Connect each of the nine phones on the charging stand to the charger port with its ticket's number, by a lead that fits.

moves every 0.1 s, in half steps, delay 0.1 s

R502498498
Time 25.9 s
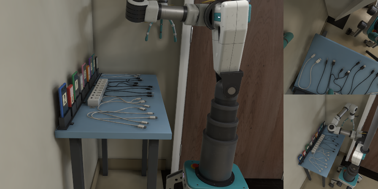C519 R528539615500600500493500400175t500404700i583548700m417548700e493498539

R504494497
R504484497e502504510
R504468497e505500513
R504452497500500502500e509490517
R504438497e511474514
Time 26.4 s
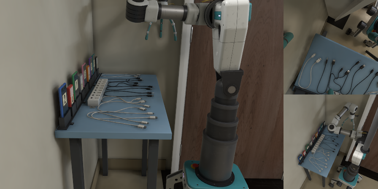C519 R528535615500600500493500400175t500404700i583548700m417548700e494497540

R504430497e513464514
R502428498e512456510
R502432498e511452506
R502440498e511450502
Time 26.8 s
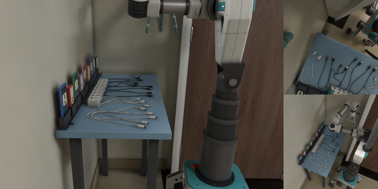C519 R528526615499600500493500400175t500404700i583548700m417548700e495493541

R502442498e510448500
R502442498e510446498
R502440498e510444498
R502438498e510440498
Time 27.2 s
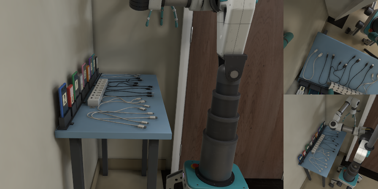C519 R528517615499600500493500400175t500404700i583548700m417548700e497485541

R502436498e508440498
R502436498e508440498
R502434498e506438501
R502434498e504438501
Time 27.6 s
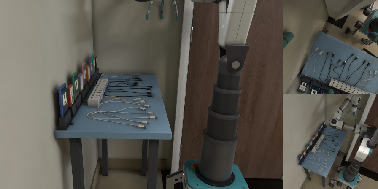C519 R528506615499600500493500400175t500404700i583548700m417548700e499473540

R502440498e504444501
R502450498e504450499
R502462498500500498500
Re502476500
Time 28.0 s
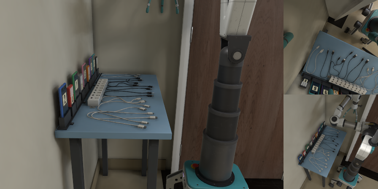C519 R528499615499600500493500400175t500404700i583548700m417548700e499466540

hold
hold
hold
hold
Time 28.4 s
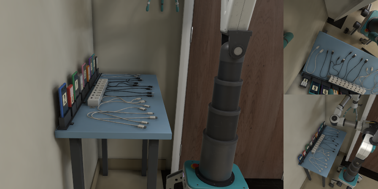C519 R528497615500600500493500400175t500404700i583548700m417548700e500463539

hold
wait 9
R504496497t500505500i495497500m505497500e500490498
R504494497t500511500i491495500m509495500e499486494
Rt500512500i490494500m510494500e500484498
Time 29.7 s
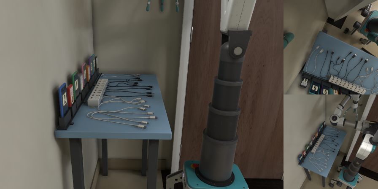C519 R528497615500600500493500400167t500410700i578545700m422545700e500462539

Rt500511500i491495500m509495500
R502496498t500511500i490495500m510495500
R502496498t500511500i491495500m509495500
Rt500511500i491494500m509494500
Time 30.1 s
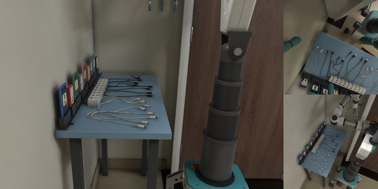C519 R528497615500600500493500400140t500424700i566539700m434539700e500461538

Rt500511500i491494500m509494500
Rt500511500i490494500m510494500
Rt500511500i490495500m510495500
R503496495t500511500i490495500m510495500
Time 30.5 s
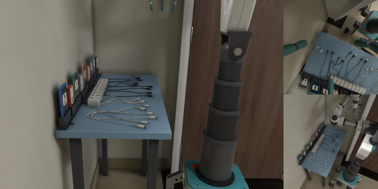C519 R528497615500600500493500400112t500439700i554531700m446531700e500460538

R505494495t500511500i490494500m510494500
Rt500511500i490494500m510494500
Rt500512495i490494499m510494499
Rt500512485i490494488m510494488
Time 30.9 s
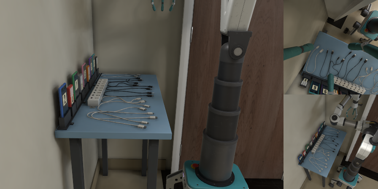C519 R528496615500600500493500400082t500453700i542524700m458524700e500460538

Rt500512474i490494478m510494478
Rt500511474i490494471m510494471
Rt500504497i497498499m503498499
Rt500511495i486492494m514492494
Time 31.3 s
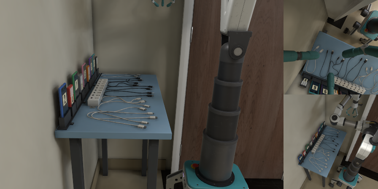C519 R528496615500600500493500400047t500470670i526515673m474515673e500460538

Rt500501496i498499493m502499493 B500502500
Rt500506495i491495492m509495492 B499510502
Rt500503498i498499495m502499495 B498522504
Rt500502499i500500498m500500498 B497536507
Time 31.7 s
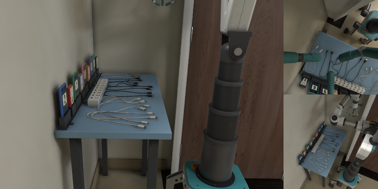C519 R528497614500600499494499400033t500476669i519511671m481511671e500460536

Rt500494498i507504497m493504497 B497548509
R500492480 B496557511
B495563512
B494565513
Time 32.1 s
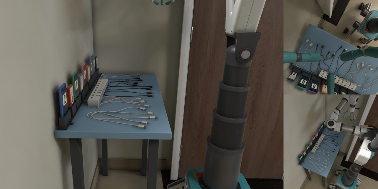C519 R525496589500600500496500400043t500472667i524514667m476514667e500460513

B494565513
B495562512
B495557511
B496548510
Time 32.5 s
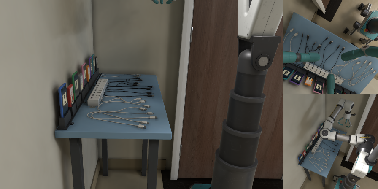C519 R523496559500600500500500400044t500471667i525514667m475514667e500460484

B497538508
B498526505
B499513502
hold
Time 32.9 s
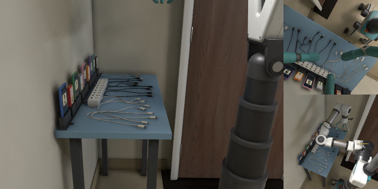C519 R522496543500600500502500400044t500471667i525514667m475514667e500460467

hold
hold
hold
hold
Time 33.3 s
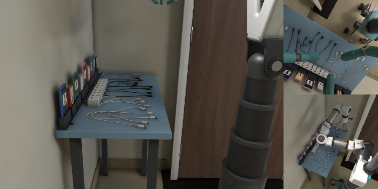C519 R522497545500600499502499400044t500471667i525514667m475514667e500460467

B500500500
R502496491
R500500498502496502500
R497504505502492502500e499510504
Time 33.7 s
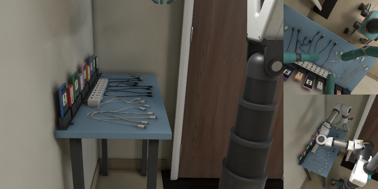C519 R522496544500600500502500400044t500471667i525514667m475514667e500460466

R491508508505486503500e498522511
R486512513507480503500e498530513
R479518518509472504500e498542513
R474524521511466504500e502546508
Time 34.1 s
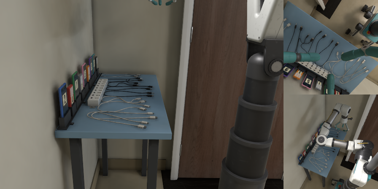C519 R520498546499600502510502400044t500471667i525514667m475514667e500463466

R470528524513458506500e502554512
R465534527515452505500e505562513
R459538530517444505500e507572515
R454542533519436504500e510580518
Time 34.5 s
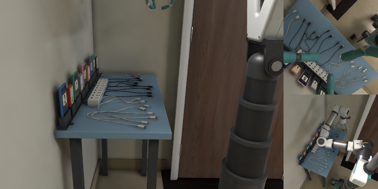C519 R515503551496600508531509405044t500471667i525514667m475514667e500470467

R450546534521428502500e514584518
R445550533523422502500e520594517
R441554532525414501500e525600515
R439560530524408499500e530604519
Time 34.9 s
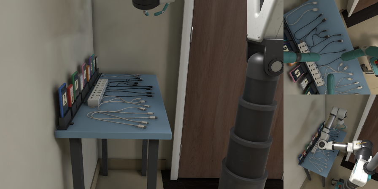C519 R506510557490598516564518425044t500471667i525514667m475514667e502483469

R434566525526400497500e539612521
R430572520527392495500e547616521
R429580510527386493500e557620521
R429588500529378490500e565620522
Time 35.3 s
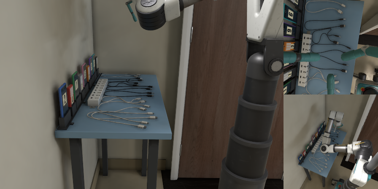C519 R495521562482596522593523471044t500471667i525514667m475514667e507500472

R431598489526372489500e576622522
R434608474526366487500e584622522
R437616459524360487500e594618524
R438622441524352487500e605616526
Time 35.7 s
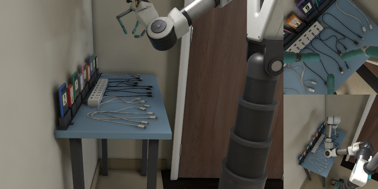C519 R482538560474595520587514548044t500471667i525514667m475514667e522523476

R433620417525342491500e614610529
R417598386528334499500e615600535
R392556352529334513500e600580544
R370502322527344523500e574556557
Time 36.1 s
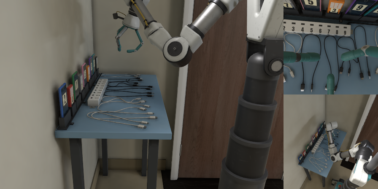C519 R471553547467594509532502595044t500471667i525514667m475514667e535536479

R363462307522360530500e546534579
R379450316514380528500e523516608
R413468348505400515500e514502634
R454492391498420500500e511490653
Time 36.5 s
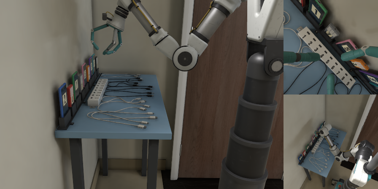C519 R450549519455589492461489591044t500471667i525514667m475514667e544543489

R487512431494434489500e509476661
R506516460495444483500e507462664
R515508475499448482500e503448660
R517492480505450485500e494430656
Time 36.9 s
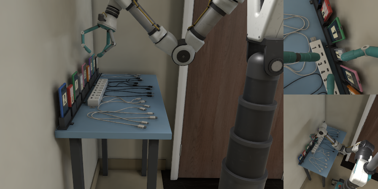C519 R448552506468591475428493569044t500471667i525514667m475514667e545539518

R512474479512448489500e484414648
R510462478520444496500e476398639
R508458480526442499500e471386626
R512462488529444501500e475382615
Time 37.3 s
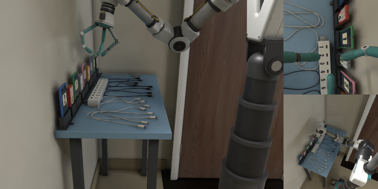C519 R450549503478595476412492548044t500471667i525514667m475514667e543529535

R518470500528450499500e481382603
R527484515526454497500e492384595
R538496527523460493500e503390589
R546506540520466490500e514394583
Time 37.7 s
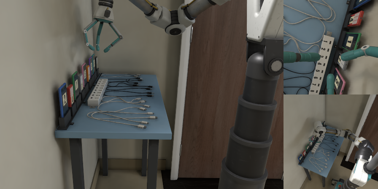C519 R453546503485598486403488520044t500471667i525514667m475514667e540512551

R555514550520472486500e521400575
R560518560517478484500e527406568
R564522565513482483500e532414561
R566524569511486482500e537422556
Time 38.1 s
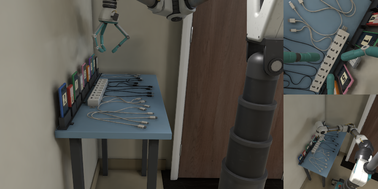C519 R461548512493600495400493504044t500471667i525514667m475514667e542496563

R568524568509490482500e540432549
R568522564507492482500e539436543
R567520560505496483500e538442537
R562518555503498483500e537452532
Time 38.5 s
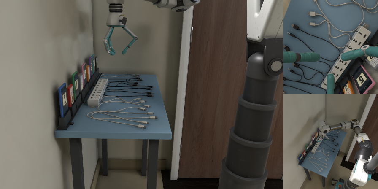C519 R472553523502600500400502498044t500471667i525514667m475514667e547485571

R559516550501500485500e536458528
R553514541500500488500e533468522
R547512534500500490500e530476519
R538508527500500492500e523480514
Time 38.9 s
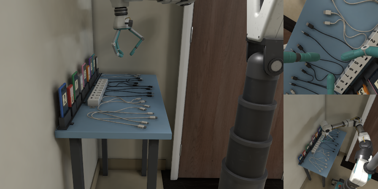C519 R481555531510600500401510498044t500471667i525514667m475514667e553478575

R530506521501500494500e518484511
R521504514
R514502508499500496500
hold
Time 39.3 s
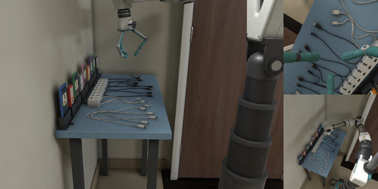C519 R486557534513599500401513498044t500471667i525514667m475514667e556475577

hold
hold
R505500503500500502500
R509514535501496506500
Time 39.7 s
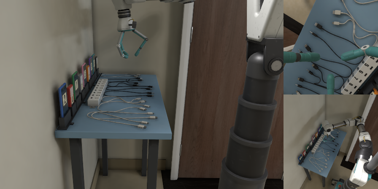C519 R486557534514599500401514498044t500471667i525514667m475514667e557475578

R514534573500492508500
R520548602498488513500
R521556618498484513500
R522558624499484515500
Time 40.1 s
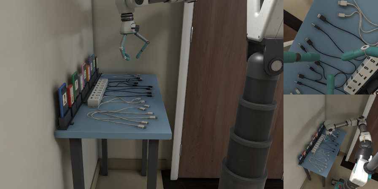C519 R488562545510599500401510494044t500471667i525514667m475514667e562474580

R522558624499484515500
R522558624499484516500
R522558624499482516500
R522558626499482516500
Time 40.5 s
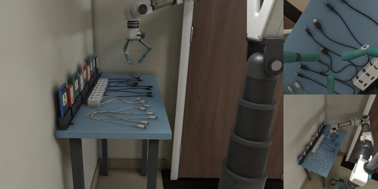C519 R490572564503600499401503485044t500471667i525514667m475514667e573470583

R522558626499484515500
R522558626499484515500
R521558620499484515500
R518558594500488512500
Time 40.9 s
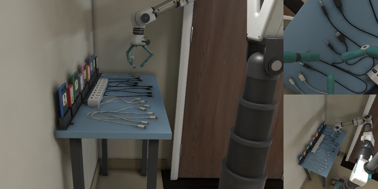C519 R492582584496600498403495476044t500471667i525514667m475514667e579468585

R515556566502492510500
R508546533
R505534513
R503518504
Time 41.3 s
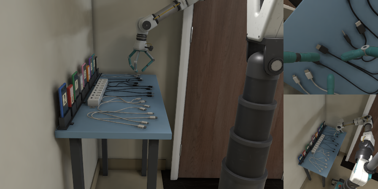C519 R494591594491600497405490471044t500471667i525514667m475514667e579470585

R502508500
hold
hold
hold
R503516495500504500500
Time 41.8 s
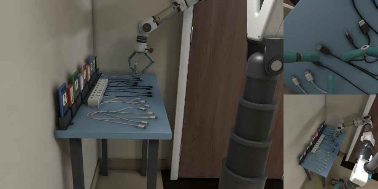C519 R494592595491600498405490471044t500471667i525514667m475514667e579470585

R503534495500510500500
R503552495500512500500
R504556497500512500500
R504550497500510500500
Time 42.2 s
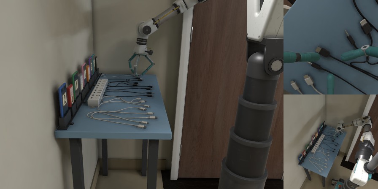C519 R494596595491600498404490475044t500471667i525514667m475514667e577472584

R504538497e476520492
R502528498
R502518498
R501516496
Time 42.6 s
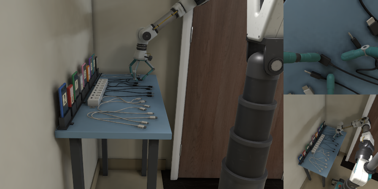C519 R494603595491600498403491479044t500472666i525514667m475514667e575475583

Rt500499503
Rt500498504
Rt500497505
hold
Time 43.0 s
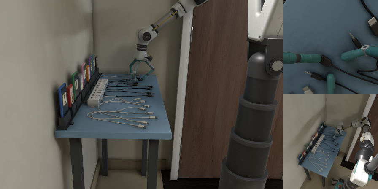C519 R495604595491600499403491479043t500474664i525514667m475514667e574476583

Rt500496506
Rt500496504i498499500m502499500
Rt500497503i496498500m504498500
Rt500497502i496498500m504498500
Ri496498500m504498500
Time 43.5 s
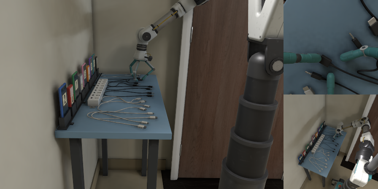C519 R495604595491600499403491479039t500474665i522513667m478513667e574476583

Rt500497503i496498500m504498500
R499510496t500496503i496498500m504498500
Ri496498500m504498500
Ri496497500m504497500
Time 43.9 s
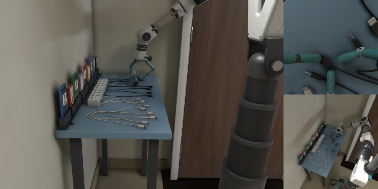C519 R495604595491600499403491479032t500473664i517510667m483510667e574476583

Ri496497500m504497500
Ri496497500m504498500
Ri496498500m504498500
Ri496498500m504498500
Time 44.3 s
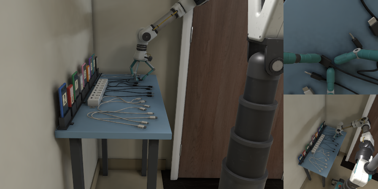C519 R495604595491600499403491479024t500473664i512507667m488507667e574476583

Ri496498500m504498500
Ri496498500m504498500
Ri496498500m504498500
Ri500499500m500499500
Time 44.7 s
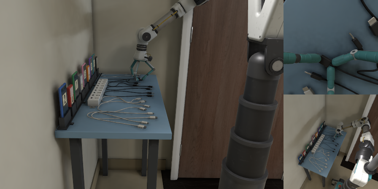C519 R495604595491600499403491479017t500473664i507505668m492505668e574476583

Rt500500502i497498498m503498498
Rt500501502i496498497m504498497
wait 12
R499502496t500503501i494496496m506496496
R499494496t500504501i493495496m507495496
R499484496
R501476496m507496496
R501476496t500504500i493496496m508496496
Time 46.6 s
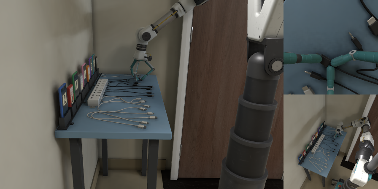C519 R494603595491600498403491479014t500475665i506503667m493503667e574475583

hold
hold
hold
Rt500506498i492496496
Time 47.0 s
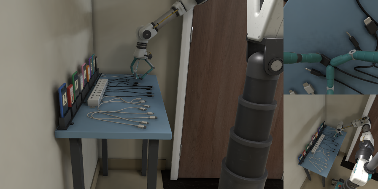C519 R494601595491600498403490479014t500474666i506503667m493503667e576474583

hold
R501494496500500502500
R492484489499502504500
R480468479500502508500
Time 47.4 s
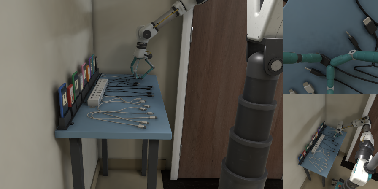C519 R494600594490600498403490479014t500474666i506503667m493503667e576474584

R459446465499504516500
R440430453498506523500
R423426442497508527500
R416430435497510529500
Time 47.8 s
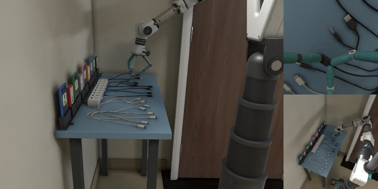C519 R487593590482598498403482481014t500474666i506503667m493503667e578471584

R407444430496510531500
R402456427496510533500
R398470424496510533500
R396480425497512535500
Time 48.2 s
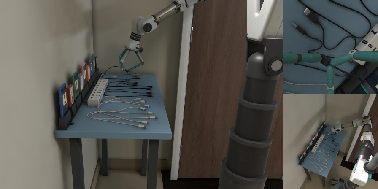C519 R471585580467594498407467487014t500474666i506503667m493503667e577471584

R395488423497512535500
R393492423497510535500
R392502427496510533500
R394512435496510531500
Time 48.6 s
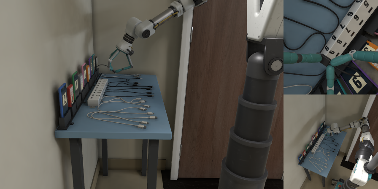C519 R454582569450587499413450493014t500474666i506503667m493503667e572477582

R407522451497508527500e449564469
R424530466498506521500
R448528482499504515500
R464522491
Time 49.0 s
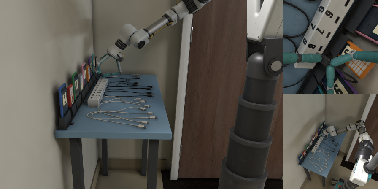C519 R438586561439580500420439498014t500474666i506503667m493503667e564486578

R481514496
R491506498501500504500
hold
hold
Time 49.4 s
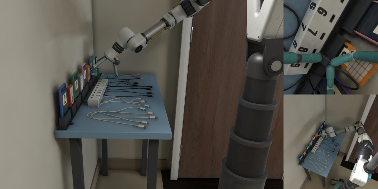C519 R434588561437578500422437498014t500474666i506503667m493503667e561491575

hold
hold
R502502500498498500500
R502508500496494501500
R502510500
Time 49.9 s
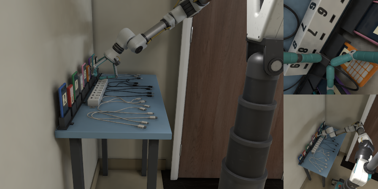C519 R434589561437578499423437498014t500474666i506503667m493503667e561491575

R502510500
R504508497
R508508498
R512506498
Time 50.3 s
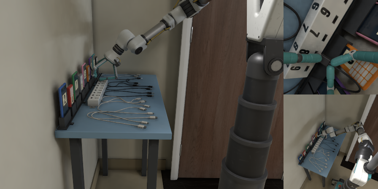C519 R434590561437577497423437497014t500475666i506503667m493503667e561491575

R514504497
R518502497
R522502496m509495495
R524502497
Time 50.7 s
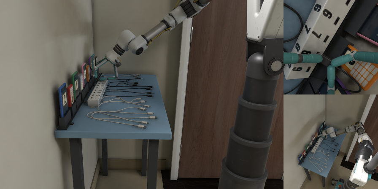C519 R435590561436577497423436497013t500477666i506504667m493505667e562491575

R526504499500500498500t500502499i491494495m509494495
R526508499
R525512501t500501500
Rm510493495
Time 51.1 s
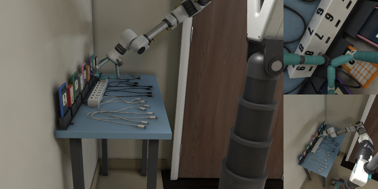C519 R438590560437577497423436497010t500481664i506504667m494505667e563490576

hold
hold
hold
R500498500500500500500
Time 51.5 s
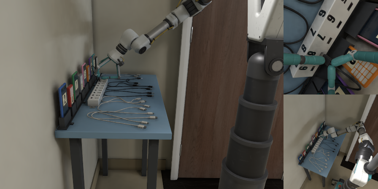C519 R439589560437577497423437497010t500481664i506504667m494505667e564490577

Ri490493495
Rt500501500
R504502499i489495495
hold
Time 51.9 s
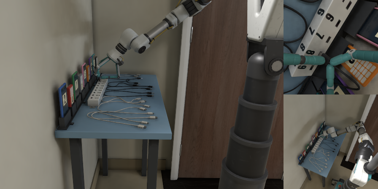C519 R438589560437577496423437497008t500482664i507501667m494502667e564490577

hold
R508508498t500501500i489496495m510496495
R510512500
R512514500
R514518499m511495495
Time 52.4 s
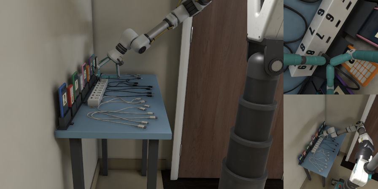C519 R438589560436577496423436497007t500483664i506502667m494503667e564490577

R515522501
R516526501i488495495
R515528501
R515530501
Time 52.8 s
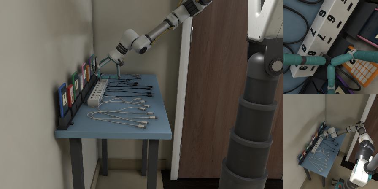C519 R439589560436577496423436497009t500483664i507503668m495504667e565490577

R513532504
R509528502500500498500
R508526500
R508526498
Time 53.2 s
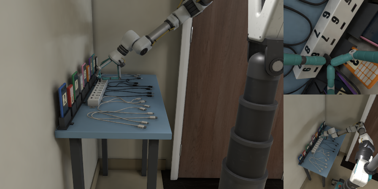C519 R440591561436577496423436498008t500483664i506503667m494504667e565491577

hold
Ri489494496
Rm511493496
hold
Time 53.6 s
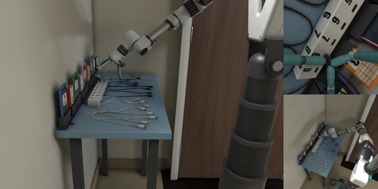C519 R440591561436577496423436498009t500483664i506503666m494504667e565491577

hold
R506518499
R506510499i493496497m507495497
R506502499t500498502i502501500m498501500
R506496499t500497504i510506501m490505501
R504494497t500497503i512506501m489506501
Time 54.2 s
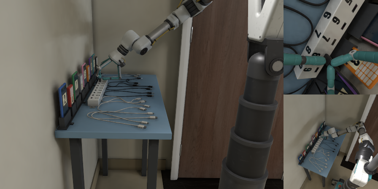C519 R441591561437578496422437498011t500482665i507505666m493505666e565490577

Ri512506501m488506501
Ri504503500m496502500
Ri500501500
Ri499499500
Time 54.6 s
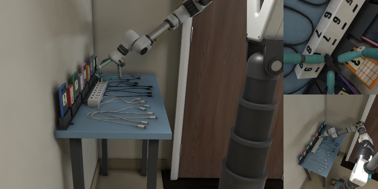C519 R440591561437578496422437498030t500480668i519511667m481511667e566490577

Ri499499500
Rt500497500i502501500m498501500
R506492497t500492500i506504500m494504500
R510486498
R516474499
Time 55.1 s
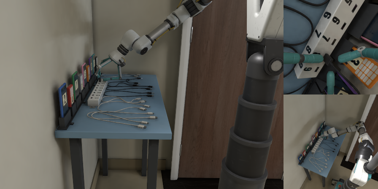C519 R441591561437578496422437497035t500476668i520512667m479512667e566490577

R524464499
R539450501501500496500
R556444503500502492500
R580448511500506482500
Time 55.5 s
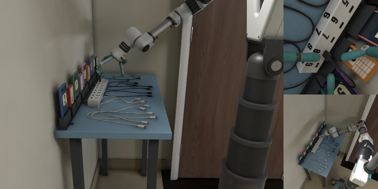C519 R443586561437578496422437497044t500472668i524514667m476514667e569486579

R601462515500508469500
R612486519498512460500
R612506521499512453500
R610520519498514449500
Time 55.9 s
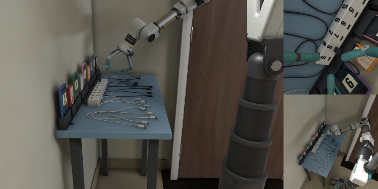C519 R457580564447585499415447501044t500472668i524514667m476514667e575476583

R608524520498514447500
R608526520498514447500
R601528519498512449500
R583534517498510460500
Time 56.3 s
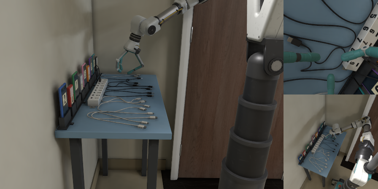C519 R475585568471596501405471508044t500472668i524514667m476514667e577473584

R559542511499508472500
R534540506500504482500
R517532503
R506518501
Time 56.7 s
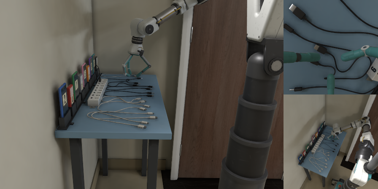C519 R487591570489599501401489512044t500472668i524514667m476514667e575474583

hold
hold
hold
hold
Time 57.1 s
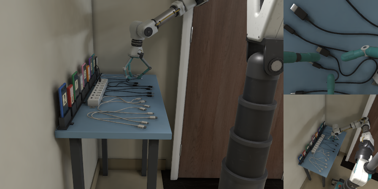C519 R488594570491600501401491512044t500472668i524514667m476514667e574476583

R502514498500500502500
R502530498
R502544498
R502548500
R502544498500498500500
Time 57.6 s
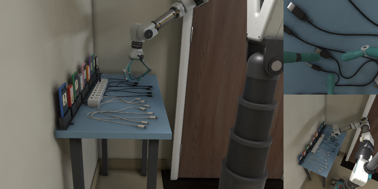C519 R488598570490600502401490513044t500472668i524514667m476514667e573478582

R502536498e484514493
R502526498
R502520498500500502500
R500518498
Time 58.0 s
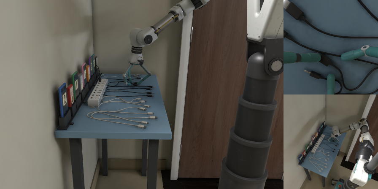C519 R488603570490600501401490512043t500473666i524514667m476514667e571480581

Rt500498503
Rt500497504
Rt500496505
Rt500496506
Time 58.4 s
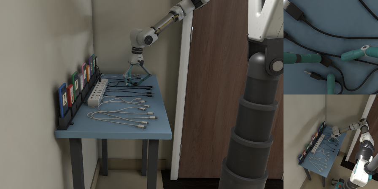C519 R488604570490600502401490512042t500474664i524514667m476514667e570480581

Rt500495507
Rt500495505i498498500m502498500
Rt500496503i496497500m504497500
R500514498
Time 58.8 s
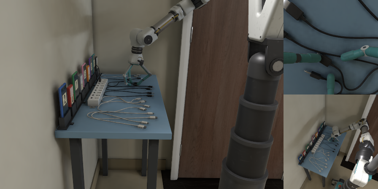C519 R488603570491600502401490512041t500473665i523513667m477513667e570480581

R500512498i496498500m504498500
Ri496498500m504498500
Ri496498500m504498500
Ri496498500m504498500
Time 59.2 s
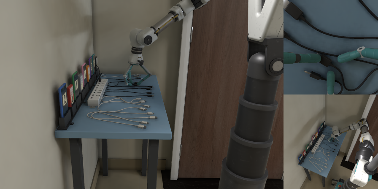C519 R488604570491600501401491512033t500473664i518510667m482510667e570480581

Ri496498500m504498500
Ri496498500m504498500
Ri496498500m504498500
Ri496498500m504498500
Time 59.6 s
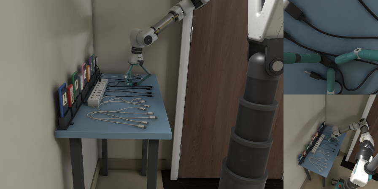C519 R488604570491600502401490512025t500473664i513508667m487508667e570480581

Ri496498500m504498500
Ri496498500m504497500
Ri496497500m504497500
Ri496497500m504497500
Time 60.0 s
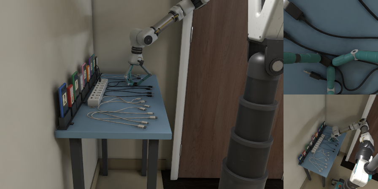C519 R488604570491600502401490512017t500473664i507504667m492504668e570480581

Ri500500501m499500500
Rt500500502i498498498m503499498
Rt500501501i496498497m504498497
hold
Rt500502501i495497497m505497497
R500502498t500504501i493496496m507496496
R502494498
R502484498i493496496m507496496
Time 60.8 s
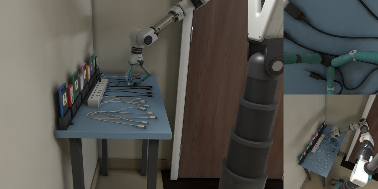C519 R488604570490600501401490512014t500475663i506504667m493504667e570480581

R502476498m507496496
R502476498
Rt500505498i493496496m508496496
hold
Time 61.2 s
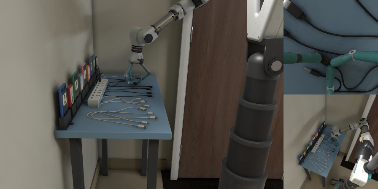C519 R487601570490599501401490512014t500474666i506503666m493503666e572479582

hold
hold
hold
R490482492501500504500
R479466486502498510500
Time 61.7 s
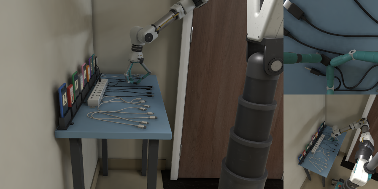C519 R487601570490599501401490512014t500474666i506503666m494503666e572478582

R457442478503496518500
R441428471503496526500
R423424462504496532500
R410430458505496536500
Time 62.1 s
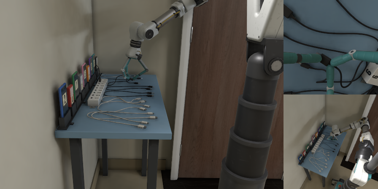C519 R480593567480598503402480510014t500474666i506503666m494503666e573477583

R401444454505494538500
R395458451506494540500
R390472450506494540500
R390484450506494542500
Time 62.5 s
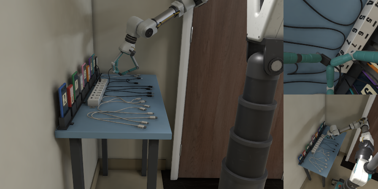C519 R463584561462592505408462507014t500474666i506503666m494503666e572478582

R387498453506494540500
R390510456507494537500
R404522468506494531500e455564466
R422528478505496524500e461554469
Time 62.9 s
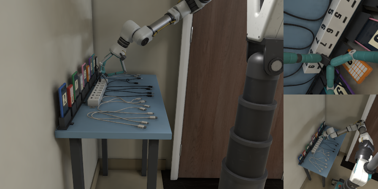C519 R445583554444583506417444502014t500474666i506503666m494503667e566486578

R447526488503498516500
R466522492502498510500
R481514496
hold
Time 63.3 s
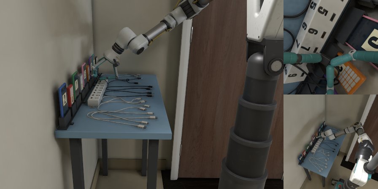C519 R435587553438578506422437500014t500474666i506503666m494503666e561493574

hold
hold
hold
hold
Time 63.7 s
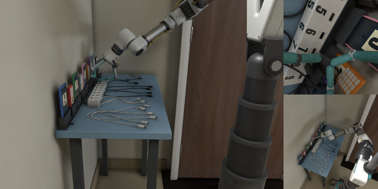C519 R434588552437577506422437500014t500474666i506503666m494503667e560494573

hold
R502504500498498500500
R500510500496496501500
R500514500
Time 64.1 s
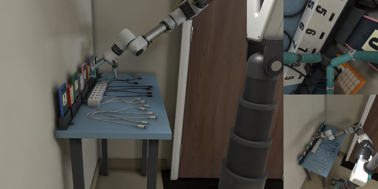C519 R434588552437577506423437500014t500474666i506503666m494503667e560494573

R502512498
R506510497
R507508497
R509508496
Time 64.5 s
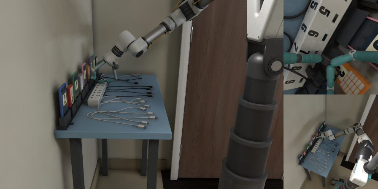C519 R434591552437577504423437500014t500475665i506503667m494503667e560495573

R511508496
R516506497
R522504496
R526504497
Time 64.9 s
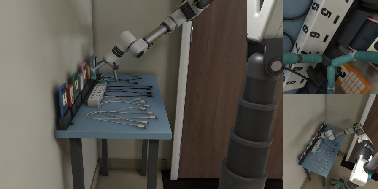C519 R435591552436577504423436500014t500476665i506505667m494505667e560495573

R528504499t500503499i492494495
R531508500i491494495m509493495
R529512501
Rt500501500
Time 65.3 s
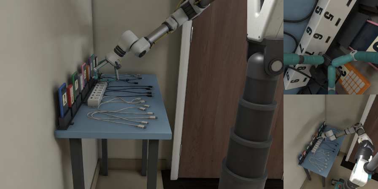C519 R437590552436577504423436500012t500479664i506505667m494506667e562494574

R518516500
hold
hold
R500498500500500500500
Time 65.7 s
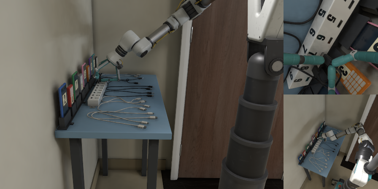C519 R439590552436577504423436500011t500480664i507505667m494506667e563494575

hold
Ri490493496m509493496
hold
hold
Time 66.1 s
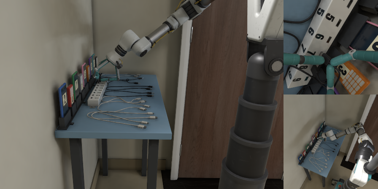C519 R438589552436577504423436499009t500480664i506502667m494502667e563494575

Rt500501501
hold
R506506501t500501500i490496495m510496495
R508510500t500501499i489496495
R511514502
R513518502500500498500t500501500
R515520503
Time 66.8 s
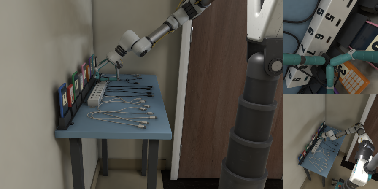C519 R438589552436577504423436499008t500482664i506502667m494502667e563494575

R515524503
R515526503502500498500m511494495
R515530503
R513530504
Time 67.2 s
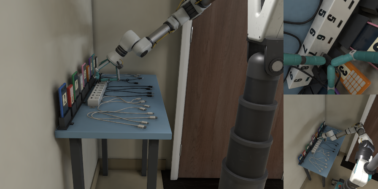C519 R439590552436577503423436499009t500483664i506504667m494505667e564494575

R511528502
hold
hold
R508526500
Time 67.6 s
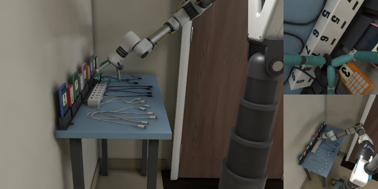C519 R440591552436577504423436499009t500483664i506505667m494505667e564495575

Rm511493496
hold
hold
hold
R506518501
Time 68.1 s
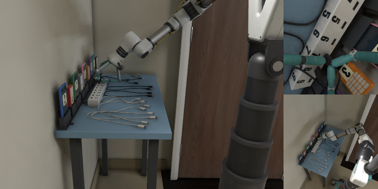C519 R440591552436577504423436499009t500483664i506505666m494505667e564495575

R506510501t500499501i494495498m506495498
R504504499t500498502i503501500m497501500
R504498499t500497503i510505501m490505501
R504494499i512505501m488506501
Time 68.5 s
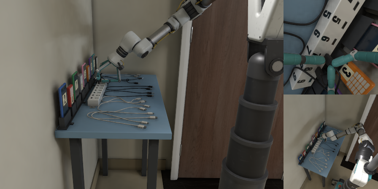C519 R440591552437578504422437499012t500481666i507506666m493506666e564494575

Ri512505502m489504501
Ri505502501m493502501
Ri501500500m495501500
R502496498i499499500
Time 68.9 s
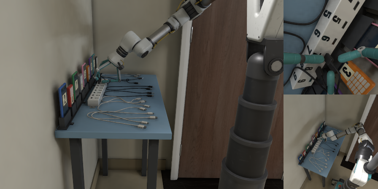C519 R440591552437578504422437499031t500480667i519511668m481511668e564494575

hold
R502496498t500496500i502502500m496502500
R506492497
R510486498
R516474497
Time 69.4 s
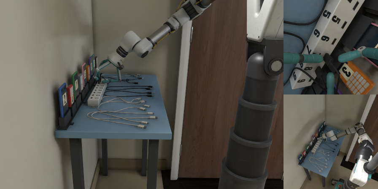C519 R440591552437577504422437499036t500476667i520512668m477513667e564494575

R524464495
R537450493500498498500m500500501
R553438488499496496500m502499500
R571430478500492492500m503499500
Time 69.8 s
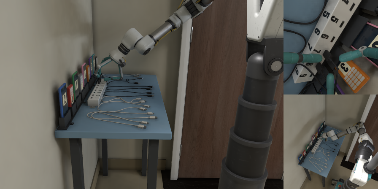C519 R443586552437577504422437499038t500476667i521512668m476513667e567491577

R587428467502486487500
R601436454502480481500
R607448444504476477500
R611464434503472473500
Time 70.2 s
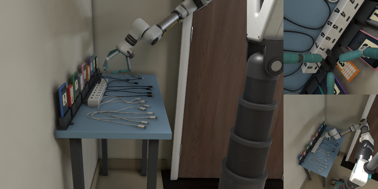C519 R455576548441581501419441494036t500476667i521512668m478512668e574480582

R610478428503470471500
R602498419503470471500
R593518413503472473500
R580542409503474473500
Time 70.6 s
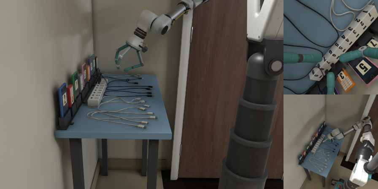C519 R472573537453588494414453481036t500476667i521512668m479512667e579473584

R570558407503474475500
R563566406504476477500
R557570407504478479500e455552480
R544568424503482483500
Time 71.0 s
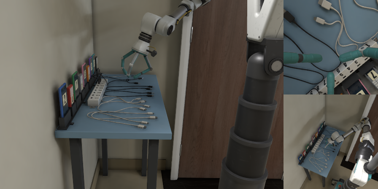C519 R485581523466594490412465468036t500476667i521512668m479512667e575478583

R530564447502488487500
R519552472
R511538486
R505520495
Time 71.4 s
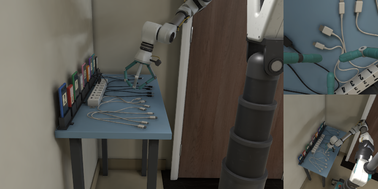C519 R491591514474596489412472460036t500476667i521512668m479512667e570485580

hold
R502502498
hold
hold
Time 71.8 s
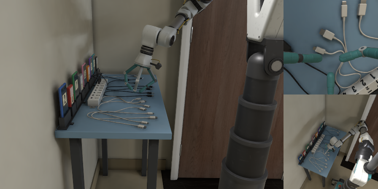C519 R491594513475596489412473460036t500476667i521512668m479512667e569486579

hold
R506520499500494500500
R512542500500490500500
R513552502
R511544502
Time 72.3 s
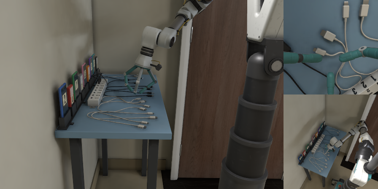C519 R492598513475596488414473458036t500476667i521512668m479512667e569488579

R506530501
R502520498
R499516496506500489500
R497516496513500475500t500498502
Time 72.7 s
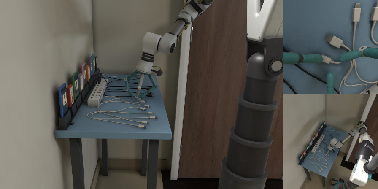C519 R493602514476596488414473456035t500477666i521512668m479512667e569490578

R495516495519500464500t500497504
R495516495522500457500t500496505
R495518495522500455500
R495518495520500455500t500495506
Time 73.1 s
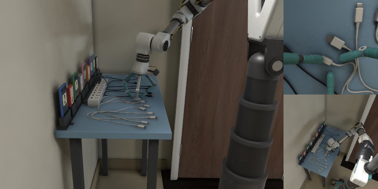C519 R494604514490599496411489455035t500478664i521512668m479512667e561493574

R497516494516500466500t500495506
Rt500496506
Rt500497506
hold
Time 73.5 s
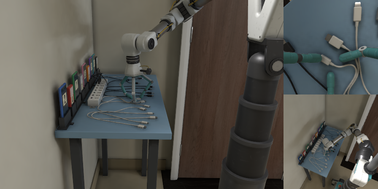C519 R494604514510599505411512455037t500474667i521512668m479512667e550498567

hold
Rt500499505
Rt500502502i498498500m502499500
Rt500505500i496497500m504498500
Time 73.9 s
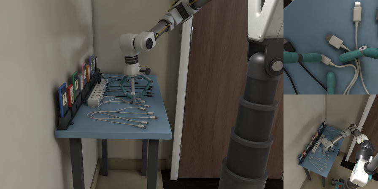C519 R494604514511599506412513455037t500474668i521512668m479512667e549498567

Rt500505500i496497500m504498500
Ri495498500m504498500
Ri495498500m504497500
Ri495498500m504497500
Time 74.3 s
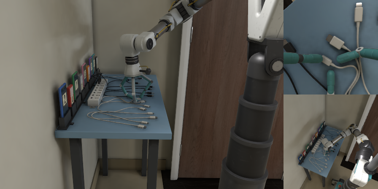C519 R495605515511599506412513455027t500477666i515509668m484510667e549498567

Ri496497500m504498500
Ri496497500m504498500
Rt500499501i496497500m504498500
Ri496498500m504498500
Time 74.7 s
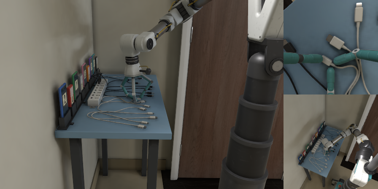C519 R495605515511599506412513455020t500477666i510506668m488507667e550498567

R499512496t500498502i495498500m504498500
Rt500498502i499500500m504498500
Rt500498502m504498500
Rt500500501i497499499m502499499
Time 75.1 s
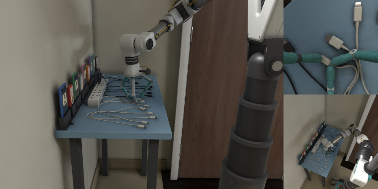C519 R494605514511599506412513455016t500475665i508504668m492504667e549498567

Rt500502501i495498498m503499498
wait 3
R504502497t500505500i493497497m505498497
R504494497t500503501i496498498m504498498
R504484497
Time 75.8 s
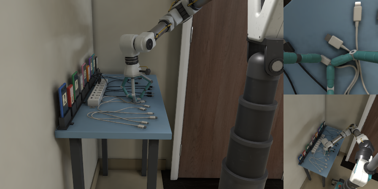C519 R494605514511599506412513455015t500474665i507504667m493504667e549498567

R504476499t500503500i495497497
R504476499t500504499i494497497m506497497
Rt500505498i493496496
R502490498t500506498i492496496m507496496
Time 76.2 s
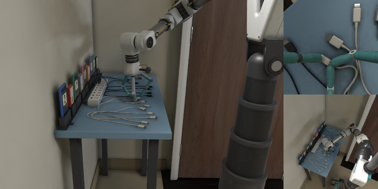C519 R495603515511599506412512455014t500475666i506503667m493503667e550497568

hold
hold
hold
R496484509499502506500
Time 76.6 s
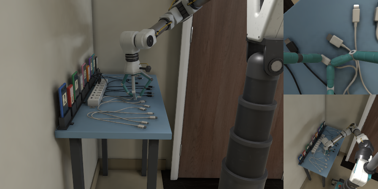C519 R494602514511599505411512455014t500475667i506503667m493503667e550496568

R488466523498504511500
R480442545496508521500
R471420561495510527500
R465408572494512534500
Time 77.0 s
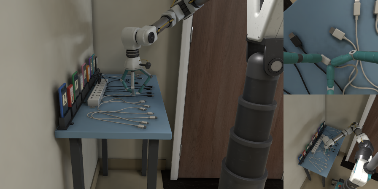C519 R492597518505600504410506457014t500475667i506503667m493503667e553494571

R462400577493512536500
R460400579493514536500
R459402581493514536500
R453408581491514536500
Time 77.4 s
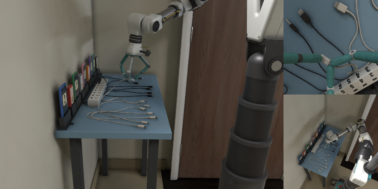C519 R484580532484599500408485465014t500475667i506504667m493503667e567480580

R445414582491514538500
R437424584491514538500
R429432585493514538500
R425442586493514538500
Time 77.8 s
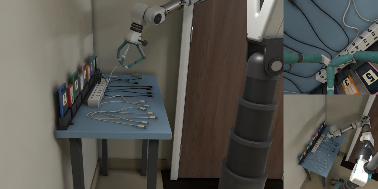C519 R473568545465594498410466473014t500475667i506503667m493503667e577471584

R421448585494514540500
R419450585494514540500
R417452585494514540500
R416452584492514540500
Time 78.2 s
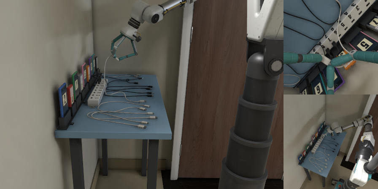C519 R461561556449586498416450480014t500475667i506503667m493503667e580468585

R414456582492514540500
R409462579492514540500
R402470572492516540500
R393482557492516542500
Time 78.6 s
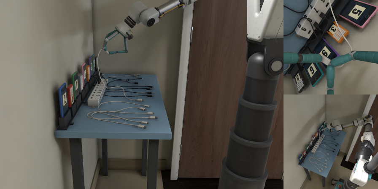C519 R446554569432573499427433489014t500475667i506503667m493503667e580468585

R388496542494516542500e447572480
R401510523495512536500
R416516508496510529500
R441516501496508521500
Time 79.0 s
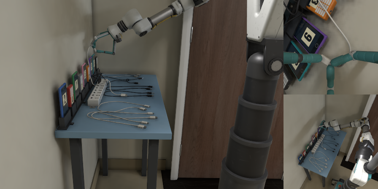C519 R428553577419558502442419497014t500475667i506503667m493503667e574477583

R459512500497506515500
R478506500
R489502498
hold
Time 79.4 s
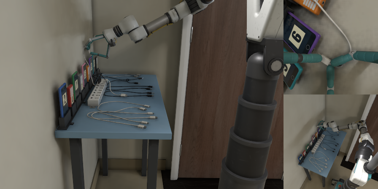C519 R421554577415552504448415500014t500475667i506503667m493503667e569487579

hold
R502496498500500502500
hold
hold
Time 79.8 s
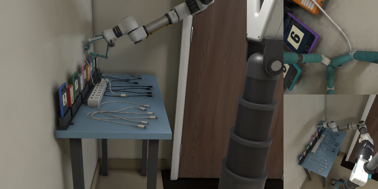C519 R420555577414552504448414500014t500475667i506503667m493503667e569488579

hold
R504506499500502500500
R506516499
R506520499502502500500
R504516497500502502500
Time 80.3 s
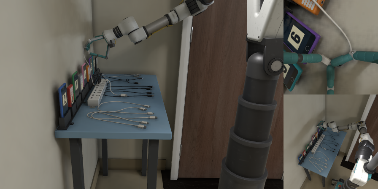C519 R420555577414551504449414500014t500475667i506503667m493503667e569489579

R503506495500500512500
R505500493500500522500
R509498492500500533500
R512498498499500539500
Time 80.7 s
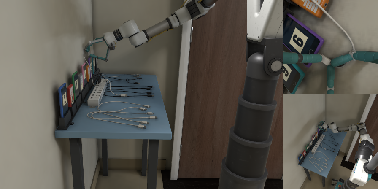C519 R420557576411546504454411500014t500475667i506504667m493503667e573500575

R518502507500502543500
R523506514501502547500
R527512515501504545500
R525516512500504533500
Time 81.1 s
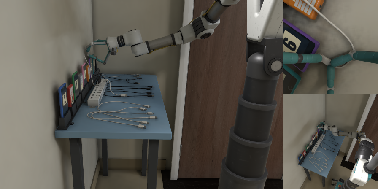C519 R420555575404528503472404500013t500475667i506503667m493503667e579521563

R518518507
Rt500505497i492494495m508494495
hold
hold
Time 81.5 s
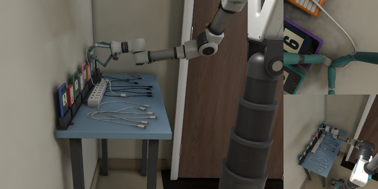C519 R423556577401515505485401501014t500477666i506505667m493505667e581536548

hold
R500504498502500487500
R499504496501500475500
R499502494501498463500
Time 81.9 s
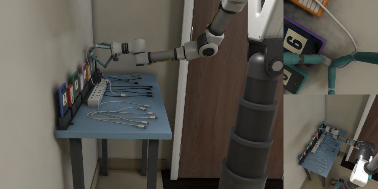C519 R423556577401516505484401501014t500478665i506506668m493506667e581536548

R501504494500498459500
R503504495500500457500
R507506497500500459500
R513506502502502459500
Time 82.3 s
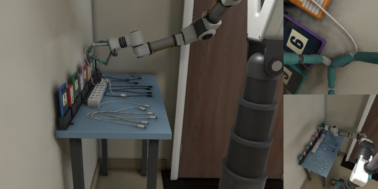C519 R422557576406534504466406500014t500477665i505506667m493506667e579514568

R513506506501502461500
R516506509501502461500
R518506511500504459500e455396521
R520510510502502459500t500501500i492494495m509494495
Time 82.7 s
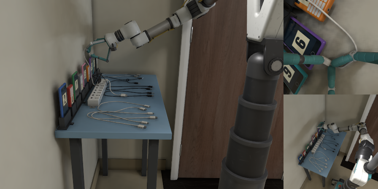C519 R422558576414551504449414500010t500481664i505505667m493505667e570490578

R518514507502502467500
R516518501t500501501m509494496
R515518501500500488500i491494495
R502498500500500500500i491493495
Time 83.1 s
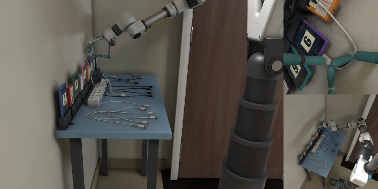C519 R424559577424565505435424500010t500482664i506505667m493505667e565480580

Rt500501500
R496498499501500504500i490493495
Rt500501500m510496496
Rt500501500m510496496
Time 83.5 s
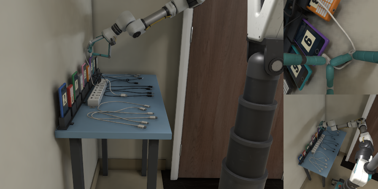C519 R424559577424565505435424500007t500483664i506502667m493502667e565480580

R504502499
Ri489496495
R506506499t500501500
R506510499500500498500i489496495m511497495
R508514500m511496495
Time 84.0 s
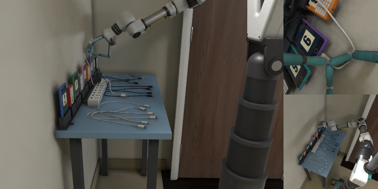C519 R424558577424564505436423500006t500484664i506501667m493501667e565480580

R508518500499500496500
R510522500
R510526500501502494500
R508528500
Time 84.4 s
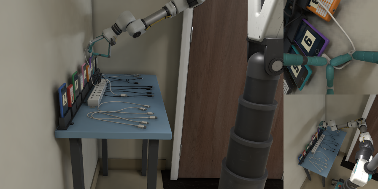C519 R425559577424565505435424500006t500485664i506503667m493503667e565480580

R506524501i489494495
R506526501
R506526501500500498500i489493495
hold
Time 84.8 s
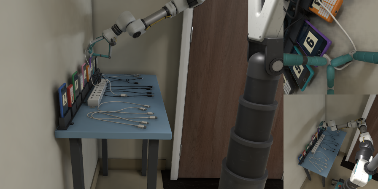C519 R425560577425566506434425500007t500485664i505504668m493504668e565480580

R504524501
hold
hold
hold
R504516501m511493495
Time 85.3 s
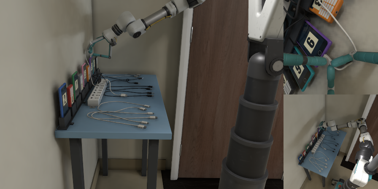C519 R425560577425566505434425500008t500485664i505505668m493505668e565480580

R504510499t500499501i496496497m506496497
R504502499t500496502i506502499m496502499
R502496500t500495503i512505500m490505500
R502492498i513505501m488505501
Rt500498501m492504501
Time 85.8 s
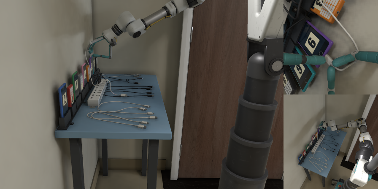C519 R426561577426567505433426500016t500481666i510507667m489507667e565479580

Ri502501500m498502500
hold
Ri499500500
hold
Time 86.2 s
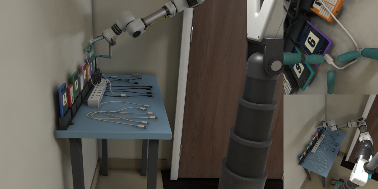C519 R425560577426567505433426500029t500480667i518510667m482511668e565479580

R504496497t500497500i502502500m498501500
R507492497t500492500i507504500m493503500
R511486496
R520478496
R529468494m499501500
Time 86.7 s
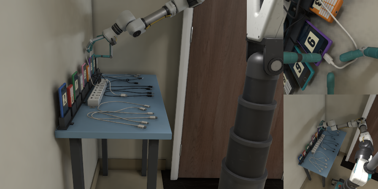C519 R426559577426567505433426500041t500473667i523513668m477513668e566478580

R544458487500500498500
R561456478498500492500
R573470455499500484500
R579494436497502476500
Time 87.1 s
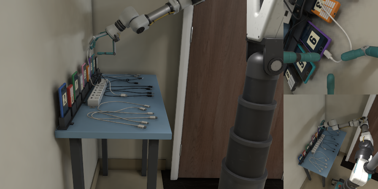C519 R431554576426567505433426500044t500472667i525514668m476514668e571474582

R576524420498502468500
R571544413497502464500
R566556410497502462500
R564562408495502462500
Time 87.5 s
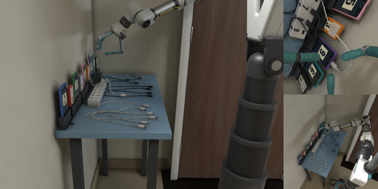C519 R443556566436577505423436502044t500472667i525514668m476514668e574471583

R562564409497502462500
R562564409497502462500
R562564409497502462500
R562564409497502462500e449528479
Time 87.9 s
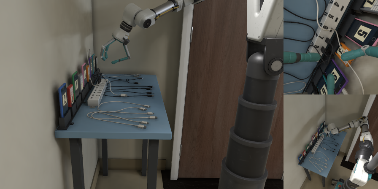C519 R454567552453588504412453504044t500472667i525514668m476514668e569475582

R562566409497502462500e444528476
R560566409497502462500
R560566409497502462500
R557566414495502464500
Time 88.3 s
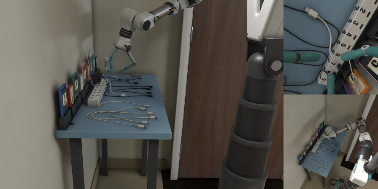C519 R465579536473596502404473506044t500472667i525514668m476514668e559481577

R547564430496502470500
R533560451498502478500
R519548472
R510536488
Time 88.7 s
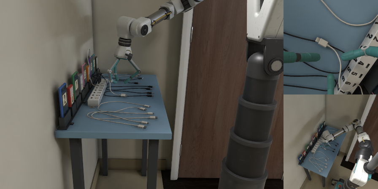C519 R473589527487599501401487507044t500472667i525514668m476514668e554485574

R505520495
hold
R502502498
hold
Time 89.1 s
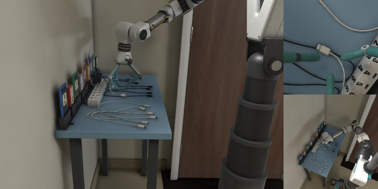C519 R474594525490600501401490508044t500472667i525514668m476514668e552488572

hold
hold
R513504493500494512500
R524512487501490524500
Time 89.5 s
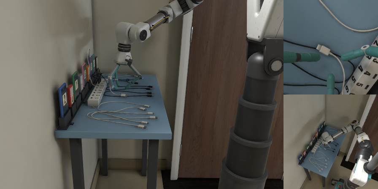C519 R474594525490599501401490508044t500472667i525514668m476514668e552488572

R536524485501486535500
R537530483501486536500
R530534484499488529500
R518532486
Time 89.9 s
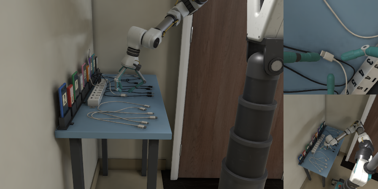C519 R477597524474597500403474501044t500472667i525514668m476514668e559488575

R509526492
R504518497
R502510502
R501504506
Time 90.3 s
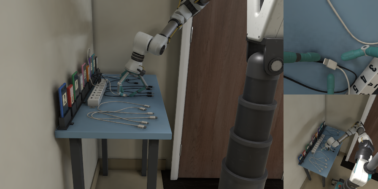C519 R478602523469595499405469499044t500472667i525514668m476514668e562490576

R501500514
R499498525
R498498531
R498496533
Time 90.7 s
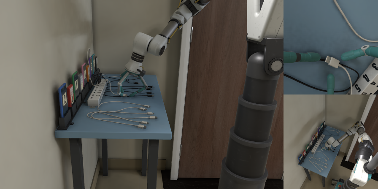C519 R478602525469595499405469499044t500472667i525514668m476514668e563490576

R499496529
R500496520
R500490510
R498480502
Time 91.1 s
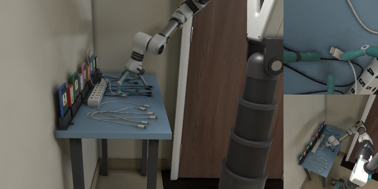C519 R477602529469595499405469499044t500472667i525514668m476514668e564488577

R495458495501502494500
R491438487502504487500e480476500
R482430481500508478500e460478492
R479436476500512469500e444486482
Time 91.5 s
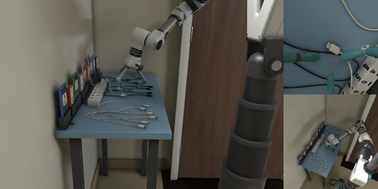C519 R476596529472596500404472500044t500472667i525514668m476514668e564486578

R479462474500512469500e438500475
R483484475499510472500
R489504484
R496510491500504490500
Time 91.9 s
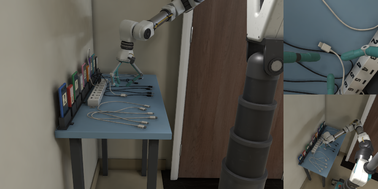C519 R474591526487599500401487506044t500472667i525514668m476514668e555485574

R501512494
hold
R502502498
hold
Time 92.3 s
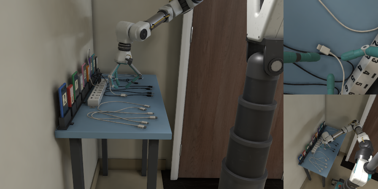C519 R474593525490600501401490507044t500472667i525514668m476514668e552487573

hold
R502514498500502500500
R503532495500504500500
R503548493500506500500
R503554493500506500500
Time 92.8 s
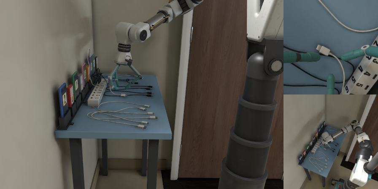C519 R474595525490600501401490508044t500472667i525514668m476514668e551488572

R501548496
R504538497
R502528498
R502520498
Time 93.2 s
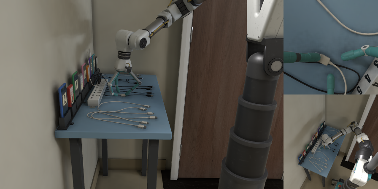C519 R474603524491600501401491511044t500472667i525514668m476514668e550492570

Rt500499502
hold
Rt500498505
Rt500497505
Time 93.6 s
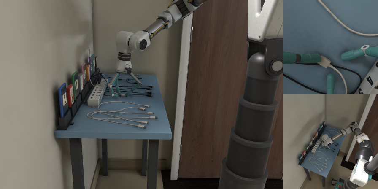C519 R474604524491600501401491511043t500473664i525514668m476514668e550492570

Rt500497506
Rt500496506
Rt500498505i497499500m503499500
R500514498t500502503i496498500m504497500
R500512498i496498500m504497500
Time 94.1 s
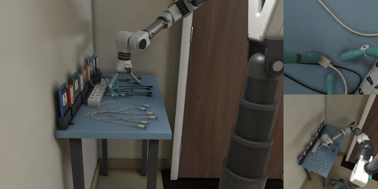C519 R474603524491600501401491511041t500474665i523514668m477514668e550492569

Rt500502502i496497500m504497500
Rt500502502i496497500m505498500
Rt500502502i496497500m505498500
Ri496498500m504498500
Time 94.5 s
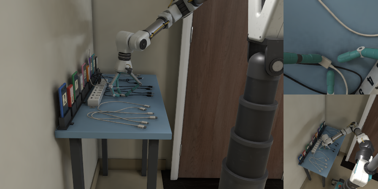C519 R475603524491600501401491511031t500476665i518510667m483510668e550492570

Rt500502503i496498500m504497500
Rt500502503i496498500m504497500
Rt500496503i496498500m504497500
Rt500496503i496498500m504498500
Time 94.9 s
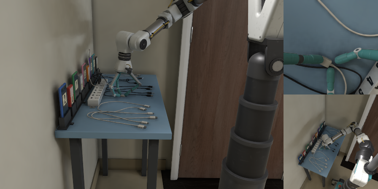C519 R475603524491600501401491511021t500478664i513507667m488507668e550492570

Ri496498500m504498500
Rt500496503i496498500m504498500
Ri496498500m504498500
Ri496498500m504498500
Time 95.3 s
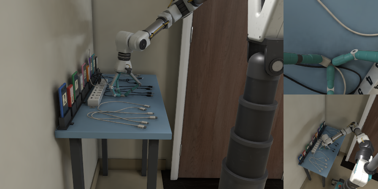C519 R474603524491600501401491511016t500476664i508505667m492504667e550492570

Rt500496503i496497500m505498500
Ri496497500
Ri497498500m505498500
Rt500499503i498499499m503500499
Rt500502501i496497496m506498497
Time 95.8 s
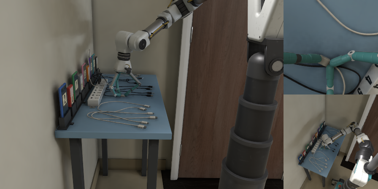C519 R474603524491600501401491511012t500475664i504503668m493503667e550492569

R504504499t500504500i493496494m508497495
R504496499
R504484499
R504476499t500504500i494495496
R504476499t500505499i493495496
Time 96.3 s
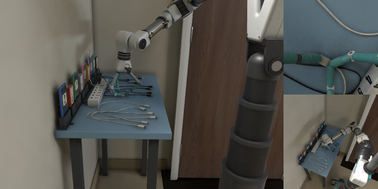C519 R474603524491600501401491511011t500474666i503502667m494502666e550492570

Rt500503499i495497497m505498498
hold
Rt500503499
hold
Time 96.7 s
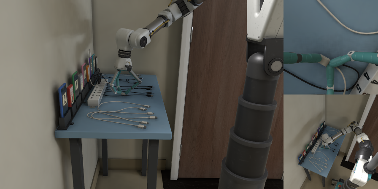C519 R474601525490600501401490511011t500474666i503502667m494502666e551491571

hold
R502504498
R502512498
R502516498
R502514498
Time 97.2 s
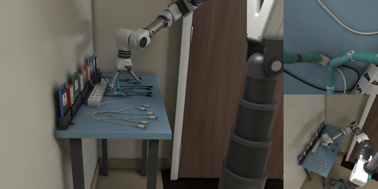C519 R474602525490600501401490511011t500474666i503502667m494502666e551491570

R502508498
hold
hold
Ri496497498
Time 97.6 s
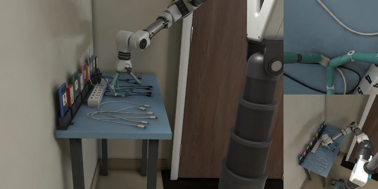C519 R474603524490600501401490511011t500474666i504502667m494502666e550492570

Rt500501500i499499500m502499500
Rt500499500i501500500m499500500
Rt500498500i501501500m499501500
Rt500497500i501501499m498501499
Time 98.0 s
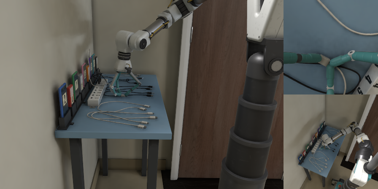C519 R474603524490600501401490511012t500474666i505502667m494502666e550492570

Rt500497503i502502499m497502500
Rt500493514i506504500m493504501
Rt500487529i515508501m482511502
Rt500492526i517510501m479513501
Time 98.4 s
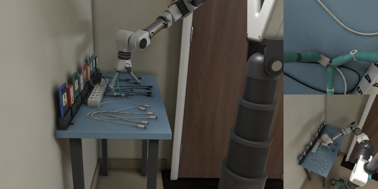C519 R474602524490600501401490511022t500472672i509506667m489506666e550492570

Rt500495518m489507500
Rt500494510m498501500
Rt500492508
Rt500490507m502499500
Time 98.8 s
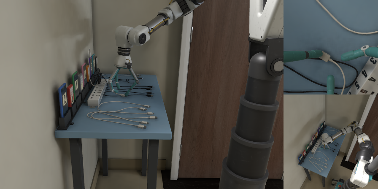C519 R474598524492600501401492510043t500474689i524514668m474515667e550490570

Rt500488506
Rt500486506
Rt500485506
Rt500484506
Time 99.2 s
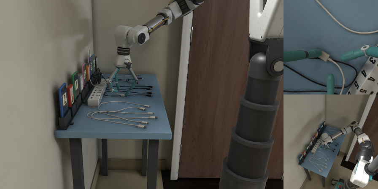C519 R474598524492600500401492510044t500471689i524514668m475514667e550490570

Rt500483506
Rt500483506
Rt500483505
hold
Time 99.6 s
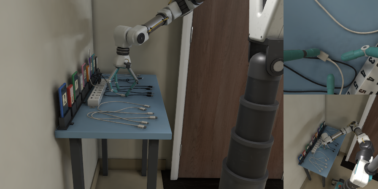C519 R474598524493600500401493510047t500467689i524514668m475514667e549490570

R506538501t500484505
R504522501t500491504
R506510501
R506496501
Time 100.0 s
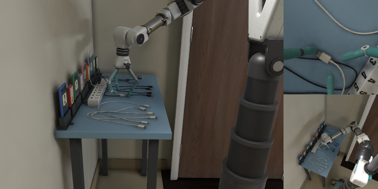C519 R474599524493600500401493510051t500461690i524515668m475514667e549491570

R506472501e517480515
R508452500e518472519
R506450499e513472516
R506460497t500506495
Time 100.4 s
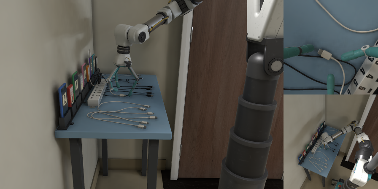C519 R474595525491600501401491511056t500453694i524515668m475514667e551489571

R504484497t500510490
R502502498t500510487
R502508498t500506488
Rt500504489
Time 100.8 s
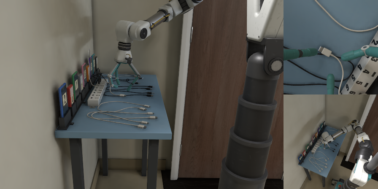C519 R474592525490600501401490511049t500464681i524515668m475514667e552487572

Rt500504489
Rt500504492
Rt500504495
hold
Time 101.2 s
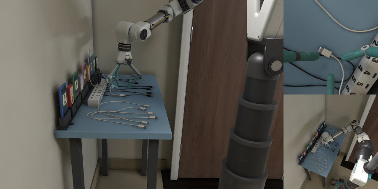C519 R474593524490600501401490511044t500471667i524515668m475514667e552487572

R502500498
R498514498
R494532499
R494548501500502500500
R494552501
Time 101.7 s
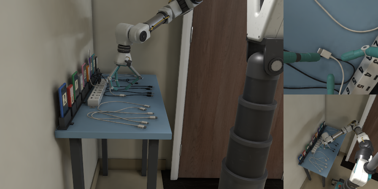C519 R473597525491600501401491511044t500472667i524515668m475514667e551489571

R496546501
R498538498
R500528498
R500520498
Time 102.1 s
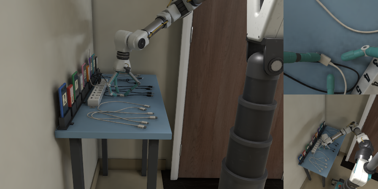C519 R473603525491600501401491512044t500472666i524515668m475514667e550492570

R502516498t500499502
hold
R500514498t500498504
Rt500497505
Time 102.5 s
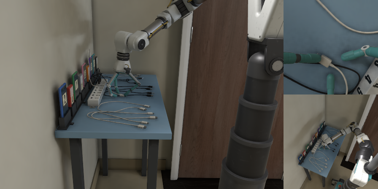C519 R473604525491600501401491511043t500474664i524515668m475514667e549492569

Rt500497506
Rt500496506
Rt500496505i498498500m502499501
R500514498t500497503i496497500m504498500
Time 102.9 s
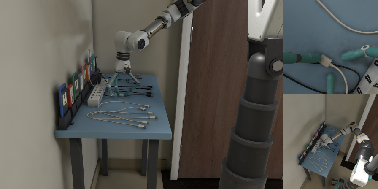C519 R473603525491600501401491511043t500474665i524514668m475514667e549492569

R500512498i496497500m504498500
Ri495497500m505497500
Rt500497503i495498500m504498500
Ri495498500m504498500
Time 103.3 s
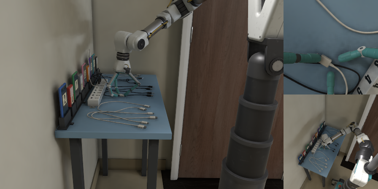C519 R473604525491600501401491511034t500473665i519511668m481511668e549492569

Ri496497500m504497500
Rt500497503i496497500m504497500
Ri496497500m504498500
Ri495498500m505498500
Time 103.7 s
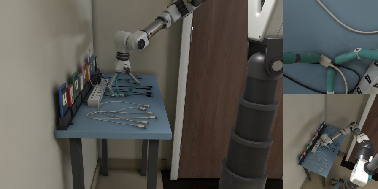C519 R473604525491600501401491511026t500473664i513507668m486508667e549492569

Ri495498500m504498500
Ri495498500m504497500
Ri496497500m504497500
Ri496497500m504498500
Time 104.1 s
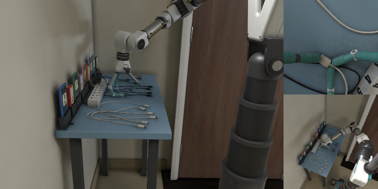C519 R473604525491600501401491511018t500473664i507505668m491505668e549492569

Ri499499499m501500499
Rt500501502i496498498m504498498
Ri496497497m504498497
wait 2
R502502498t500504501i494496496m507497497
R502494498t500505500i493495495m508496496
R500484500
R502476500i492495495m508496495
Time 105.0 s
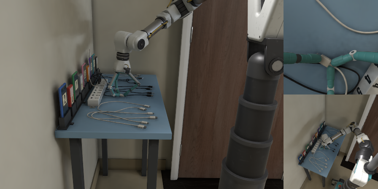C519 R473603525491600501401491511014t500475664i506504667m493504667e549492569

R502476498t500504499
hold
hold
hold
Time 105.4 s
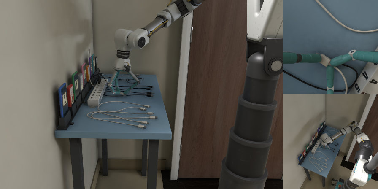C519 R473601525490600501401490511014t500474666i506503667m493503667e550491570

hold
R496482509501498504500
R486466523502498510500
R472442542501496518500
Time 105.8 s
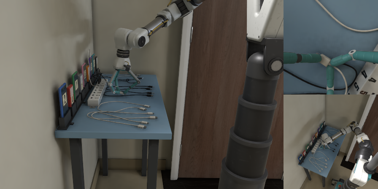C519 R472600525490599501401490511014t500474666i506503667m493503667e550491570

R462426558501494524500
R456420578499492529500
R455426594500492533500
R460444610500492533500
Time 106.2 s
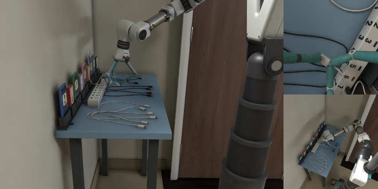C519 R465589535477597501403477508014t500474666i506503667m493503667e556486575

R464462621501492535500
R468476627501492535500
R468484628501490535500
R461490626501490536500e536474515
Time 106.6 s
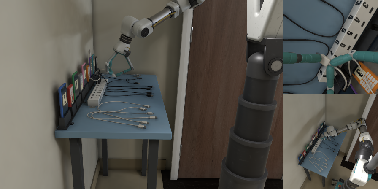C519 R458583553461592499408461504014t500474666i506503667m493503667e565480580

R447494614501490536500e518490507
R422504582501492536500
R405514547500492533500
R409524514501494524500
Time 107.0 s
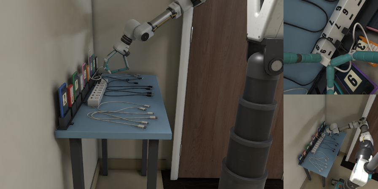C519 R448583570445583497417445500014t500474666i506503667m493503667e569477581

R428528498501496516500
R453526489
R471520489501500506500
R484512489
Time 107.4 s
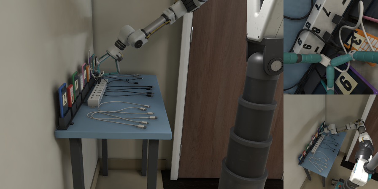C519 R436587570438578495422438498014t500474666i506503667m493503667e563484578

R493506493
hold
hold
hold
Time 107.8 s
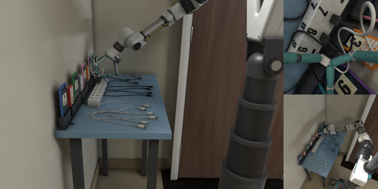C519 R434588570437578496422437498014t500474666i506503667m493503667e561487576

hold
R504502497
R504508497500498500500
R504512497
R504510497
R506510497
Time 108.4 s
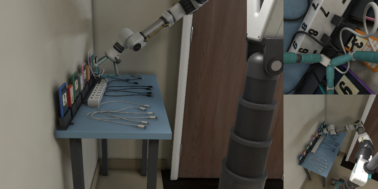C519 R434590570437578495422437497014t500474666i506503667m493503667e560487576

R510508498
R512506498
R516504497
R520502496
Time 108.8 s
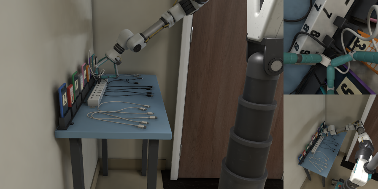C519 R434591570437577495423437497014t500475665i506504667m493504667e560488576

R524502497
R526502499i492494495m508495496
R528506499t500502500i491494495m509494496
R528508499t500500501i492494496m508495497
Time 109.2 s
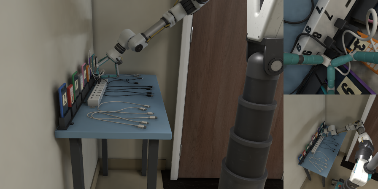C519 R436590569437577495423436497012t500479664i506504667m493505667e562487577

Rt500500501
R518512500t500501500i490493495m509494496
hold
hold
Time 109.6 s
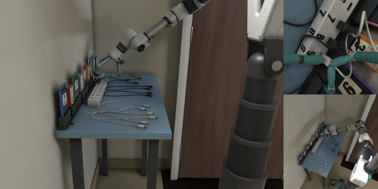C519 R438589569437577495423436497012t500479665i506504667m493505667e564487577

R502498500500500500500t500501500
hold
Rm510493495
Rt500501500i489495495
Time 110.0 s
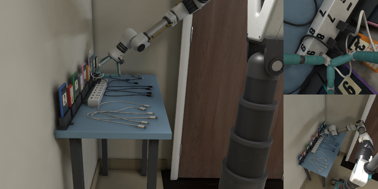C519 R438589569437577495423436497009t500481664i506502667m493503667e564487578

R506502499
hold
Rt500501500i489496495m511496495
R506506499
R508510500
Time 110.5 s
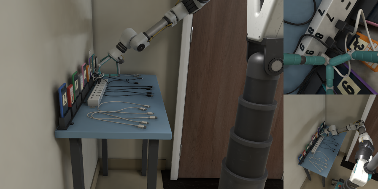C519 R438589569436577495423436497007t500482664i506501667m493502667e564487578

R510514500i488495495m511496495
R510520500500502498500
R515522501i488495495
R518524500
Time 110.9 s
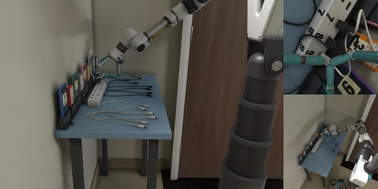C519 R438589569436577495423436497008t500483664i506502668m493503667e564487577

R521526502
R521528502
R517532503
R515534501
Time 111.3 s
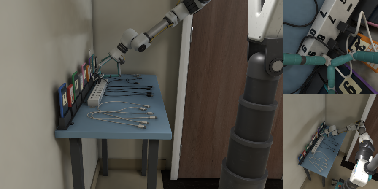C519 R439589569436577495423436498009t500483664i506504668m494505667e564487578

R513534502
hold
hold
hold
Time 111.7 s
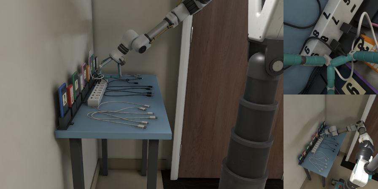C519 R440591569436577495423436498009t500483664i506504667m493504667e564488577

hold
hold
R508516498i490494496m510494496
R508510498t500499501i498498498m502498498
R506502499t500498503i508504500m493504500
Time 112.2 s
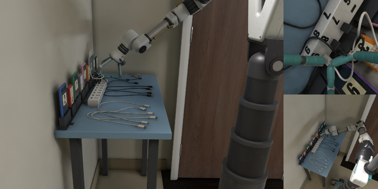C519 R440591569437577495423436498009t500483664i506504667m493504667e565488577

R504496497t500497503i512506501m489506501
R504492497i513506502m488505502
Ri510504501
Rm498501500
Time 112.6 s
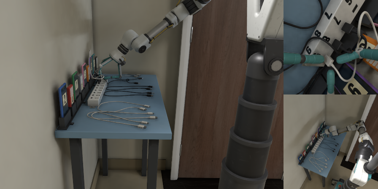C519 R440591570437578495422437498028t500480667i517510668m482510668e565487578

Rm501500500
hold
Ri500499500
Rt500496500i503501499m497502500
R506490497t500495500i504502499m496502500
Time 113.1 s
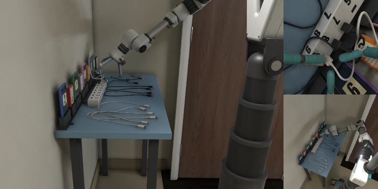C519 R440591570437578495422437498031t500479667i521512668m482510668e565487578

R510484498
R516474499i503501500
R524464499
R537450503502498498500i498499501
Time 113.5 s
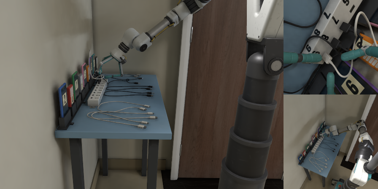C519 R441589570437578495422437498040t500475667i525514667m478512668e566486579

R553436508503496493500
R571428519504492487500i497499500
R589428529506488478500
R601436539508482470500
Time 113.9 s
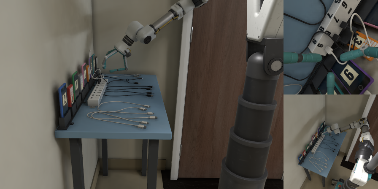C519 R449579572440580495420440495038t500475667i523513668m478512668e572478582

R608448544509478464500
R609462548508476460500
R608476552510474459500
R604496561510474457500
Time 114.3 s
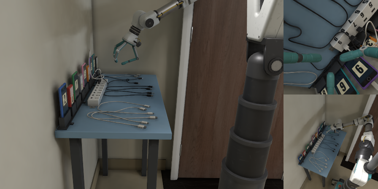C519 R468572581458590494411457482038t500475667i522513667m478512668e582466585

R599516568510474459500
R592538576508476460500
R585554579509478464500
R581564580509480464500
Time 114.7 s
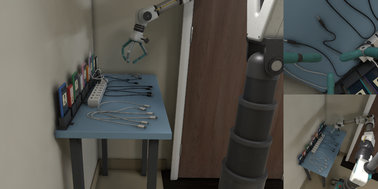C519 R482576591476597494408475470038t500475667i522513667m478512668e583465586

R576568575510482466500
R560568560509486474500
R543562541507490482500
R525550522
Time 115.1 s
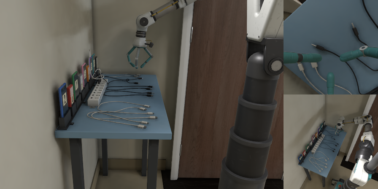C519 R495589603494600497409493460038t500475667i522513667m478512668e578470584

R514536508503496495500
R506520501
R504508499
hold
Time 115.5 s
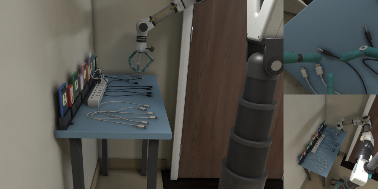C519 R496593604496600498409495458038t500475667i522513667m478512668e576472584

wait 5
R501496496
hold
hold
hold
R502510498500498500500
R499526496500496500500
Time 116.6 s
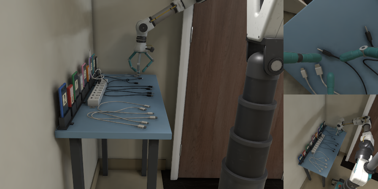C519 R496594604496600498409495458038t500475667i522513667m478512668e576472584

R499538496500494500500
R499542496500494500500
R502538498
R502534498e474520491
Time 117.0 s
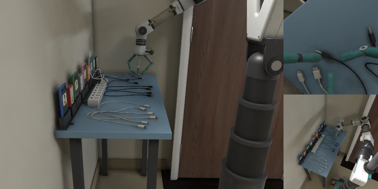C519 R496599604496600498410496456038t500475667i522513667m478512668e574475583

R502526498
R500518498
R502510498
hold
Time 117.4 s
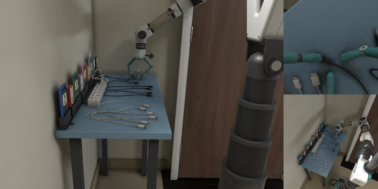C519 R496603604496600498411496455038t500475667i522513667m478512668e571477582

hold
Rt500499502
hold
Rt500499503
hold
R501508496
R501510496t500498503
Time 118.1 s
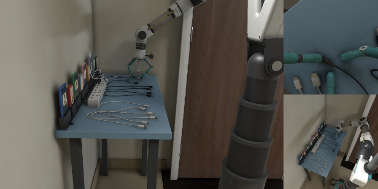C519 R496603604496600499411496455038t500475666i522513667m478512668e571477582

hold
R499510496498498500500t500498504
hold
Rt500497504
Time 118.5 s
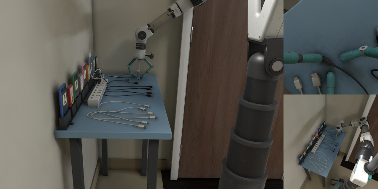C519 R496603604496600499411496455037t500476667i522513667m478512668e571477582

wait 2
Rt500499502i496498500m505498500
Rt500499501
Ri496498500m505498500
Ri496498500m504497500
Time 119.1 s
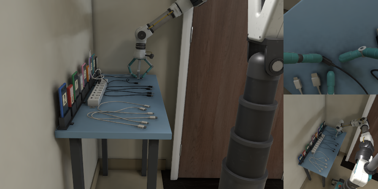C519 R496604604497600499411496455033t500476666i519511667m482511668e570477582

Rt500498502i496498500m504497500
Ri496498500m504497500
Ri496497500m504498500
R501508496t500498502i496497500m504498500
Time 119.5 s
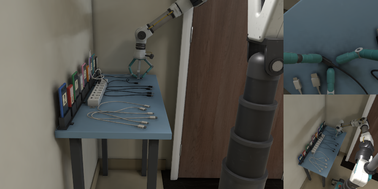C519 R496604604497600498411496455025t500475665i514508667m487507668e570477582

Ri496498500m504498500
Rt500498502i496498500m504497500
Rt500497503i496498501m504497500
Ri496498500m504497500
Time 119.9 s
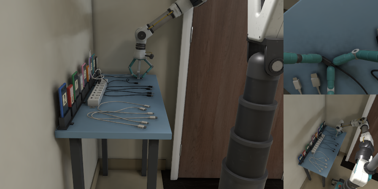C519 R496604604496600498411496455017t500475665i509505667m492504668e570477582

Ri500500499m501500499
Rt500501501i497498497m504498497
Rt500502501i496498498
Ri496498498
Rm504498498
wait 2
R501500496t500504500i494497497m507496496
R501490496i493496496m508496495
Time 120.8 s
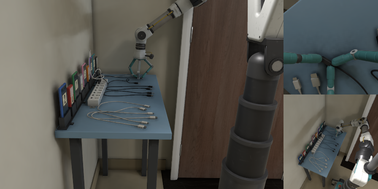C519 R496604604496600498411496455015t500475665i508504667m493504667e570477582

R501480496t500505499
R503472495
R503474495t500504499i492496496m508496495
hold
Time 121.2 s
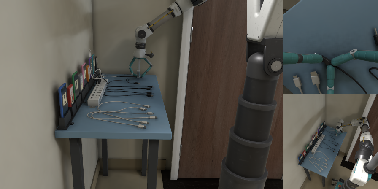C519 R496602604496600498411496455014t500476665i508504667m493503667e571476582

hold
R502494498
hold
hold
R496482501499504506500
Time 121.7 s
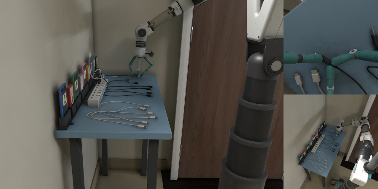C519 R496600604496600498411496455014t500476666i508503667m493503667e572475583

R489466506498508513500
R476440513498514523500
R467420519498520533500
R459408522497524539500
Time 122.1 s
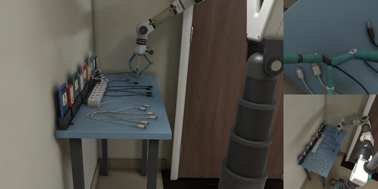C519 R493595605489599497410489459014t500476666i508503667m493503667e575473583

R458402524498524541500
R452404524496524542500
R446410525496524542500
R437418522496526544500
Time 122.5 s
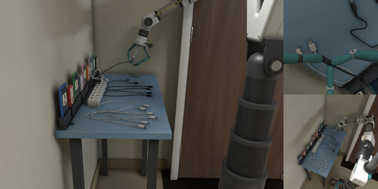C519 R484581609468595499409469471014t500476666i508503667m493503667e584465585

R429426524496526544500
R421436524498526543500
R413444523498526543500
R407450522498526543500
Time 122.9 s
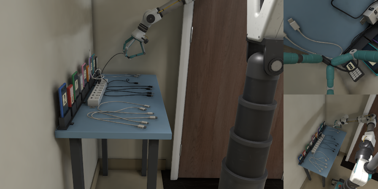C519 R472570614448585503415449484014t500476666i508503667m493503667e587462586

R405454523498526543500
R410456520497524539500
R416460516497522537500
R421464511497518535500
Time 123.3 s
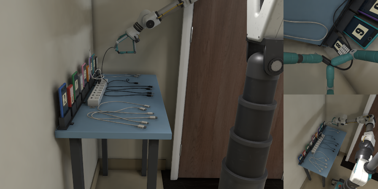C519 R454561620431571512428431496014t500476666i508503667m493503667e583466585

R426474506498516533500
R429482502498514531500
R427492500497516529500
R413500505496518533500
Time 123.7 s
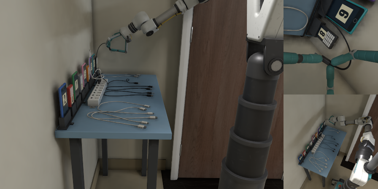C519 R441557621421559517440420503014t500476666i508503667m493503667e579476584

R404508509497522535500
R410516507498522533500
R428520506499518527500
R449516502500514520500
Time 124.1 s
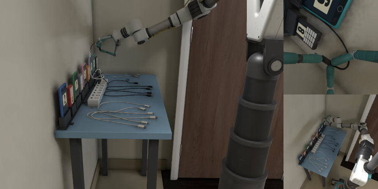C519 R427558622415548523453412509014t500476666i508503667m493503667e573493578

R465512499499510515500
hold
R491500496
hold
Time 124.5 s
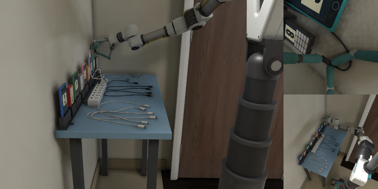C519 R421560623413542527460409512014t500476666i508503667m493503667e568506570

R501496496502500502500
hold
hold
hold
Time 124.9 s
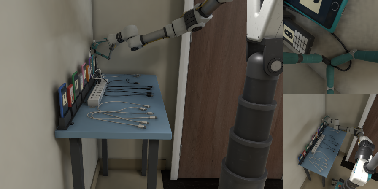C519 R421560623413541528461409511014t500476666i508503667m493503667e567508569

R503504495498500500500
R505514493
R503516493
R503514493500500502500
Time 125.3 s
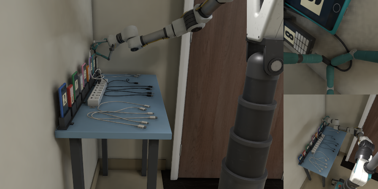C519 R421561622413541527461409512014t500476666i508503667m493503667e567509569

R505506493502500510500
R506504491505500517500
R511502494507500523500
R514504497509502525500
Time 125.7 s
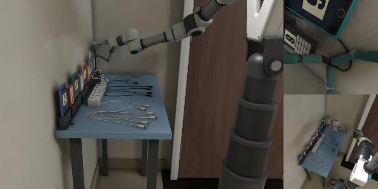C519 R421562622410535528467406510014t500476666i508503667m493503667e567517563

R514506499508502519500
R512508498
hold
hold
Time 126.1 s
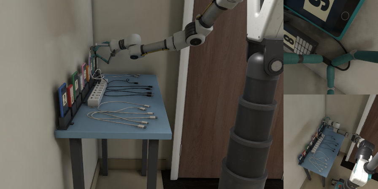C519 R422562622408527529474404508014t500477665i508504667m493504667e567524557

R504506499
Rm509494495
hold
R504506499500500500500t500504498
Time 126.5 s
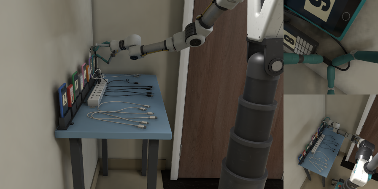C519 R422562622408526529475403507014t500478665i508505667m493504667e566525555

Rt500504499
hold
R504504499i491494495
R504498499
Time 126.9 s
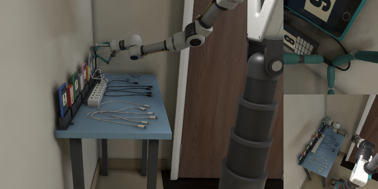C519 R422562622408526529475403508014t500478666i508505668m493505668e566525555

R502490500
R500482500499500496500
R498476498496500491500
R491472498494500481500
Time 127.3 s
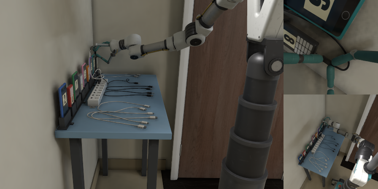C519 R422562622408527529474404508014t500477666i508504667m493503668e567525556

R494474499491500473500
R498484502493500475500
hold
hold
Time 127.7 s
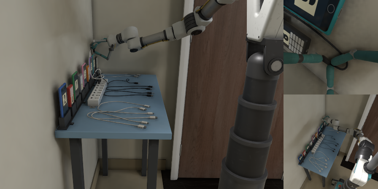C519 R420559622412538528463408511014t500476667i508503667m493503668e567512566

hold
hold
hold
R505506495
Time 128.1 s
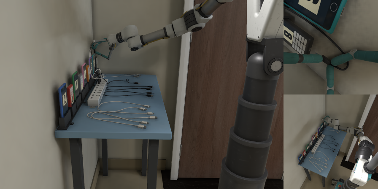C519 R421560622413541528461409512014t500476667i508503667m493503668e567508569

R507514495
R507518495
R507514495
R507510493503500507500
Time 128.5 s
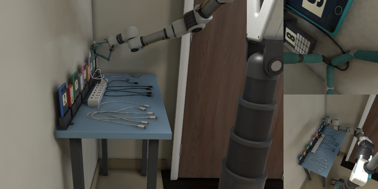C519 R421562622413541528461409512014t500476667i508503667m493503668e567509568

R507504493505500515500
R511504494508500521500
R513504495509500523500
R514506497505502517500
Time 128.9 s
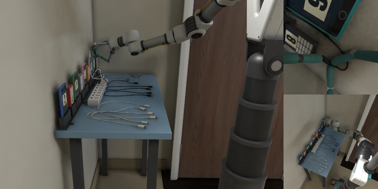C519 R422562621410532528469405509014t500476667i508504667m493503668e568520561

R510508498504502511500
R506506499
hold
hold
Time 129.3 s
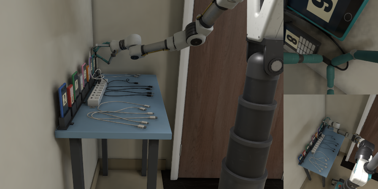C519 R422563622408528529473404507014t500477666i508504668m493503668e567524557

hold
R504504497
R504508497
R506512497
R506514497498500498500
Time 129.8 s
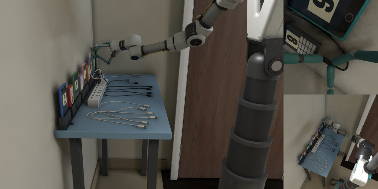C519 R423563622408527529474404507014t500477666i508504668m493504668e567525556

R504510497496500491500
R503506495492500479500
R503506495490500471500
R505506495489500465500
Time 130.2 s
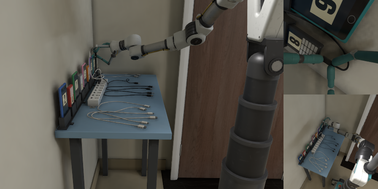C519 R422565621410533529469406509014t500478666i508505668m493505668e567519562

R509508496489500463500
R512510500489500463500t500502499i491495495m511494494
R519516504490502471500i491496496
R520518506494502481500
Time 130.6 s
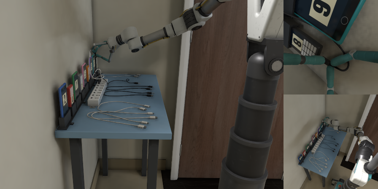C519 R422565620417549526453413514010t500482664i507503666m492504668e564500573

hold
R502498498500500500500i491495496
hold
hold
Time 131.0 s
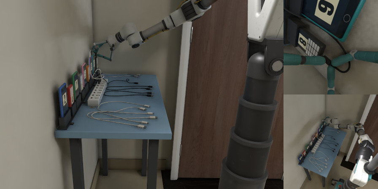C519 R424566621420554526449416516010t500482664i507504667m492505669e564496574

Rm512494494
Rt500501500
hold
Ri490497496
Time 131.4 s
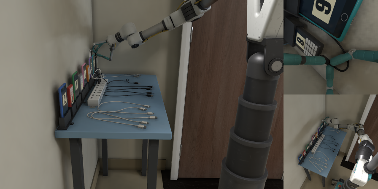C519 R423565621419553525450415515009t500483664i507501666m493502669e564497574

R506504497
R508508498
R510512500
R510516500500500498500
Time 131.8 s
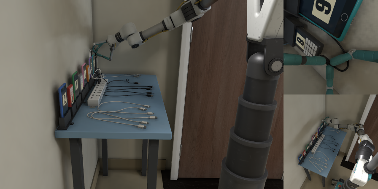C519 R423565621419552525450415515008t500483664i507501666m493502669e564497574

R510520500m512495493
R511524502501500496500m512494493
R511528502
R511530502
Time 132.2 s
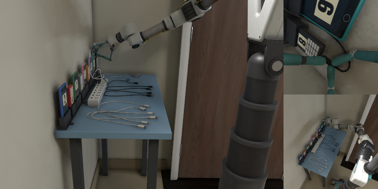C519 R424566621419553525449415515010t500483664i507504667m493505669e564497574

R508530500
hold
Ri489493496
hold
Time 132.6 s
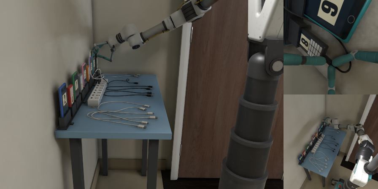C519 R424567621419553525449415515011t500483664i507506667m493506670e564497574

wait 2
R506514499i490493496m511492493
R504506499t500499501i497497498m504496495
R504500499t500497503i506502500m494501497
R504492497t500496504i510504501m490504498
Ri511504501m489504499
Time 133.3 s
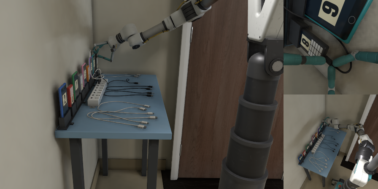C519 R424568621420554525448416515013t500482665i508507666m492506668e564497574

R504484497t500499501i506503501
R505488495500500500500i502501500m498501500
hold
hold
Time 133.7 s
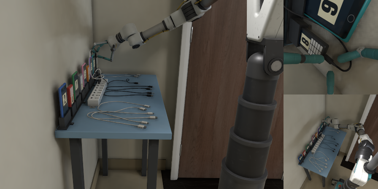C519 R424567621420554525448416515029t500479668i518511668m481510667e565496575

hold
R507492497t500497500i502501500m498501501
R513488493t500492500i506504500m494504501
R523480491m494504500
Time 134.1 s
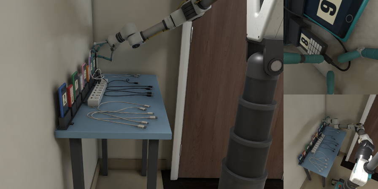C519 R424566621420554525448416515032t500478668i519511668m481511668e565495575

R534472487
R552464484499500496500
R567460479497500493500
R586470481493502483500
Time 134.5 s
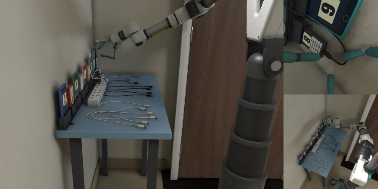C519 R429563620420555525447416515044t500471668i524514668m475514668e570493577

R598486481489504474500
R601510486487504466500
R600530491486506460500
R597544493483506456500
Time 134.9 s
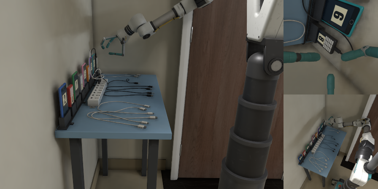C519 R443562618428566524438425521044t500471668i524514668m475514668e578478583

R594548492483506456500
R590548491483504456500
R589548489483504456500
R588548491483504454500
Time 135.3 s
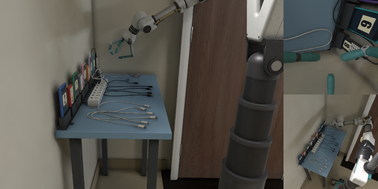C519 R459570617445581520424442528044t500471668i524514668m475514668e580471585

R586546491481504455500
R584546494481506457500
R584548494483506456500
R584548494483506456500
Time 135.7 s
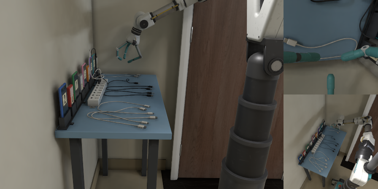C519 R473579616466593513414464535044t500471668i524514668m475514668e579471584

R580550495484504458500
R566552495487504466500
R548554495491502475500
R530546496495502485500
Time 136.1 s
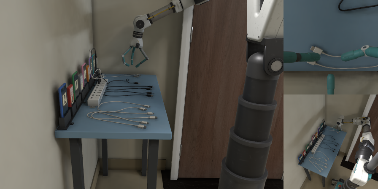C519 R486588615486599505409485539044t500471668i524514668m475514668e576475583

R516534497
R508518498
hold
hold
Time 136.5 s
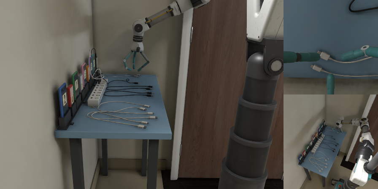C519 R488594615491599504409490540044t500471668i524514668m475514668e573479582

hold
hold
R501512504506498499500
R500528510509496496500
R498544513511494496500
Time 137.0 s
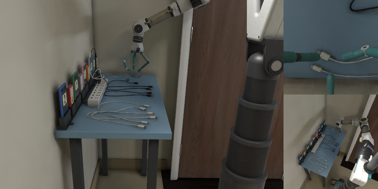C519 R488595616491599505408490539044t500471668i524514668m475514668e572480582

R498548513511494496500
R500544508
R501536504
R502526502
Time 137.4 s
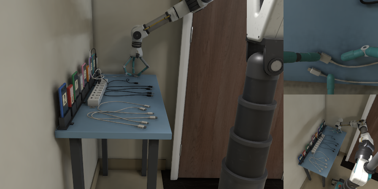C519 R488602618493599509407490536044t500472668i524514668m475514668e569485580

R502520498
hold
hold
Rt500497504
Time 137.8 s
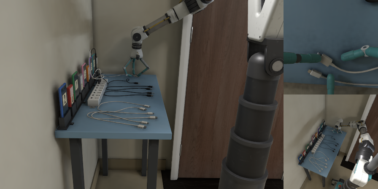C519 R488603618494599510407490536043t500474665i524514668m475514668e568487579

hold
Rt500496505
Rt500496506
Rt500498505i498498500m502499500
Rt500502503i496497500m504497500
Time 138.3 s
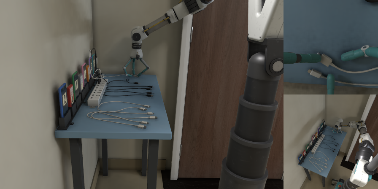C519 R488603618494599510407491536043t500474665i524514668m475514668e567487579

Rt500497502i496497500m504497500
Rt500497502i495497500m504498500
Ri495497500m504498500
Rt500496503i495497500m504498500
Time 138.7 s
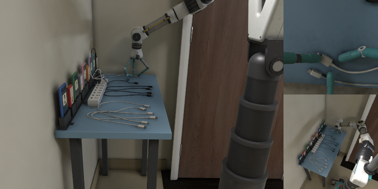C519 R489604618494599510407491536035t500474664i519511668m480511667e567487578

Ri495497500m504498500
Ri495498500m504498500
Ri495498500m504498500
Ri495497500m504497500
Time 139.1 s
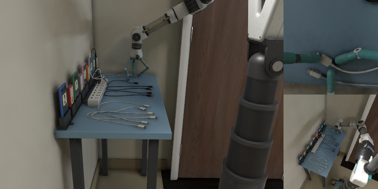C519 R488604618494599510407491536027t500473664i513507668m485509667e567487578

Ri496497500m504497500
Ri496497500m504498500
Ri495497500m504498500
Ri500500499m504498500
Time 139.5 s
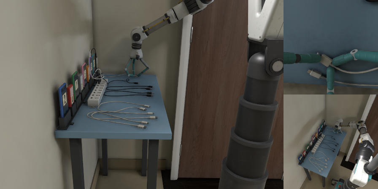C519 R488604618494599510407491536019t500473664i508505668m490506667e567487578

Ri501500499m504498500
Rt500497503i498498498m501500499
Rt500500502i494496497m503498497
hold
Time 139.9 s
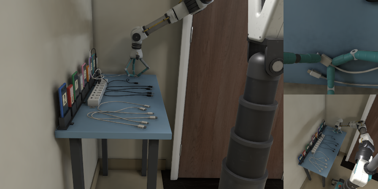C519 R488604619494599510407491536017t500473664i508505668m493505668e567487578

Rm503498498
hold
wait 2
R500504498t500502502i493496496m506497497
R500496498t500503501i492495495m507496496
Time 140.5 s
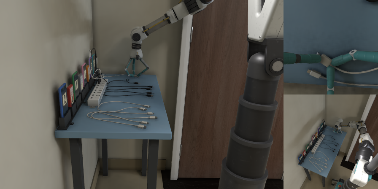C519 R488604619494599510407491536016t500474663i507504667m492504667e567487578

R500486498
R501478496i491495495
R501476496
hold
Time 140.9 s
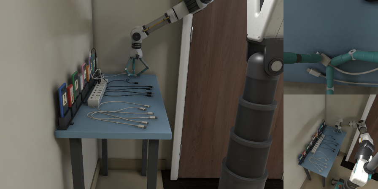C519 R488602619493599510407490536014t500474665i506502667m493503666e569486579

Rt500504499m507497497
hold
hold
hold
R493486485500498502500
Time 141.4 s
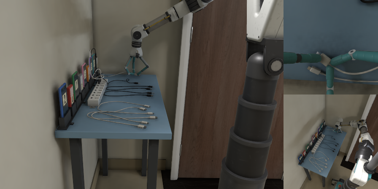C519 R488601618493599510407490536014t500474665i506502668m493503666e569485580

R482476469501494506500
R464460442500490512500
R452446422501488516500e512472510
R443436405500486518500
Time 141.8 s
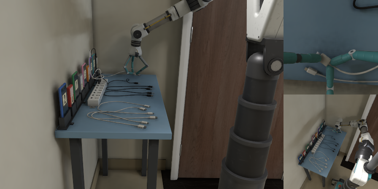C519 R485599615491599510407488533014t500474665i506502668m493503666e571483581

R437434398500484520500
R438438392500482520500
R443446387498482521500
R450458379498482523500
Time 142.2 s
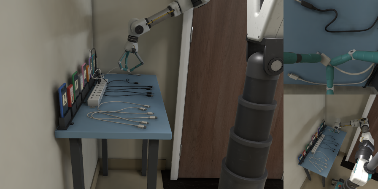C519 R475589601480598510406478526014t500474665i506502668m493503666e573478582

R459472372499482525500
R466484366499480525500
R469490363499480525500
R471494361499480525500
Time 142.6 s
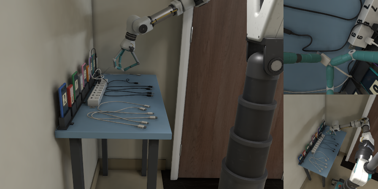C519 R467584582468594507407467517014t500474665i506502668m493503666e575477583

R471496361499480527500
R473496361499480527500
R469498363499480527500
R457498374499480527500e477542484
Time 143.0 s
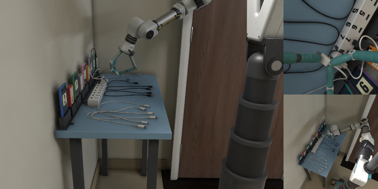C519 R461583561455589503411455507014t500474665i506502668m493503666e574481582

R438502390499478527500e467552478
R410506426499480525500
R394514457498482523500
R401518485500486518500
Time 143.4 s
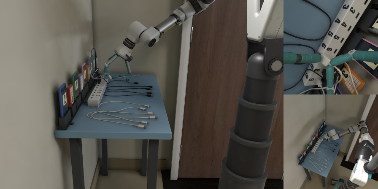C519 R452583543444583497417444498014t500474665i506502668m493503666e570488579

R421520501
R449520508
R467516508
R483510505
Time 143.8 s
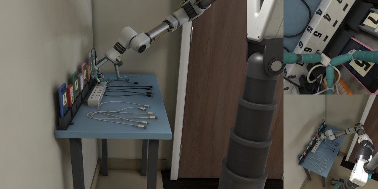C519 R437587542438578493422438494014t500474665i506502668m493503666e563496574

R493504503500500502500
hold
hold
R502498498
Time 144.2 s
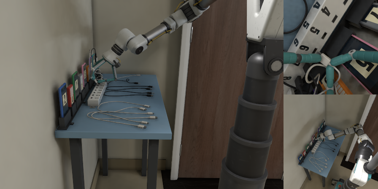C519 R435588543437578493423437494014t500474665i506502668m493503666e562497573

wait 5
R502498500
hold
hold
R504498497
hold
hold
R502500498504500499500
R499502496510502500500
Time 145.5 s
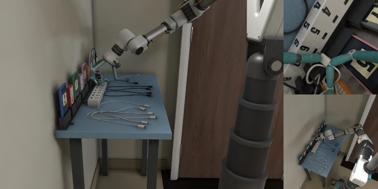C519 R435588543437577493423437494014t500474665i506502668m493503666e562498573

R499506494515502501500
R499506494516502501500
R499506496513502502500
R502506498
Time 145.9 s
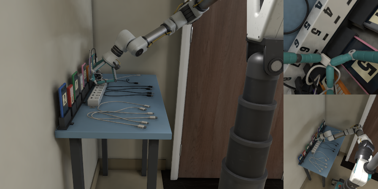C519 R435590543437578498423437491014t500474665i506502668m493503666e561500572

R504508497
R508508498
R510506498
R514506497
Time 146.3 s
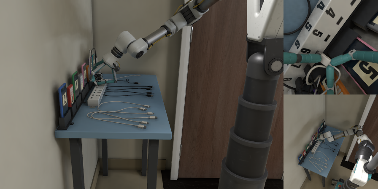C519 R435591543437577501423437489014t500474665i506503668m493503667e561501571

R518504499
R522502498
R526502499t500503499i491494494m508495496
R528504499
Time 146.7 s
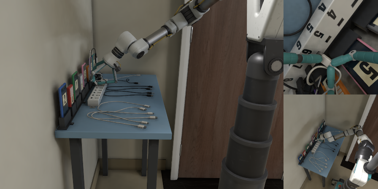C519 R436590543436577501423437489014t500476665i506504668m493505667e562501571

R528508499t500502500i490494494m509494496
R529512501
Ri490493494
Rt500501500i489493494
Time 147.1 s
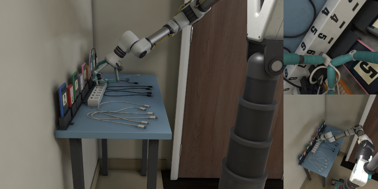C519 R438590542436577501423437489011t500480664i506504668m494504665e564500572

hold
Rt500501500m506496499
R500498500500500500500
Rm507497499
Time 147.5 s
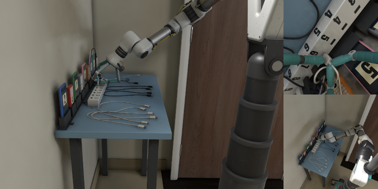C519 R440590542436577501423437489007t500481664i505503668m496502664e565500573

Rt500501500i489494494m507497499
hold
Ri488495494m507498499
R504502499t500501500i488495494
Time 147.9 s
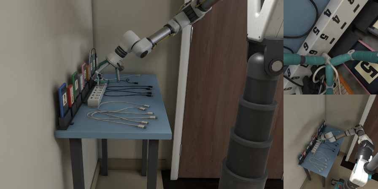C519 R439589542436577501423437489006t500482664i505501668m496500664e564500573

Rm508498499
R506508501
R508512500t500501500i488495493
R511516502500500498500
R511520502
R511524504m509498498
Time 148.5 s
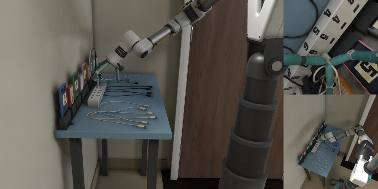C519 R440589542436577501424437489004t500483664i505501669m496499664e565500573

R509526502
R509528502
R509530502
hold
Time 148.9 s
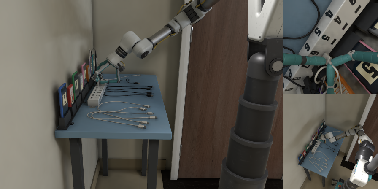C519 R440590543436577501423437489005t500483664i505504668m497502664e565500573

Rm507496500
Ri491491493
hold
hold
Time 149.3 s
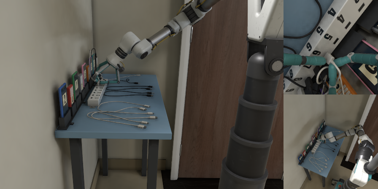C519 R440591544437577501423437489004t500483664i500504670m501503660e564500573

Rt500501500i491491492
Rt500503499i489490490m506492502
R513522495t500504498i488489489m507492501
R515524495i488489489m508492501
R517526495t500502499i487489488m508492501
R517526495i488489489
Rt500501500
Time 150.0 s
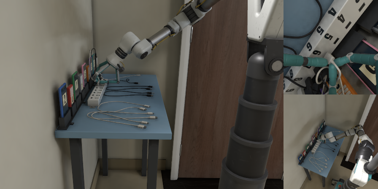C519 R440591544437577500423437489001t500487662i499503670m502504659e564500573

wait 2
R517526495
R518526497
R520528496
R520528498
Rm507490502
hold
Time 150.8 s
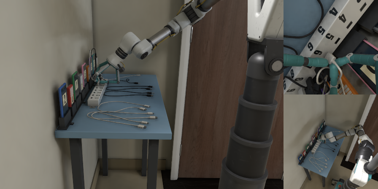C519 R440592544437577500423437489002t500488662i498504671m503505659e565500573

hold
Rm506489502
Rt500501500
hold
R502498500500500500500
hold
Rm506489502
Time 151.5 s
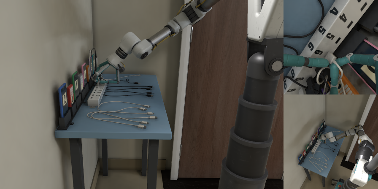C519 R440592544437578500423437489002t500489662i499504671m504505659e565500573

hold
hold
R507502497t500503499
Rt500502500i491495489m501495503
R507502497t500498502i503502493m490502506
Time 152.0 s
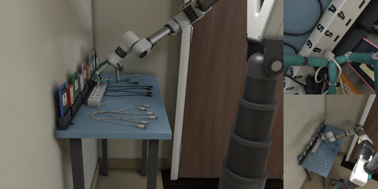C519 R439591545437578500423437489000t500487663i500500672m505501660e565499573

Rt500495504i514508496m480508508
Rt500494504i516508496m478509508
Ri513504497m477509509
Ri508502499m485506504
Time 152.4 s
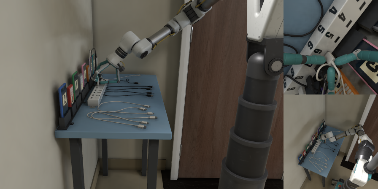C519 R440591545437578500423437489020t500482667i513509667m487508666e565499573

R504496497498502502500i505501500m490504502
R507488493493508505500i501500500m495502501
R509482486485512509500i498499501m498500501
R509484486487512507500m501499500
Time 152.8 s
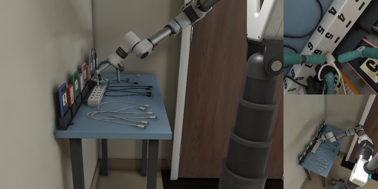C519 R440591544436577500423436492032t500481667i519510667m477513669e566500573

Rm502499499
Rm504498499
Rm505498499
Rm505498499
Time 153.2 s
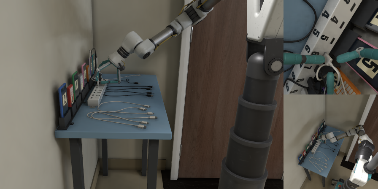C519 R441589543434575499425434498029t500481667i517509668m479512669e568500574

Rm504498499
Rt500503500i497499500m503498499
Rt500505500i495498500m505497499
R500498500t500505500i495497500
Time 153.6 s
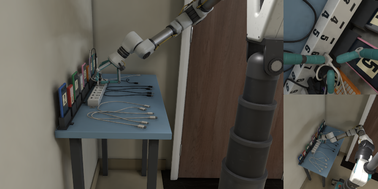C519 R441589543434575499425434498022t500484667i514508668m484510668e568500574

Rt500505500i496497500m504497500
Rt500505500i496497500m504497500
R500500498t500505500i495497500m504497500
R502504498t500505500i495498500m504497500
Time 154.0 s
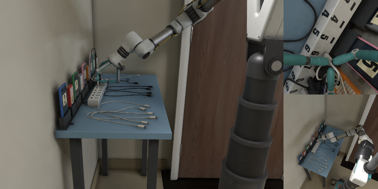C519 R441589543434575499425434498011t500490667i509505668m488507668e567500574

R502508498t500505500i495498500m504497500
R504510497t500499500i499500500m505497500
R504512497t500498500m505496499
R506514499t500502499i498497498m502498498
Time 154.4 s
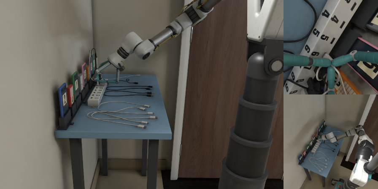C519 R440590543434575499425434498005t500493667i506505668m491506669e567501573

R506518497t500507497i493494496m506495495
R506520499t500507496
R506520499i493493497
R506520499t500503499i495494498m504495498
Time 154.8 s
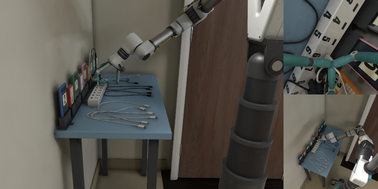C519 R441591543434575499425434498003t500495666i506506666m492507667e567501573

Rt500503499m505495497
Rt500503499i494493497m506494497
R504518499
Rt500504498i493492496m507493496
Rt500505498i492491496m508492496
Ri491491495m509492495
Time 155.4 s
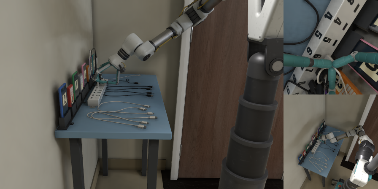C519 R441591543434575499425434498003t500497665i506507666m492508666e567502573

R504516499
R504512499t500500499i496494497m504494497
R506506499t500490501i505499500m496499499
R506502497t500484502i511503501m491502501
R507496497t500485503i513503503m490503502
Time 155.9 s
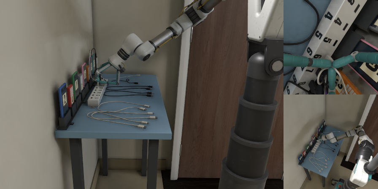C519 R441592543434575499425434498009t500491665i507508665m491508665e567502573

Ri513503504m490502503
Ri504501501
R502492498m496500501
Ri498500500
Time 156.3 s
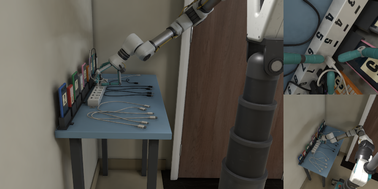C519 R442592543434575499425434498030t500480668i519511668m481511668e568502573

hold
Ri499500500m499499501
Rm499499500
Rm500499500
R504494499t500496500i503502500m496501500
R508490498m496502500
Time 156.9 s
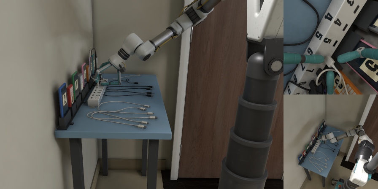C519 R441591543434575499425434498030t500479668i518511668m480510668e568501573

R514482499
R520472498
R531458500m499501499
R544442504500496500500
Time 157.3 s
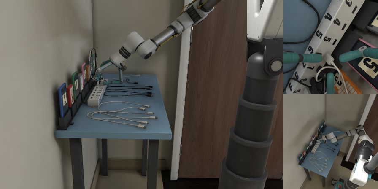C519 R443589543434575499425434498037t500476668i521513668m477513668e569500574

R555434512502486500500m501500500
R562432525506474497500m502499500
R562444535509464494500
R555458542511458492500
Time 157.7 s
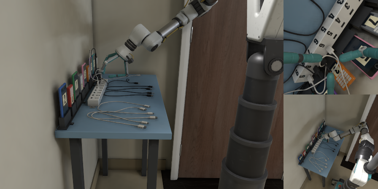C519 R451580545435576496425435491037t500476668i521513668m478512667e575490579

R550472545511454492500
R544478548511454492500
R542480549511452492500
R542480547511454492500
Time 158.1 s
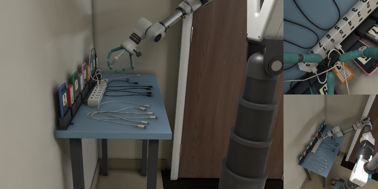C519 R459576552440579485427439470036t500476668i521513668m478512667e579476584

R544482547511452492500
R543482543511452492500
R543482543510452490500
R541482541510452490500
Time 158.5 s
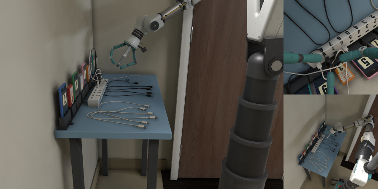C519 R465574559448582476434444449036t500476668i521513668m478512667e582468585

R540482539510452490500
R540482539511452492500
R539486543511452492500
R536490548511452492500
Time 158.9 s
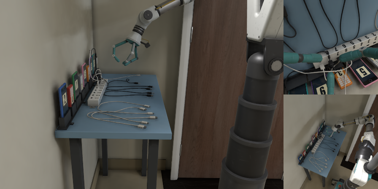C519 R472572566459586470447450431036t500476668i521513668m478512667e583465585

R533500555512452489500
R528510560512452489500
R523520567514452489500
R522526571515452491500
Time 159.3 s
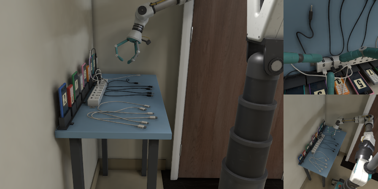C519 R477573574472590466464457417036t500476668i521513668m478512667e582466585

R520530573515454491500
R521532575515454491500
R521532575517454491500
R521534575516454489500e434546476
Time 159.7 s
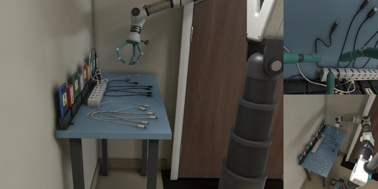C519 R481579588486594468487466407036t500476668i521513668m478512667e573474583

R521534575516454489500
R521534575517454491500
R520532573517454491500
R520532573517454491500
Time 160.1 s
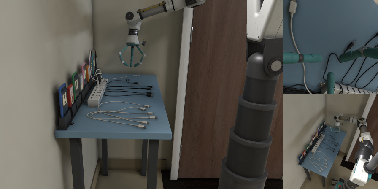C519 R485584599497596472506472404036t500476668i521513668m478512667e566479580

R518536564515460491500
R515544548511470494500
R512544528507480495500
R509536515
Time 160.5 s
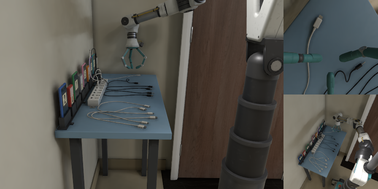C519 R487591610506598479525478406036t500476668i521513668m478512667e555487574

R507524503
hold
hold
R505498495502500502500
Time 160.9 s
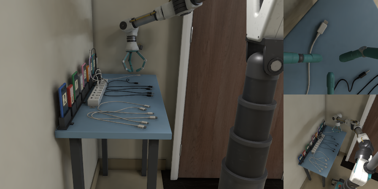C519 R488595611507598480527479406036t500476668i521513668m478512667e552489572

hold
hold
hold
hold
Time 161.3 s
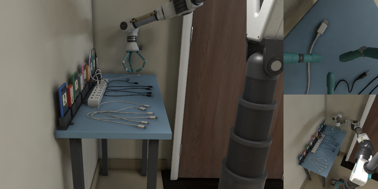C519 R488595611507598481528479406036t500476668i521513668m478512667e552489572

R506496501504514497500t500501500i499499499m501500500
R511496506507530497500t500505498i494496497m506497498
R516496509509542494500t500502500i498498500m502499500
R518496511511546494500t500504498i496497498m504497498
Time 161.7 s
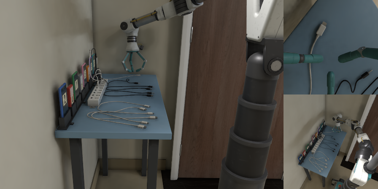C519 R488595612507598482519481404029t500479666i518510666m482511666e553489572

R516496509511548494500t500499501i501501501m499500501
R516496509513548493500i501501501
R516496509513548493500
R516496509511548494500
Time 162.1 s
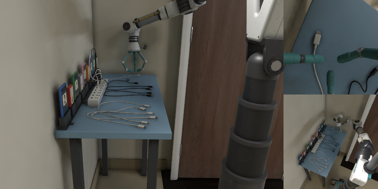C519 R490595614506599486494487401029t500478667i518510667m482510667e557488575

R516496511511548494500
R516498511511550494500e496498501
R516498511511548494500
R514496511513548493500
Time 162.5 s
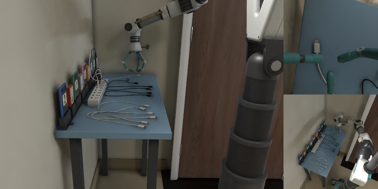C519 R492596616507599490468493405030t500478667i518511667m481510667e560486576

R516496511513548493500
R514496511513548493500
R514498509511550494500
R514498511511548494500
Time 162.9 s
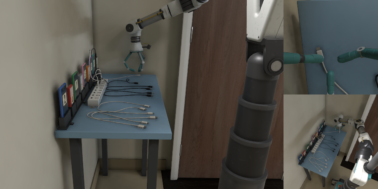C519 R495596619509599495445501417030t500478667i518511667m481510667e561485577

R514498511511548494500
R516498511511548494500
R516498511511548494500
R514498511511546494500
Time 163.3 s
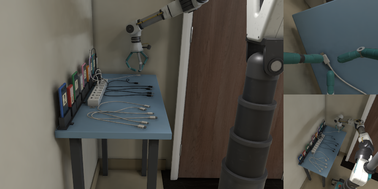C519 R496596622511599498425507434030t500478667i518511667m481510667e561485577

R511496506509534494500
hold
hold
R504496497
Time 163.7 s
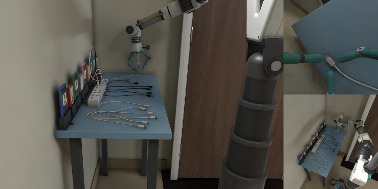C519 R498596623514599500415512448030t500478667i518511667m481510667e560486576

hold
hold
R502520502
R503540506
R503546504
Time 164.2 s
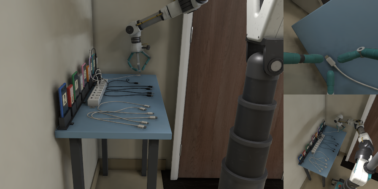C519 R498597623514599500415512449030t500478667i518511667m481510667e560486576

R504536499
R504516491
R505504485
R504498477
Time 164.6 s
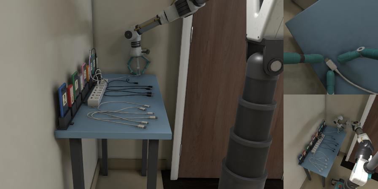C519 R498603624514599500415512449030t500478667i518511667m481510667e556491573

R503496471
R504496469
R504496469
R504496471
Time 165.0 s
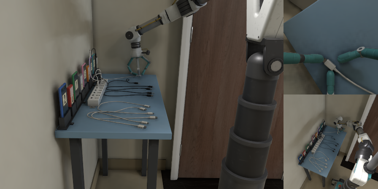C519 R498604621514599500415512449030t500478667i518511667m481510667e558490574

R503494475
R503486483
R502476491498502502500
R500462498498502509500
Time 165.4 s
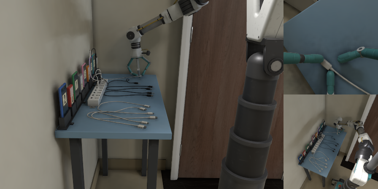C519 R498604617514599501415512449030t500478667i518511667m481510667e561489576

R494454503495504517500
R491456506493504528500
R489466506493504536500
R487474507492504540500
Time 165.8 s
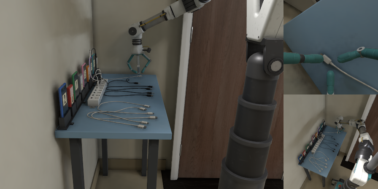C519 R497598618507600499414506450030t500478667i518511667m481510667e566484579

R485476505492506542500
R485478505490506543500
R485478505492506540500
R489484504494504530500
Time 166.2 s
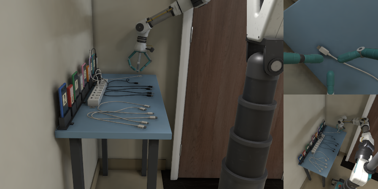C519 R493595619486599494413485452030t500478667i518511667m481510667e575478583

R494488501
hold
hold
hold
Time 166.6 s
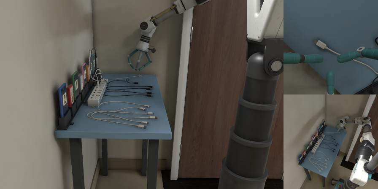C519 R490593619474596492415473455030t500478667i518511667m481510667e578474584

hold
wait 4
Rt500497500i503502500m497502500
R501494496
Rt500498500
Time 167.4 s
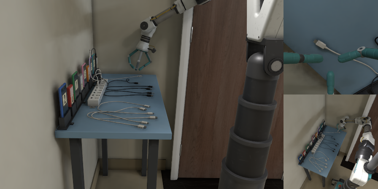C519 R490593619473596492415473455034t500476667i520512668m480511667e578474584

hold
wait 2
R511510496498508498500
R519524494493516497500
R525538493493520497500
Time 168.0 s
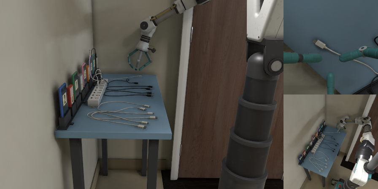C519 R491594619473596492414473456037t500475667i521512668m478512667e578475584

R523542493493518497500
R518538497495514497500e478530492
R512532498e478528490
R506524497
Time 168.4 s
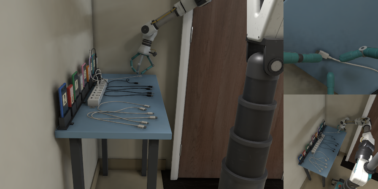C519 R494600619474596490410473465037t500475667i521512668m478512667e577477583

R503518495
R501514494506500487500
R499516494509500472500
R497516493515500460500t500497503
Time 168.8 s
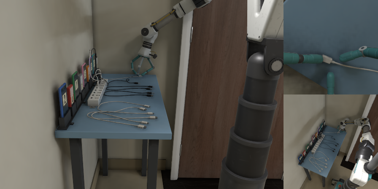C519 R494603619475596491410474466035t500478665i521512668m478512667e576479583

R495516493516500456500t500496504
R495518493517500454500t500495505
R497518493518500456500t500495505
R497516493514500467500t500494505
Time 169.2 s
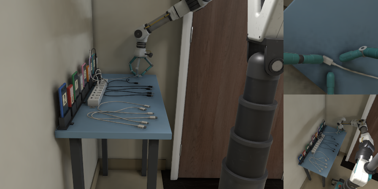C519 R495604619497600498406496465035t500478665i521513668m478512667e567485579

Rt500494505
Rt500495505
Rt500496505
hold
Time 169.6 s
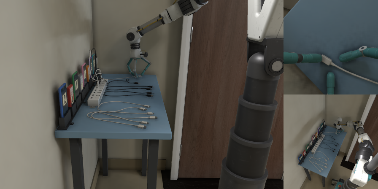C519 R496605619511599505407512466037t500475666i521512667m478512667e559489575

Rt500497505
hold
Rt500500501i498498500m502499500
Rt500501499i496497500m504498500
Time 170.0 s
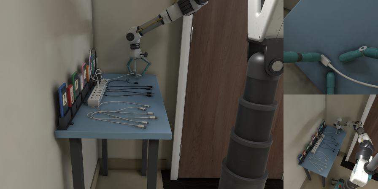C519 R496605619512599505407513466038t500473669i521512667m479512667e559489575

hold
Ri496498501m504498501
Rt500500501i496498501m504498501
Rm504498501
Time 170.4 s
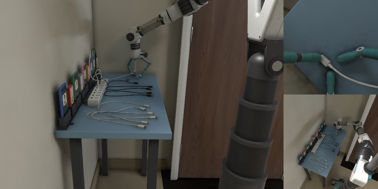C519 R496605619511599505407512466031t500473667i517509666m483510666e559489575

Ri496498501m504498501
Rt500500501i496498501m504498501
Rm504498501
Ri496498501m504498501
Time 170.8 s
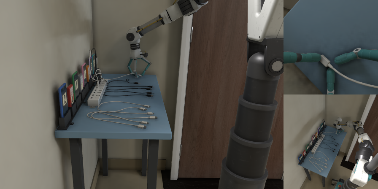C519 R496605619511599505407512466024t500473667i512507666m488507667e559489575

Rt500500501i496498501m504498501
Rm504498501
Ri496498501m504498501
Rt500499501m504498500
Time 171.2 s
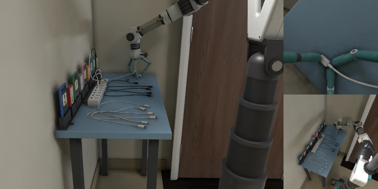C519 R496605619511599505407512466017t500473667i508504666m493504667e559489575

Ri496498501m504498500
Ri496498501
Rt500502500i499500500m502500499
Rt500504499i498500498m504499498
hold
Rm503499499
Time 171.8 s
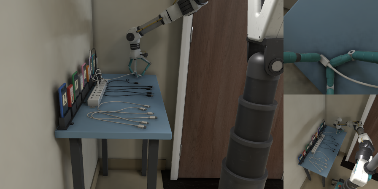C519 R495605619511599505407512466013t500473666i505502666m495502666e559489575

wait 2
R503498495i496499499m504498499
R503490495
R503480495
R503472495
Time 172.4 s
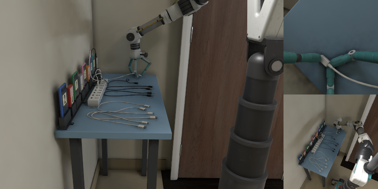C519 R496605619511599505407512465012t500473666i505502666m496502667e559489575

R503472495t500503499i496498498
Rt500503499i495498498m505498497
Rt500503499i494498498m506498497
hold
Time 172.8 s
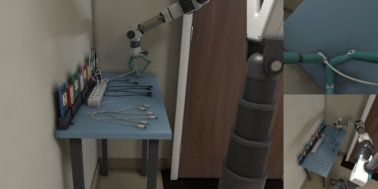C519 R496602619511599505407512465008t500478665i504501666m496500666e561487577

Rt500503499i493498497m508498496
Rt500502503i496499501m505500501
Rt500504503i511508501m489509501
Rt500497502i515511500m484512500
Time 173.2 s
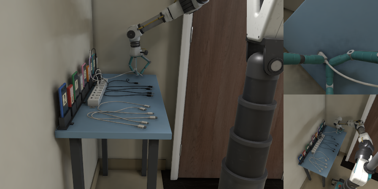C519 R496602619511599504407512465006t500480666i505501668m496500668e561487577

Rt500494501i518512499m483511499
Rt500494500i509506500m491505500
Rt500498500i503501500
hold
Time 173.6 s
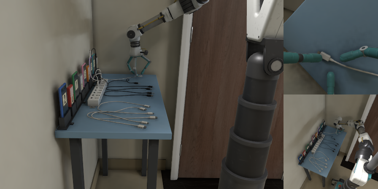C519 R496602619511599504407512465037t500475668i522513667m479512668e561487577

hold
hold
hold
hold
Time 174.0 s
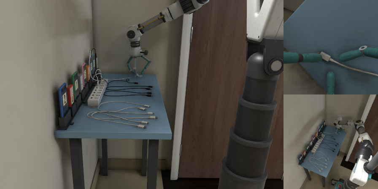C519 R496602619511599504407512465037t500475668i522512667m479512668e561487577

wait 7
R502490498
R502484498
R502472498498500502500
R504466497497500507500
R501460496493500518500
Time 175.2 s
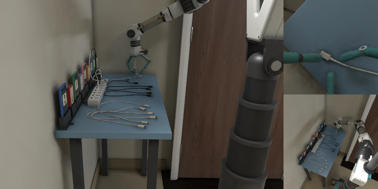C519 R495600619511599504407512465037t500475668i522512667m479512668e562486577

R502460498491500526500
R501460496488500533500
R501460496486500535500
R499460494485500538500
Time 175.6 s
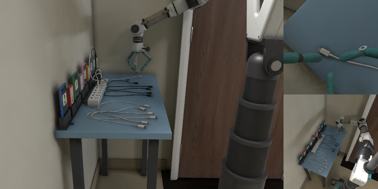C519 R495595619500600500406500465037t500475668i522512667m479512668e569480581

R497464494485500538500
R499480494488500533500
R499500496491500526500
R501514496
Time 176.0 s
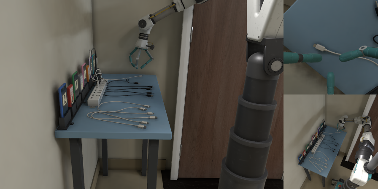C519 R493590618481598493408480466037t500475668i522512667m479512668e578472584

R502518498
R502512498
hold
hold
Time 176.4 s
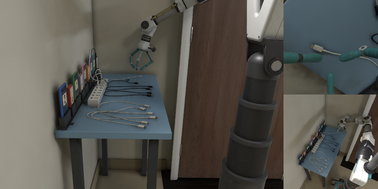C519 R492593617475596491410473466037t500475668i522512667m479512668e579473584

hold
hold
R510510498500496502500
R516524499502492502500
R518538500502490502500
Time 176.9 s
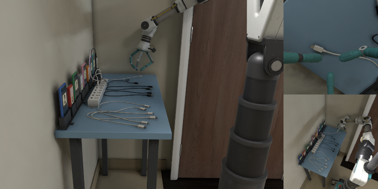C519 R492593618475596491410473466037t500475668i522512667m479512668e579473584

R518542500502492502500
R512538500502494502500
R510532498
R506524497
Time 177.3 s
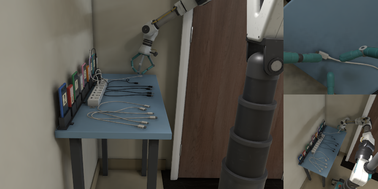C519 R495600618474596490412472461037t500475668i522512667m479512668e578476583

R504518497502500498500
R499516494503500485500
R497516494509500472500e448540482
R495516493513500461500t500497503e432546475
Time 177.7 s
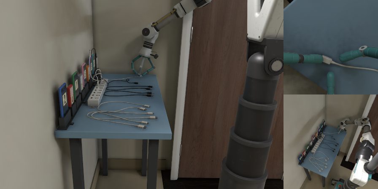C519 R495603618476597491412474461035t500478665i522512667m479512668e577478583

R495516493516500456500t500496504
R495518493519500453500t500495505
R495518493520500455500t500494505
R495516493516500468500t500494505
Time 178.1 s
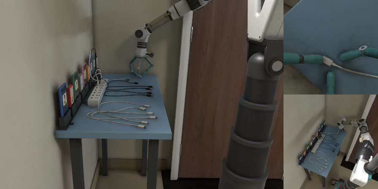C519 R497604619497600498409496460035t500478665i522512667m479512668e568483580

R497514494509500482500t500494506
hold
hold
Rt500496505
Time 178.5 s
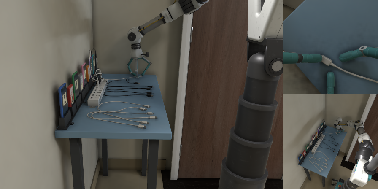C519 R497604619511599505409512460037t500475667i522512667m479512668e560488576

R501512496
Rt500500503i498499500m503499500
Rt500504501i496498500m505498500
Rt500505500i496498500
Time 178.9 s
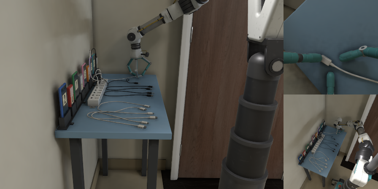C519 R497604619512599506409513460036t500475667i521512667m479512668e560488576

Ri496498501m504497500
Rt500503501i496498500m504497500
Ri496498500m504497500
Rt500503502i496498500m504498500
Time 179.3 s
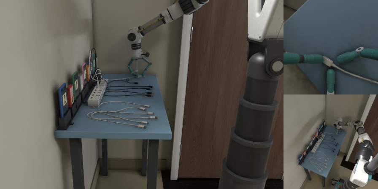C519 R497605619512599506409513461025t500478666i516509667m485508667e560488576

Ri496498500m504498500
Ri496498500m504498500
Rt500503502i496498500m504498500
Ri496498501m500500499
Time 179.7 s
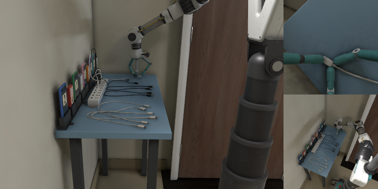C519 R497605619512599506409513461018t500479666i511507667m490506668e560488576

Ri501500500m499500499
hold
Ri501500499
Rt500500501
Rt500501500i497498498m503499499
Rt500502500i496498498m504498498
hold
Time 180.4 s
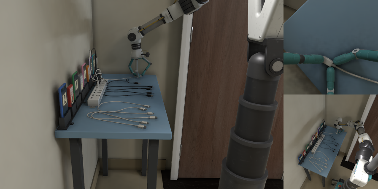C519 R497605619511599505409513460018t500479665i511506667m489506667e560488576

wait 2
R497502493t500505499i495497497m505497497
R497494493t500506499i493496497m506497497
R498482492
R498474492m506497497
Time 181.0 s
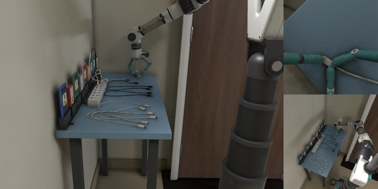C519 R497605619511599505409513460015t500479665i509505667m491505666e560487576

R501474496
hold
hold
hold
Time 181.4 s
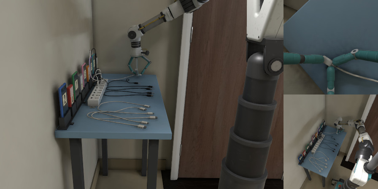C519 R496602619511599505409512460015t500479666i509505667m491505666e562485577

hold
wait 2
R497478493499502506500
R488458488498504513500t500506497
R476424480497508525500
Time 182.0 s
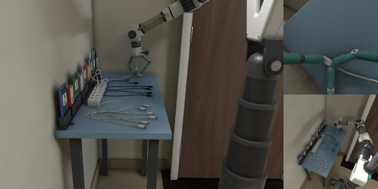C519 R496601619511599505409512460015t500479666i509505667m491505666e562485578

R464400474495512536500
R455380470492514542500
R451376467491516547500
R442380464489516549500
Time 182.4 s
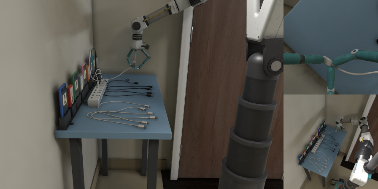C519 R490589616495600503406497465015t500480666i509505667m491506666e572475583

R434390464489516549500
R421402462489516549500
R411414462491516549500
R399426463491516549500
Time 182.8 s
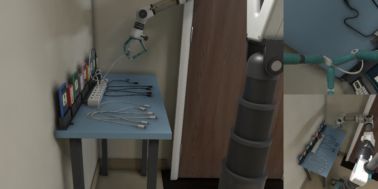C519 R479572610470596499408471474015t500480666i509505667m491506666e582465585

R393434462491516549500m505496498
R390440460491516549500
R388444461491516549500
R385450463491516549500
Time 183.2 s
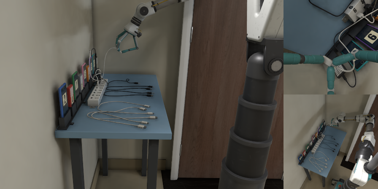C519 R461561605448585499416448483015t500480666i509505667m491505667e583464586

R379460466491516551500
R374478470491516551500
R373494474491514549500
R390506477494512540500e438590473
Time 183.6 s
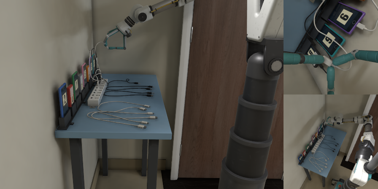C519 R438553601426567502433426494015t500480666i509505667m491505667e576473584

R411516483494510532500
R438516488496506523500
R460514494497504517500
R479508496
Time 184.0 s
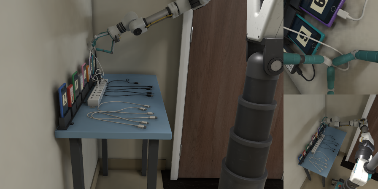C519 R424554599417555503445417500015t500480666i509505667m491505667e571482581

Rt500507496i494496496
hold
hold
hold
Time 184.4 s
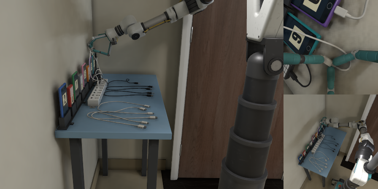C519 R421555599414552504448414501015t500480666i509506667m491506667e569487579

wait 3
R507498495
hold
hold
R505496495
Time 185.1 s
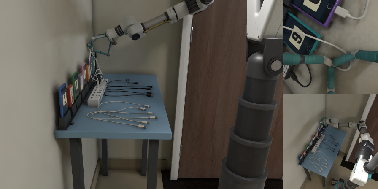C519 R421555599414552504448414501015t500480666i509506667m491506667e569487579

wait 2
R505504495500502500500
R505510495
R505516495
R503518495502502500500
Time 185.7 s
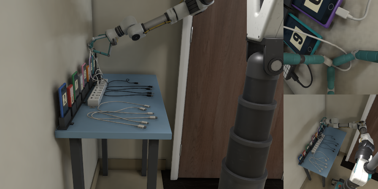C519 R421556599414552504448414501015t500480666i509506667m491506667e569488579

R503514495
R503512493500502502500
R505506493500502512500
R507502493499500525500
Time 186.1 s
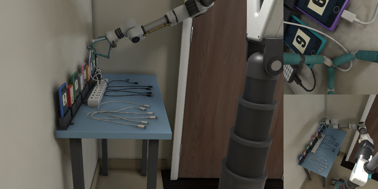C519 R421559599414551505449414501015t500480666i509506667m491506667e569491578

R511502494500500533500
R515500501499500539500
R517502503499502539500
R517504505500502541500
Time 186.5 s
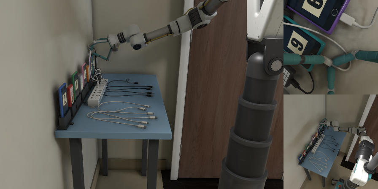C519 R421558597407537504463407501015t500480665i509506667m491506667e574505573

R517506503502502540500
R517508503501502538500
R513510502501502528500
R510512500
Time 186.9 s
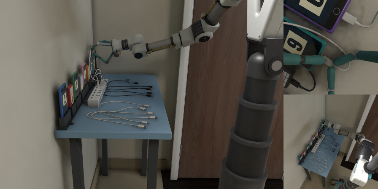C519 R422557598402518505482402501015t500481665i509507667m491507668e577521563

hold
Rt500502500m507495495
R501508496500500502500
hold
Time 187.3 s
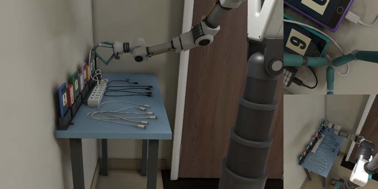C519 R423557599401513506487401501012t500485663i508506666m489505668e577525559

Rt500501501i493495497m510496496
Rm510496495
R502496498t500502500
Ri493495496m511496495
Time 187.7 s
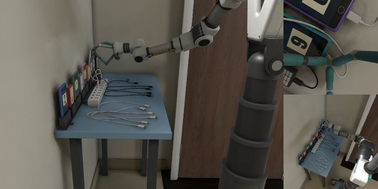C519 R423558599401512505488401501011t500486664i508505666m488504668e576525559

Rm512496495
Rt500501500i492496497
hold
Rt500501500i491496496
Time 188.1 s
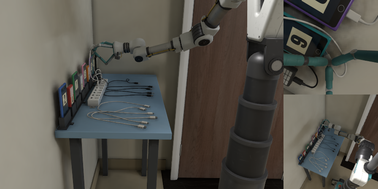C519 R423557600401512505488401501009t500487664i508504667m489503667e576525559

Rt500501500
R500500492m512497495
R498502490t500501500i491496496
R498504488
R495506487
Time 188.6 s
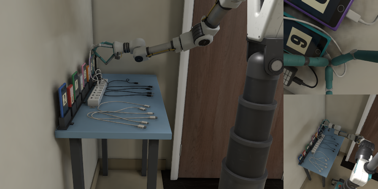C519 R423557600401512505488401501008t500489664i508504667m489502668e576525559

R497508486i491495496
hold
Rt500501500m513496494
Ri491495495
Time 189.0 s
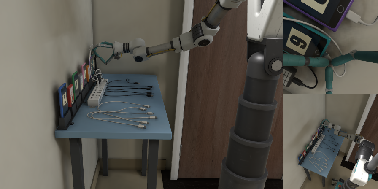C519 R423557599401512506488401501008t500489664i507504667m488503669e576525558

Rm514496494
Ri491494495
hold
hold
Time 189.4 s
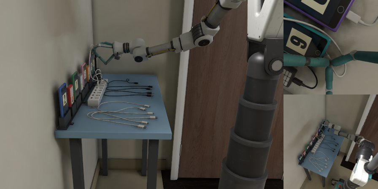C519 R423557599401512505488401501008t500490664i507505668m488503669e576525558

R498500488
R498492488
R496486489498500492500
R494482491499500486500
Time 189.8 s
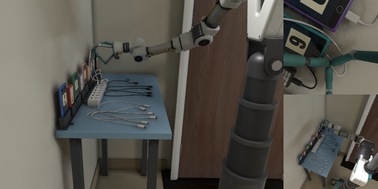C519 R423557599401512505488401501007t500490664i507503668m488503669e576525559

R492484491499500474500
R492486491499498465500t500501500m514496494
R493488493500498459500
R493488495502500457500i489497495
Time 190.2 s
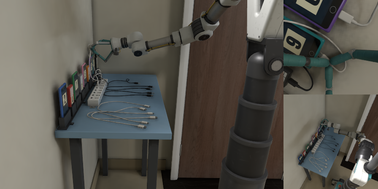C519 R421556598403525505475403501005t500491664i507501667m490501669e577519564

R494492499502500457500
R496492501500500459500t500501500m511497493
R503494507502502467500
Rm512497494
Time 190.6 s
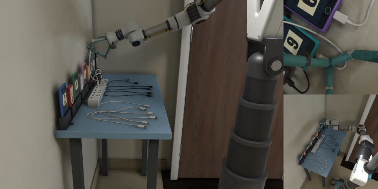C519 R419556597411545504455411501002t500491664i506500667m492501669e571499575

Ri490498496
hold
Rt500501500
Ri489498495
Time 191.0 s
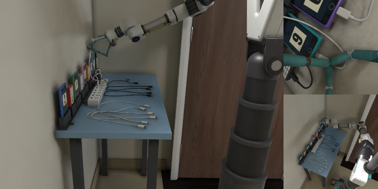C519 R420556599414551506449414501002t500491664i506500667m492500669e569490578

R505496495
R505496493498496498500m512497493
R505496493496492499500t500501500
R504496491494490499500
R504498487494486501500
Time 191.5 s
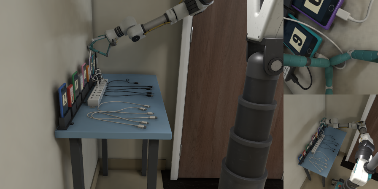C519 R420556598415552503448414500002t500492664i506500667m492500669e567486579

R507498493494488501500
R510496500496490501500
hold
R510498500
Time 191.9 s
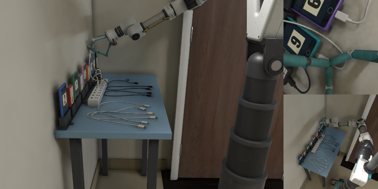C519 R420556597414551497449414500002t500492664i506500667m492500669e565481579

R509500496
R507504495
Rt500501500i489497495
hold
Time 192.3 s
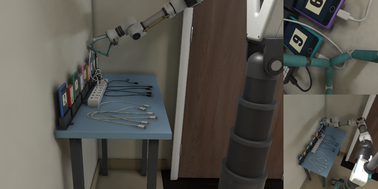C519 R421556598414552495448414500002t500492664i506500667m492500669e564478580

R505502493
hold
hold
R505498493
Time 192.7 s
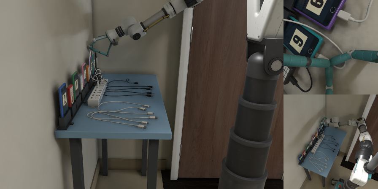C519 R421557598415552495448414500002t500492664i506500668m492501669e564478580

R505496493
R507494493
hold
R505498493
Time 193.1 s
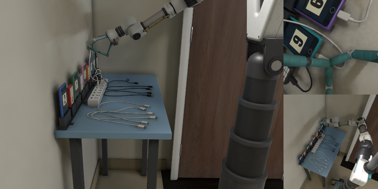C519 R421557598415552495448414500002t500492664i506500668m492500669e564478580

R505500495
R505504495
R505504495
hold
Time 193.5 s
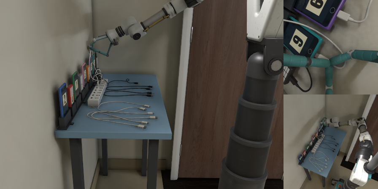C519 R421557598414552495448414500002t500492664i506500668m492500669e564478580

hold
R505498495
R505494495
R505492495
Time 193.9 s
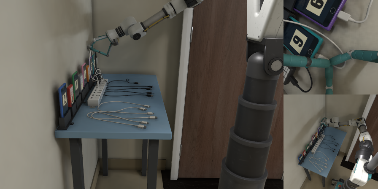C519 R421557598415552495448414500002t500492664i506500668m492501669e564478580

R505490493
hold
hold
Rt500501500
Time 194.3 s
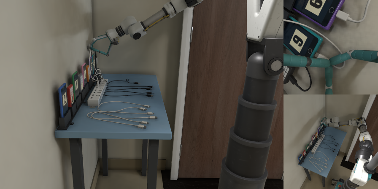C519 R421556598415552495448414500002t500492664i506500668m492500669e565478580

R503496495
hold
hold
hold
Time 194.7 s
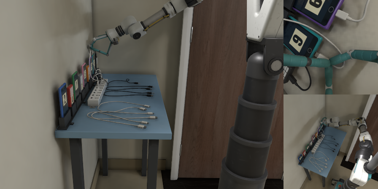C519 R421556598414552495448414500001t500492664i506500668m492500669e565478580

R505500493502502500500
R503500495
R503504495504502501500
R503504495502502502500
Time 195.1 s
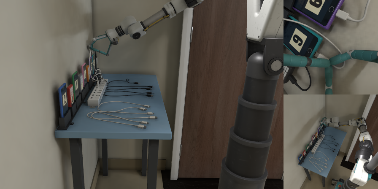C519 R421556598415552496448414499001t500492664i506500668m492500669e565479580

R504506491502500508500
R507502493500500512500m512497493
R511502492500500518500i489497494
R513502495500502522500
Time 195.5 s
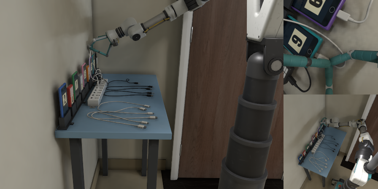C519 R421556597412548496452412499000t500493663i506500668m493500669e567485579

R516502497499502529500
R516504501500502533500
R519506502501502535500
R517510503500502531500
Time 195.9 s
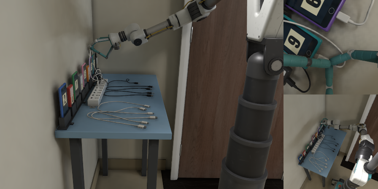C519 R421556597407536497464407499000t500493663i506500669m493500669e572496577

R514512499
R510512498
hold
hold
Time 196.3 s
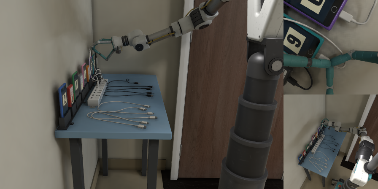C519 R423555598403526497474403499000t500494663i505502669m493502669e576505573

hold
R503506495500498500500
R503502493500496500500
R500500492500488502500
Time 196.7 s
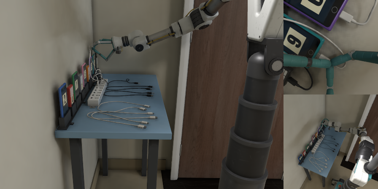C519 R423555598403525497475403499000t500494663i505502669m493502669e576506573

R503498493500482502500
R506498497500478502500e454444515
R508500500500476500500
R510502500500482498500
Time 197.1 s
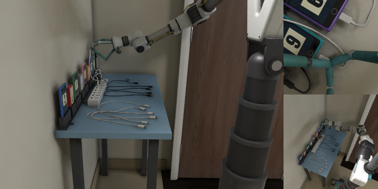C519 R422555597404524489476403497000t500493663i506502669m493502669e572500575

R508504498500488498500
R507508497
hold
hold
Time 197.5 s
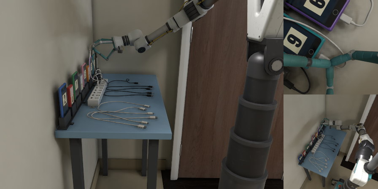C519 R423555597405525483476403496000t500494663i505502669m493502669e568496576

R503508495
hold
R503508495
hold
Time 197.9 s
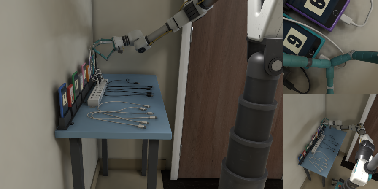C519 R423556597405525482475403496000t500494663i505502669m493502669e567496575

hold
R505506495499500506500
R507504495498500511500m512495493
R509506496497500517500
R509506496498500519500
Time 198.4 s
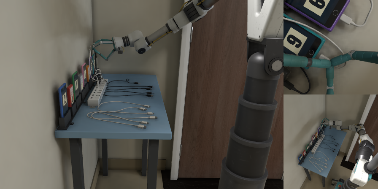C519 R424555597404521482479402496000t500494663i505502669m493502669e568498575

R509508496497500517500
R507510497498500513500
R505512495500500508500
hold
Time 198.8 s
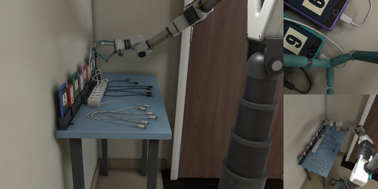C519 R424555597403514482487401497000t500493664i506502669m494502669e567501573

Rt500501500
R503510493
hold
hold
R502498498i488493493
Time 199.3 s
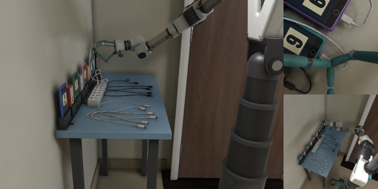C519 R424555597402512482488401497000t500494664i506503669m494503669e567502572

hold
hold
hold
hold
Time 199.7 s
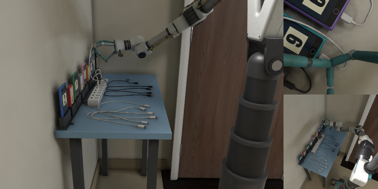C519 R424555598402512482488401497000t500494664i506502669m494502669e567502572

R501500494503502495500
R499498494504504489500
R498500492505504485500
R499500494507504482500
R499502494505504483500
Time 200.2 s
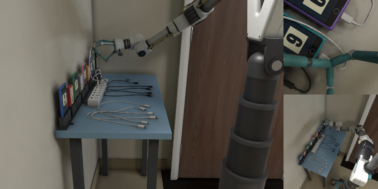C519 R424555598403517483484401496000t500494664i506502669m494502669e568500574

R501504494505504485500
R501508494
R503510493
R503512495
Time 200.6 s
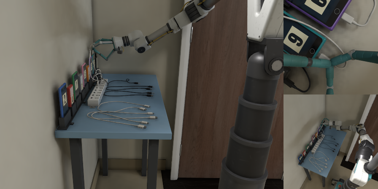C519 R423556598404524486476403494000t500494664i506502669m494502669e569497576

R503514495
hold
hold
Rm512494493
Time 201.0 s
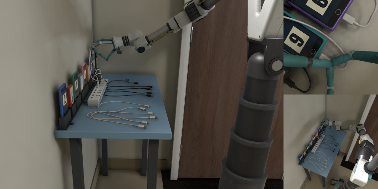C519 R423556598404525486475403493000t500495663i505503669m493503669e569497575

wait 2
R503514495t500502499i486492491m515492491
R505518495i485491491
R505520495t500503498i485491490m516492490
R505522495
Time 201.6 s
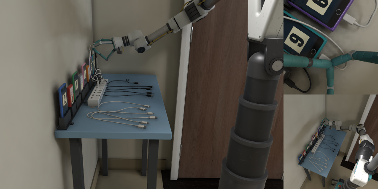C519 R423556598404525486476403493000t500495663i505503669m493503669e569497575

Rt500502499
R503522495
hold
hold
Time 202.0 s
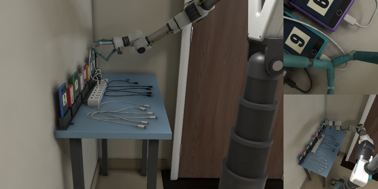C519 R423557598404525486476403493000t500496663i506504669m494503669e569497575

hold
R502498498
hold
hold
hold
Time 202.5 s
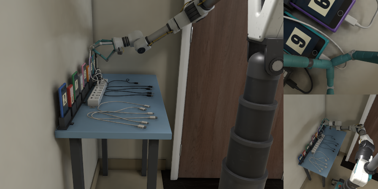C519 R423557598404526486475403494000t500496663i506502669m494502669e569497575

hold
R504500497
R504498497t500500499i488495492m512495492
R504496497t500493502i499501496m501501496
R504494497t500486504i509507498m491507498
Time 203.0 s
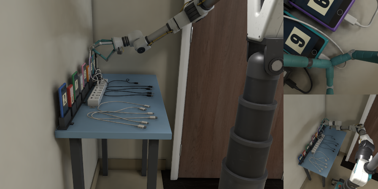C519 R423557598404526486475403494000t500494663i506502668m494501668e569497575

Rt500486505i512509500m488509500
R503492495t500489504i512508501m489508501
Rt500497501i505503501m495503501
Rm499501500
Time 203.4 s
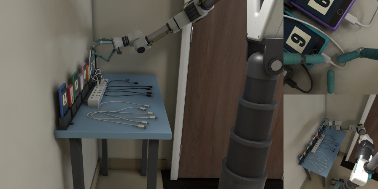C519 R423557598404526486475403494029t500479668i518511668m482510668e569497575

Ri499499500
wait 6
R503494495e495512493
Re500526488
Re503538483
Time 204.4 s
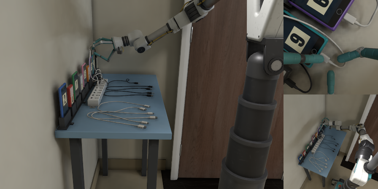C519 R423556598404526486475403494029t500479668i518510668m482511668e569497575

Re502546479
Re501550475
Re499550472
R506498497e494550471
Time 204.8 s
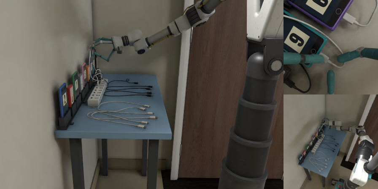C519 R423556598404526486475403494029t500479668i518510668m482511668e571502573

Re492548469
Re490548467
Re487548466
Re485546464
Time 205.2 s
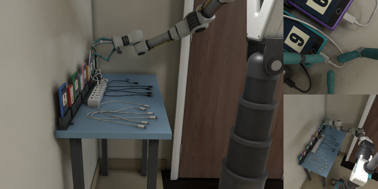C519 R423556598404526486475403494029t500479668i518510668m482511668e571509569

Re481544463
Re478542461
Re476540460
Re474540458
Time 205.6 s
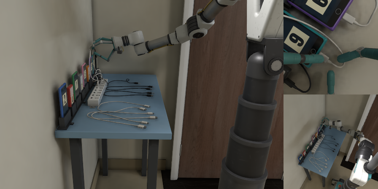C519 R423556598404526486475403494029t500479668i518510668m482511668e570516565

Re469538457
Re467536456
Re465532456
Re463528456
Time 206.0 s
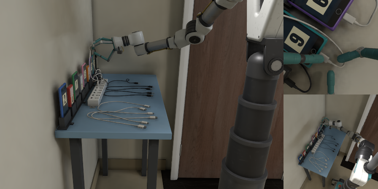C519 R423556598404525486475403494029t500479668i518510668m482511668e568522559

Re459526455
Re457522455
Re454520454
Re453514456
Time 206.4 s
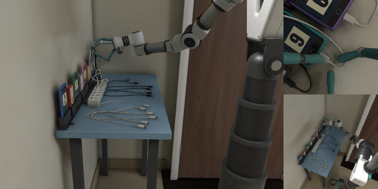C519 R423556598404525486475403494029t500479668i518510668m482511668e563527552

R506498497502500498500t500495500i504503500m496502500e459508465
R506496499502500491500t500493500i507504500m494504500e477500486
R510494498502500481500m494503500
R514490499505502473500
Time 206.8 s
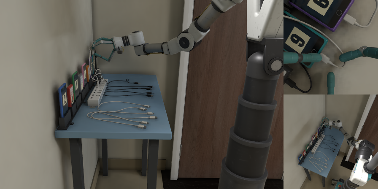C519 R423557598405527486473404493040t500473668i523513668m477513668e558530546

R523484502505502464500
R531480502506502458500
R544476504507500454500
R556472505507500452500
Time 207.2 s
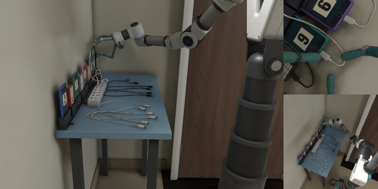C519 R427556598411545488456411491044t500472668i525514668m475514668e563527552

R571476498507502450500
R587484485505506450500e551444561
R598500469503510451500e561458549
R604518449499514455500
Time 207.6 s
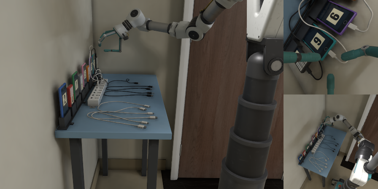C519 R438555598426566492435425489044t500472668i525514668m475514668e571518563

R608534436498516460500
R608546426497518464500
R607550422495518466500
R607552422495518466500e556510497
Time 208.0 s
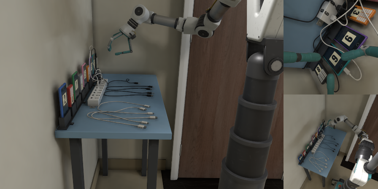C519 R455561590441581497420441496044t500472668i525514668m475514668e583515568

R607552422495518466500e547518489
R605554422495520464500e537538472
R606552424495520466500e525572442
R606554424495520466500e513602408
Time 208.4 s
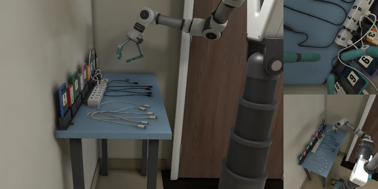C519 R472570578456590501411456506044t500472668i525514668m475514668e592517567

R606554424495520466500e504616385
R606554424497520464500e499610378
R605554422497520464500e497596378
R605556422497520464500e500582384
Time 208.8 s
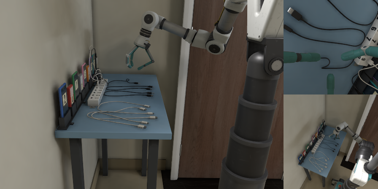C519 R489580567472596502405472516044t500472668i525514668m475514668e595533552

R593556431498516468500e504564397
R571556447497512476500e508544425
R544552467499508484500e509526451
R523544483
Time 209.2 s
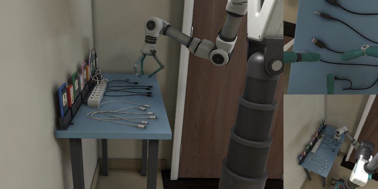C519 R505590557488599503404488525044t500472668i525514668m475514668e596546534

R511530492
R505516495
hold
hold
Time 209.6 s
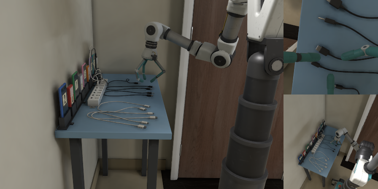C519 R506594556490599503404490526044t500472668i525514668m475514668e597547532

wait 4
R500498500
R498498500
hold
R500498500
hold
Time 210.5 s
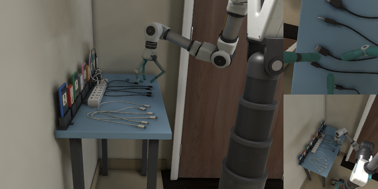C519 R506594556490599503404490526044t500472668i525514668m475514668e597547532

hold
R514456499
R520412498e491494516
R510380500e469490520
R502402498e465492517
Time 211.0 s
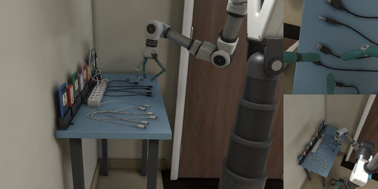C519 R507590556490599503404489526044t500472668i525514668m475514668e597546533

R496438499e470494512
hold
hold
hold
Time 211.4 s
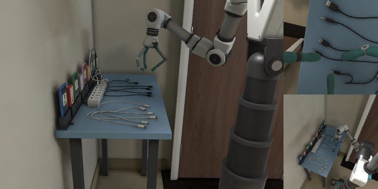C519 R507578556490599503404489526044t500472668i525514668m475514668e593545535

hold
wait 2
R499496496500498502500
R495496495500494502500
R488494492500490502500
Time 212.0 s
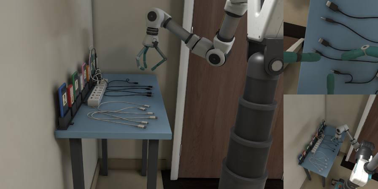C519 R507577557490599503404489526044t500472668i525514668m475514668e592545535

R484492489502484502500e496490519
R477490486503480504500e494486524
R472488483503474506500e494482530
R466486480501470506500e490480533
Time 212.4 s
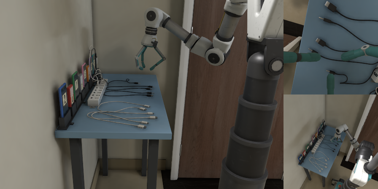C519 R504577555489599503403488519044t500472668i525514668m475514668e591544536

R462486475501466506500e486478535
R460484471501460506500e485474540
R457486468503456506500e486470543
R456484464503452507500e485466548
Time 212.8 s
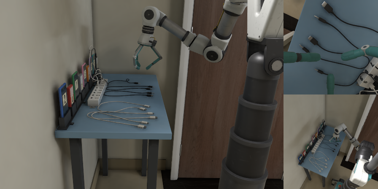C519 R497575551485599501401485499044t500472668i525514668m475514668e589540543

R458486461503448506500e484462552
R463490456501446506500e484458554
R467492456501442504500e482452556
R470496453500440502500e483446558
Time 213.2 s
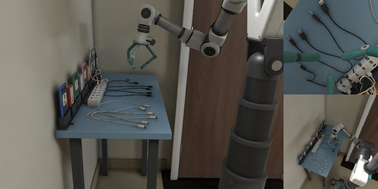C519 R491573546483599499404483476044t500472668i525514668m475514668e587536549

R477498454500438500500e481440561
R485504456498438500500e484436562
R496508460498438498500e486430564
R505512464495438497500e488424565
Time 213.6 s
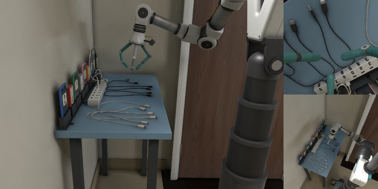C519 R487573539484598494417483446044t500472668i525514668m475514668e583527558

R515516473495440493500e488416565
R525520483494442491500e490410563
R533522494494446491500e491404561
R542524506492448489500e497398560
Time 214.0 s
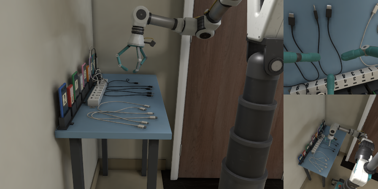C519 R488576534490599488438484423044t500472668i525514668m475514668e581515568

R550524515490452490500e501392557
R554518518484454491500e502384555
R553508512477458496500e510384549
R540492496467462506500e514390542
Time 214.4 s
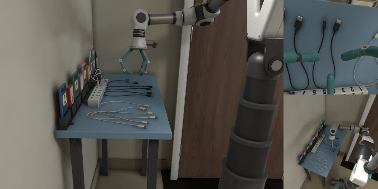C519 R495580535499598482460483410044t500472668i525514668m475514668e580499577

R521476473458468516500e514404532
R496458450452474526500e517422523
R473444434450482534500e513440516
R453430426449488542500e512450512
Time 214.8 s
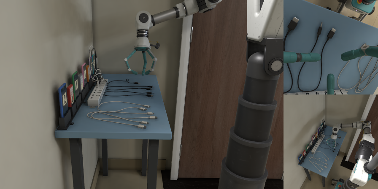C519 R500578531499593463480464409044t500472668i525514668m475514668e582483583

R437422429452496546500e512458510
R423418442455504550500e512462508
R414420464461514550500e511470506
R408426489469522549500e511468506
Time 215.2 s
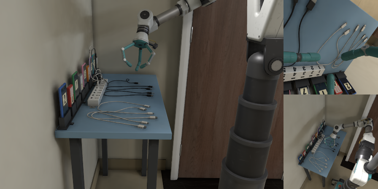C519 R490566519482578441495439421044t500472668i525514668m475514668e584476584

R407440516481530547500e513468506
R409458544490536541500e507466505
R418480571500542533500e509466504
R429502597509546525500
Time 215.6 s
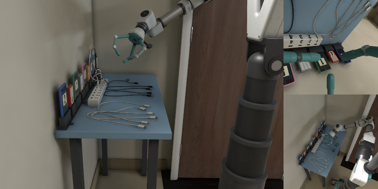C519 R474555519457562435502428430044t500472668i525514668m475514668e585471585

R452528617517548515500
R475552633525548503500
R501572640529546492500
R529586641531544480500
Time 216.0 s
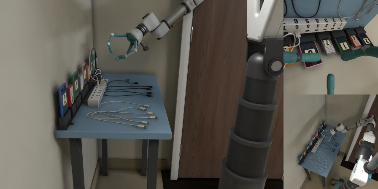C519 R464557537437560451493432427044t500472668i525514668m475514668e586465586

R554592632527540472500
R575588616522538465500e494462501
R588580597513534461500e494462499
R595570571504532458500e496464499
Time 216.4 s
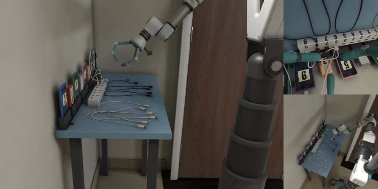C519 R469572560437573474469446422044t500472668i525514668m475514668e586461586

R601562548494530458500e496468499
R603552525486530460500e491470498
R593536506481532465500e491468498
R586526491475532468500e491472498
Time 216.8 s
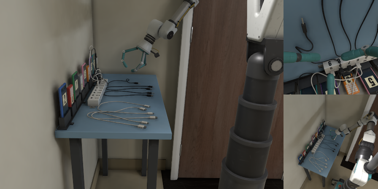C519 R485584571451586483444454431044t500472668i525514668m475514668e585454586

R579520476474532470500e487470496
R579516466472532471500e487476496
R580514452469534467500
R589512434466536460500
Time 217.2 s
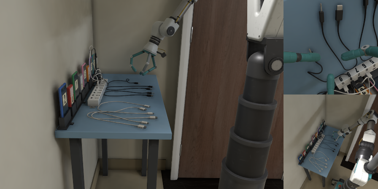C519 R498588568462590478426456449044t500472668i525514668m475514668e583449585

R592510419464532452500e509514502
R585506412468524449500e522536506
R568502422476516450500e526552507
R550498433485508454500e520560506
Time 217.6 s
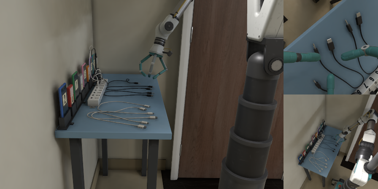C519 R511590559476592468412466468044t500472668i525514668m475514668e584449585

R536496446492504459500e509562504
R526492456497500462500e503560504
R515488464501500465500e496558501
R505484475504500469500
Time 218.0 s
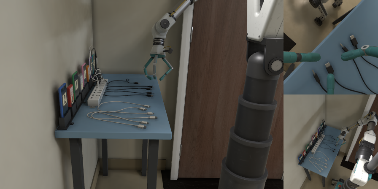C519 R519589548498593462405487473044t500472668i525514668m475514668e587459586

R495478483509502472500
R486474489512504475500
R478470494514504477500e479546496
R472468501517506480500e475540495
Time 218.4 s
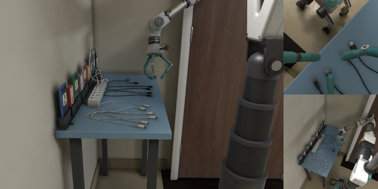C519 R520587546511593465404501473044t500472668i525514668m475514668e585464586

R466464505519506482500e470536494
R461460508521508484500e464530493
R461458510522508486500e466528492
R460456512522508490500
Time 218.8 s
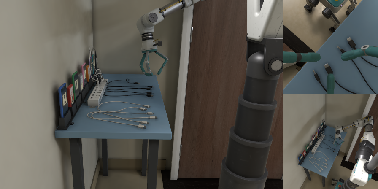C519 R515582547520595474403514478044t500472668i525514668m475514668e580471585

R460456514521508492500
R460456516521510494500
R462456515521510494500
R466456513519510494500e468510492
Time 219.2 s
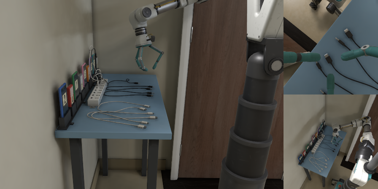C519 R509575551523596484403521485044t500472668i525514668m475514668e575474583

R470458512519508494500
R472458512518508497500
R474462511518508497500
R477464509514508499500
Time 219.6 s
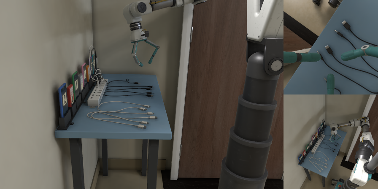C519 R504570553525596491403524491044t500472668i525514668m475514668e572475582

R481468508514506499500
R483472507512506500500
R487476505
R490480502506504499500e485494497
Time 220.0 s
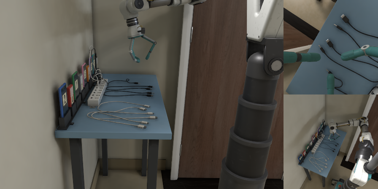C519 R500565555526597498403525497044t500472668i525514668m475514668e569476581

R494486501504502499500e489494498
R498490500
hold
R502496500502500500500
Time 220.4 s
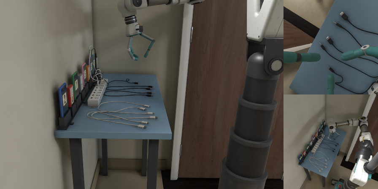C519 R499563556526597500403526498044t500472668i525514668m475514668e567475581

hold
hold
hold
R510520498502508510500
R518542499504514520500
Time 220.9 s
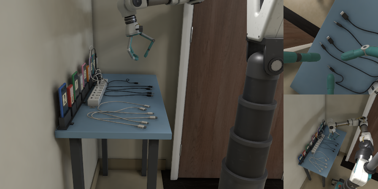C519 R499563556526596500404526499044t500472668i525514668m475514668e567475581

R528560499503520528500
R530566496504522532500
R530568496504524532500
R530570496504524532500
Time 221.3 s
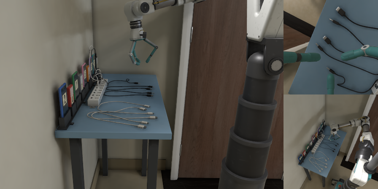C519 R501571556515599501401515508044t500472668i525514668m475514668e574472583

R530570496504524532500
R530570496502522532500
R525570493501518526500
R519566494500512520500
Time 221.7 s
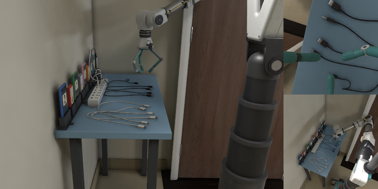C519 R504582557499600502402499520044t500472668i525514668m475514668e582469585

R511554496500508512500
R506538497
R504522497
hold
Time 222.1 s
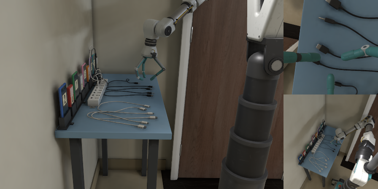C519 R505592556491600503404490526044t500472668i525514668m475514668e583469585

hold
hold
hold
R504514497500504500500
R504532497500508500500
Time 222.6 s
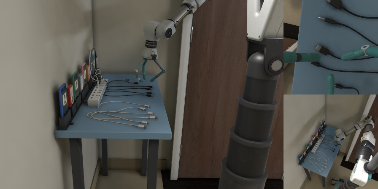C519 R506593556490599503404490526044t500472668i525514668m475514668e583470585

R506548497500512500500
R504554497500510500500
R504548499500508500500
R504538497
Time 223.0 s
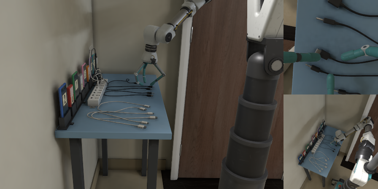C519 R506599556491600503405490531044t500472668i525514668m475514668e581474584

R502526498
R502520498t500499500
hold
R500516500t500497503
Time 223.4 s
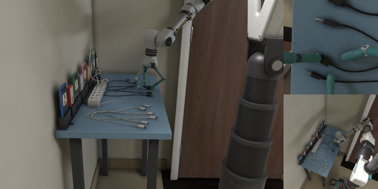C519 R506604556491600503406490533043t500474664i525514668m475514668e580477584

Rt500496505
hold
Rt500495507
Rt500494507
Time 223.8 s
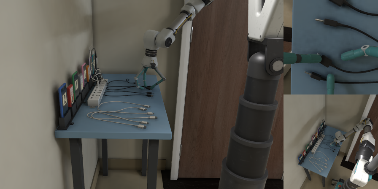C519 R507604556491600503406491532042t500474664i525514668m475514668e580477584

Rt500497506i497499500m503499500
R500514500t500502503i495498500m505498500
R500512500i495498500m505498500
Rt500502503i496497500m504497500
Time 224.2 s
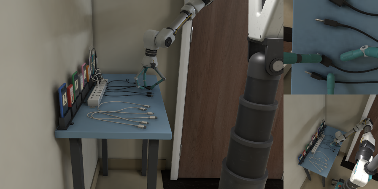C519 R507604556492600503406491533038t500475665i522513668m478513668e580477584

R496510501t500497503i496497500m504497500
Ri496497500m504497500
Ri495497500m504498500
Rt500497503i495498500m504498500
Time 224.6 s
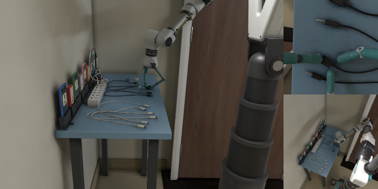C519 R507604556491600503406491533029t500475664i516509668m484509668e580477584

Rt500497503i495498500m504498500
Ri495497500m504497500
Rt500497503i496497500m504497500
Rt500497503i496497500m504497500
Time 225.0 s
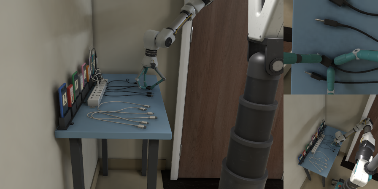C519 R507604556491600503406491533022t500475664i511507668m488507668e580477584

Rt500496503i499499500m505498500
Rt500498503i498499499m502499499
Rt500501502i496498497m503499497
Rm503498497
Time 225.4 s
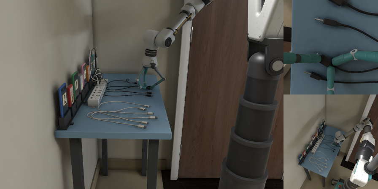C519 R506604556491600503406491533017t500474664i508505668m492505668e580477584

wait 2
R500502500t500503501i494496496m505496497
R500492500t500504500i493496495m506496496
R500482500
R500474498t500504500i493496495m506496496
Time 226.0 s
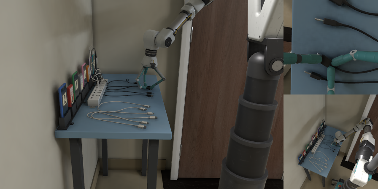C519 R506603556491600503406491533015t500476664i507504667m493505666e580477584

R502476498t500504500m506496497
hold
hold
R502494498
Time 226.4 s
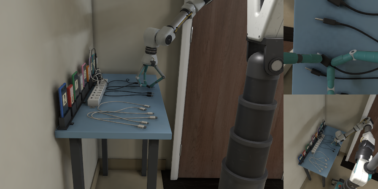C519 R506601556491600503406490533014t500475665i507504667m493504666e581474584

hold
hold
R490484490501498504500
R474472483502494510500
R452450471503490516500
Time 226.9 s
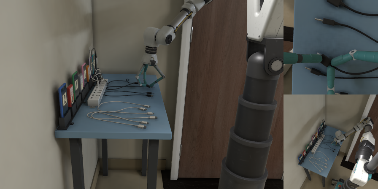C519 R505600556490599503406489532014t500475665i507504667m493504666e581474584

R435436460502488520500
R419430451503486524500
R410432446503484526500
R403444443503482528500
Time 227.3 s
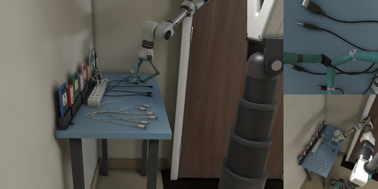C519 R493590549478597503406478525014t500475666i507503667m493504666e580475584

R397454443504482530500
R393470441504482530500
R391480442504482530500e458548482
R389486442503482528500
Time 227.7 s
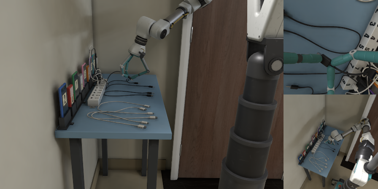C519 R475584540463593502408463515014t500475666i507503667m493504666e575481582

R389490442503482528500
R389492442503482528500
R389494442502482530500
R388502446502482530500
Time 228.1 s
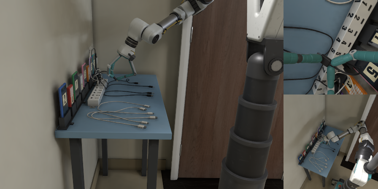C519 R459583533452588500413452507014t500475666i507503667m493504666e568488579

R389512452503484528500
R403524464503486524500
R422528474501490518500
R446528486500494512500
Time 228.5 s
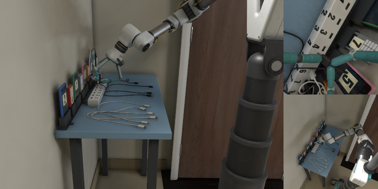C519 R442584526441580496420441499014t500475666i507503667m493504666e561497572

R466522492502496508500
R481514498
Re493502495
R498500500500500502500
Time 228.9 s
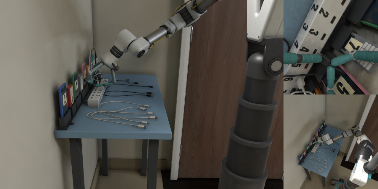C519 R436588524437578495422437497014t500475666i507503667m493504666e558503569

hold
hold
R502498498
hold
R502504498500498500500
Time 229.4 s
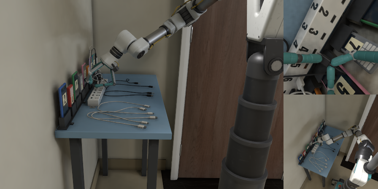C519 R435588525437577495423437497014t500475666i507503667m493504666e557502568

R502510498
R502512498
R502512498
R504510497
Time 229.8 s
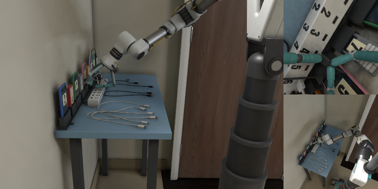C519 R435590525437578495422437497014t500475666i507503667m493504666e557503568

R508510498
R510506498
R514504499
R518504499t500504499i492495496m507495497
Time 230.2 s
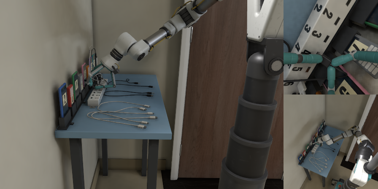C519 R435591525437577495423437496014t500476665i507504667m493505666e557503568

R522502498
R524504499t500504499
R524506499t500503499i491494495m507493496
R524510499t500502500m508493496
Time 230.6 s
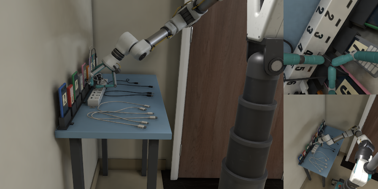C519 R437590524437577495423436497012t500480664i507505668m494507666e559503569

R524512499
Ri490494495
R515512501t500501500m506494499
Rt500501500
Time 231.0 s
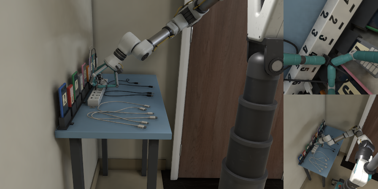C519 R440590524437577495423437496007t500482664i506503667m497503663e560503569

Rt500501500i490495495
R500498500500500500500t500501500
Rm505496500
Ri490494495
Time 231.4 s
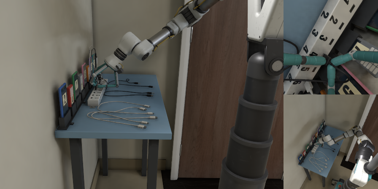C519 R440590524437577495423437496005t500483664i506502668m497501663e560502570

Rt500501500i489495495m506497500
R504502499
Rt500501500m506497499
Rt500501500i488496494m507497499
R506508501
R509514502t500501500
R511518502
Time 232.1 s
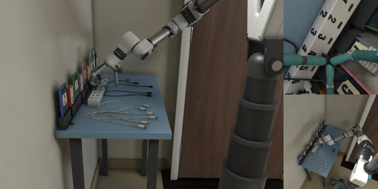C519 R439589524437577494423436496003t500485664i506500668m497500664e560502570

R511522504500500498500t500501500
R511524504
R509526504
R509530502
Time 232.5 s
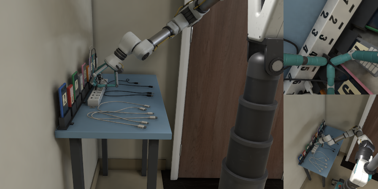C519 R440590524437577494423436496003t500486664i506502668m498502664e561502570

R509532502
Rt500499503i498500499m497500503
Rt500501503i499500500
Rt500502502i500499500m496499503
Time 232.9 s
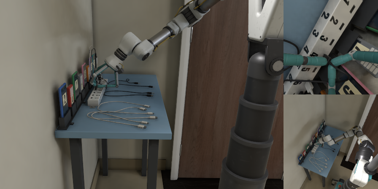C519 R440590524437577494423436496005t500485665i506504667m497505664e561503570

Rt500504501i501498501m495497504
Rt500505500m494497504
Rt500505500i501497500
Rt500501499i499496499m495496504
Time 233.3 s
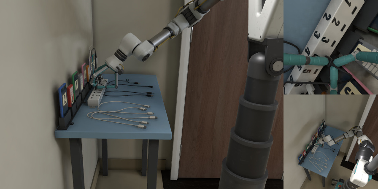C519 R441591524437577494423437496008t500489668i508508667m498509663e561503569

R498498500500500500500t500503498i496494498m498493503
R498498500m499493502
Rt500504498i495493498m499493502
Rt500505497i494494496m500493501
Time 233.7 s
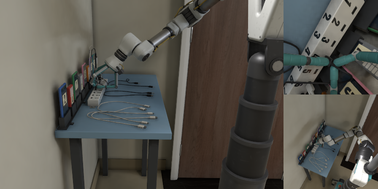C519 R440591524437578494422437496007t500489667i508507667m498508663e561503570

Rt500506496m501493500
R502504500t500507496i493494495
R502508500t500508496i492493495m502493499
R504510499t500508496i491493494m503492499
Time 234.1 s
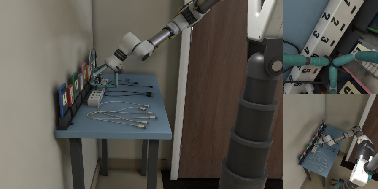C519 R440591524437577494423437497006t500489667i508506667m497507664e561503570

R504514499m504492498
R504516499t500509495i490492493
R504518499i489492493m505491497
R504520499t500507497i491493495m503492499
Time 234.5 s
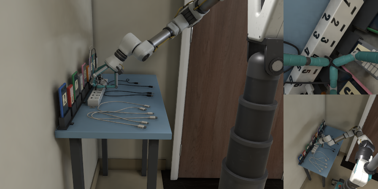C519 R440591524437577494423436497006t500490666i507507667m498508663e561503569

R504520499t500504499i495495497m500494501
Rt500503500i496495498m499494502
hold
Rt500503499i495494497m500493501
hold
Rt500504498i493493495m501492500
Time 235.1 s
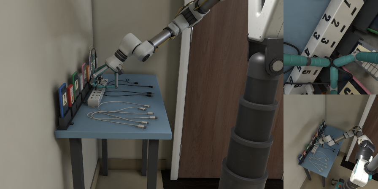C519 R440591523437577494423436496006t500491665i507508667m497509663e561504569

hold
R506520501t500506498i492492495m503491500
R506522501
R508522500t500507497i491491494m504490499
R508524500i490490493m505490498
Rt500505498i492491495m503491500
Rt500502500i496493498m499493502
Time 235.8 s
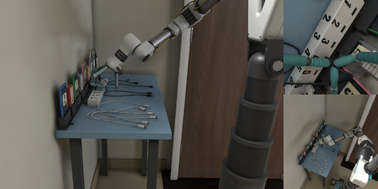C519 R441592523437577494423436496006t500492665i507508667m497509663e561504569

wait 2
R508524500
Rt500503499i495493497m501492501
R510524500i494492496
Rt500504498i493492496m502491500
R510524500i493491495m503490500
Rt500505498i492491495
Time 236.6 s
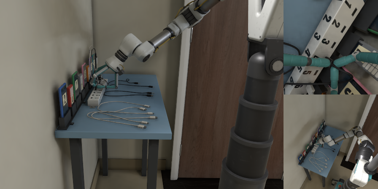C519 R441592523436577494423436496007t500492665i507509667m497510663e561504569

Rt500506497i491490494m504490499
Rm505489499
hold
Rt500504498i493491495m503490500
hold
R506524501
R502526502t500505497i491490494m504490499
R500526500t500506497m505489499
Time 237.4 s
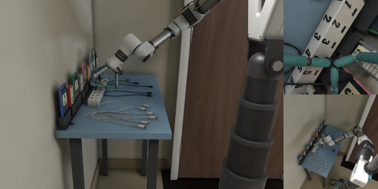C519 R441592523436577494423436496006t500492665i507509667m497510662e561504569

R498526500t500504498i493491495m503490500
R498526500t500501500i497493498m499492502
hold
Ri496493498m500492502
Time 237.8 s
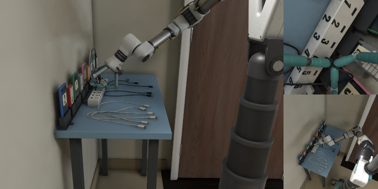C519 R440592523436577494423436496007t500492664i507509666m497510662e561504569

Rt500502500i495492497m501492502
hold
Rt500504500i493491496m502491501
R500524502t500504499m504493500
R500512502t500500501i497494498m500495502
R500500502t500494502i504498500m493500504
R500498502t500489503i509501501m488502505
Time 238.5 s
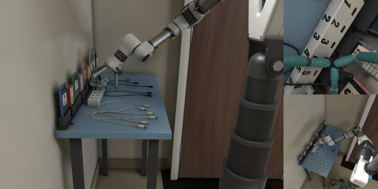C519 R440592523437577494423437497007t500492664i507508666m497510662e561504569

Rt500489503i510502501m487503505
Rt500494502i508502501m486502506
Ri502501500m492498502
Rm498498500
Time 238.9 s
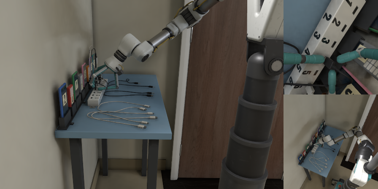C519 R440592524437578494422437497028t500480668i518510667m483512668e561504569

R504494497
R504492499502502502500m502499499
R504486501503506504500
R505482503503508506500m501500500
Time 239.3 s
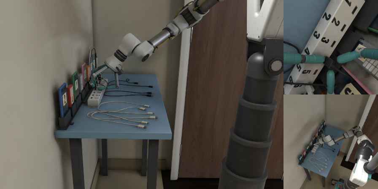C519 R440592524437577494423437497027t500480668i517510667m483510667e561504569

R505480505503510507500
hold
hold
hold
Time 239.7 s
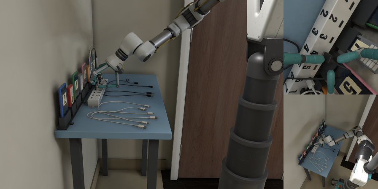C519 R440589525434575499425434499027t500480668i517510667m483510667e562504569

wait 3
R504498497t500503499i498499500m502499500
R506498497t500505499i496497500m504497500
Rt500505500
Rt500505500i496497500m504497500
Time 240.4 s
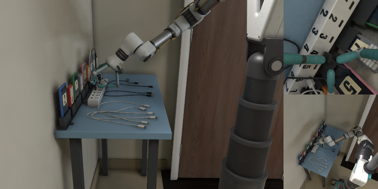C519 R441589525434575499425434499022t500483667i515509667m485509667e563505569

R502500498t500505500i496498500m504498500
R502504498t500505500i496498500m504498500
R504508497t500505500i496498500m504498500
R504510497t500505500i496497500m504498500
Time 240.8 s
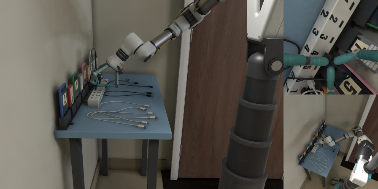C519 R441589525434575499425434499010t500490667i511506667m490506667e563505569

R504510499t500501500i499499500m501500500
R504512499t500504497i494496496m505496497
R504516499m506496497
R504518499t500503498i494495497
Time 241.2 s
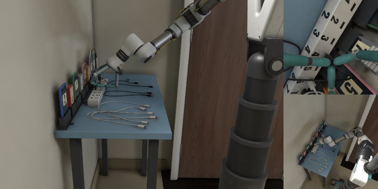C519 R441590525434575499425434499007t500493667i510507667m491507667e563505569

R506520499
R506522499
R506522499
hold
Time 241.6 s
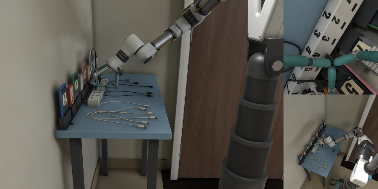C519 R441591525434575499425434499007t500494666i510508667m491507666e563506569

hold
hold
R504508497
R502504498t500497501i498496499m502497499
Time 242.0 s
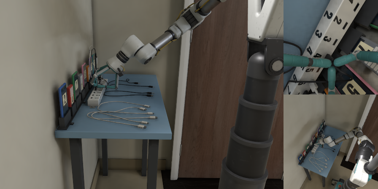C519 R441591525434575499425434499007t500495665i509508666m491507667e563506569

R502500498t500490501i504500500m496500500
R502496500t500486502i508502501m492503501
R502494500i509503502m491504501
Rt500495501i508502502
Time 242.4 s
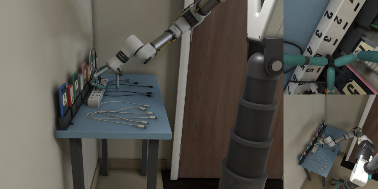C519 R441592525434575499425434499021t500482667i514509666m486508667e563506569

Ri503501501m498501500
hold
Ri499500500
R502496498
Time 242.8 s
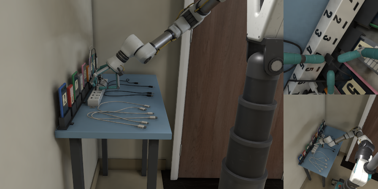C519 R441591525434575499425434499029t500480668i518511668m482510667e563506569

Rt500497500i502501500m498501500
R506492497t500492500i506504500m493504500
R510486498
R516476499m496502500
R524466499
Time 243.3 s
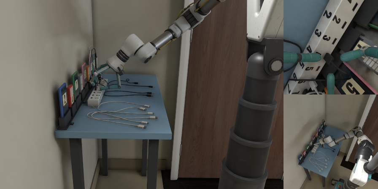C519 R442590525434575499425434499043t500472668i524514668m476514668e563505569

R540452498502500498500
R559444499501500494500e525444536
R584446500501500485500e531428543
R606458502501500475500
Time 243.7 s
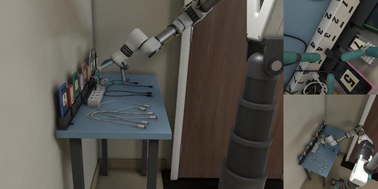C519 R448584526435576499424435499044t500472668i524514668m475514668e566501573

R623478503500500467500
R629496503501500461500
R633510503500500457500
R633518503501500453500
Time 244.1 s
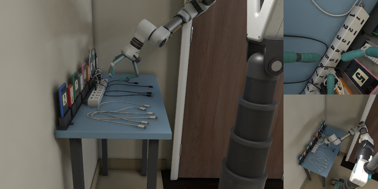C519 R466581526448585499415448499044t500472668i524515668m475514668e571490579

R633520503501500453500
R633520503501500453500
R633520503501500453500
R627522502499500455500
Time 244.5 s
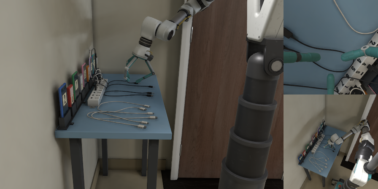C519 R488585527470595500405470499044t500472668i524515668m475514668e575483581

R602530501501500463500
R573538500501500473500
R543538500
R522532500
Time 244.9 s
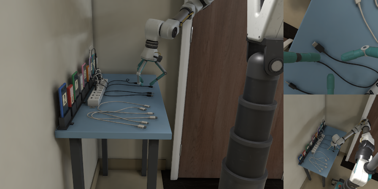C519 R504590528488599500401488499044t500472668i524515668m475514668e577481582

R508518498
hold
hold
hold
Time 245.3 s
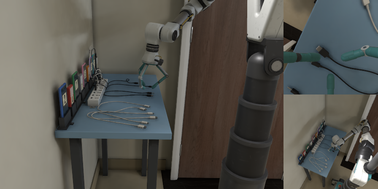C519 R506594528490600500401490499044t500472668i524515668m475514668e576483582

hold
R502512502500514500500
R503526504500528500500
R503544506500538500500
R503550506498538500500
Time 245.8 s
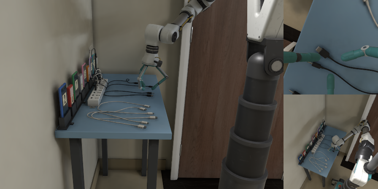C519 R506596528490600501401490507044t500472668i524515668m475514668e576484582

R501548506500530500500
R500538502
R502528500
R502520500
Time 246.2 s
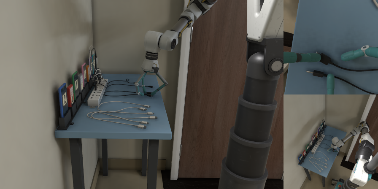C519 R506603529491600502403491522043t500473666i524515668m475514668e575488580

R500518500t500498502
Rt500497504
Rt500496505
Rt500495506
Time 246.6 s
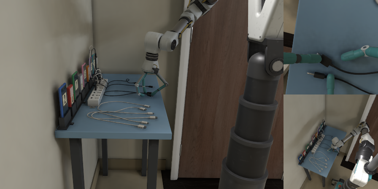C519 R507604529491600502403491522042t500474664i524515668m475514668e575489580

Rt500495507
Rt500494507
Rt500497506i498498500m503499500
R498514500t500501504i496497500m505498500
R498512500t500502503i496497500m504498500
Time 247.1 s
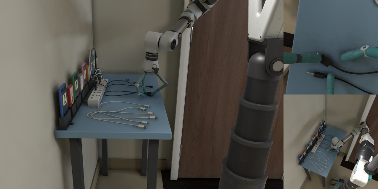C519 R507603529492600502403491522040t500474665i523514668m477513668e575489580

R496510501i495497500m504497500
Rt500502503i495497500m504497500
Ri495497500m504497500
Ri495497500m504498500
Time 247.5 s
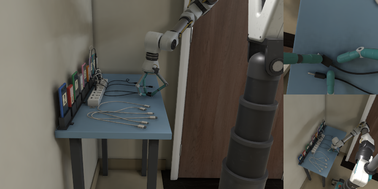C519 R507603529491600502403491522027t500478664i516509668m483509667e575489580

Rt500501503i495497500m504498500
Ri495497500m504498500
R496510501500500502500t500501503i495497500m504498500
Rt500501503i495497500m504498500
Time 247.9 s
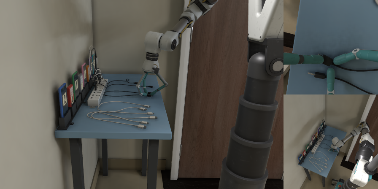C519 R507603529491600502403491523019t500479664i510506668m487507667e575489580

Ri499500500m504498500
Rt500497503i500500499m504497500
Rt500499502i497498498m502499499
Rt500500501i495497497m504498497
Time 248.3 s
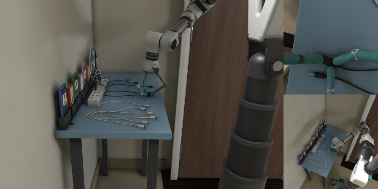C519 R507603529491600502403491523017t500478665i510506668m490506668e575489580

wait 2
R498502500t500503501i493496496m506497496
R498494500t500504501i492495496m507496496
R498484500
R498476500t500505500
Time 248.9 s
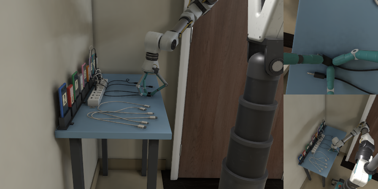C519 R507603529491600502403491523017t500478664i509505667m490505668e575489580

R500476500i496497497m503497498
Rt500505498i500499500m499498500
hold
Rt500505497m499497500
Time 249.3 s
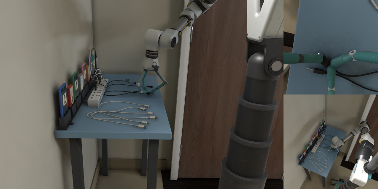C519 R506601530491600502403490523013t500477666i506504666m493505666e576487581

Rt500505497i496498498m501495499
hold
hold
R502506498t500505498m503493497e496494501
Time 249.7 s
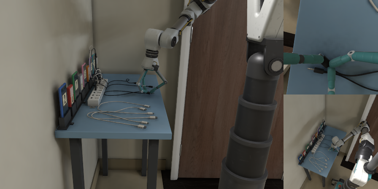C519 R506600530491600502403490523011t500479665i503501665m492507668e576487581

R502514498
R502518498
R502516498t500506498m503493498
hold
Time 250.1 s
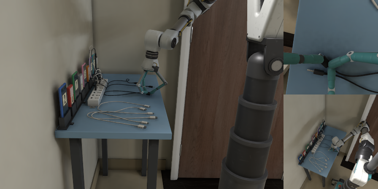C519 R506602530491600502403490523010t500478666i502501664m492507668e575487580

Rt500506497i499500499
Rt500506497i498499499m503492497
Rt500507497m504491496
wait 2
Rt500503499m502495499
Rt500499500m500499500
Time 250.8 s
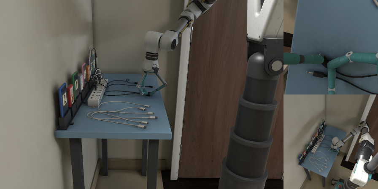C519 R506603529491600502403490523009t500478665i500500663m492507668e574488580

Ri501501500m499500500
Rt500498500i502501500m498501500
Rt500497500i503502500m497502500
Rt500496500i503502500m497502500
Rt500489511i512507502m487507500
Rt500488520i519511503m484508500
Rt500490520i518510503m485507500
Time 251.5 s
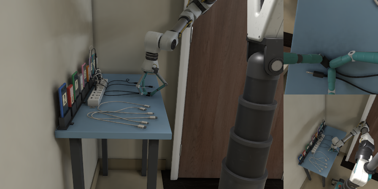C519 R506603529491600502403490522019t500475666i506503664m487510667e574488580

Rt500492515i511506502m493503500
Rt500489512m500499500
Rt500487510
Rt500486509i501501500
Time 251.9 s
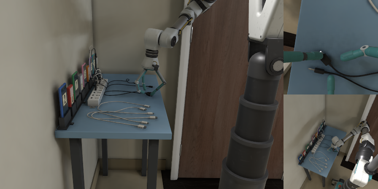C519 R507600529492600502403491522042t500476680i524513667m473516667e574486580

Rt500484507m501499500
R500530500t500483507
Rt500482507
Rt500482507
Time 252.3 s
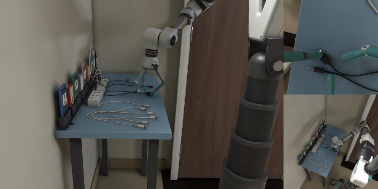C519 R506600529492600502403492522043t500474681i525514667m475514667e574486580

Rt500481507
Rt500482507
Rt500490503
R502520502t500490504
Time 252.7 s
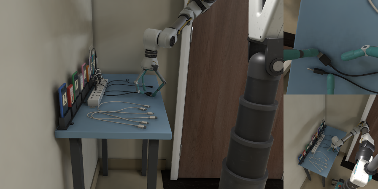C519 R506600529493600502403492522049t500465683i525514667m475514667e574487580

R504514501
R504504501t500490505
R504490499
R504472499
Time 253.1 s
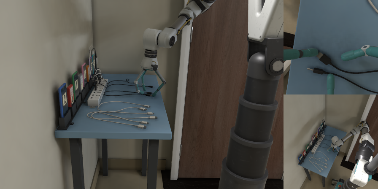C519 R506600529493600501403492522049t500464683i525514667m475514667e574487580

R506450499t500491503
R504442497t500496501
R502450498t500507494
Rt500511489
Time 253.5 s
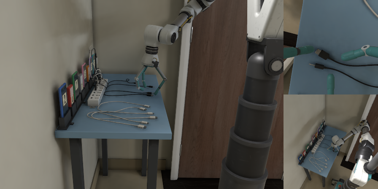C519 R506595530491600502403491523056t500455688i525514667m475514667e576483582

R502496498t500510487
R502506498t500506488
Rt500505491
Rt500504495
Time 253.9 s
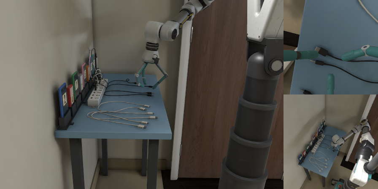C519 R506592530491600502403490523047t500467673i525514667m475514667e576482582

hold
hold
R504516501
R505534503
R507550505500502500500
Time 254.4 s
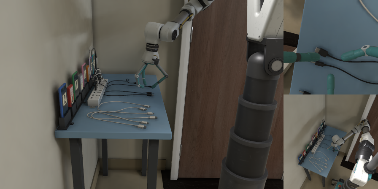C519 R506593530490600502403490523045t500471668i525514667m475514667e576482582

R505554503
R505548503
R504538499
R502528500
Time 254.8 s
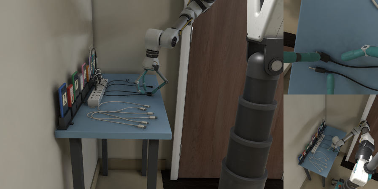C519 R507601530491600502403491523045t500471668i525514667m475514667e575486581

R502520498
R500518498
hold
Rt500497504
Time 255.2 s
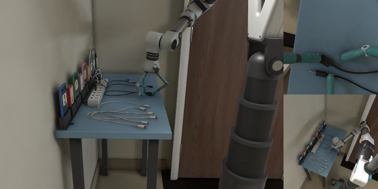C519 R507604530491600502403491523043t500474664i525514667m476514667e575488580

Rt500496505
Rt500496506
Rt500495507
Rt500495505i498499500m502499500
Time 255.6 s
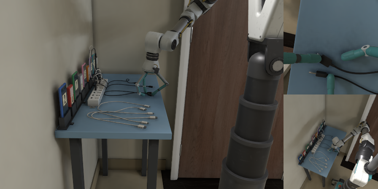C519 R507604530491600502403491523043t500474664i525514667m476514667e575488580

R498514500t500496503i496498500m504498500
R498512500i496498500m504498500
Ri496498500m504498500
Ri496498500m504497500
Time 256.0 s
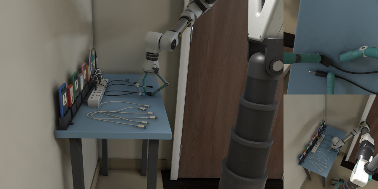C519 R507604530492600502403491523038t500473664i522513667m479512667e575488580

Ri496498500m504497500
Ri496497500m504498500
Ri496497500m504498500
Ri496498501m504498501
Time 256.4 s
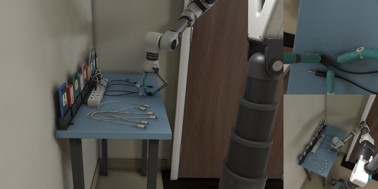C519 R507604530491600502403491523030t500473664i516509667m484509667e575488580

Ri496498501m504498501
Ri496498500m504497500
Ri495497500m505497500
Ri495497500m505497500
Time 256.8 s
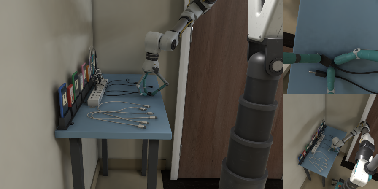C519 R507604530491600502403491523023t500473664i512507668m489507668e575488580

Ri496497500m505498500
Ri495497500m500500499
Rt500499503i497498498m503498498
Rt500501502i496498497m505497497
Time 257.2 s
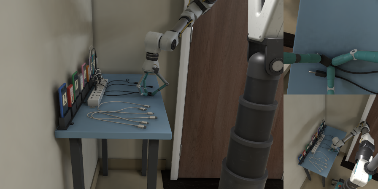C519 R507604530491600502403491523017t500473664i507504669m492505668e575488580

hold
hold
R500502498t500503501i494496496m507496496
R500494498t500504501i493496495m508495495
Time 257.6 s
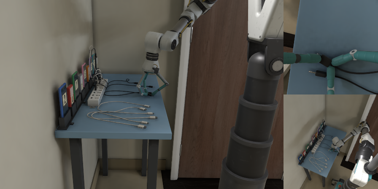C519 R507604530491600502403491523016t500474664i507504668m493504668e575488580

R500484498
R500476498i492496495
R500476498t500504500m508496496
R502482498
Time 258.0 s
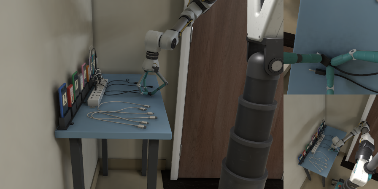C519 R507602531491600502403491523014t500475666i507503667m494503667e575487581

hold
Ri491496496m509496496
hold
hold
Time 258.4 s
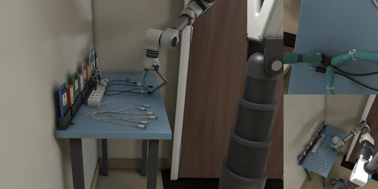C519 R507601530491600502403490523014t500475666i507503667m494503667e576486581

R489486496501498504500
R474470491502496510500
R446446484501494518500
R424428478503490524500
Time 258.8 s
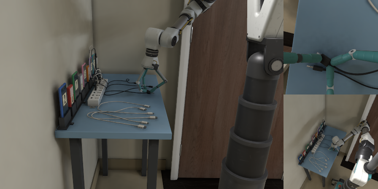C519 R505598530488599502403488522013t500475666i507502667m494502668e576486581

R403424472503488528500
R392428470504486530500
R382444468502486532500
R375458467503486534500e464528483
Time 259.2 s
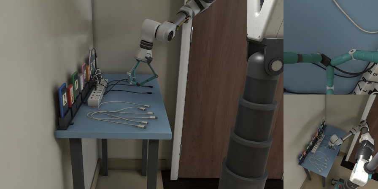C519 R489588526474597503405474516013t500475666i507502667m494502668e573486580

R372472468503486534500
R369482466503486534500
R369488466505486534500
R369492466505486534500
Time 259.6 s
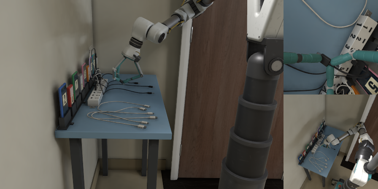C519 R468583521458591501410458509013t500475666i507502667m494502668e567492577

R368500469505486534500
R370510472502488532500
R390522479501490526500
R416530486502492520500
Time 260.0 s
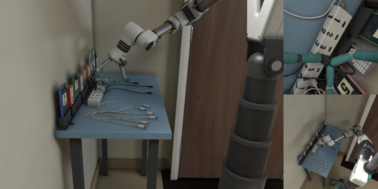C519 R446583517443582499418443502013t500475666i507502667m494502668e560501570

R444528493e479528474
R464524495502496510500e486518482
hold
hold
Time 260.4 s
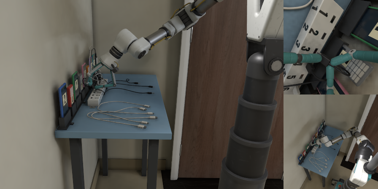C519 R436588516437578498422437499013t500475666i507502667m494502668e555507565

hold
hold
hold
R500504498
R498510500500498500500
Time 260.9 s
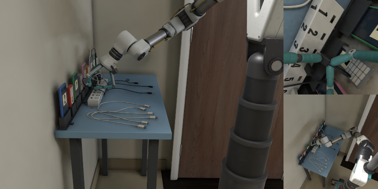C519 R436588516437578498423437498013t500475666i507502667m494502668e555507565

R498514500
R500512500
R504510499
R508508498
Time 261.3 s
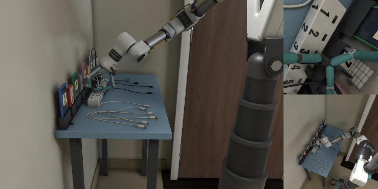C519 R435590516437578497422437498013t500475666i507502667m494502668e555508564

R510506498
R512504498
R516502499
R518502499t500505498m509495495
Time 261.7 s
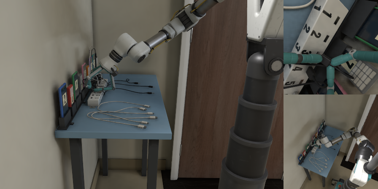C519 R436591516437577497423437498013t500476666i507503668m494503668e555508564

R522502498
R522506500i490495495m510494495
R524508499t500501500
R522510500i490495495
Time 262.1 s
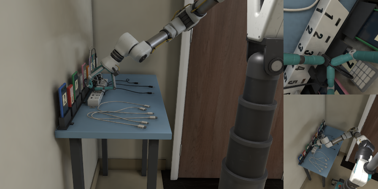C519 R438590516437577497423437498008t500481664i506503667m495503667e557507565

Rt500501500
Ri490494495m509494496
hold
R502498500500500500500t500501500
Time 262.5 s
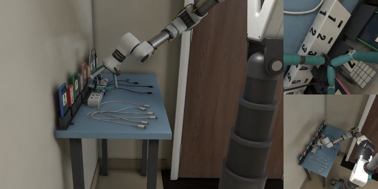C519 R439590516437577497423437498007t500482664i505503667m496503667e558507566

hold
hold
Rt500501500i490495495m509495495
hold
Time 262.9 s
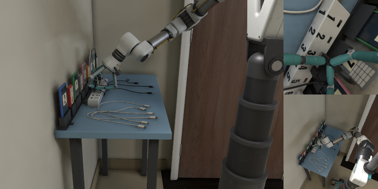C519 R439590516437577497423437498005t500483664i505501667m496501667e558507566

Ri490496495m510496495
Ri489496495m510496495
R508504498
R510508498t500501500
R514512499
R516516501500502498500
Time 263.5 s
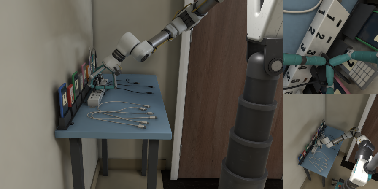C519 R439589516436577497423436498004t500484664i504500668m496501667e558507566

R516520501m511495495
R515522501
R512526500
R512528500
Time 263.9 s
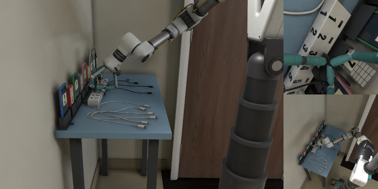C519 R440590516436577497423436498004t500484664i504502668m496502668e558507566

hold
hold
hold
hold
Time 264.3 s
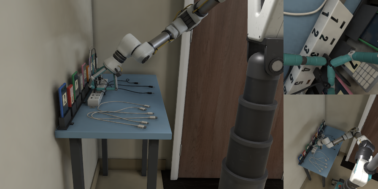C519 R440591516437577497423436498004t500484664i504503668m497503668e558508566

R510512498t500500501i492494495m508494495
R508506498t500498502i500499498m499499498
R506500499t500496503i510505499m489505499
R504494499t500496503i514506500m486506500
R502490500i515506501m485506501
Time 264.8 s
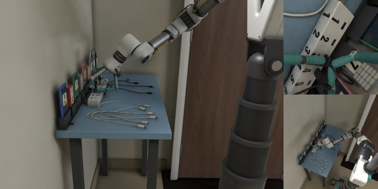C519 R440592516437578497422437498014t500481666i508507666m491507667e558508566

Ri507503501m490504501
Ri502501500m494502500
R502494498i499500500
Rm500500499
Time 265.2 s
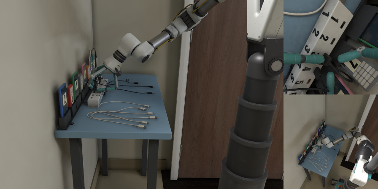C519 R440591516437578497422437498032t500480668i518511668m478512668e558508566

hold
Rt500496500i503501500m498502500
R506492497
R510486498
R516474499m500501500
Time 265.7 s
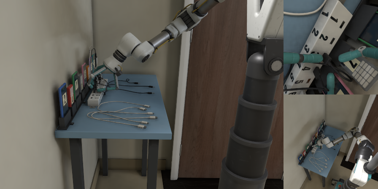C519 R440590516437578497422437498037t500476668i521512668m477513667e558507566

R524464499m501500500
R536450497500502498500m501499500
R552438494499506496500
R573430488498512492500m501499500
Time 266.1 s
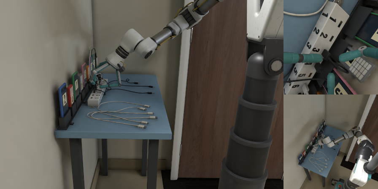C519 R444585516437578497422437499037t500476668i521512668m477513667e560505568

R590428482498518488500
R605436473497526482500e517462525
R612448466495532476500
R615462463495536474500
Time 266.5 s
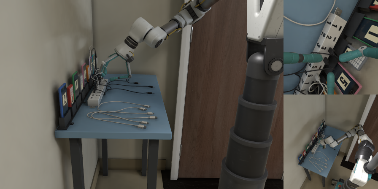C519 R458575514442582502419442508036t500476668i521512668m478513667e564499573

R616478459495536473500
R616498457495538473500
R613518454495536473500
R609540450495536474500
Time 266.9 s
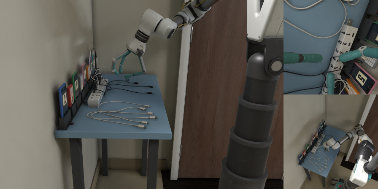C519 R478573507457590510415456528036t500476668i521512668m478513667e564500572

R602556450495534476500
R600568448495532476500e498552470
R592570451496528478500
R574570461497522482500
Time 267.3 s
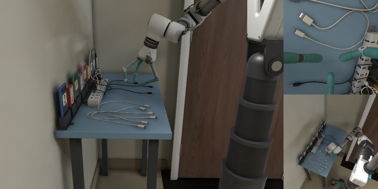C519 R493582501469594513416466542036t500476668i521512668m478513667e564507569

R552564472498516488500
R530552484
R515536491
R507522495
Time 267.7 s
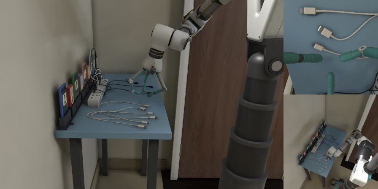C519 R501592497476596514418472550036t500476668i521512668m478513667e564514564

hold
hold
hold
hold
R505522495
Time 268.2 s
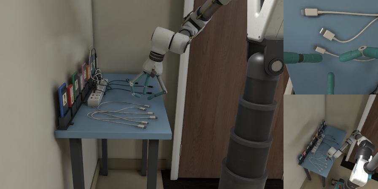C519 R501594497476596514418472550036t500476668i521512668m478513667e565515564

R508544490
R510552490
R507544493
R503530495
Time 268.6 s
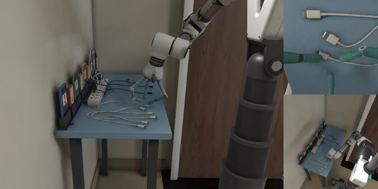C519 R502601496477596514418473550036t500476668i521512668m478513667e566518562

R502522498500498498500
R500518500493498487500t500498501
R498518502487500474500
R495518505481500465500t500494504e476470513
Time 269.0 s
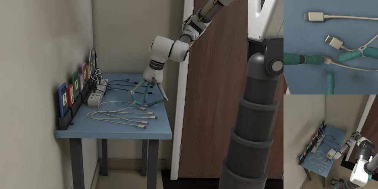C519 R503603495479597512417476550033t500480664i521512668m478513667e566518562

R495518505476502460500t500493506
R497520505476500458500t500492507
R497520505476502460500t500492507
R498518502482500469500t500492508
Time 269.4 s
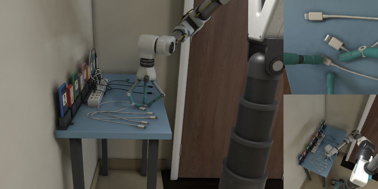C519 R503604495500600500414500551035t500478664i521512668m478513667e561514563

Rt500492508
Rt500493508
Rt500493507
hold
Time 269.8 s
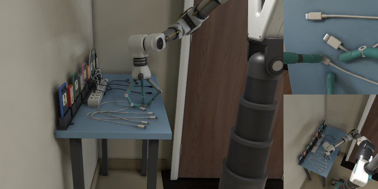C519 R503604495511599493415513551036t500476667i521512668m478513667e559512563

Rt500494506
hold
R506508499
R506498499503500504500
R504476499508502511500
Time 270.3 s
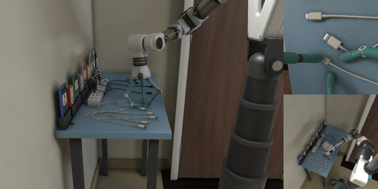C519 R503604495511599493415513551037t500475668i521512668m478513667e558512563

R504456499514500520500t500495505
R504442499520500529500
R502436500521500537500t500504497
R500440498524500538500t500505495
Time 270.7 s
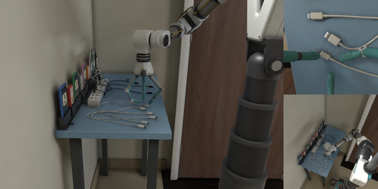C519 R503597496499600501414498551039t500471672i521512668m478513667e560511565

R500446498522500539500
R500468498521500533500
R500488498516500528500
R500508498512500518500
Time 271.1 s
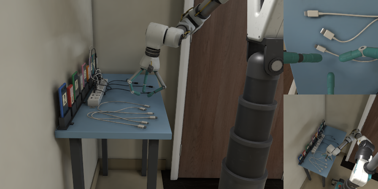C519 R501591497482598511416479550037t500475668i521512668m478513667e562511565

R500516498
hold
hold
hold
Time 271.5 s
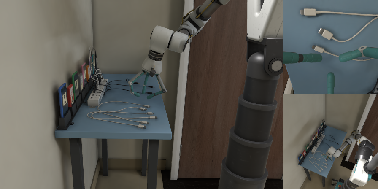C519 R501593497477596515418472549037t500475668i521512668m478513667e563514564

hold
hold
R509526494
R515550491e509512496
R517560491
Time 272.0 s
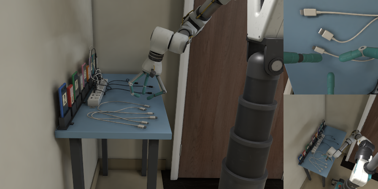C519 R501595497476596515418472549037t500475668i521512668m478513667e564514563

R511550494
R505534495
R504522497498500498500
R502518500491500487500
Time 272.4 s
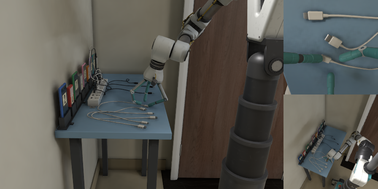C519 R503602496477596514417473549035t500478666i521512668m478513667e565517562

R498518502485500474500
R496518503479500465500t500496503
R494518503476500460500t500494505
R495518505476502458500
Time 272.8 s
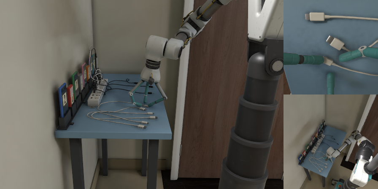C519 R504604495491599505414490551034t500479664i521512668m478513667e562514563

R494518503476502460500t500493506
R496516503482502469500t500493507
hold
Rt500495507
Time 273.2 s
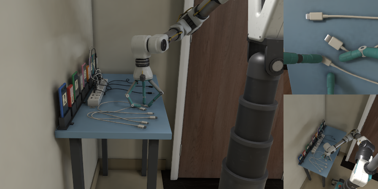C519 R504605495509599494415511551037t500475666i521512667m478513667e559512563

Rm501500500
hold
hold
Rt500500503i497499500m502498500
Rt500504501i496498500m504497500
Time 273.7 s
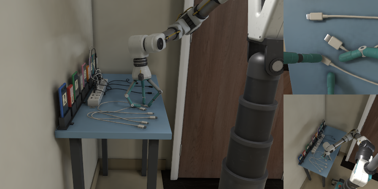C519 R504604495511599493415513551036t500475667i521512667m479513667e558512563

Ri496498500
R502514500502500502500t500504501i496498500m504498500
Ri496498500m504498500
Ri496498500m504498500
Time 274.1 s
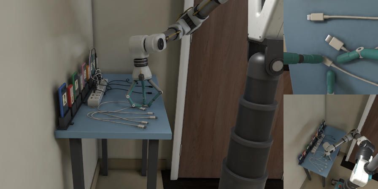C519 R504605494511599493415513551028t500478666i516509667m483510667e558512563

Rt500498502i496498500m504498500
Ri496498500m504498500
Ri496498500m504498500
Rt500497503i496498501m504498501
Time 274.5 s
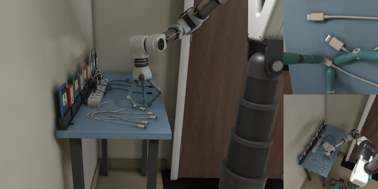C519 R504605494511599493415513551020t500477665i511507667m488507667e559512563

Ri496498501m504498501
Ri496498501m504498501
Rt500498502i499500500m501500500
Rt500501501i497499498m503499498
Ri497499498m504499498
Rt500502501
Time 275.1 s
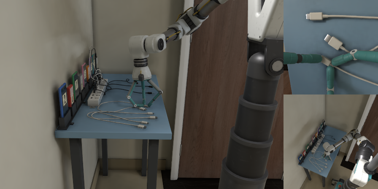C519 R504605495510599493415512551016t500476665i508504667m492504667e559512563

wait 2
R502504500t500504500i494497497m506497497
R502494500t500505499i493496496m507496496
R502484500
R502476500
R504476497
R504482497
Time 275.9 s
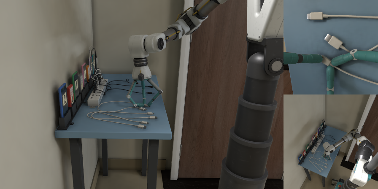C519 R504604495511599494415512551015t500476665i508504667m492504667e559512563

hold
hold
hold
hold
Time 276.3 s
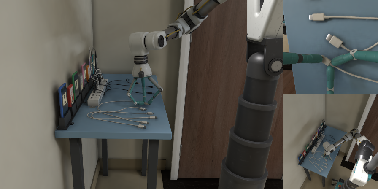C519 R504602495511599494415512551015t500476665i508504667m492504667e559511564

R495482505503498506500
R487462515505494513500
R475432529507490523500e513454534
R465408541510486531500
R459392551512484538500
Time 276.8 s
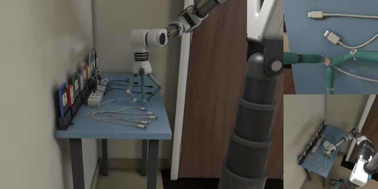C519 R502598497505600496413507550015t500476665i508504667m492504667e559509566

R453386554512482540500
R448388555514482542500
R438392557514482542500
R425404555514482542500
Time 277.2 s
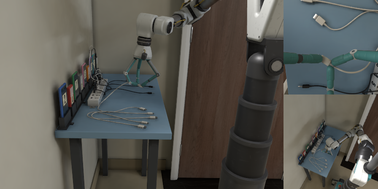C519 R494581506485599501410486541015t500476665i508504667m492504667e563498573

R413414558514482542500
R403428558514482542500t500505498i493497497m507497497
R395438557512482542500
R391446556512482542500
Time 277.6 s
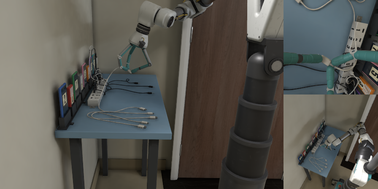C519 R479567515463593506412464531015t500476665i508504667m492504667e567491577

R388450554512482540500
R389450556514482540500e510480508
R386452555512482540500e505486505
R384458553512482542500e502496502
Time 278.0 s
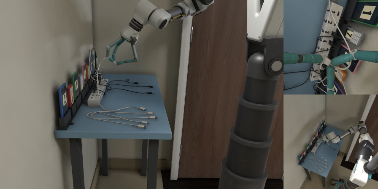C519 R458558525442581507421442519015t500477665i508504668m492504667e569488579

R379468548512482542500e495512495
R375484539514482542500
R375498528512482542500
R389510517511486537500
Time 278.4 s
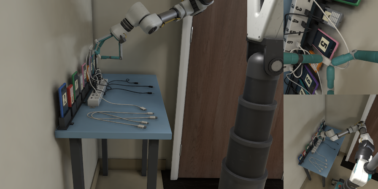C519 R441553532427568506432427509015t500477665i508504668m492504667e568489578

R412516509510488531500
R437516502506492521500
R459514498505494515500
hold
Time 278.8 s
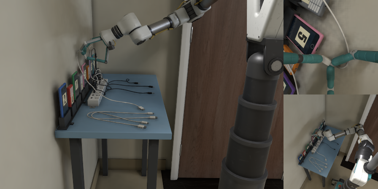C519 R424554534417555504445417500015t500477665i508504668m492504667e564498573

hold
hold
hold
R502498498
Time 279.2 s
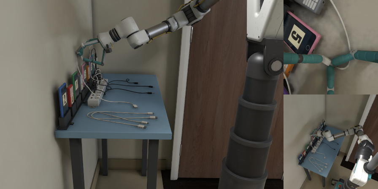C519 R421555534414552503448414498015t500477665i508504667m492504667e563501572

hold
R502498498
R502502498500496500500
R502508500498494500500
R504514499498490500500
R504514499498490500500
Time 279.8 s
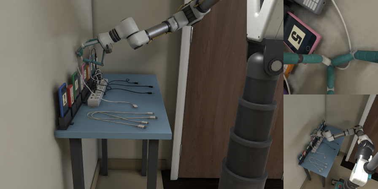C519 R421556534414552502448414498015t500477665i508504667m492504667e563501572

R504512497
R502508498500496502500
R504504497499498516500
R507500495500498531500
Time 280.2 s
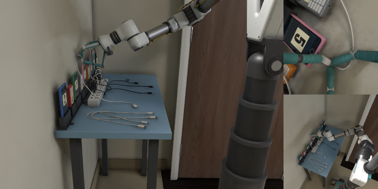C519 R421558534414551498449414496015t500477665i508504668m492504667e565502572

R511500494498498543500e567606454
R513500495499498549500e581638425
R513502495501500545500e581650403
R516506501501500536500
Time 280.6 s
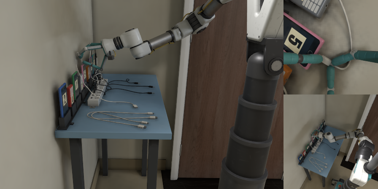C519 R421556532405531496469405497015t500477665i508504668m492505667e574519563

R512500500500500533500
R514510508501502526500
R516518509
R516522511
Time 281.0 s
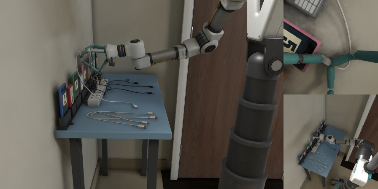C519 R421555532401516496484401497015t500477665i508504668m492505668e581536548

R512518508i493494495m506494495
R505516505
hold
Rt500500501i494493495m509495494
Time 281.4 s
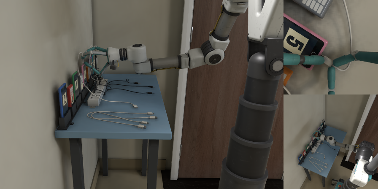C519 R423557534401513497487401497015t500481664i507507668m490506668e584544535

Rt500501500i492494495m512495494
Rt500501501i492494496
hold
R502496498500500500500t500501500
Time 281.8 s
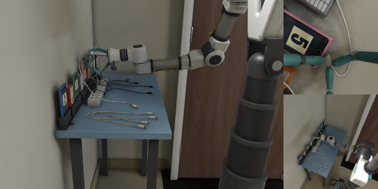C519 R424558535401513497487401497013t500482664i507506667m488504668e585545534

Ri492493495m513495494
hold
R499498494
Rt500501500i491494495m513496494
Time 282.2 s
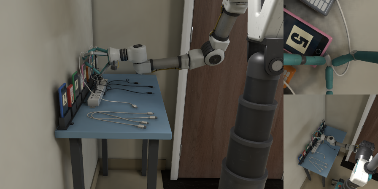C519 R424557535401514497487401497012t500483664i507505667m489503668e585544535

hold
hold
R500500490i490494495
R499500486
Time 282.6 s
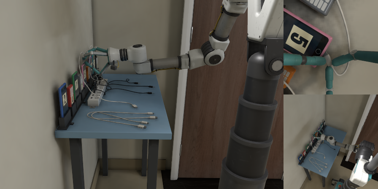C519 R423557535401513497487401497012t500484664i507505667m489503669e585544535

R499500484
R499502482500498502500
Rm514495493
hold
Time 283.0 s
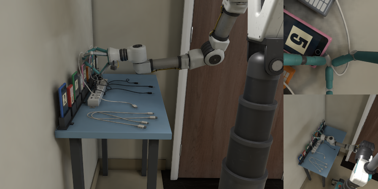C519 R423557535401513497487401497012t500484664i506505667m488504669e584545534

hold
hold
hold
hold
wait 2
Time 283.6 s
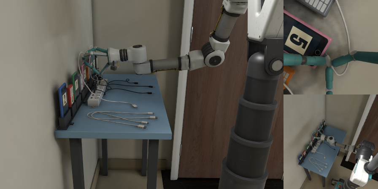C519 R423557534401513497487401497012t500484664i506505668m488504669e584546533

hold
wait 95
R499498486500500498500
R497496486
R497492484499500496500
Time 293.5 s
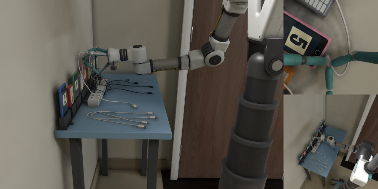C519 R423557534401513497487401497012t500484664i506505668m488504669e584545534

R497492484499500494500
R497488482500498492500
R497490484500498490500e473418601
R497488486500500488500i491495495
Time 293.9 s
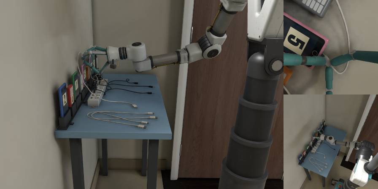C519 R423556533401516497484401496011t500484664i506503667m488503669e583538545

R500490492500500488500
R500490492499500486500t500500501
R501492496500500482500
R501492494500500480500
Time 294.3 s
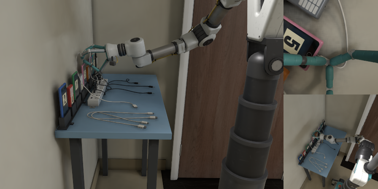C519 R422555532403523496477403497008t500484664i506501667m492503669e578525559

R502494500500502480500
hold
R504496501t500502499i492499497m509496496
R504496499501500496500
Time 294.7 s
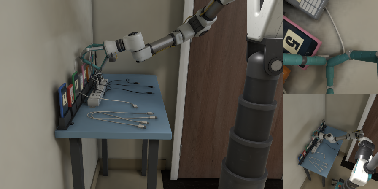C519 R422556532405532497469405497004t500484664i504498665m496501666e573514567

Rt500498503i498504502m501501501
Rt500501504m502501501
hold
Rt500504501i498502500
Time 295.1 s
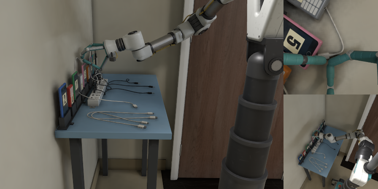C519 R422556532406533497467406497004t500485667i504500668m495503669e572512568

Rt500504500i505505500m496502499
R510494498509502496500t500498500i510508500m491505499
R520490496523506491500t500495500i510507500m491506499
R521490494534508485500
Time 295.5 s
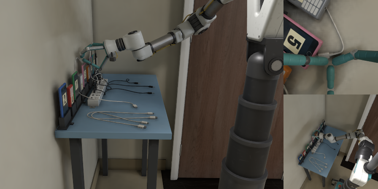C519 R423555532406534498466406495013t500486668i511506668m489506668e572512568

R516494489541510482500
R509498486545510479500t500499500m499500500
R503500483545510479500e449490488
R502502481545510479500e445500480
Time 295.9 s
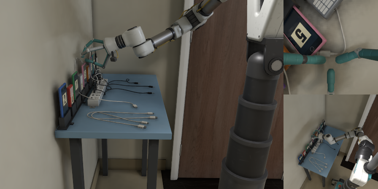C519 R425555532409541510458412477022t500483668i515508668m485509668e567507570

R500500482545510479500
R500500482545510479500
R499500482545510479500
R499502482545510481500
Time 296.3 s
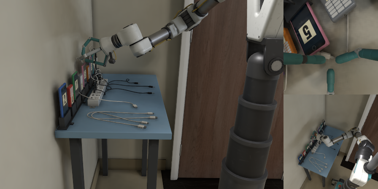C519 R425556530415546525448425460022t500482668i515508668m485508668e559507566

R499502482545510481500
R499500486538508485500
R500498490
hold
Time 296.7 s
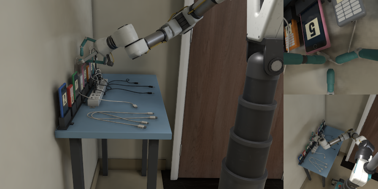C519 R425557529421546540439441447022t500482668i515508668m485508668e550512559

hold
hold
hold
R504496497487504509500t500498500i502501500m498501500
R506496499474508515500
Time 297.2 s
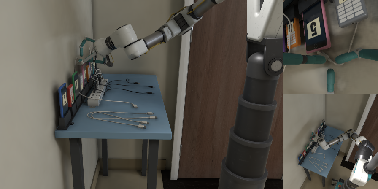C519 R425557529422546541438443446022t500482668i515508668m485508668e549512558

R508498500463510521500e527502515
R511496502460512524500
R511498502458512526500
R511498502456512527500
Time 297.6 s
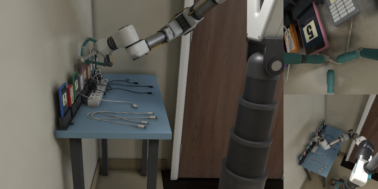C519 R426557529419545538441430459026t500481668i517509668m483510668e552513559

R508498500456510527500
R508498500456510527500
R506498501458510526500
R506498501458510526500
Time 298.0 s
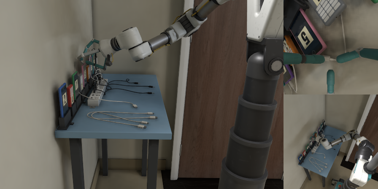C519 R426557529415542533450415481026t500481668i517509668m483510668e558514561

R506498501458510526500e529512504
R506498501458512524500
R504498501458512524500
R502498502456512527500
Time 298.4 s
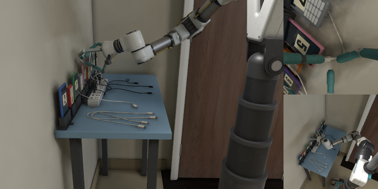C519 R427557529412537529462408503026t500481668i517509668m483510668e562517561

R502498502456512527500
R502498502456510527500
R502498502458510526500
R500498502458510526500e524524485
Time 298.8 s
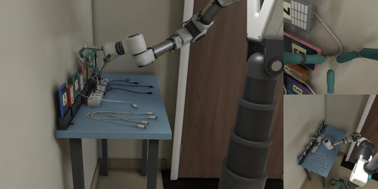C519 R427556529409532526476407528026t500481668i517509668m483510668e567521560

R500500500458512526500
R498498500458512526500
R494498501458512526500
R492498500458510526500
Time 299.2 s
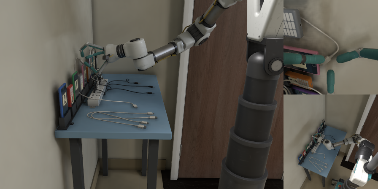C519 R426556530407525526490413549026t500481668i517509668m483510668e570525557

R490498502458510526500e510532469
R490500500460510524500e508530470
R492498500469508518500
hold
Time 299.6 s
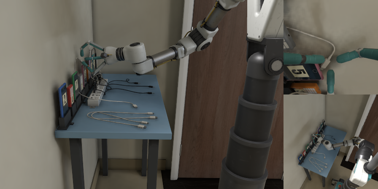C519 R425556530405518526505426567026t500481668i517509668m483510668e572530552

hold
hold
hold
hold
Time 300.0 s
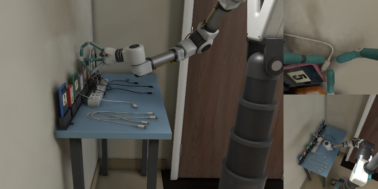C519 R424556531405516527509432573026t500481668i517509668m483510668e572532550

R494496501
R486498503
R480498504
R480498504
R484498503
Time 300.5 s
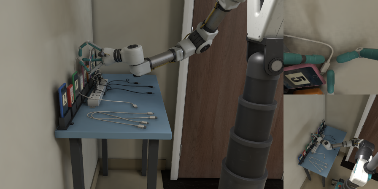C519 R422556531405516527509432573026t500481668i517509668m483510668e571532549

R488498502
hold
hold
hold
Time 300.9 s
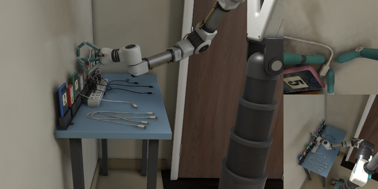C519 R419556532405516527509432573026t500481668i517509668m483510668e570533548

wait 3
R504496499
hold
hold
R502496500
hold
hold
Rt500505500i495497500m505498500
hold
Rt500505500i495497500m505497500
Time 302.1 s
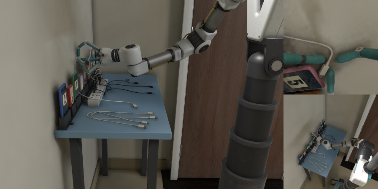C519 R420556532405516527509432573024t500482668i516509668m484509668e570533548

Rt500505500i495497500m504497500
Rt500505500i495498500m504497500
Rt500501500i495497500m505497500
Rt500499499i495497499m500499499
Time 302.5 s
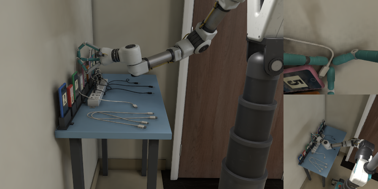C519 R420556532405516527509432573010t500488668i509505668m490507668e570533548

Ri495497500
Ri495498500
Ri495498500
Rt500503499i498499498m503498499
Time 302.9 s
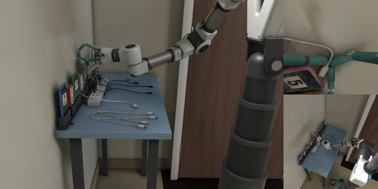C519 R420556532405516527509432573006t500487668i503502668m490506668e570533548

Rt500506497i496497496m506496497
Rt500508496i494496494m509495495
hold
Rm507495496
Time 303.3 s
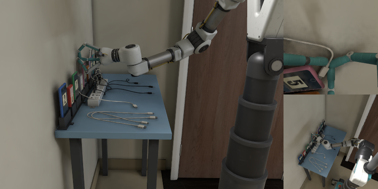C519 R420556532405516527509432573002t500489667i501502667m492505667e570533548

hold
Ri494496496
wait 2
R503492495
R503486493
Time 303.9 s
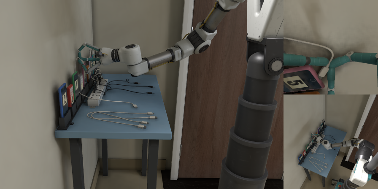C519 R420556532405516527509432573002t500489667i501501667m492505667e570533548

R510476488
R517466480
R528460474e511492514
R533462473e513492516
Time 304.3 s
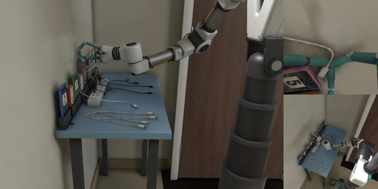C519 R421553531405516527509432573002t500489667i501501667m492505667e570532549

R528472478e511492514
hold
hold
hold
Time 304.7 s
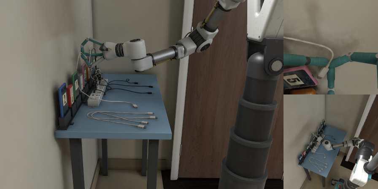C519 R425549528405516527509432573002t500489667i501501667m492505667e572531551

hold
R509498486497500496500
R519500472497502493500
R534502453491504485500
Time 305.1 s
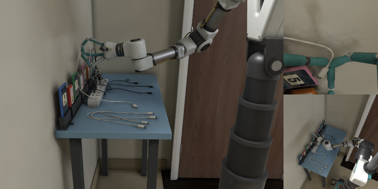C519 R425549527405517527509433573002t500489667i501501667m492505667e572531551

R545506440488506478500
R560510433484506469500e500508490
R574518433480508461500e500506492
R585524443477508458500e504502499
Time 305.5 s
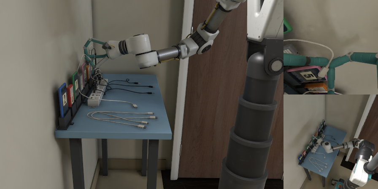C519 R433552518410532528502438578002t500489667i501501667m492505667e572533549

R591530456477508454500e509500502
R594534471477508454500e514496509
R594536482477508454500e515494513
R593538488475508454500e515492515
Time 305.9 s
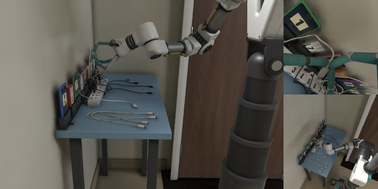C519 R446558512419553526493447585002t500489667i501501667m492505667e573534549

R593542494475508454500e518490517
R596550500475510454500e522488518
R597556506477510454500
R598562510477510454500
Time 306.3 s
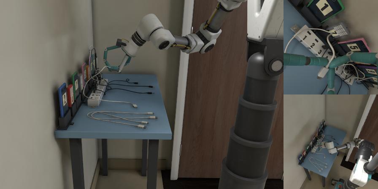C519 R463568512438576520486464592002t500489667i501501667m492505667e578532552

R598566513477508454500
R599568515477508454500
R599570517475508454500e536478530
R597572516475508454500e536478530
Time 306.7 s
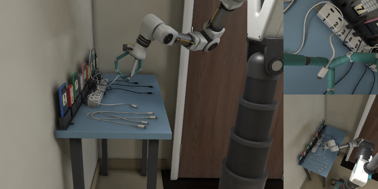C519 R478578513456589513483477596002t500489667i501501667m492505667e582531554

R597574518475510454500e536478526
R591586517477508458500e536484517
R584594514481508463500e536492509
R561588509487504474500
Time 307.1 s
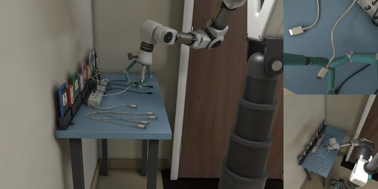C519 R494591515479598502484494599002t500489667i501501667m492505667e588528558

R538570505
R518548500497502493500
R510532498
hold
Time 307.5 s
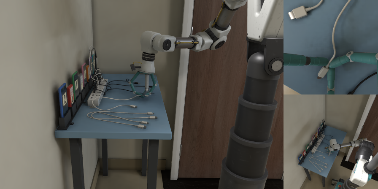C519 R500603516488599498485500599002t500489666i501501667m492505667e591529557

hold
hold
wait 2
Rt500504498i496497497m505496497
Rt500497499i506503499m498501499
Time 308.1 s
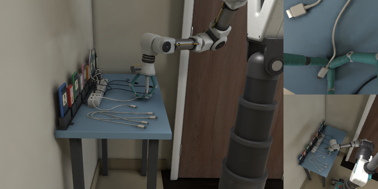C519 R501604516488599498486500599002t500489666i501501667m492505667e592529557

Rt500489501i516509501m490505501
Rt500487501i519511501m487507501
Rm489506501
hold
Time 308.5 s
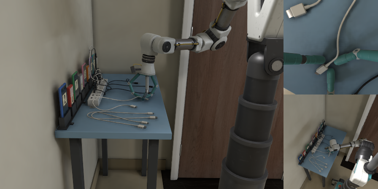C519 R501604516488599498486500599025t500479667i515509667m484509667e592529557

hold
hold
hold
hold
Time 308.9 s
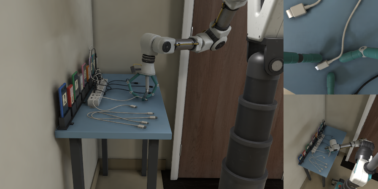C519 R501604516488599498486500599036t500475667i521513667m479512667e592529557

hold
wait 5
R502496498
R502490498
R502480498500498500500
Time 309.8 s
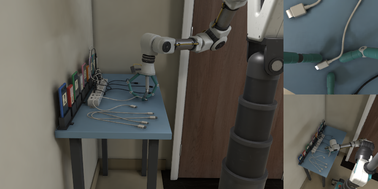C519 R501604516488599498486500599037t500475667i521513667m479512667e592529557

R502468498
R502460498502490502500
R502456498505476503500
R502462498507464505500
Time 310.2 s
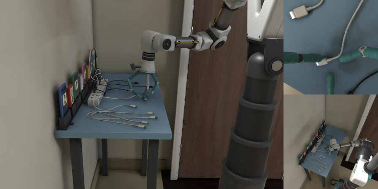C519 R500601516488599498484500599037t500475667i521513667m479512667e591528558

R502472498509454504500
R501482496509450504500
R501486496509448506500
R501488496509448506500
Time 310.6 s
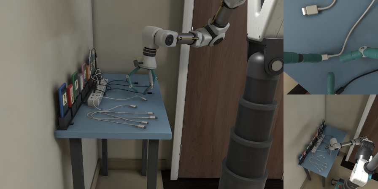C519 R500596516486599499464495593037t500475667i521513667m479512667e590524562

R502490498509448506500
R504490497511448506500e494460530
R504490497511448506500
R503490495511448506500
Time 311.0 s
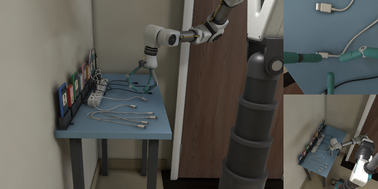C519 R500595516483598500440489579037t500475667i521513667m479512667e589519565

R503490495509448504500
R502490498509448504500
R502490498509448506500
R502490498509448506500
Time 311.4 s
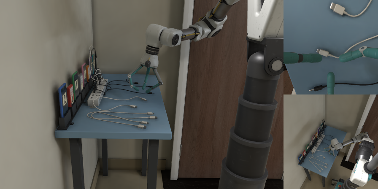C519 R500593516480598500419483556037t500475667i521513667m479512667e588513570

R504490497509448506500
R504490497509446506500
R502490498509446506500
R502490498509448506500
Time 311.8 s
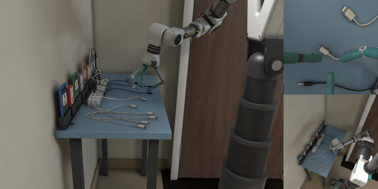C519 R500592516476597499407478530037t500475667i521513667m479512667e587508573

R502490498509448504500
R502490498511448504500
R502490498511448506500
R502498498509456504500
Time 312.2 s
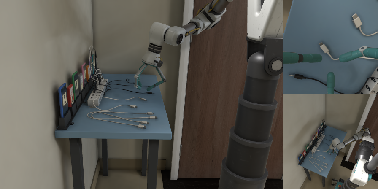C519 R500591515474597497403475506037t500475667i521513667m479512667e587504575

R502510498
R504518497502486502500
hold
hold
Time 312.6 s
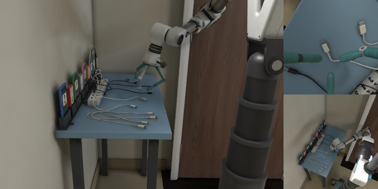C519 R500592515473596496405473487037t500475667i521513667m479512667e586502576

hold
hold
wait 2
R500494498500514500500
R498490498500528500500
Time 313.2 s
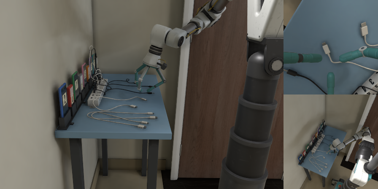C519 R500593515473596496405473486037t500475667i521513667m479512667e587502576

R495486497500542500500
R495484497500546500500
R495484497500548500500
R496484499500548500500
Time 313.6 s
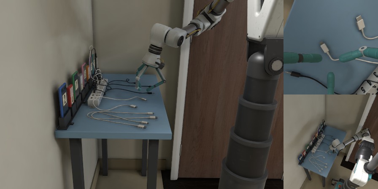C519 R499592516473596500404473503037t500475667i521513667m479512667e587506574

R496484499500550500500
R496484499502550500500
R495484497502550500500
R495488497502546502500
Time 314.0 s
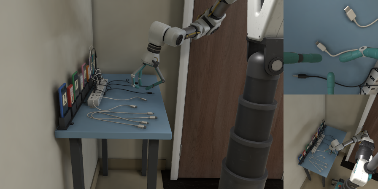C519 R498589516474596508409473531037t500475667i521513667m479512667e585515568

R496502499500538502500
R498518498500528502500
R498526498500518500500e500516488
R500526500
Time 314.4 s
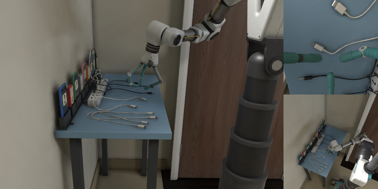C519 R498589516476596513416472547037t500475667i521513667m479512667e585519565

R500516498
hold
hold
hold
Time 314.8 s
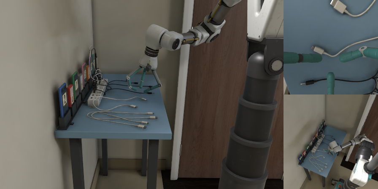C519 R497593517477596514418473550037t500475667i521513667m479512667e585521564

hold
hold
R509524496500502500500
R515550495500506500500
R517558495
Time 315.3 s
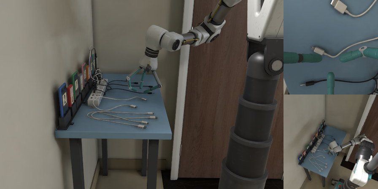C519 R498595516477596514418473551037t500475667i521513667m479512667e585521564

R511548496
R507532497
R504522499500502498500
R502518500493500487500
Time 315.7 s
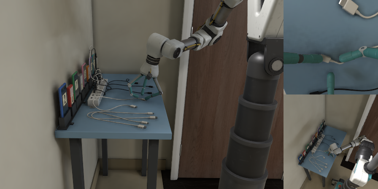C519 R499602516477596515419473553035t500478666i521513667m479512667e587524561

R498518502485500476500t500497503
R497518505479500465500t500495504
R495518505474500460500t500494505
R497520505474500458500t500493506
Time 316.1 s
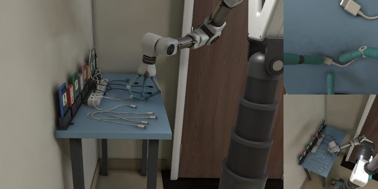C519 R500604515492599506417490554034t500479664i521513667m479512667e582523561

R496520503474500460500t500493507
R498518502480500471500t500493507
Rt500493508
hold
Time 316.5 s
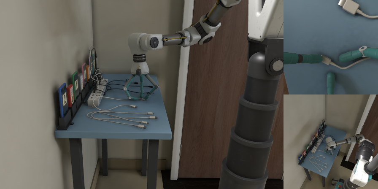C519 R501604515508600494417510554036t500476665i521513667m479512667e576523560

Rt500495507
hold
R506516497502500500500t500496506
hold
hold
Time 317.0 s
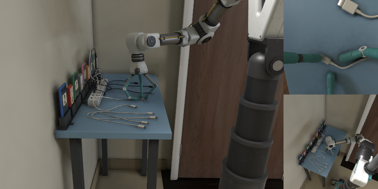C519 R501604515510599492417513554036t500476667i521513667m479512667e575523560

R506510499
R504500499503500504500
R504478499508500511500
R504456497514500520500
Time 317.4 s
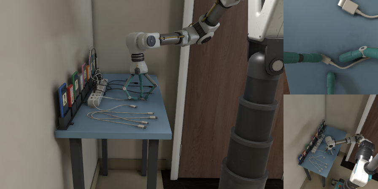C519 R501603515510599493417513554037t500475669i521513667m479512667e575523560

R502442498520500529500t500500501
R500434498523500534500t500503496
R500438498525500536500t500504495
R499446496523500536500
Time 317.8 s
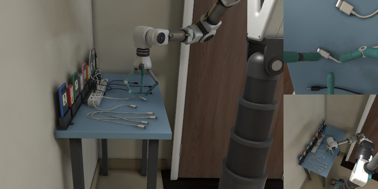C519 R500596516496600503416495555038t500474670i521513667m479512667e579521563

R499466496521500533500
R499488496518500527500
R499508496512500518500
R500516498
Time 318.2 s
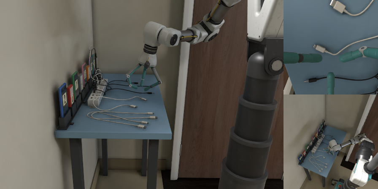C519 R498591517480597513419476553036t500476668i521513667m479512667e583520564

hold
hold
hold
hold
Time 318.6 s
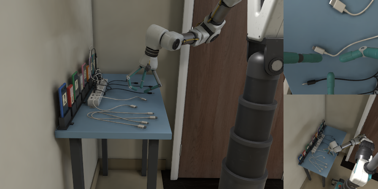C519 R498593517477596515420473553036t500476668i521513667m479512667e585521563

hold
hold
R509526494500502500500e506500501
R513550493500504500500
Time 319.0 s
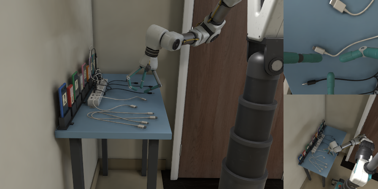C519 R498594517477596515420472553036t500476668i521513667m479512667e585521563

R515560493
R509548494
R505534495
R502522498500500498500
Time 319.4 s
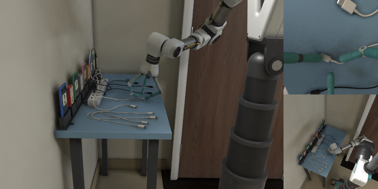C519 R499602516477596515421473554036t500476667i521513667m479512667e586524562

R502516500491500487500
R498516502483500477500
R497516505477500466500t500496503
R495516505474500462500t500495504
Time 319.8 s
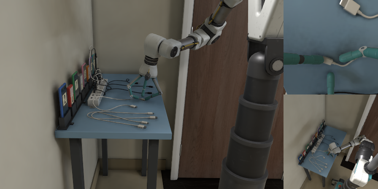C519 R500603516484598511419481555034t500479664i521513667m479512667e585524562

R496518503474500458500t500494505
R498518502474500460500t500495505
R498516500480500471500t500495506
R500514500t500495506
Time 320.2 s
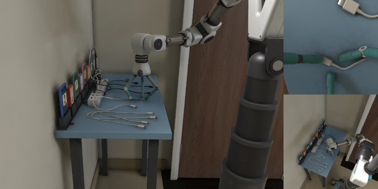C519 R501605515505600497418506556036t500477665i521513667m479512667e578522561

R502512500495500493500t500495506
Rt500496506
Rt500496506
hold
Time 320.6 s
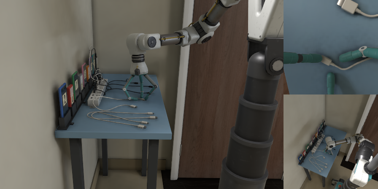C519 R501604515510599493418512556036t500475667i521513667m479512667e575522561

Rt500494505i502500500m499501500
R502514500t500494505
hold
Rt500496505
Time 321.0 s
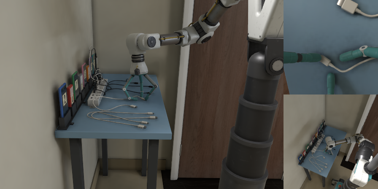C519 R501605515510599493418513556041t500470671i523512666m478513666e575522561

Rt500500501
Rt500503499i495498499m504498499
hold
Rt500504498
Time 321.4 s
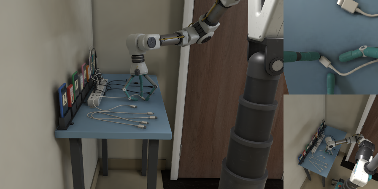C519 R501605515510599493418513556038t500470670i520511665m480512665e575522561

Rt500504496m502499500
R500506500t500505496i498500500m502499500
R502498500t500505497i498500500
R502486498t500499502i506505505m494505505
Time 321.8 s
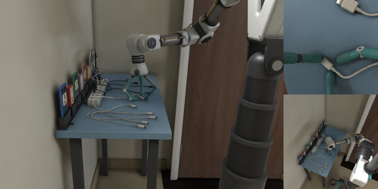C519 R500606515510599493418512556030t500475665i517509664m482509664e575523561

R502464498505500507500i507506505
R502462498i508506505m492506505
R502470498505500507500i503502501m497502501
Ri499499499m501499499
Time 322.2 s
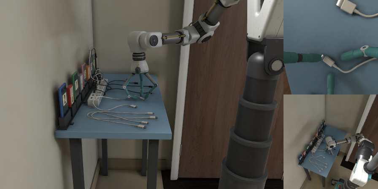C519 R500602515507600495418509556043t500474668i524515669m476515669e576521562

hold
hold
hold
hold
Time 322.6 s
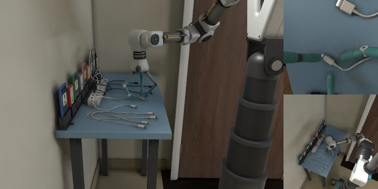C519 R500601516506600496418507556040t500474668i523513668m477513668e576521562

hold
hold
hold
hold
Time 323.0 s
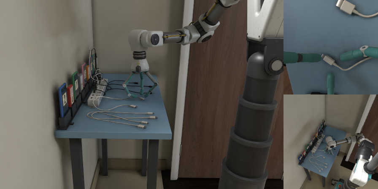C519 R500601516506600496418507556040t500474668i523513668m477513668e576521562

hold
hold
hold
hold
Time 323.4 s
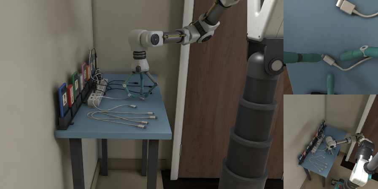C519 R500601516506600496418507556040t500474668i523513668m477513668e576521562

hold
hold
R500492500503502506500
R500484502508502509500
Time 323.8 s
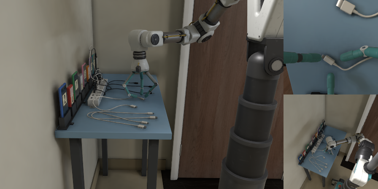C519 R500601516506600496418507556040t500474668i523513668m477513668e576521562

R497468505514506520500
R495454507521508526500
R493444507525510534500
R495444507525510536500
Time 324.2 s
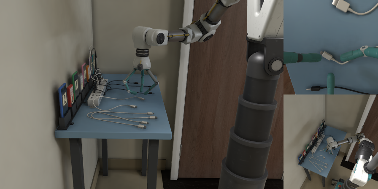C519 R499596517496600503419495559040t500474668i523513668m477513668e578520563

R495464505523508532500
R496486503519506525500
R496506501513504516500
R498514500
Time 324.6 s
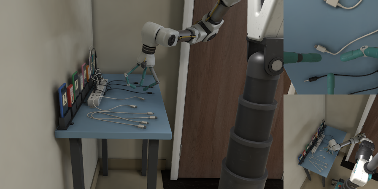C519 R497591519481597515424476560040t500474668i523513668m477513668e582520564

hold
R502506500
hold
R502500498
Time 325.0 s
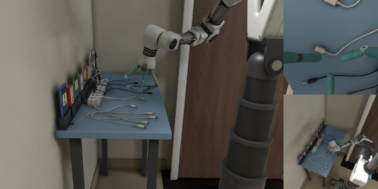C519 R496593519479596518425473560040t500474668i523513668m477513668e583521563

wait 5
R499498496
hold
hold
hold
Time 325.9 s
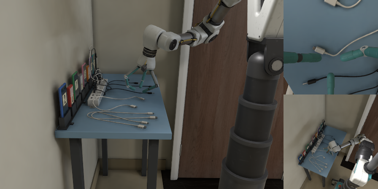C519 R496593519479596518425472560040t500474668i523513668m477513668e583522563

hold
R507524497
R511546494
R511556494
R507546495
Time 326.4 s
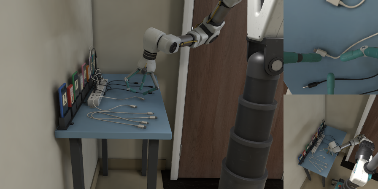C519 R497597519479596518425473560040t500474668i523513668m477513668e583523562

R504532497
R504522499498500498500
R502518502490500490500
R500520502481500477500
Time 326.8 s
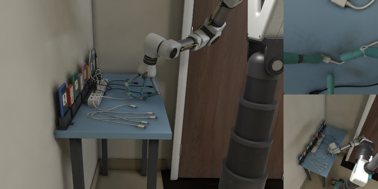C519 R497602518479596517425473561038t500477665i523513668m477513668e584524561

R497520505475500468500t500495504
R497520505470500463500t500493506
R497520505470500461500
R497520505470500463500t500492507
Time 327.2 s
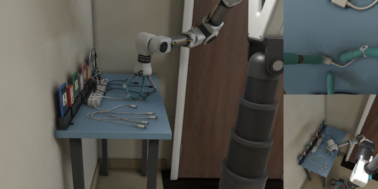C519 R498604518495600504422493563038t500478664i523513668m477513668e581523561

R500520502479500474500t500492507
R502518500487500484500
Rt500494507
Rt500494507
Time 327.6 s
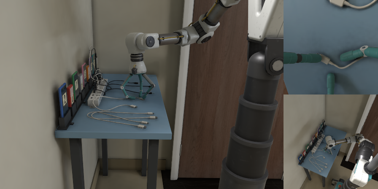C519 R498604517509599492423512562040t500475666i523513668m477513668e575522561

Rt500494507
hold
R506514497
R506506497
R506496497
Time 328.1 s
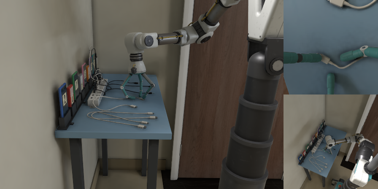C519 R498604517510599491423513562040t500474667i523513668m477513668e574522561

R507494497e504490509
R509496494
R507500495t500500501
R505504495t500503498
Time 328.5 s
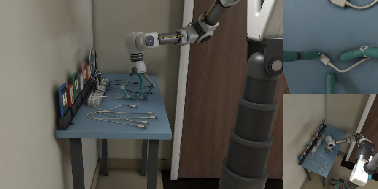C519 R499604517510599492423513562043t500469673i523513668m477513668e575521562

R504508497t500505496
R500510498t500504496
R500510500t500502497
R500512500
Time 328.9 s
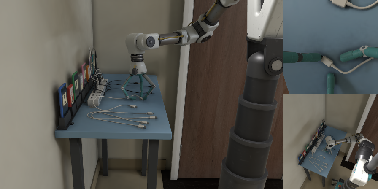C519 R499605517509599492423512562039t500474669i522513667m477512667e575521561

hold
hold
R502508500m500502503
Ri500503503m500503503
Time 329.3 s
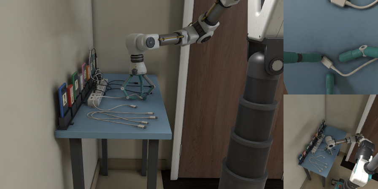C519 R499605517509599493423511562038t500474668i522511666m477511665e575522561

hold
Ri501503504m500504504
Ri501504504
R502500500m500505504
R502490500500500500500i501504504m500505504
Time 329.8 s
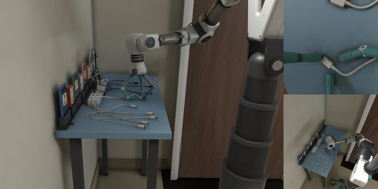C519 R499605517509599493423511562038t500474668i522511666m478511666e575522561

R500468500505500507500i501504504m500505504
R498446502513500514500i501504503
R498434502521500522500i500501500m499500500
R498434500526500530500i500498498m500497498
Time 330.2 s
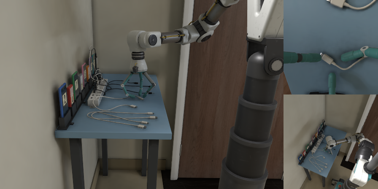C519 R498601518505600496422506563042t500474668i523516670m478516670e576520563

R498442500527500533500
R496448499527500535500i500498498
R496468501525500532500m500499499
R498490498519500525500
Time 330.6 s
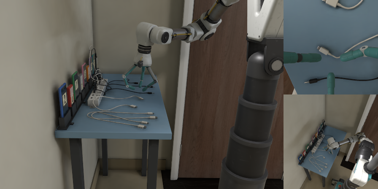C519 R496592519487599510423484562040t500474668i523513668m478513668e579518565

R498508498513500516500
R500516498
R500514498
hold
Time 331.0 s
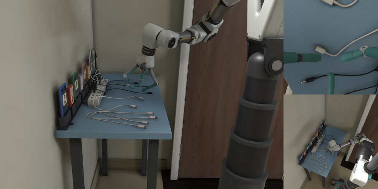C519 R495593520479596517425473560039t500474668i522513667m478513667e581520564

hold
hold
hold
hold
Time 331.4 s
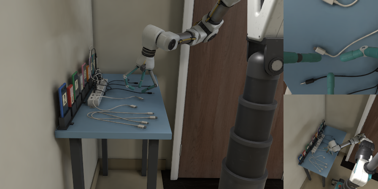C519 R495593520479596517425473560039t500474668i522513667m478513667e582520564

R507524497500506500500
R509548496500510500500
R511556496500512500500
R507546497
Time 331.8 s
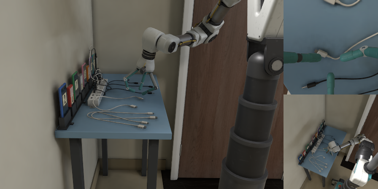C519 R496598520479596518427473563039t500474668i522513667m478513667e582522563

R504532497
R502522498500502500500
R500516500490500490500
R498516502482500479500
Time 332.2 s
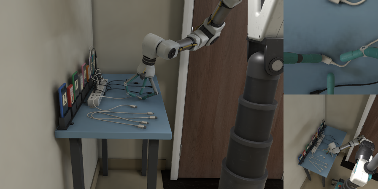C519 R497602519480596518429473565038t500476666i522513667m478513667e583524560

R495516507474500470500t500498503
R495516505469500465500t500497504
R495518507466500464500
R495518505469500465500e458488502
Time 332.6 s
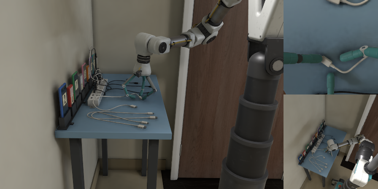C519 R497604519495600505426493567038t500475665i523513667m478513667e580523561

R497516505477500474500t500497504
R498512502t500498505
hold
Ri500501501
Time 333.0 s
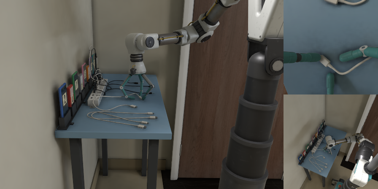C519 R498605518508599492426511567040t500472668i522512667m478512667e575521562

Rm499501501
Rt500501502m499502501
hold
R502504500t500502502i501501502m499502502
R502492500
R500470502507500507500
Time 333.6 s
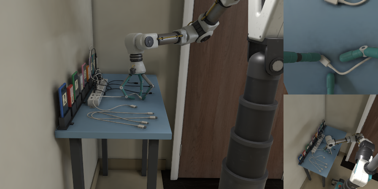C519 R498605518509599492426512566040t500472669i522513667m478513667e574521562

R500448502515500515500t500502500
R500434500523500524500i500500499m500499499
R502434498528500529500t500500498
R500440498531500533500
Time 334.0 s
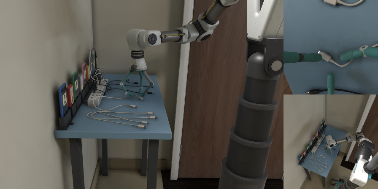C519 R497598519501600499426501567039t500475669i523513668m477513668e576519564

R499450496529500533500
R498468498526500530500t500500499
R500492498521500524500
R500508498
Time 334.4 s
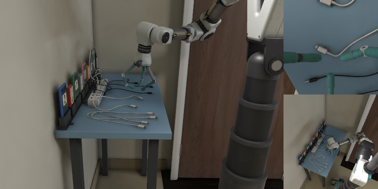C519 R496591520486598513427481566040t500474668i523513668m477513668e579518565

R502516498508500509500
R502512498
hold
R502502498
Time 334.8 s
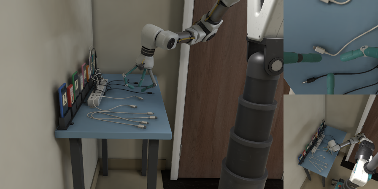C519 R495593521480596518429473565040t500474667i523513668m477513668e581520564

hold
hold
hold
hold
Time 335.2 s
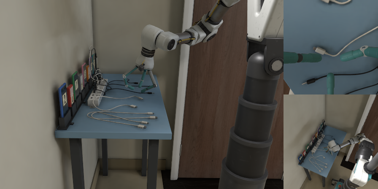C519 R495593521480596519429472564040t500474667i523513668m477513668e581520564

hold
hold
R506524497
R507546495500502500500
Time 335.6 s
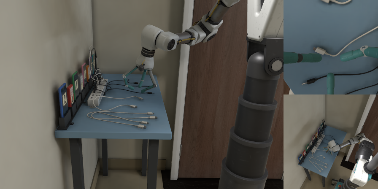C519 R495593521480596519429472564040t500474667i523513668m477513668e581520564

R509556494
R506546497
R504532497
R502522498498500498500
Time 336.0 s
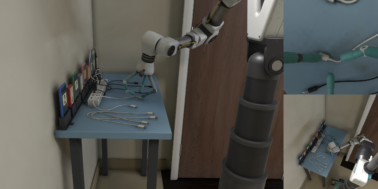C519 R496601520480596519429473565039t500475667i523513668m477513668e582523562

R500518500490500490500
R498518502482502479500t500496503
R497518505474502470500t500494505
R497520505469500465500t500493506
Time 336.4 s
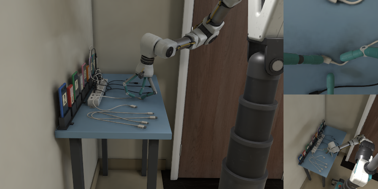C519 R496603520484598515428478566037t500479663i523513668m477513668e581523562

R497520505466500464500t500492507
R499522504467500466500t500492507
R500520502477500474500t500492507
R502518500t500493507
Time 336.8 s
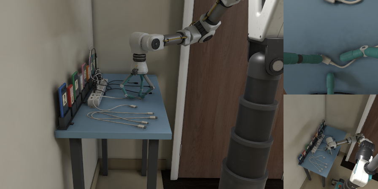C519 R497604519502600498427503568039t500476665i523513668m477513668e576521562

R504516499495500493500t500493507
Rt500493507
R506516497t500494507
hold
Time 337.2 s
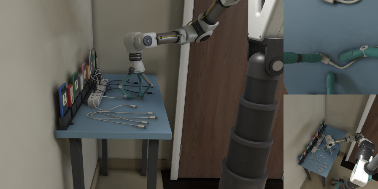C519 R497604519509599491427513567040t500474667i523513668m477513668e573521562

R506516497
R506510497
R506500497505500503500
R506476497510500508500
R506454497517500515500e516478521
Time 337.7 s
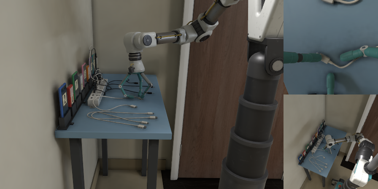C519 R497604519509599491427513567040t500474669i523513668m477513668e573520562

R504440497523500524500t500498501
R502434498528500531500t500504496
R502440498531500533500t500505495
R500448498531500535500t500504496
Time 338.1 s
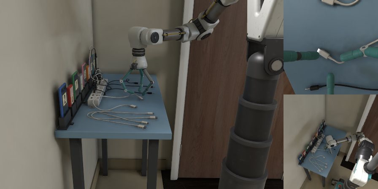C519 R496597520499600501427499568042t500470672i523513668m477513668e576518565

R500470498528500529500
R500490498521500524500
R502510498513500516500
R502516498508500509500
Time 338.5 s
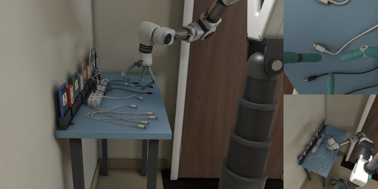C519 R495591521483597516429477566040t500474668i523513668m477513668e579518565

R502514498
hold
hold
hold
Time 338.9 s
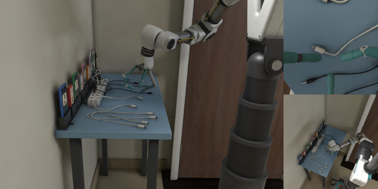C519 R495593521480596519430472565040t500474668i523513668m477513668e580519564

hold
hold
hold
R504502497
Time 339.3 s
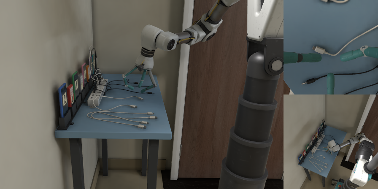C519 R495593521480596519430472565040t500474668i523513668m477513668e580519564

R507524495
R510546490
R510554490
R507546493
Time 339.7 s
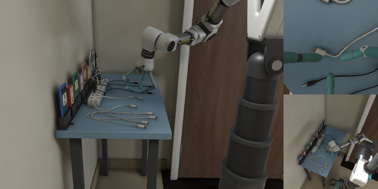C519 R495596521480596519430472565040t500474668i523513668m477513668e581521563

R503530495
R502522498498500498500
R500516500490500490500
R498516502482500481500
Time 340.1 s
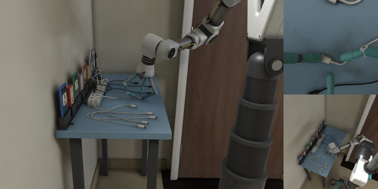C519 R496602520480596519429473565038t500476666i523513668m477513668e582523562

R496512503482500481500t500496503
Rt500495504
Rt500495505
Rt500495505
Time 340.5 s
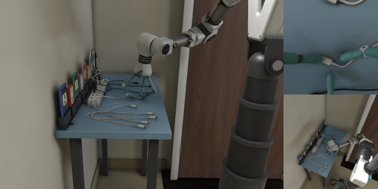C519 R496603519488599510428484567038t500477665i523513668m477513668e580521563

Rt500494506
hold
Rt500494506
Rt500494506
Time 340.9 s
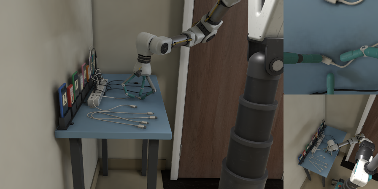C519 R496603519489599509427486567039t500476666i523513668m477513668e579521563

hold
Rt500495505
R500510502505500503500
R500510502514500511500t500495504
R500508502520502521500
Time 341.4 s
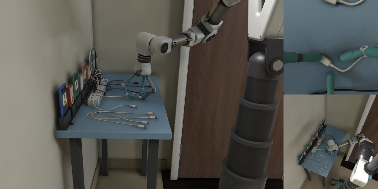C519 R496603519489599509427486567040t500474668i523513668m477513668e579521563

R502508502520502519500
hold
R500510502507500507500t500497504
hold
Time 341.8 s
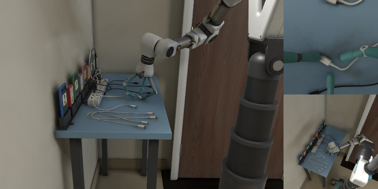C519 R496602519481597517429475566040t500473668i523513668m477513668e581523562

hold
hold
R497514507499500496500e495494505
R495514507495500493500
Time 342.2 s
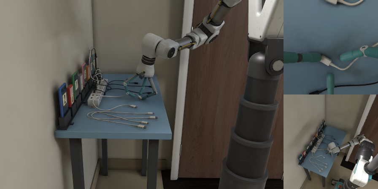C519 R496602519480596517429474565040t500474668i523513668m477513668e582523562

hold
R495514507t500496503
Rt500497503
hold
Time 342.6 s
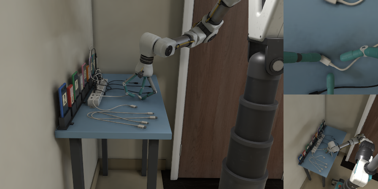C519 R496602519484598514428478566041t500473668i523513668m477513668e580521563

Rt500498504
hold
Rt500498502i497499500m503499500
Rt500499501i496497500m505498500
Rt500499500i496497500
Ri496497500m504497500
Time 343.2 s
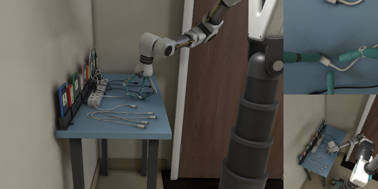C519 R496603519484598514428479566036t500473666i520511668m481511667e580521563

Rt500498502i495498500m504497500
Rt500498502i495498500m504497500
Ri496498500m504498500
Rt500498502i496497500m504498500
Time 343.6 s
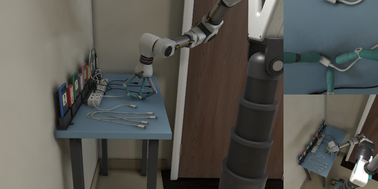C519 R496603520484598514428478566027t500472665i514508668m486508667e580521563

Ri496497500m504498500
Ri496497500m504498500
Ri496498500m504498500
Ri496498500m504498500
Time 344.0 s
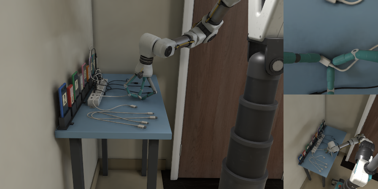C519 R496603520484598514428478566019t500472665i509505667m491505667e580521563

Ri496498500m504497500
Ri499500500m501500500
Rt500501502i497498498m503498498
Rt500502501i496498497m504498497
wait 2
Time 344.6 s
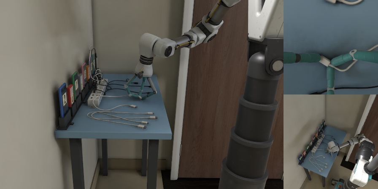C519 R496603520484598514428478566016t500473665i507504667m493504667e580521563

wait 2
R499500504t500504500i494497496m506496496
R499492504t500505500i492496496m507496496
R499480504
R500474502t500504500m508496496
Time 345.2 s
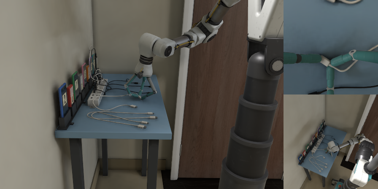C519 R495603520484598514428478566014t500475665i506503667m493503667e580521563

R502476498t500504499i492496496
R504482497
hold
R502494498
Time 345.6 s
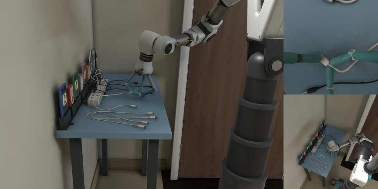C519 R495600520483597515428478566013t500474666i506502667m493502667e580520564

hold
hold
R494480499503496504500
R485462505504492509500
R471430510507484517500
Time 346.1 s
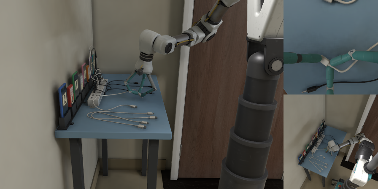C519 R495599520482597515428477565013t500474666i506502667m493502667e580520564

R460408516511478524500
R452392517512474528500
R445388519512472530500e502436542
R437390520512470532500e500434541
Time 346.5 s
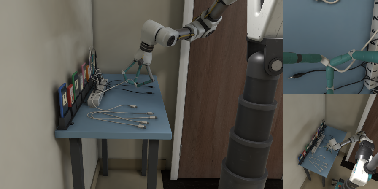C519 R488585523469594517425465556013t500474666i506502667m493502667e580515568

R429396520514470532500
R418406520514468532500
R408416522515468534500
R398426522513468534500
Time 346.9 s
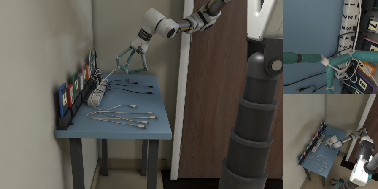C519 R475569526451586517424449540013t500474666i506502667m493502667e579507573

R394434523513470534500
R390440523512470532500
R388444524514470532500
R384450521513470534500e484492501
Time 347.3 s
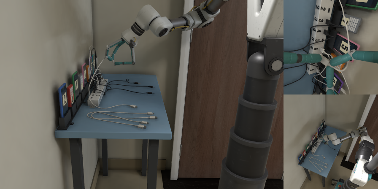C519 R457559530435575513429434524013t500474666i506502667m493502667e578504574

R381460519513470534500e480504494
R379476515512470532500
R380492511512472530500
R393504507511476526500
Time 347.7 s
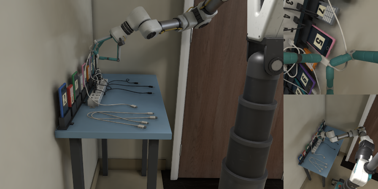C519 R438553533422562507438422509013t500474666i506502667m493502667e574504573

R413512503508482521500
R437512500507486515500
R457510498504492511500
R475506499
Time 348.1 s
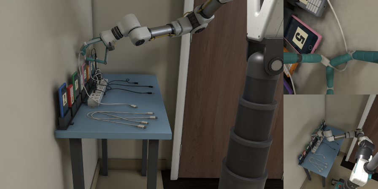C519 R423554533415553501447415499013t500474666i506502666m493502667e568511567

R489502498501498504500
hold
hold
hold
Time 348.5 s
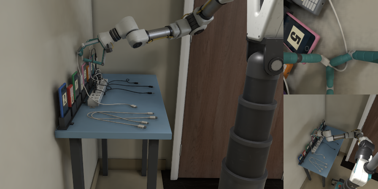C519 R421555533414551500449414498013t500474666i506502666m493502667e568512566

R504506497
R504516499504502501500
R504520499
R504516499502502502500
R504508497502502508500
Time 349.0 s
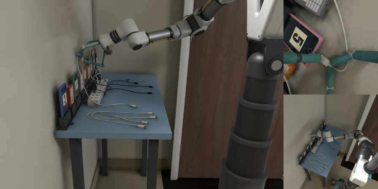C519 R421557534414551502449414497013t500474666i506502666m493502667e568514565

R506504497501500514500
R507502497500500520500
R508502498500500522500e536544475
R508502498499500525500
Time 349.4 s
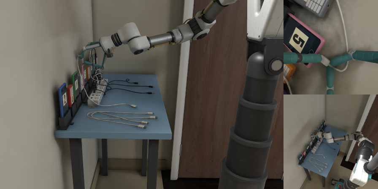C519 R422557534410544502456410497013t500475666i506502666m493503667e572519562

R508502498499500525500
R507502497499500525500
R510506498500500522500
R508510498501500516500
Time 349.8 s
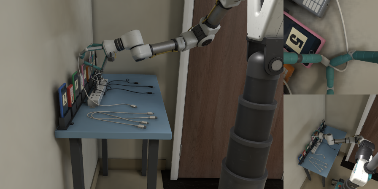C519 R422557534406534501466406498013t500475666i506502667m493503667e576526558

R508512498
hold
Rt500504499m509495496
Ri492495496
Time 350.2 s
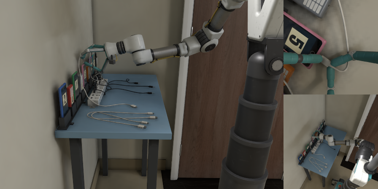C519 R423557533404529502471404497013t500476665i506503667m493504667e580532552

hold
hold
R502510500
R502514500i491494496
hold
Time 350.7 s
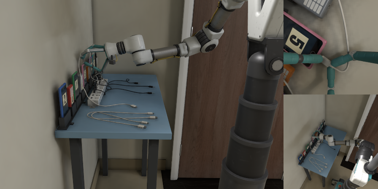C519 R423557534404529502471404497012t500477666i506504667m494504667e580532552

hold
Rt500503498
hold
hold
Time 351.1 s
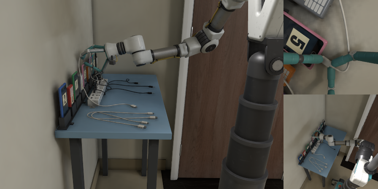C519 R423557534404529502471404497013t500477665i505505667m494505667e580532552

R500508498498500492500
R500506498499500482500
R502506498499500474500
R504508499500502467500
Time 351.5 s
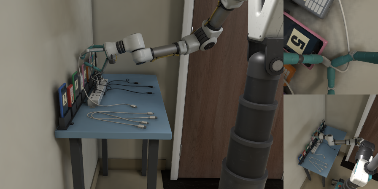C519 R423558534406533501467406498013t500477665i505504667m493505667e579530555

R506508499501502465500
R506508499501500465500
R506508499501500465500
R508510500501500465500
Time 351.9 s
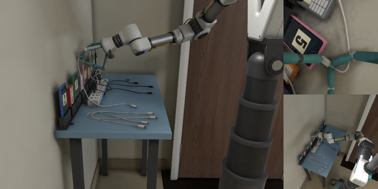C519 R423559534412548502452412497013t500477665i505504667m493504667e571517564

R510510500501500463500t500502500
R508512500499500465500m510494495e457446519
R508514498499500474500i491494496
Rt500501500
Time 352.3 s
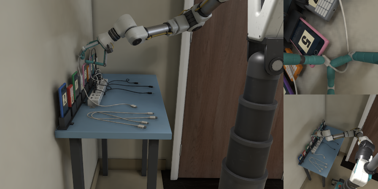C519 R424559534422563502437422497007t500481664i504503666m495503666e564508568

hold
Rt500501500i492494497
Ri492494496m509494496
R502498500500500500500
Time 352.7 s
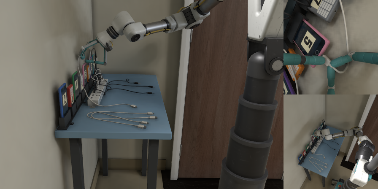C519 R424560534425566502434425497006t500482664i503503666m496503666e562505569

Ri491494496
Rt500501500
Ri491495496
R504502497t500501500i491495496m510495496
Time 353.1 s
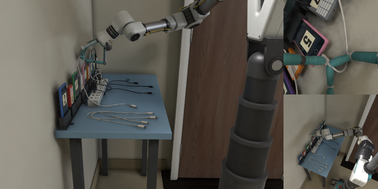C519 R424559534425566502434425497004t500483664i503501667m496501667e562505569

Rt500501500i490495496
Rm510496495
R504506497t500501500m510496495
R506510497t500501500m511496495
R506514499i489496495
R508518498500500498500t500501500
R508522498
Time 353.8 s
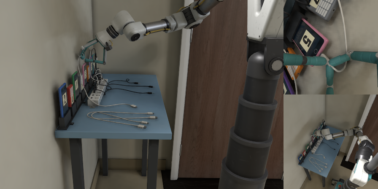C519 R424559534424566502434425497003t500485664i503500668m496501668e562505569

R508526498501500496500m511495494
R508528498i489494494
R508528498
hold
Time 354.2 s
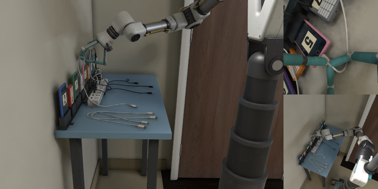C519 R424560534425566502434425497003t500485664i503502668m496502668e562505569

hold
Rm512493494
R506522497
hold
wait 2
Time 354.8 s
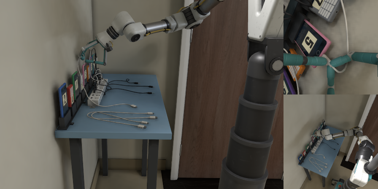C519 R425560534425566502434425497003t500485664i503503668m496503668e562505568

R506516499m511493494
R504508499t500499501i497497497m505497496
R504502497t500496503i508503499m494503499
R504496497t500495503i514507500m487507500
R504492497t500496502i516507501m485507501
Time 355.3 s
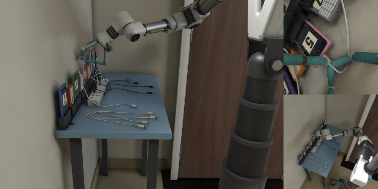C519 R425561534426567502433426497009t500483666i505505666m494505666e562505569

Ri511505501m489505501
Ri503502500m497502500
Rm501500500
Ri499499500
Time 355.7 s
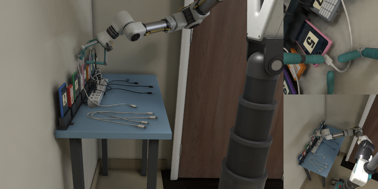C519 R425560534426567502433426497030t500480667i519511668m481511668e562505569

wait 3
R506492497t500494500i504503500m495503500
R509486496t500492500i507504500m493504500
R520476496i506504500
R530468496i503502500
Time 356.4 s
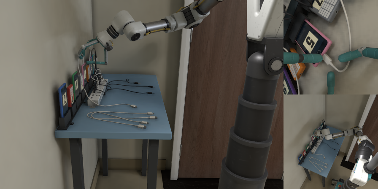C519 R425560534426567502433426497038t500474667i522512668m478513668e562505569

R546458493500502498500
R562454484497506494500
R581470468493514485500
R596494451490522478500
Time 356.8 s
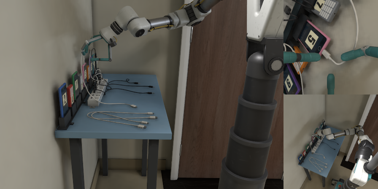C519 R431554533426567503433426498044t500472667i524514668m475514668e565501572

R600522438488528470500
R596542430487532466500e486526482
R592556427487534464500e476538472
R588560428487534464500
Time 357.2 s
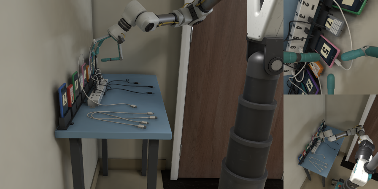C519 R446556525436577507424436511044t500472667i525514668m475514668e566501572

R588564428487534464500
R588564428487534464500
R588564430485534464500
R586564430485534464500
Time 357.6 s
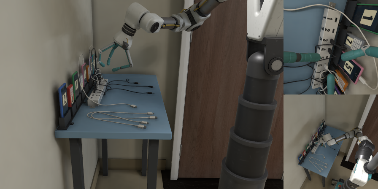C519 R462569514456589511417455532044t500472667i525514668m475514668e562511565

R586564430485534464500
R586566430487534464500
R587566432486534462500
R583566435487534464500e496544458
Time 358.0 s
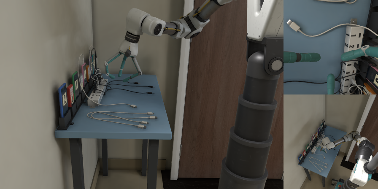C519 R476579503475596510418474550044t500472667i525514668m475514668e560519557

R567564448490528471500e502536467
R548562464492518481500
R526550479496510489500
R512536489
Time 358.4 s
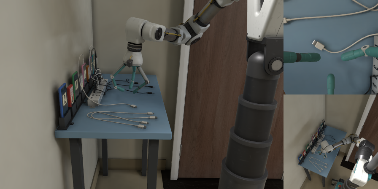C519 R487589496490599507423488562044t500472667i525514668m475514668e560524553

R505520495
R504510497500500500500
hold
hold
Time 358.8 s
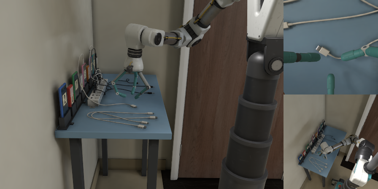C519 R488594495493600506424491564044t500472667i525514668m475514668e560526552

hold
hold
R502514498500504500500
R502530498500508500500
R502544498500508500500
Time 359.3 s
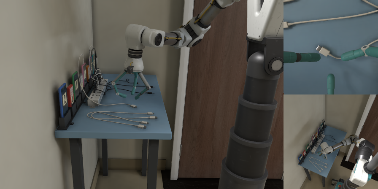C519 R488594495493600506424490564044t500472667i525514668m475514668e561526552

R502548498500508502500
R502544498
R502536498
R502528498
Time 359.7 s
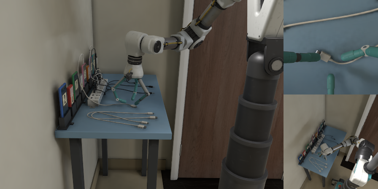C519 R488601495493600507426490567044t500472667i525514668m475514668e562528550

R502520498
R500518500t500498502
Rt500497504
Rt500496505
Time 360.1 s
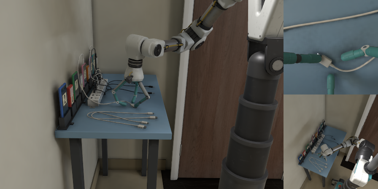C519 R489604494493600506427490567042t500475664i525514668m475514668e563529549

Rt500495506
hold
Rt500494507
Rt500497506i498499500m503498500
R498512502t500501504i496497500m505497500
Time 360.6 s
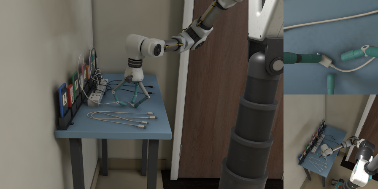C519 R489604494493600506427491567042t500474665i525514668m475514668e563529549

R498512502t500502503i496497500
Ri496498500m505497500
Rt500502503i495498500m505497500
Rt500502503i496498500m505497500
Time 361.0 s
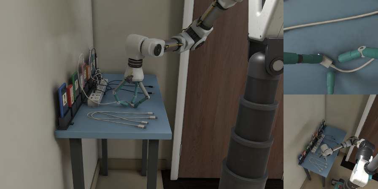C519 R489603494493600506427491567032t500477665i520511667m482511668e563529549

Ri496497500m505497500
Rt500498503i496497500m505497500
Rt500497503i496498500m505497500
Ri496498500m505497500
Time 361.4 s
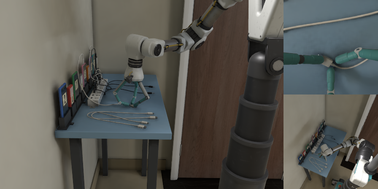C519 R489603494493600506427491567021t500479664i514508667m488507668e563529549

Rt500497503i496498500m500500499
Rt500496503i496498500
Ri496498500
Ri496498500m499500500
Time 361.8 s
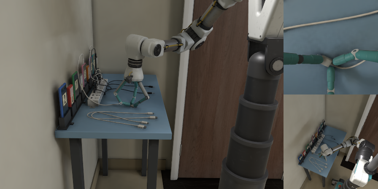C519 R488604494492600506427490567018t500478664i509505667m489507667e563529549

Rt500496504i496497500
Rt500498503i498499499m502499499
Rt500500502i497498497m504498498
hold
hold
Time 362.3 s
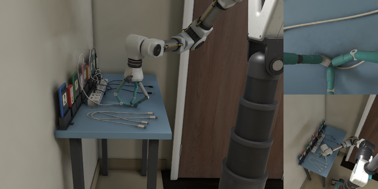C519 R488604494492600506427490567015t500477663i508505667m491505666e563529549

R500502502t500501502i495497497m502498499
R500494502t500503501i493496496m504497498
R500484502i493495496
R502476502t500504500m504496498
R502476502t500506498
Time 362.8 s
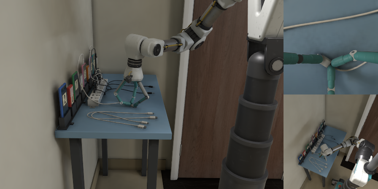C519 R488603494493600506427490567013t500477665i505504666m494505665e563529549

Rt500505499i499498500m501497500
Rt500505498
Rm501496499
Ri499499500
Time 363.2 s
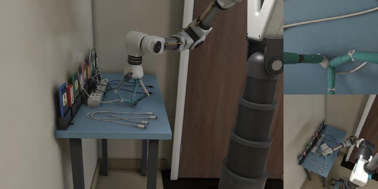C519 R488601495492599507427490567012t500477666i505502666m493506666e562528550

hold
hold
R502506498i499500500m501494498
R502512498
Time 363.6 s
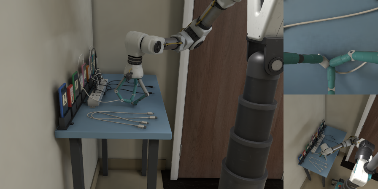C519 R488600495492599507427490567012t500477666i505502667m493506667e562528550

R504516497
R502514498t500506497
hold
hold
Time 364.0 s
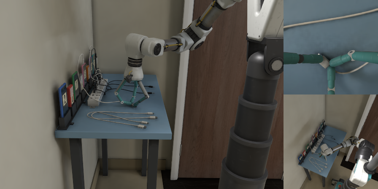C519 R488603495492599507427490567012t500477666i505502667m493506667e563529549

Rm502493497
hold
Ri499500500m502492497
Rt500506497m503492497
Rt500505498m503494498
Rt500502499m501498499
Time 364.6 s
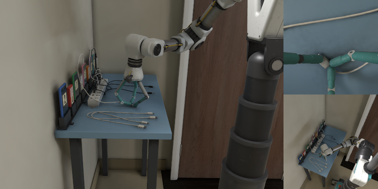C519 R488603495492599507427490567012t500478665i504502667m493506667e563529549

Rt500499500i501500500m499500500
Rt500498500i501501500m498501500
Rt500497501i502501500
Rt500497501i503502500m497502500
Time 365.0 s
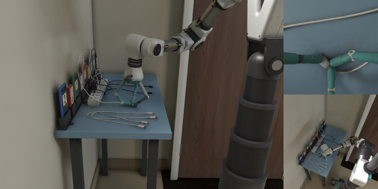C519 R488603495492599507427490567013t500477665i505503667m492506667e563529549

Rt500493506i507504500m494504500
Rt500487521i515509500m485508500
Rt500488522i516509500m485507501
Rt500492518m488505501
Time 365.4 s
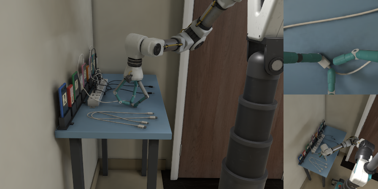C519 R488602495492599506427490567027t500474670i513507667m485510666e562529549

R504524501t500491511i505503500m497501500
Rt500489509
Rt500487508
Rt500486507
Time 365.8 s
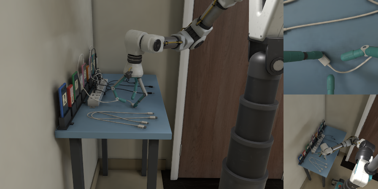C519 R488599494493600505427491567043t500475682i524514667m475515667e562528550

Rt500484506
Rt500484506
Rt500483506
Rt500488504
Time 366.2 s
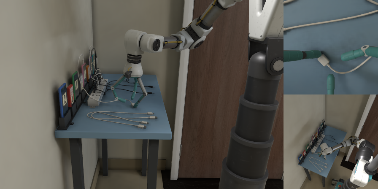C519 R488600494494600505427492568048t500467685i524514667m475515667e562528550

hold
Rt500488504
hold
R508520500
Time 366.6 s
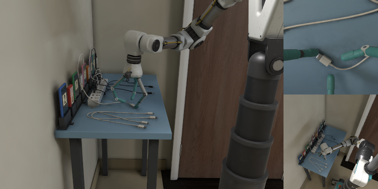C519 R487600494493600504427492568049t500465684i524514667m475515667e562528550

R508512500t500488505
R508500500e501496506
R508484500
R510464498504500501500
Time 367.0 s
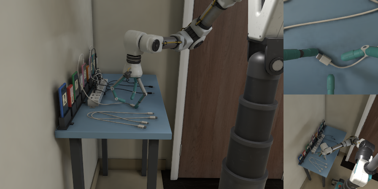C519 R487600495493600505427492568050t500464685i524514667m475515667e562528550

R507444497t500492502
R503444495t500503497
Rt500510492
R504486497t500511489
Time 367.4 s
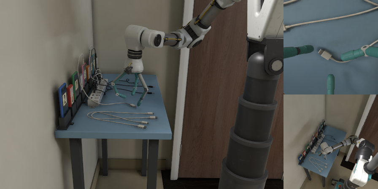C519 R488593495493600506427490568056t500455688i524514667m475515667e561526551

R502504500t500508488
Rt500506488
Rt500504491
R502502498t500504495
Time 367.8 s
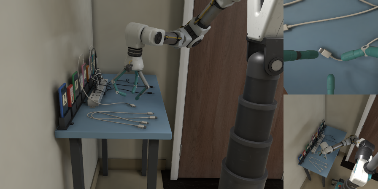C519 R488593495493600507427490568047t500468673i524514667m475515667e561526551

hold
hold
hold
R501516504500506500500
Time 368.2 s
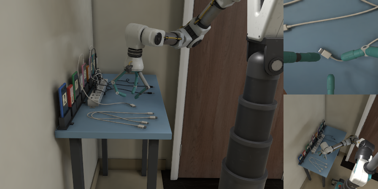C519 R488593495493600507427490568045t500472668i524514667m475515667e561526551

R500534508500510500500
R498548511500514500500
R498552511500514500500
R499548506
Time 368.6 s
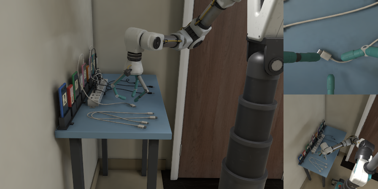C519 R488598496493600507430490571045t500472668i524514667m475515667e562527551

R501538504
R502528500500502502500
R502520500
R500518502
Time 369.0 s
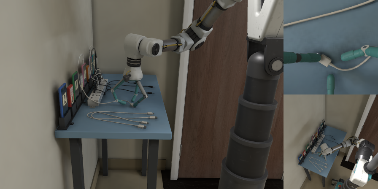C519 R488603496493600507433491573043t500473666i524514667m475515667e563529549

Rt500497503
Rt500496504
Rt500496505
Rt500496506
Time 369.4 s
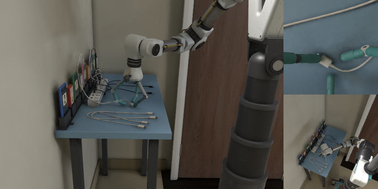C519 R488604496493600506433491573043t500474664i524514667m475515667e563529549

Rt500495506
Rt500497505i498499500m502499500
R500514502t500501503i496498500m504498500
R500512502t500502503i496498500m504498500
Ri496498500m504498500
Rt500501503i496497500m504497500
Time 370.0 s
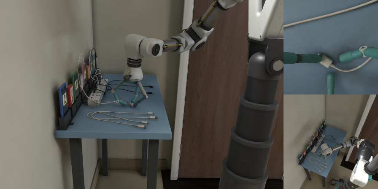C519 R488604496493600506433491573037t500475665i521512667m478513667e563529549

Rt500502503i496497500m504497500
Ri496497500m504498500
Rt500498503i496498500m504498500
Rt500496503i496498500m504498500
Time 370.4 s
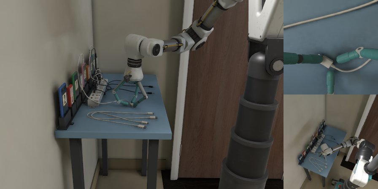C519 R488604496493600506433491573028t500477664i516509667m483510667e563529549

Ri496498500m504498500
Ri496498500m504498500
Rt500496503i496498500m504498500
Ri496498500m504497500
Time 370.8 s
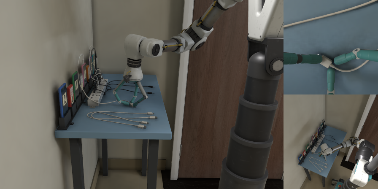C519 R488604496493600506433491574021t500476664i511506667m488507667e563529549

Ri496498500m504497500
Rt500496504i496498500m500500501
Rt500498503i498499499m502499499
Rt500500502i496498497m504498497
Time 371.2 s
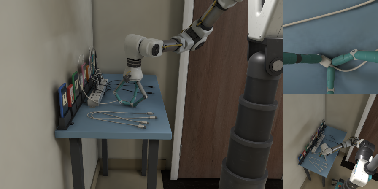C519 R488604496493600506433491574017t500475664i508505668m491505668e563529549

hold
hold
R502502502t500502501i494496496m506497497
R502494502t500503501i492495495m507496496
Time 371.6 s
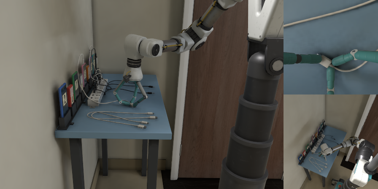C519 R488604496493600506433491574017t500475663i508505668m491505667e563529549

R502484502e496490509
R502476502t500503501
R502476502t500504500m507497497
hold
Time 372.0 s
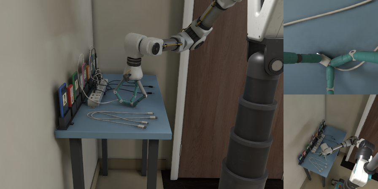C519 R488602497493600507433490574014t500475666i506503666m493503666e563529550

hold
hold
Rt500505498i493496497m507497497
hold
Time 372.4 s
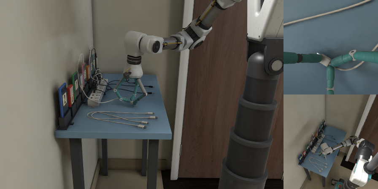C519 R488601497493599507433490574014t500475666i506503666m493503666e563528551

R500496498
R491486504503494504500
R476472513503488507500
R456454525505478515500
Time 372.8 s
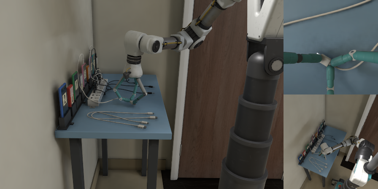C519 R487600497492599508432489573014t500475666i506503667m493503667e562528550

R438438537508470519500
R430430546509466523500
R429430553511464524500
R437442561509462527500
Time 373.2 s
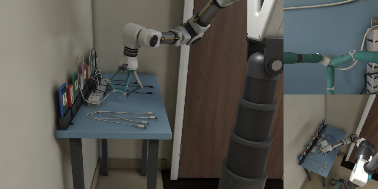C519 R477591503482598509424480561014t500475666i506503667m493503667e560523554

R446456568511462526500
R458470575509462527500
R462478579509462527500
R467482582509462527500
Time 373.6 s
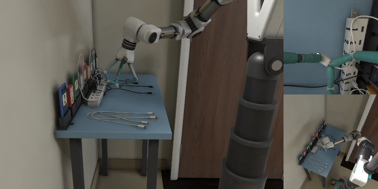C519 R467585514467594509417466544014t500475666i506503667m493503667e563516562

R465484584511462526500e548430560
R467486584511462526500
R463488583511462526500
R449494573509462527500
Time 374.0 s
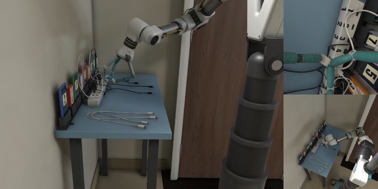C519 R461582527453588506415453524014t500475666i506503667m493503667e570506571

R430498558509462527500
R408510538509466523500
R398520518508470521500
R406526500505478515500
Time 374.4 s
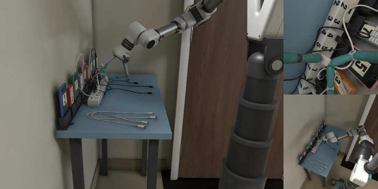C519 R449582535441581499419441506014t500475666i506503667m493503667e572501574

R427528490
R450524485
R469520486
R482512489
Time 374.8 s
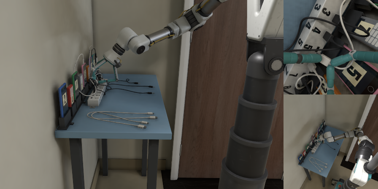C519 R437587534437578496422437499014t500475666i506503667m493503667e566508569

R493504493502500502500
hold
hold
hold
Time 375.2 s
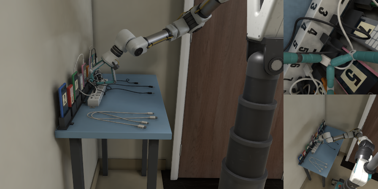C519 R435588534437578496422437498014t500475666i506503667m493503667e564510567

hold
R500504498502502500500
R500510498
R500514498
R502512498502502502500
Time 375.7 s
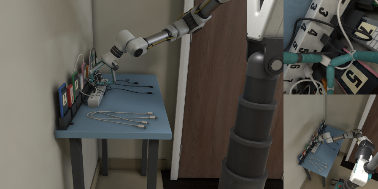C519 R435589534437578497422437498014t500475666i506503667m493503667e564511566

R506510497
R508508498
R510506498
R512506498
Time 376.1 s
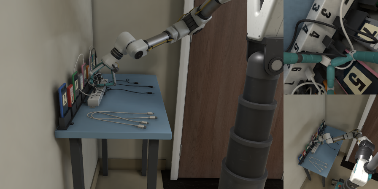C519 R435591534436577498423436498014t500475666i506504667m493504667e564512565

R516504497
R520502496
R524502497t500505498i492494495m508495495
R528504499m508494495
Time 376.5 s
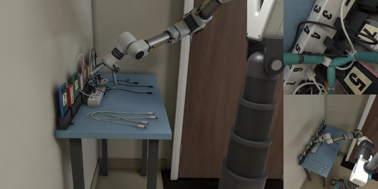C519 R436590533436577498423436498012t500480664i506505667m493505667e565512565

R528508499t500502500
R527512501i491494495
hold
Rm509493496
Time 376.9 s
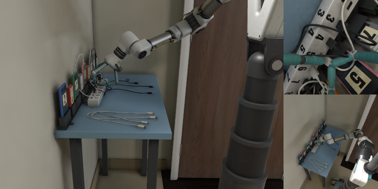C519 R439589533436577498423436498010t500482664i506505667m493506667e567511567

hold
Ri491493496
R500498500500500500500
hold
Rt500501500i490494495
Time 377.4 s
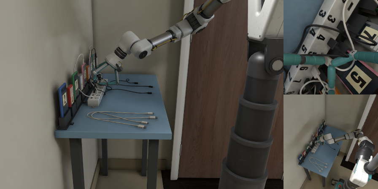C519 R439589533436577498423436498010t500482664i506504667m494505667e568511567

Ri490495495
Rt500501500
Rt500501500
R506504499i489496495
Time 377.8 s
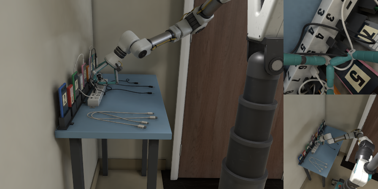C519 R439589533436577498423436498007t500483664i506502667m494502667e567511567

R508508498m510496495
R510510498
R512514500500500498500
R514518499i489495495
R514522499
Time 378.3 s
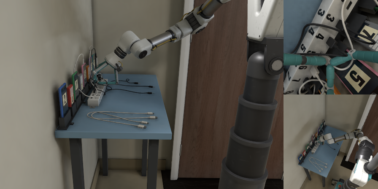C519 R439589533436577498423436498007t500484664i506502667m494503667e568511567

R516524501
R515528501502500498500m510494496
R513528502
R513530502
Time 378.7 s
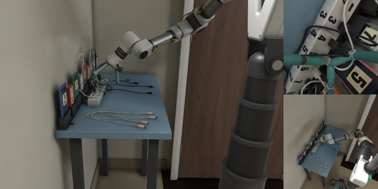C519 R440590533436577498423436498008t500484664i506503667m494504667e568511567

R510528500500500498500
hold
hold
hold
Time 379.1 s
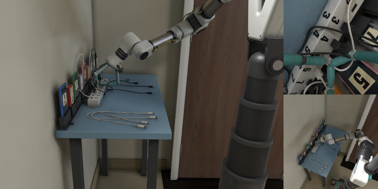C519 R440591534436577498423436498008t500484664i506504667m493504667e568511567

R508518498i490494496m510494496
R506510499t500499501i495497497m505497497
R506502497t500497503i505502500m496502500
R504496497t500496503i511506500m490505500
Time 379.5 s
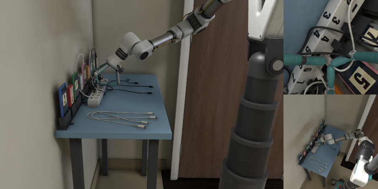C519 R441591534437577498423437498009t500483665i506505667m493505667e568511567

R504492497i513506501m489505501
R502490498i511505502m490505502
Ri507503501m493503501
Ri505501501
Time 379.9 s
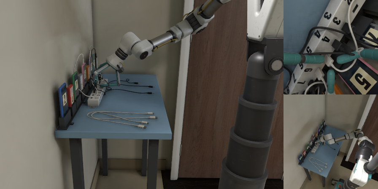C519 R441591534437578498422437498029t500480667i518511668m482511667e569511568

Ri503500500
Rt500502500i498498499m503498499
Rt500505497i492496496m508495496
Rt500509495i487493494m512493494
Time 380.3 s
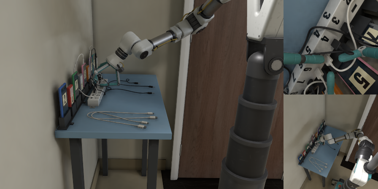C519 R441590534437578498422437498030t500481667i520511667m481511667e569511568

Rt500508496i489494495m511494495
Rt500494504i505502504m496503504
Rt500491505i510505506m491505506
Ri511506506m489506506
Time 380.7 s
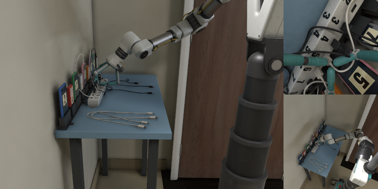C519 R441590533437578498422437498019t500484666i513508666m487508666e568511568

Ri507504503m493503503
Ri504502501
Rm498500500
Ri500500499
R504494497t500495500i505502499m495502499
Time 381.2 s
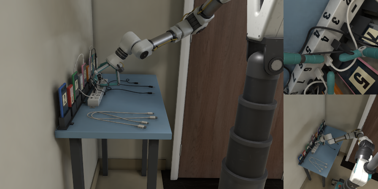C519 R441590533437578498422437498033t500480667i521512669m479512669e569511568

R506490499i505502499
R512480498m496502499
R520470498i502501499
R532456498500500498500t500501500i500500499m498501500
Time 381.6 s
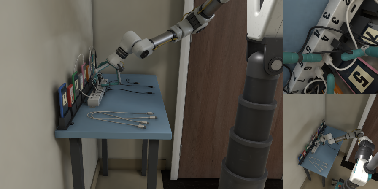C519 R442589534437578498422437498043t500475668i525514668m474514668e569510568

R547446501501500496500t500506497i493496496m505497498
R567444501500500492500t500511494i487492494m512494495
R588450501501500484500t500512494i485491493m515492492
R604466502501500475500t500493503i503502503m499501501
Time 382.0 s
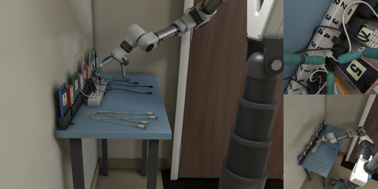C519 R451581534440580499420440498019t500486662i513507662m485509663e574501574

R611484503500500469500
R617502504501500465500m492504505
R617510506501500461500t500498501
R617514506501500461500
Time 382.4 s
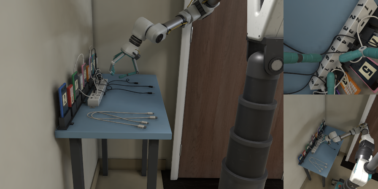C519 R466580535451587499413451498037t500475667i521512667m479512667e577493579

R617516506501500461500
R617518506501500461500
R617518504500500459500
R617518506500502459500
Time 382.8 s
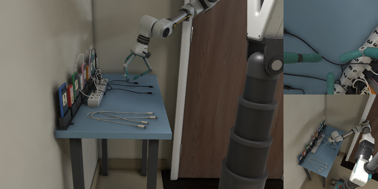C519 R485584536470595499405470498037t500475667i521512667m478512667e580485582

R617520504500502459500
R603524504501500465500
R580534503501500473500
R551538502500500482500
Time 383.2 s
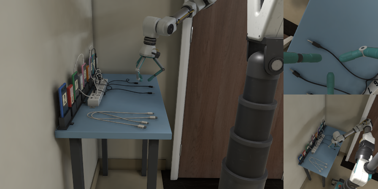C519 R504588537489599500401489499037t500475667i521512667m478512667e582480583

R528536499
R514526499
hold
hold
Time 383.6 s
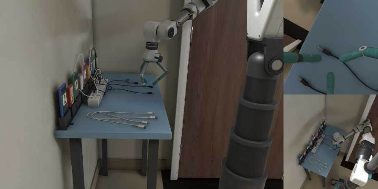C519 R509593538495600500400495499037t500475667i521512667m478512667e582482583

hold
hold
R499512496
R497526496500502500500
R497540496500504500500
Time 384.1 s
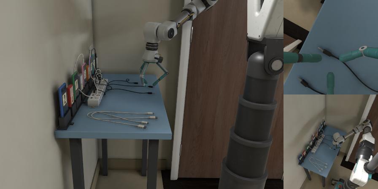C519 R509594538495600500400495499037t500475667i521512667m478512667e582482583

R497544496
R499540496
R502534498502502502500e495520493
R502526498
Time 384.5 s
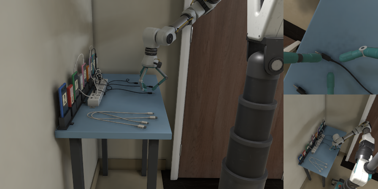C519 R508600537496600500400496500037t500475667i521512667m478512667e581488581

R500520498
hold
R502508498500500500500
hold
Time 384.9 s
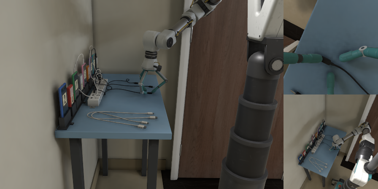C519 R508603537495600501400495501037t500476665i521512667m478512667e580489580

Rt500498503
Rt500498504
Rt500497504
Rt500497503i498499500m502499500
Rt500497502i496498500m504498500
Rm504498500
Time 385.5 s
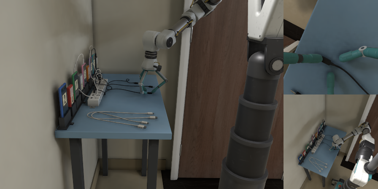C519 R508603537496600501400496501035t500476666i520512667m479512667e580489580

Rt500498502i496498500m504498500
Rt500498502i496498500m504498500
Ri496498500m504498500
Ri496498500m504498500
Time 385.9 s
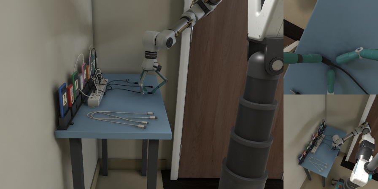C519 R508604537496600501400496501027t500475665i515509667m484509667e580490580

Ri496498500m504498500
Ri496497500m504498500
Ri496497500m504497500
Ri496497500m504497500
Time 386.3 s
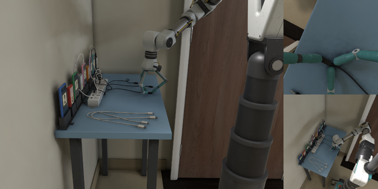C519 R508604537496600501400496501020t500475665i510506667m489506667e580490580

Ri496498500m504497500
Ri496498500m500501500
Ri496498501m500501500
Ri499499499m503499498
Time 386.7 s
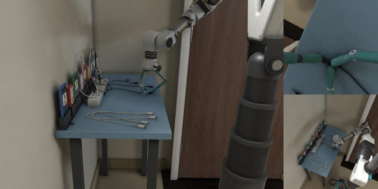C519 R508604537496600501400496501015t500475665i506504667m491505668e580490580

Rt500501501i497498498m505497498
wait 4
R504498499t500503500i495497497m506496497
R504490499t500505499i494496496m508495496
R504480499
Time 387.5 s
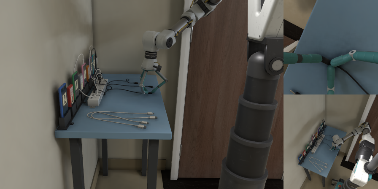C519 R508604537496600501400496501014t500476665i506503667m492505667e580490580

R504474497
R502474498i493497496m507496496
hold
hold
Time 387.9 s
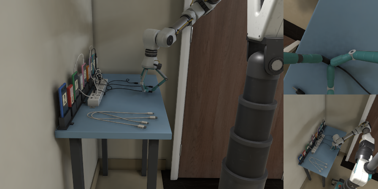C519 R508601537495600500400495501013t500476666i506503667m493504667e581487581

hold
hold
R494480501499500506500
R485462507499500515500
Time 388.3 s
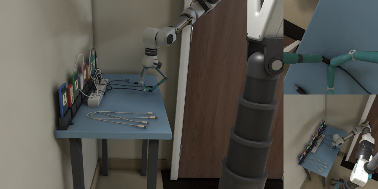C519 R508600537495600500400495501013t500476666i506503667m493504667e581487581

R472434516499500527500
R461412522501500536500
R450396526500498543500
R442392528499498547500
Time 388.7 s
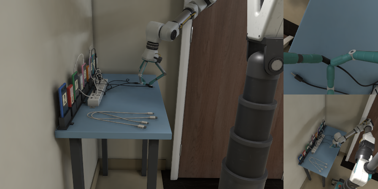C519 R503590540482598501402482501013t500476666i506503667m493504667e583479584

R432400527499498547500
R421408525499498545500
R411422523498498543500
R401432523498498543500
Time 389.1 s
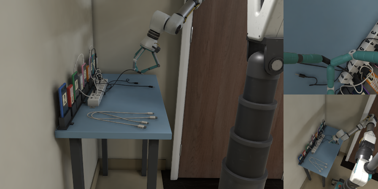C519 R490575545459591500409459500013t500476666i506503667m493504667e586463586

R392444523500500541500
R387452524499500539500
R384456523499500539500
R380458523499500539500
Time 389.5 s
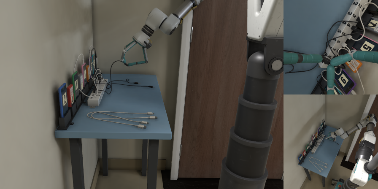C519 R472566549441581500419441500013t500476666i506503667m493504667e586463586

R382458523499500539500
R380460521501498538500
R379468519501498538500
R377476518501500538500
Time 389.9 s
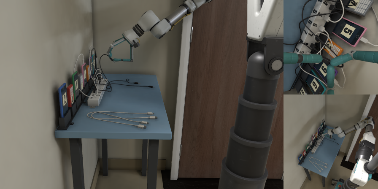C519 R453559552426567499433426500013t500476666i506503667m493504667e584472585

R374490514499500539500e466628462
R376502510499500539500e461642448
R391512505501500535500t500505497m506496496e464638442
R413516501499500529500
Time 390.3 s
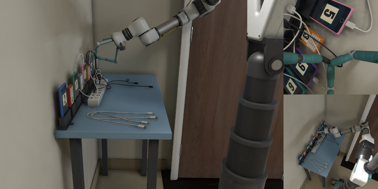C519 R432557555414551498449414500013t500476666i506503667m493504667e579489580

R438516498500500520500
R461514497501500514500
R477508498
hold
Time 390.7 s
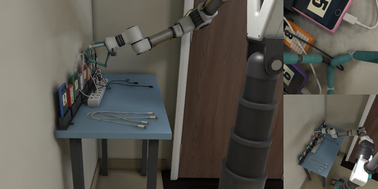C519 R422559555409542498458409500013t500476665i506503667m493504667e574505572

hold
R499496496
hold
hold
hold
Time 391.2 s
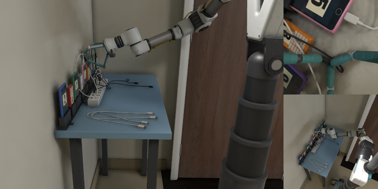C519 R421559555409541498459409500013t500476665i506503667m493504667e574508570

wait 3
R502496498
hold
hold
R504500499498502500500
R504506499
R504512499496502501500
R504514501
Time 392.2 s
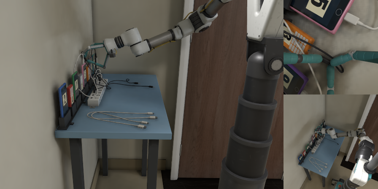C519 R421560555409540499460409501013t500476665i506503667m493504667e574510570

R504512499
R504510497498500500500
R503504495499500506500
R506500497500500512500t500505499m508496496
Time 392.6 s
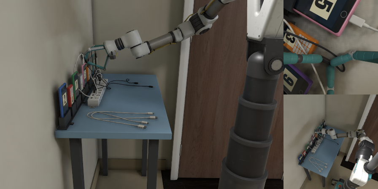C519 R421562555408540498460409502013t500476665i506503667m493504667e575511569

R506500497499500516500
R508500500500500518500
R508498498500500518500
R510500500500502518500
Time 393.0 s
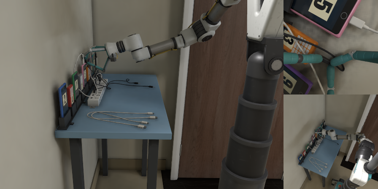C519 R421562555405532498468405503013t500476666i506503667m493504667e579523561

R510498500500502520500i492496495
R510500500500502520500
R510502500500500520500
R510502500501500518500
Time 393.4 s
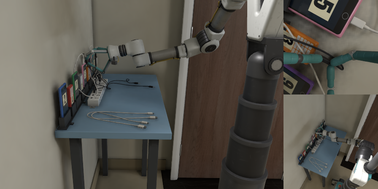C519 R422561555403523498477403503013t500476666i506503667m493504667e582532552

R510504500501500514500
R506504499
R504504499
hold
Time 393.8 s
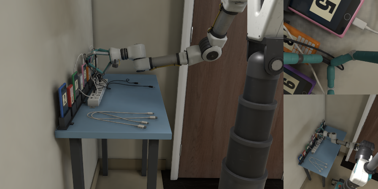C519 R423562555401517498483401503013t500477666i506503667m493504667e583540541

hold
hold
R504504497
R504508497
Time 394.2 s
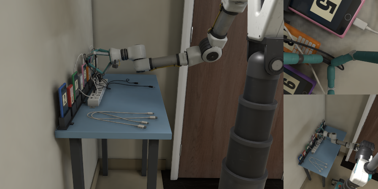C519 R423562555401516498484401503013t500477666i506504667m493505668e583541540

R504512497
R504514499
R504514497500500490500t500504498m509493495
R504512497500500482500
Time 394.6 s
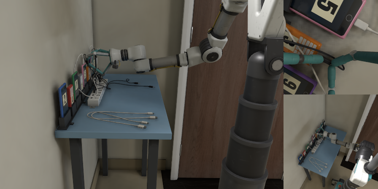C519 R423563555401516498484401503013t500478665i506505668m493506668e583542539

R504510497501500473500
R504510499500500469500t500501500i491493494
R506510499500500467500i490493495
R508512500501500471500
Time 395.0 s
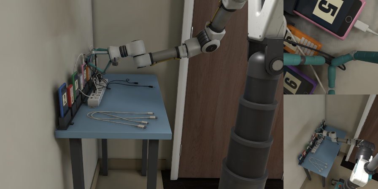C519 R423563555404528498472404502011t500482664i507504668m493506668e582532552

Rt500501500m510493495
hold
hold
Rt500501500
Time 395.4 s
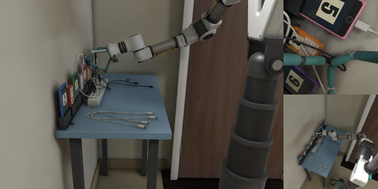C519 R424564555407537498463407502009t500483664i506503668m493505668e579518565

hold
R500498498500500500500i490494495m511493494
hold
Ri489494495
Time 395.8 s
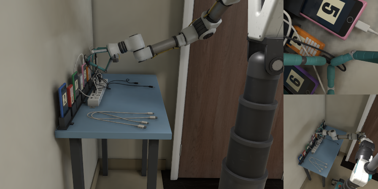C519 R424564555407537498463407502008t500484664i506502668m493503668e579517566

Rt500501500
Ri489496495
hold
Rm512495494
R504504499500500498500
R504506499501500494500
R504510499500500490500
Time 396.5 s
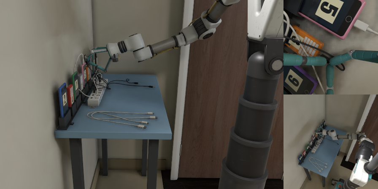C519 R424564555407537498463407502007t500485664i506501668m493502668e579517566

R504514499500502488500
R506518501499502486500
R506520501499502484500
R506520501500502482500
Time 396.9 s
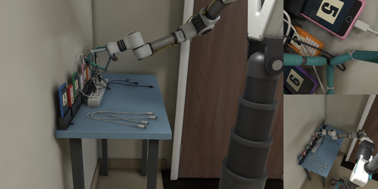C519 R424564555409541498459409502007t500485664i506502668m493504669e577512569

R506520499499500476500
R508522500499502476500
R509524502
R509528502500502488500i489494495
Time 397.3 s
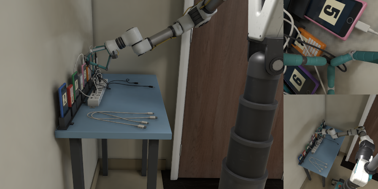C519 R425565555413550498450413502008t500485664i506503667m493505669e572501574

R509530502
R504514497t500501500m511494493
Rt500497504i501504504m501499499
Rt500501503i500504504
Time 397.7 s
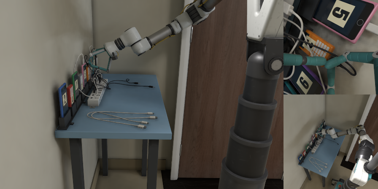C519 R426570556416554499446416503005t500484664i498495663m495504668e570500574

Ri500504504
Rt500504500m501498498
Rt500504501
Rt500504500
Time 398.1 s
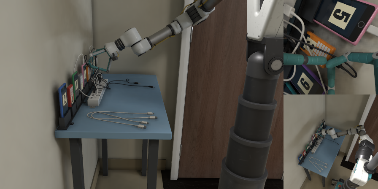C519 R426570555416555499445416503005t500485667i499497666m493505669e570500574

Rt500505500
Rt500506500m502498498
R502498500
Rt500506499
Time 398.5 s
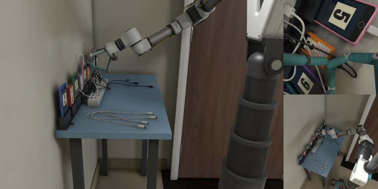C519 R426570555416555499445416503002t500489669i498499667m493506670e570500574

Rt500507499m501497498
Rt500507498
R504496499t500508498
Rt500508498
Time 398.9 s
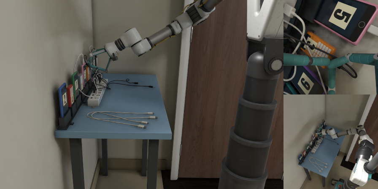C519 R426570555416555499445416503000t500493670i499501668m492507670e571500574

hold
Rt500505496i498496498m504495497
Rt500507494i496494496m507494495
Rt500504495i499496497m505495496
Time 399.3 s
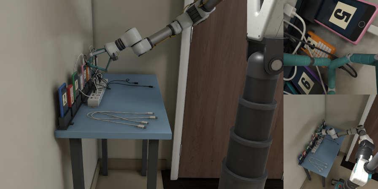C519 R426570556416555499445416503000t500494671i499502668m491507670e571500574

Rt500496497i508502499m499499497
Rt500489498i516507500m493502499
Rt500488499i517508501m491503500
hold
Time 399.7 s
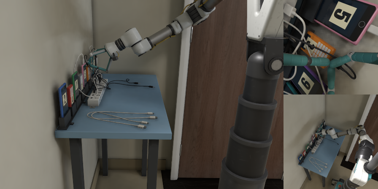C519 R426570556416555499445416503007t500489667i506504667m490506667e571500574

Rm496502500
hold
hold
Rm499501500
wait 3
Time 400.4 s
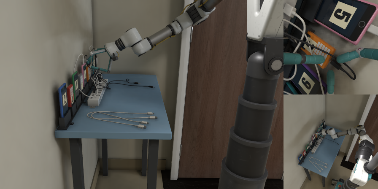C519 R426570556416555499445416503027t500481667i517510668m482510667e571500574

hold
Rm501500500
R497490496501498494500
R495480497503498483500
R494470499503498475500
R496468499504498467500
R498470500505498464500
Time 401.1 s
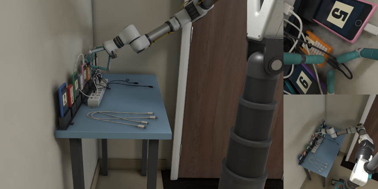C519 R425569555419559499441419502026t500481667i517509668m483510667e567494576

R498470498505498462500
R501478496504496469500
R503484493
R505492493500498490500
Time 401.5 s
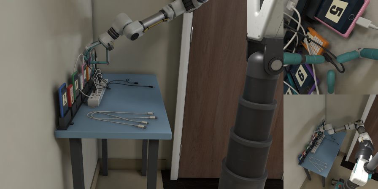C519 R425565556431572500428431500026t500481667i517509668m483510667e560485577

hold
hold
hold
R499496496t500501500i499500500m501499500
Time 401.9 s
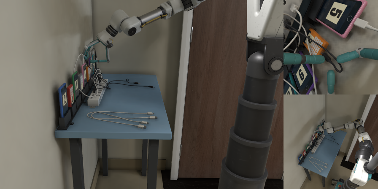C519 R425565555434575499425434499026t500481667i517509668m483510667e559483577

Rt500505500i495498500m504497500
R499496496
R501498496t500505500i496497500m504498500
R502500498t500505500i496497500m504498500
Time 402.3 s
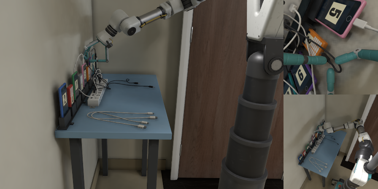C519 R425565555434576499424434499017t500485667i513508668m487507667e558483576

R504504497t500505500i496497500m504498500
R504506497t500505500i495498500m504498500
R504508497t500505500i495498500m504498500
R504508497t500505500i495497500m504498500
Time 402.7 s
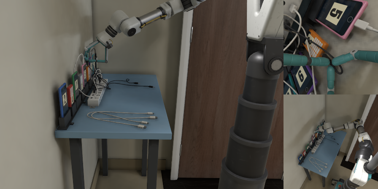C519 R425566555434575499425434499004t500493667i507504668m492505667e558484576

R504510497t500505500i499499500m500499500
R504512497t500501499i497498498m503498498
R502512500t500505497i492495494m508495495e493500497
R502514500t500508494i487491491m513492492
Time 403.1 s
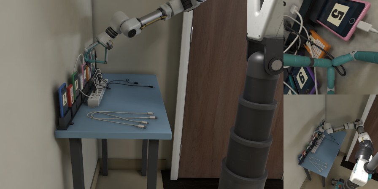C519 R425567555434575499425434499003t500496666i507505668m491505668e558484576

R504516499t500509494i486491491m514491492
hold
Rt500506497
Rt500504499i488492494m512493494
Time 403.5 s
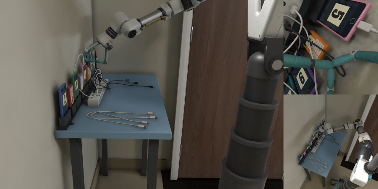C519 R425567555434575499425434499000t500499664i507505667m492505667e558484576

Rt500501501i492494497m508496497
Rt500499501i493495497m507496497
hold
Rm507496497
R502516498
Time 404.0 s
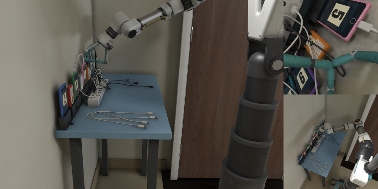C519 R425567555434575499425434499000t500499664i507505667m492505667e558484576

R502518500
R504520499
R504522499
hold
hold
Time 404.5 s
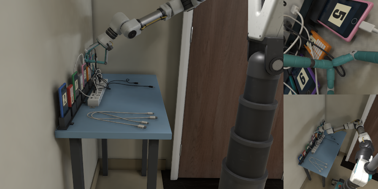C519 R425568555434575499425434499000t500499664i507505667m492505667e558484576

hold
R504510499
R504504499t500495502i497498498m503499498
R504500499t500487503i505502500m496503500
R502496500t500482503i510505500m491505500
R502494500t500484503i511506501m490506501
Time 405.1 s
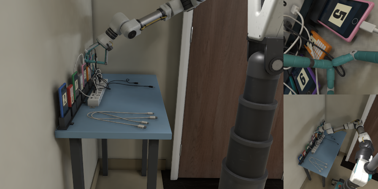C519 R425569555435576499424435499009t500490666i509506667m490506667e558484576

Rt500493501m494503501
Ri502501500
hold
hold
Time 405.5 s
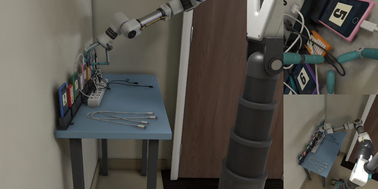C519 R425568556434576499424434499029t500479668i518510668m482510668e558484576

R506492497t500497500i502501500m497502500
R510486498t500495500i505503500m495503500
R518474499
R526464497
R541452490
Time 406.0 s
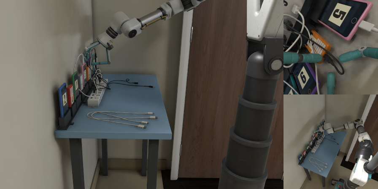C519 R426567556434576499424434499038t500475668i522513667m478513668e559483577

R555446479500500498500
R574454459501500494500
R585470437500500490500
R591496415499500486500
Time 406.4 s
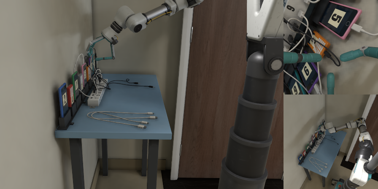C519 R433560554435576499424435499039t500474668i523513667m477513668e565478580

R589516403501500485500
R588530399501500484500
R586536396501500484500
R586538396499500484500
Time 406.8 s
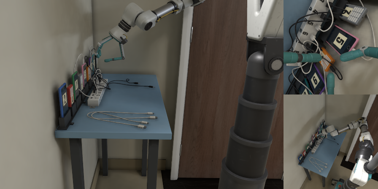C519 R447561540440580500420440499039t500474668i523513667m477513668e568477581

R586538396499500484500e488520492
R586538396499500484500e484520491
R583536394501500484500
R583536394501500484500
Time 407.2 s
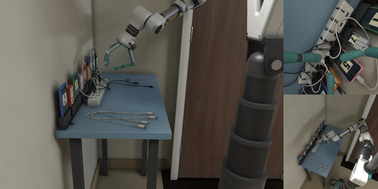C519 R461568525448585499415448499039t500474668i523513667m477513668e567481580

R586538396501500484500
R586538396501500484500
R586540396499500484500
R586540396499500484500
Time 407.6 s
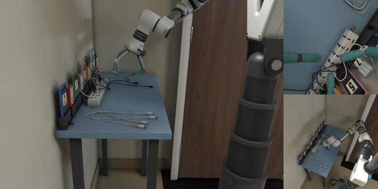C519 R474574509455589500411455499039t500474668i523513667m477513668e562487577

R584538396499500484500
R586538396501500484500e464556460
R584538396501500484500e461558455
R584538396501500484500
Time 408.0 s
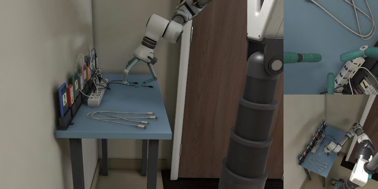C519 R487581493463593499407463499039t500474668i523513667m477513668e557496571

R582540398501500484500
R568544418
R548548442500498492500
R526542468
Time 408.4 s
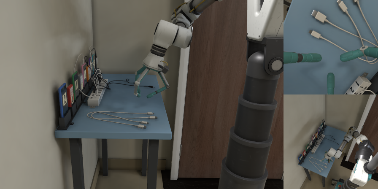C519 R500587478470596500404470499039t500474668i523513667m477513668e551506562

R513534485
hold
hold
R502502498
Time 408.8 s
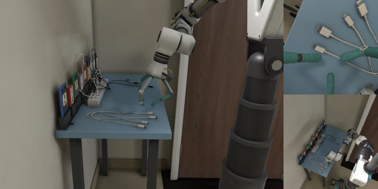C519 R503594474472596500404472498039t500474668i523513667m477513668e551511559

hold
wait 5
R500498498
hold
hold
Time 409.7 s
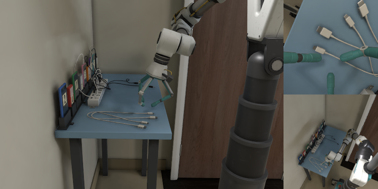C519 R503594474472596500404472498039t500474668i523513667m477513668e551511559

R507522497500504500500
R513542495500508500500
R514552497e509516492
R510544498
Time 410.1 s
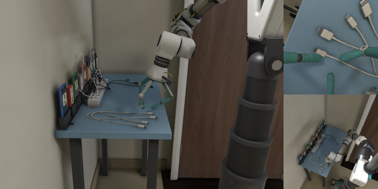C519 R504598474473596500404473501039t500474668i523513667m477513668e551512559

R506530499500502500500
R504522497
R502516498501500494500
R500514498500500488500
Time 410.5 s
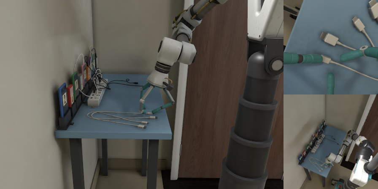C519 R505602474473596500404473502037t500477665i523513667m477513668e552514558

Rt500495504
Rt500494505
Rt500494506
Rt500493506
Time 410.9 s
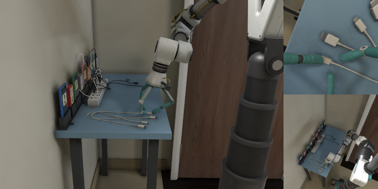C519 R505603474478598500402478502037t500478664i523513667m477513668e550513557

Rt500492507
hold
R500510498502500498500t500491507
R498514498502500487500t500491507
R496516499501502475500t500490507
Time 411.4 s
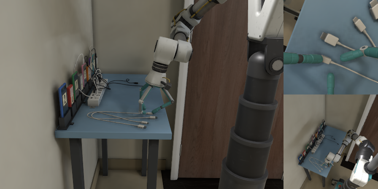C519 R505603474479598500402479502038t500477666i523513667m477513668e550513557

R494520499499502465500
R494520499501502461500t500493506
R496522501500500459500
R498522500501500461500t500496505
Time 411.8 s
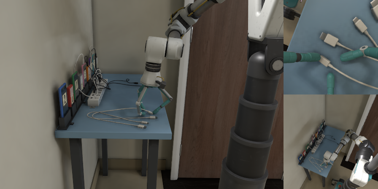C519 R506604474497600500400497502043t500470670i523513667m477513668e544511554

R498516500499500472500t500499502
Rt500501502
Rt500504499i495497499m505498499
Rt500505498i495498499
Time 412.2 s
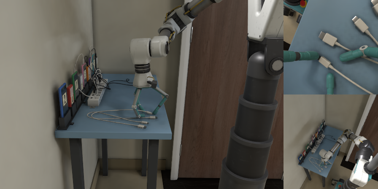C519 R506605474512599500401512502043t500468671i522512666m477512666e540511552

Rm505498499
R504508499t500504496i498499500m503499500
Rt500505497i497499501m504498501
Ri499500501m501500501
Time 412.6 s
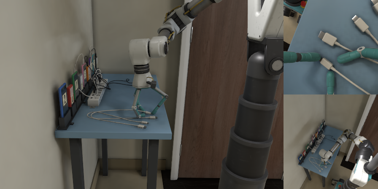C519 R506605474512599499401512502033t500473668i518510664m482510664e540511551

Rt500499502i506505504m494505504
Ri507506504m491506504
Ri509506505m490506505
R504506501502500498500i508505505m491506505
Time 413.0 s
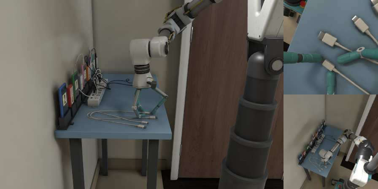C519 R506605474511599499401512502032t500474667i518511664m482510664e540511552

Ri508505506m492505506
R502498500i508505506m492505506
R502486500500500500500i509505507m492505507
R500464500500500510500m492505506e503482518
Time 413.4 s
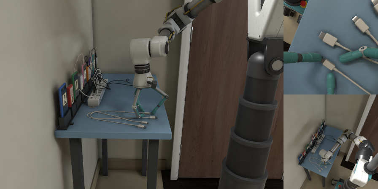C519 R506605474512599500401512502039t500474668i522513666m478513666e540511552

R496444501502500520500m494504505
R492434500502500532500i501501501m499500501
R489436498501500538500i495497497m505497497
R489442498501500545500i494497496m506496496
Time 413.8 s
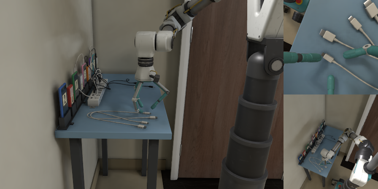C519 R504598474501600500400501502048t500474668i528517672m472517672e541508554

R489452498501500545500
R491472498501500538500i498499499
R493494497500500531500
R495510497500500520500
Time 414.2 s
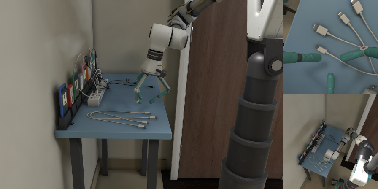C519 R501591474479598501402479502040t500474668i523514668m477513668e546508558

R498516498
R500512498
hold
hold
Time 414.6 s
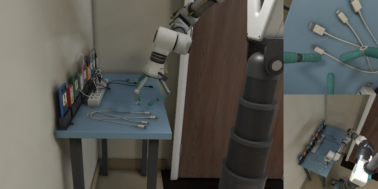C519 R500593474473596500404473502040t500474668i522513668m477513668e548510558

hold
R504502499
R508524500500508500500
R515548503500516500500
R515554503500518500500e512520489
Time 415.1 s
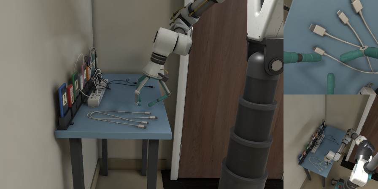C519 R500595474473596501404473504040t500474668i522513668m477513668e549512558

R511546502
R504532499
R504522499
R502516500501500494500
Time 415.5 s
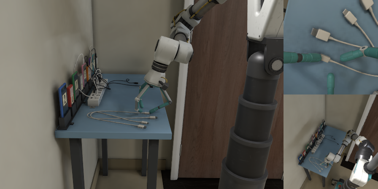C519 R502602475473596503404473510039t500474667i522513668m477513668e550514557

R500512500500500488500
R498510500t500496503
Rt500495504
Rt500494505
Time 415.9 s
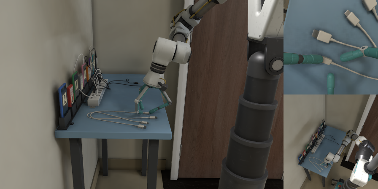C519 R502603475478597502403478510038t500477665i522513668m477513668e549513556

Rt500494505
Rt500493506
Rt500493506
Rt500492506
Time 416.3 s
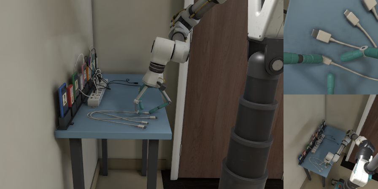C519 R502603475478598502403478510038t500477665i522513668m477513668e549513556

R498510500502500498500t500492506
R494512501501500494500t500492506
R494514501499500486500t500491506
R494518501497500476500t500491506
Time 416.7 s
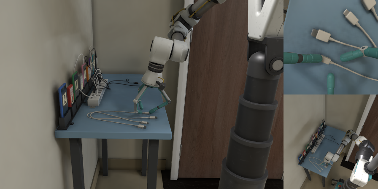C519 R502603475481598502402481510039t500475666i522513668m477513668e548513556

R494522501498500468500
R496524501497500462500t500492507
R498524500497500462500
R500524500497502462500
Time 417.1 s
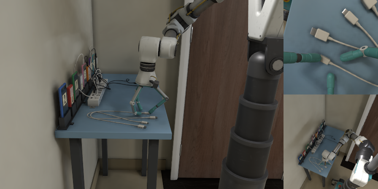C519 R502604474498600500401498510040t500473667i522513668m477513668e544511554

Rt500495506
R502520500499500484500
hold
hold
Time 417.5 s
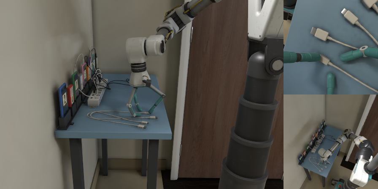C519 R503604474512599498401513510041t500472668i522513668m477513668e540510551

Rt500497505
Rt500498505m501500500
Rt500501503i498498500m503499500
R506518501t500505500i496497500m505498500
R506516501t500505500i496497500m504497500
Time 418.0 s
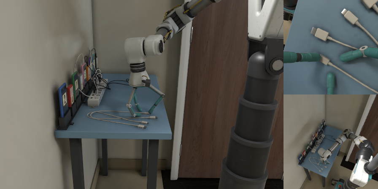C519 R503604474514599498401514510040t500472668i522513668m478513668e539510551

R506516501t500505500i495498500m504497500
Ri496498500m504497500
R502514500i496498500m504498500
Rt500498502i496498501m504498501
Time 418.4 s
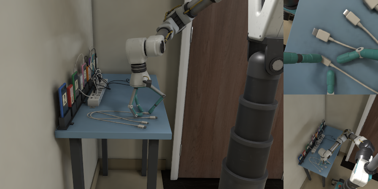C519 R504605474513599498401513510028t500475666i516509667m484509667e540510551

Ri496498501m504498501
Ri496498501m504498501
Rt500498502i496498501m504498501
Rt500498502i496498501m504498501
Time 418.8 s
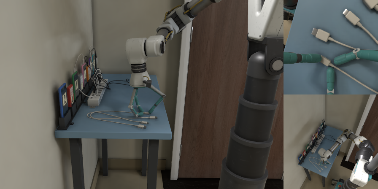C519 R503605474513599498401513510021t500474666i511506667m489506667e540510551

Ri496498501m504498501
Rt500498502i496498501m504498501
R504504499i496498501m500501501
R506496499t500498502i496498501
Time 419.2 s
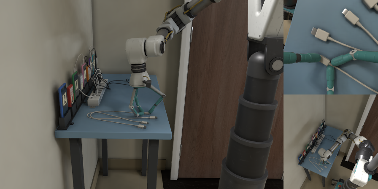C519 R503605474512599498401513510016t500473666i506503667m492504667e540510551

R506486499t500501501i498499499m503499499
R506478501t500503499i496498497m506497497
R504478499t500504499m507497497
Rt500504499i494498497m507497497
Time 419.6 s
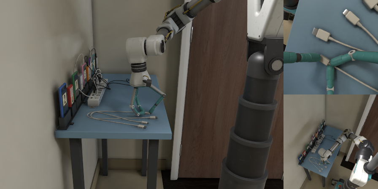C519 R504604474513599499401513510015t500473666i506502667m492503667e540510552

Rt500505498i493497496m507497496
Rt500506498m508496496
Ri492496495m509496495
hold
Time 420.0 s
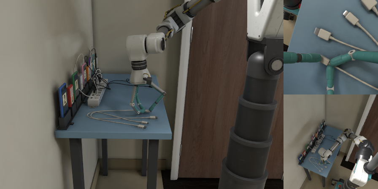C519 R504602475513599499401513510014t500474667i506502667m493503667e540509552

R500494500500500502500e499492506
R494480503501500506500t500506497e500484512
R487460507501500514500
R476432511501498524500
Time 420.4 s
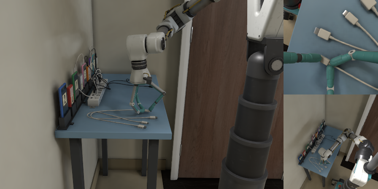C519 R503601475512599499401512510014t500474667i506502667m493503667e539509553

R466408515503498534500
R459390520502496540500
R453384521502496542500
R445386523502496542500
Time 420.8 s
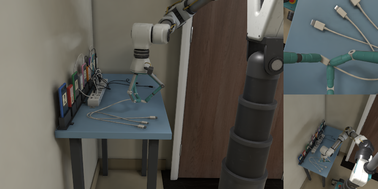C519 R497590477497600499400497509014t500474667i506502667m493503667e541504558

R437392522503496544500
R425404523503496544500e514462530
R415416523503496544500
R405428523503496544500
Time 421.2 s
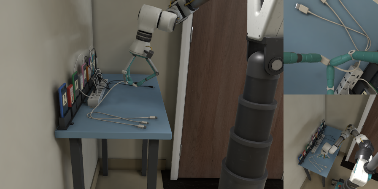C519 R485571481471596500405471507014t500474666i506502667m493503667e544497564

R396438522502496542500
R390444523502498542500
R388448524502498542500
R388450522502496542500e505494505
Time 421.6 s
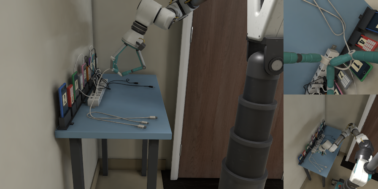C519 R469562485453588500412453505014t500474666i506502667m493503667e545495565

R388454522503496544500e505496505
R386460520503496544500e502500500
R383470519503496544500e499510494
R380486513502496542500
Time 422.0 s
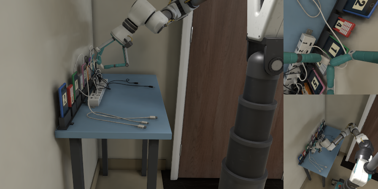C519 R450555488435576500424435503014t500474666i506502667m493503667e545495565

R380500511502496540500
R395510504503496536500
R415514502502496530500
R441516499502498522500
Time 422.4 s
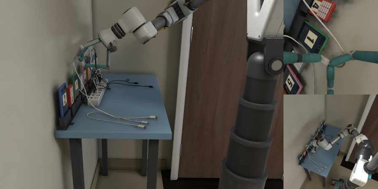C519 R431552491420561500439420501014t500474666i506502667m493503667e543499562

R459512498501498516500
R477508496
R487502498
hold
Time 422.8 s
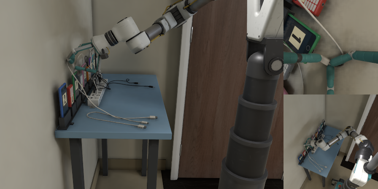C519 R422555491415552499448415500014t500474666i506502667m493503667e542504558

hold
hold
hold
hold
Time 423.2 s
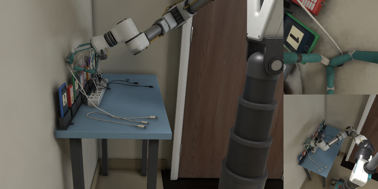C519 R421555491414552499448414499014t500474666i506502667m493503667e542504558

hold
hold
R506506497
R507514497500498500500e505500503
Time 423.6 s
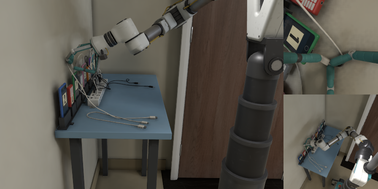C519 R421555491414552499448414499014t500474666i506502667m493503667e542504558

R507518497e505500503
R506514497498498502500
R506508497500500508500
R508504498499500516500
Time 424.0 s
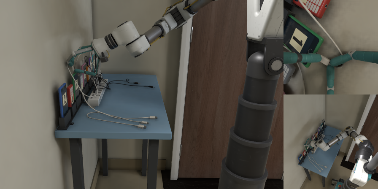C519 R422557490414551498449414499014t500474666i506502667m493503667e543504558

R510502498500500522500
R510500498499500527500
R510502498499500529500
R510502498500500531500
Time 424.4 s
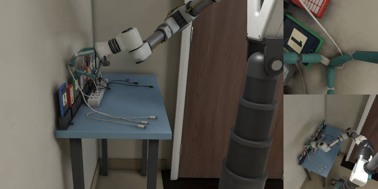C519 R422557490409542498458409500014t500474666i506503667m493504667e546508558

R512504498500500531500
R512504498500500531500
R512506498499500529500e521526492
R510506498499500529500
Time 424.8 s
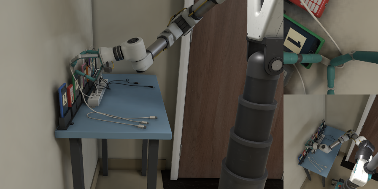C519 R423556491404527499473404500014t500475666i506503667m493504667e550513557

R507508497
R506510497500498512500
hold
R504510497
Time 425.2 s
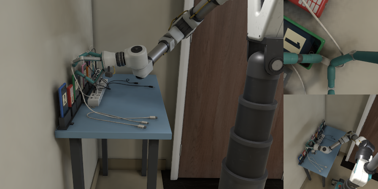C519 R424556490401517498483401500014t500476666i506504668m494505667e551516555

hold
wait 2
R504510499
R504514499
hold
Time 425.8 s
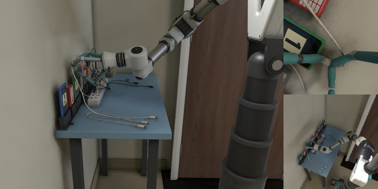C519 R424556490401516498484401500014t500477665i506505668m494506667e552516555

R504514499
hold
hold
R504506499
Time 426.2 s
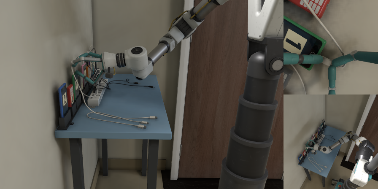C519 R424556490401516498484401500014t500478665i506506668m494507667e552517555

R504498497
R504492497
R502486498
hold
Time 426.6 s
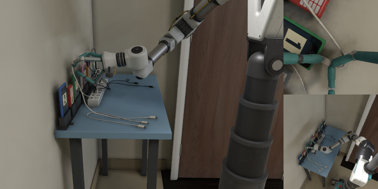C519 R424556490401517498483401500014t500476665i506504668m494505667e552516555

hold
hold
hold
hold
R504496497
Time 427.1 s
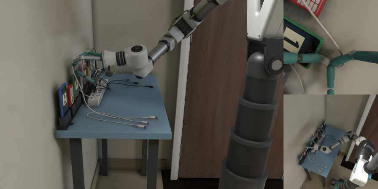C519 R424555490401517498483401500014t500475666i506503667m493504667e552516556

hold
R504498497
R502502498
R502504498
R502506498
R502508500
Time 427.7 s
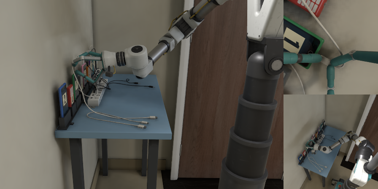C519 R424555490401516498484401500014t500475666i506503667m493504667e552516556

R502510500
R502510500
R504512499
hold
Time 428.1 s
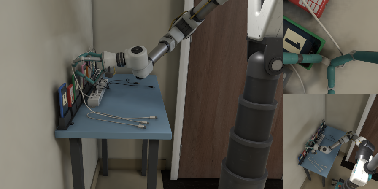C519 R424556490401516498484401500014t500476666i506504668m494505667e552517555

hold
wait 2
R502508500
R502510502
hold
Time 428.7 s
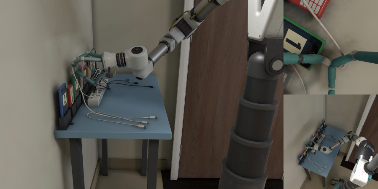C519 R424556490401516498484401500014t500477665i506505668m494506667e552517555

R502512502
R502514502
R502516502
hold
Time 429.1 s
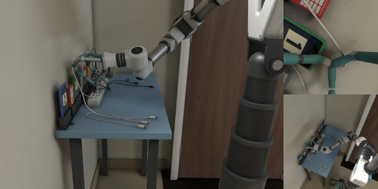C519 R424556490401516498484401500014t500478665i506506668m494507668e552517555

hold
Rt500501500i490492495m509492495
hold
hold
Rt500501500
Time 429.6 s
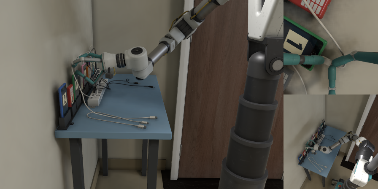C519 R424557490401516498484401500012t500481664i506506668m494507668e552517555

hold
R500498498i490491494
hold
Ri489491494
R502502500t500501500m510493494
hold
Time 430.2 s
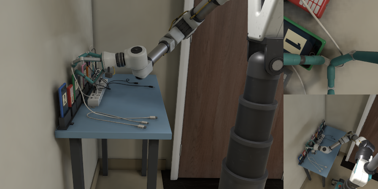C519 R424556490401517498483401500009t500481664i506503668m493504668e552517555

hold
R504508501501500494500
R505514503500500482500i489494494
R507516505501500473500
R507516505500500467500
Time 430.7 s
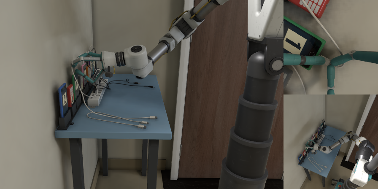C519 R424556490402519498481402500009t500482664i506503668m494504668e552516556

R507516503501500463500
R506514501501500463500
R506514501501500465500
R506514501501500473500
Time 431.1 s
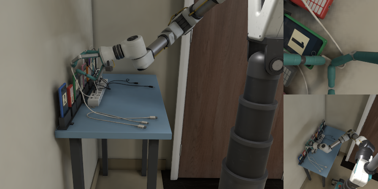C519 R424558491407536498464407500010t500482664i506505669m494505669e550512558

hold
R508516500
hold
hold
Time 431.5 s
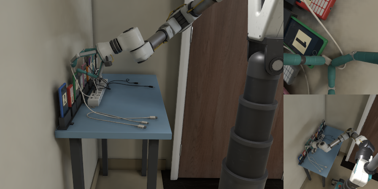C519 R424558491411545498455411500010t500482664i506505669m494506669e547509559

hold
R500498498500500500500
hold
hold
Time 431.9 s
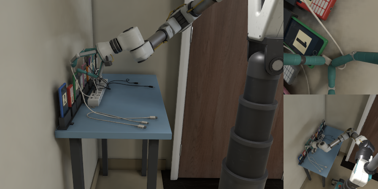C519 R425558491411546498454411500010t500482664i506505669m494505669e547508559

R504502499m511494494
hold
Rt500501500
hold
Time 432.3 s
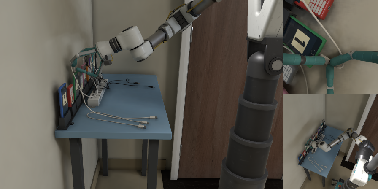C519 R424557491411546498454411500008t500482664i506502668m494502668e547508559

R506510499501500496500
R508514500500500492500i488495494m511495494
R510518500500500488500
R510520500501500484500
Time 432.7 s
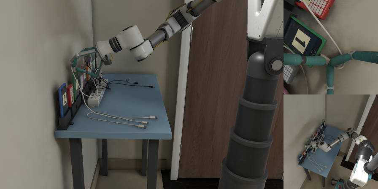C519 R424558491412547498453412500008t500483664i506503669m494503668e547508559

R510520500502500477500
R508518500501500471500
R508518500501500465500
R509518502501500465500
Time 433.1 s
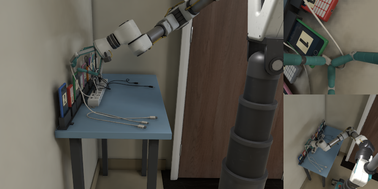C519 R425559491418556498444417499009t500483664i505505669m493506669e545505559

R508520500501500473500
R510524500
R510526500
R511528502
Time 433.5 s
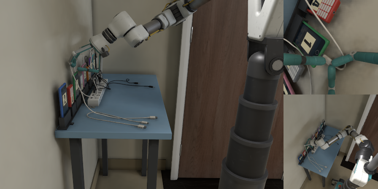C519 R426559491425566498434425499010t500483664i505506669m493506669e541501559

hold
Rm512490493
hold
hold
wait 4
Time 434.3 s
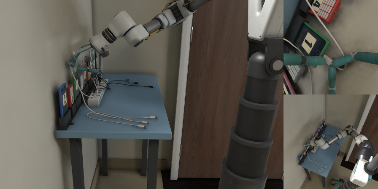C519 R426560491425567498433425499011t500483664i506507669m493507669e540501559

hold
hold
hold
hold
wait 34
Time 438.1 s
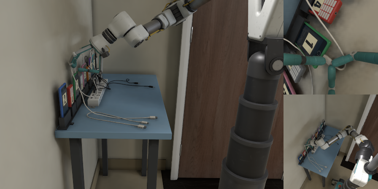C519 R426560491426567498433426499010t500483664i506506668m493506668e541501559

hold
hold
hold
hold
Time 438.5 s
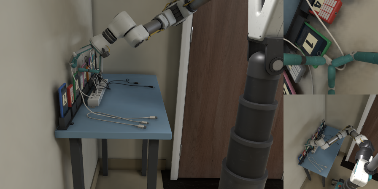C519 R426560491426567498433426499010t500483664i506506668m493506668e541501559

hold
hold
hold
hold
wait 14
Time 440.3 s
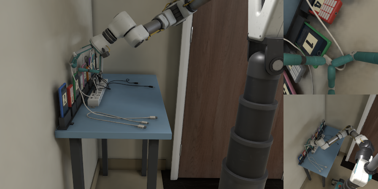C519 R426560491426567498433426499010t500483664i506506668m493506668e541501559

hold
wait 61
R504524499
hold
hold
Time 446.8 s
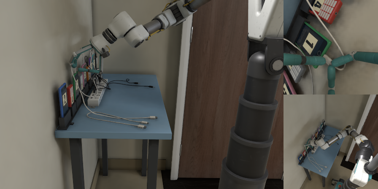C519 R426560491426567498433426499010t500483664i506505668m493506668e541501559

hold
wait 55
R504526501
R504528499
R504530499
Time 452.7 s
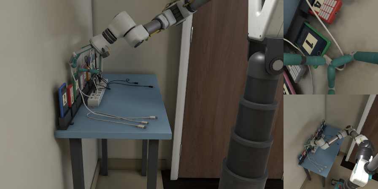C519 R426560491425567498433425499010t500483664i506505668m493505668e541501559

R506532499
hold
hold
Rm512491495
hold
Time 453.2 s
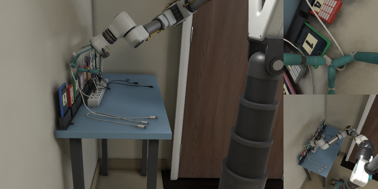C519 R426560491425566498433425499010t500483664i505506668m493506667e541502558

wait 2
R504522501i490491495m511492495
R504514499t500499501i497495497m504496497e501496504
R504504499t500497503i507501499m494501499
R504498499t500497503i512504500m489504500
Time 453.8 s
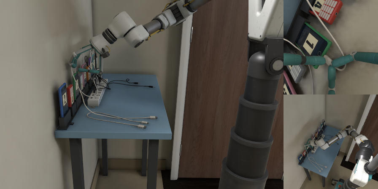C519 R426560491426567498433426499011t500482664i506506667m493507667e540501559

R504492499i513504502m488504502
Rt500499501
Ri502501500m498501500
Rm501500500
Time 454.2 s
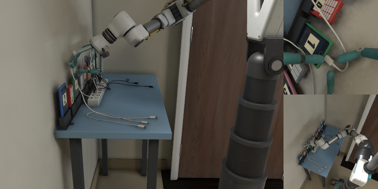C519 R426560491426568498432426499029t500480667i518510668m481511668e540500559

hold
hold
R506494497t500497500i502502500m497501500
R510488498t500495500i504503500m495502500
R518478499t500495500m496502500
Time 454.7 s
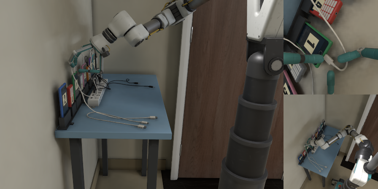C519 R427560491426567498433426499032t500478667i519511667m481511668e540500559

R528468497
R546458493500502498500
R565456487499504494500i501500500
R586470473498508488500e511486514
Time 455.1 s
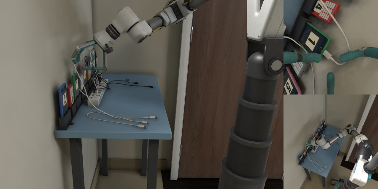C519 R431555491426568498432426500038t500474667i522513667m478513668e542499561

R604492457497512482500e502500500
R613520443496516478500e495518485
R612544437497520474500e486534472
R609558434497522472500e482544461
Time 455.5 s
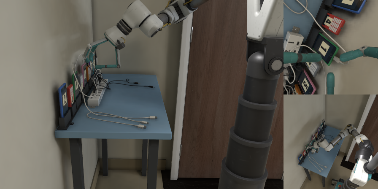C519 R447555485432574501426433505039t500474667i522513667m478513668e543498562

R607564434497522472500e481548455
R607566434497522472500
R605566435497520472500
R605566433495520473500
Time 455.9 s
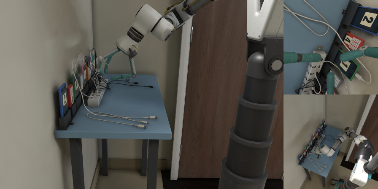C519 R466567474446584507418446517039t500474667i522513667m478513668e539508553

R605566433494522471500
R605568433494522471500e497556444
R605568435496522470500e499554443
R603568435497520472500e505554444
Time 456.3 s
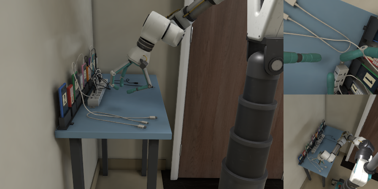C519 R480577466458590509414457527039t500474667i522513667m478513668e539515546

R602568437497520474500e512554447
R582566449496516478500
R556562465497512484500
R531550482
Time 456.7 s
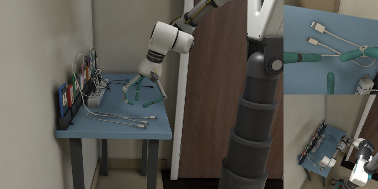C519 R496588457472595511412470536039t500474667i522513667m478513668e540524537

R515536491
R506522497
hold
hold
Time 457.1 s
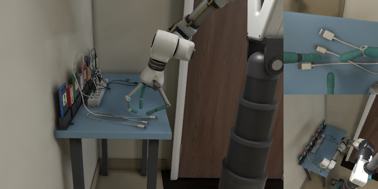C519 R498594456475596511412472538039t500474667i522513667m478513668e542527535

hold
hold
R505520495502494500500
R506542491502490500500
R508550490502490500500
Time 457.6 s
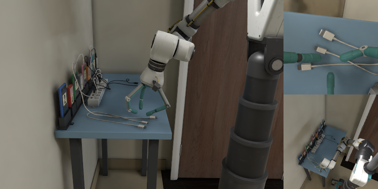C519 R498595455475596511412472538039t500474667i522513667m478513668e542527535

R505542493
R503530495500496502500
R501522496498498500500e501500506
R502514498497498494500e497494507
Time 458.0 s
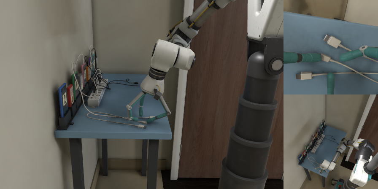C519 R499602454474596510410472533038t500475666i522513667m478513668e543529534

R500512500496500491500e494492509
R498510500496500491500t500496504
Rt500495504
Rt500494505
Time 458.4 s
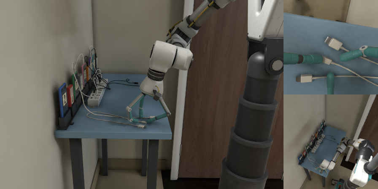C519 R499603454478597508409476534037t500478664i522513667m478513668e542528535

hold
Rt500493506
Rt500492506
Rt500492507
R496510503502502498500t500491507
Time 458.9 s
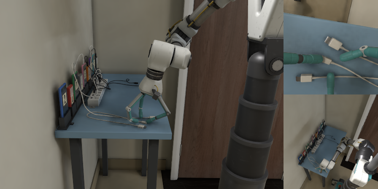C519 R499603454479598507408478534037t500477665i522513667m478513668e542528535

R494510503499502494500
R493514503497502486500t500490507
R494518503493500477500
R494522503490500469500
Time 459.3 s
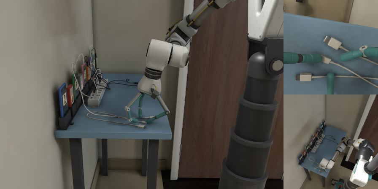C519 R499603454482598506408481534038t500475667i522513667m478513668e541527535

R496524503489500465500
R498526502487502464500
R500526502489502465500
R502524500491502475500
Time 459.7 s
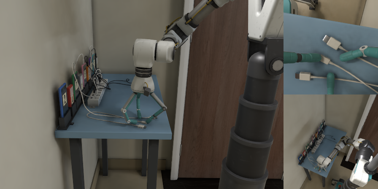C519 R500604454500600500406500534039t500473667i522513667m478513668e539525536

hold
R504518499499500494500t500495506
hold
Rt500496505
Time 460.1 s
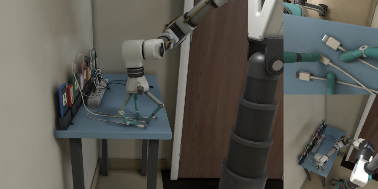C519 R500604454511599495407512534040t500472668i522513667m478513668e538524535

Rt500498504
Ri497499500m503499500
Rt500506499i495497499m505498499
Rt500505498i496498499
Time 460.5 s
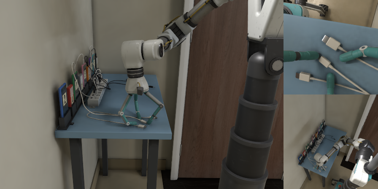C519 R500605454512599495407513534042t500468671i522512666m479512666e538524535

Rt500506495i497498499m503498499
Ri498499500m502499500
Rt500505497i496499501m503499501
Rt500500501i505505504m494505504
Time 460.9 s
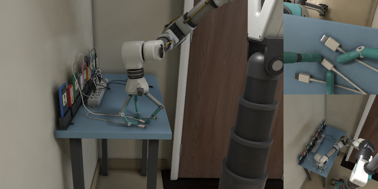C519 R500606454511599496407512534030t500474666i518508664m483508664e538524535

Ri507507505m492506505
Ri509507505m491507505
Ri509507506m491507506
Ri509506506m491506506
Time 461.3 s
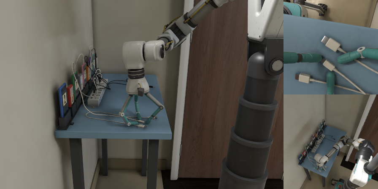C519 R500605453510599496407511534033t500474667i519511664m481510664e538524535

Ri509506506m491506506
Ri509506506m491506506
Ri509506507m491506507
Ri509506507
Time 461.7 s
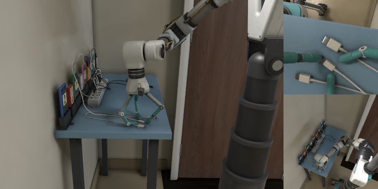C519 R500605453510599496407511534037t500474667i521512665m479512665e538524535

Ri510506507m491506507
Ri510506507m491506507
Ri510506507m491506507
Ri509506508m491506508
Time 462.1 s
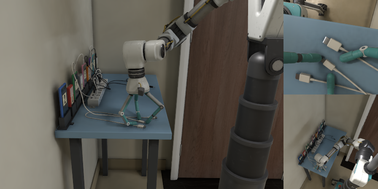C519 R500605453510599496407511534038t500474667i522513666m478513666e538524535

hold
R503510504i509506507
R503504504i509506507m491507507
R503488504502500502500
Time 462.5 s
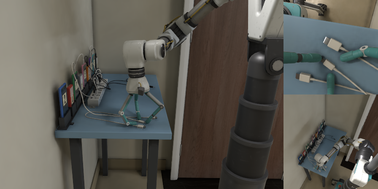C519 R500605453510599496407511534039t500474667i523513667m478513667e538524535

R499462504506500511500
R496444503508500521500e497484515
R492436502512500530500i501500500m500499500e496484513
R492436502514500538500i494495495m507495495e498488509
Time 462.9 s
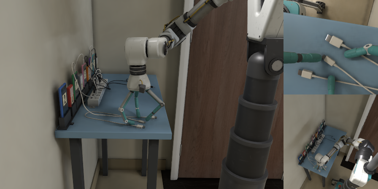C519 R499601454506600498406506534053t500474667i531519674m469519674e538523536

R490442502516500542500i492495494m508494494
R488454502516502542500i494496496
R490476502513502536500
R494498501509500527500
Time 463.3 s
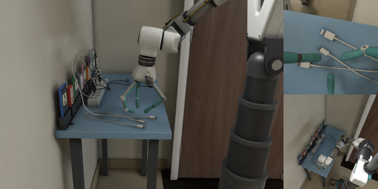C519 R496592455485599506407484534041t500474667i524514668m477513668e537522537

R498514500
R500516498
hold
hold
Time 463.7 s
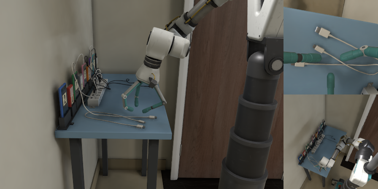C519 R494592456474596510410473533040t500474667i523513668m477513668e539524536

hold
hold
R506512499500508500500
R510524498500516500500
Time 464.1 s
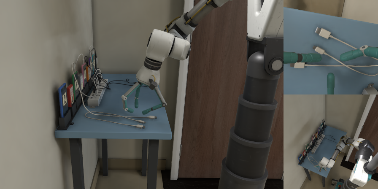C519 R495594456474596510410472534040t500474667i523513668m477513668e539524536

R512536498500520500500
R512540498500520500500
R510540498e511514492
R508534498500508502500e507508497
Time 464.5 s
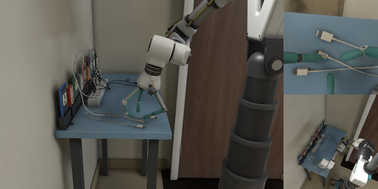C519 R496599456475596512413473542040t500474667i523513668m477513668e541527534

R504526499
R502520498500502500500
R502514500497500494500
R500512500496500489500t500498502
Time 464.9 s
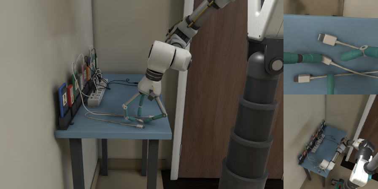C519 R497603456476596512414473544039t500476665i523513668m477513668e542528533

R498510502
Rt500497504
Rt500496504
hold
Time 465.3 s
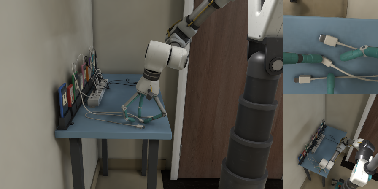C519 R497603456480597510413477544038t500476665i523513668m477513668e541528534

R498508502
Rt500495505
hold
R496508503
R495510505t500495505
R493512505
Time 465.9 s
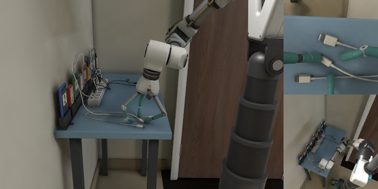C519 R497603456480598510413478544039t500475666i523513668m477513668e541527534

Rt500495505
Rt500495505
Rt500495505
Rt500495505
hold
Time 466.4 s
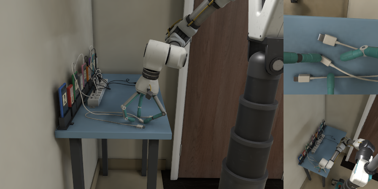C519 R497603456481598510413479544040t500474667i523513668m477513668e541527534

Rt500497503i497499500m503499500
Rt500499502i495498500m504497500
Rt500499501i495497500m504497500
Ri495497500m504497500
Ri495497500m505498500
Rt500498502i495497500m505498500
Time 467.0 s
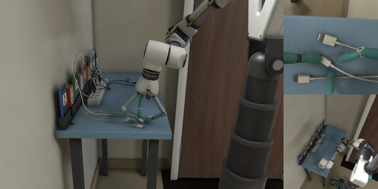C519 R497603456481598510413478544032t500474665i517510668m482510668e541527534

Ri495497500m505498500
Rt500497503i495497500m504497500
Rt500497503i495497500m504497500
Ri495497500m504497500
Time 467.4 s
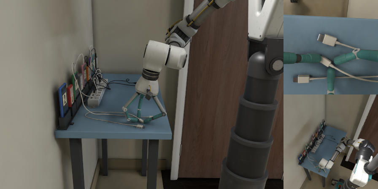C519 R497603456481598510413478544022t500474665i511506668m488507668e541527534

Ri495497500m504498500
R496508503t500497503i495497500m504498500
Ri499499499m501500500
Rt500501501i496498496m504498497
hold
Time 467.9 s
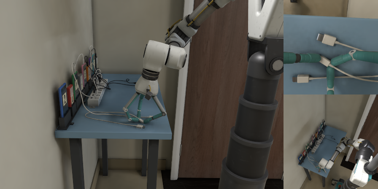C519 R496603456481598510413478544016t500473665i506503669m492504668e541527534

Ri495498497
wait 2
R498500502t500503501i493496496m506497497
R498492502t500505500i492495495m507496496
R498482502
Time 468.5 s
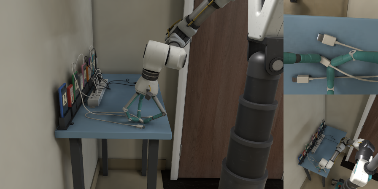C519 R496603456481598510413478544015t500474664i506503667m492504667e541527534

R498474502m508497496
R500476500t500504499i492496496m508497496
hold
hold
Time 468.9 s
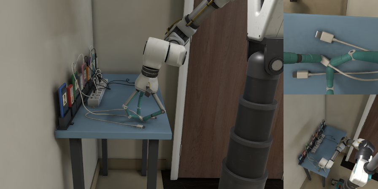C519 R496600456480597511413477544013t500475665i506502667m493502666e541527534

hold
R502496498
hold
R502494498
R495480495501498504500
R486462492502494510500
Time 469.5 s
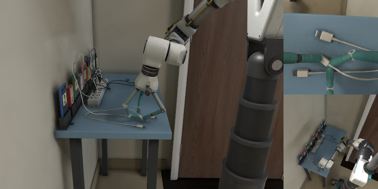C519 R496600457480597511413477544013t500475666i506502667m493502666e541527534

R471434489503490518500e478480502
R461410487507486525500e468472502
R453394487508484529500t500505498i493497496m506497497
R446388484510482531500t500503500i493498497m507498497
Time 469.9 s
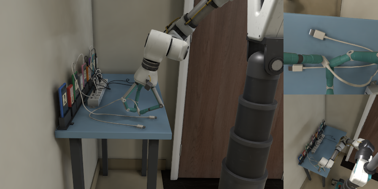C519 R492592455472596511413470540008t500478664i503500666m495501666e538525534

R440390483510480533500t500500501i495499498m505500499
R431396483510480533500i495499499e458462496
R419406483509480535500t500500501i494499498m506499499e459458498
R409416483509480535500t500501500m506499498e461456499
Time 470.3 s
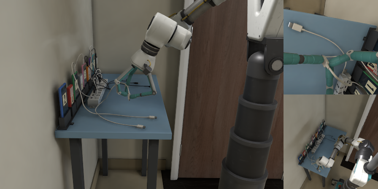C519 R481575453456589512416454530007t500479665i503500667m495501666e532520533

R401426485509480535500t500502500i493498497m507498497e465458501
R395434484509480535500m506499497e467460500
R391440485508480533500e472462501
R389444485508480533500m507499497e474464503
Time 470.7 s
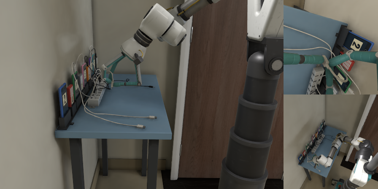C519 R465562451439579510423439519007t500480665i503499667m495500667e526513532

R385450486508480533500e478466502
R384460488509480535500e482470503
R380476489508482533500e486478501
R380492493508482531500e489484498
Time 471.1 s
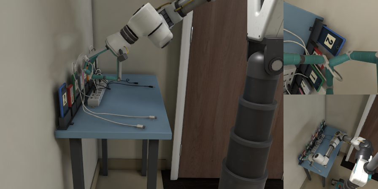C519 R447554449426567507434426508007t500480665i503499668m495500667e521508531

R393504494505484527500e491490498
R412512497504486522500
R438514498503490516500
R459510498
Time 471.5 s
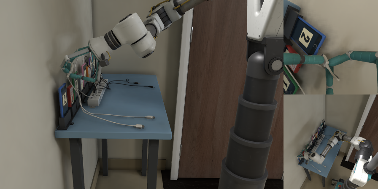C519 R428553448417555502445416500006t500480665i503499668m495500667e519506530

R477506496501496506500
hold
hold
hold
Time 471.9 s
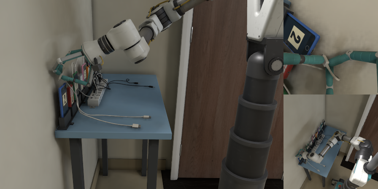C519 R423554447414551501449414498006t500480665i503499668m495500667e519506530

hold
hold
hold
hold
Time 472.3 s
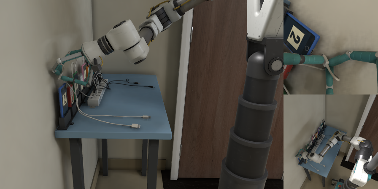C519 R423554447414551500449414498006t500480665i503499668m495500667e519507530

hold
hold
hold
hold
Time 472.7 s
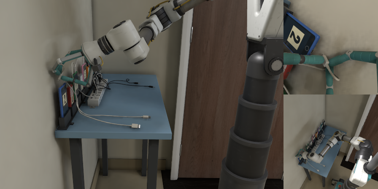C519 R423554447414551500449414498006t500480665i503499668m495500667e519507530

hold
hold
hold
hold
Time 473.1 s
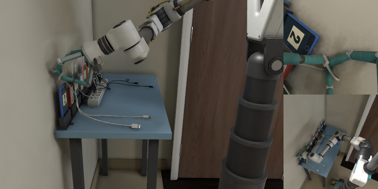C519 R423554447414551500449414498006t500480665i503499668m495500667e519507530

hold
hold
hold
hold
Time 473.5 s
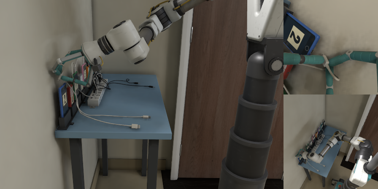C519 R423554447414551500449414498006t500480665i503499668m495500667e519507530

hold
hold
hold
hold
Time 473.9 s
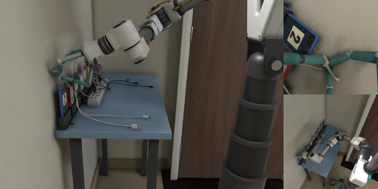C519 R423554447414551500449414498006t500480665i503499668m495500667e519507530

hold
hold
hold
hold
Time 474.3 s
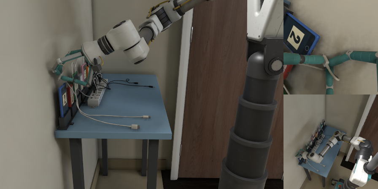C519 R423554447414551500449414498006t500480665i503499668m495500667e519507530

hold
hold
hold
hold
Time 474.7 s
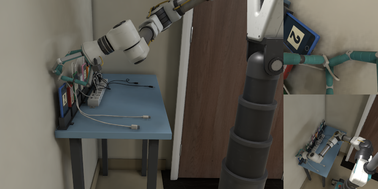C519 R423554447414551500449414498006t500480665i503499668m495500667e519507530

R510494498502500498500
R522490500501500494500
R541484502500500490500
R561484509500498482500e506482529
R581490519501498473500e510476541
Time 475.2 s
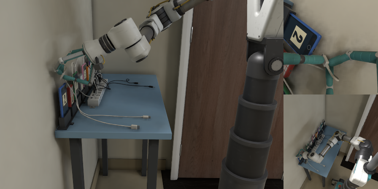C519 R425554448415553500447415498006t500480665i503499668m495500667e520506531

R596498530503498463500e514472550
R606510541502498457500e519470553
R609516546503498453500t500501500
R609520548503498453500t500502500i492498496m508498497
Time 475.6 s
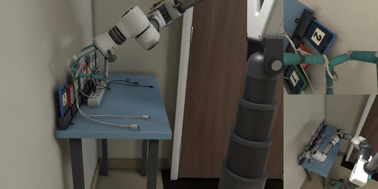C519 R439554451425566500434425497006t500480665i503499668m495500667e521503537

R609522548503498453500t500502499m509498496
R609522548503498453500t500503499i490497495m510497496
R609524548503498451500t500503498m510497495e526470550
R607526548503498451500t500503499i489497495e524466548
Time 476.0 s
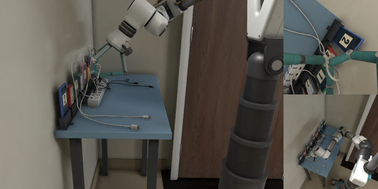C519 R456559459444583500418444495006t500481665i504499668m495500667e526499545

R603528547503498451500e525470544
R597536546503498451500e526480540
R586544546503498451500t500503499i489497494e525484536
R574556547503498451500m511497495e519488527
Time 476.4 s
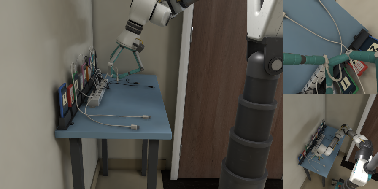C519 R476565468469595500405469493005t500482665i503498668m495500668e530495553

R562566547503498451500
R554574547503498451500
R550580547503498453500
R548584546503498453500
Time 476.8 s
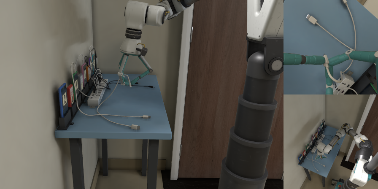C519 R486575475492600501401492492005t500482665i503498668m495499668e532494555

R546590546501498455500
R540602539502498459500
R533608532502498467500
R525594522502498477500
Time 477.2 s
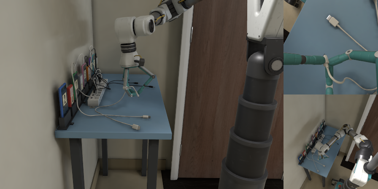C519 R494588482516599502402516491005t500482665i503498668m495499668e533497554

R514570511
R507544503
R504528499
hold
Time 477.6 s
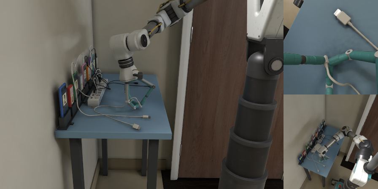C519 R498601485526597503404526490005t500482665i503498668m495499668e533502551

hold
hold
hold
hold
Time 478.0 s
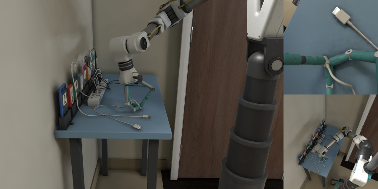C519 R497603485526597503404526490004t500483664i503498668m495499668e533503551

hold
hold
hold
hold
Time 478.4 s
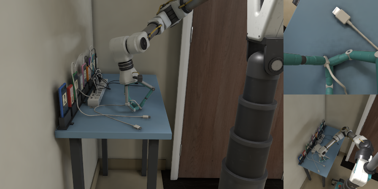C519 R497603485526597503404526490004t500483664i503498668m495500668e533503551

hold
R502498498
hold
hold
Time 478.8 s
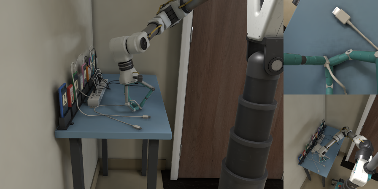C519 R497603485526597503404526490004t500483664i503498668m495500668e533503551

hold
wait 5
Ri491498495m509498495
Rt500498501i500503497m499503497
Rt500492502i515511499m486510499
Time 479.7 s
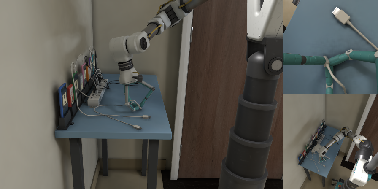C519 R497603485526597503404526490004t500483664i503499668m495500668e532503551

Rt500489503i523515500m479514500
hold
R502496498i509506500
hold
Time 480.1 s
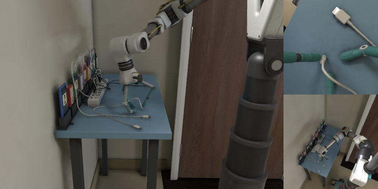C519 R497603485526597503404526490044t500472667i525513668m475513668e533503551

hold
Rm501500500
hold
Ri499500500
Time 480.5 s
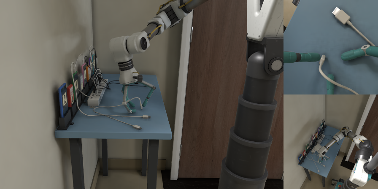C519 R497603485526597503404526490045t500472667i525514667m475514668e533503551

hold
hold
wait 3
R496500501500500508500
R490500500499500516500
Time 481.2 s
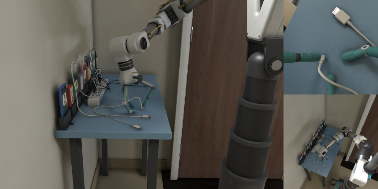C519 R497603485526597503404526490044t500472667i525514667m475514668e532503551

R484500501497500527500
R480498500496500533500
R480496500497500535500
R481496498496500533500
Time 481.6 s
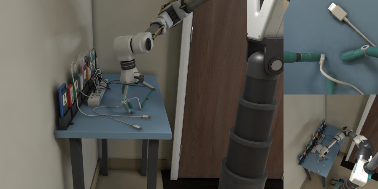C519 R494603485515599502402515490044t500472667i525514667m475514668e535503553

R487498496496500529500
R491498496497500525500
hold
hold
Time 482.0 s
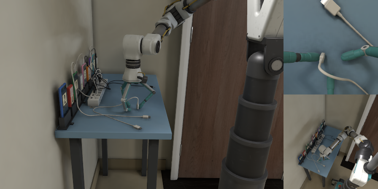C519 R490603485497600500401497490044t500472667i525514667m475514668e541504557

hold
hold
hold
hold
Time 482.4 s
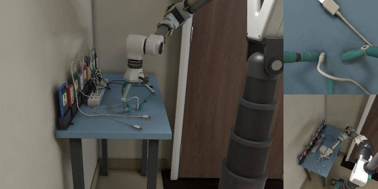C519 R490603485495600500401495490044t500472667i525514667m475514668e541504558

hold
hold
R506498499500500498500t500502500i498499500m502499500
R508496500501500494500t500505500i496498500m505498500
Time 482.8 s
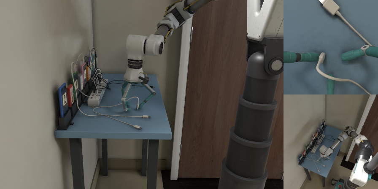C519 R490603485495600500401495490044t500472667i525514667m475514668e541504558

R510496500500500492500t500505500i496498500
R508496500502500489500t500505500i496498500m504498500
R510498498502500487500t500505500i496498500m504497500
R508498498502500487500t500505500i496497500m504497500
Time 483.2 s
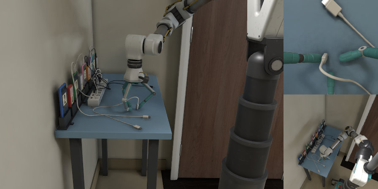C519 R491603485499600500401499490034t500477667i520512667m480512667e541503557

R510498498502500487500t500505500i496497500m504497500
R510498498502500487500t500505500i496498500m504498500
R510498498502500487500t500505500i496498500m504498500
R510498498502500487500t500505500i496498500m504498500
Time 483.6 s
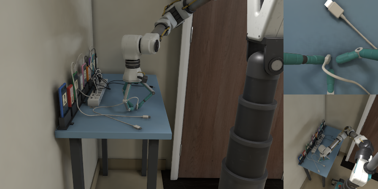C519 R493603485505600501401505490021t500484667i515508667m485508667e539503556

R510498498502500487500t500505500i496498500m504498500
R510498498502500487500t500505500i496498500m504498500
R510498498502500487500t500505500i496498500m504498500
R510498498502500489500t500501500i500499500m504497500
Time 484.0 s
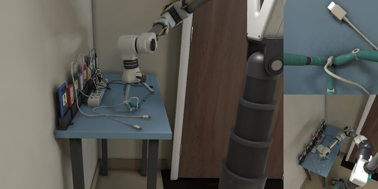C519 R495603485512599502401512490009t500491668i510506667m490506667e537503555

Rt500499500i501500500m504497500
R506498499501500496500m504497500
Rt500501500i499499500m501500500
Rt500504498i496497498m502499498
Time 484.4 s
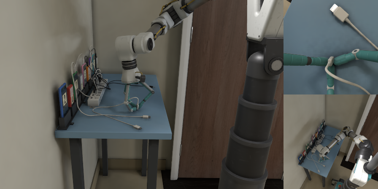C519 R496603485516599502402517490006t500491668i510507668m495502667e536503553

Rt500506496i494496496m504498496
Rm504498497
Rt500505498i495496497m503498498
Rt500504499
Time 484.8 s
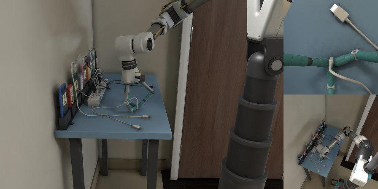C519 R496603485517599502402517490001t500493666i509506667m497502665e536503553

R504498497t500502500i497497499m501499500
R508498498499500496500
R518498499500500492500i497496498
R528498499501500484500
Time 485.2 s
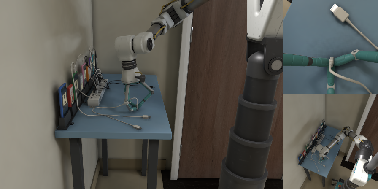C519 R496603485517598502402517490002t500493667i509506667m497502666e536503553

R540498498504500477500e488496492
R547498499503500473500
R553500500505500473500
R555502500503500473500
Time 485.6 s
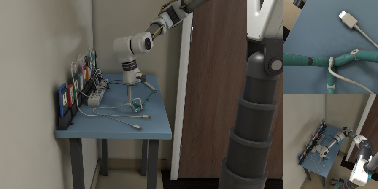C519 R502603485527596503404527490002t500493667i509506667m497502666e534503552

R553502500503500475500
R545502499502500479500
R535502499501500485500i496496498m502499499
Rt500504498m502498498
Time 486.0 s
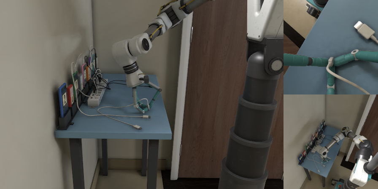C519 R511603485540591504409541491002t500493667i509506667m497502666e533504550

R514502499501500496500m503498498
Ri495496498
hold
Ri496496498
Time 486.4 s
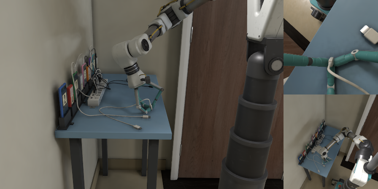C519 R513603485543590505410543491001t500493667i508506666m497502666e533504550

hold
Rt500503499i497497499m502499499
R502502500500500508500t500501500i499499500m501499500
R502502500499500516500t500499500i501500500m499500500
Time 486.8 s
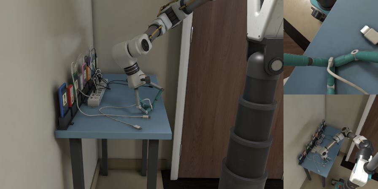C519 R513603485543590505410543491001t500493667i508506666m497502666e533504550

R504502499500500518500t500499500i501501500m499501500
R504500499498500513500t500498500i502501501m498502500
R502500498t500498500i502502501m497502500
Rt500494499i506503501m493504500
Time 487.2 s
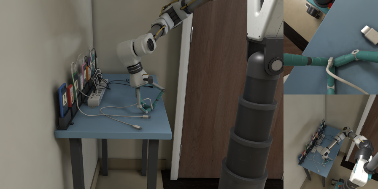C519 R513604486536593504407536491005t500490668i509506666m496503666e536504553

Rt500489500i513507502m488507501
Rt500485500i520511502m485509501
Rt500487500i522512505m483509501
Rt500493500i518511506m485508501
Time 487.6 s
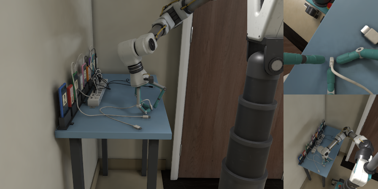C519 R512604485535593504407535491028t500479667i519511665m485509666e536504553

Ri513509506m489506501
Ri510508507m494504502
Ri509508507
Ri508508508m499501502
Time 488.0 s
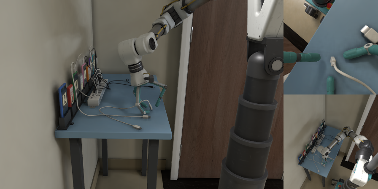C519 R512603486535594503407535490051t500472667i530515667m471516666e536504554

Rm500501502
Ri507508508m501500501
Ri507508508m502500501
Rm503500501
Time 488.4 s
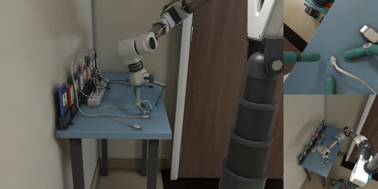C519 R512603485535594503407535490051t500472667i529515669m471516668e536503554

Ri507509508m503500500
Ri507509508m503499500
Rm503499500
Ri507510508m502498499
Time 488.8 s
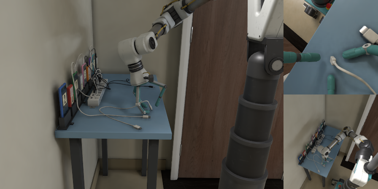C519 R512603485534594503407535490048t500472667i529515670m474516668e536503554

hold
hold
Ri507511508
hold
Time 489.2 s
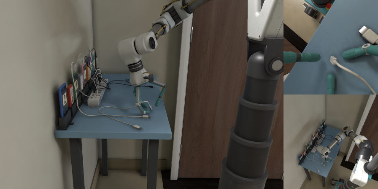C519 R512603485534594503407534490046t500472667i528515670m476514667e536503554

hold
Ri507512508
hold
hold
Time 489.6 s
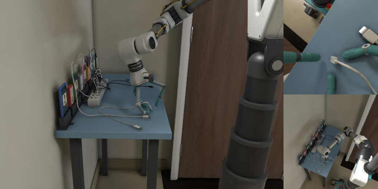C519 R512603485534594502407534490046t500472667i528515670m476514667e536503554

hold
hold
hold
Ri507513507
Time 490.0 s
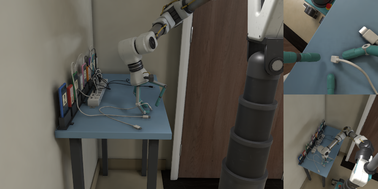C519 R512603485534594502407534490046t500472667i528515670m476514667e536503554

hold
hold
hold
hold
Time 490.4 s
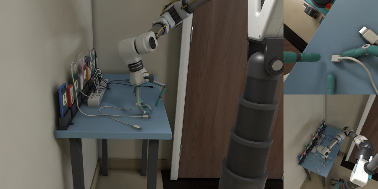C519 R512603485534594502407534490046t500472667i527515670m476514667e536503554

hold
hold
hold
Ri507513507
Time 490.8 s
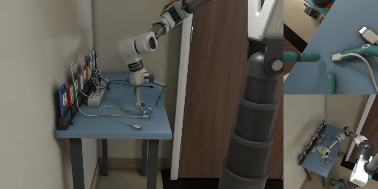C519 R512603485534594502407534490046t500472667i527515670m476514667e536503554

hold
hold
hold
R504506497503500514500i507514507
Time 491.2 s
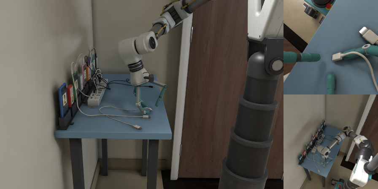C519 R512603485534594502407534490046t500472667i527516670m476514667e536503554

R502500491501500528500
R504498479500500541500
R504496467498500543500i508513507
R505496452497502539500
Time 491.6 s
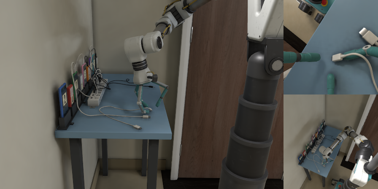C519 R512602484524597502403524490047t500472667i527519672m476514667e540503557

R507492444498502533500i507507504e512516500
R506484446499500525500i505504502
R499474451498500519500i501501500
R488466460499506516500i497491495
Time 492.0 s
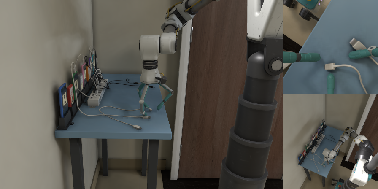C519 R511602477505600501401505490054t500472667i533529677m476514667e542506557

R476460462499512515500i494487492
R468460463500516512500i493488493
R462458463500518512500i495494496
R462460463500518512500
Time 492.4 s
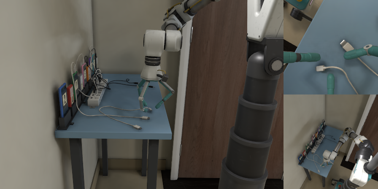C519 R507596470496600500400496495045t500472667i526515669m476514667e539507554

R464462464500518512500
R474482472500514510500
R485504485
R495514493
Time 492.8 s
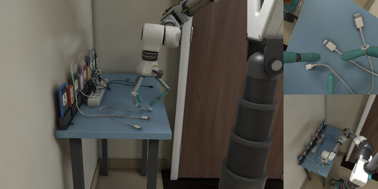C519 R501591466491600501401491504044t500472667i525514668m476514667e537509550

hold
hold
hold
hold
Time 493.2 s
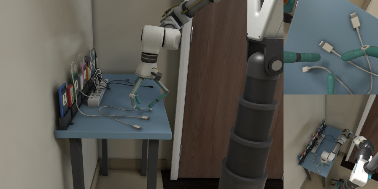C519 R500593465490599501401490505044t500472667i525514668m476514667e537509550

R501516494500508500500
R500534488500516500500
R499548482500520500500
R499552482500520500500
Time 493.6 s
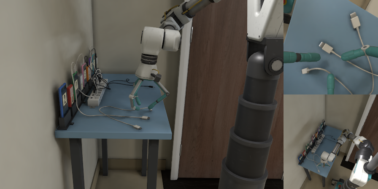C519 R500595465490599501401490508044t500472667i525514668m476514667e537511549

R499548486e503520483
R499540494
R501530496
R502522498
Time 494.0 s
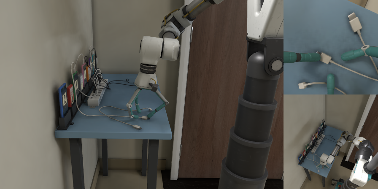C519 R500603463490600502402490517043t500473666i525514668m476514667e537515545

hold
Rt500497504
R498514500500502502500t500496505
Rt500495506
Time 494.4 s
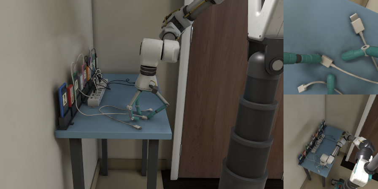C519 R500604463491600502402491517042t500475664i525514668m476514667e537515545

Rt500494507
hold
Rt500493508
Rt500494505i497498499m502499500
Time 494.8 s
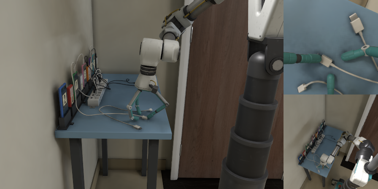C519 R500604463491600501402491517042t500474664i525514668m476514667e538515545

R498514500t500496503i495497499m504498500
R498512500m504498500
Ri496498500m504497500
Ri496498500m504497500
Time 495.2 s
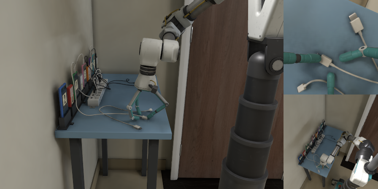C519 R500604463491600501402491517037t500474664i521512667m479512667e537515545

Ri496498500m504497500
Ri496498500m504498500
Ri496498500m504498500
Ri496498500m504498500
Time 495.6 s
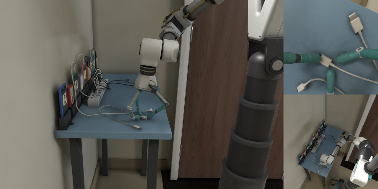C519 R500604463491600501402491517030t500473664i516509667m484509667e537515545

Ri496498500m504498500
Ri496498500m504498500
Ri496498500m504498500
Ri496498500m504498500
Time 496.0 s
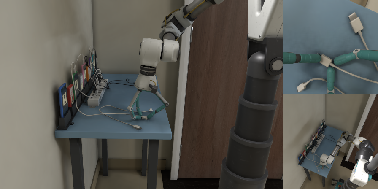C519 R500604463491600501402491517022t500473664i511507667m489506667e537515545

Ri496497500m504498500
Ri496497500m504498500
Rt500497503i500499500m501499500
Rt500501502i497498498m503498498
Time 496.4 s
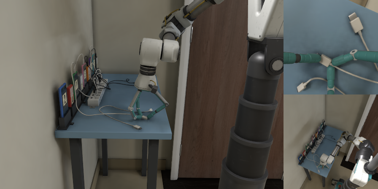C519 R500604463491600501402491517017t500473664i507504668m493504668e537515545

Rm504498498
Ri496498498
R500508500t500502501i495497497m505497497
R500502500t500504501i493496496m507496496
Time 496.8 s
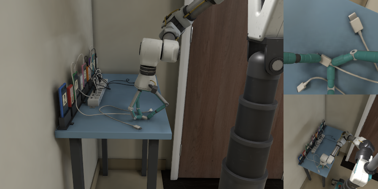C519 R500604463491600501402491517016t500473664i507504667m493504667e537515545

R502494500
R502484500t500504501m507496496
R502476500i493496496m508495495
R502476500
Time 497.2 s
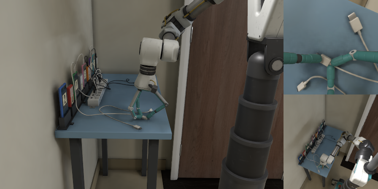C519 R500603463490600502402490518014t500475666i507503667m494503667e537515546

Rt500505498i492496496
hold
R502496498
hold
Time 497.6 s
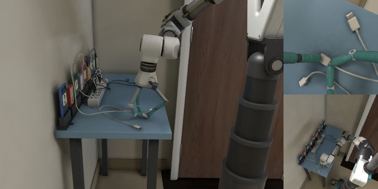C519 R500600463490599502402490518014t500474666i506503667m494503667e537514546

hold
hold
R491486506501498504500
R476470515502496508500
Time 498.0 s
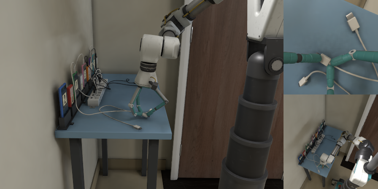C519 R500600463490599502402490518014t500474666i506503667m494503667e537514546

R453446532501494516500
R433430546502492522500
R416424559501492528500e508444553
R407428565502490530500
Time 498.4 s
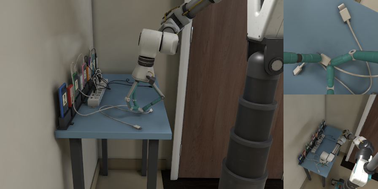C519 R493594467484599502403483515014t500474666i506503667m494503667e538511549

R397442569502490532500
R391458570502488532500
R388472573503488534500
R386482575503488534500
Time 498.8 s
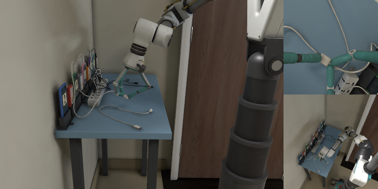C519 R477585477468595501406468510013t500474666i506503667m494503667e539503557

R384488575503488534500e527474533
R384492575503488534500
R382500572503488534500
R384510563500488533500
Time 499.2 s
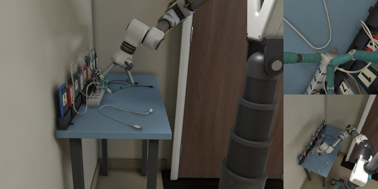C519 R458582489452588500412452504013t500474666i506503667m494503667e543499562

R399522546501492526500
R420528530500494520500
R445528513501496514500
R464524503
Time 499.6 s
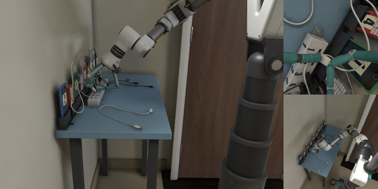C519 R440585497440580498420440499013t500474666i506503667m494503667e544501562

hold
R491506498
R498500498
hold
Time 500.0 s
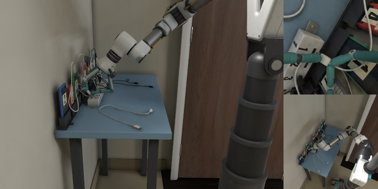C519 R435588498437578497422437498013t500474666i506503667m494503667e543503560

hold
R502504500498498500500
R502512500498496500500e501496504
R500514500
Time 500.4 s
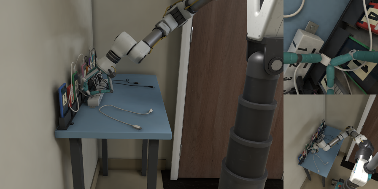C519 R435588498437578497422437498013t500474666i506503667m494503667e543503559

R500512500
R504510497
R507508497
R512508498
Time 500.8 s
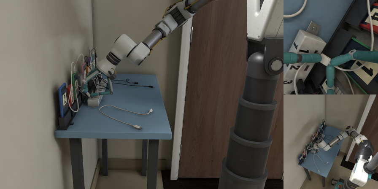C519 R435590498437578495422437497013t500474666i506503667m494503667e543503560

R514506497
R518504497
R522502498
R526502499m509494495
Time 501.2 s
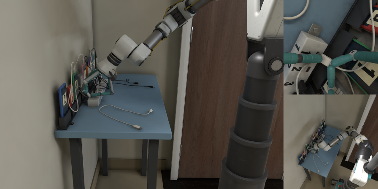C519 R436591498437577495423437497014t500476665i506505667m494505667e544503560

R528504499t500502500i491494495
R529508501m509493495
R527512501
Rm510493495
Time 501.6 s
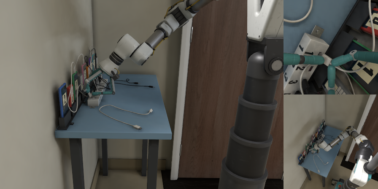C519 R438590497437577495423437497011t500481664i506504667m494505667e545503561

Ri490494495
hold
hold
R500498500500500500500
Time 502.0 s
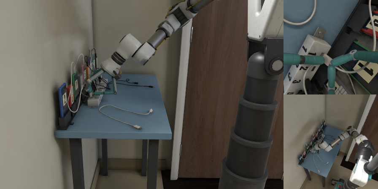C519 R440589497437577495423436497010t500481664i507504667m494505667e546503561

R500498500m509493496
Rt500501500
hold
Rm510495496
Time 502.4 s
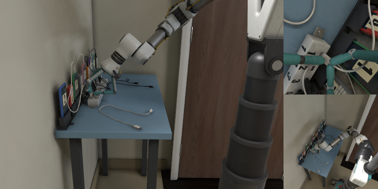C519 R440589497437577495423437497009t500481664i507501667m495502667e546503561

Rt500501500i489497495
hold
R506508501
R508512500i488497495
R511514502
R513518502m510495495
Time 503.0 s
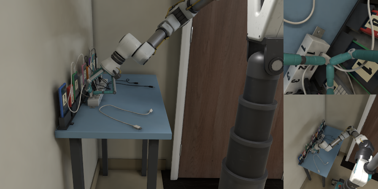C519 R440589497436577495423436497008t500483664i507501667m495502667e546503562

R513522504500502498500
R513524504
R511524504
R511526504
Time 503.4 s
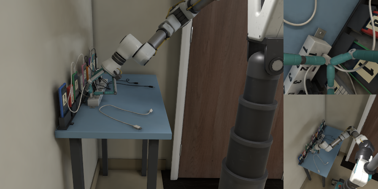C519 R440590497436577495423436498008t500483664i507502668m495503667e546504562

R509524502
R509526502
hold
Rm511494496
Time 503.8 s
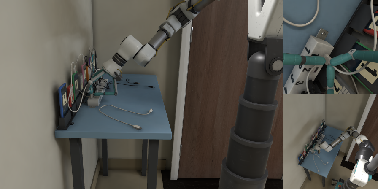C519 R441591498436577495423436498008t500483664i507502666m494503666e547504562

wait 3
R506516501i489495496m511494496
R506510499t500500501i495499498m505497498
R504502499t500498502i505504500m495503500
R502496500t500497503i510507501m489506501
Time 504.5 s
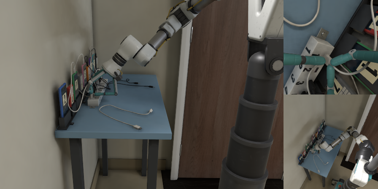C519 R441591498437577495423437498009t500482665i507503666m494504666e547504562

R502492498i512507502m488506502
Ri509505502m489505502
Ri503502500m497502500
hold
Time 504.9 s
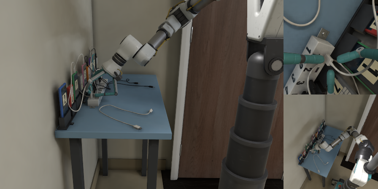C519 R441591498437578495422437498029t500480667i518510668m482510668e547504562

Ri499499500m502499500
hold
Rt500496500i502501500m498501500
R506492499t500494500i504503500m495503500
R508486500
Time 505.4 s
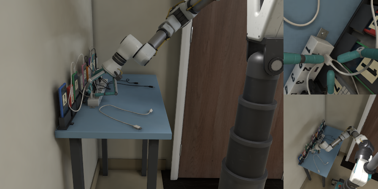C519 R441590498437577495422437498030t500479667i518510668m482510668e547504562

R516474499
R522464500
R536448499502496500500
R549436499502492498500e523456536
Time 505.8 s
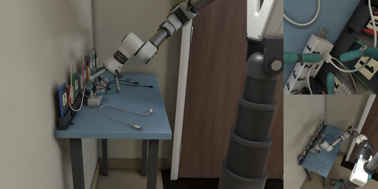C519 R443588498437577495422437498039t500474667i522513668m477513668e548503563

R564430494505482495500e529442545
R575432489506470491500
R578448483510462488500
R575460479510456488500
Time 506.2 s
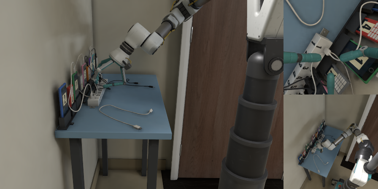C519 R453577497440579491422439489039t500474667i522513668m477513668e553493571

R571472478511454486500
R567476477511452486500
R566476475511452486500
R566480475509452486500
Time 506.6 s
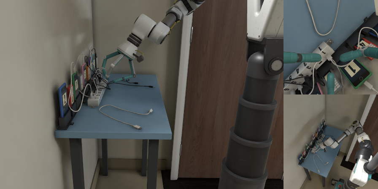C519 R464573493449584482423446466040t500474667i522513668m477513668e556486575

R568484474509452486500
R570492474511454486500
R575506469511454486500
R579518464512454488500
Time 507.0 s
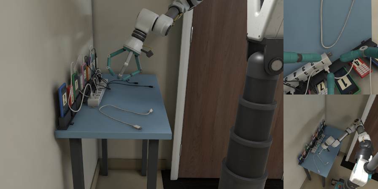C519 R474571490459588476430452447040t500474667i522513668m477513668e557483576

R584534459511452486500e491496498
R587542457511452486500e487502494
R589548454511452486500e482510489
R591552454511452486500e479514488
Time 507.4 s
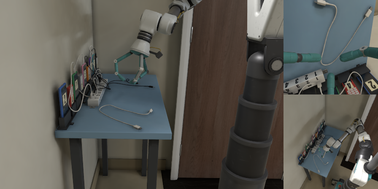C519 R487576484471592473442461428040t500474667i522513668m477513668e556482576

R590554452512452488500e474520483
R587556455510456488500
R570558462508464490500
R550556474507474493500
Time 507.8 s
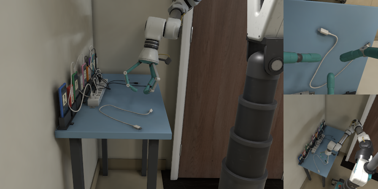C519 R503586476486595473462470413040t500474667i522513668m477513668e551486572

R530548484
R515536491
hold
hold
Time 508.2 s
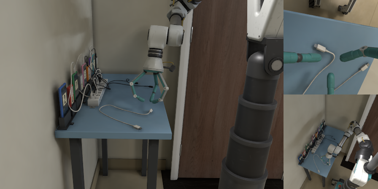C519 R508593474490596474469472409040t500474667i522513668m477513668e549489570

R502502500
hold
hold
hold
R506512501500502500500
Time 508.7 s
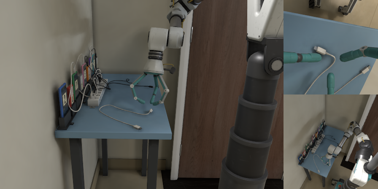C519 R508594474491596474469473409040t500474667i522513668m477513668e549490570

R509526504500504498500
R511532506
R509530502
R506524501500502500500
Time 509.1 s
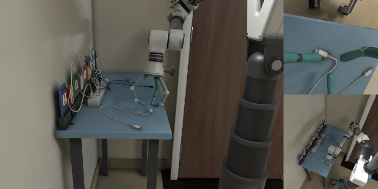C519 R509598475491596474467473410040t500474667i522513668m477513668e550492570

R502518500
R500512498
R498508498
R496508501t500500501
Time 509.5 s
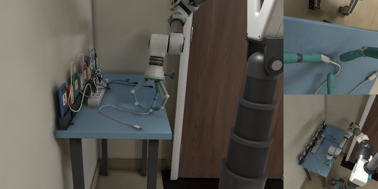C519 R509601475491596474467473410039t500474667i522513668m477513668e550493569

R494506501
R496506501
R498506500
R500508498
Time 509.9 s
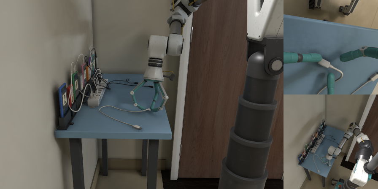C519 R508602475491596474467473410039t500474668i522513668m477513668e550493569

R500508498
R500506498
hold
Rt500499501
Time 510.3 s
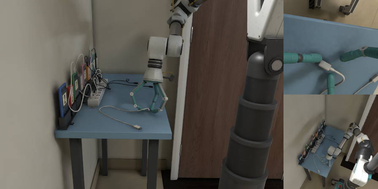C519 R508603476491596474467473410039t500475667i522513668m477513668e550494568

Rt500498501
hold
hold
Rt500498502
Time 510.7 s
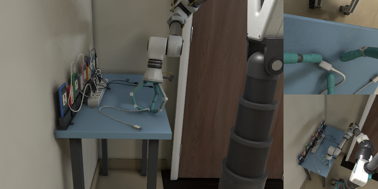C519 R508603475491596474467473410038t500475666i522513668m477513668e549494568

R502502500t500497502
hold
Rt500497503
hold
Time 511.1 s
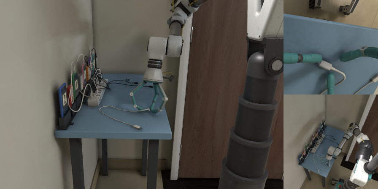C519 R508603475491596474467473410039t500475666i522513668m477513668e549494568

Rt500496503
hold
hold
hold
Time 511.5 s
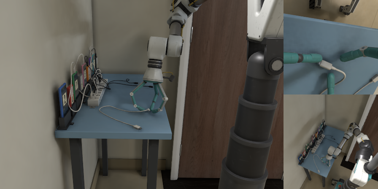C519 R508603476491596474467473410038t500475667i522513668m477513668e549494568

R502502500t500495503
R502496500
R500488498
R497478493
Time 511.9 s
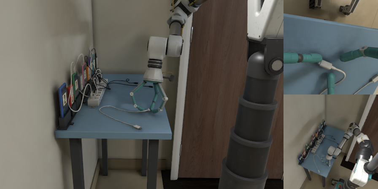C519 R508603475491596474467473410039t500475668i522513668m477513668e549494568

R491472485
R486474478t500501499
R483482477t500503498
R484494483t500503498
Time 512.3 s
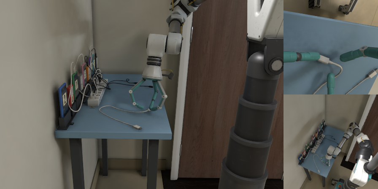C519 R507600474491596474467473410041t500471670i522513668m477513668e549493568

R489504488
R495508493
R499510496
R500510498e498498500
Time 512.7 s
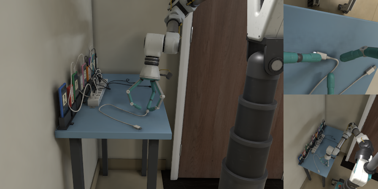C519 R504600472491596474467473410039t500474667i522513668m477513668e546494566

R500510498e498498500
R500508498e498498500
R502508500
hold
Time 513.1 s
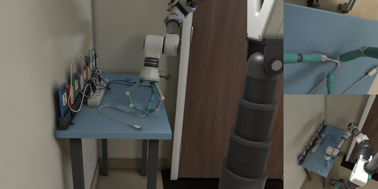C519 R504601472491596474467473410039t500475667i522513668m477513668e546494566

hold
R502504498t500498502
hold
Rt500497503
Rt500496503
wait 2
R502498498t500495504
R502494498
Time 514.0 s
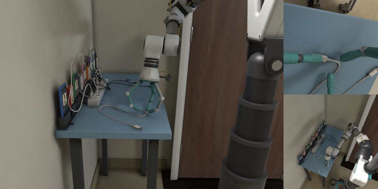C519 R504602472491596475467473410038t500476666i522513668m477513668e545494566

R502484498t500495504
R504474499498496500500
R507452503498484500500
R509434506500474500500t500500499
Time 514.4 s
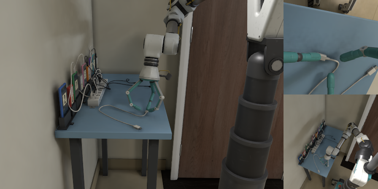C519 R504600472491596474467473410041t500471670i522513668m477513668e546493566

R512442508500470500500t500503498
R511466506500472500500t500503498
R509494504500480500500
R504508501t500501499
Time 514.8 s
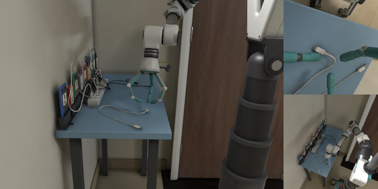C519 R506592473494596473480472406040t500473669i522513668m477513668e546488569

R504510499
hold
R502502498
R502500498
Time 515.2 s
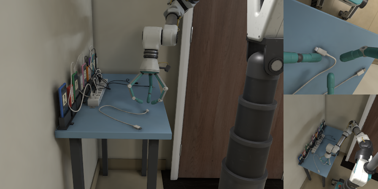C519 R506593474496596473484472405039t500474668i522513668m477513668e546488569

hold
hold
hold
hold
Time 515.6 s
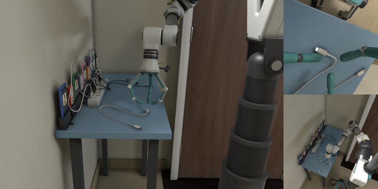C519 R506593474496596473484472405039t500474668i522513668m477513668e546488569

hold
hold
hold
hold
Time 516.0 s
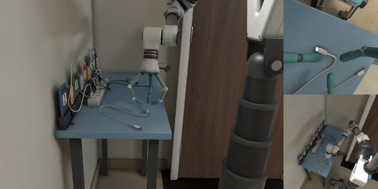C519 R506593474496596473484472405039t500474668i522513668m477513668e546488569

R500514498500498500500
R498528500
R498536500
R498532500
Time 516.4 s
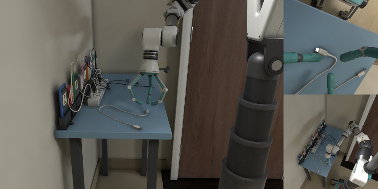C519 R506595473496596472485472405039t500474668i522513668m477513668e546489568

R500524498
R502518498
R502514498
R502512498
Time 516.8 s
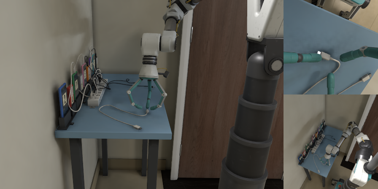C519 R505600474496596472485472405039t500474668i522513668m477513668e545491567

R502510498
R502510498
R502512500
R502514500e498498498
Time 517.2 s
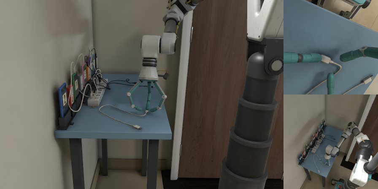C519 R505602474496596472485472405039t500475667i522513668m477513668e545492567

Rt500499501
Rt500498502
Rt500496503
hold
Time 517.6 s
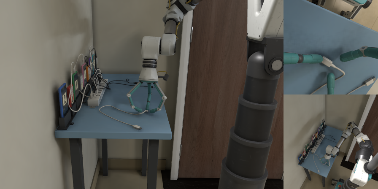C519 R505603474496596473485473405038t500477665i522513668m477513668e545492566

Rt500495504
Rt500495504
hold
R501506494t500494505
R502508489
R502508487t500494505
R502508487
Rt500495505
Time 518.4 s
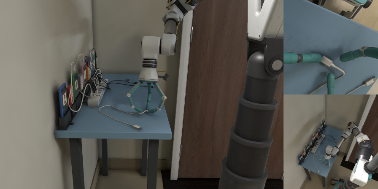C519 R505603474496596473485473405039t500474666i522513668m477513668e544492566

hold
hold
R502510489500498500500t500498502i496497500m504497500
R502512487502498500500t500499501
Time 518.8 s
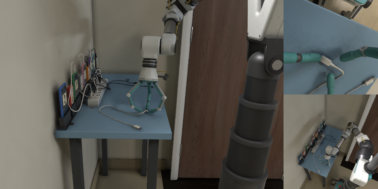C519 R505602474496596474485473405040t500473667i522513668m477513668e544492566

Ri496497500m504497500
Ri495497500m505498500
Rt500497502m505498500
Ri495498500m505498500
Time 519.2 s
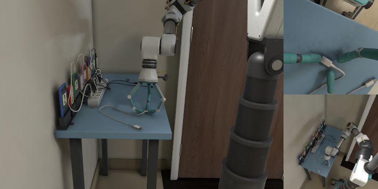C519 R505603473496597476486475404029t500474665i516509668m484509668e543493565

Ri495498500m504497500
Ri496497500m504497500
Ri496497500m504497500
Ri496497500m504498500
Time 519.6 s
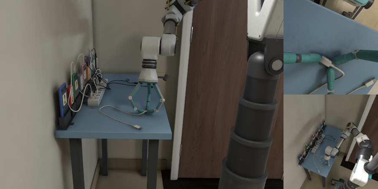C519 R505603473496597475486475404021t500474665i510506668m489506668e542493564

Ri495498500m505498500
Ri499500500m505498500
R503504493490500500500t500499502i498499498m502499498
R503504493484500501500t500502501i496497497m504498497
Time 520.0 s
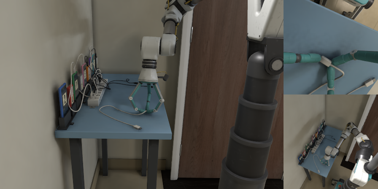C519 R505603473496597475486475404017t500473665i508505668m492504668e542493564

R503502493482500501500
hold
hold
hold
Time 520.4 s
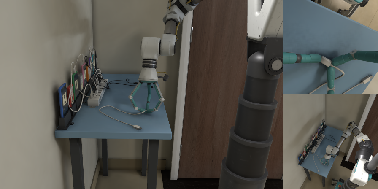C519 R505603472496595469486468406016t500475664i507504667m492505667e545492567

hold
R501498494t500501501i495497497m505497497
R503490493t500504500i493496495m507496495
R503480493i492496495
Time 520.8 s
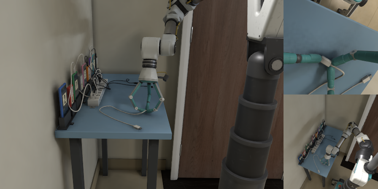C519 R505602472496595468486468406015t500475664i507504667m493504667e545492567

R503472495i492496496m507496496
R502474498t500504499
hold
hold
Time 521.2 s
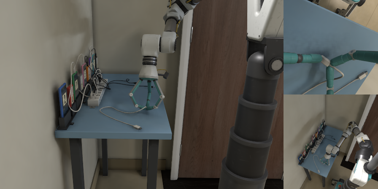C519 R505599472496594467486467407013t500476666i506502666m493503666e546490568

hold
hold
R497486494498506502500
R490472490497514507500
R480450483492524512500
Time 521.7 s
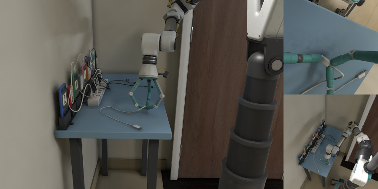C519 R505598471495594467486467407013t500476666i506502666m493503666e546490568

R473434479491532514500
R466422474487538517500
R464416472487540519500
R462414471485542519500
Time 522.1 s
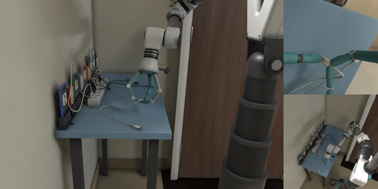C519 R500590469484592465474462411013t500476666i506502666m493503666e549490570

R460416471485542519500
R453420468485542519500
R447426468485542519500
R436432466486542521500e487522484
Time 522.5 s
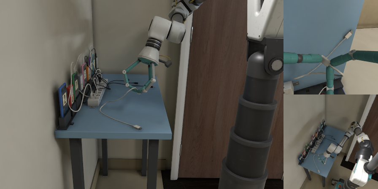C519 R493577465468587464460453422013t500476666i506502666m493503666e552491571

R426440467486542521500
R416446467486542521500
R410452467485542519500
R406456465485542519500
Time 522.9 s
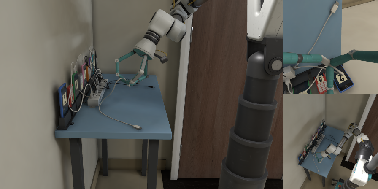C519 R481567460451581466449442436013t500476666i506502666m493503666e549496567

R403458464485542519500
R403456464486542521500
R401456464488544521500e450544432
R403458464488544521500
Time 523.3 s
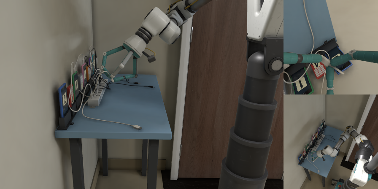C519 R465560455437573473443433453013t500476666i506502666m493503666e542503559

R401460464487544519500
R400470467485542519500
R396478469485542519500e457540415
R393492474486542521500e460540412
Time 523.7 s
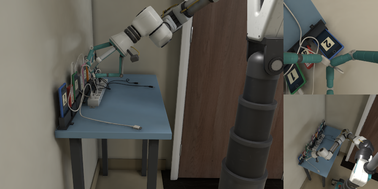C519 R448554451425564484441425471013t500476666i506502666m493503666e534510546

R392502478488542521500e464538409
R405512484489536518500e472534420
R422514489491530514500e481526432
R444514493494522511500
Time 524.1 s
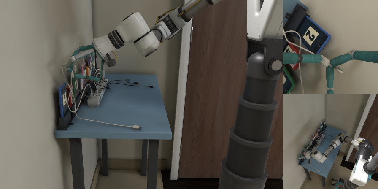C519 R431553448417556497445417489013t500476666i506502666m493503666e528516532

R460510495495514507500
R477506498497508505500
hold
R498498498
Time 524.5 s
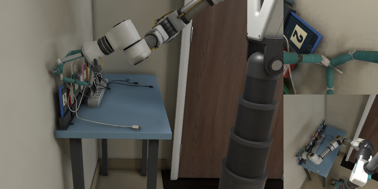C519 R423555448415552504448415497013t500475666i506502666m493503666e526519525

hold
hold
hold
hold
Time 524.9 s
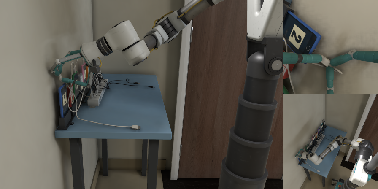C519 R422555448415552504448415498013t500475666i506502666m493503666e526519525

hold
hold
hold
hold
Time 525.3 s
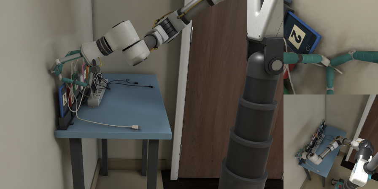C519 R422555448415552504448415498013t500475666i506502666m493503666e526519525

hold
hold
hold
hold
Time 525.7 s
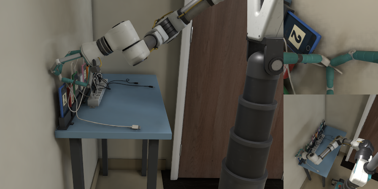C519 R422555448415552504448415498013t500475666i506502666m493503666e526519525

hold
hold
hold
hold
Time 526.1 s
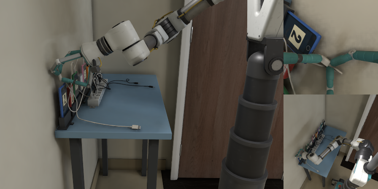C519 R422555448415552504448415498013t500475666i506502666m493503666e526519525

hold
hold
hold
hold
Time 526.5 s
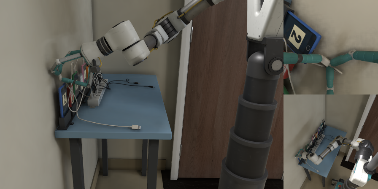C519 R422555448415552504448415498013t500475666i506502666m493503666e526519525

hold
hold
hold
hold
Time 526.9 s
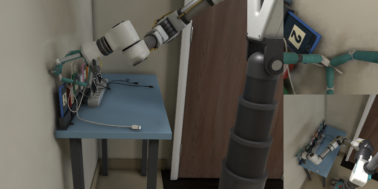C519 R422555448415552504448415498013t500475666i506502666m493503666e526519525

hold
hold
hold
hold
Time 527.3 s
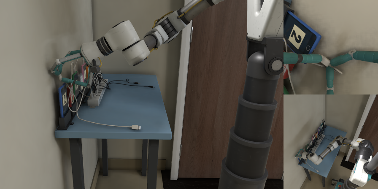C519 R422555448415552504448415498013t500475666i506502666m493503666e526519525

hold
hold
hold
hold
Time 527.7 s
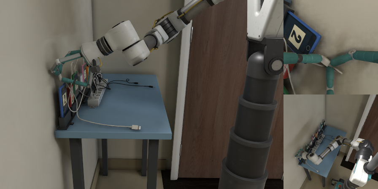C519 R422555448415552504448415498013t500475666i506502666m493503666e526519525

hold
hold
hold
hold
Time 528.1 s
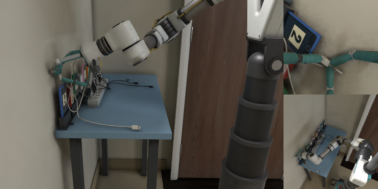C519 R422555448415552504448415498013t500475666i506502666m493503666e526519525

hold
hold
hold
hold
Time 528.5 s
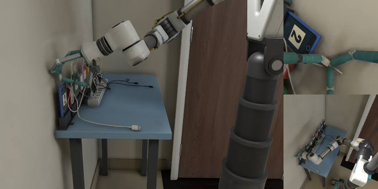C519 R422555448415552504448415498013t500475666i506502666m493503666e526519525

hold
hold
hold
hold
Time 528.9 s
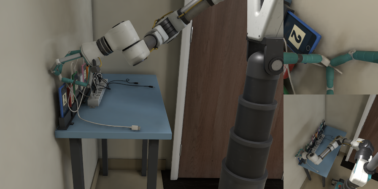C519 R422555448415552504448415498013t500475666i506502666m493503666e526519525

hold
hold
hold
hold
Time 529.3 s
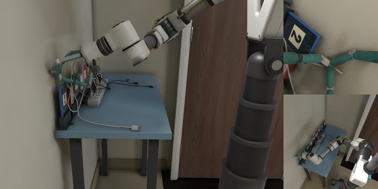C519 R422555448415552504448415498013t500475666i506502666m493503666e526519525

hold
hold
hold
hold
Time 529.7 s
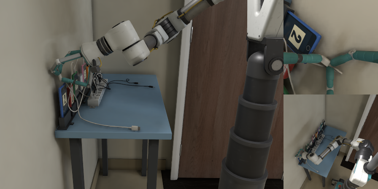C519 R422555448415552504448415498013t500475666i506502666m493503666e526519525

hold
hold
R502500498
R504506499498496500500
R504514499496494501500
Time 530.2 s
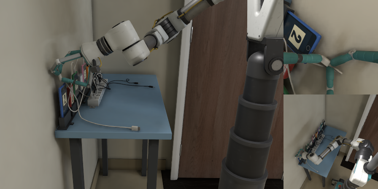C519 R422555448415552504448415498013t500475666i506502666m493503666e526519525

R504516499496494501500
R504514499
R504510499499498506500
R506506499500498512500
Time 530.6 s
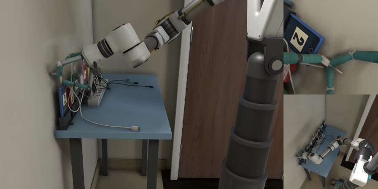C519 R422557448414552501448414498013t500475666i506502666m493503666e528520526

R508504498500498518500
R508502498500500520500i492496496m508497496
R508502498500500522500
R508504498500500522500
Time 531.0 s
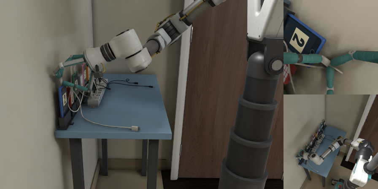C519 R423558448411545500455411498013t500476666i506503666m493503666e530522527

R508504498500500522500e513512504
R508506498500500520500
R506508499
R504510497500500508500
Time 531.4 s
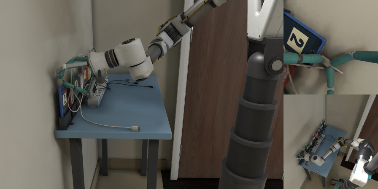C519 R423557448406535500465406499013t500476665i506503666m493503666e532524527

R504510497
Rt500504499
hold
Rm508495496
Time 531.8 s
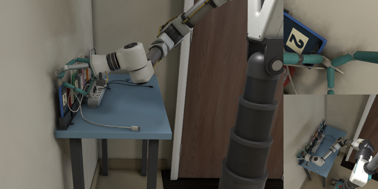C519 R424557448405531500469405499013t500478665i506504666m493505666e533525527

hold
Rm509494496
hold
R502510500500500492500
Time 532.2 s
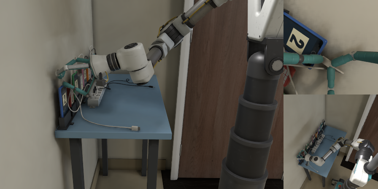C519 R424557448405531500469405499013t500478666i506504667m493505667e533525527

R502512500500500482500
R502512500501500473500i491494496
R504512499500500469500
R504510499502500469500
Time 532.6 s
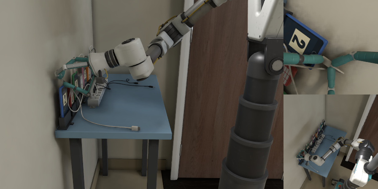C519 R424558448409541500459409499013t500478665i506505667m493505667e531523527

R506510499502500469500
R506510499502500469500
R508510498502500467500e478476500
R508512498502500467500t500502500e475474499
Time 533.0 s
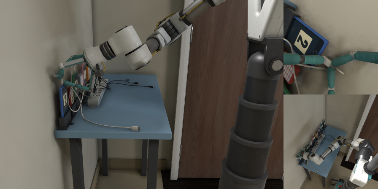C519 R424559448417555500445417498011t500481664i506505667m493505667e528520527

R506512499500500467500t500501500
Rm509493496
R506514499501500485500t500501500i490493496m509493496
hold
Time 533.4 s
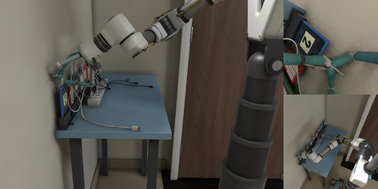C519 R425560448424565500435424498009t500482664i505505667m495505666e525517526

Rm508493496
Rt500501500i491493496m508493497
R500498498500500500500
hold
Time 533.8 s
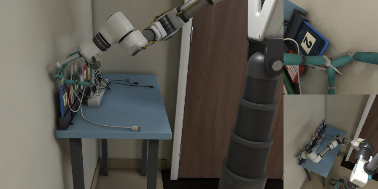C519 R425560448425567500433425498006t500483664i504504667m496504666e524516526

R502500498t500501500m508493496
Ri490495496m509495496
Rt500501500
Rt500501500
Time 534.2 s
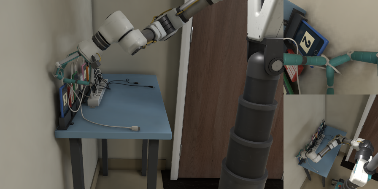C519 R425559447425567500433425498003t500484664i503501667m496501667e524516526

Rt500501500i490495495m510495496
R504508499t500501500m510495495
R504512499
R506516501t500501500i489495495m510495495
R506520501
R508524500
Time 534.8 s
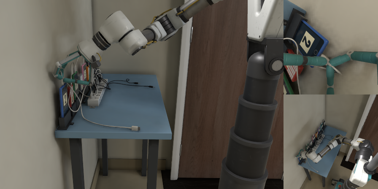C519 R425559447425566500434425498002t500485664i503501668m496501667e524516526

R509528502
R506526501t500501500m511494495
R506526501
R506526501502500498500
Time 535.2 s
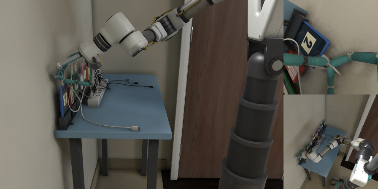C519 R425560448425566500434425498002t500486664i503502668m496503668e525517526

Ri489493494
hold
hold
hold
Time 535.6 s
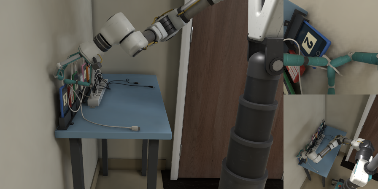C519 R426560448425566500434425498003t500487664i503503668m496504668e525517526

R504518499i490492495m510493495
R504510499t500498501i498497497m503497497
R504504499t500495502i509503499m492503499
R504496499t500493503i515506500m486506500
R504492497i516506501m484506501
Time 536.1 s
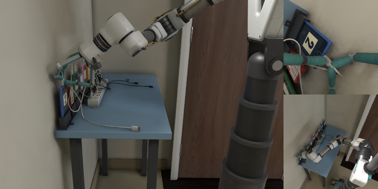C519 R426561448426567500433426498010t500483666i505506665m494506666e525517526

Ri512505501m489504501
Ri503502500m497501500
Ri499500500m501500500
hold
hold
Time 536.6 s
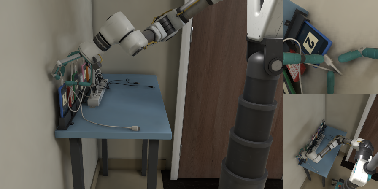C519 R426560448426567500433426498029t500480667i518511667m482511667e525517526

R506492499t500497500i503501500m498501500
R512488498t500492500i507504500m494504500
R520478498
R530470498m496502500e501490514
R546460497500500498500e501488518
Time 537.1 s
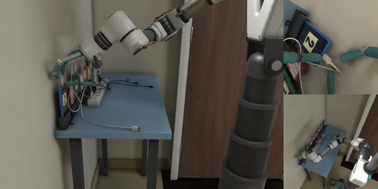C519 R427559448426567500433426498042t500473668i524514667m477514667e525517526

R564458496500502492500e501490518
R588474491499504482500e504498509
R603498486499506472500e506508501
R611530483497506466500e511518494
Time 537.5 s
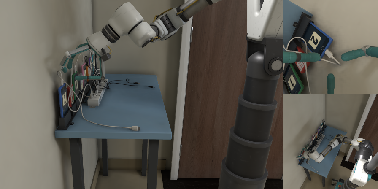C519 R435554448428569500431428499044t500472668i525515667m476514668e525515529

R610552481498508460500e512524488
R608566481498508458500
R606572481497508456500
R604574482497508456500
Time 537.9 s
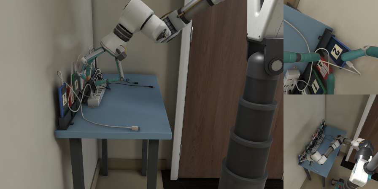C519 R453561445442582501418442502044t500472668i525515667m476514668e527519527

R604576482497508456500
R604576482497508456500e521530484
R604576482497508456500
R602578482497510456500
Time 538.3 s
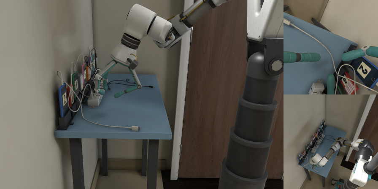C519 R472575442465594502406465507044t500472668i525515667m476514668e531525523

R599578483498508458500
R580574484497506466500
R555568489497504476500
R531554494
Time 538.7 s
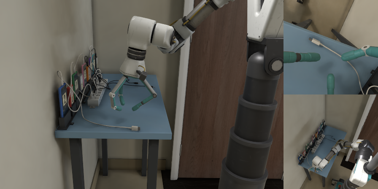C519 R487586440484599502402484511044t500472668i525515667m476514668e534529521

R516538497
R506522499
hold
hold
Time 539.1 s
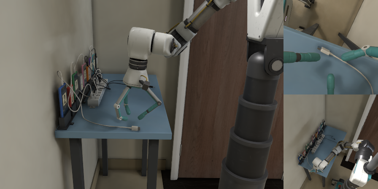C519 R491594440490599501401490512044t500472668i525515667m476514668e537532520

hold
hold
R489510486500502500500
R477524476
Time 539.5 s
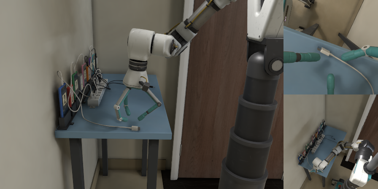C519 R490594440490599501401490512044t500472668i525515667m476514668e537532520

R477530474
R484530483502502500500
R493522493
R500516500e498498502
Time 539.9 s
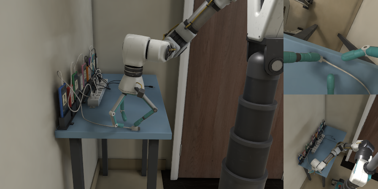C519 R487599437491600502401490513044t500472668i525515667m476514668e536532517

R501510506
R502506512
R503502516
R505500517
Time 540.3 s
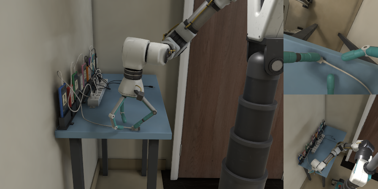C519 R487601438490600502401490514044t500472667i525515667m476514668e536532517

R505504517
R505504517
R505500515
R504492511
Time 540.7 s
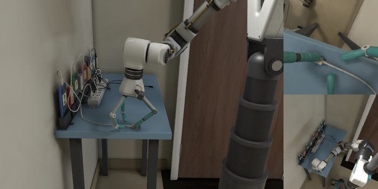C519 R488601441490600502401490514044t500472667i525515667m476514668e537532519

R504488511
R502488512
R502496512
R502502510
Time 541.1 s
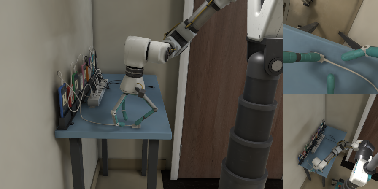C519 R488600443490600502401490514044t500472667i525515667m476514668e538532522

R503506507
R503508507
R503510507
R503510507
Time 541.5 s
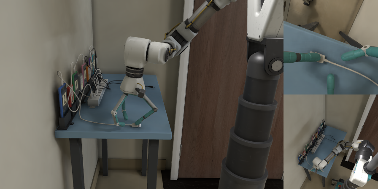C519 R488601444490600502401490514044t500472667i525515667m476514668e539532523

R509508504
R514504499
R520502498
R520504496
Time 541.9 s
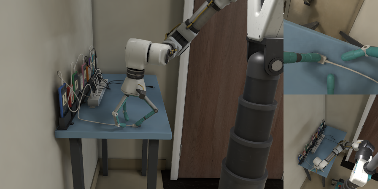C519 R489602445490600502401490514043t500473667i525515667m476514668e540532524

R516508497
R512514498t500497502
R508518498500500500500
R504522499t500496503
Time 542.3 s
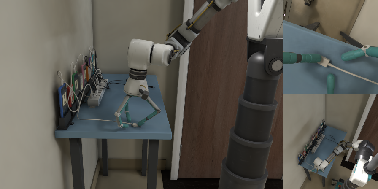C519 R491603445490600502401490514042t500474665i525515667m476514668e541533524

Rt500495504
Rt500493505
R502518500t500492506
Rt500492507
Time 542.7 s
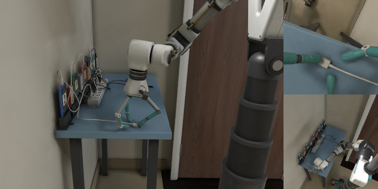C519 R491603445491600501401491514042t500475664i525515667m476514668e541533524

Rt500491508
Rt500490508
Rt500495506i498499500m502499500
R504516499t500501504i496497500m504498500
R504514499t500501503m504498500
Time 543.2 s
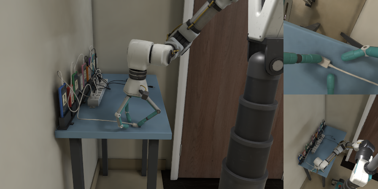C519 R491603445491600501401491514040t500476664i524514667m477514667e541533524

Rt500501503i496498500m504497500
R500512500t500501504i496498501m504497500
Ri496498501m504498500
Rt500500504i496497500m504498500
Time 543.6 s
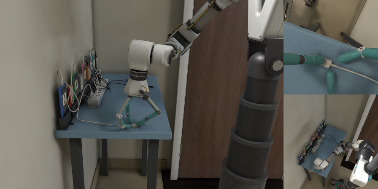C519 R492603445491600501401491514028t500481664i519511668m482510667e541533524

Rt500500504i495497500m504498500
Rt500500504i495497500m504498500
Rt500500504i496498500m504498500
Rt500500504i495497500m504498500
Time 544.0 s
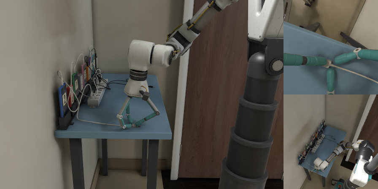C519 R491603445491600501401491514017t500486664i513507668m487508667e541533524

Rt500500504i495497500m504497500
Rt500500504m504497500
Rt500500504i495497500m504497500
Rt500500504i495498500m504497500
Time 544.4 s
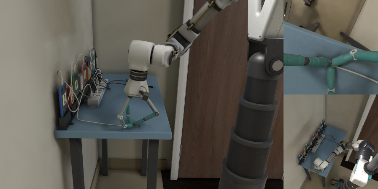C519 R491604445490600501401490514008t500489664i507504668m491506668e541533524

Rt500501504i499500500m505497500
Rt500501503m505497499
Rt500501503i500500499m505497499
Rt500501503m505497499
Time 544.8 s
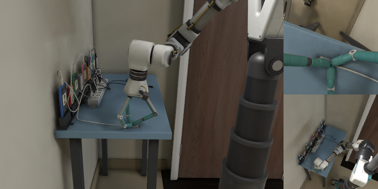C519 R491603445490600502401490514003t500493664i507504668m492505668e541533524

Rt500501503
R504502497t500501503
R504494497t500501503m500499500
R504484497t500498502i498498498m502498498
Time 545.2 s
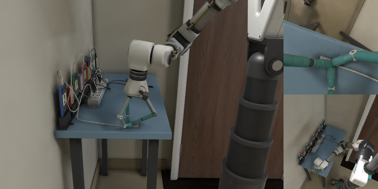C519 R491603445490600502401490514000t500497665i507504668m493505668e541533524

R504476497t500499500i495496497m505496496
Rt500502498i493495496m507495496
R502484500t500504498i493496496m507496496
R502492498t500505498i492496496m507496496
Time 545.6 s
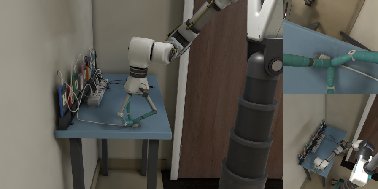C519 R491601445490600502401490514000t500496666i506503667m495503667e541533524

Ri492496495m508496495
hold
hold
Rm507495496
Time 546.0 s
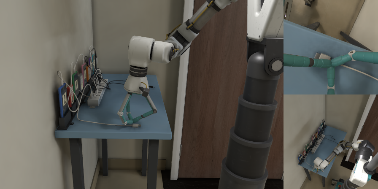C519 R491600445491600502401490514000t500496666i505503667m495503667e540533524

Rt500500501i497498499m502498499
Rt500499501i499499499m501499499
Rt500491501i506504500m494504500
Rt500481501i515509500m485509500
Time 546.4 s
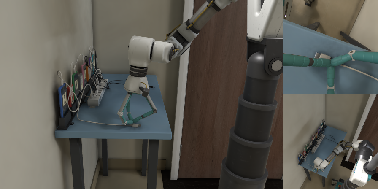C519 R491600445490600502401490514002t500493667i506504668m494504667e540533524

Rt500478501i518511500m482511501
Rt500486500i513507500m487507500
hold
hold
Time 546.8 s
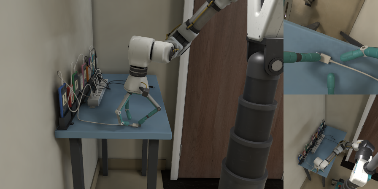C519 R491600445490600502401490514043t500472667i524514668m477514668e540533524

hold
hold
hold
hold
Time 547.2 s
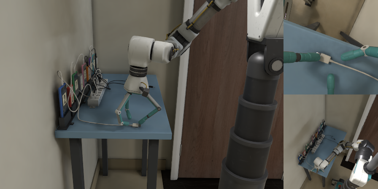C519 R491600445490600502401490514044t500471667i524514668m476514667e540533524

hold
hold
hold
hold
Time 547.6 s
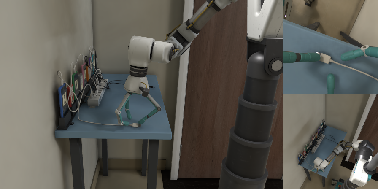C519 R491600445490600502401490514044t500471667i524514668m476514667e540533524

hold
hold
hold
R502496500
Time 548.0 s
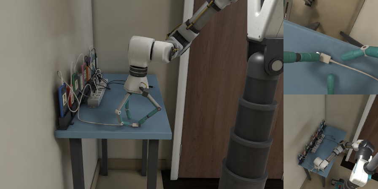C519 R491600445490600502401490514044t500471667i524514668m476514667e540533524

R502490500
R502482500e493490507
R502470498
R502462498
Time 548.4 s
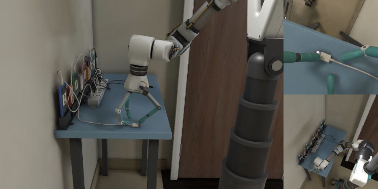C519 R491598445490600502401490514044t500471667i524514668m476514667e540532525

R502456498
R502458498
R502468498
hold
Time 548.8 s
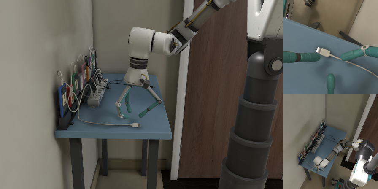C519 R491593445490600502401490514044t500471667i524514668m476514667e539531525

R504498497
R504508497
hold
hold
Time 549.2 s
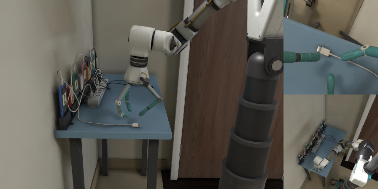C519 R491592445491600502401490514044t500471667i524514668m476514667e538530525

hold
hold
hold
hold
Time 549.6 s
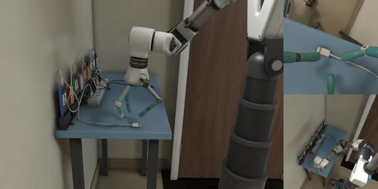C519 R491593445491600502401490514044t500471667i524514668m476514667e538531525

hold
R500516500500496500500
R498534500500492500500
R498550500500490500500
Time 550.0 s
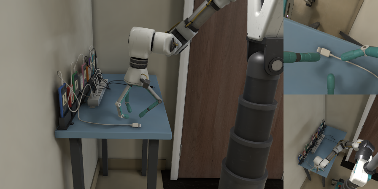C519 R491594445491600502401490513044t500471667i524514668m476514667e539531525

R498554500500490500500
R500548500
R500538498
R502528498
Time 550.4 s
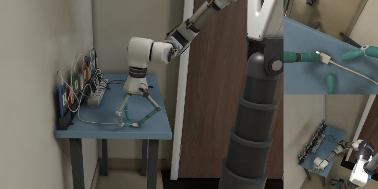C519 R491602445491600501401491508044t500472667i524514668m476514667e540532525

R502520498
R500518500t500499502
R500516500t500498504
hold
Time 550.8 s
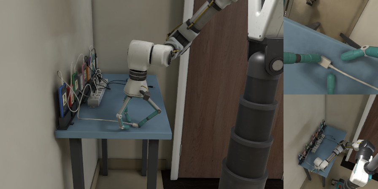C519 R491604445491600501401491508042t500474664i524514668m476514667e541532524

Rt500497505
Rt500496506
Rt500495507
Rt500498505i497498500m502498500
R498514500t500502503i495497500m504497500
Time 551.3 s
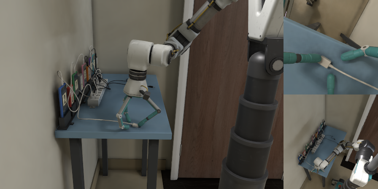C519 R491603445491600500401491508042t500474665i524514668m476514667e540532524

R498514500
R498512500i495497499m504498500
Rt500502503i495497500m504498500
Rm504498500
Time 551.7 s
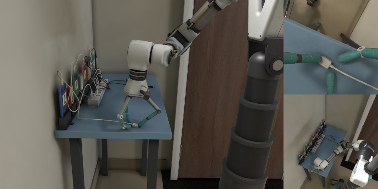C519 R492604445492600500401492507032t500475665i518510667m481511667e540532524

Ri496498500m504498500
Rt500502503i495498500m504498500
Rt500502503i496498500m504498500
Ri496497500m504498500
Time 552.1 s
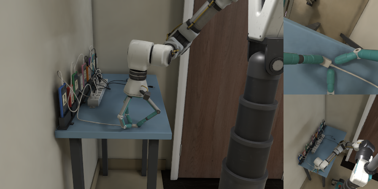C519 R491603445491600500401491508021t500479665i511507668m486508667e541532524

Rt500496503i496497500m504498500
Rt500496503i496497500m504497500
Ri496498500m499500500
Rt500496503i496498500
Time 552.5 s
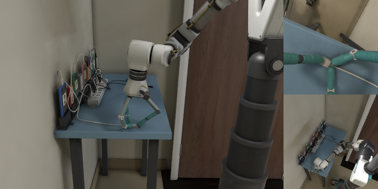C519 R491604445491600500401491508015t500478664i507504668m491506667e541532524

Rt500497503i499500499m501499499
Rt500500502i496498498m506497498
Ri497498498
hold
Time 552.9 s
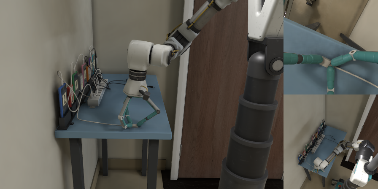C519 R491604445491600500401491508014t500477664i506504667m492505666e540532524

Rm500498499
R500510502t500501502i496497498m501497499
R500504502t500503501i494496496m503496498
R500496502i494495496e496494509
R500486502t500504500
R500478502m503496498
R502478500
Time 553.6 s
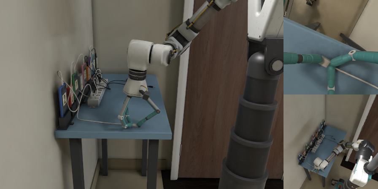C519 R491603445491600501401491508012t500476665i505502667m494504666e540532525

R502482498i498499499m501496499
hold
Rt500505498
Ri496499498
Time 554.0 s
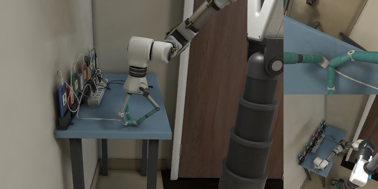C519 R491601445491600501401491508011t500476666i504501666m494504666e539531525

hold
hold
R502506500
R502512500
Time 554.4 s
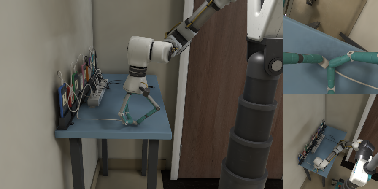C519 R491601445491600501401491508010t500477666i503501665m493505667e539531525

R502516500
R502514498
R502510498t500505498m502494499
Rm502494498
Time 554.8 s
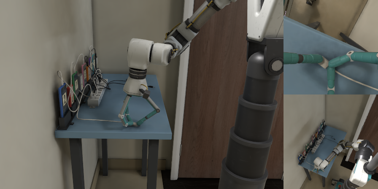C519 R491603445491600501401491508010t500477666i502501665m493505667e540532525

Rt500506498i497499499
Rt500507497i496499498m504493496
Rt500506498i496498498m504492496
Ri497499498
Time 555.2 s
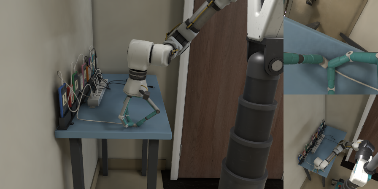C519 R491603445491600501401491508009t500478665i501500665m493506668e540532525

Rt500504498i499500499m503494497
Rt500502499i500501500m501498499
Rt500499500i501501501m499500500
Rt500498500i502502501m499501500
Rt500497500i503502501m498501500
Rt500497501i503503501m497501500
Rt500493507i507504501m493504500
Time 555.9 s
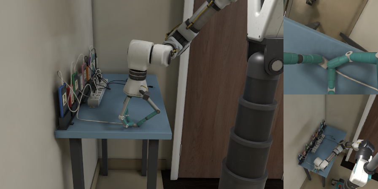C519 R491603445491600501401491508012t500476664i502500664m491507667e540532525

Rt500489522i516510502m484508500
Rt500486526i520512502m484508500
Rt500491521m487506500
Rt500491514m497501500
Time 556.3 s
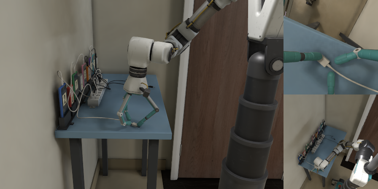C519 R491600445490600501401490508035t500474678i517509666m477514668e539531525

Rm501499500
Rt500488508i501501501
Rt500486507m502499500
Rt500484507
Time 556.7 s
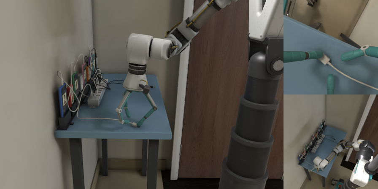C519 R491599445492600501401492507042t500476685i524514667m475515667e538531525

Rt500483507
Rt500482507
Rt500482506
Rt500481506
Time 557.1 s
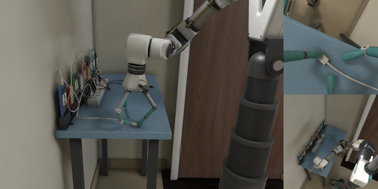C519 R491599444492600500401492507044t500472685i525514668m476514667e538531524

Rt500482506
R503532504t500488504
R505524503
R505518503
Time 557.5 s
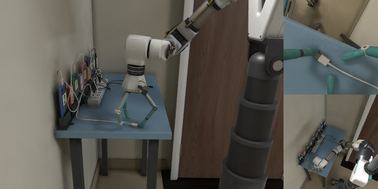C519 R490599444493600500401493508049t500463687i525514668m476514667e538531524

R505506503
R507490503t500489504
R509468502
R509448502
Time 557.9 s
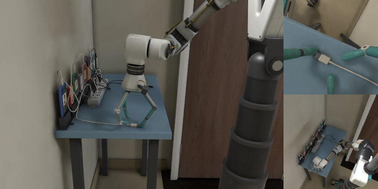C519 R490599444493600500401493508051t500461689i525514668m476514667e538531524

R506446499t500500499
Rt500509493
R504488497t500511489
R502504498t500510487
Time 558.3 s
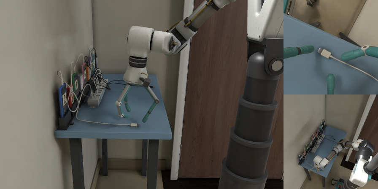C519 R491592445491600501401491508054t500457688i525514668m476514667e538530526

Rt500506488
Rt500505489
Rt500504492
R504500499t500503496
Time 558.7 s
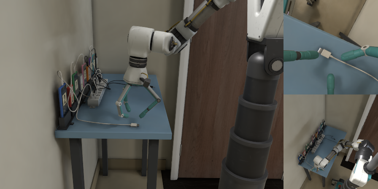C519 R491593445491600501401491508046t500468672i525514668m476514667e538530525

hold
Rt500501500
hold
hold
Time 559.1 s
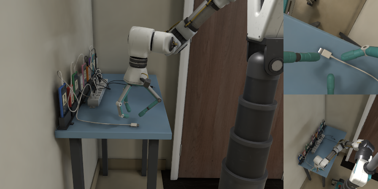C519 R491593445491600501401491508044t500471668i525514668m476514667e538530526

hold
hold
hold
hold
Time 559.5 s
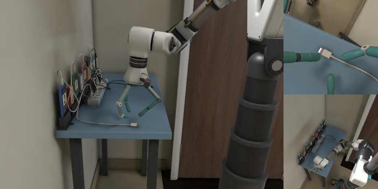C519 R491593445491600501401491508044t500472668i525514668m476514667e538530526

hold
hold
R498516500
R492534502500502500500
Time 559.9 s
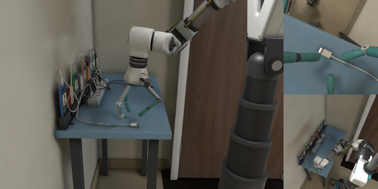C519 R491593445491600501401491508044t500472668i525514668m476514667e538530526

R491550504e507504503
R491554504500504500500
R494548503
R498540500
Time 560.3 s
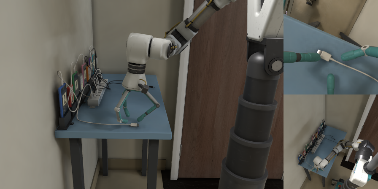C519 R490599446491600501401491509044t500472668i525514668m476514667e539531525

R502530500
R502522498500500502500
hold
Rt500498503
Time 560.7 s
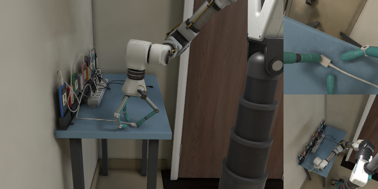C519 R490603446491600501401491510043t500474665i525514668m476514667e540532525

Rt500497505
Rt500496506
hold
Rt500495507
R498516500t500498505i497498500m502499500
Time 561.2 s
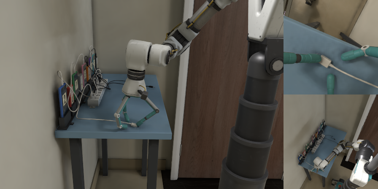C519 R490603446491600501401491509042t500474665i525514668m476514667e540532525

R498514500t500502503i495497499m504498500
R498512500m504498500
Rt500502503i496497500m504498501
Ri496498500m504498500
Rt500502502i496498500m504497500
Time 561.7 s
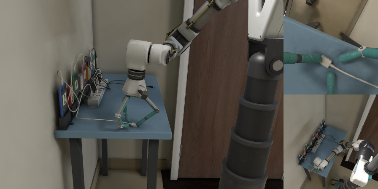C519 R490603446491600501401491509034t500475665i519511667m480512667e540532525

Rt500502503i496498500m504497500
Rt500501503i496498500m504497500
Rt500496503i496498500m504498500
Rt500496503i496498500m505498500
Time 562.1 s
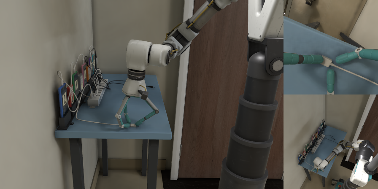C519 R490603446491600501401491509023t500478664i514508667m486508668e540532525

Ri496498500m504498500
Rt500496503i496498500m504497500
Ri496497501m504497500
Rt500496504i496497501m504498500
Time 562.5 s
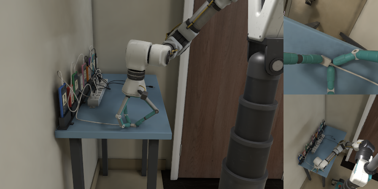C519 R489604446491600501401491509017t500476664i509505667m491505668e540532525

Rt500496504i496497500m505498500
Ri495497500m505498500
Rm505498500
Rt500498503i498499498m502499499
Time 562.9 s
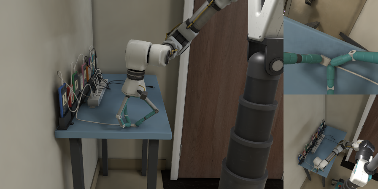C519 R489603446491600501401491510013t500475664i505503668m493503668e540532525

Rt500501501i496497496m505498497
Rt500502501i495497496m506497497
R502504502t500504500i493495495m508496496
R502496502
R502486502t500504500
R502476500
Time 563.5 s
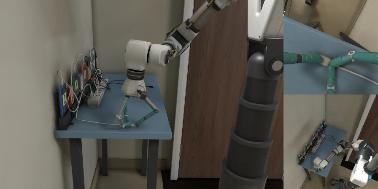C519 R489603446491600501401491510011t500475665i504503668m495503667e540532525

R502476500
Rt500506498i492495495m507496496
hold
hold
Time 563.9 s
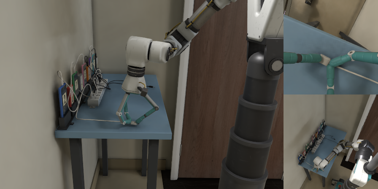C519 R489601446490600501401490510011t500475666i504502667m495502667e539531525

hold
R502506498
R502514498
R502518498
R502516500
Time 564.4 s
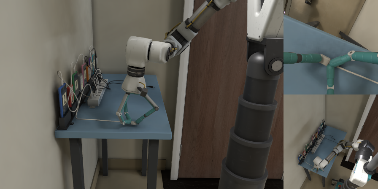C519 R489601446490600501401490510011t500475666i504502667m495502667e540531525

hold
hold
hold
Rt500504499i494496497m506497497
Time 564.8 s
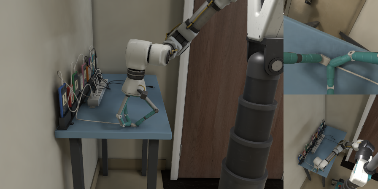C519 R489603446490600501401490510011t500475666i504503667m495503667e540532525

R502502500t500501500i498499499m502499499
Rt500499500i501500500m499500500
Rt500498500i501501500
Rt500497501i502501500m498501500
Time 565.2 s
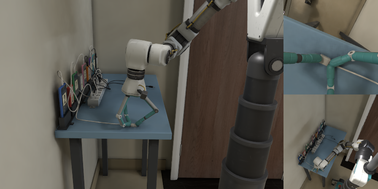C519 R489603446491600501401490510012t500475665i504503668m494503667e540532525

Rt500496504i502501500m498502500
Rt500493514i506503500m494504500
Rt500486530i514508500m486509500
Rt500492527i517510499m484509500
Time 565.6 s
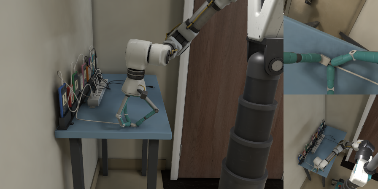C519 R489603446490600501401490510018t500474668i508504668m491505667e540532525

Rt500494520
Rt500490512
Rt500488509m499501500
Rt500486508
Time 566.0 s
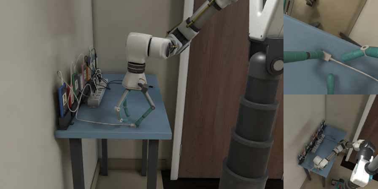C519 R490598446492600500401492509040t500477688i524514667m475514668e539531525

Rt500484508
R498546500t500482508
Rt500481507
Rt500480507
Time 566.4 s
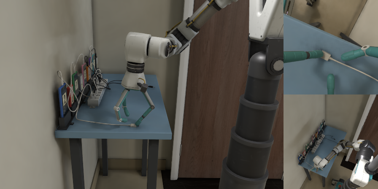C519 R490598446492600500401492509042t500475688i525514667m476514668e538531525

Rt500479507
Rt500479507
Rt500478507
Rt500480506
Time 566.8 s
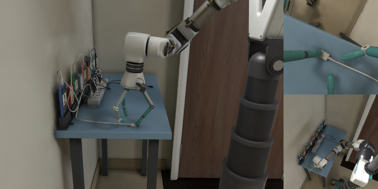C519 R489598446492600500401492509045t500471689i525514667m476514668e538530524

R503538504t500482506
R503526504
R505512503t500489505
R507498503t500490505
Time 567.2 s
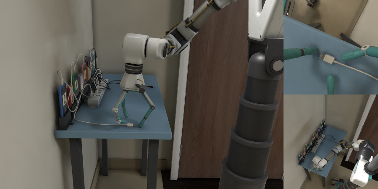C519 R489599445494600500401494509051t500461690i525514667m476514668e538531524

R507474503e501492516
R509454502
R509452502t500494501
Rt500506495
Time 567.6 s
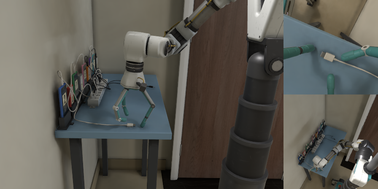C519 R489595446492600501401491510057t500452695i525514667m476514668e537529526

R504486499t500511490
R502504500t500511488
Rt500507488
Rt500504489
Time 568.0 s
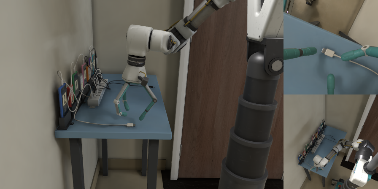C519 R489592446490600501401490510050t500463685i525514667m476514668e537529526

R502502498t500504489
Rt500504490
Rt500504494
hold
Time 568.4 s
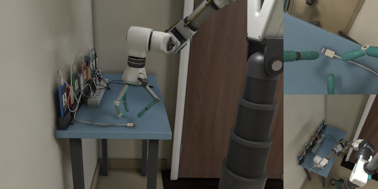C519 R489593446490600501401490510045t500470669i525514667m476514668e538529526

hold
hold
hold
R493516497500494500500
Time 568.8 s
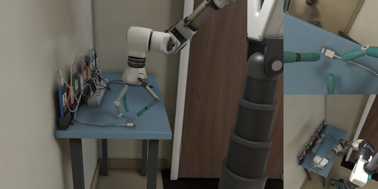C519 R489593446490600501401490510044t500471668i525514667m476514668e538529526

R485534497500490500500
R481550498500488500500
R481554498500488500500
R487548498500490500500
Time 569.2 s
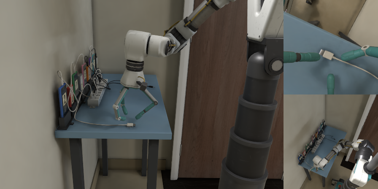C519 R488597446491600501401491506044t500471668i525514667m476514668e537530525

R494540499
R500528498
R502522498
hold
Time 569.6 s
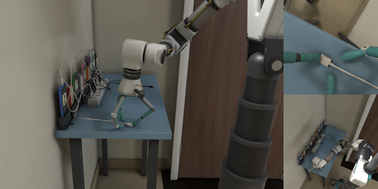C519 R486603446491600501400491502044t500472666i525514667m476514668e538530524

hold
Rt500498504
Rt500497505
hold
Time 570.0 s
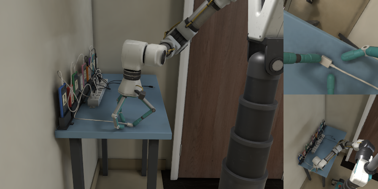C519 R486604446491600500400491501043t500474664i525514667m476514668e538530524

Rt500496506
Rt500498505i498499501m502498500
Rt500501503i496498500m504497500
R500514500t500502503i496497500m504497500
Ri496497500m504498500
Rt500502503i496497500m504498500
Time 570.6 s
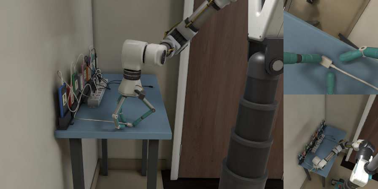C519 R487604445492600500400492501035t500476665i521512667m479511667e538531524

Rt500497503i496498500m504498500
Rt500496503i496498500m504498500
Ri496498500m504498500
R498512502i496498500m504498500
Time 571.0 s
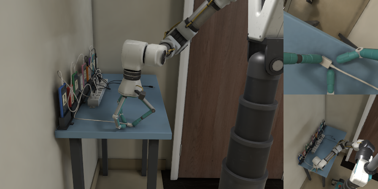C519 R486604445491600500400491501027t500475664i515509667m485509667e538531524

Ri496498500m504498500
Rt500496503i496498500m504498500
Ri496498500m504498500
Ri496498500m504497500
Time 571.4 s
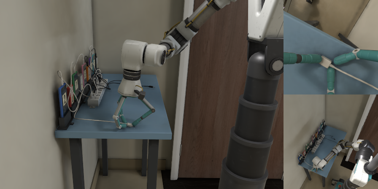C519 R486604445491600500400491501021t500475664i511506667m489506667e538531524

Rt500496504i496498500m504497500
Ri496497500m499500500
Rt500496504i496497500
Rt500497503i499499499m503499499
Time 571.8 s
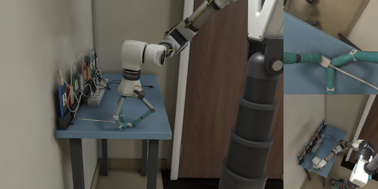C519 R486604445491600500400491501017t500474664i506504668m490505668e538531524

Rt500500502i497498497m506497497
hold
R502510502t500501502i496497497m506497497
R502504502t500503501i494496496m508496496
R502494502
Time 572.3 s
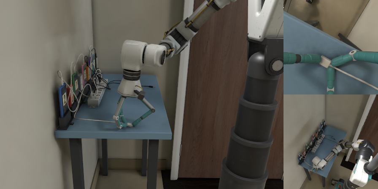C519 R486604445491600500400491501016t500474663i506504667m491505667e538531524

R502484502i493496495m508495495
R502476502t500503501i493496495m508495495
R502478502
hold
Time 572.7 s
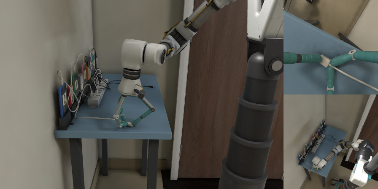C519 R486603446491600501400491502014t500475665i506503667m493503667e538530524

Rt500504499i492496496m508496496
hold
hold
R494486509501500504500e497488517
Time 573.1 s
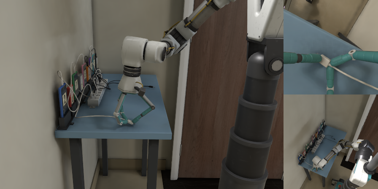C519 R486601446491600500400491502014t500475666i506502667m493503667e538530525

R485472525502500508500
R469452549501502514500
R458436569502502520500
R447430586503502524500
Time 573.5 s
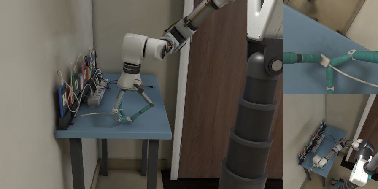C519 R484598449487599501401487502014t500475666i506502667m493503667e537528528

R443432595503502526500
R438442600503502526500
R434454602503502528500e526456581
R431466607503502528500
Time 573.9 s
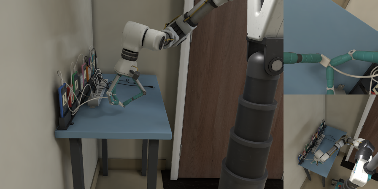C519 R474588463475597502403475503014t500475666i506502667m493503667e540522539

R430478609503502528500
R430486611503502528500
R430490611504502530500
R430492611504500530500
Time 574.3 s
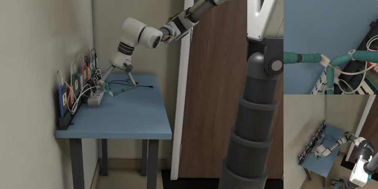C519 R462583480461592504408461503014t500475666i506502667m493503667e544516550

R428494610504500530500
R423502605504500530500e535474542
R421512595503502528500
R426522571503502524500
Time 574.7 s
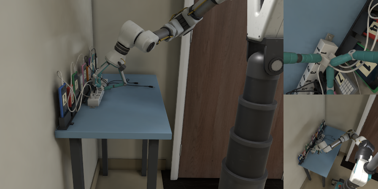C519 R450582497448585506415448503014t500475666i506502667m493503667e551512558

R437530545501502518500
R452528524501500514500
R467524508
R480514502
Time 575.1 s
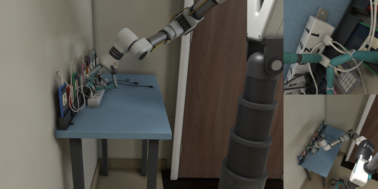C519 R438587507439579507421438503014t500475666i506502667m493503667e552514558

hold
hold
hold
hold
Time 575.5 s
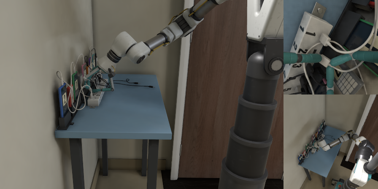C519 R436588507437578507422437503014t500475666i506502667m493503667e551514557

R502504498500498500500
R500510498498496500500
R500514498498494500500
R502512498
R504510499
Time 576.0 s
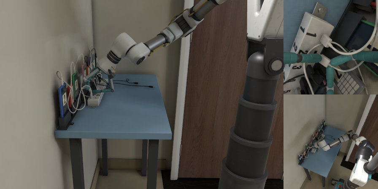C519 R435590507437578505422437502014t500475666i506502667m493503667e552515557

R508508498
R510506498
R512502500
R516500499
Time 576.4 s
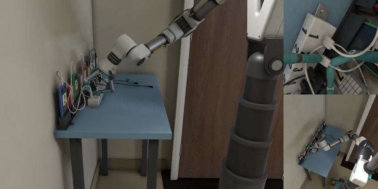C519 R436591507437578504422437501013t500476666i506503667m493504667e552515557

R520500498
R522500500t500504499i491495496m509495496
R524504499
R522506500t500502500m509495496
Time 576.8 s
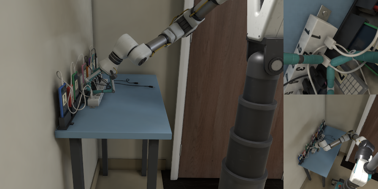C519 R437590507437578504422437501011t500479665i506503667m493504667e553514558

R520510498i491495496m509495496
R516510499t500502499
Ri491494496m509494496
hold
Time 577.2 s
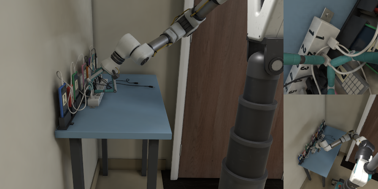C519 R440590507437578504422437501007t500481664i504503667m496503666e555514559

Rt500501500
R502498500500500500500i490495496
hold
R500498500i490495496
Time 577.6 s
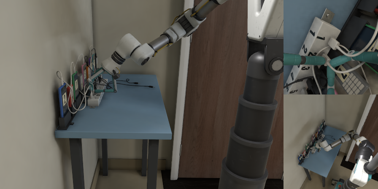C519 R440590507437578504422437501005t500483664i504501666m497502666e555514559

Rt500501500m509496496
Rm509496496
Ri491497496
R504500499t500500501i497501498m502501498
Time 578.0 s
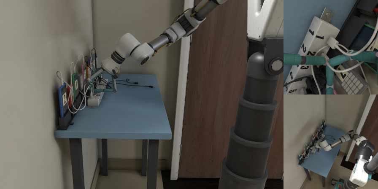C519 R439589507437578504422437501004t500483664i504500667m496500667e555514559

R504498499t500499503i507507500m492506500
Rt500498503i512510500m488509500
Ri511508500m487508501
Rm490506501
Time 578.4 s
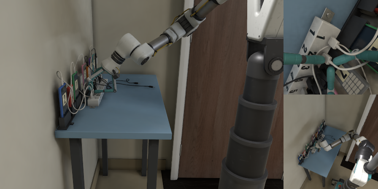C519 R440590507437578504422437501019t500481667i512507667m487508667e555514559

Rm496502500
Rm500499500
R504496497500498502500m502499500
R508494498497494505500m502499500
R514494499495490507500
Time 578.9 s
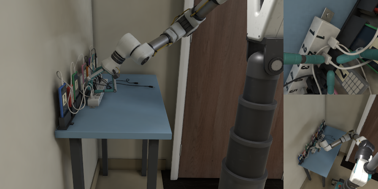C519 R440589507437577504423437501026t500481667i516510667m483510667e555514560

R513494502
R510494500497494505500m500499500
hold
R504496497
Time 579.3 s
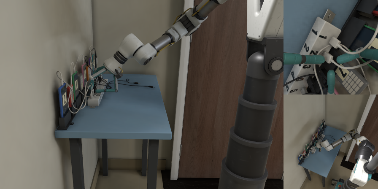C519 R441589507435576500424435499026t500481667i516510667m483510667e558513562

hold
hold
Rt500504500i497498500m503497500
R502498498t500505500i496497500m504497500
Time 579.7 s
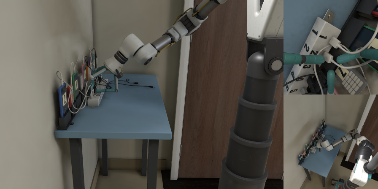C519 R441589507434575499425434499026t500481667i516510667m483510667e558513562

Rt500505500m504497500
R500498498t500505500i496497500m504497500
Rt500505500i496498500m504497500
Rt500505500i496498500m504497500
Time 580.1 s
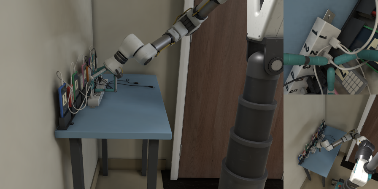C519 R441589507434575499425434499013t500488667i511507667m488507668e558513562

Rt500505500i496498500m505497499
Rt500505500i496497500m505497499
Rt500499500i496497500m504497500
Ri500499500m504497500
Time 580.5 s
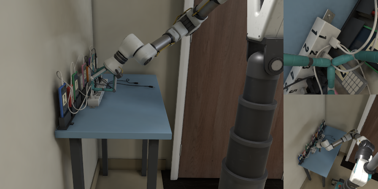C519 R441589507434575499425434499003t500494667i508504668m493505668e558513562

Rt500503498i496498497m503497497
Rt500507497i493497496m505496496
Rt500507497i492497495m505496495
Rt500506497i492496495m507496495
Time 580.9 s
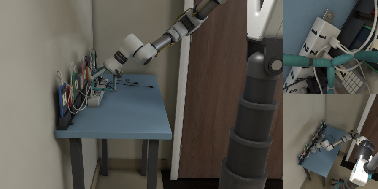C519 R441589507434575499425434499001t500495666i507504668m494504668e558513562

Rt500506497i491495495m507495495
R502502498i491495495m508495495
R504506497t500505497i490495494m509494494
R504508497t500506497i490494494m510494494
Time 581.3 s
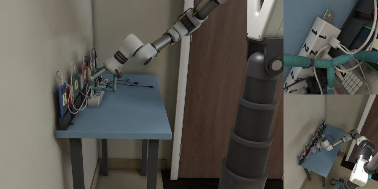C519 R441589507434575499425434499000t500497665i507504667m494504667e558513562

R504512499i489494493m511493493
R504514499t500506497i488493493
R504518501t500506497i487493492m512492492
R506520501
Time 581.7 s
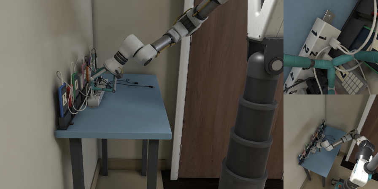C519 R441589507434575499425434499000t500499664i507505667m494506667e558514561

R506522501
R506524501
R506524501
hold
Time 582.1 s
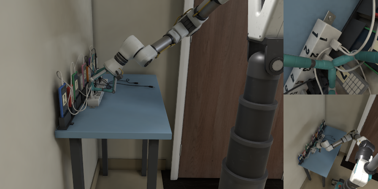C519 R441590506434575499425434499000t500500663i507506667m494507667e558514561

R506518501
R506516501
hold
hold
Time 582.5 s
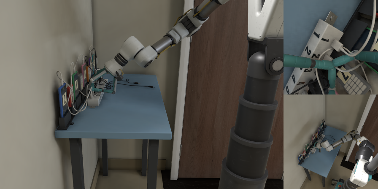C519 R441591507434575499425434499000t500500663i507506667m494507667e558514561

hold
R504510499t500504498i488492493m511491493
R504504499t500497500i495495495m504494496
R504498499t500486503i505501499m494500499
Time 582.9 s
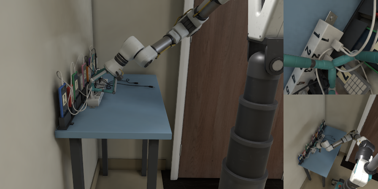C519 R441591507434575499425434499000t500499663i507505667m494506666e558514561

R504494497t500481504i510505501m489504501
R504492497t500482504i511506502m488505502
Rt500493501i510505502m490504502
Ri506503501m493502501
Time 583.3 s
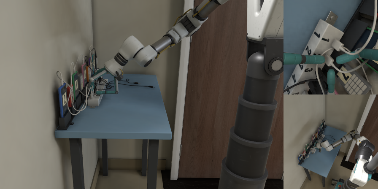C519 R441591507434576499424434499027t500480667i517510667m483510667e558514561

Ri504502501
hold
Ri501500500m499500500
Rt500495501i504502500m496502501
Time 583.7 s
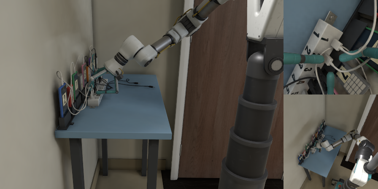C519 R441590507434575499425434499033t500480667i521512668m479512668e558514561

R502490500
R502480500t500496500i503502499m496502500
R502468502
R507456505i499499500m499500500
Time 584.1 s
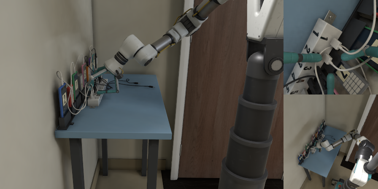C519 R441589507434575499425434499042t500475668i525514668m475514668e558514562

R520446506501500496500i498499500m502499500
R535440512501502494500i498499500
R561434523500502488500m503499499e522434551
R587434538499504482500
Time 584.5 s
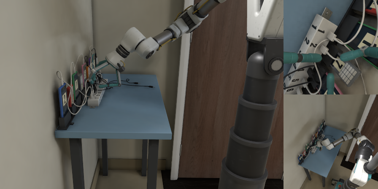C519 R445580509436577500423436500040t500474667i523513667m477513668e560508566

R601442560499504476500
R605456579498506470500
R603466592497506466500
R601472599497508464500
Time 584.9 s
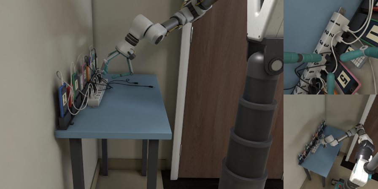C519 R459574518445584501416445502039t500474667i523513667m478513667e566497574

R599472601497508464500
R597476601499508464500
R584492608499506465500
R571510615497506466500
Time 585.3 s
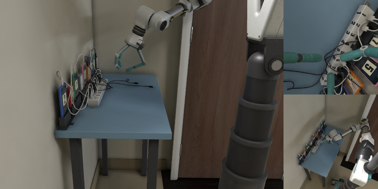C519 R475571534462592501408462506039t500474667i523513667m478513667e575480582

R553530624498506470500
R539542629499506472500
R531550630499506474500
R528554631499504474500
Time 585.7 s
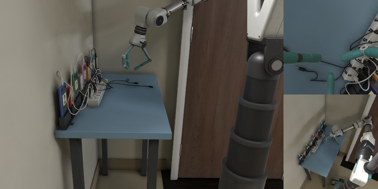C519 R484576553477597501403477509039t500474667i523513667m478513667e580471584

R526554632499504474500
R524556626499504476500
R521556598500504480500
R515554566
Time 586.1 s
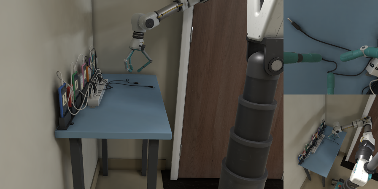C519 R489586575492600500401492512039t500474667i523513667m478513667e578474584

R511546535500502492500
R507534515
hold
R502508500
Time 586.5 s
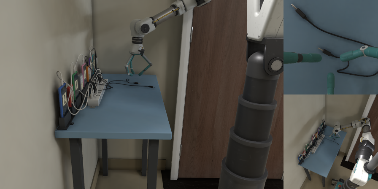C519 R491593580495600500401495513039t500474667i523513667m478513667e577477583

hold
hold
hold
R502512498
R500528498
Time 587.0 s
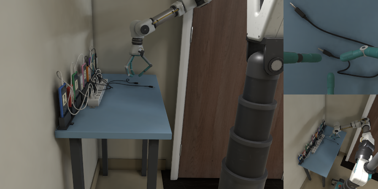C519 R490593580495600500401495513039t500474667i523513667m478513667e576478583

R500542498500502500500
R498544498e480528490
R498540498
R500532500
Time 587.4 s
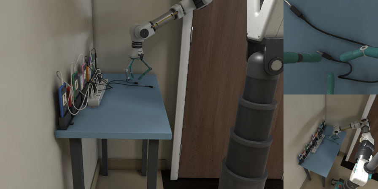C519 R490600580496600500401496513039t500474667i523513667m478513667e574482582

R502526498
R502518498
R502510498
R502508498t500500501
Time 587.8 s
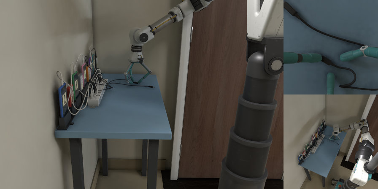C519 R490603580496600500401496514039t500474667i523513667m478513667e573483581

hold
Rt500500502
hold
Rt500499503
Rt500498502i498499500m502499500
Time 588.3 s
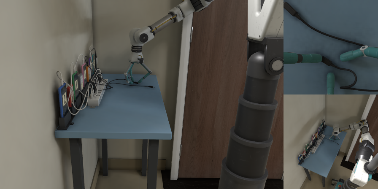C519 R490604580496600500401496514038t500475666i523513667m478513667e573484581

Ri496498500m504498500
Ri496498500m504498500
Ri496497500m504498500
Ri496497500m504498500
Ri496498500m504498500
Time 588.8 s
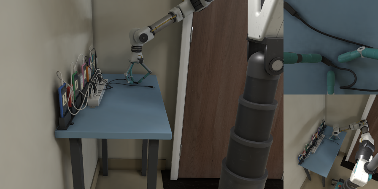C519 R490604580496600500401496514032t500475666i518511667m482510667e573484581

Ri496498500m504498500
Ri496498500m504497500
Ri496498500m504497500
Ri496498500m504498500
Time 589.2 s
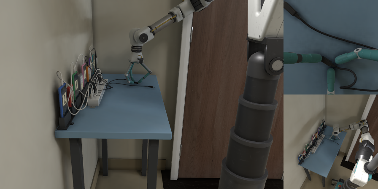C519 R490604580496600500401496514023t500475666i513507667m488507667e573484581

Ri496498500m504498500
Ri496497500m504498500
Ri496497500m504498500
Ri496497500m500500501
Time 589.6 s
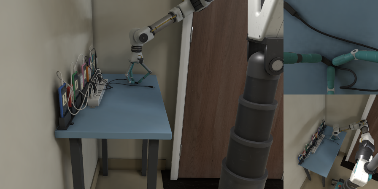C519 R490604580496600500401496514016t500474666i508504667m492505667e573484581

Rt500500501i498499499m502499499
Rt500503500i496498497m504498497
hold
Rm504498498
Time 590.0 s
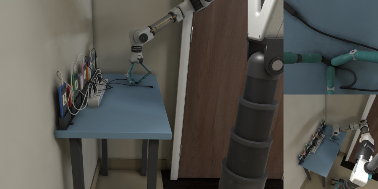C519 R490604580496600500401496514015t500475665i507504667m493504667e573484581

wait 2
R502498498t500503500m505497498
R502490498
R502480498
R502472498t500503500i494497497m506497497
R504472497t500504499i493497496m507497496
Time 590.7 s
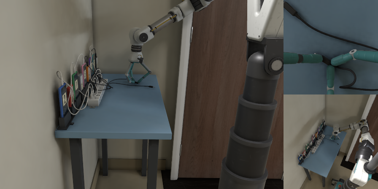C519 R490603580496600500401496513014t500476666i507503667m493503667e573483581

R504480497t500505498i492496496m507496496
Rm508496496
hold
Rt500506498m508496495
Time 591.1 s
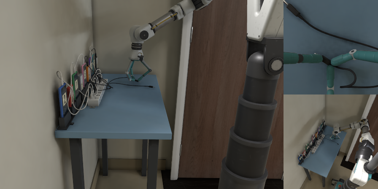C519 R490600580496600500401496514014t500476666i507503667m493503667e574481582

Ri491496495
R501494496500500502500
R495484485501500506500
R490470469502498512500
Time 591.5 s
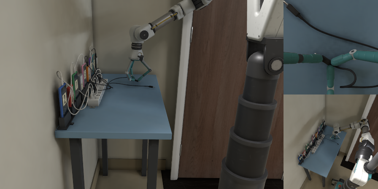C519 R490600580495600500401495514014t500476666i507503667m493504667e574481582

R479446445502498522500
R471426426502496530500
R462414410501496536500
R459408404501496538500
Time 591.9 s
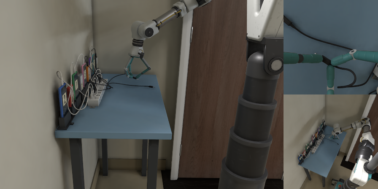C519 R486592573484599502402484512014t500476666i507503667m493504667e577477583

R456410399502496540500
R452414397502494540500
R445420397502494540500
R439428394502494540500
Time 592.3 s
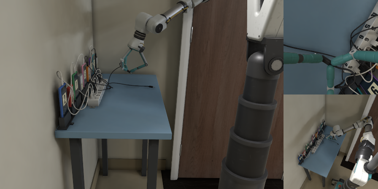C519 R477578558464593503407464509014t500476666i507503667m493504667e581472585

R433436395502494540500
R426444394500494543500
R422448395500494543500
R420452393500494543500
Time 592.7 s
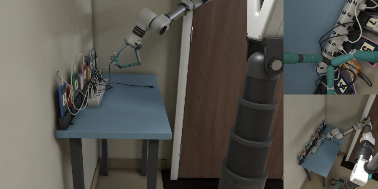C519 R465568542445584502417445506013t500476666i507503667m493504667e579475584

R420454393502496542500e460576473
R419458396502496542500
R413462399502496542500
R404470407503494544500
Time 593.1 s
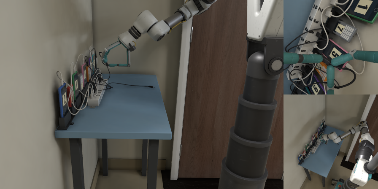C519 R449560524426568501432427504013t500476666i507503667m493504667e571491578

R393482421503494544500
R386498439503494544500
R397510461503496538500
R414516478502496530500e475572446
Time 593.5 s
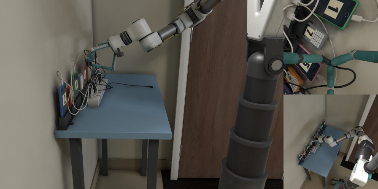C519 R433558514415552500448415501013t500476666i507503667m493504667e566503571

R439516489502498522500e482548461
R458512494501498514500e489532474
Re495520485
R489502498501500506500
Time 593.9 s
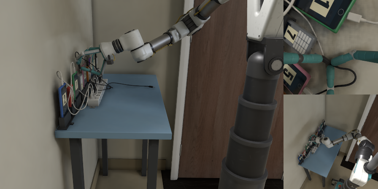C519 R423560513409542499458409500013t500476666i507503667m493504667e562513564

hold
R502498498500500502500
hold
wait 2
R504504497
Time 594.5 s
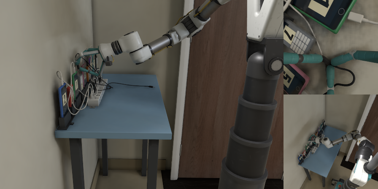C519 R422560512408540499460408500014t500476666i507503667m493504667e562515562

R506512497
R506516497
R504512499498500502500
R504506499500500508500
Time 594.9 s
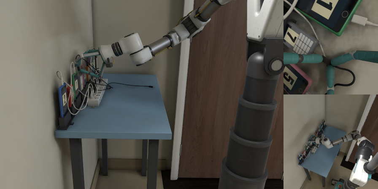C519 R422562512409540499460409500014t500476666i507503667m493504667e562516562

R506504499499500516500
R509504496501500524500e535542479
R512502498499500527500
R510504498500500520500
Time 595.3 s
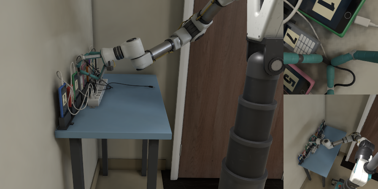C519 R423563512405533499467405500013t500476666i507503667m493504667e565519560

R508506498
hold
R504504497
hold
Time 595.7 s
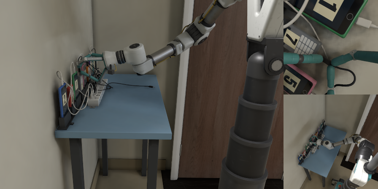C519 R423563512403526499474403501013t500477666i507504668m493504668e569524557

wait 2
R502504498
R504508497
R504512497
R504514497
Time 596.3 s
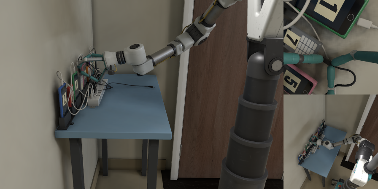C519 R423563512403526499474403500014t500478666i507505668m493505668e569524557

R504512497500500492500
R506508499501500484500
R506506499501500475500
R506508499501500471500
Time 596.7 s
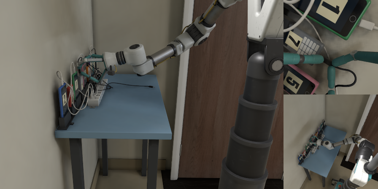C519 R424564512404528499472404500014t500478666i507506668m493506668e568524557

R506508499500500469500
R508510498500500469500t500501500i491494495m510494495
R508510498500500469500t500501500
R507510497501500475500
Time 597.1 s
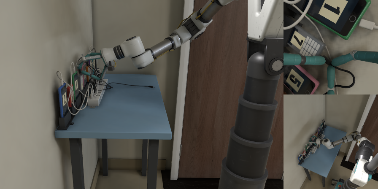C519 R424565513409542499458409500011t500482664i507505668m493505667e564517562

Rt500501500i490494495m510494495
hold
Ri490494495
hold
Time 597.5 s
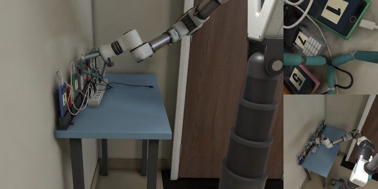C519 R425566512414550499450414500010t500483664i507505668m493505667e560512563

hold
R502498498500500500500
hold
Rm511494495
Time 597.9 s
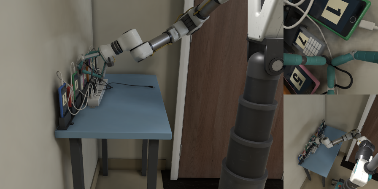C519 R425566512414551499449414500009t500484664i507504668m493504667e560512563

Ri489495495
Rt500501500
Rm511495495
R502504500i489495494
R504508499502500498500
R504512499501500494500t500501500
R506518499500500492500
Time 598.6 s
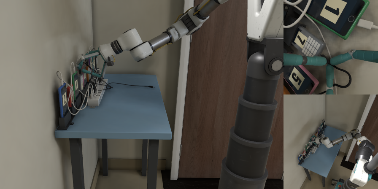C519 R425565512414551499449414500007t500484664i507502668m493502668e560512564

R506522501500500492500i488495494m512495495
R508526500
R508528500
R508530498499500496500
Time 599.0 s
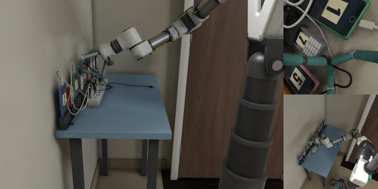C519 R425566512415553499447415500007t500485664i507503669m493503668e559511564

R506526499
hold
hold
hold
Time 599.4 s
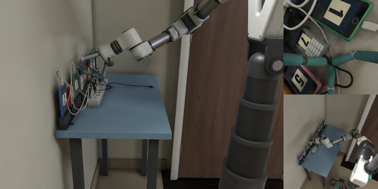C519 R425567512416554499446416500009t500485664i507505669m493505668e559512564

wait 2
R504516499i489493494m510493495
R504508499t500498501i497497496m503497497
R502502500t500495503i506502498m493502499
R502494500t500495503i510504499m489505499
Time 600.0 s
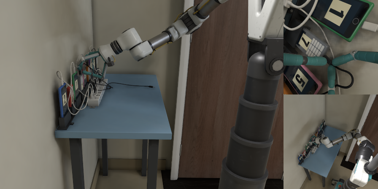C519 R426567512416554499446416500010t500484665i508506668m493506668e559511564

R500488498i511505500m489505500
Ri506503501m494503501
Rt500499500i502501500m499501500
hold
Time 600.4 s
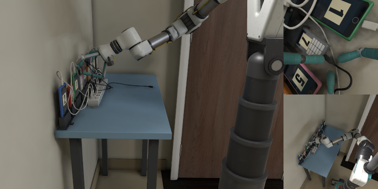C519 R425567513416555499445416500029t500480667i518510668m482510668e559511564

Ri499500500
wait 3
R508494498t500495500i504502500m496502500
R512488498
R522480500i504502500
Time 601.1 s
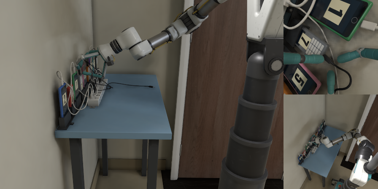C519 R425567512416554499446416500030t500478667i518511668m482511667e559511564

R533472500
R550464505500500498500
R567458511501502494500e533448544
R586464524499504486500
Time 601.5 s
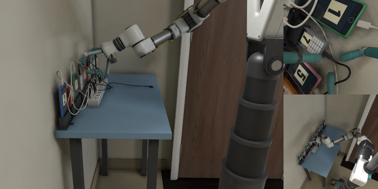C519 R431563513416555499445416500038t500474667i522513668m479512667e563507568

R599478540498506478500
R604500553496508470500
R604516561495508466500
R600528566497510462500
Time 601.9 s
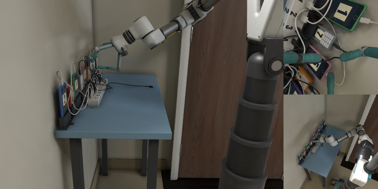C519 R443560518422562500438422503038t500474667i522513668m478512667e568498575

R599534568497510462500
R599536568496510460500
R597536571494510460500
R597536571494510460500
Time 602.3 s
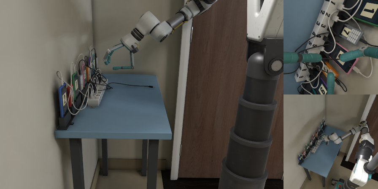C519 R459566529435576502424435508038t500474667i522513668m478512667e575486581

R597536571495510462500
R597536571497510462500
R597536571497510462500
R595536571496510460500
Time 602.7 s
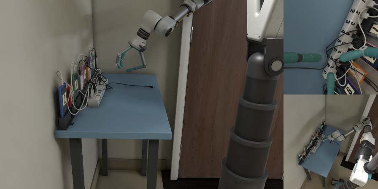C519 R475573540452588503413452514038t500474667i522513668m478512667e581475584

R595538571496510460500
R595538571496510460500
R595540571496512460500
R595540571494512460500
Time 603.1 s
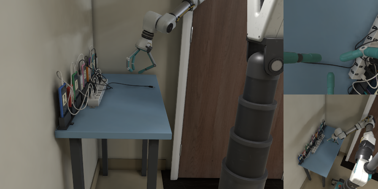C519 R491580552471596503406471519038t500474667i522513668m478512667e584467585

R593540568495510462500
R576544555496508470500
R554546538498506478500
R530542521
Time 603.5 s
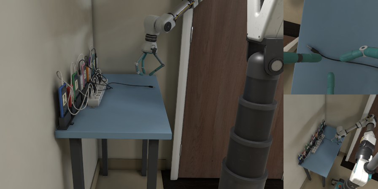C519 R506587562490599501404490525038t500474667i522513668m478512667e586464586

R516532509
R506520501
hold
hold
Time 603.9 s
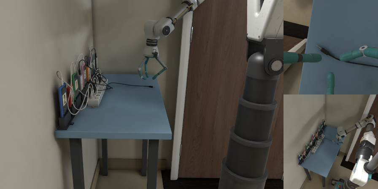C519 R510593565496600501404496526038t500474667i522513668m478512667e585466586

hold
hold
R504512497500508500500
R508526498500516500500
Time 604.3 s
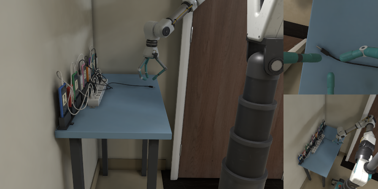C519 R510593565496600501404496527038t500474667i522513668m478512667e585467586

R508540498500520500500
R508544498500518500500
R506542497500514500500
R506534497
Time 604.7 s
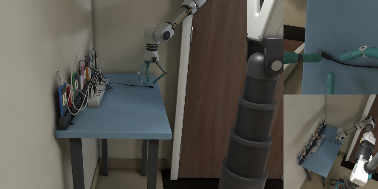C519 R511600565496600501407496536038t500474667i522513668m478512667e584471585

R504526497
R504520497
hold
Rt500500501
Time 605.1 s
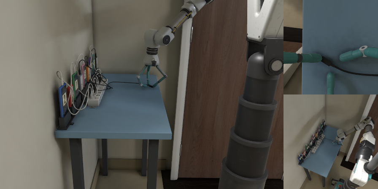C519 R511604565496600501408496538038t500475666i522513668m478512667e583473585

R500506500
hold
Rt500499503
hold
Rt500498503i497498500m502499501
Rt500498502i495497500m504498501
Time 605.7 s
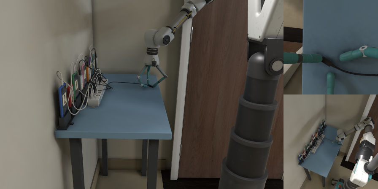C519 R511604565497600501408496538037t500476666i522513668m478512667e583474585

Rm504498500
Ri495497500m505497500
Ri495497500m505497500
hold
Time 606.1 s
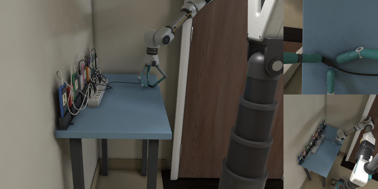C519 R511604565497600501408496538029t500475666i516509668m484509668e583474585

Ri495497500m505497500
Ri495497500m505497500
Rm505497500
Ri495497500m505497500
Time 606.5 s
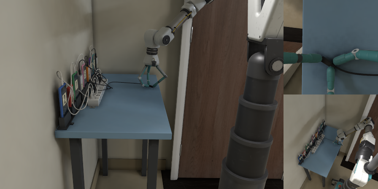C519 R511604565497600501408496538019t500475666i510505668m490506668e583474585

Ri495498500m505497500
Ri499500500m500500499
Rt500502500i497498497m504498497
Rt500503500i496498497m505497497
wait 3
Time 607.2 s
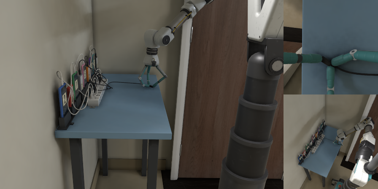C519 R511604565497600501408496538015t500475665i507504667m492504668e583474585

hold
R502498498t500504499i493496496m507496496
R502488498t500505499i492496495m508495495
R502478498
R502470498t500504499
R502474498m509496495
R502482498
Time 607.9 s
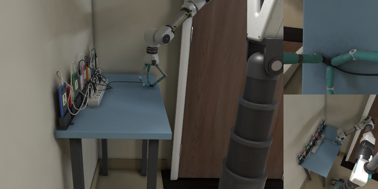C519 R511601565496600501408496538014t500477666i507503667m492503667e584471585

hold
hold
hold
R497486482501498506500
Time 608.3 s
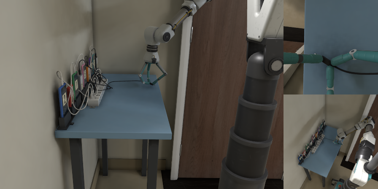C519 R511600565496600501408496538014t500477666i507503667m492503667e584471585

R491474463502496512500
R483454434504494520500
R475438411505492526500
R469428394506490529500
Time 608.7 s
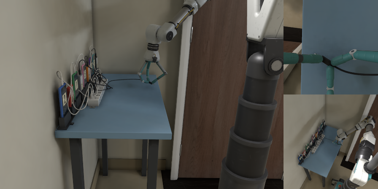C519 R509596560490599503407490536014t500477666i507503667m492503667e585469585

R467424384506490531500
R465422383506490533500
R463422383506490533500
R457426382506488533500
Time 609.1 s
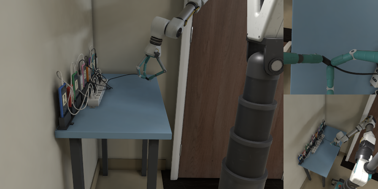C519 R502585543474596506408473530014t500477666i507503667m492503667e585468585

R451432383505488534500
R439438386504488532500e467562486
R430446389504490532500
R422454391506490529500
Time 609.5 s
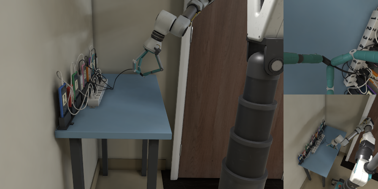C519 R493574526458590506413457524014t500477666i507503667m492503667e582476584

R414462394506490529500
R412466395506492529500
R409466398506492529500
R408466396506492529500
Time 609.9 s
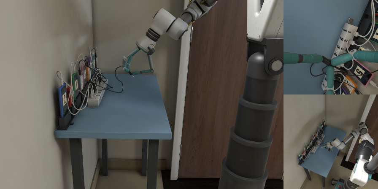C519 R479568510444583506419444518014t500477666i507503667m492503667e573491579

R409468398506490529500
R408468396506490529500e431576430
R409468398506490529500e431568428
R408468396506490529500e430560424
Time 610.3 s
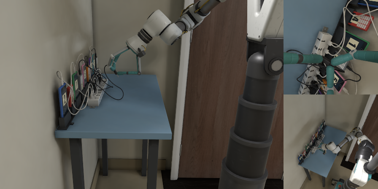C519 R464563494432573505428432513014t500477666i507503667m492503667e562507568

R409470398506490529500e434556423
R404474403506490529500e438548422
R397482410506490531500e443540426
R388494426506490533500e452534432
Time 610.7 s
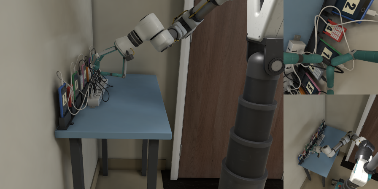C519 R448558479422562504438422507014t500477666i507503667m492503667e551516555

R383508441507488535500e462528440
R395516463506488531500e475522456
R414518478505490527500e484514469
R439516489504492520500
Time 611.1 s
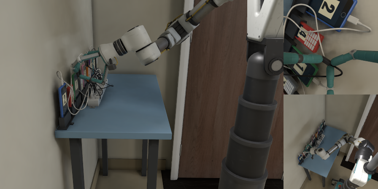C519 R430558470412548501452412501014t500477666i507503667m492503667e544521545

R458512496503494514500
R475508499
hold
hold
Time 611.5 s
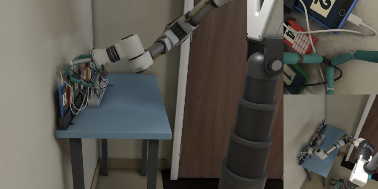C519 R423560469409541499459409498014t500477666i507503667m492503667e542523542

hold
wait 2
R502504498500500502500
R502512498
R504514497
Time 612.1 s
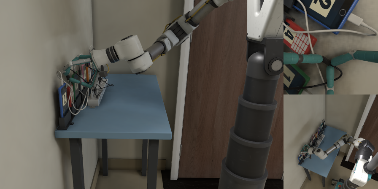C519 R422560469409541499459409498014t500477666i507503667m492503667e542523542

R504512497501500504500
R504508499502500508500
R506506499501500516500
R508502498500500522500
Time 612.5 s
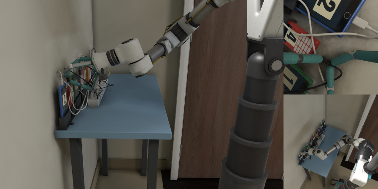C519 R423563469408539499461408498014t500477666i507503667m492503667e543524541

R512500498501498524500
R510500498501500526500
R512502498501500524500
R508504498500500518500
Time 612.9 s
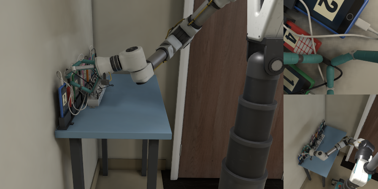C519 R423563469404529499471404498014t500477666i507503667m492503667e547527540

R506506497
R504504497
hold
hold
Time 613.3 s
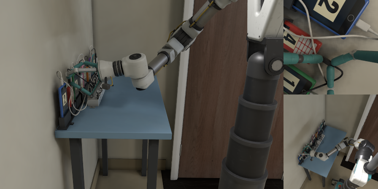C519 R424563469402521499479402498014t500477665i507504667m493504668e548529539

hold
R504506499
R504510499
R504514499
R504516497
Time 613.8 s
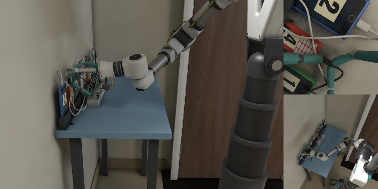C519 R424563469402521499479402498014t500478665i507504667m493504668e549529539

R504514497500500492500
R506510497501500484500
R506510499500500478500e489484514
R506510499501500473500
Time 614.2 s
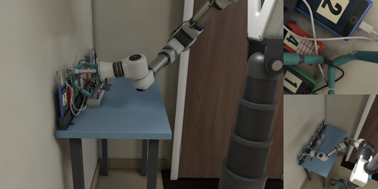C519 R424564469403525499475403498014t500479665i508505667m493506668e548529539

R508510498501500471500
R508510498501500471500
R506508499501500471500t500502500i491494495
R506508499501500471500
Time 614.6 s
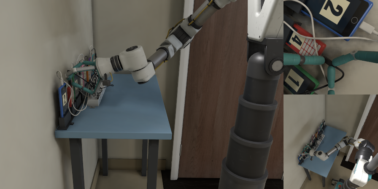C519 R425565469407536499464407498012t500481664i508505667m493505668e546527541

R506510497501500473500i490494495m509494495
R506510497i490493495m510493495
R506510497
hold
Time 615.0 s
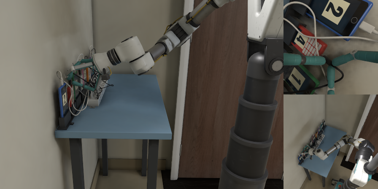C519 R425566469412548499452412498011t500482664i508505667m492505668e543524541

hold
hold
R502498498500500500500
hold
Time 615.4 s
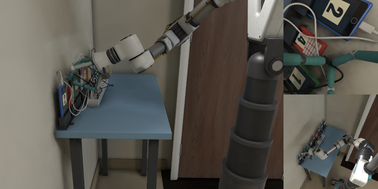C519 R425566469413549499451413498011t500482664i508505667m492505668e542523541

Rt500501500
hold
Ri489496495
Rt500501500i489496495m511496494
hold
R504508499502500498500
R506512499501500494500i489496495
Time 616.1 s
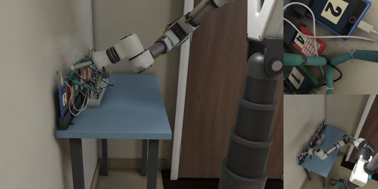C519 R425565469413549500451413498008t500484664i507502667m492502668e542523541

R506516499502498489500
R508520498502498487500
R508524498m512495494
R508526498m512494494
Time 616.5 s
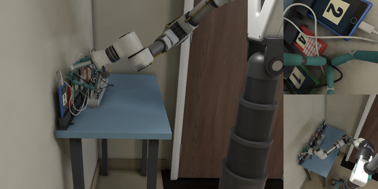C519 R426566469415552499448415497009t500484664i507504668m492504668e541523541

R508528498
R506530499
hold
R506524499
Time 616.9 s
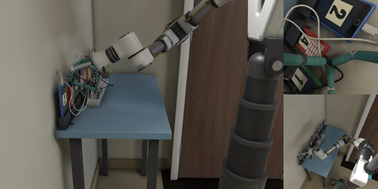C519 R426567469415553499447415497010t500484664i507505668m492505668e541523541

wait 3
R504516499m511492494
R504508497t500499501i496495496m505495496
R502502498t500497503i505501499m495501499
R502496498t500496503i510504499m490504499
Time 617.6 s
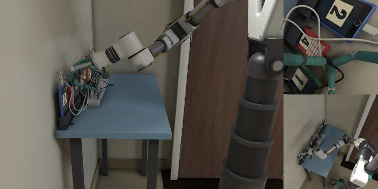C519 R426568469416554499446416497012t500484665i508506668m492506668e542523541

R502492498i511504500m490504500
Rt500498501i507503500m492504500
Ri502501500m497501500
Rm500500501
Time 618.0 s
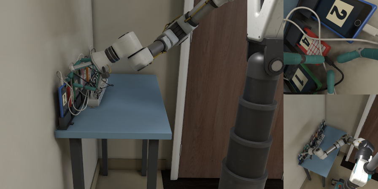C519 R426567469416554499446416497028t500480667i518510667m482510667e541523541

Rm501500500
Rm501500500
R508494498500500498500t500497500i502501500m498501500
R537480503500500492500t500491500i507504500m493504500e505484524
R571462507499500486500t500486512i512507512m488507512e512474540
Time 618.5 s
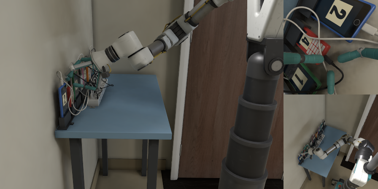C519 R426567469416555499445416497032t500478668i519511667m481511667e541523541

R598448510500500480500t500491514i511506516m489506516e516466552
R613442513499500476500t500494513i506504513e519464553
R616440512501502473500t500498505e518464550
R616440512501502473500m500500501e517466546
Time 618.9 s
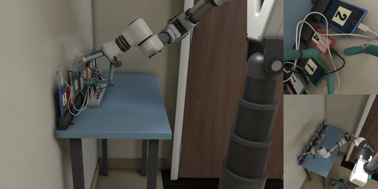C519 R441560471422563499437422498060t500465683i532518683m468518683e543519548

R616438512501502473500e514466540
R616440512501500473500e514466538
R616440512501500473500e511466537
R612442511501500475500e510468531
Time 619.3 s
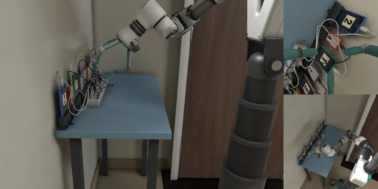C519 R459552473431573499427431498060t500464683i531518683m468518684e546514554

R589452509500502480500e507474523
R562468504
R541480502500502490500e505496507
R529484501500500492500e512514498
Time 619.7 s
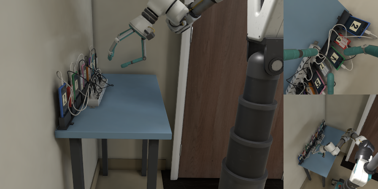C519 R473546475439579499421439498060t500464683i531518683m468518684e547510558

R523482491501498494500e519544480
R515472475500494500500e540616421
R518476486502496498500e580682356
R525488505501502496500e606700321
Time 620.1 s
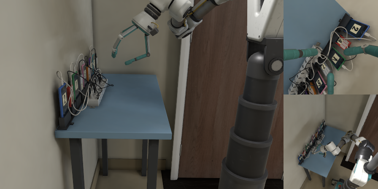C519 R476543473441580498420441497060t500464683i531518683m468518684e549516554

R533498522502508491500e603662327
R538502525502508491500e582616345
R530498517503506493500e556574379
hold
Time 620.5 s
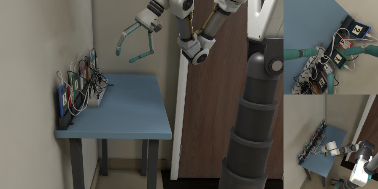C519 R480542475444583498417444498060t500464683i531518683m468518684e563543528

hold
hold
hold
hold
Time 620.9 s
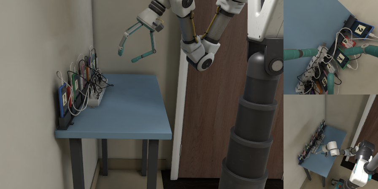C519 R481542476445583499417445498060t500464683i531518683m468518684e566548519

hold
hold
hold
hold
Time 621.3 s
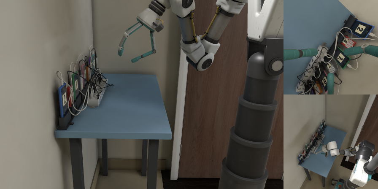C519 R481542476445583499417445498060t500464683i531518683m468518684e566548519

hold
hold
hold
hold
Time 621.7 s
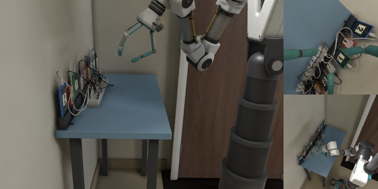C519 R481542476445583499417445498060t500464683i531518683m468518684e566548519

done
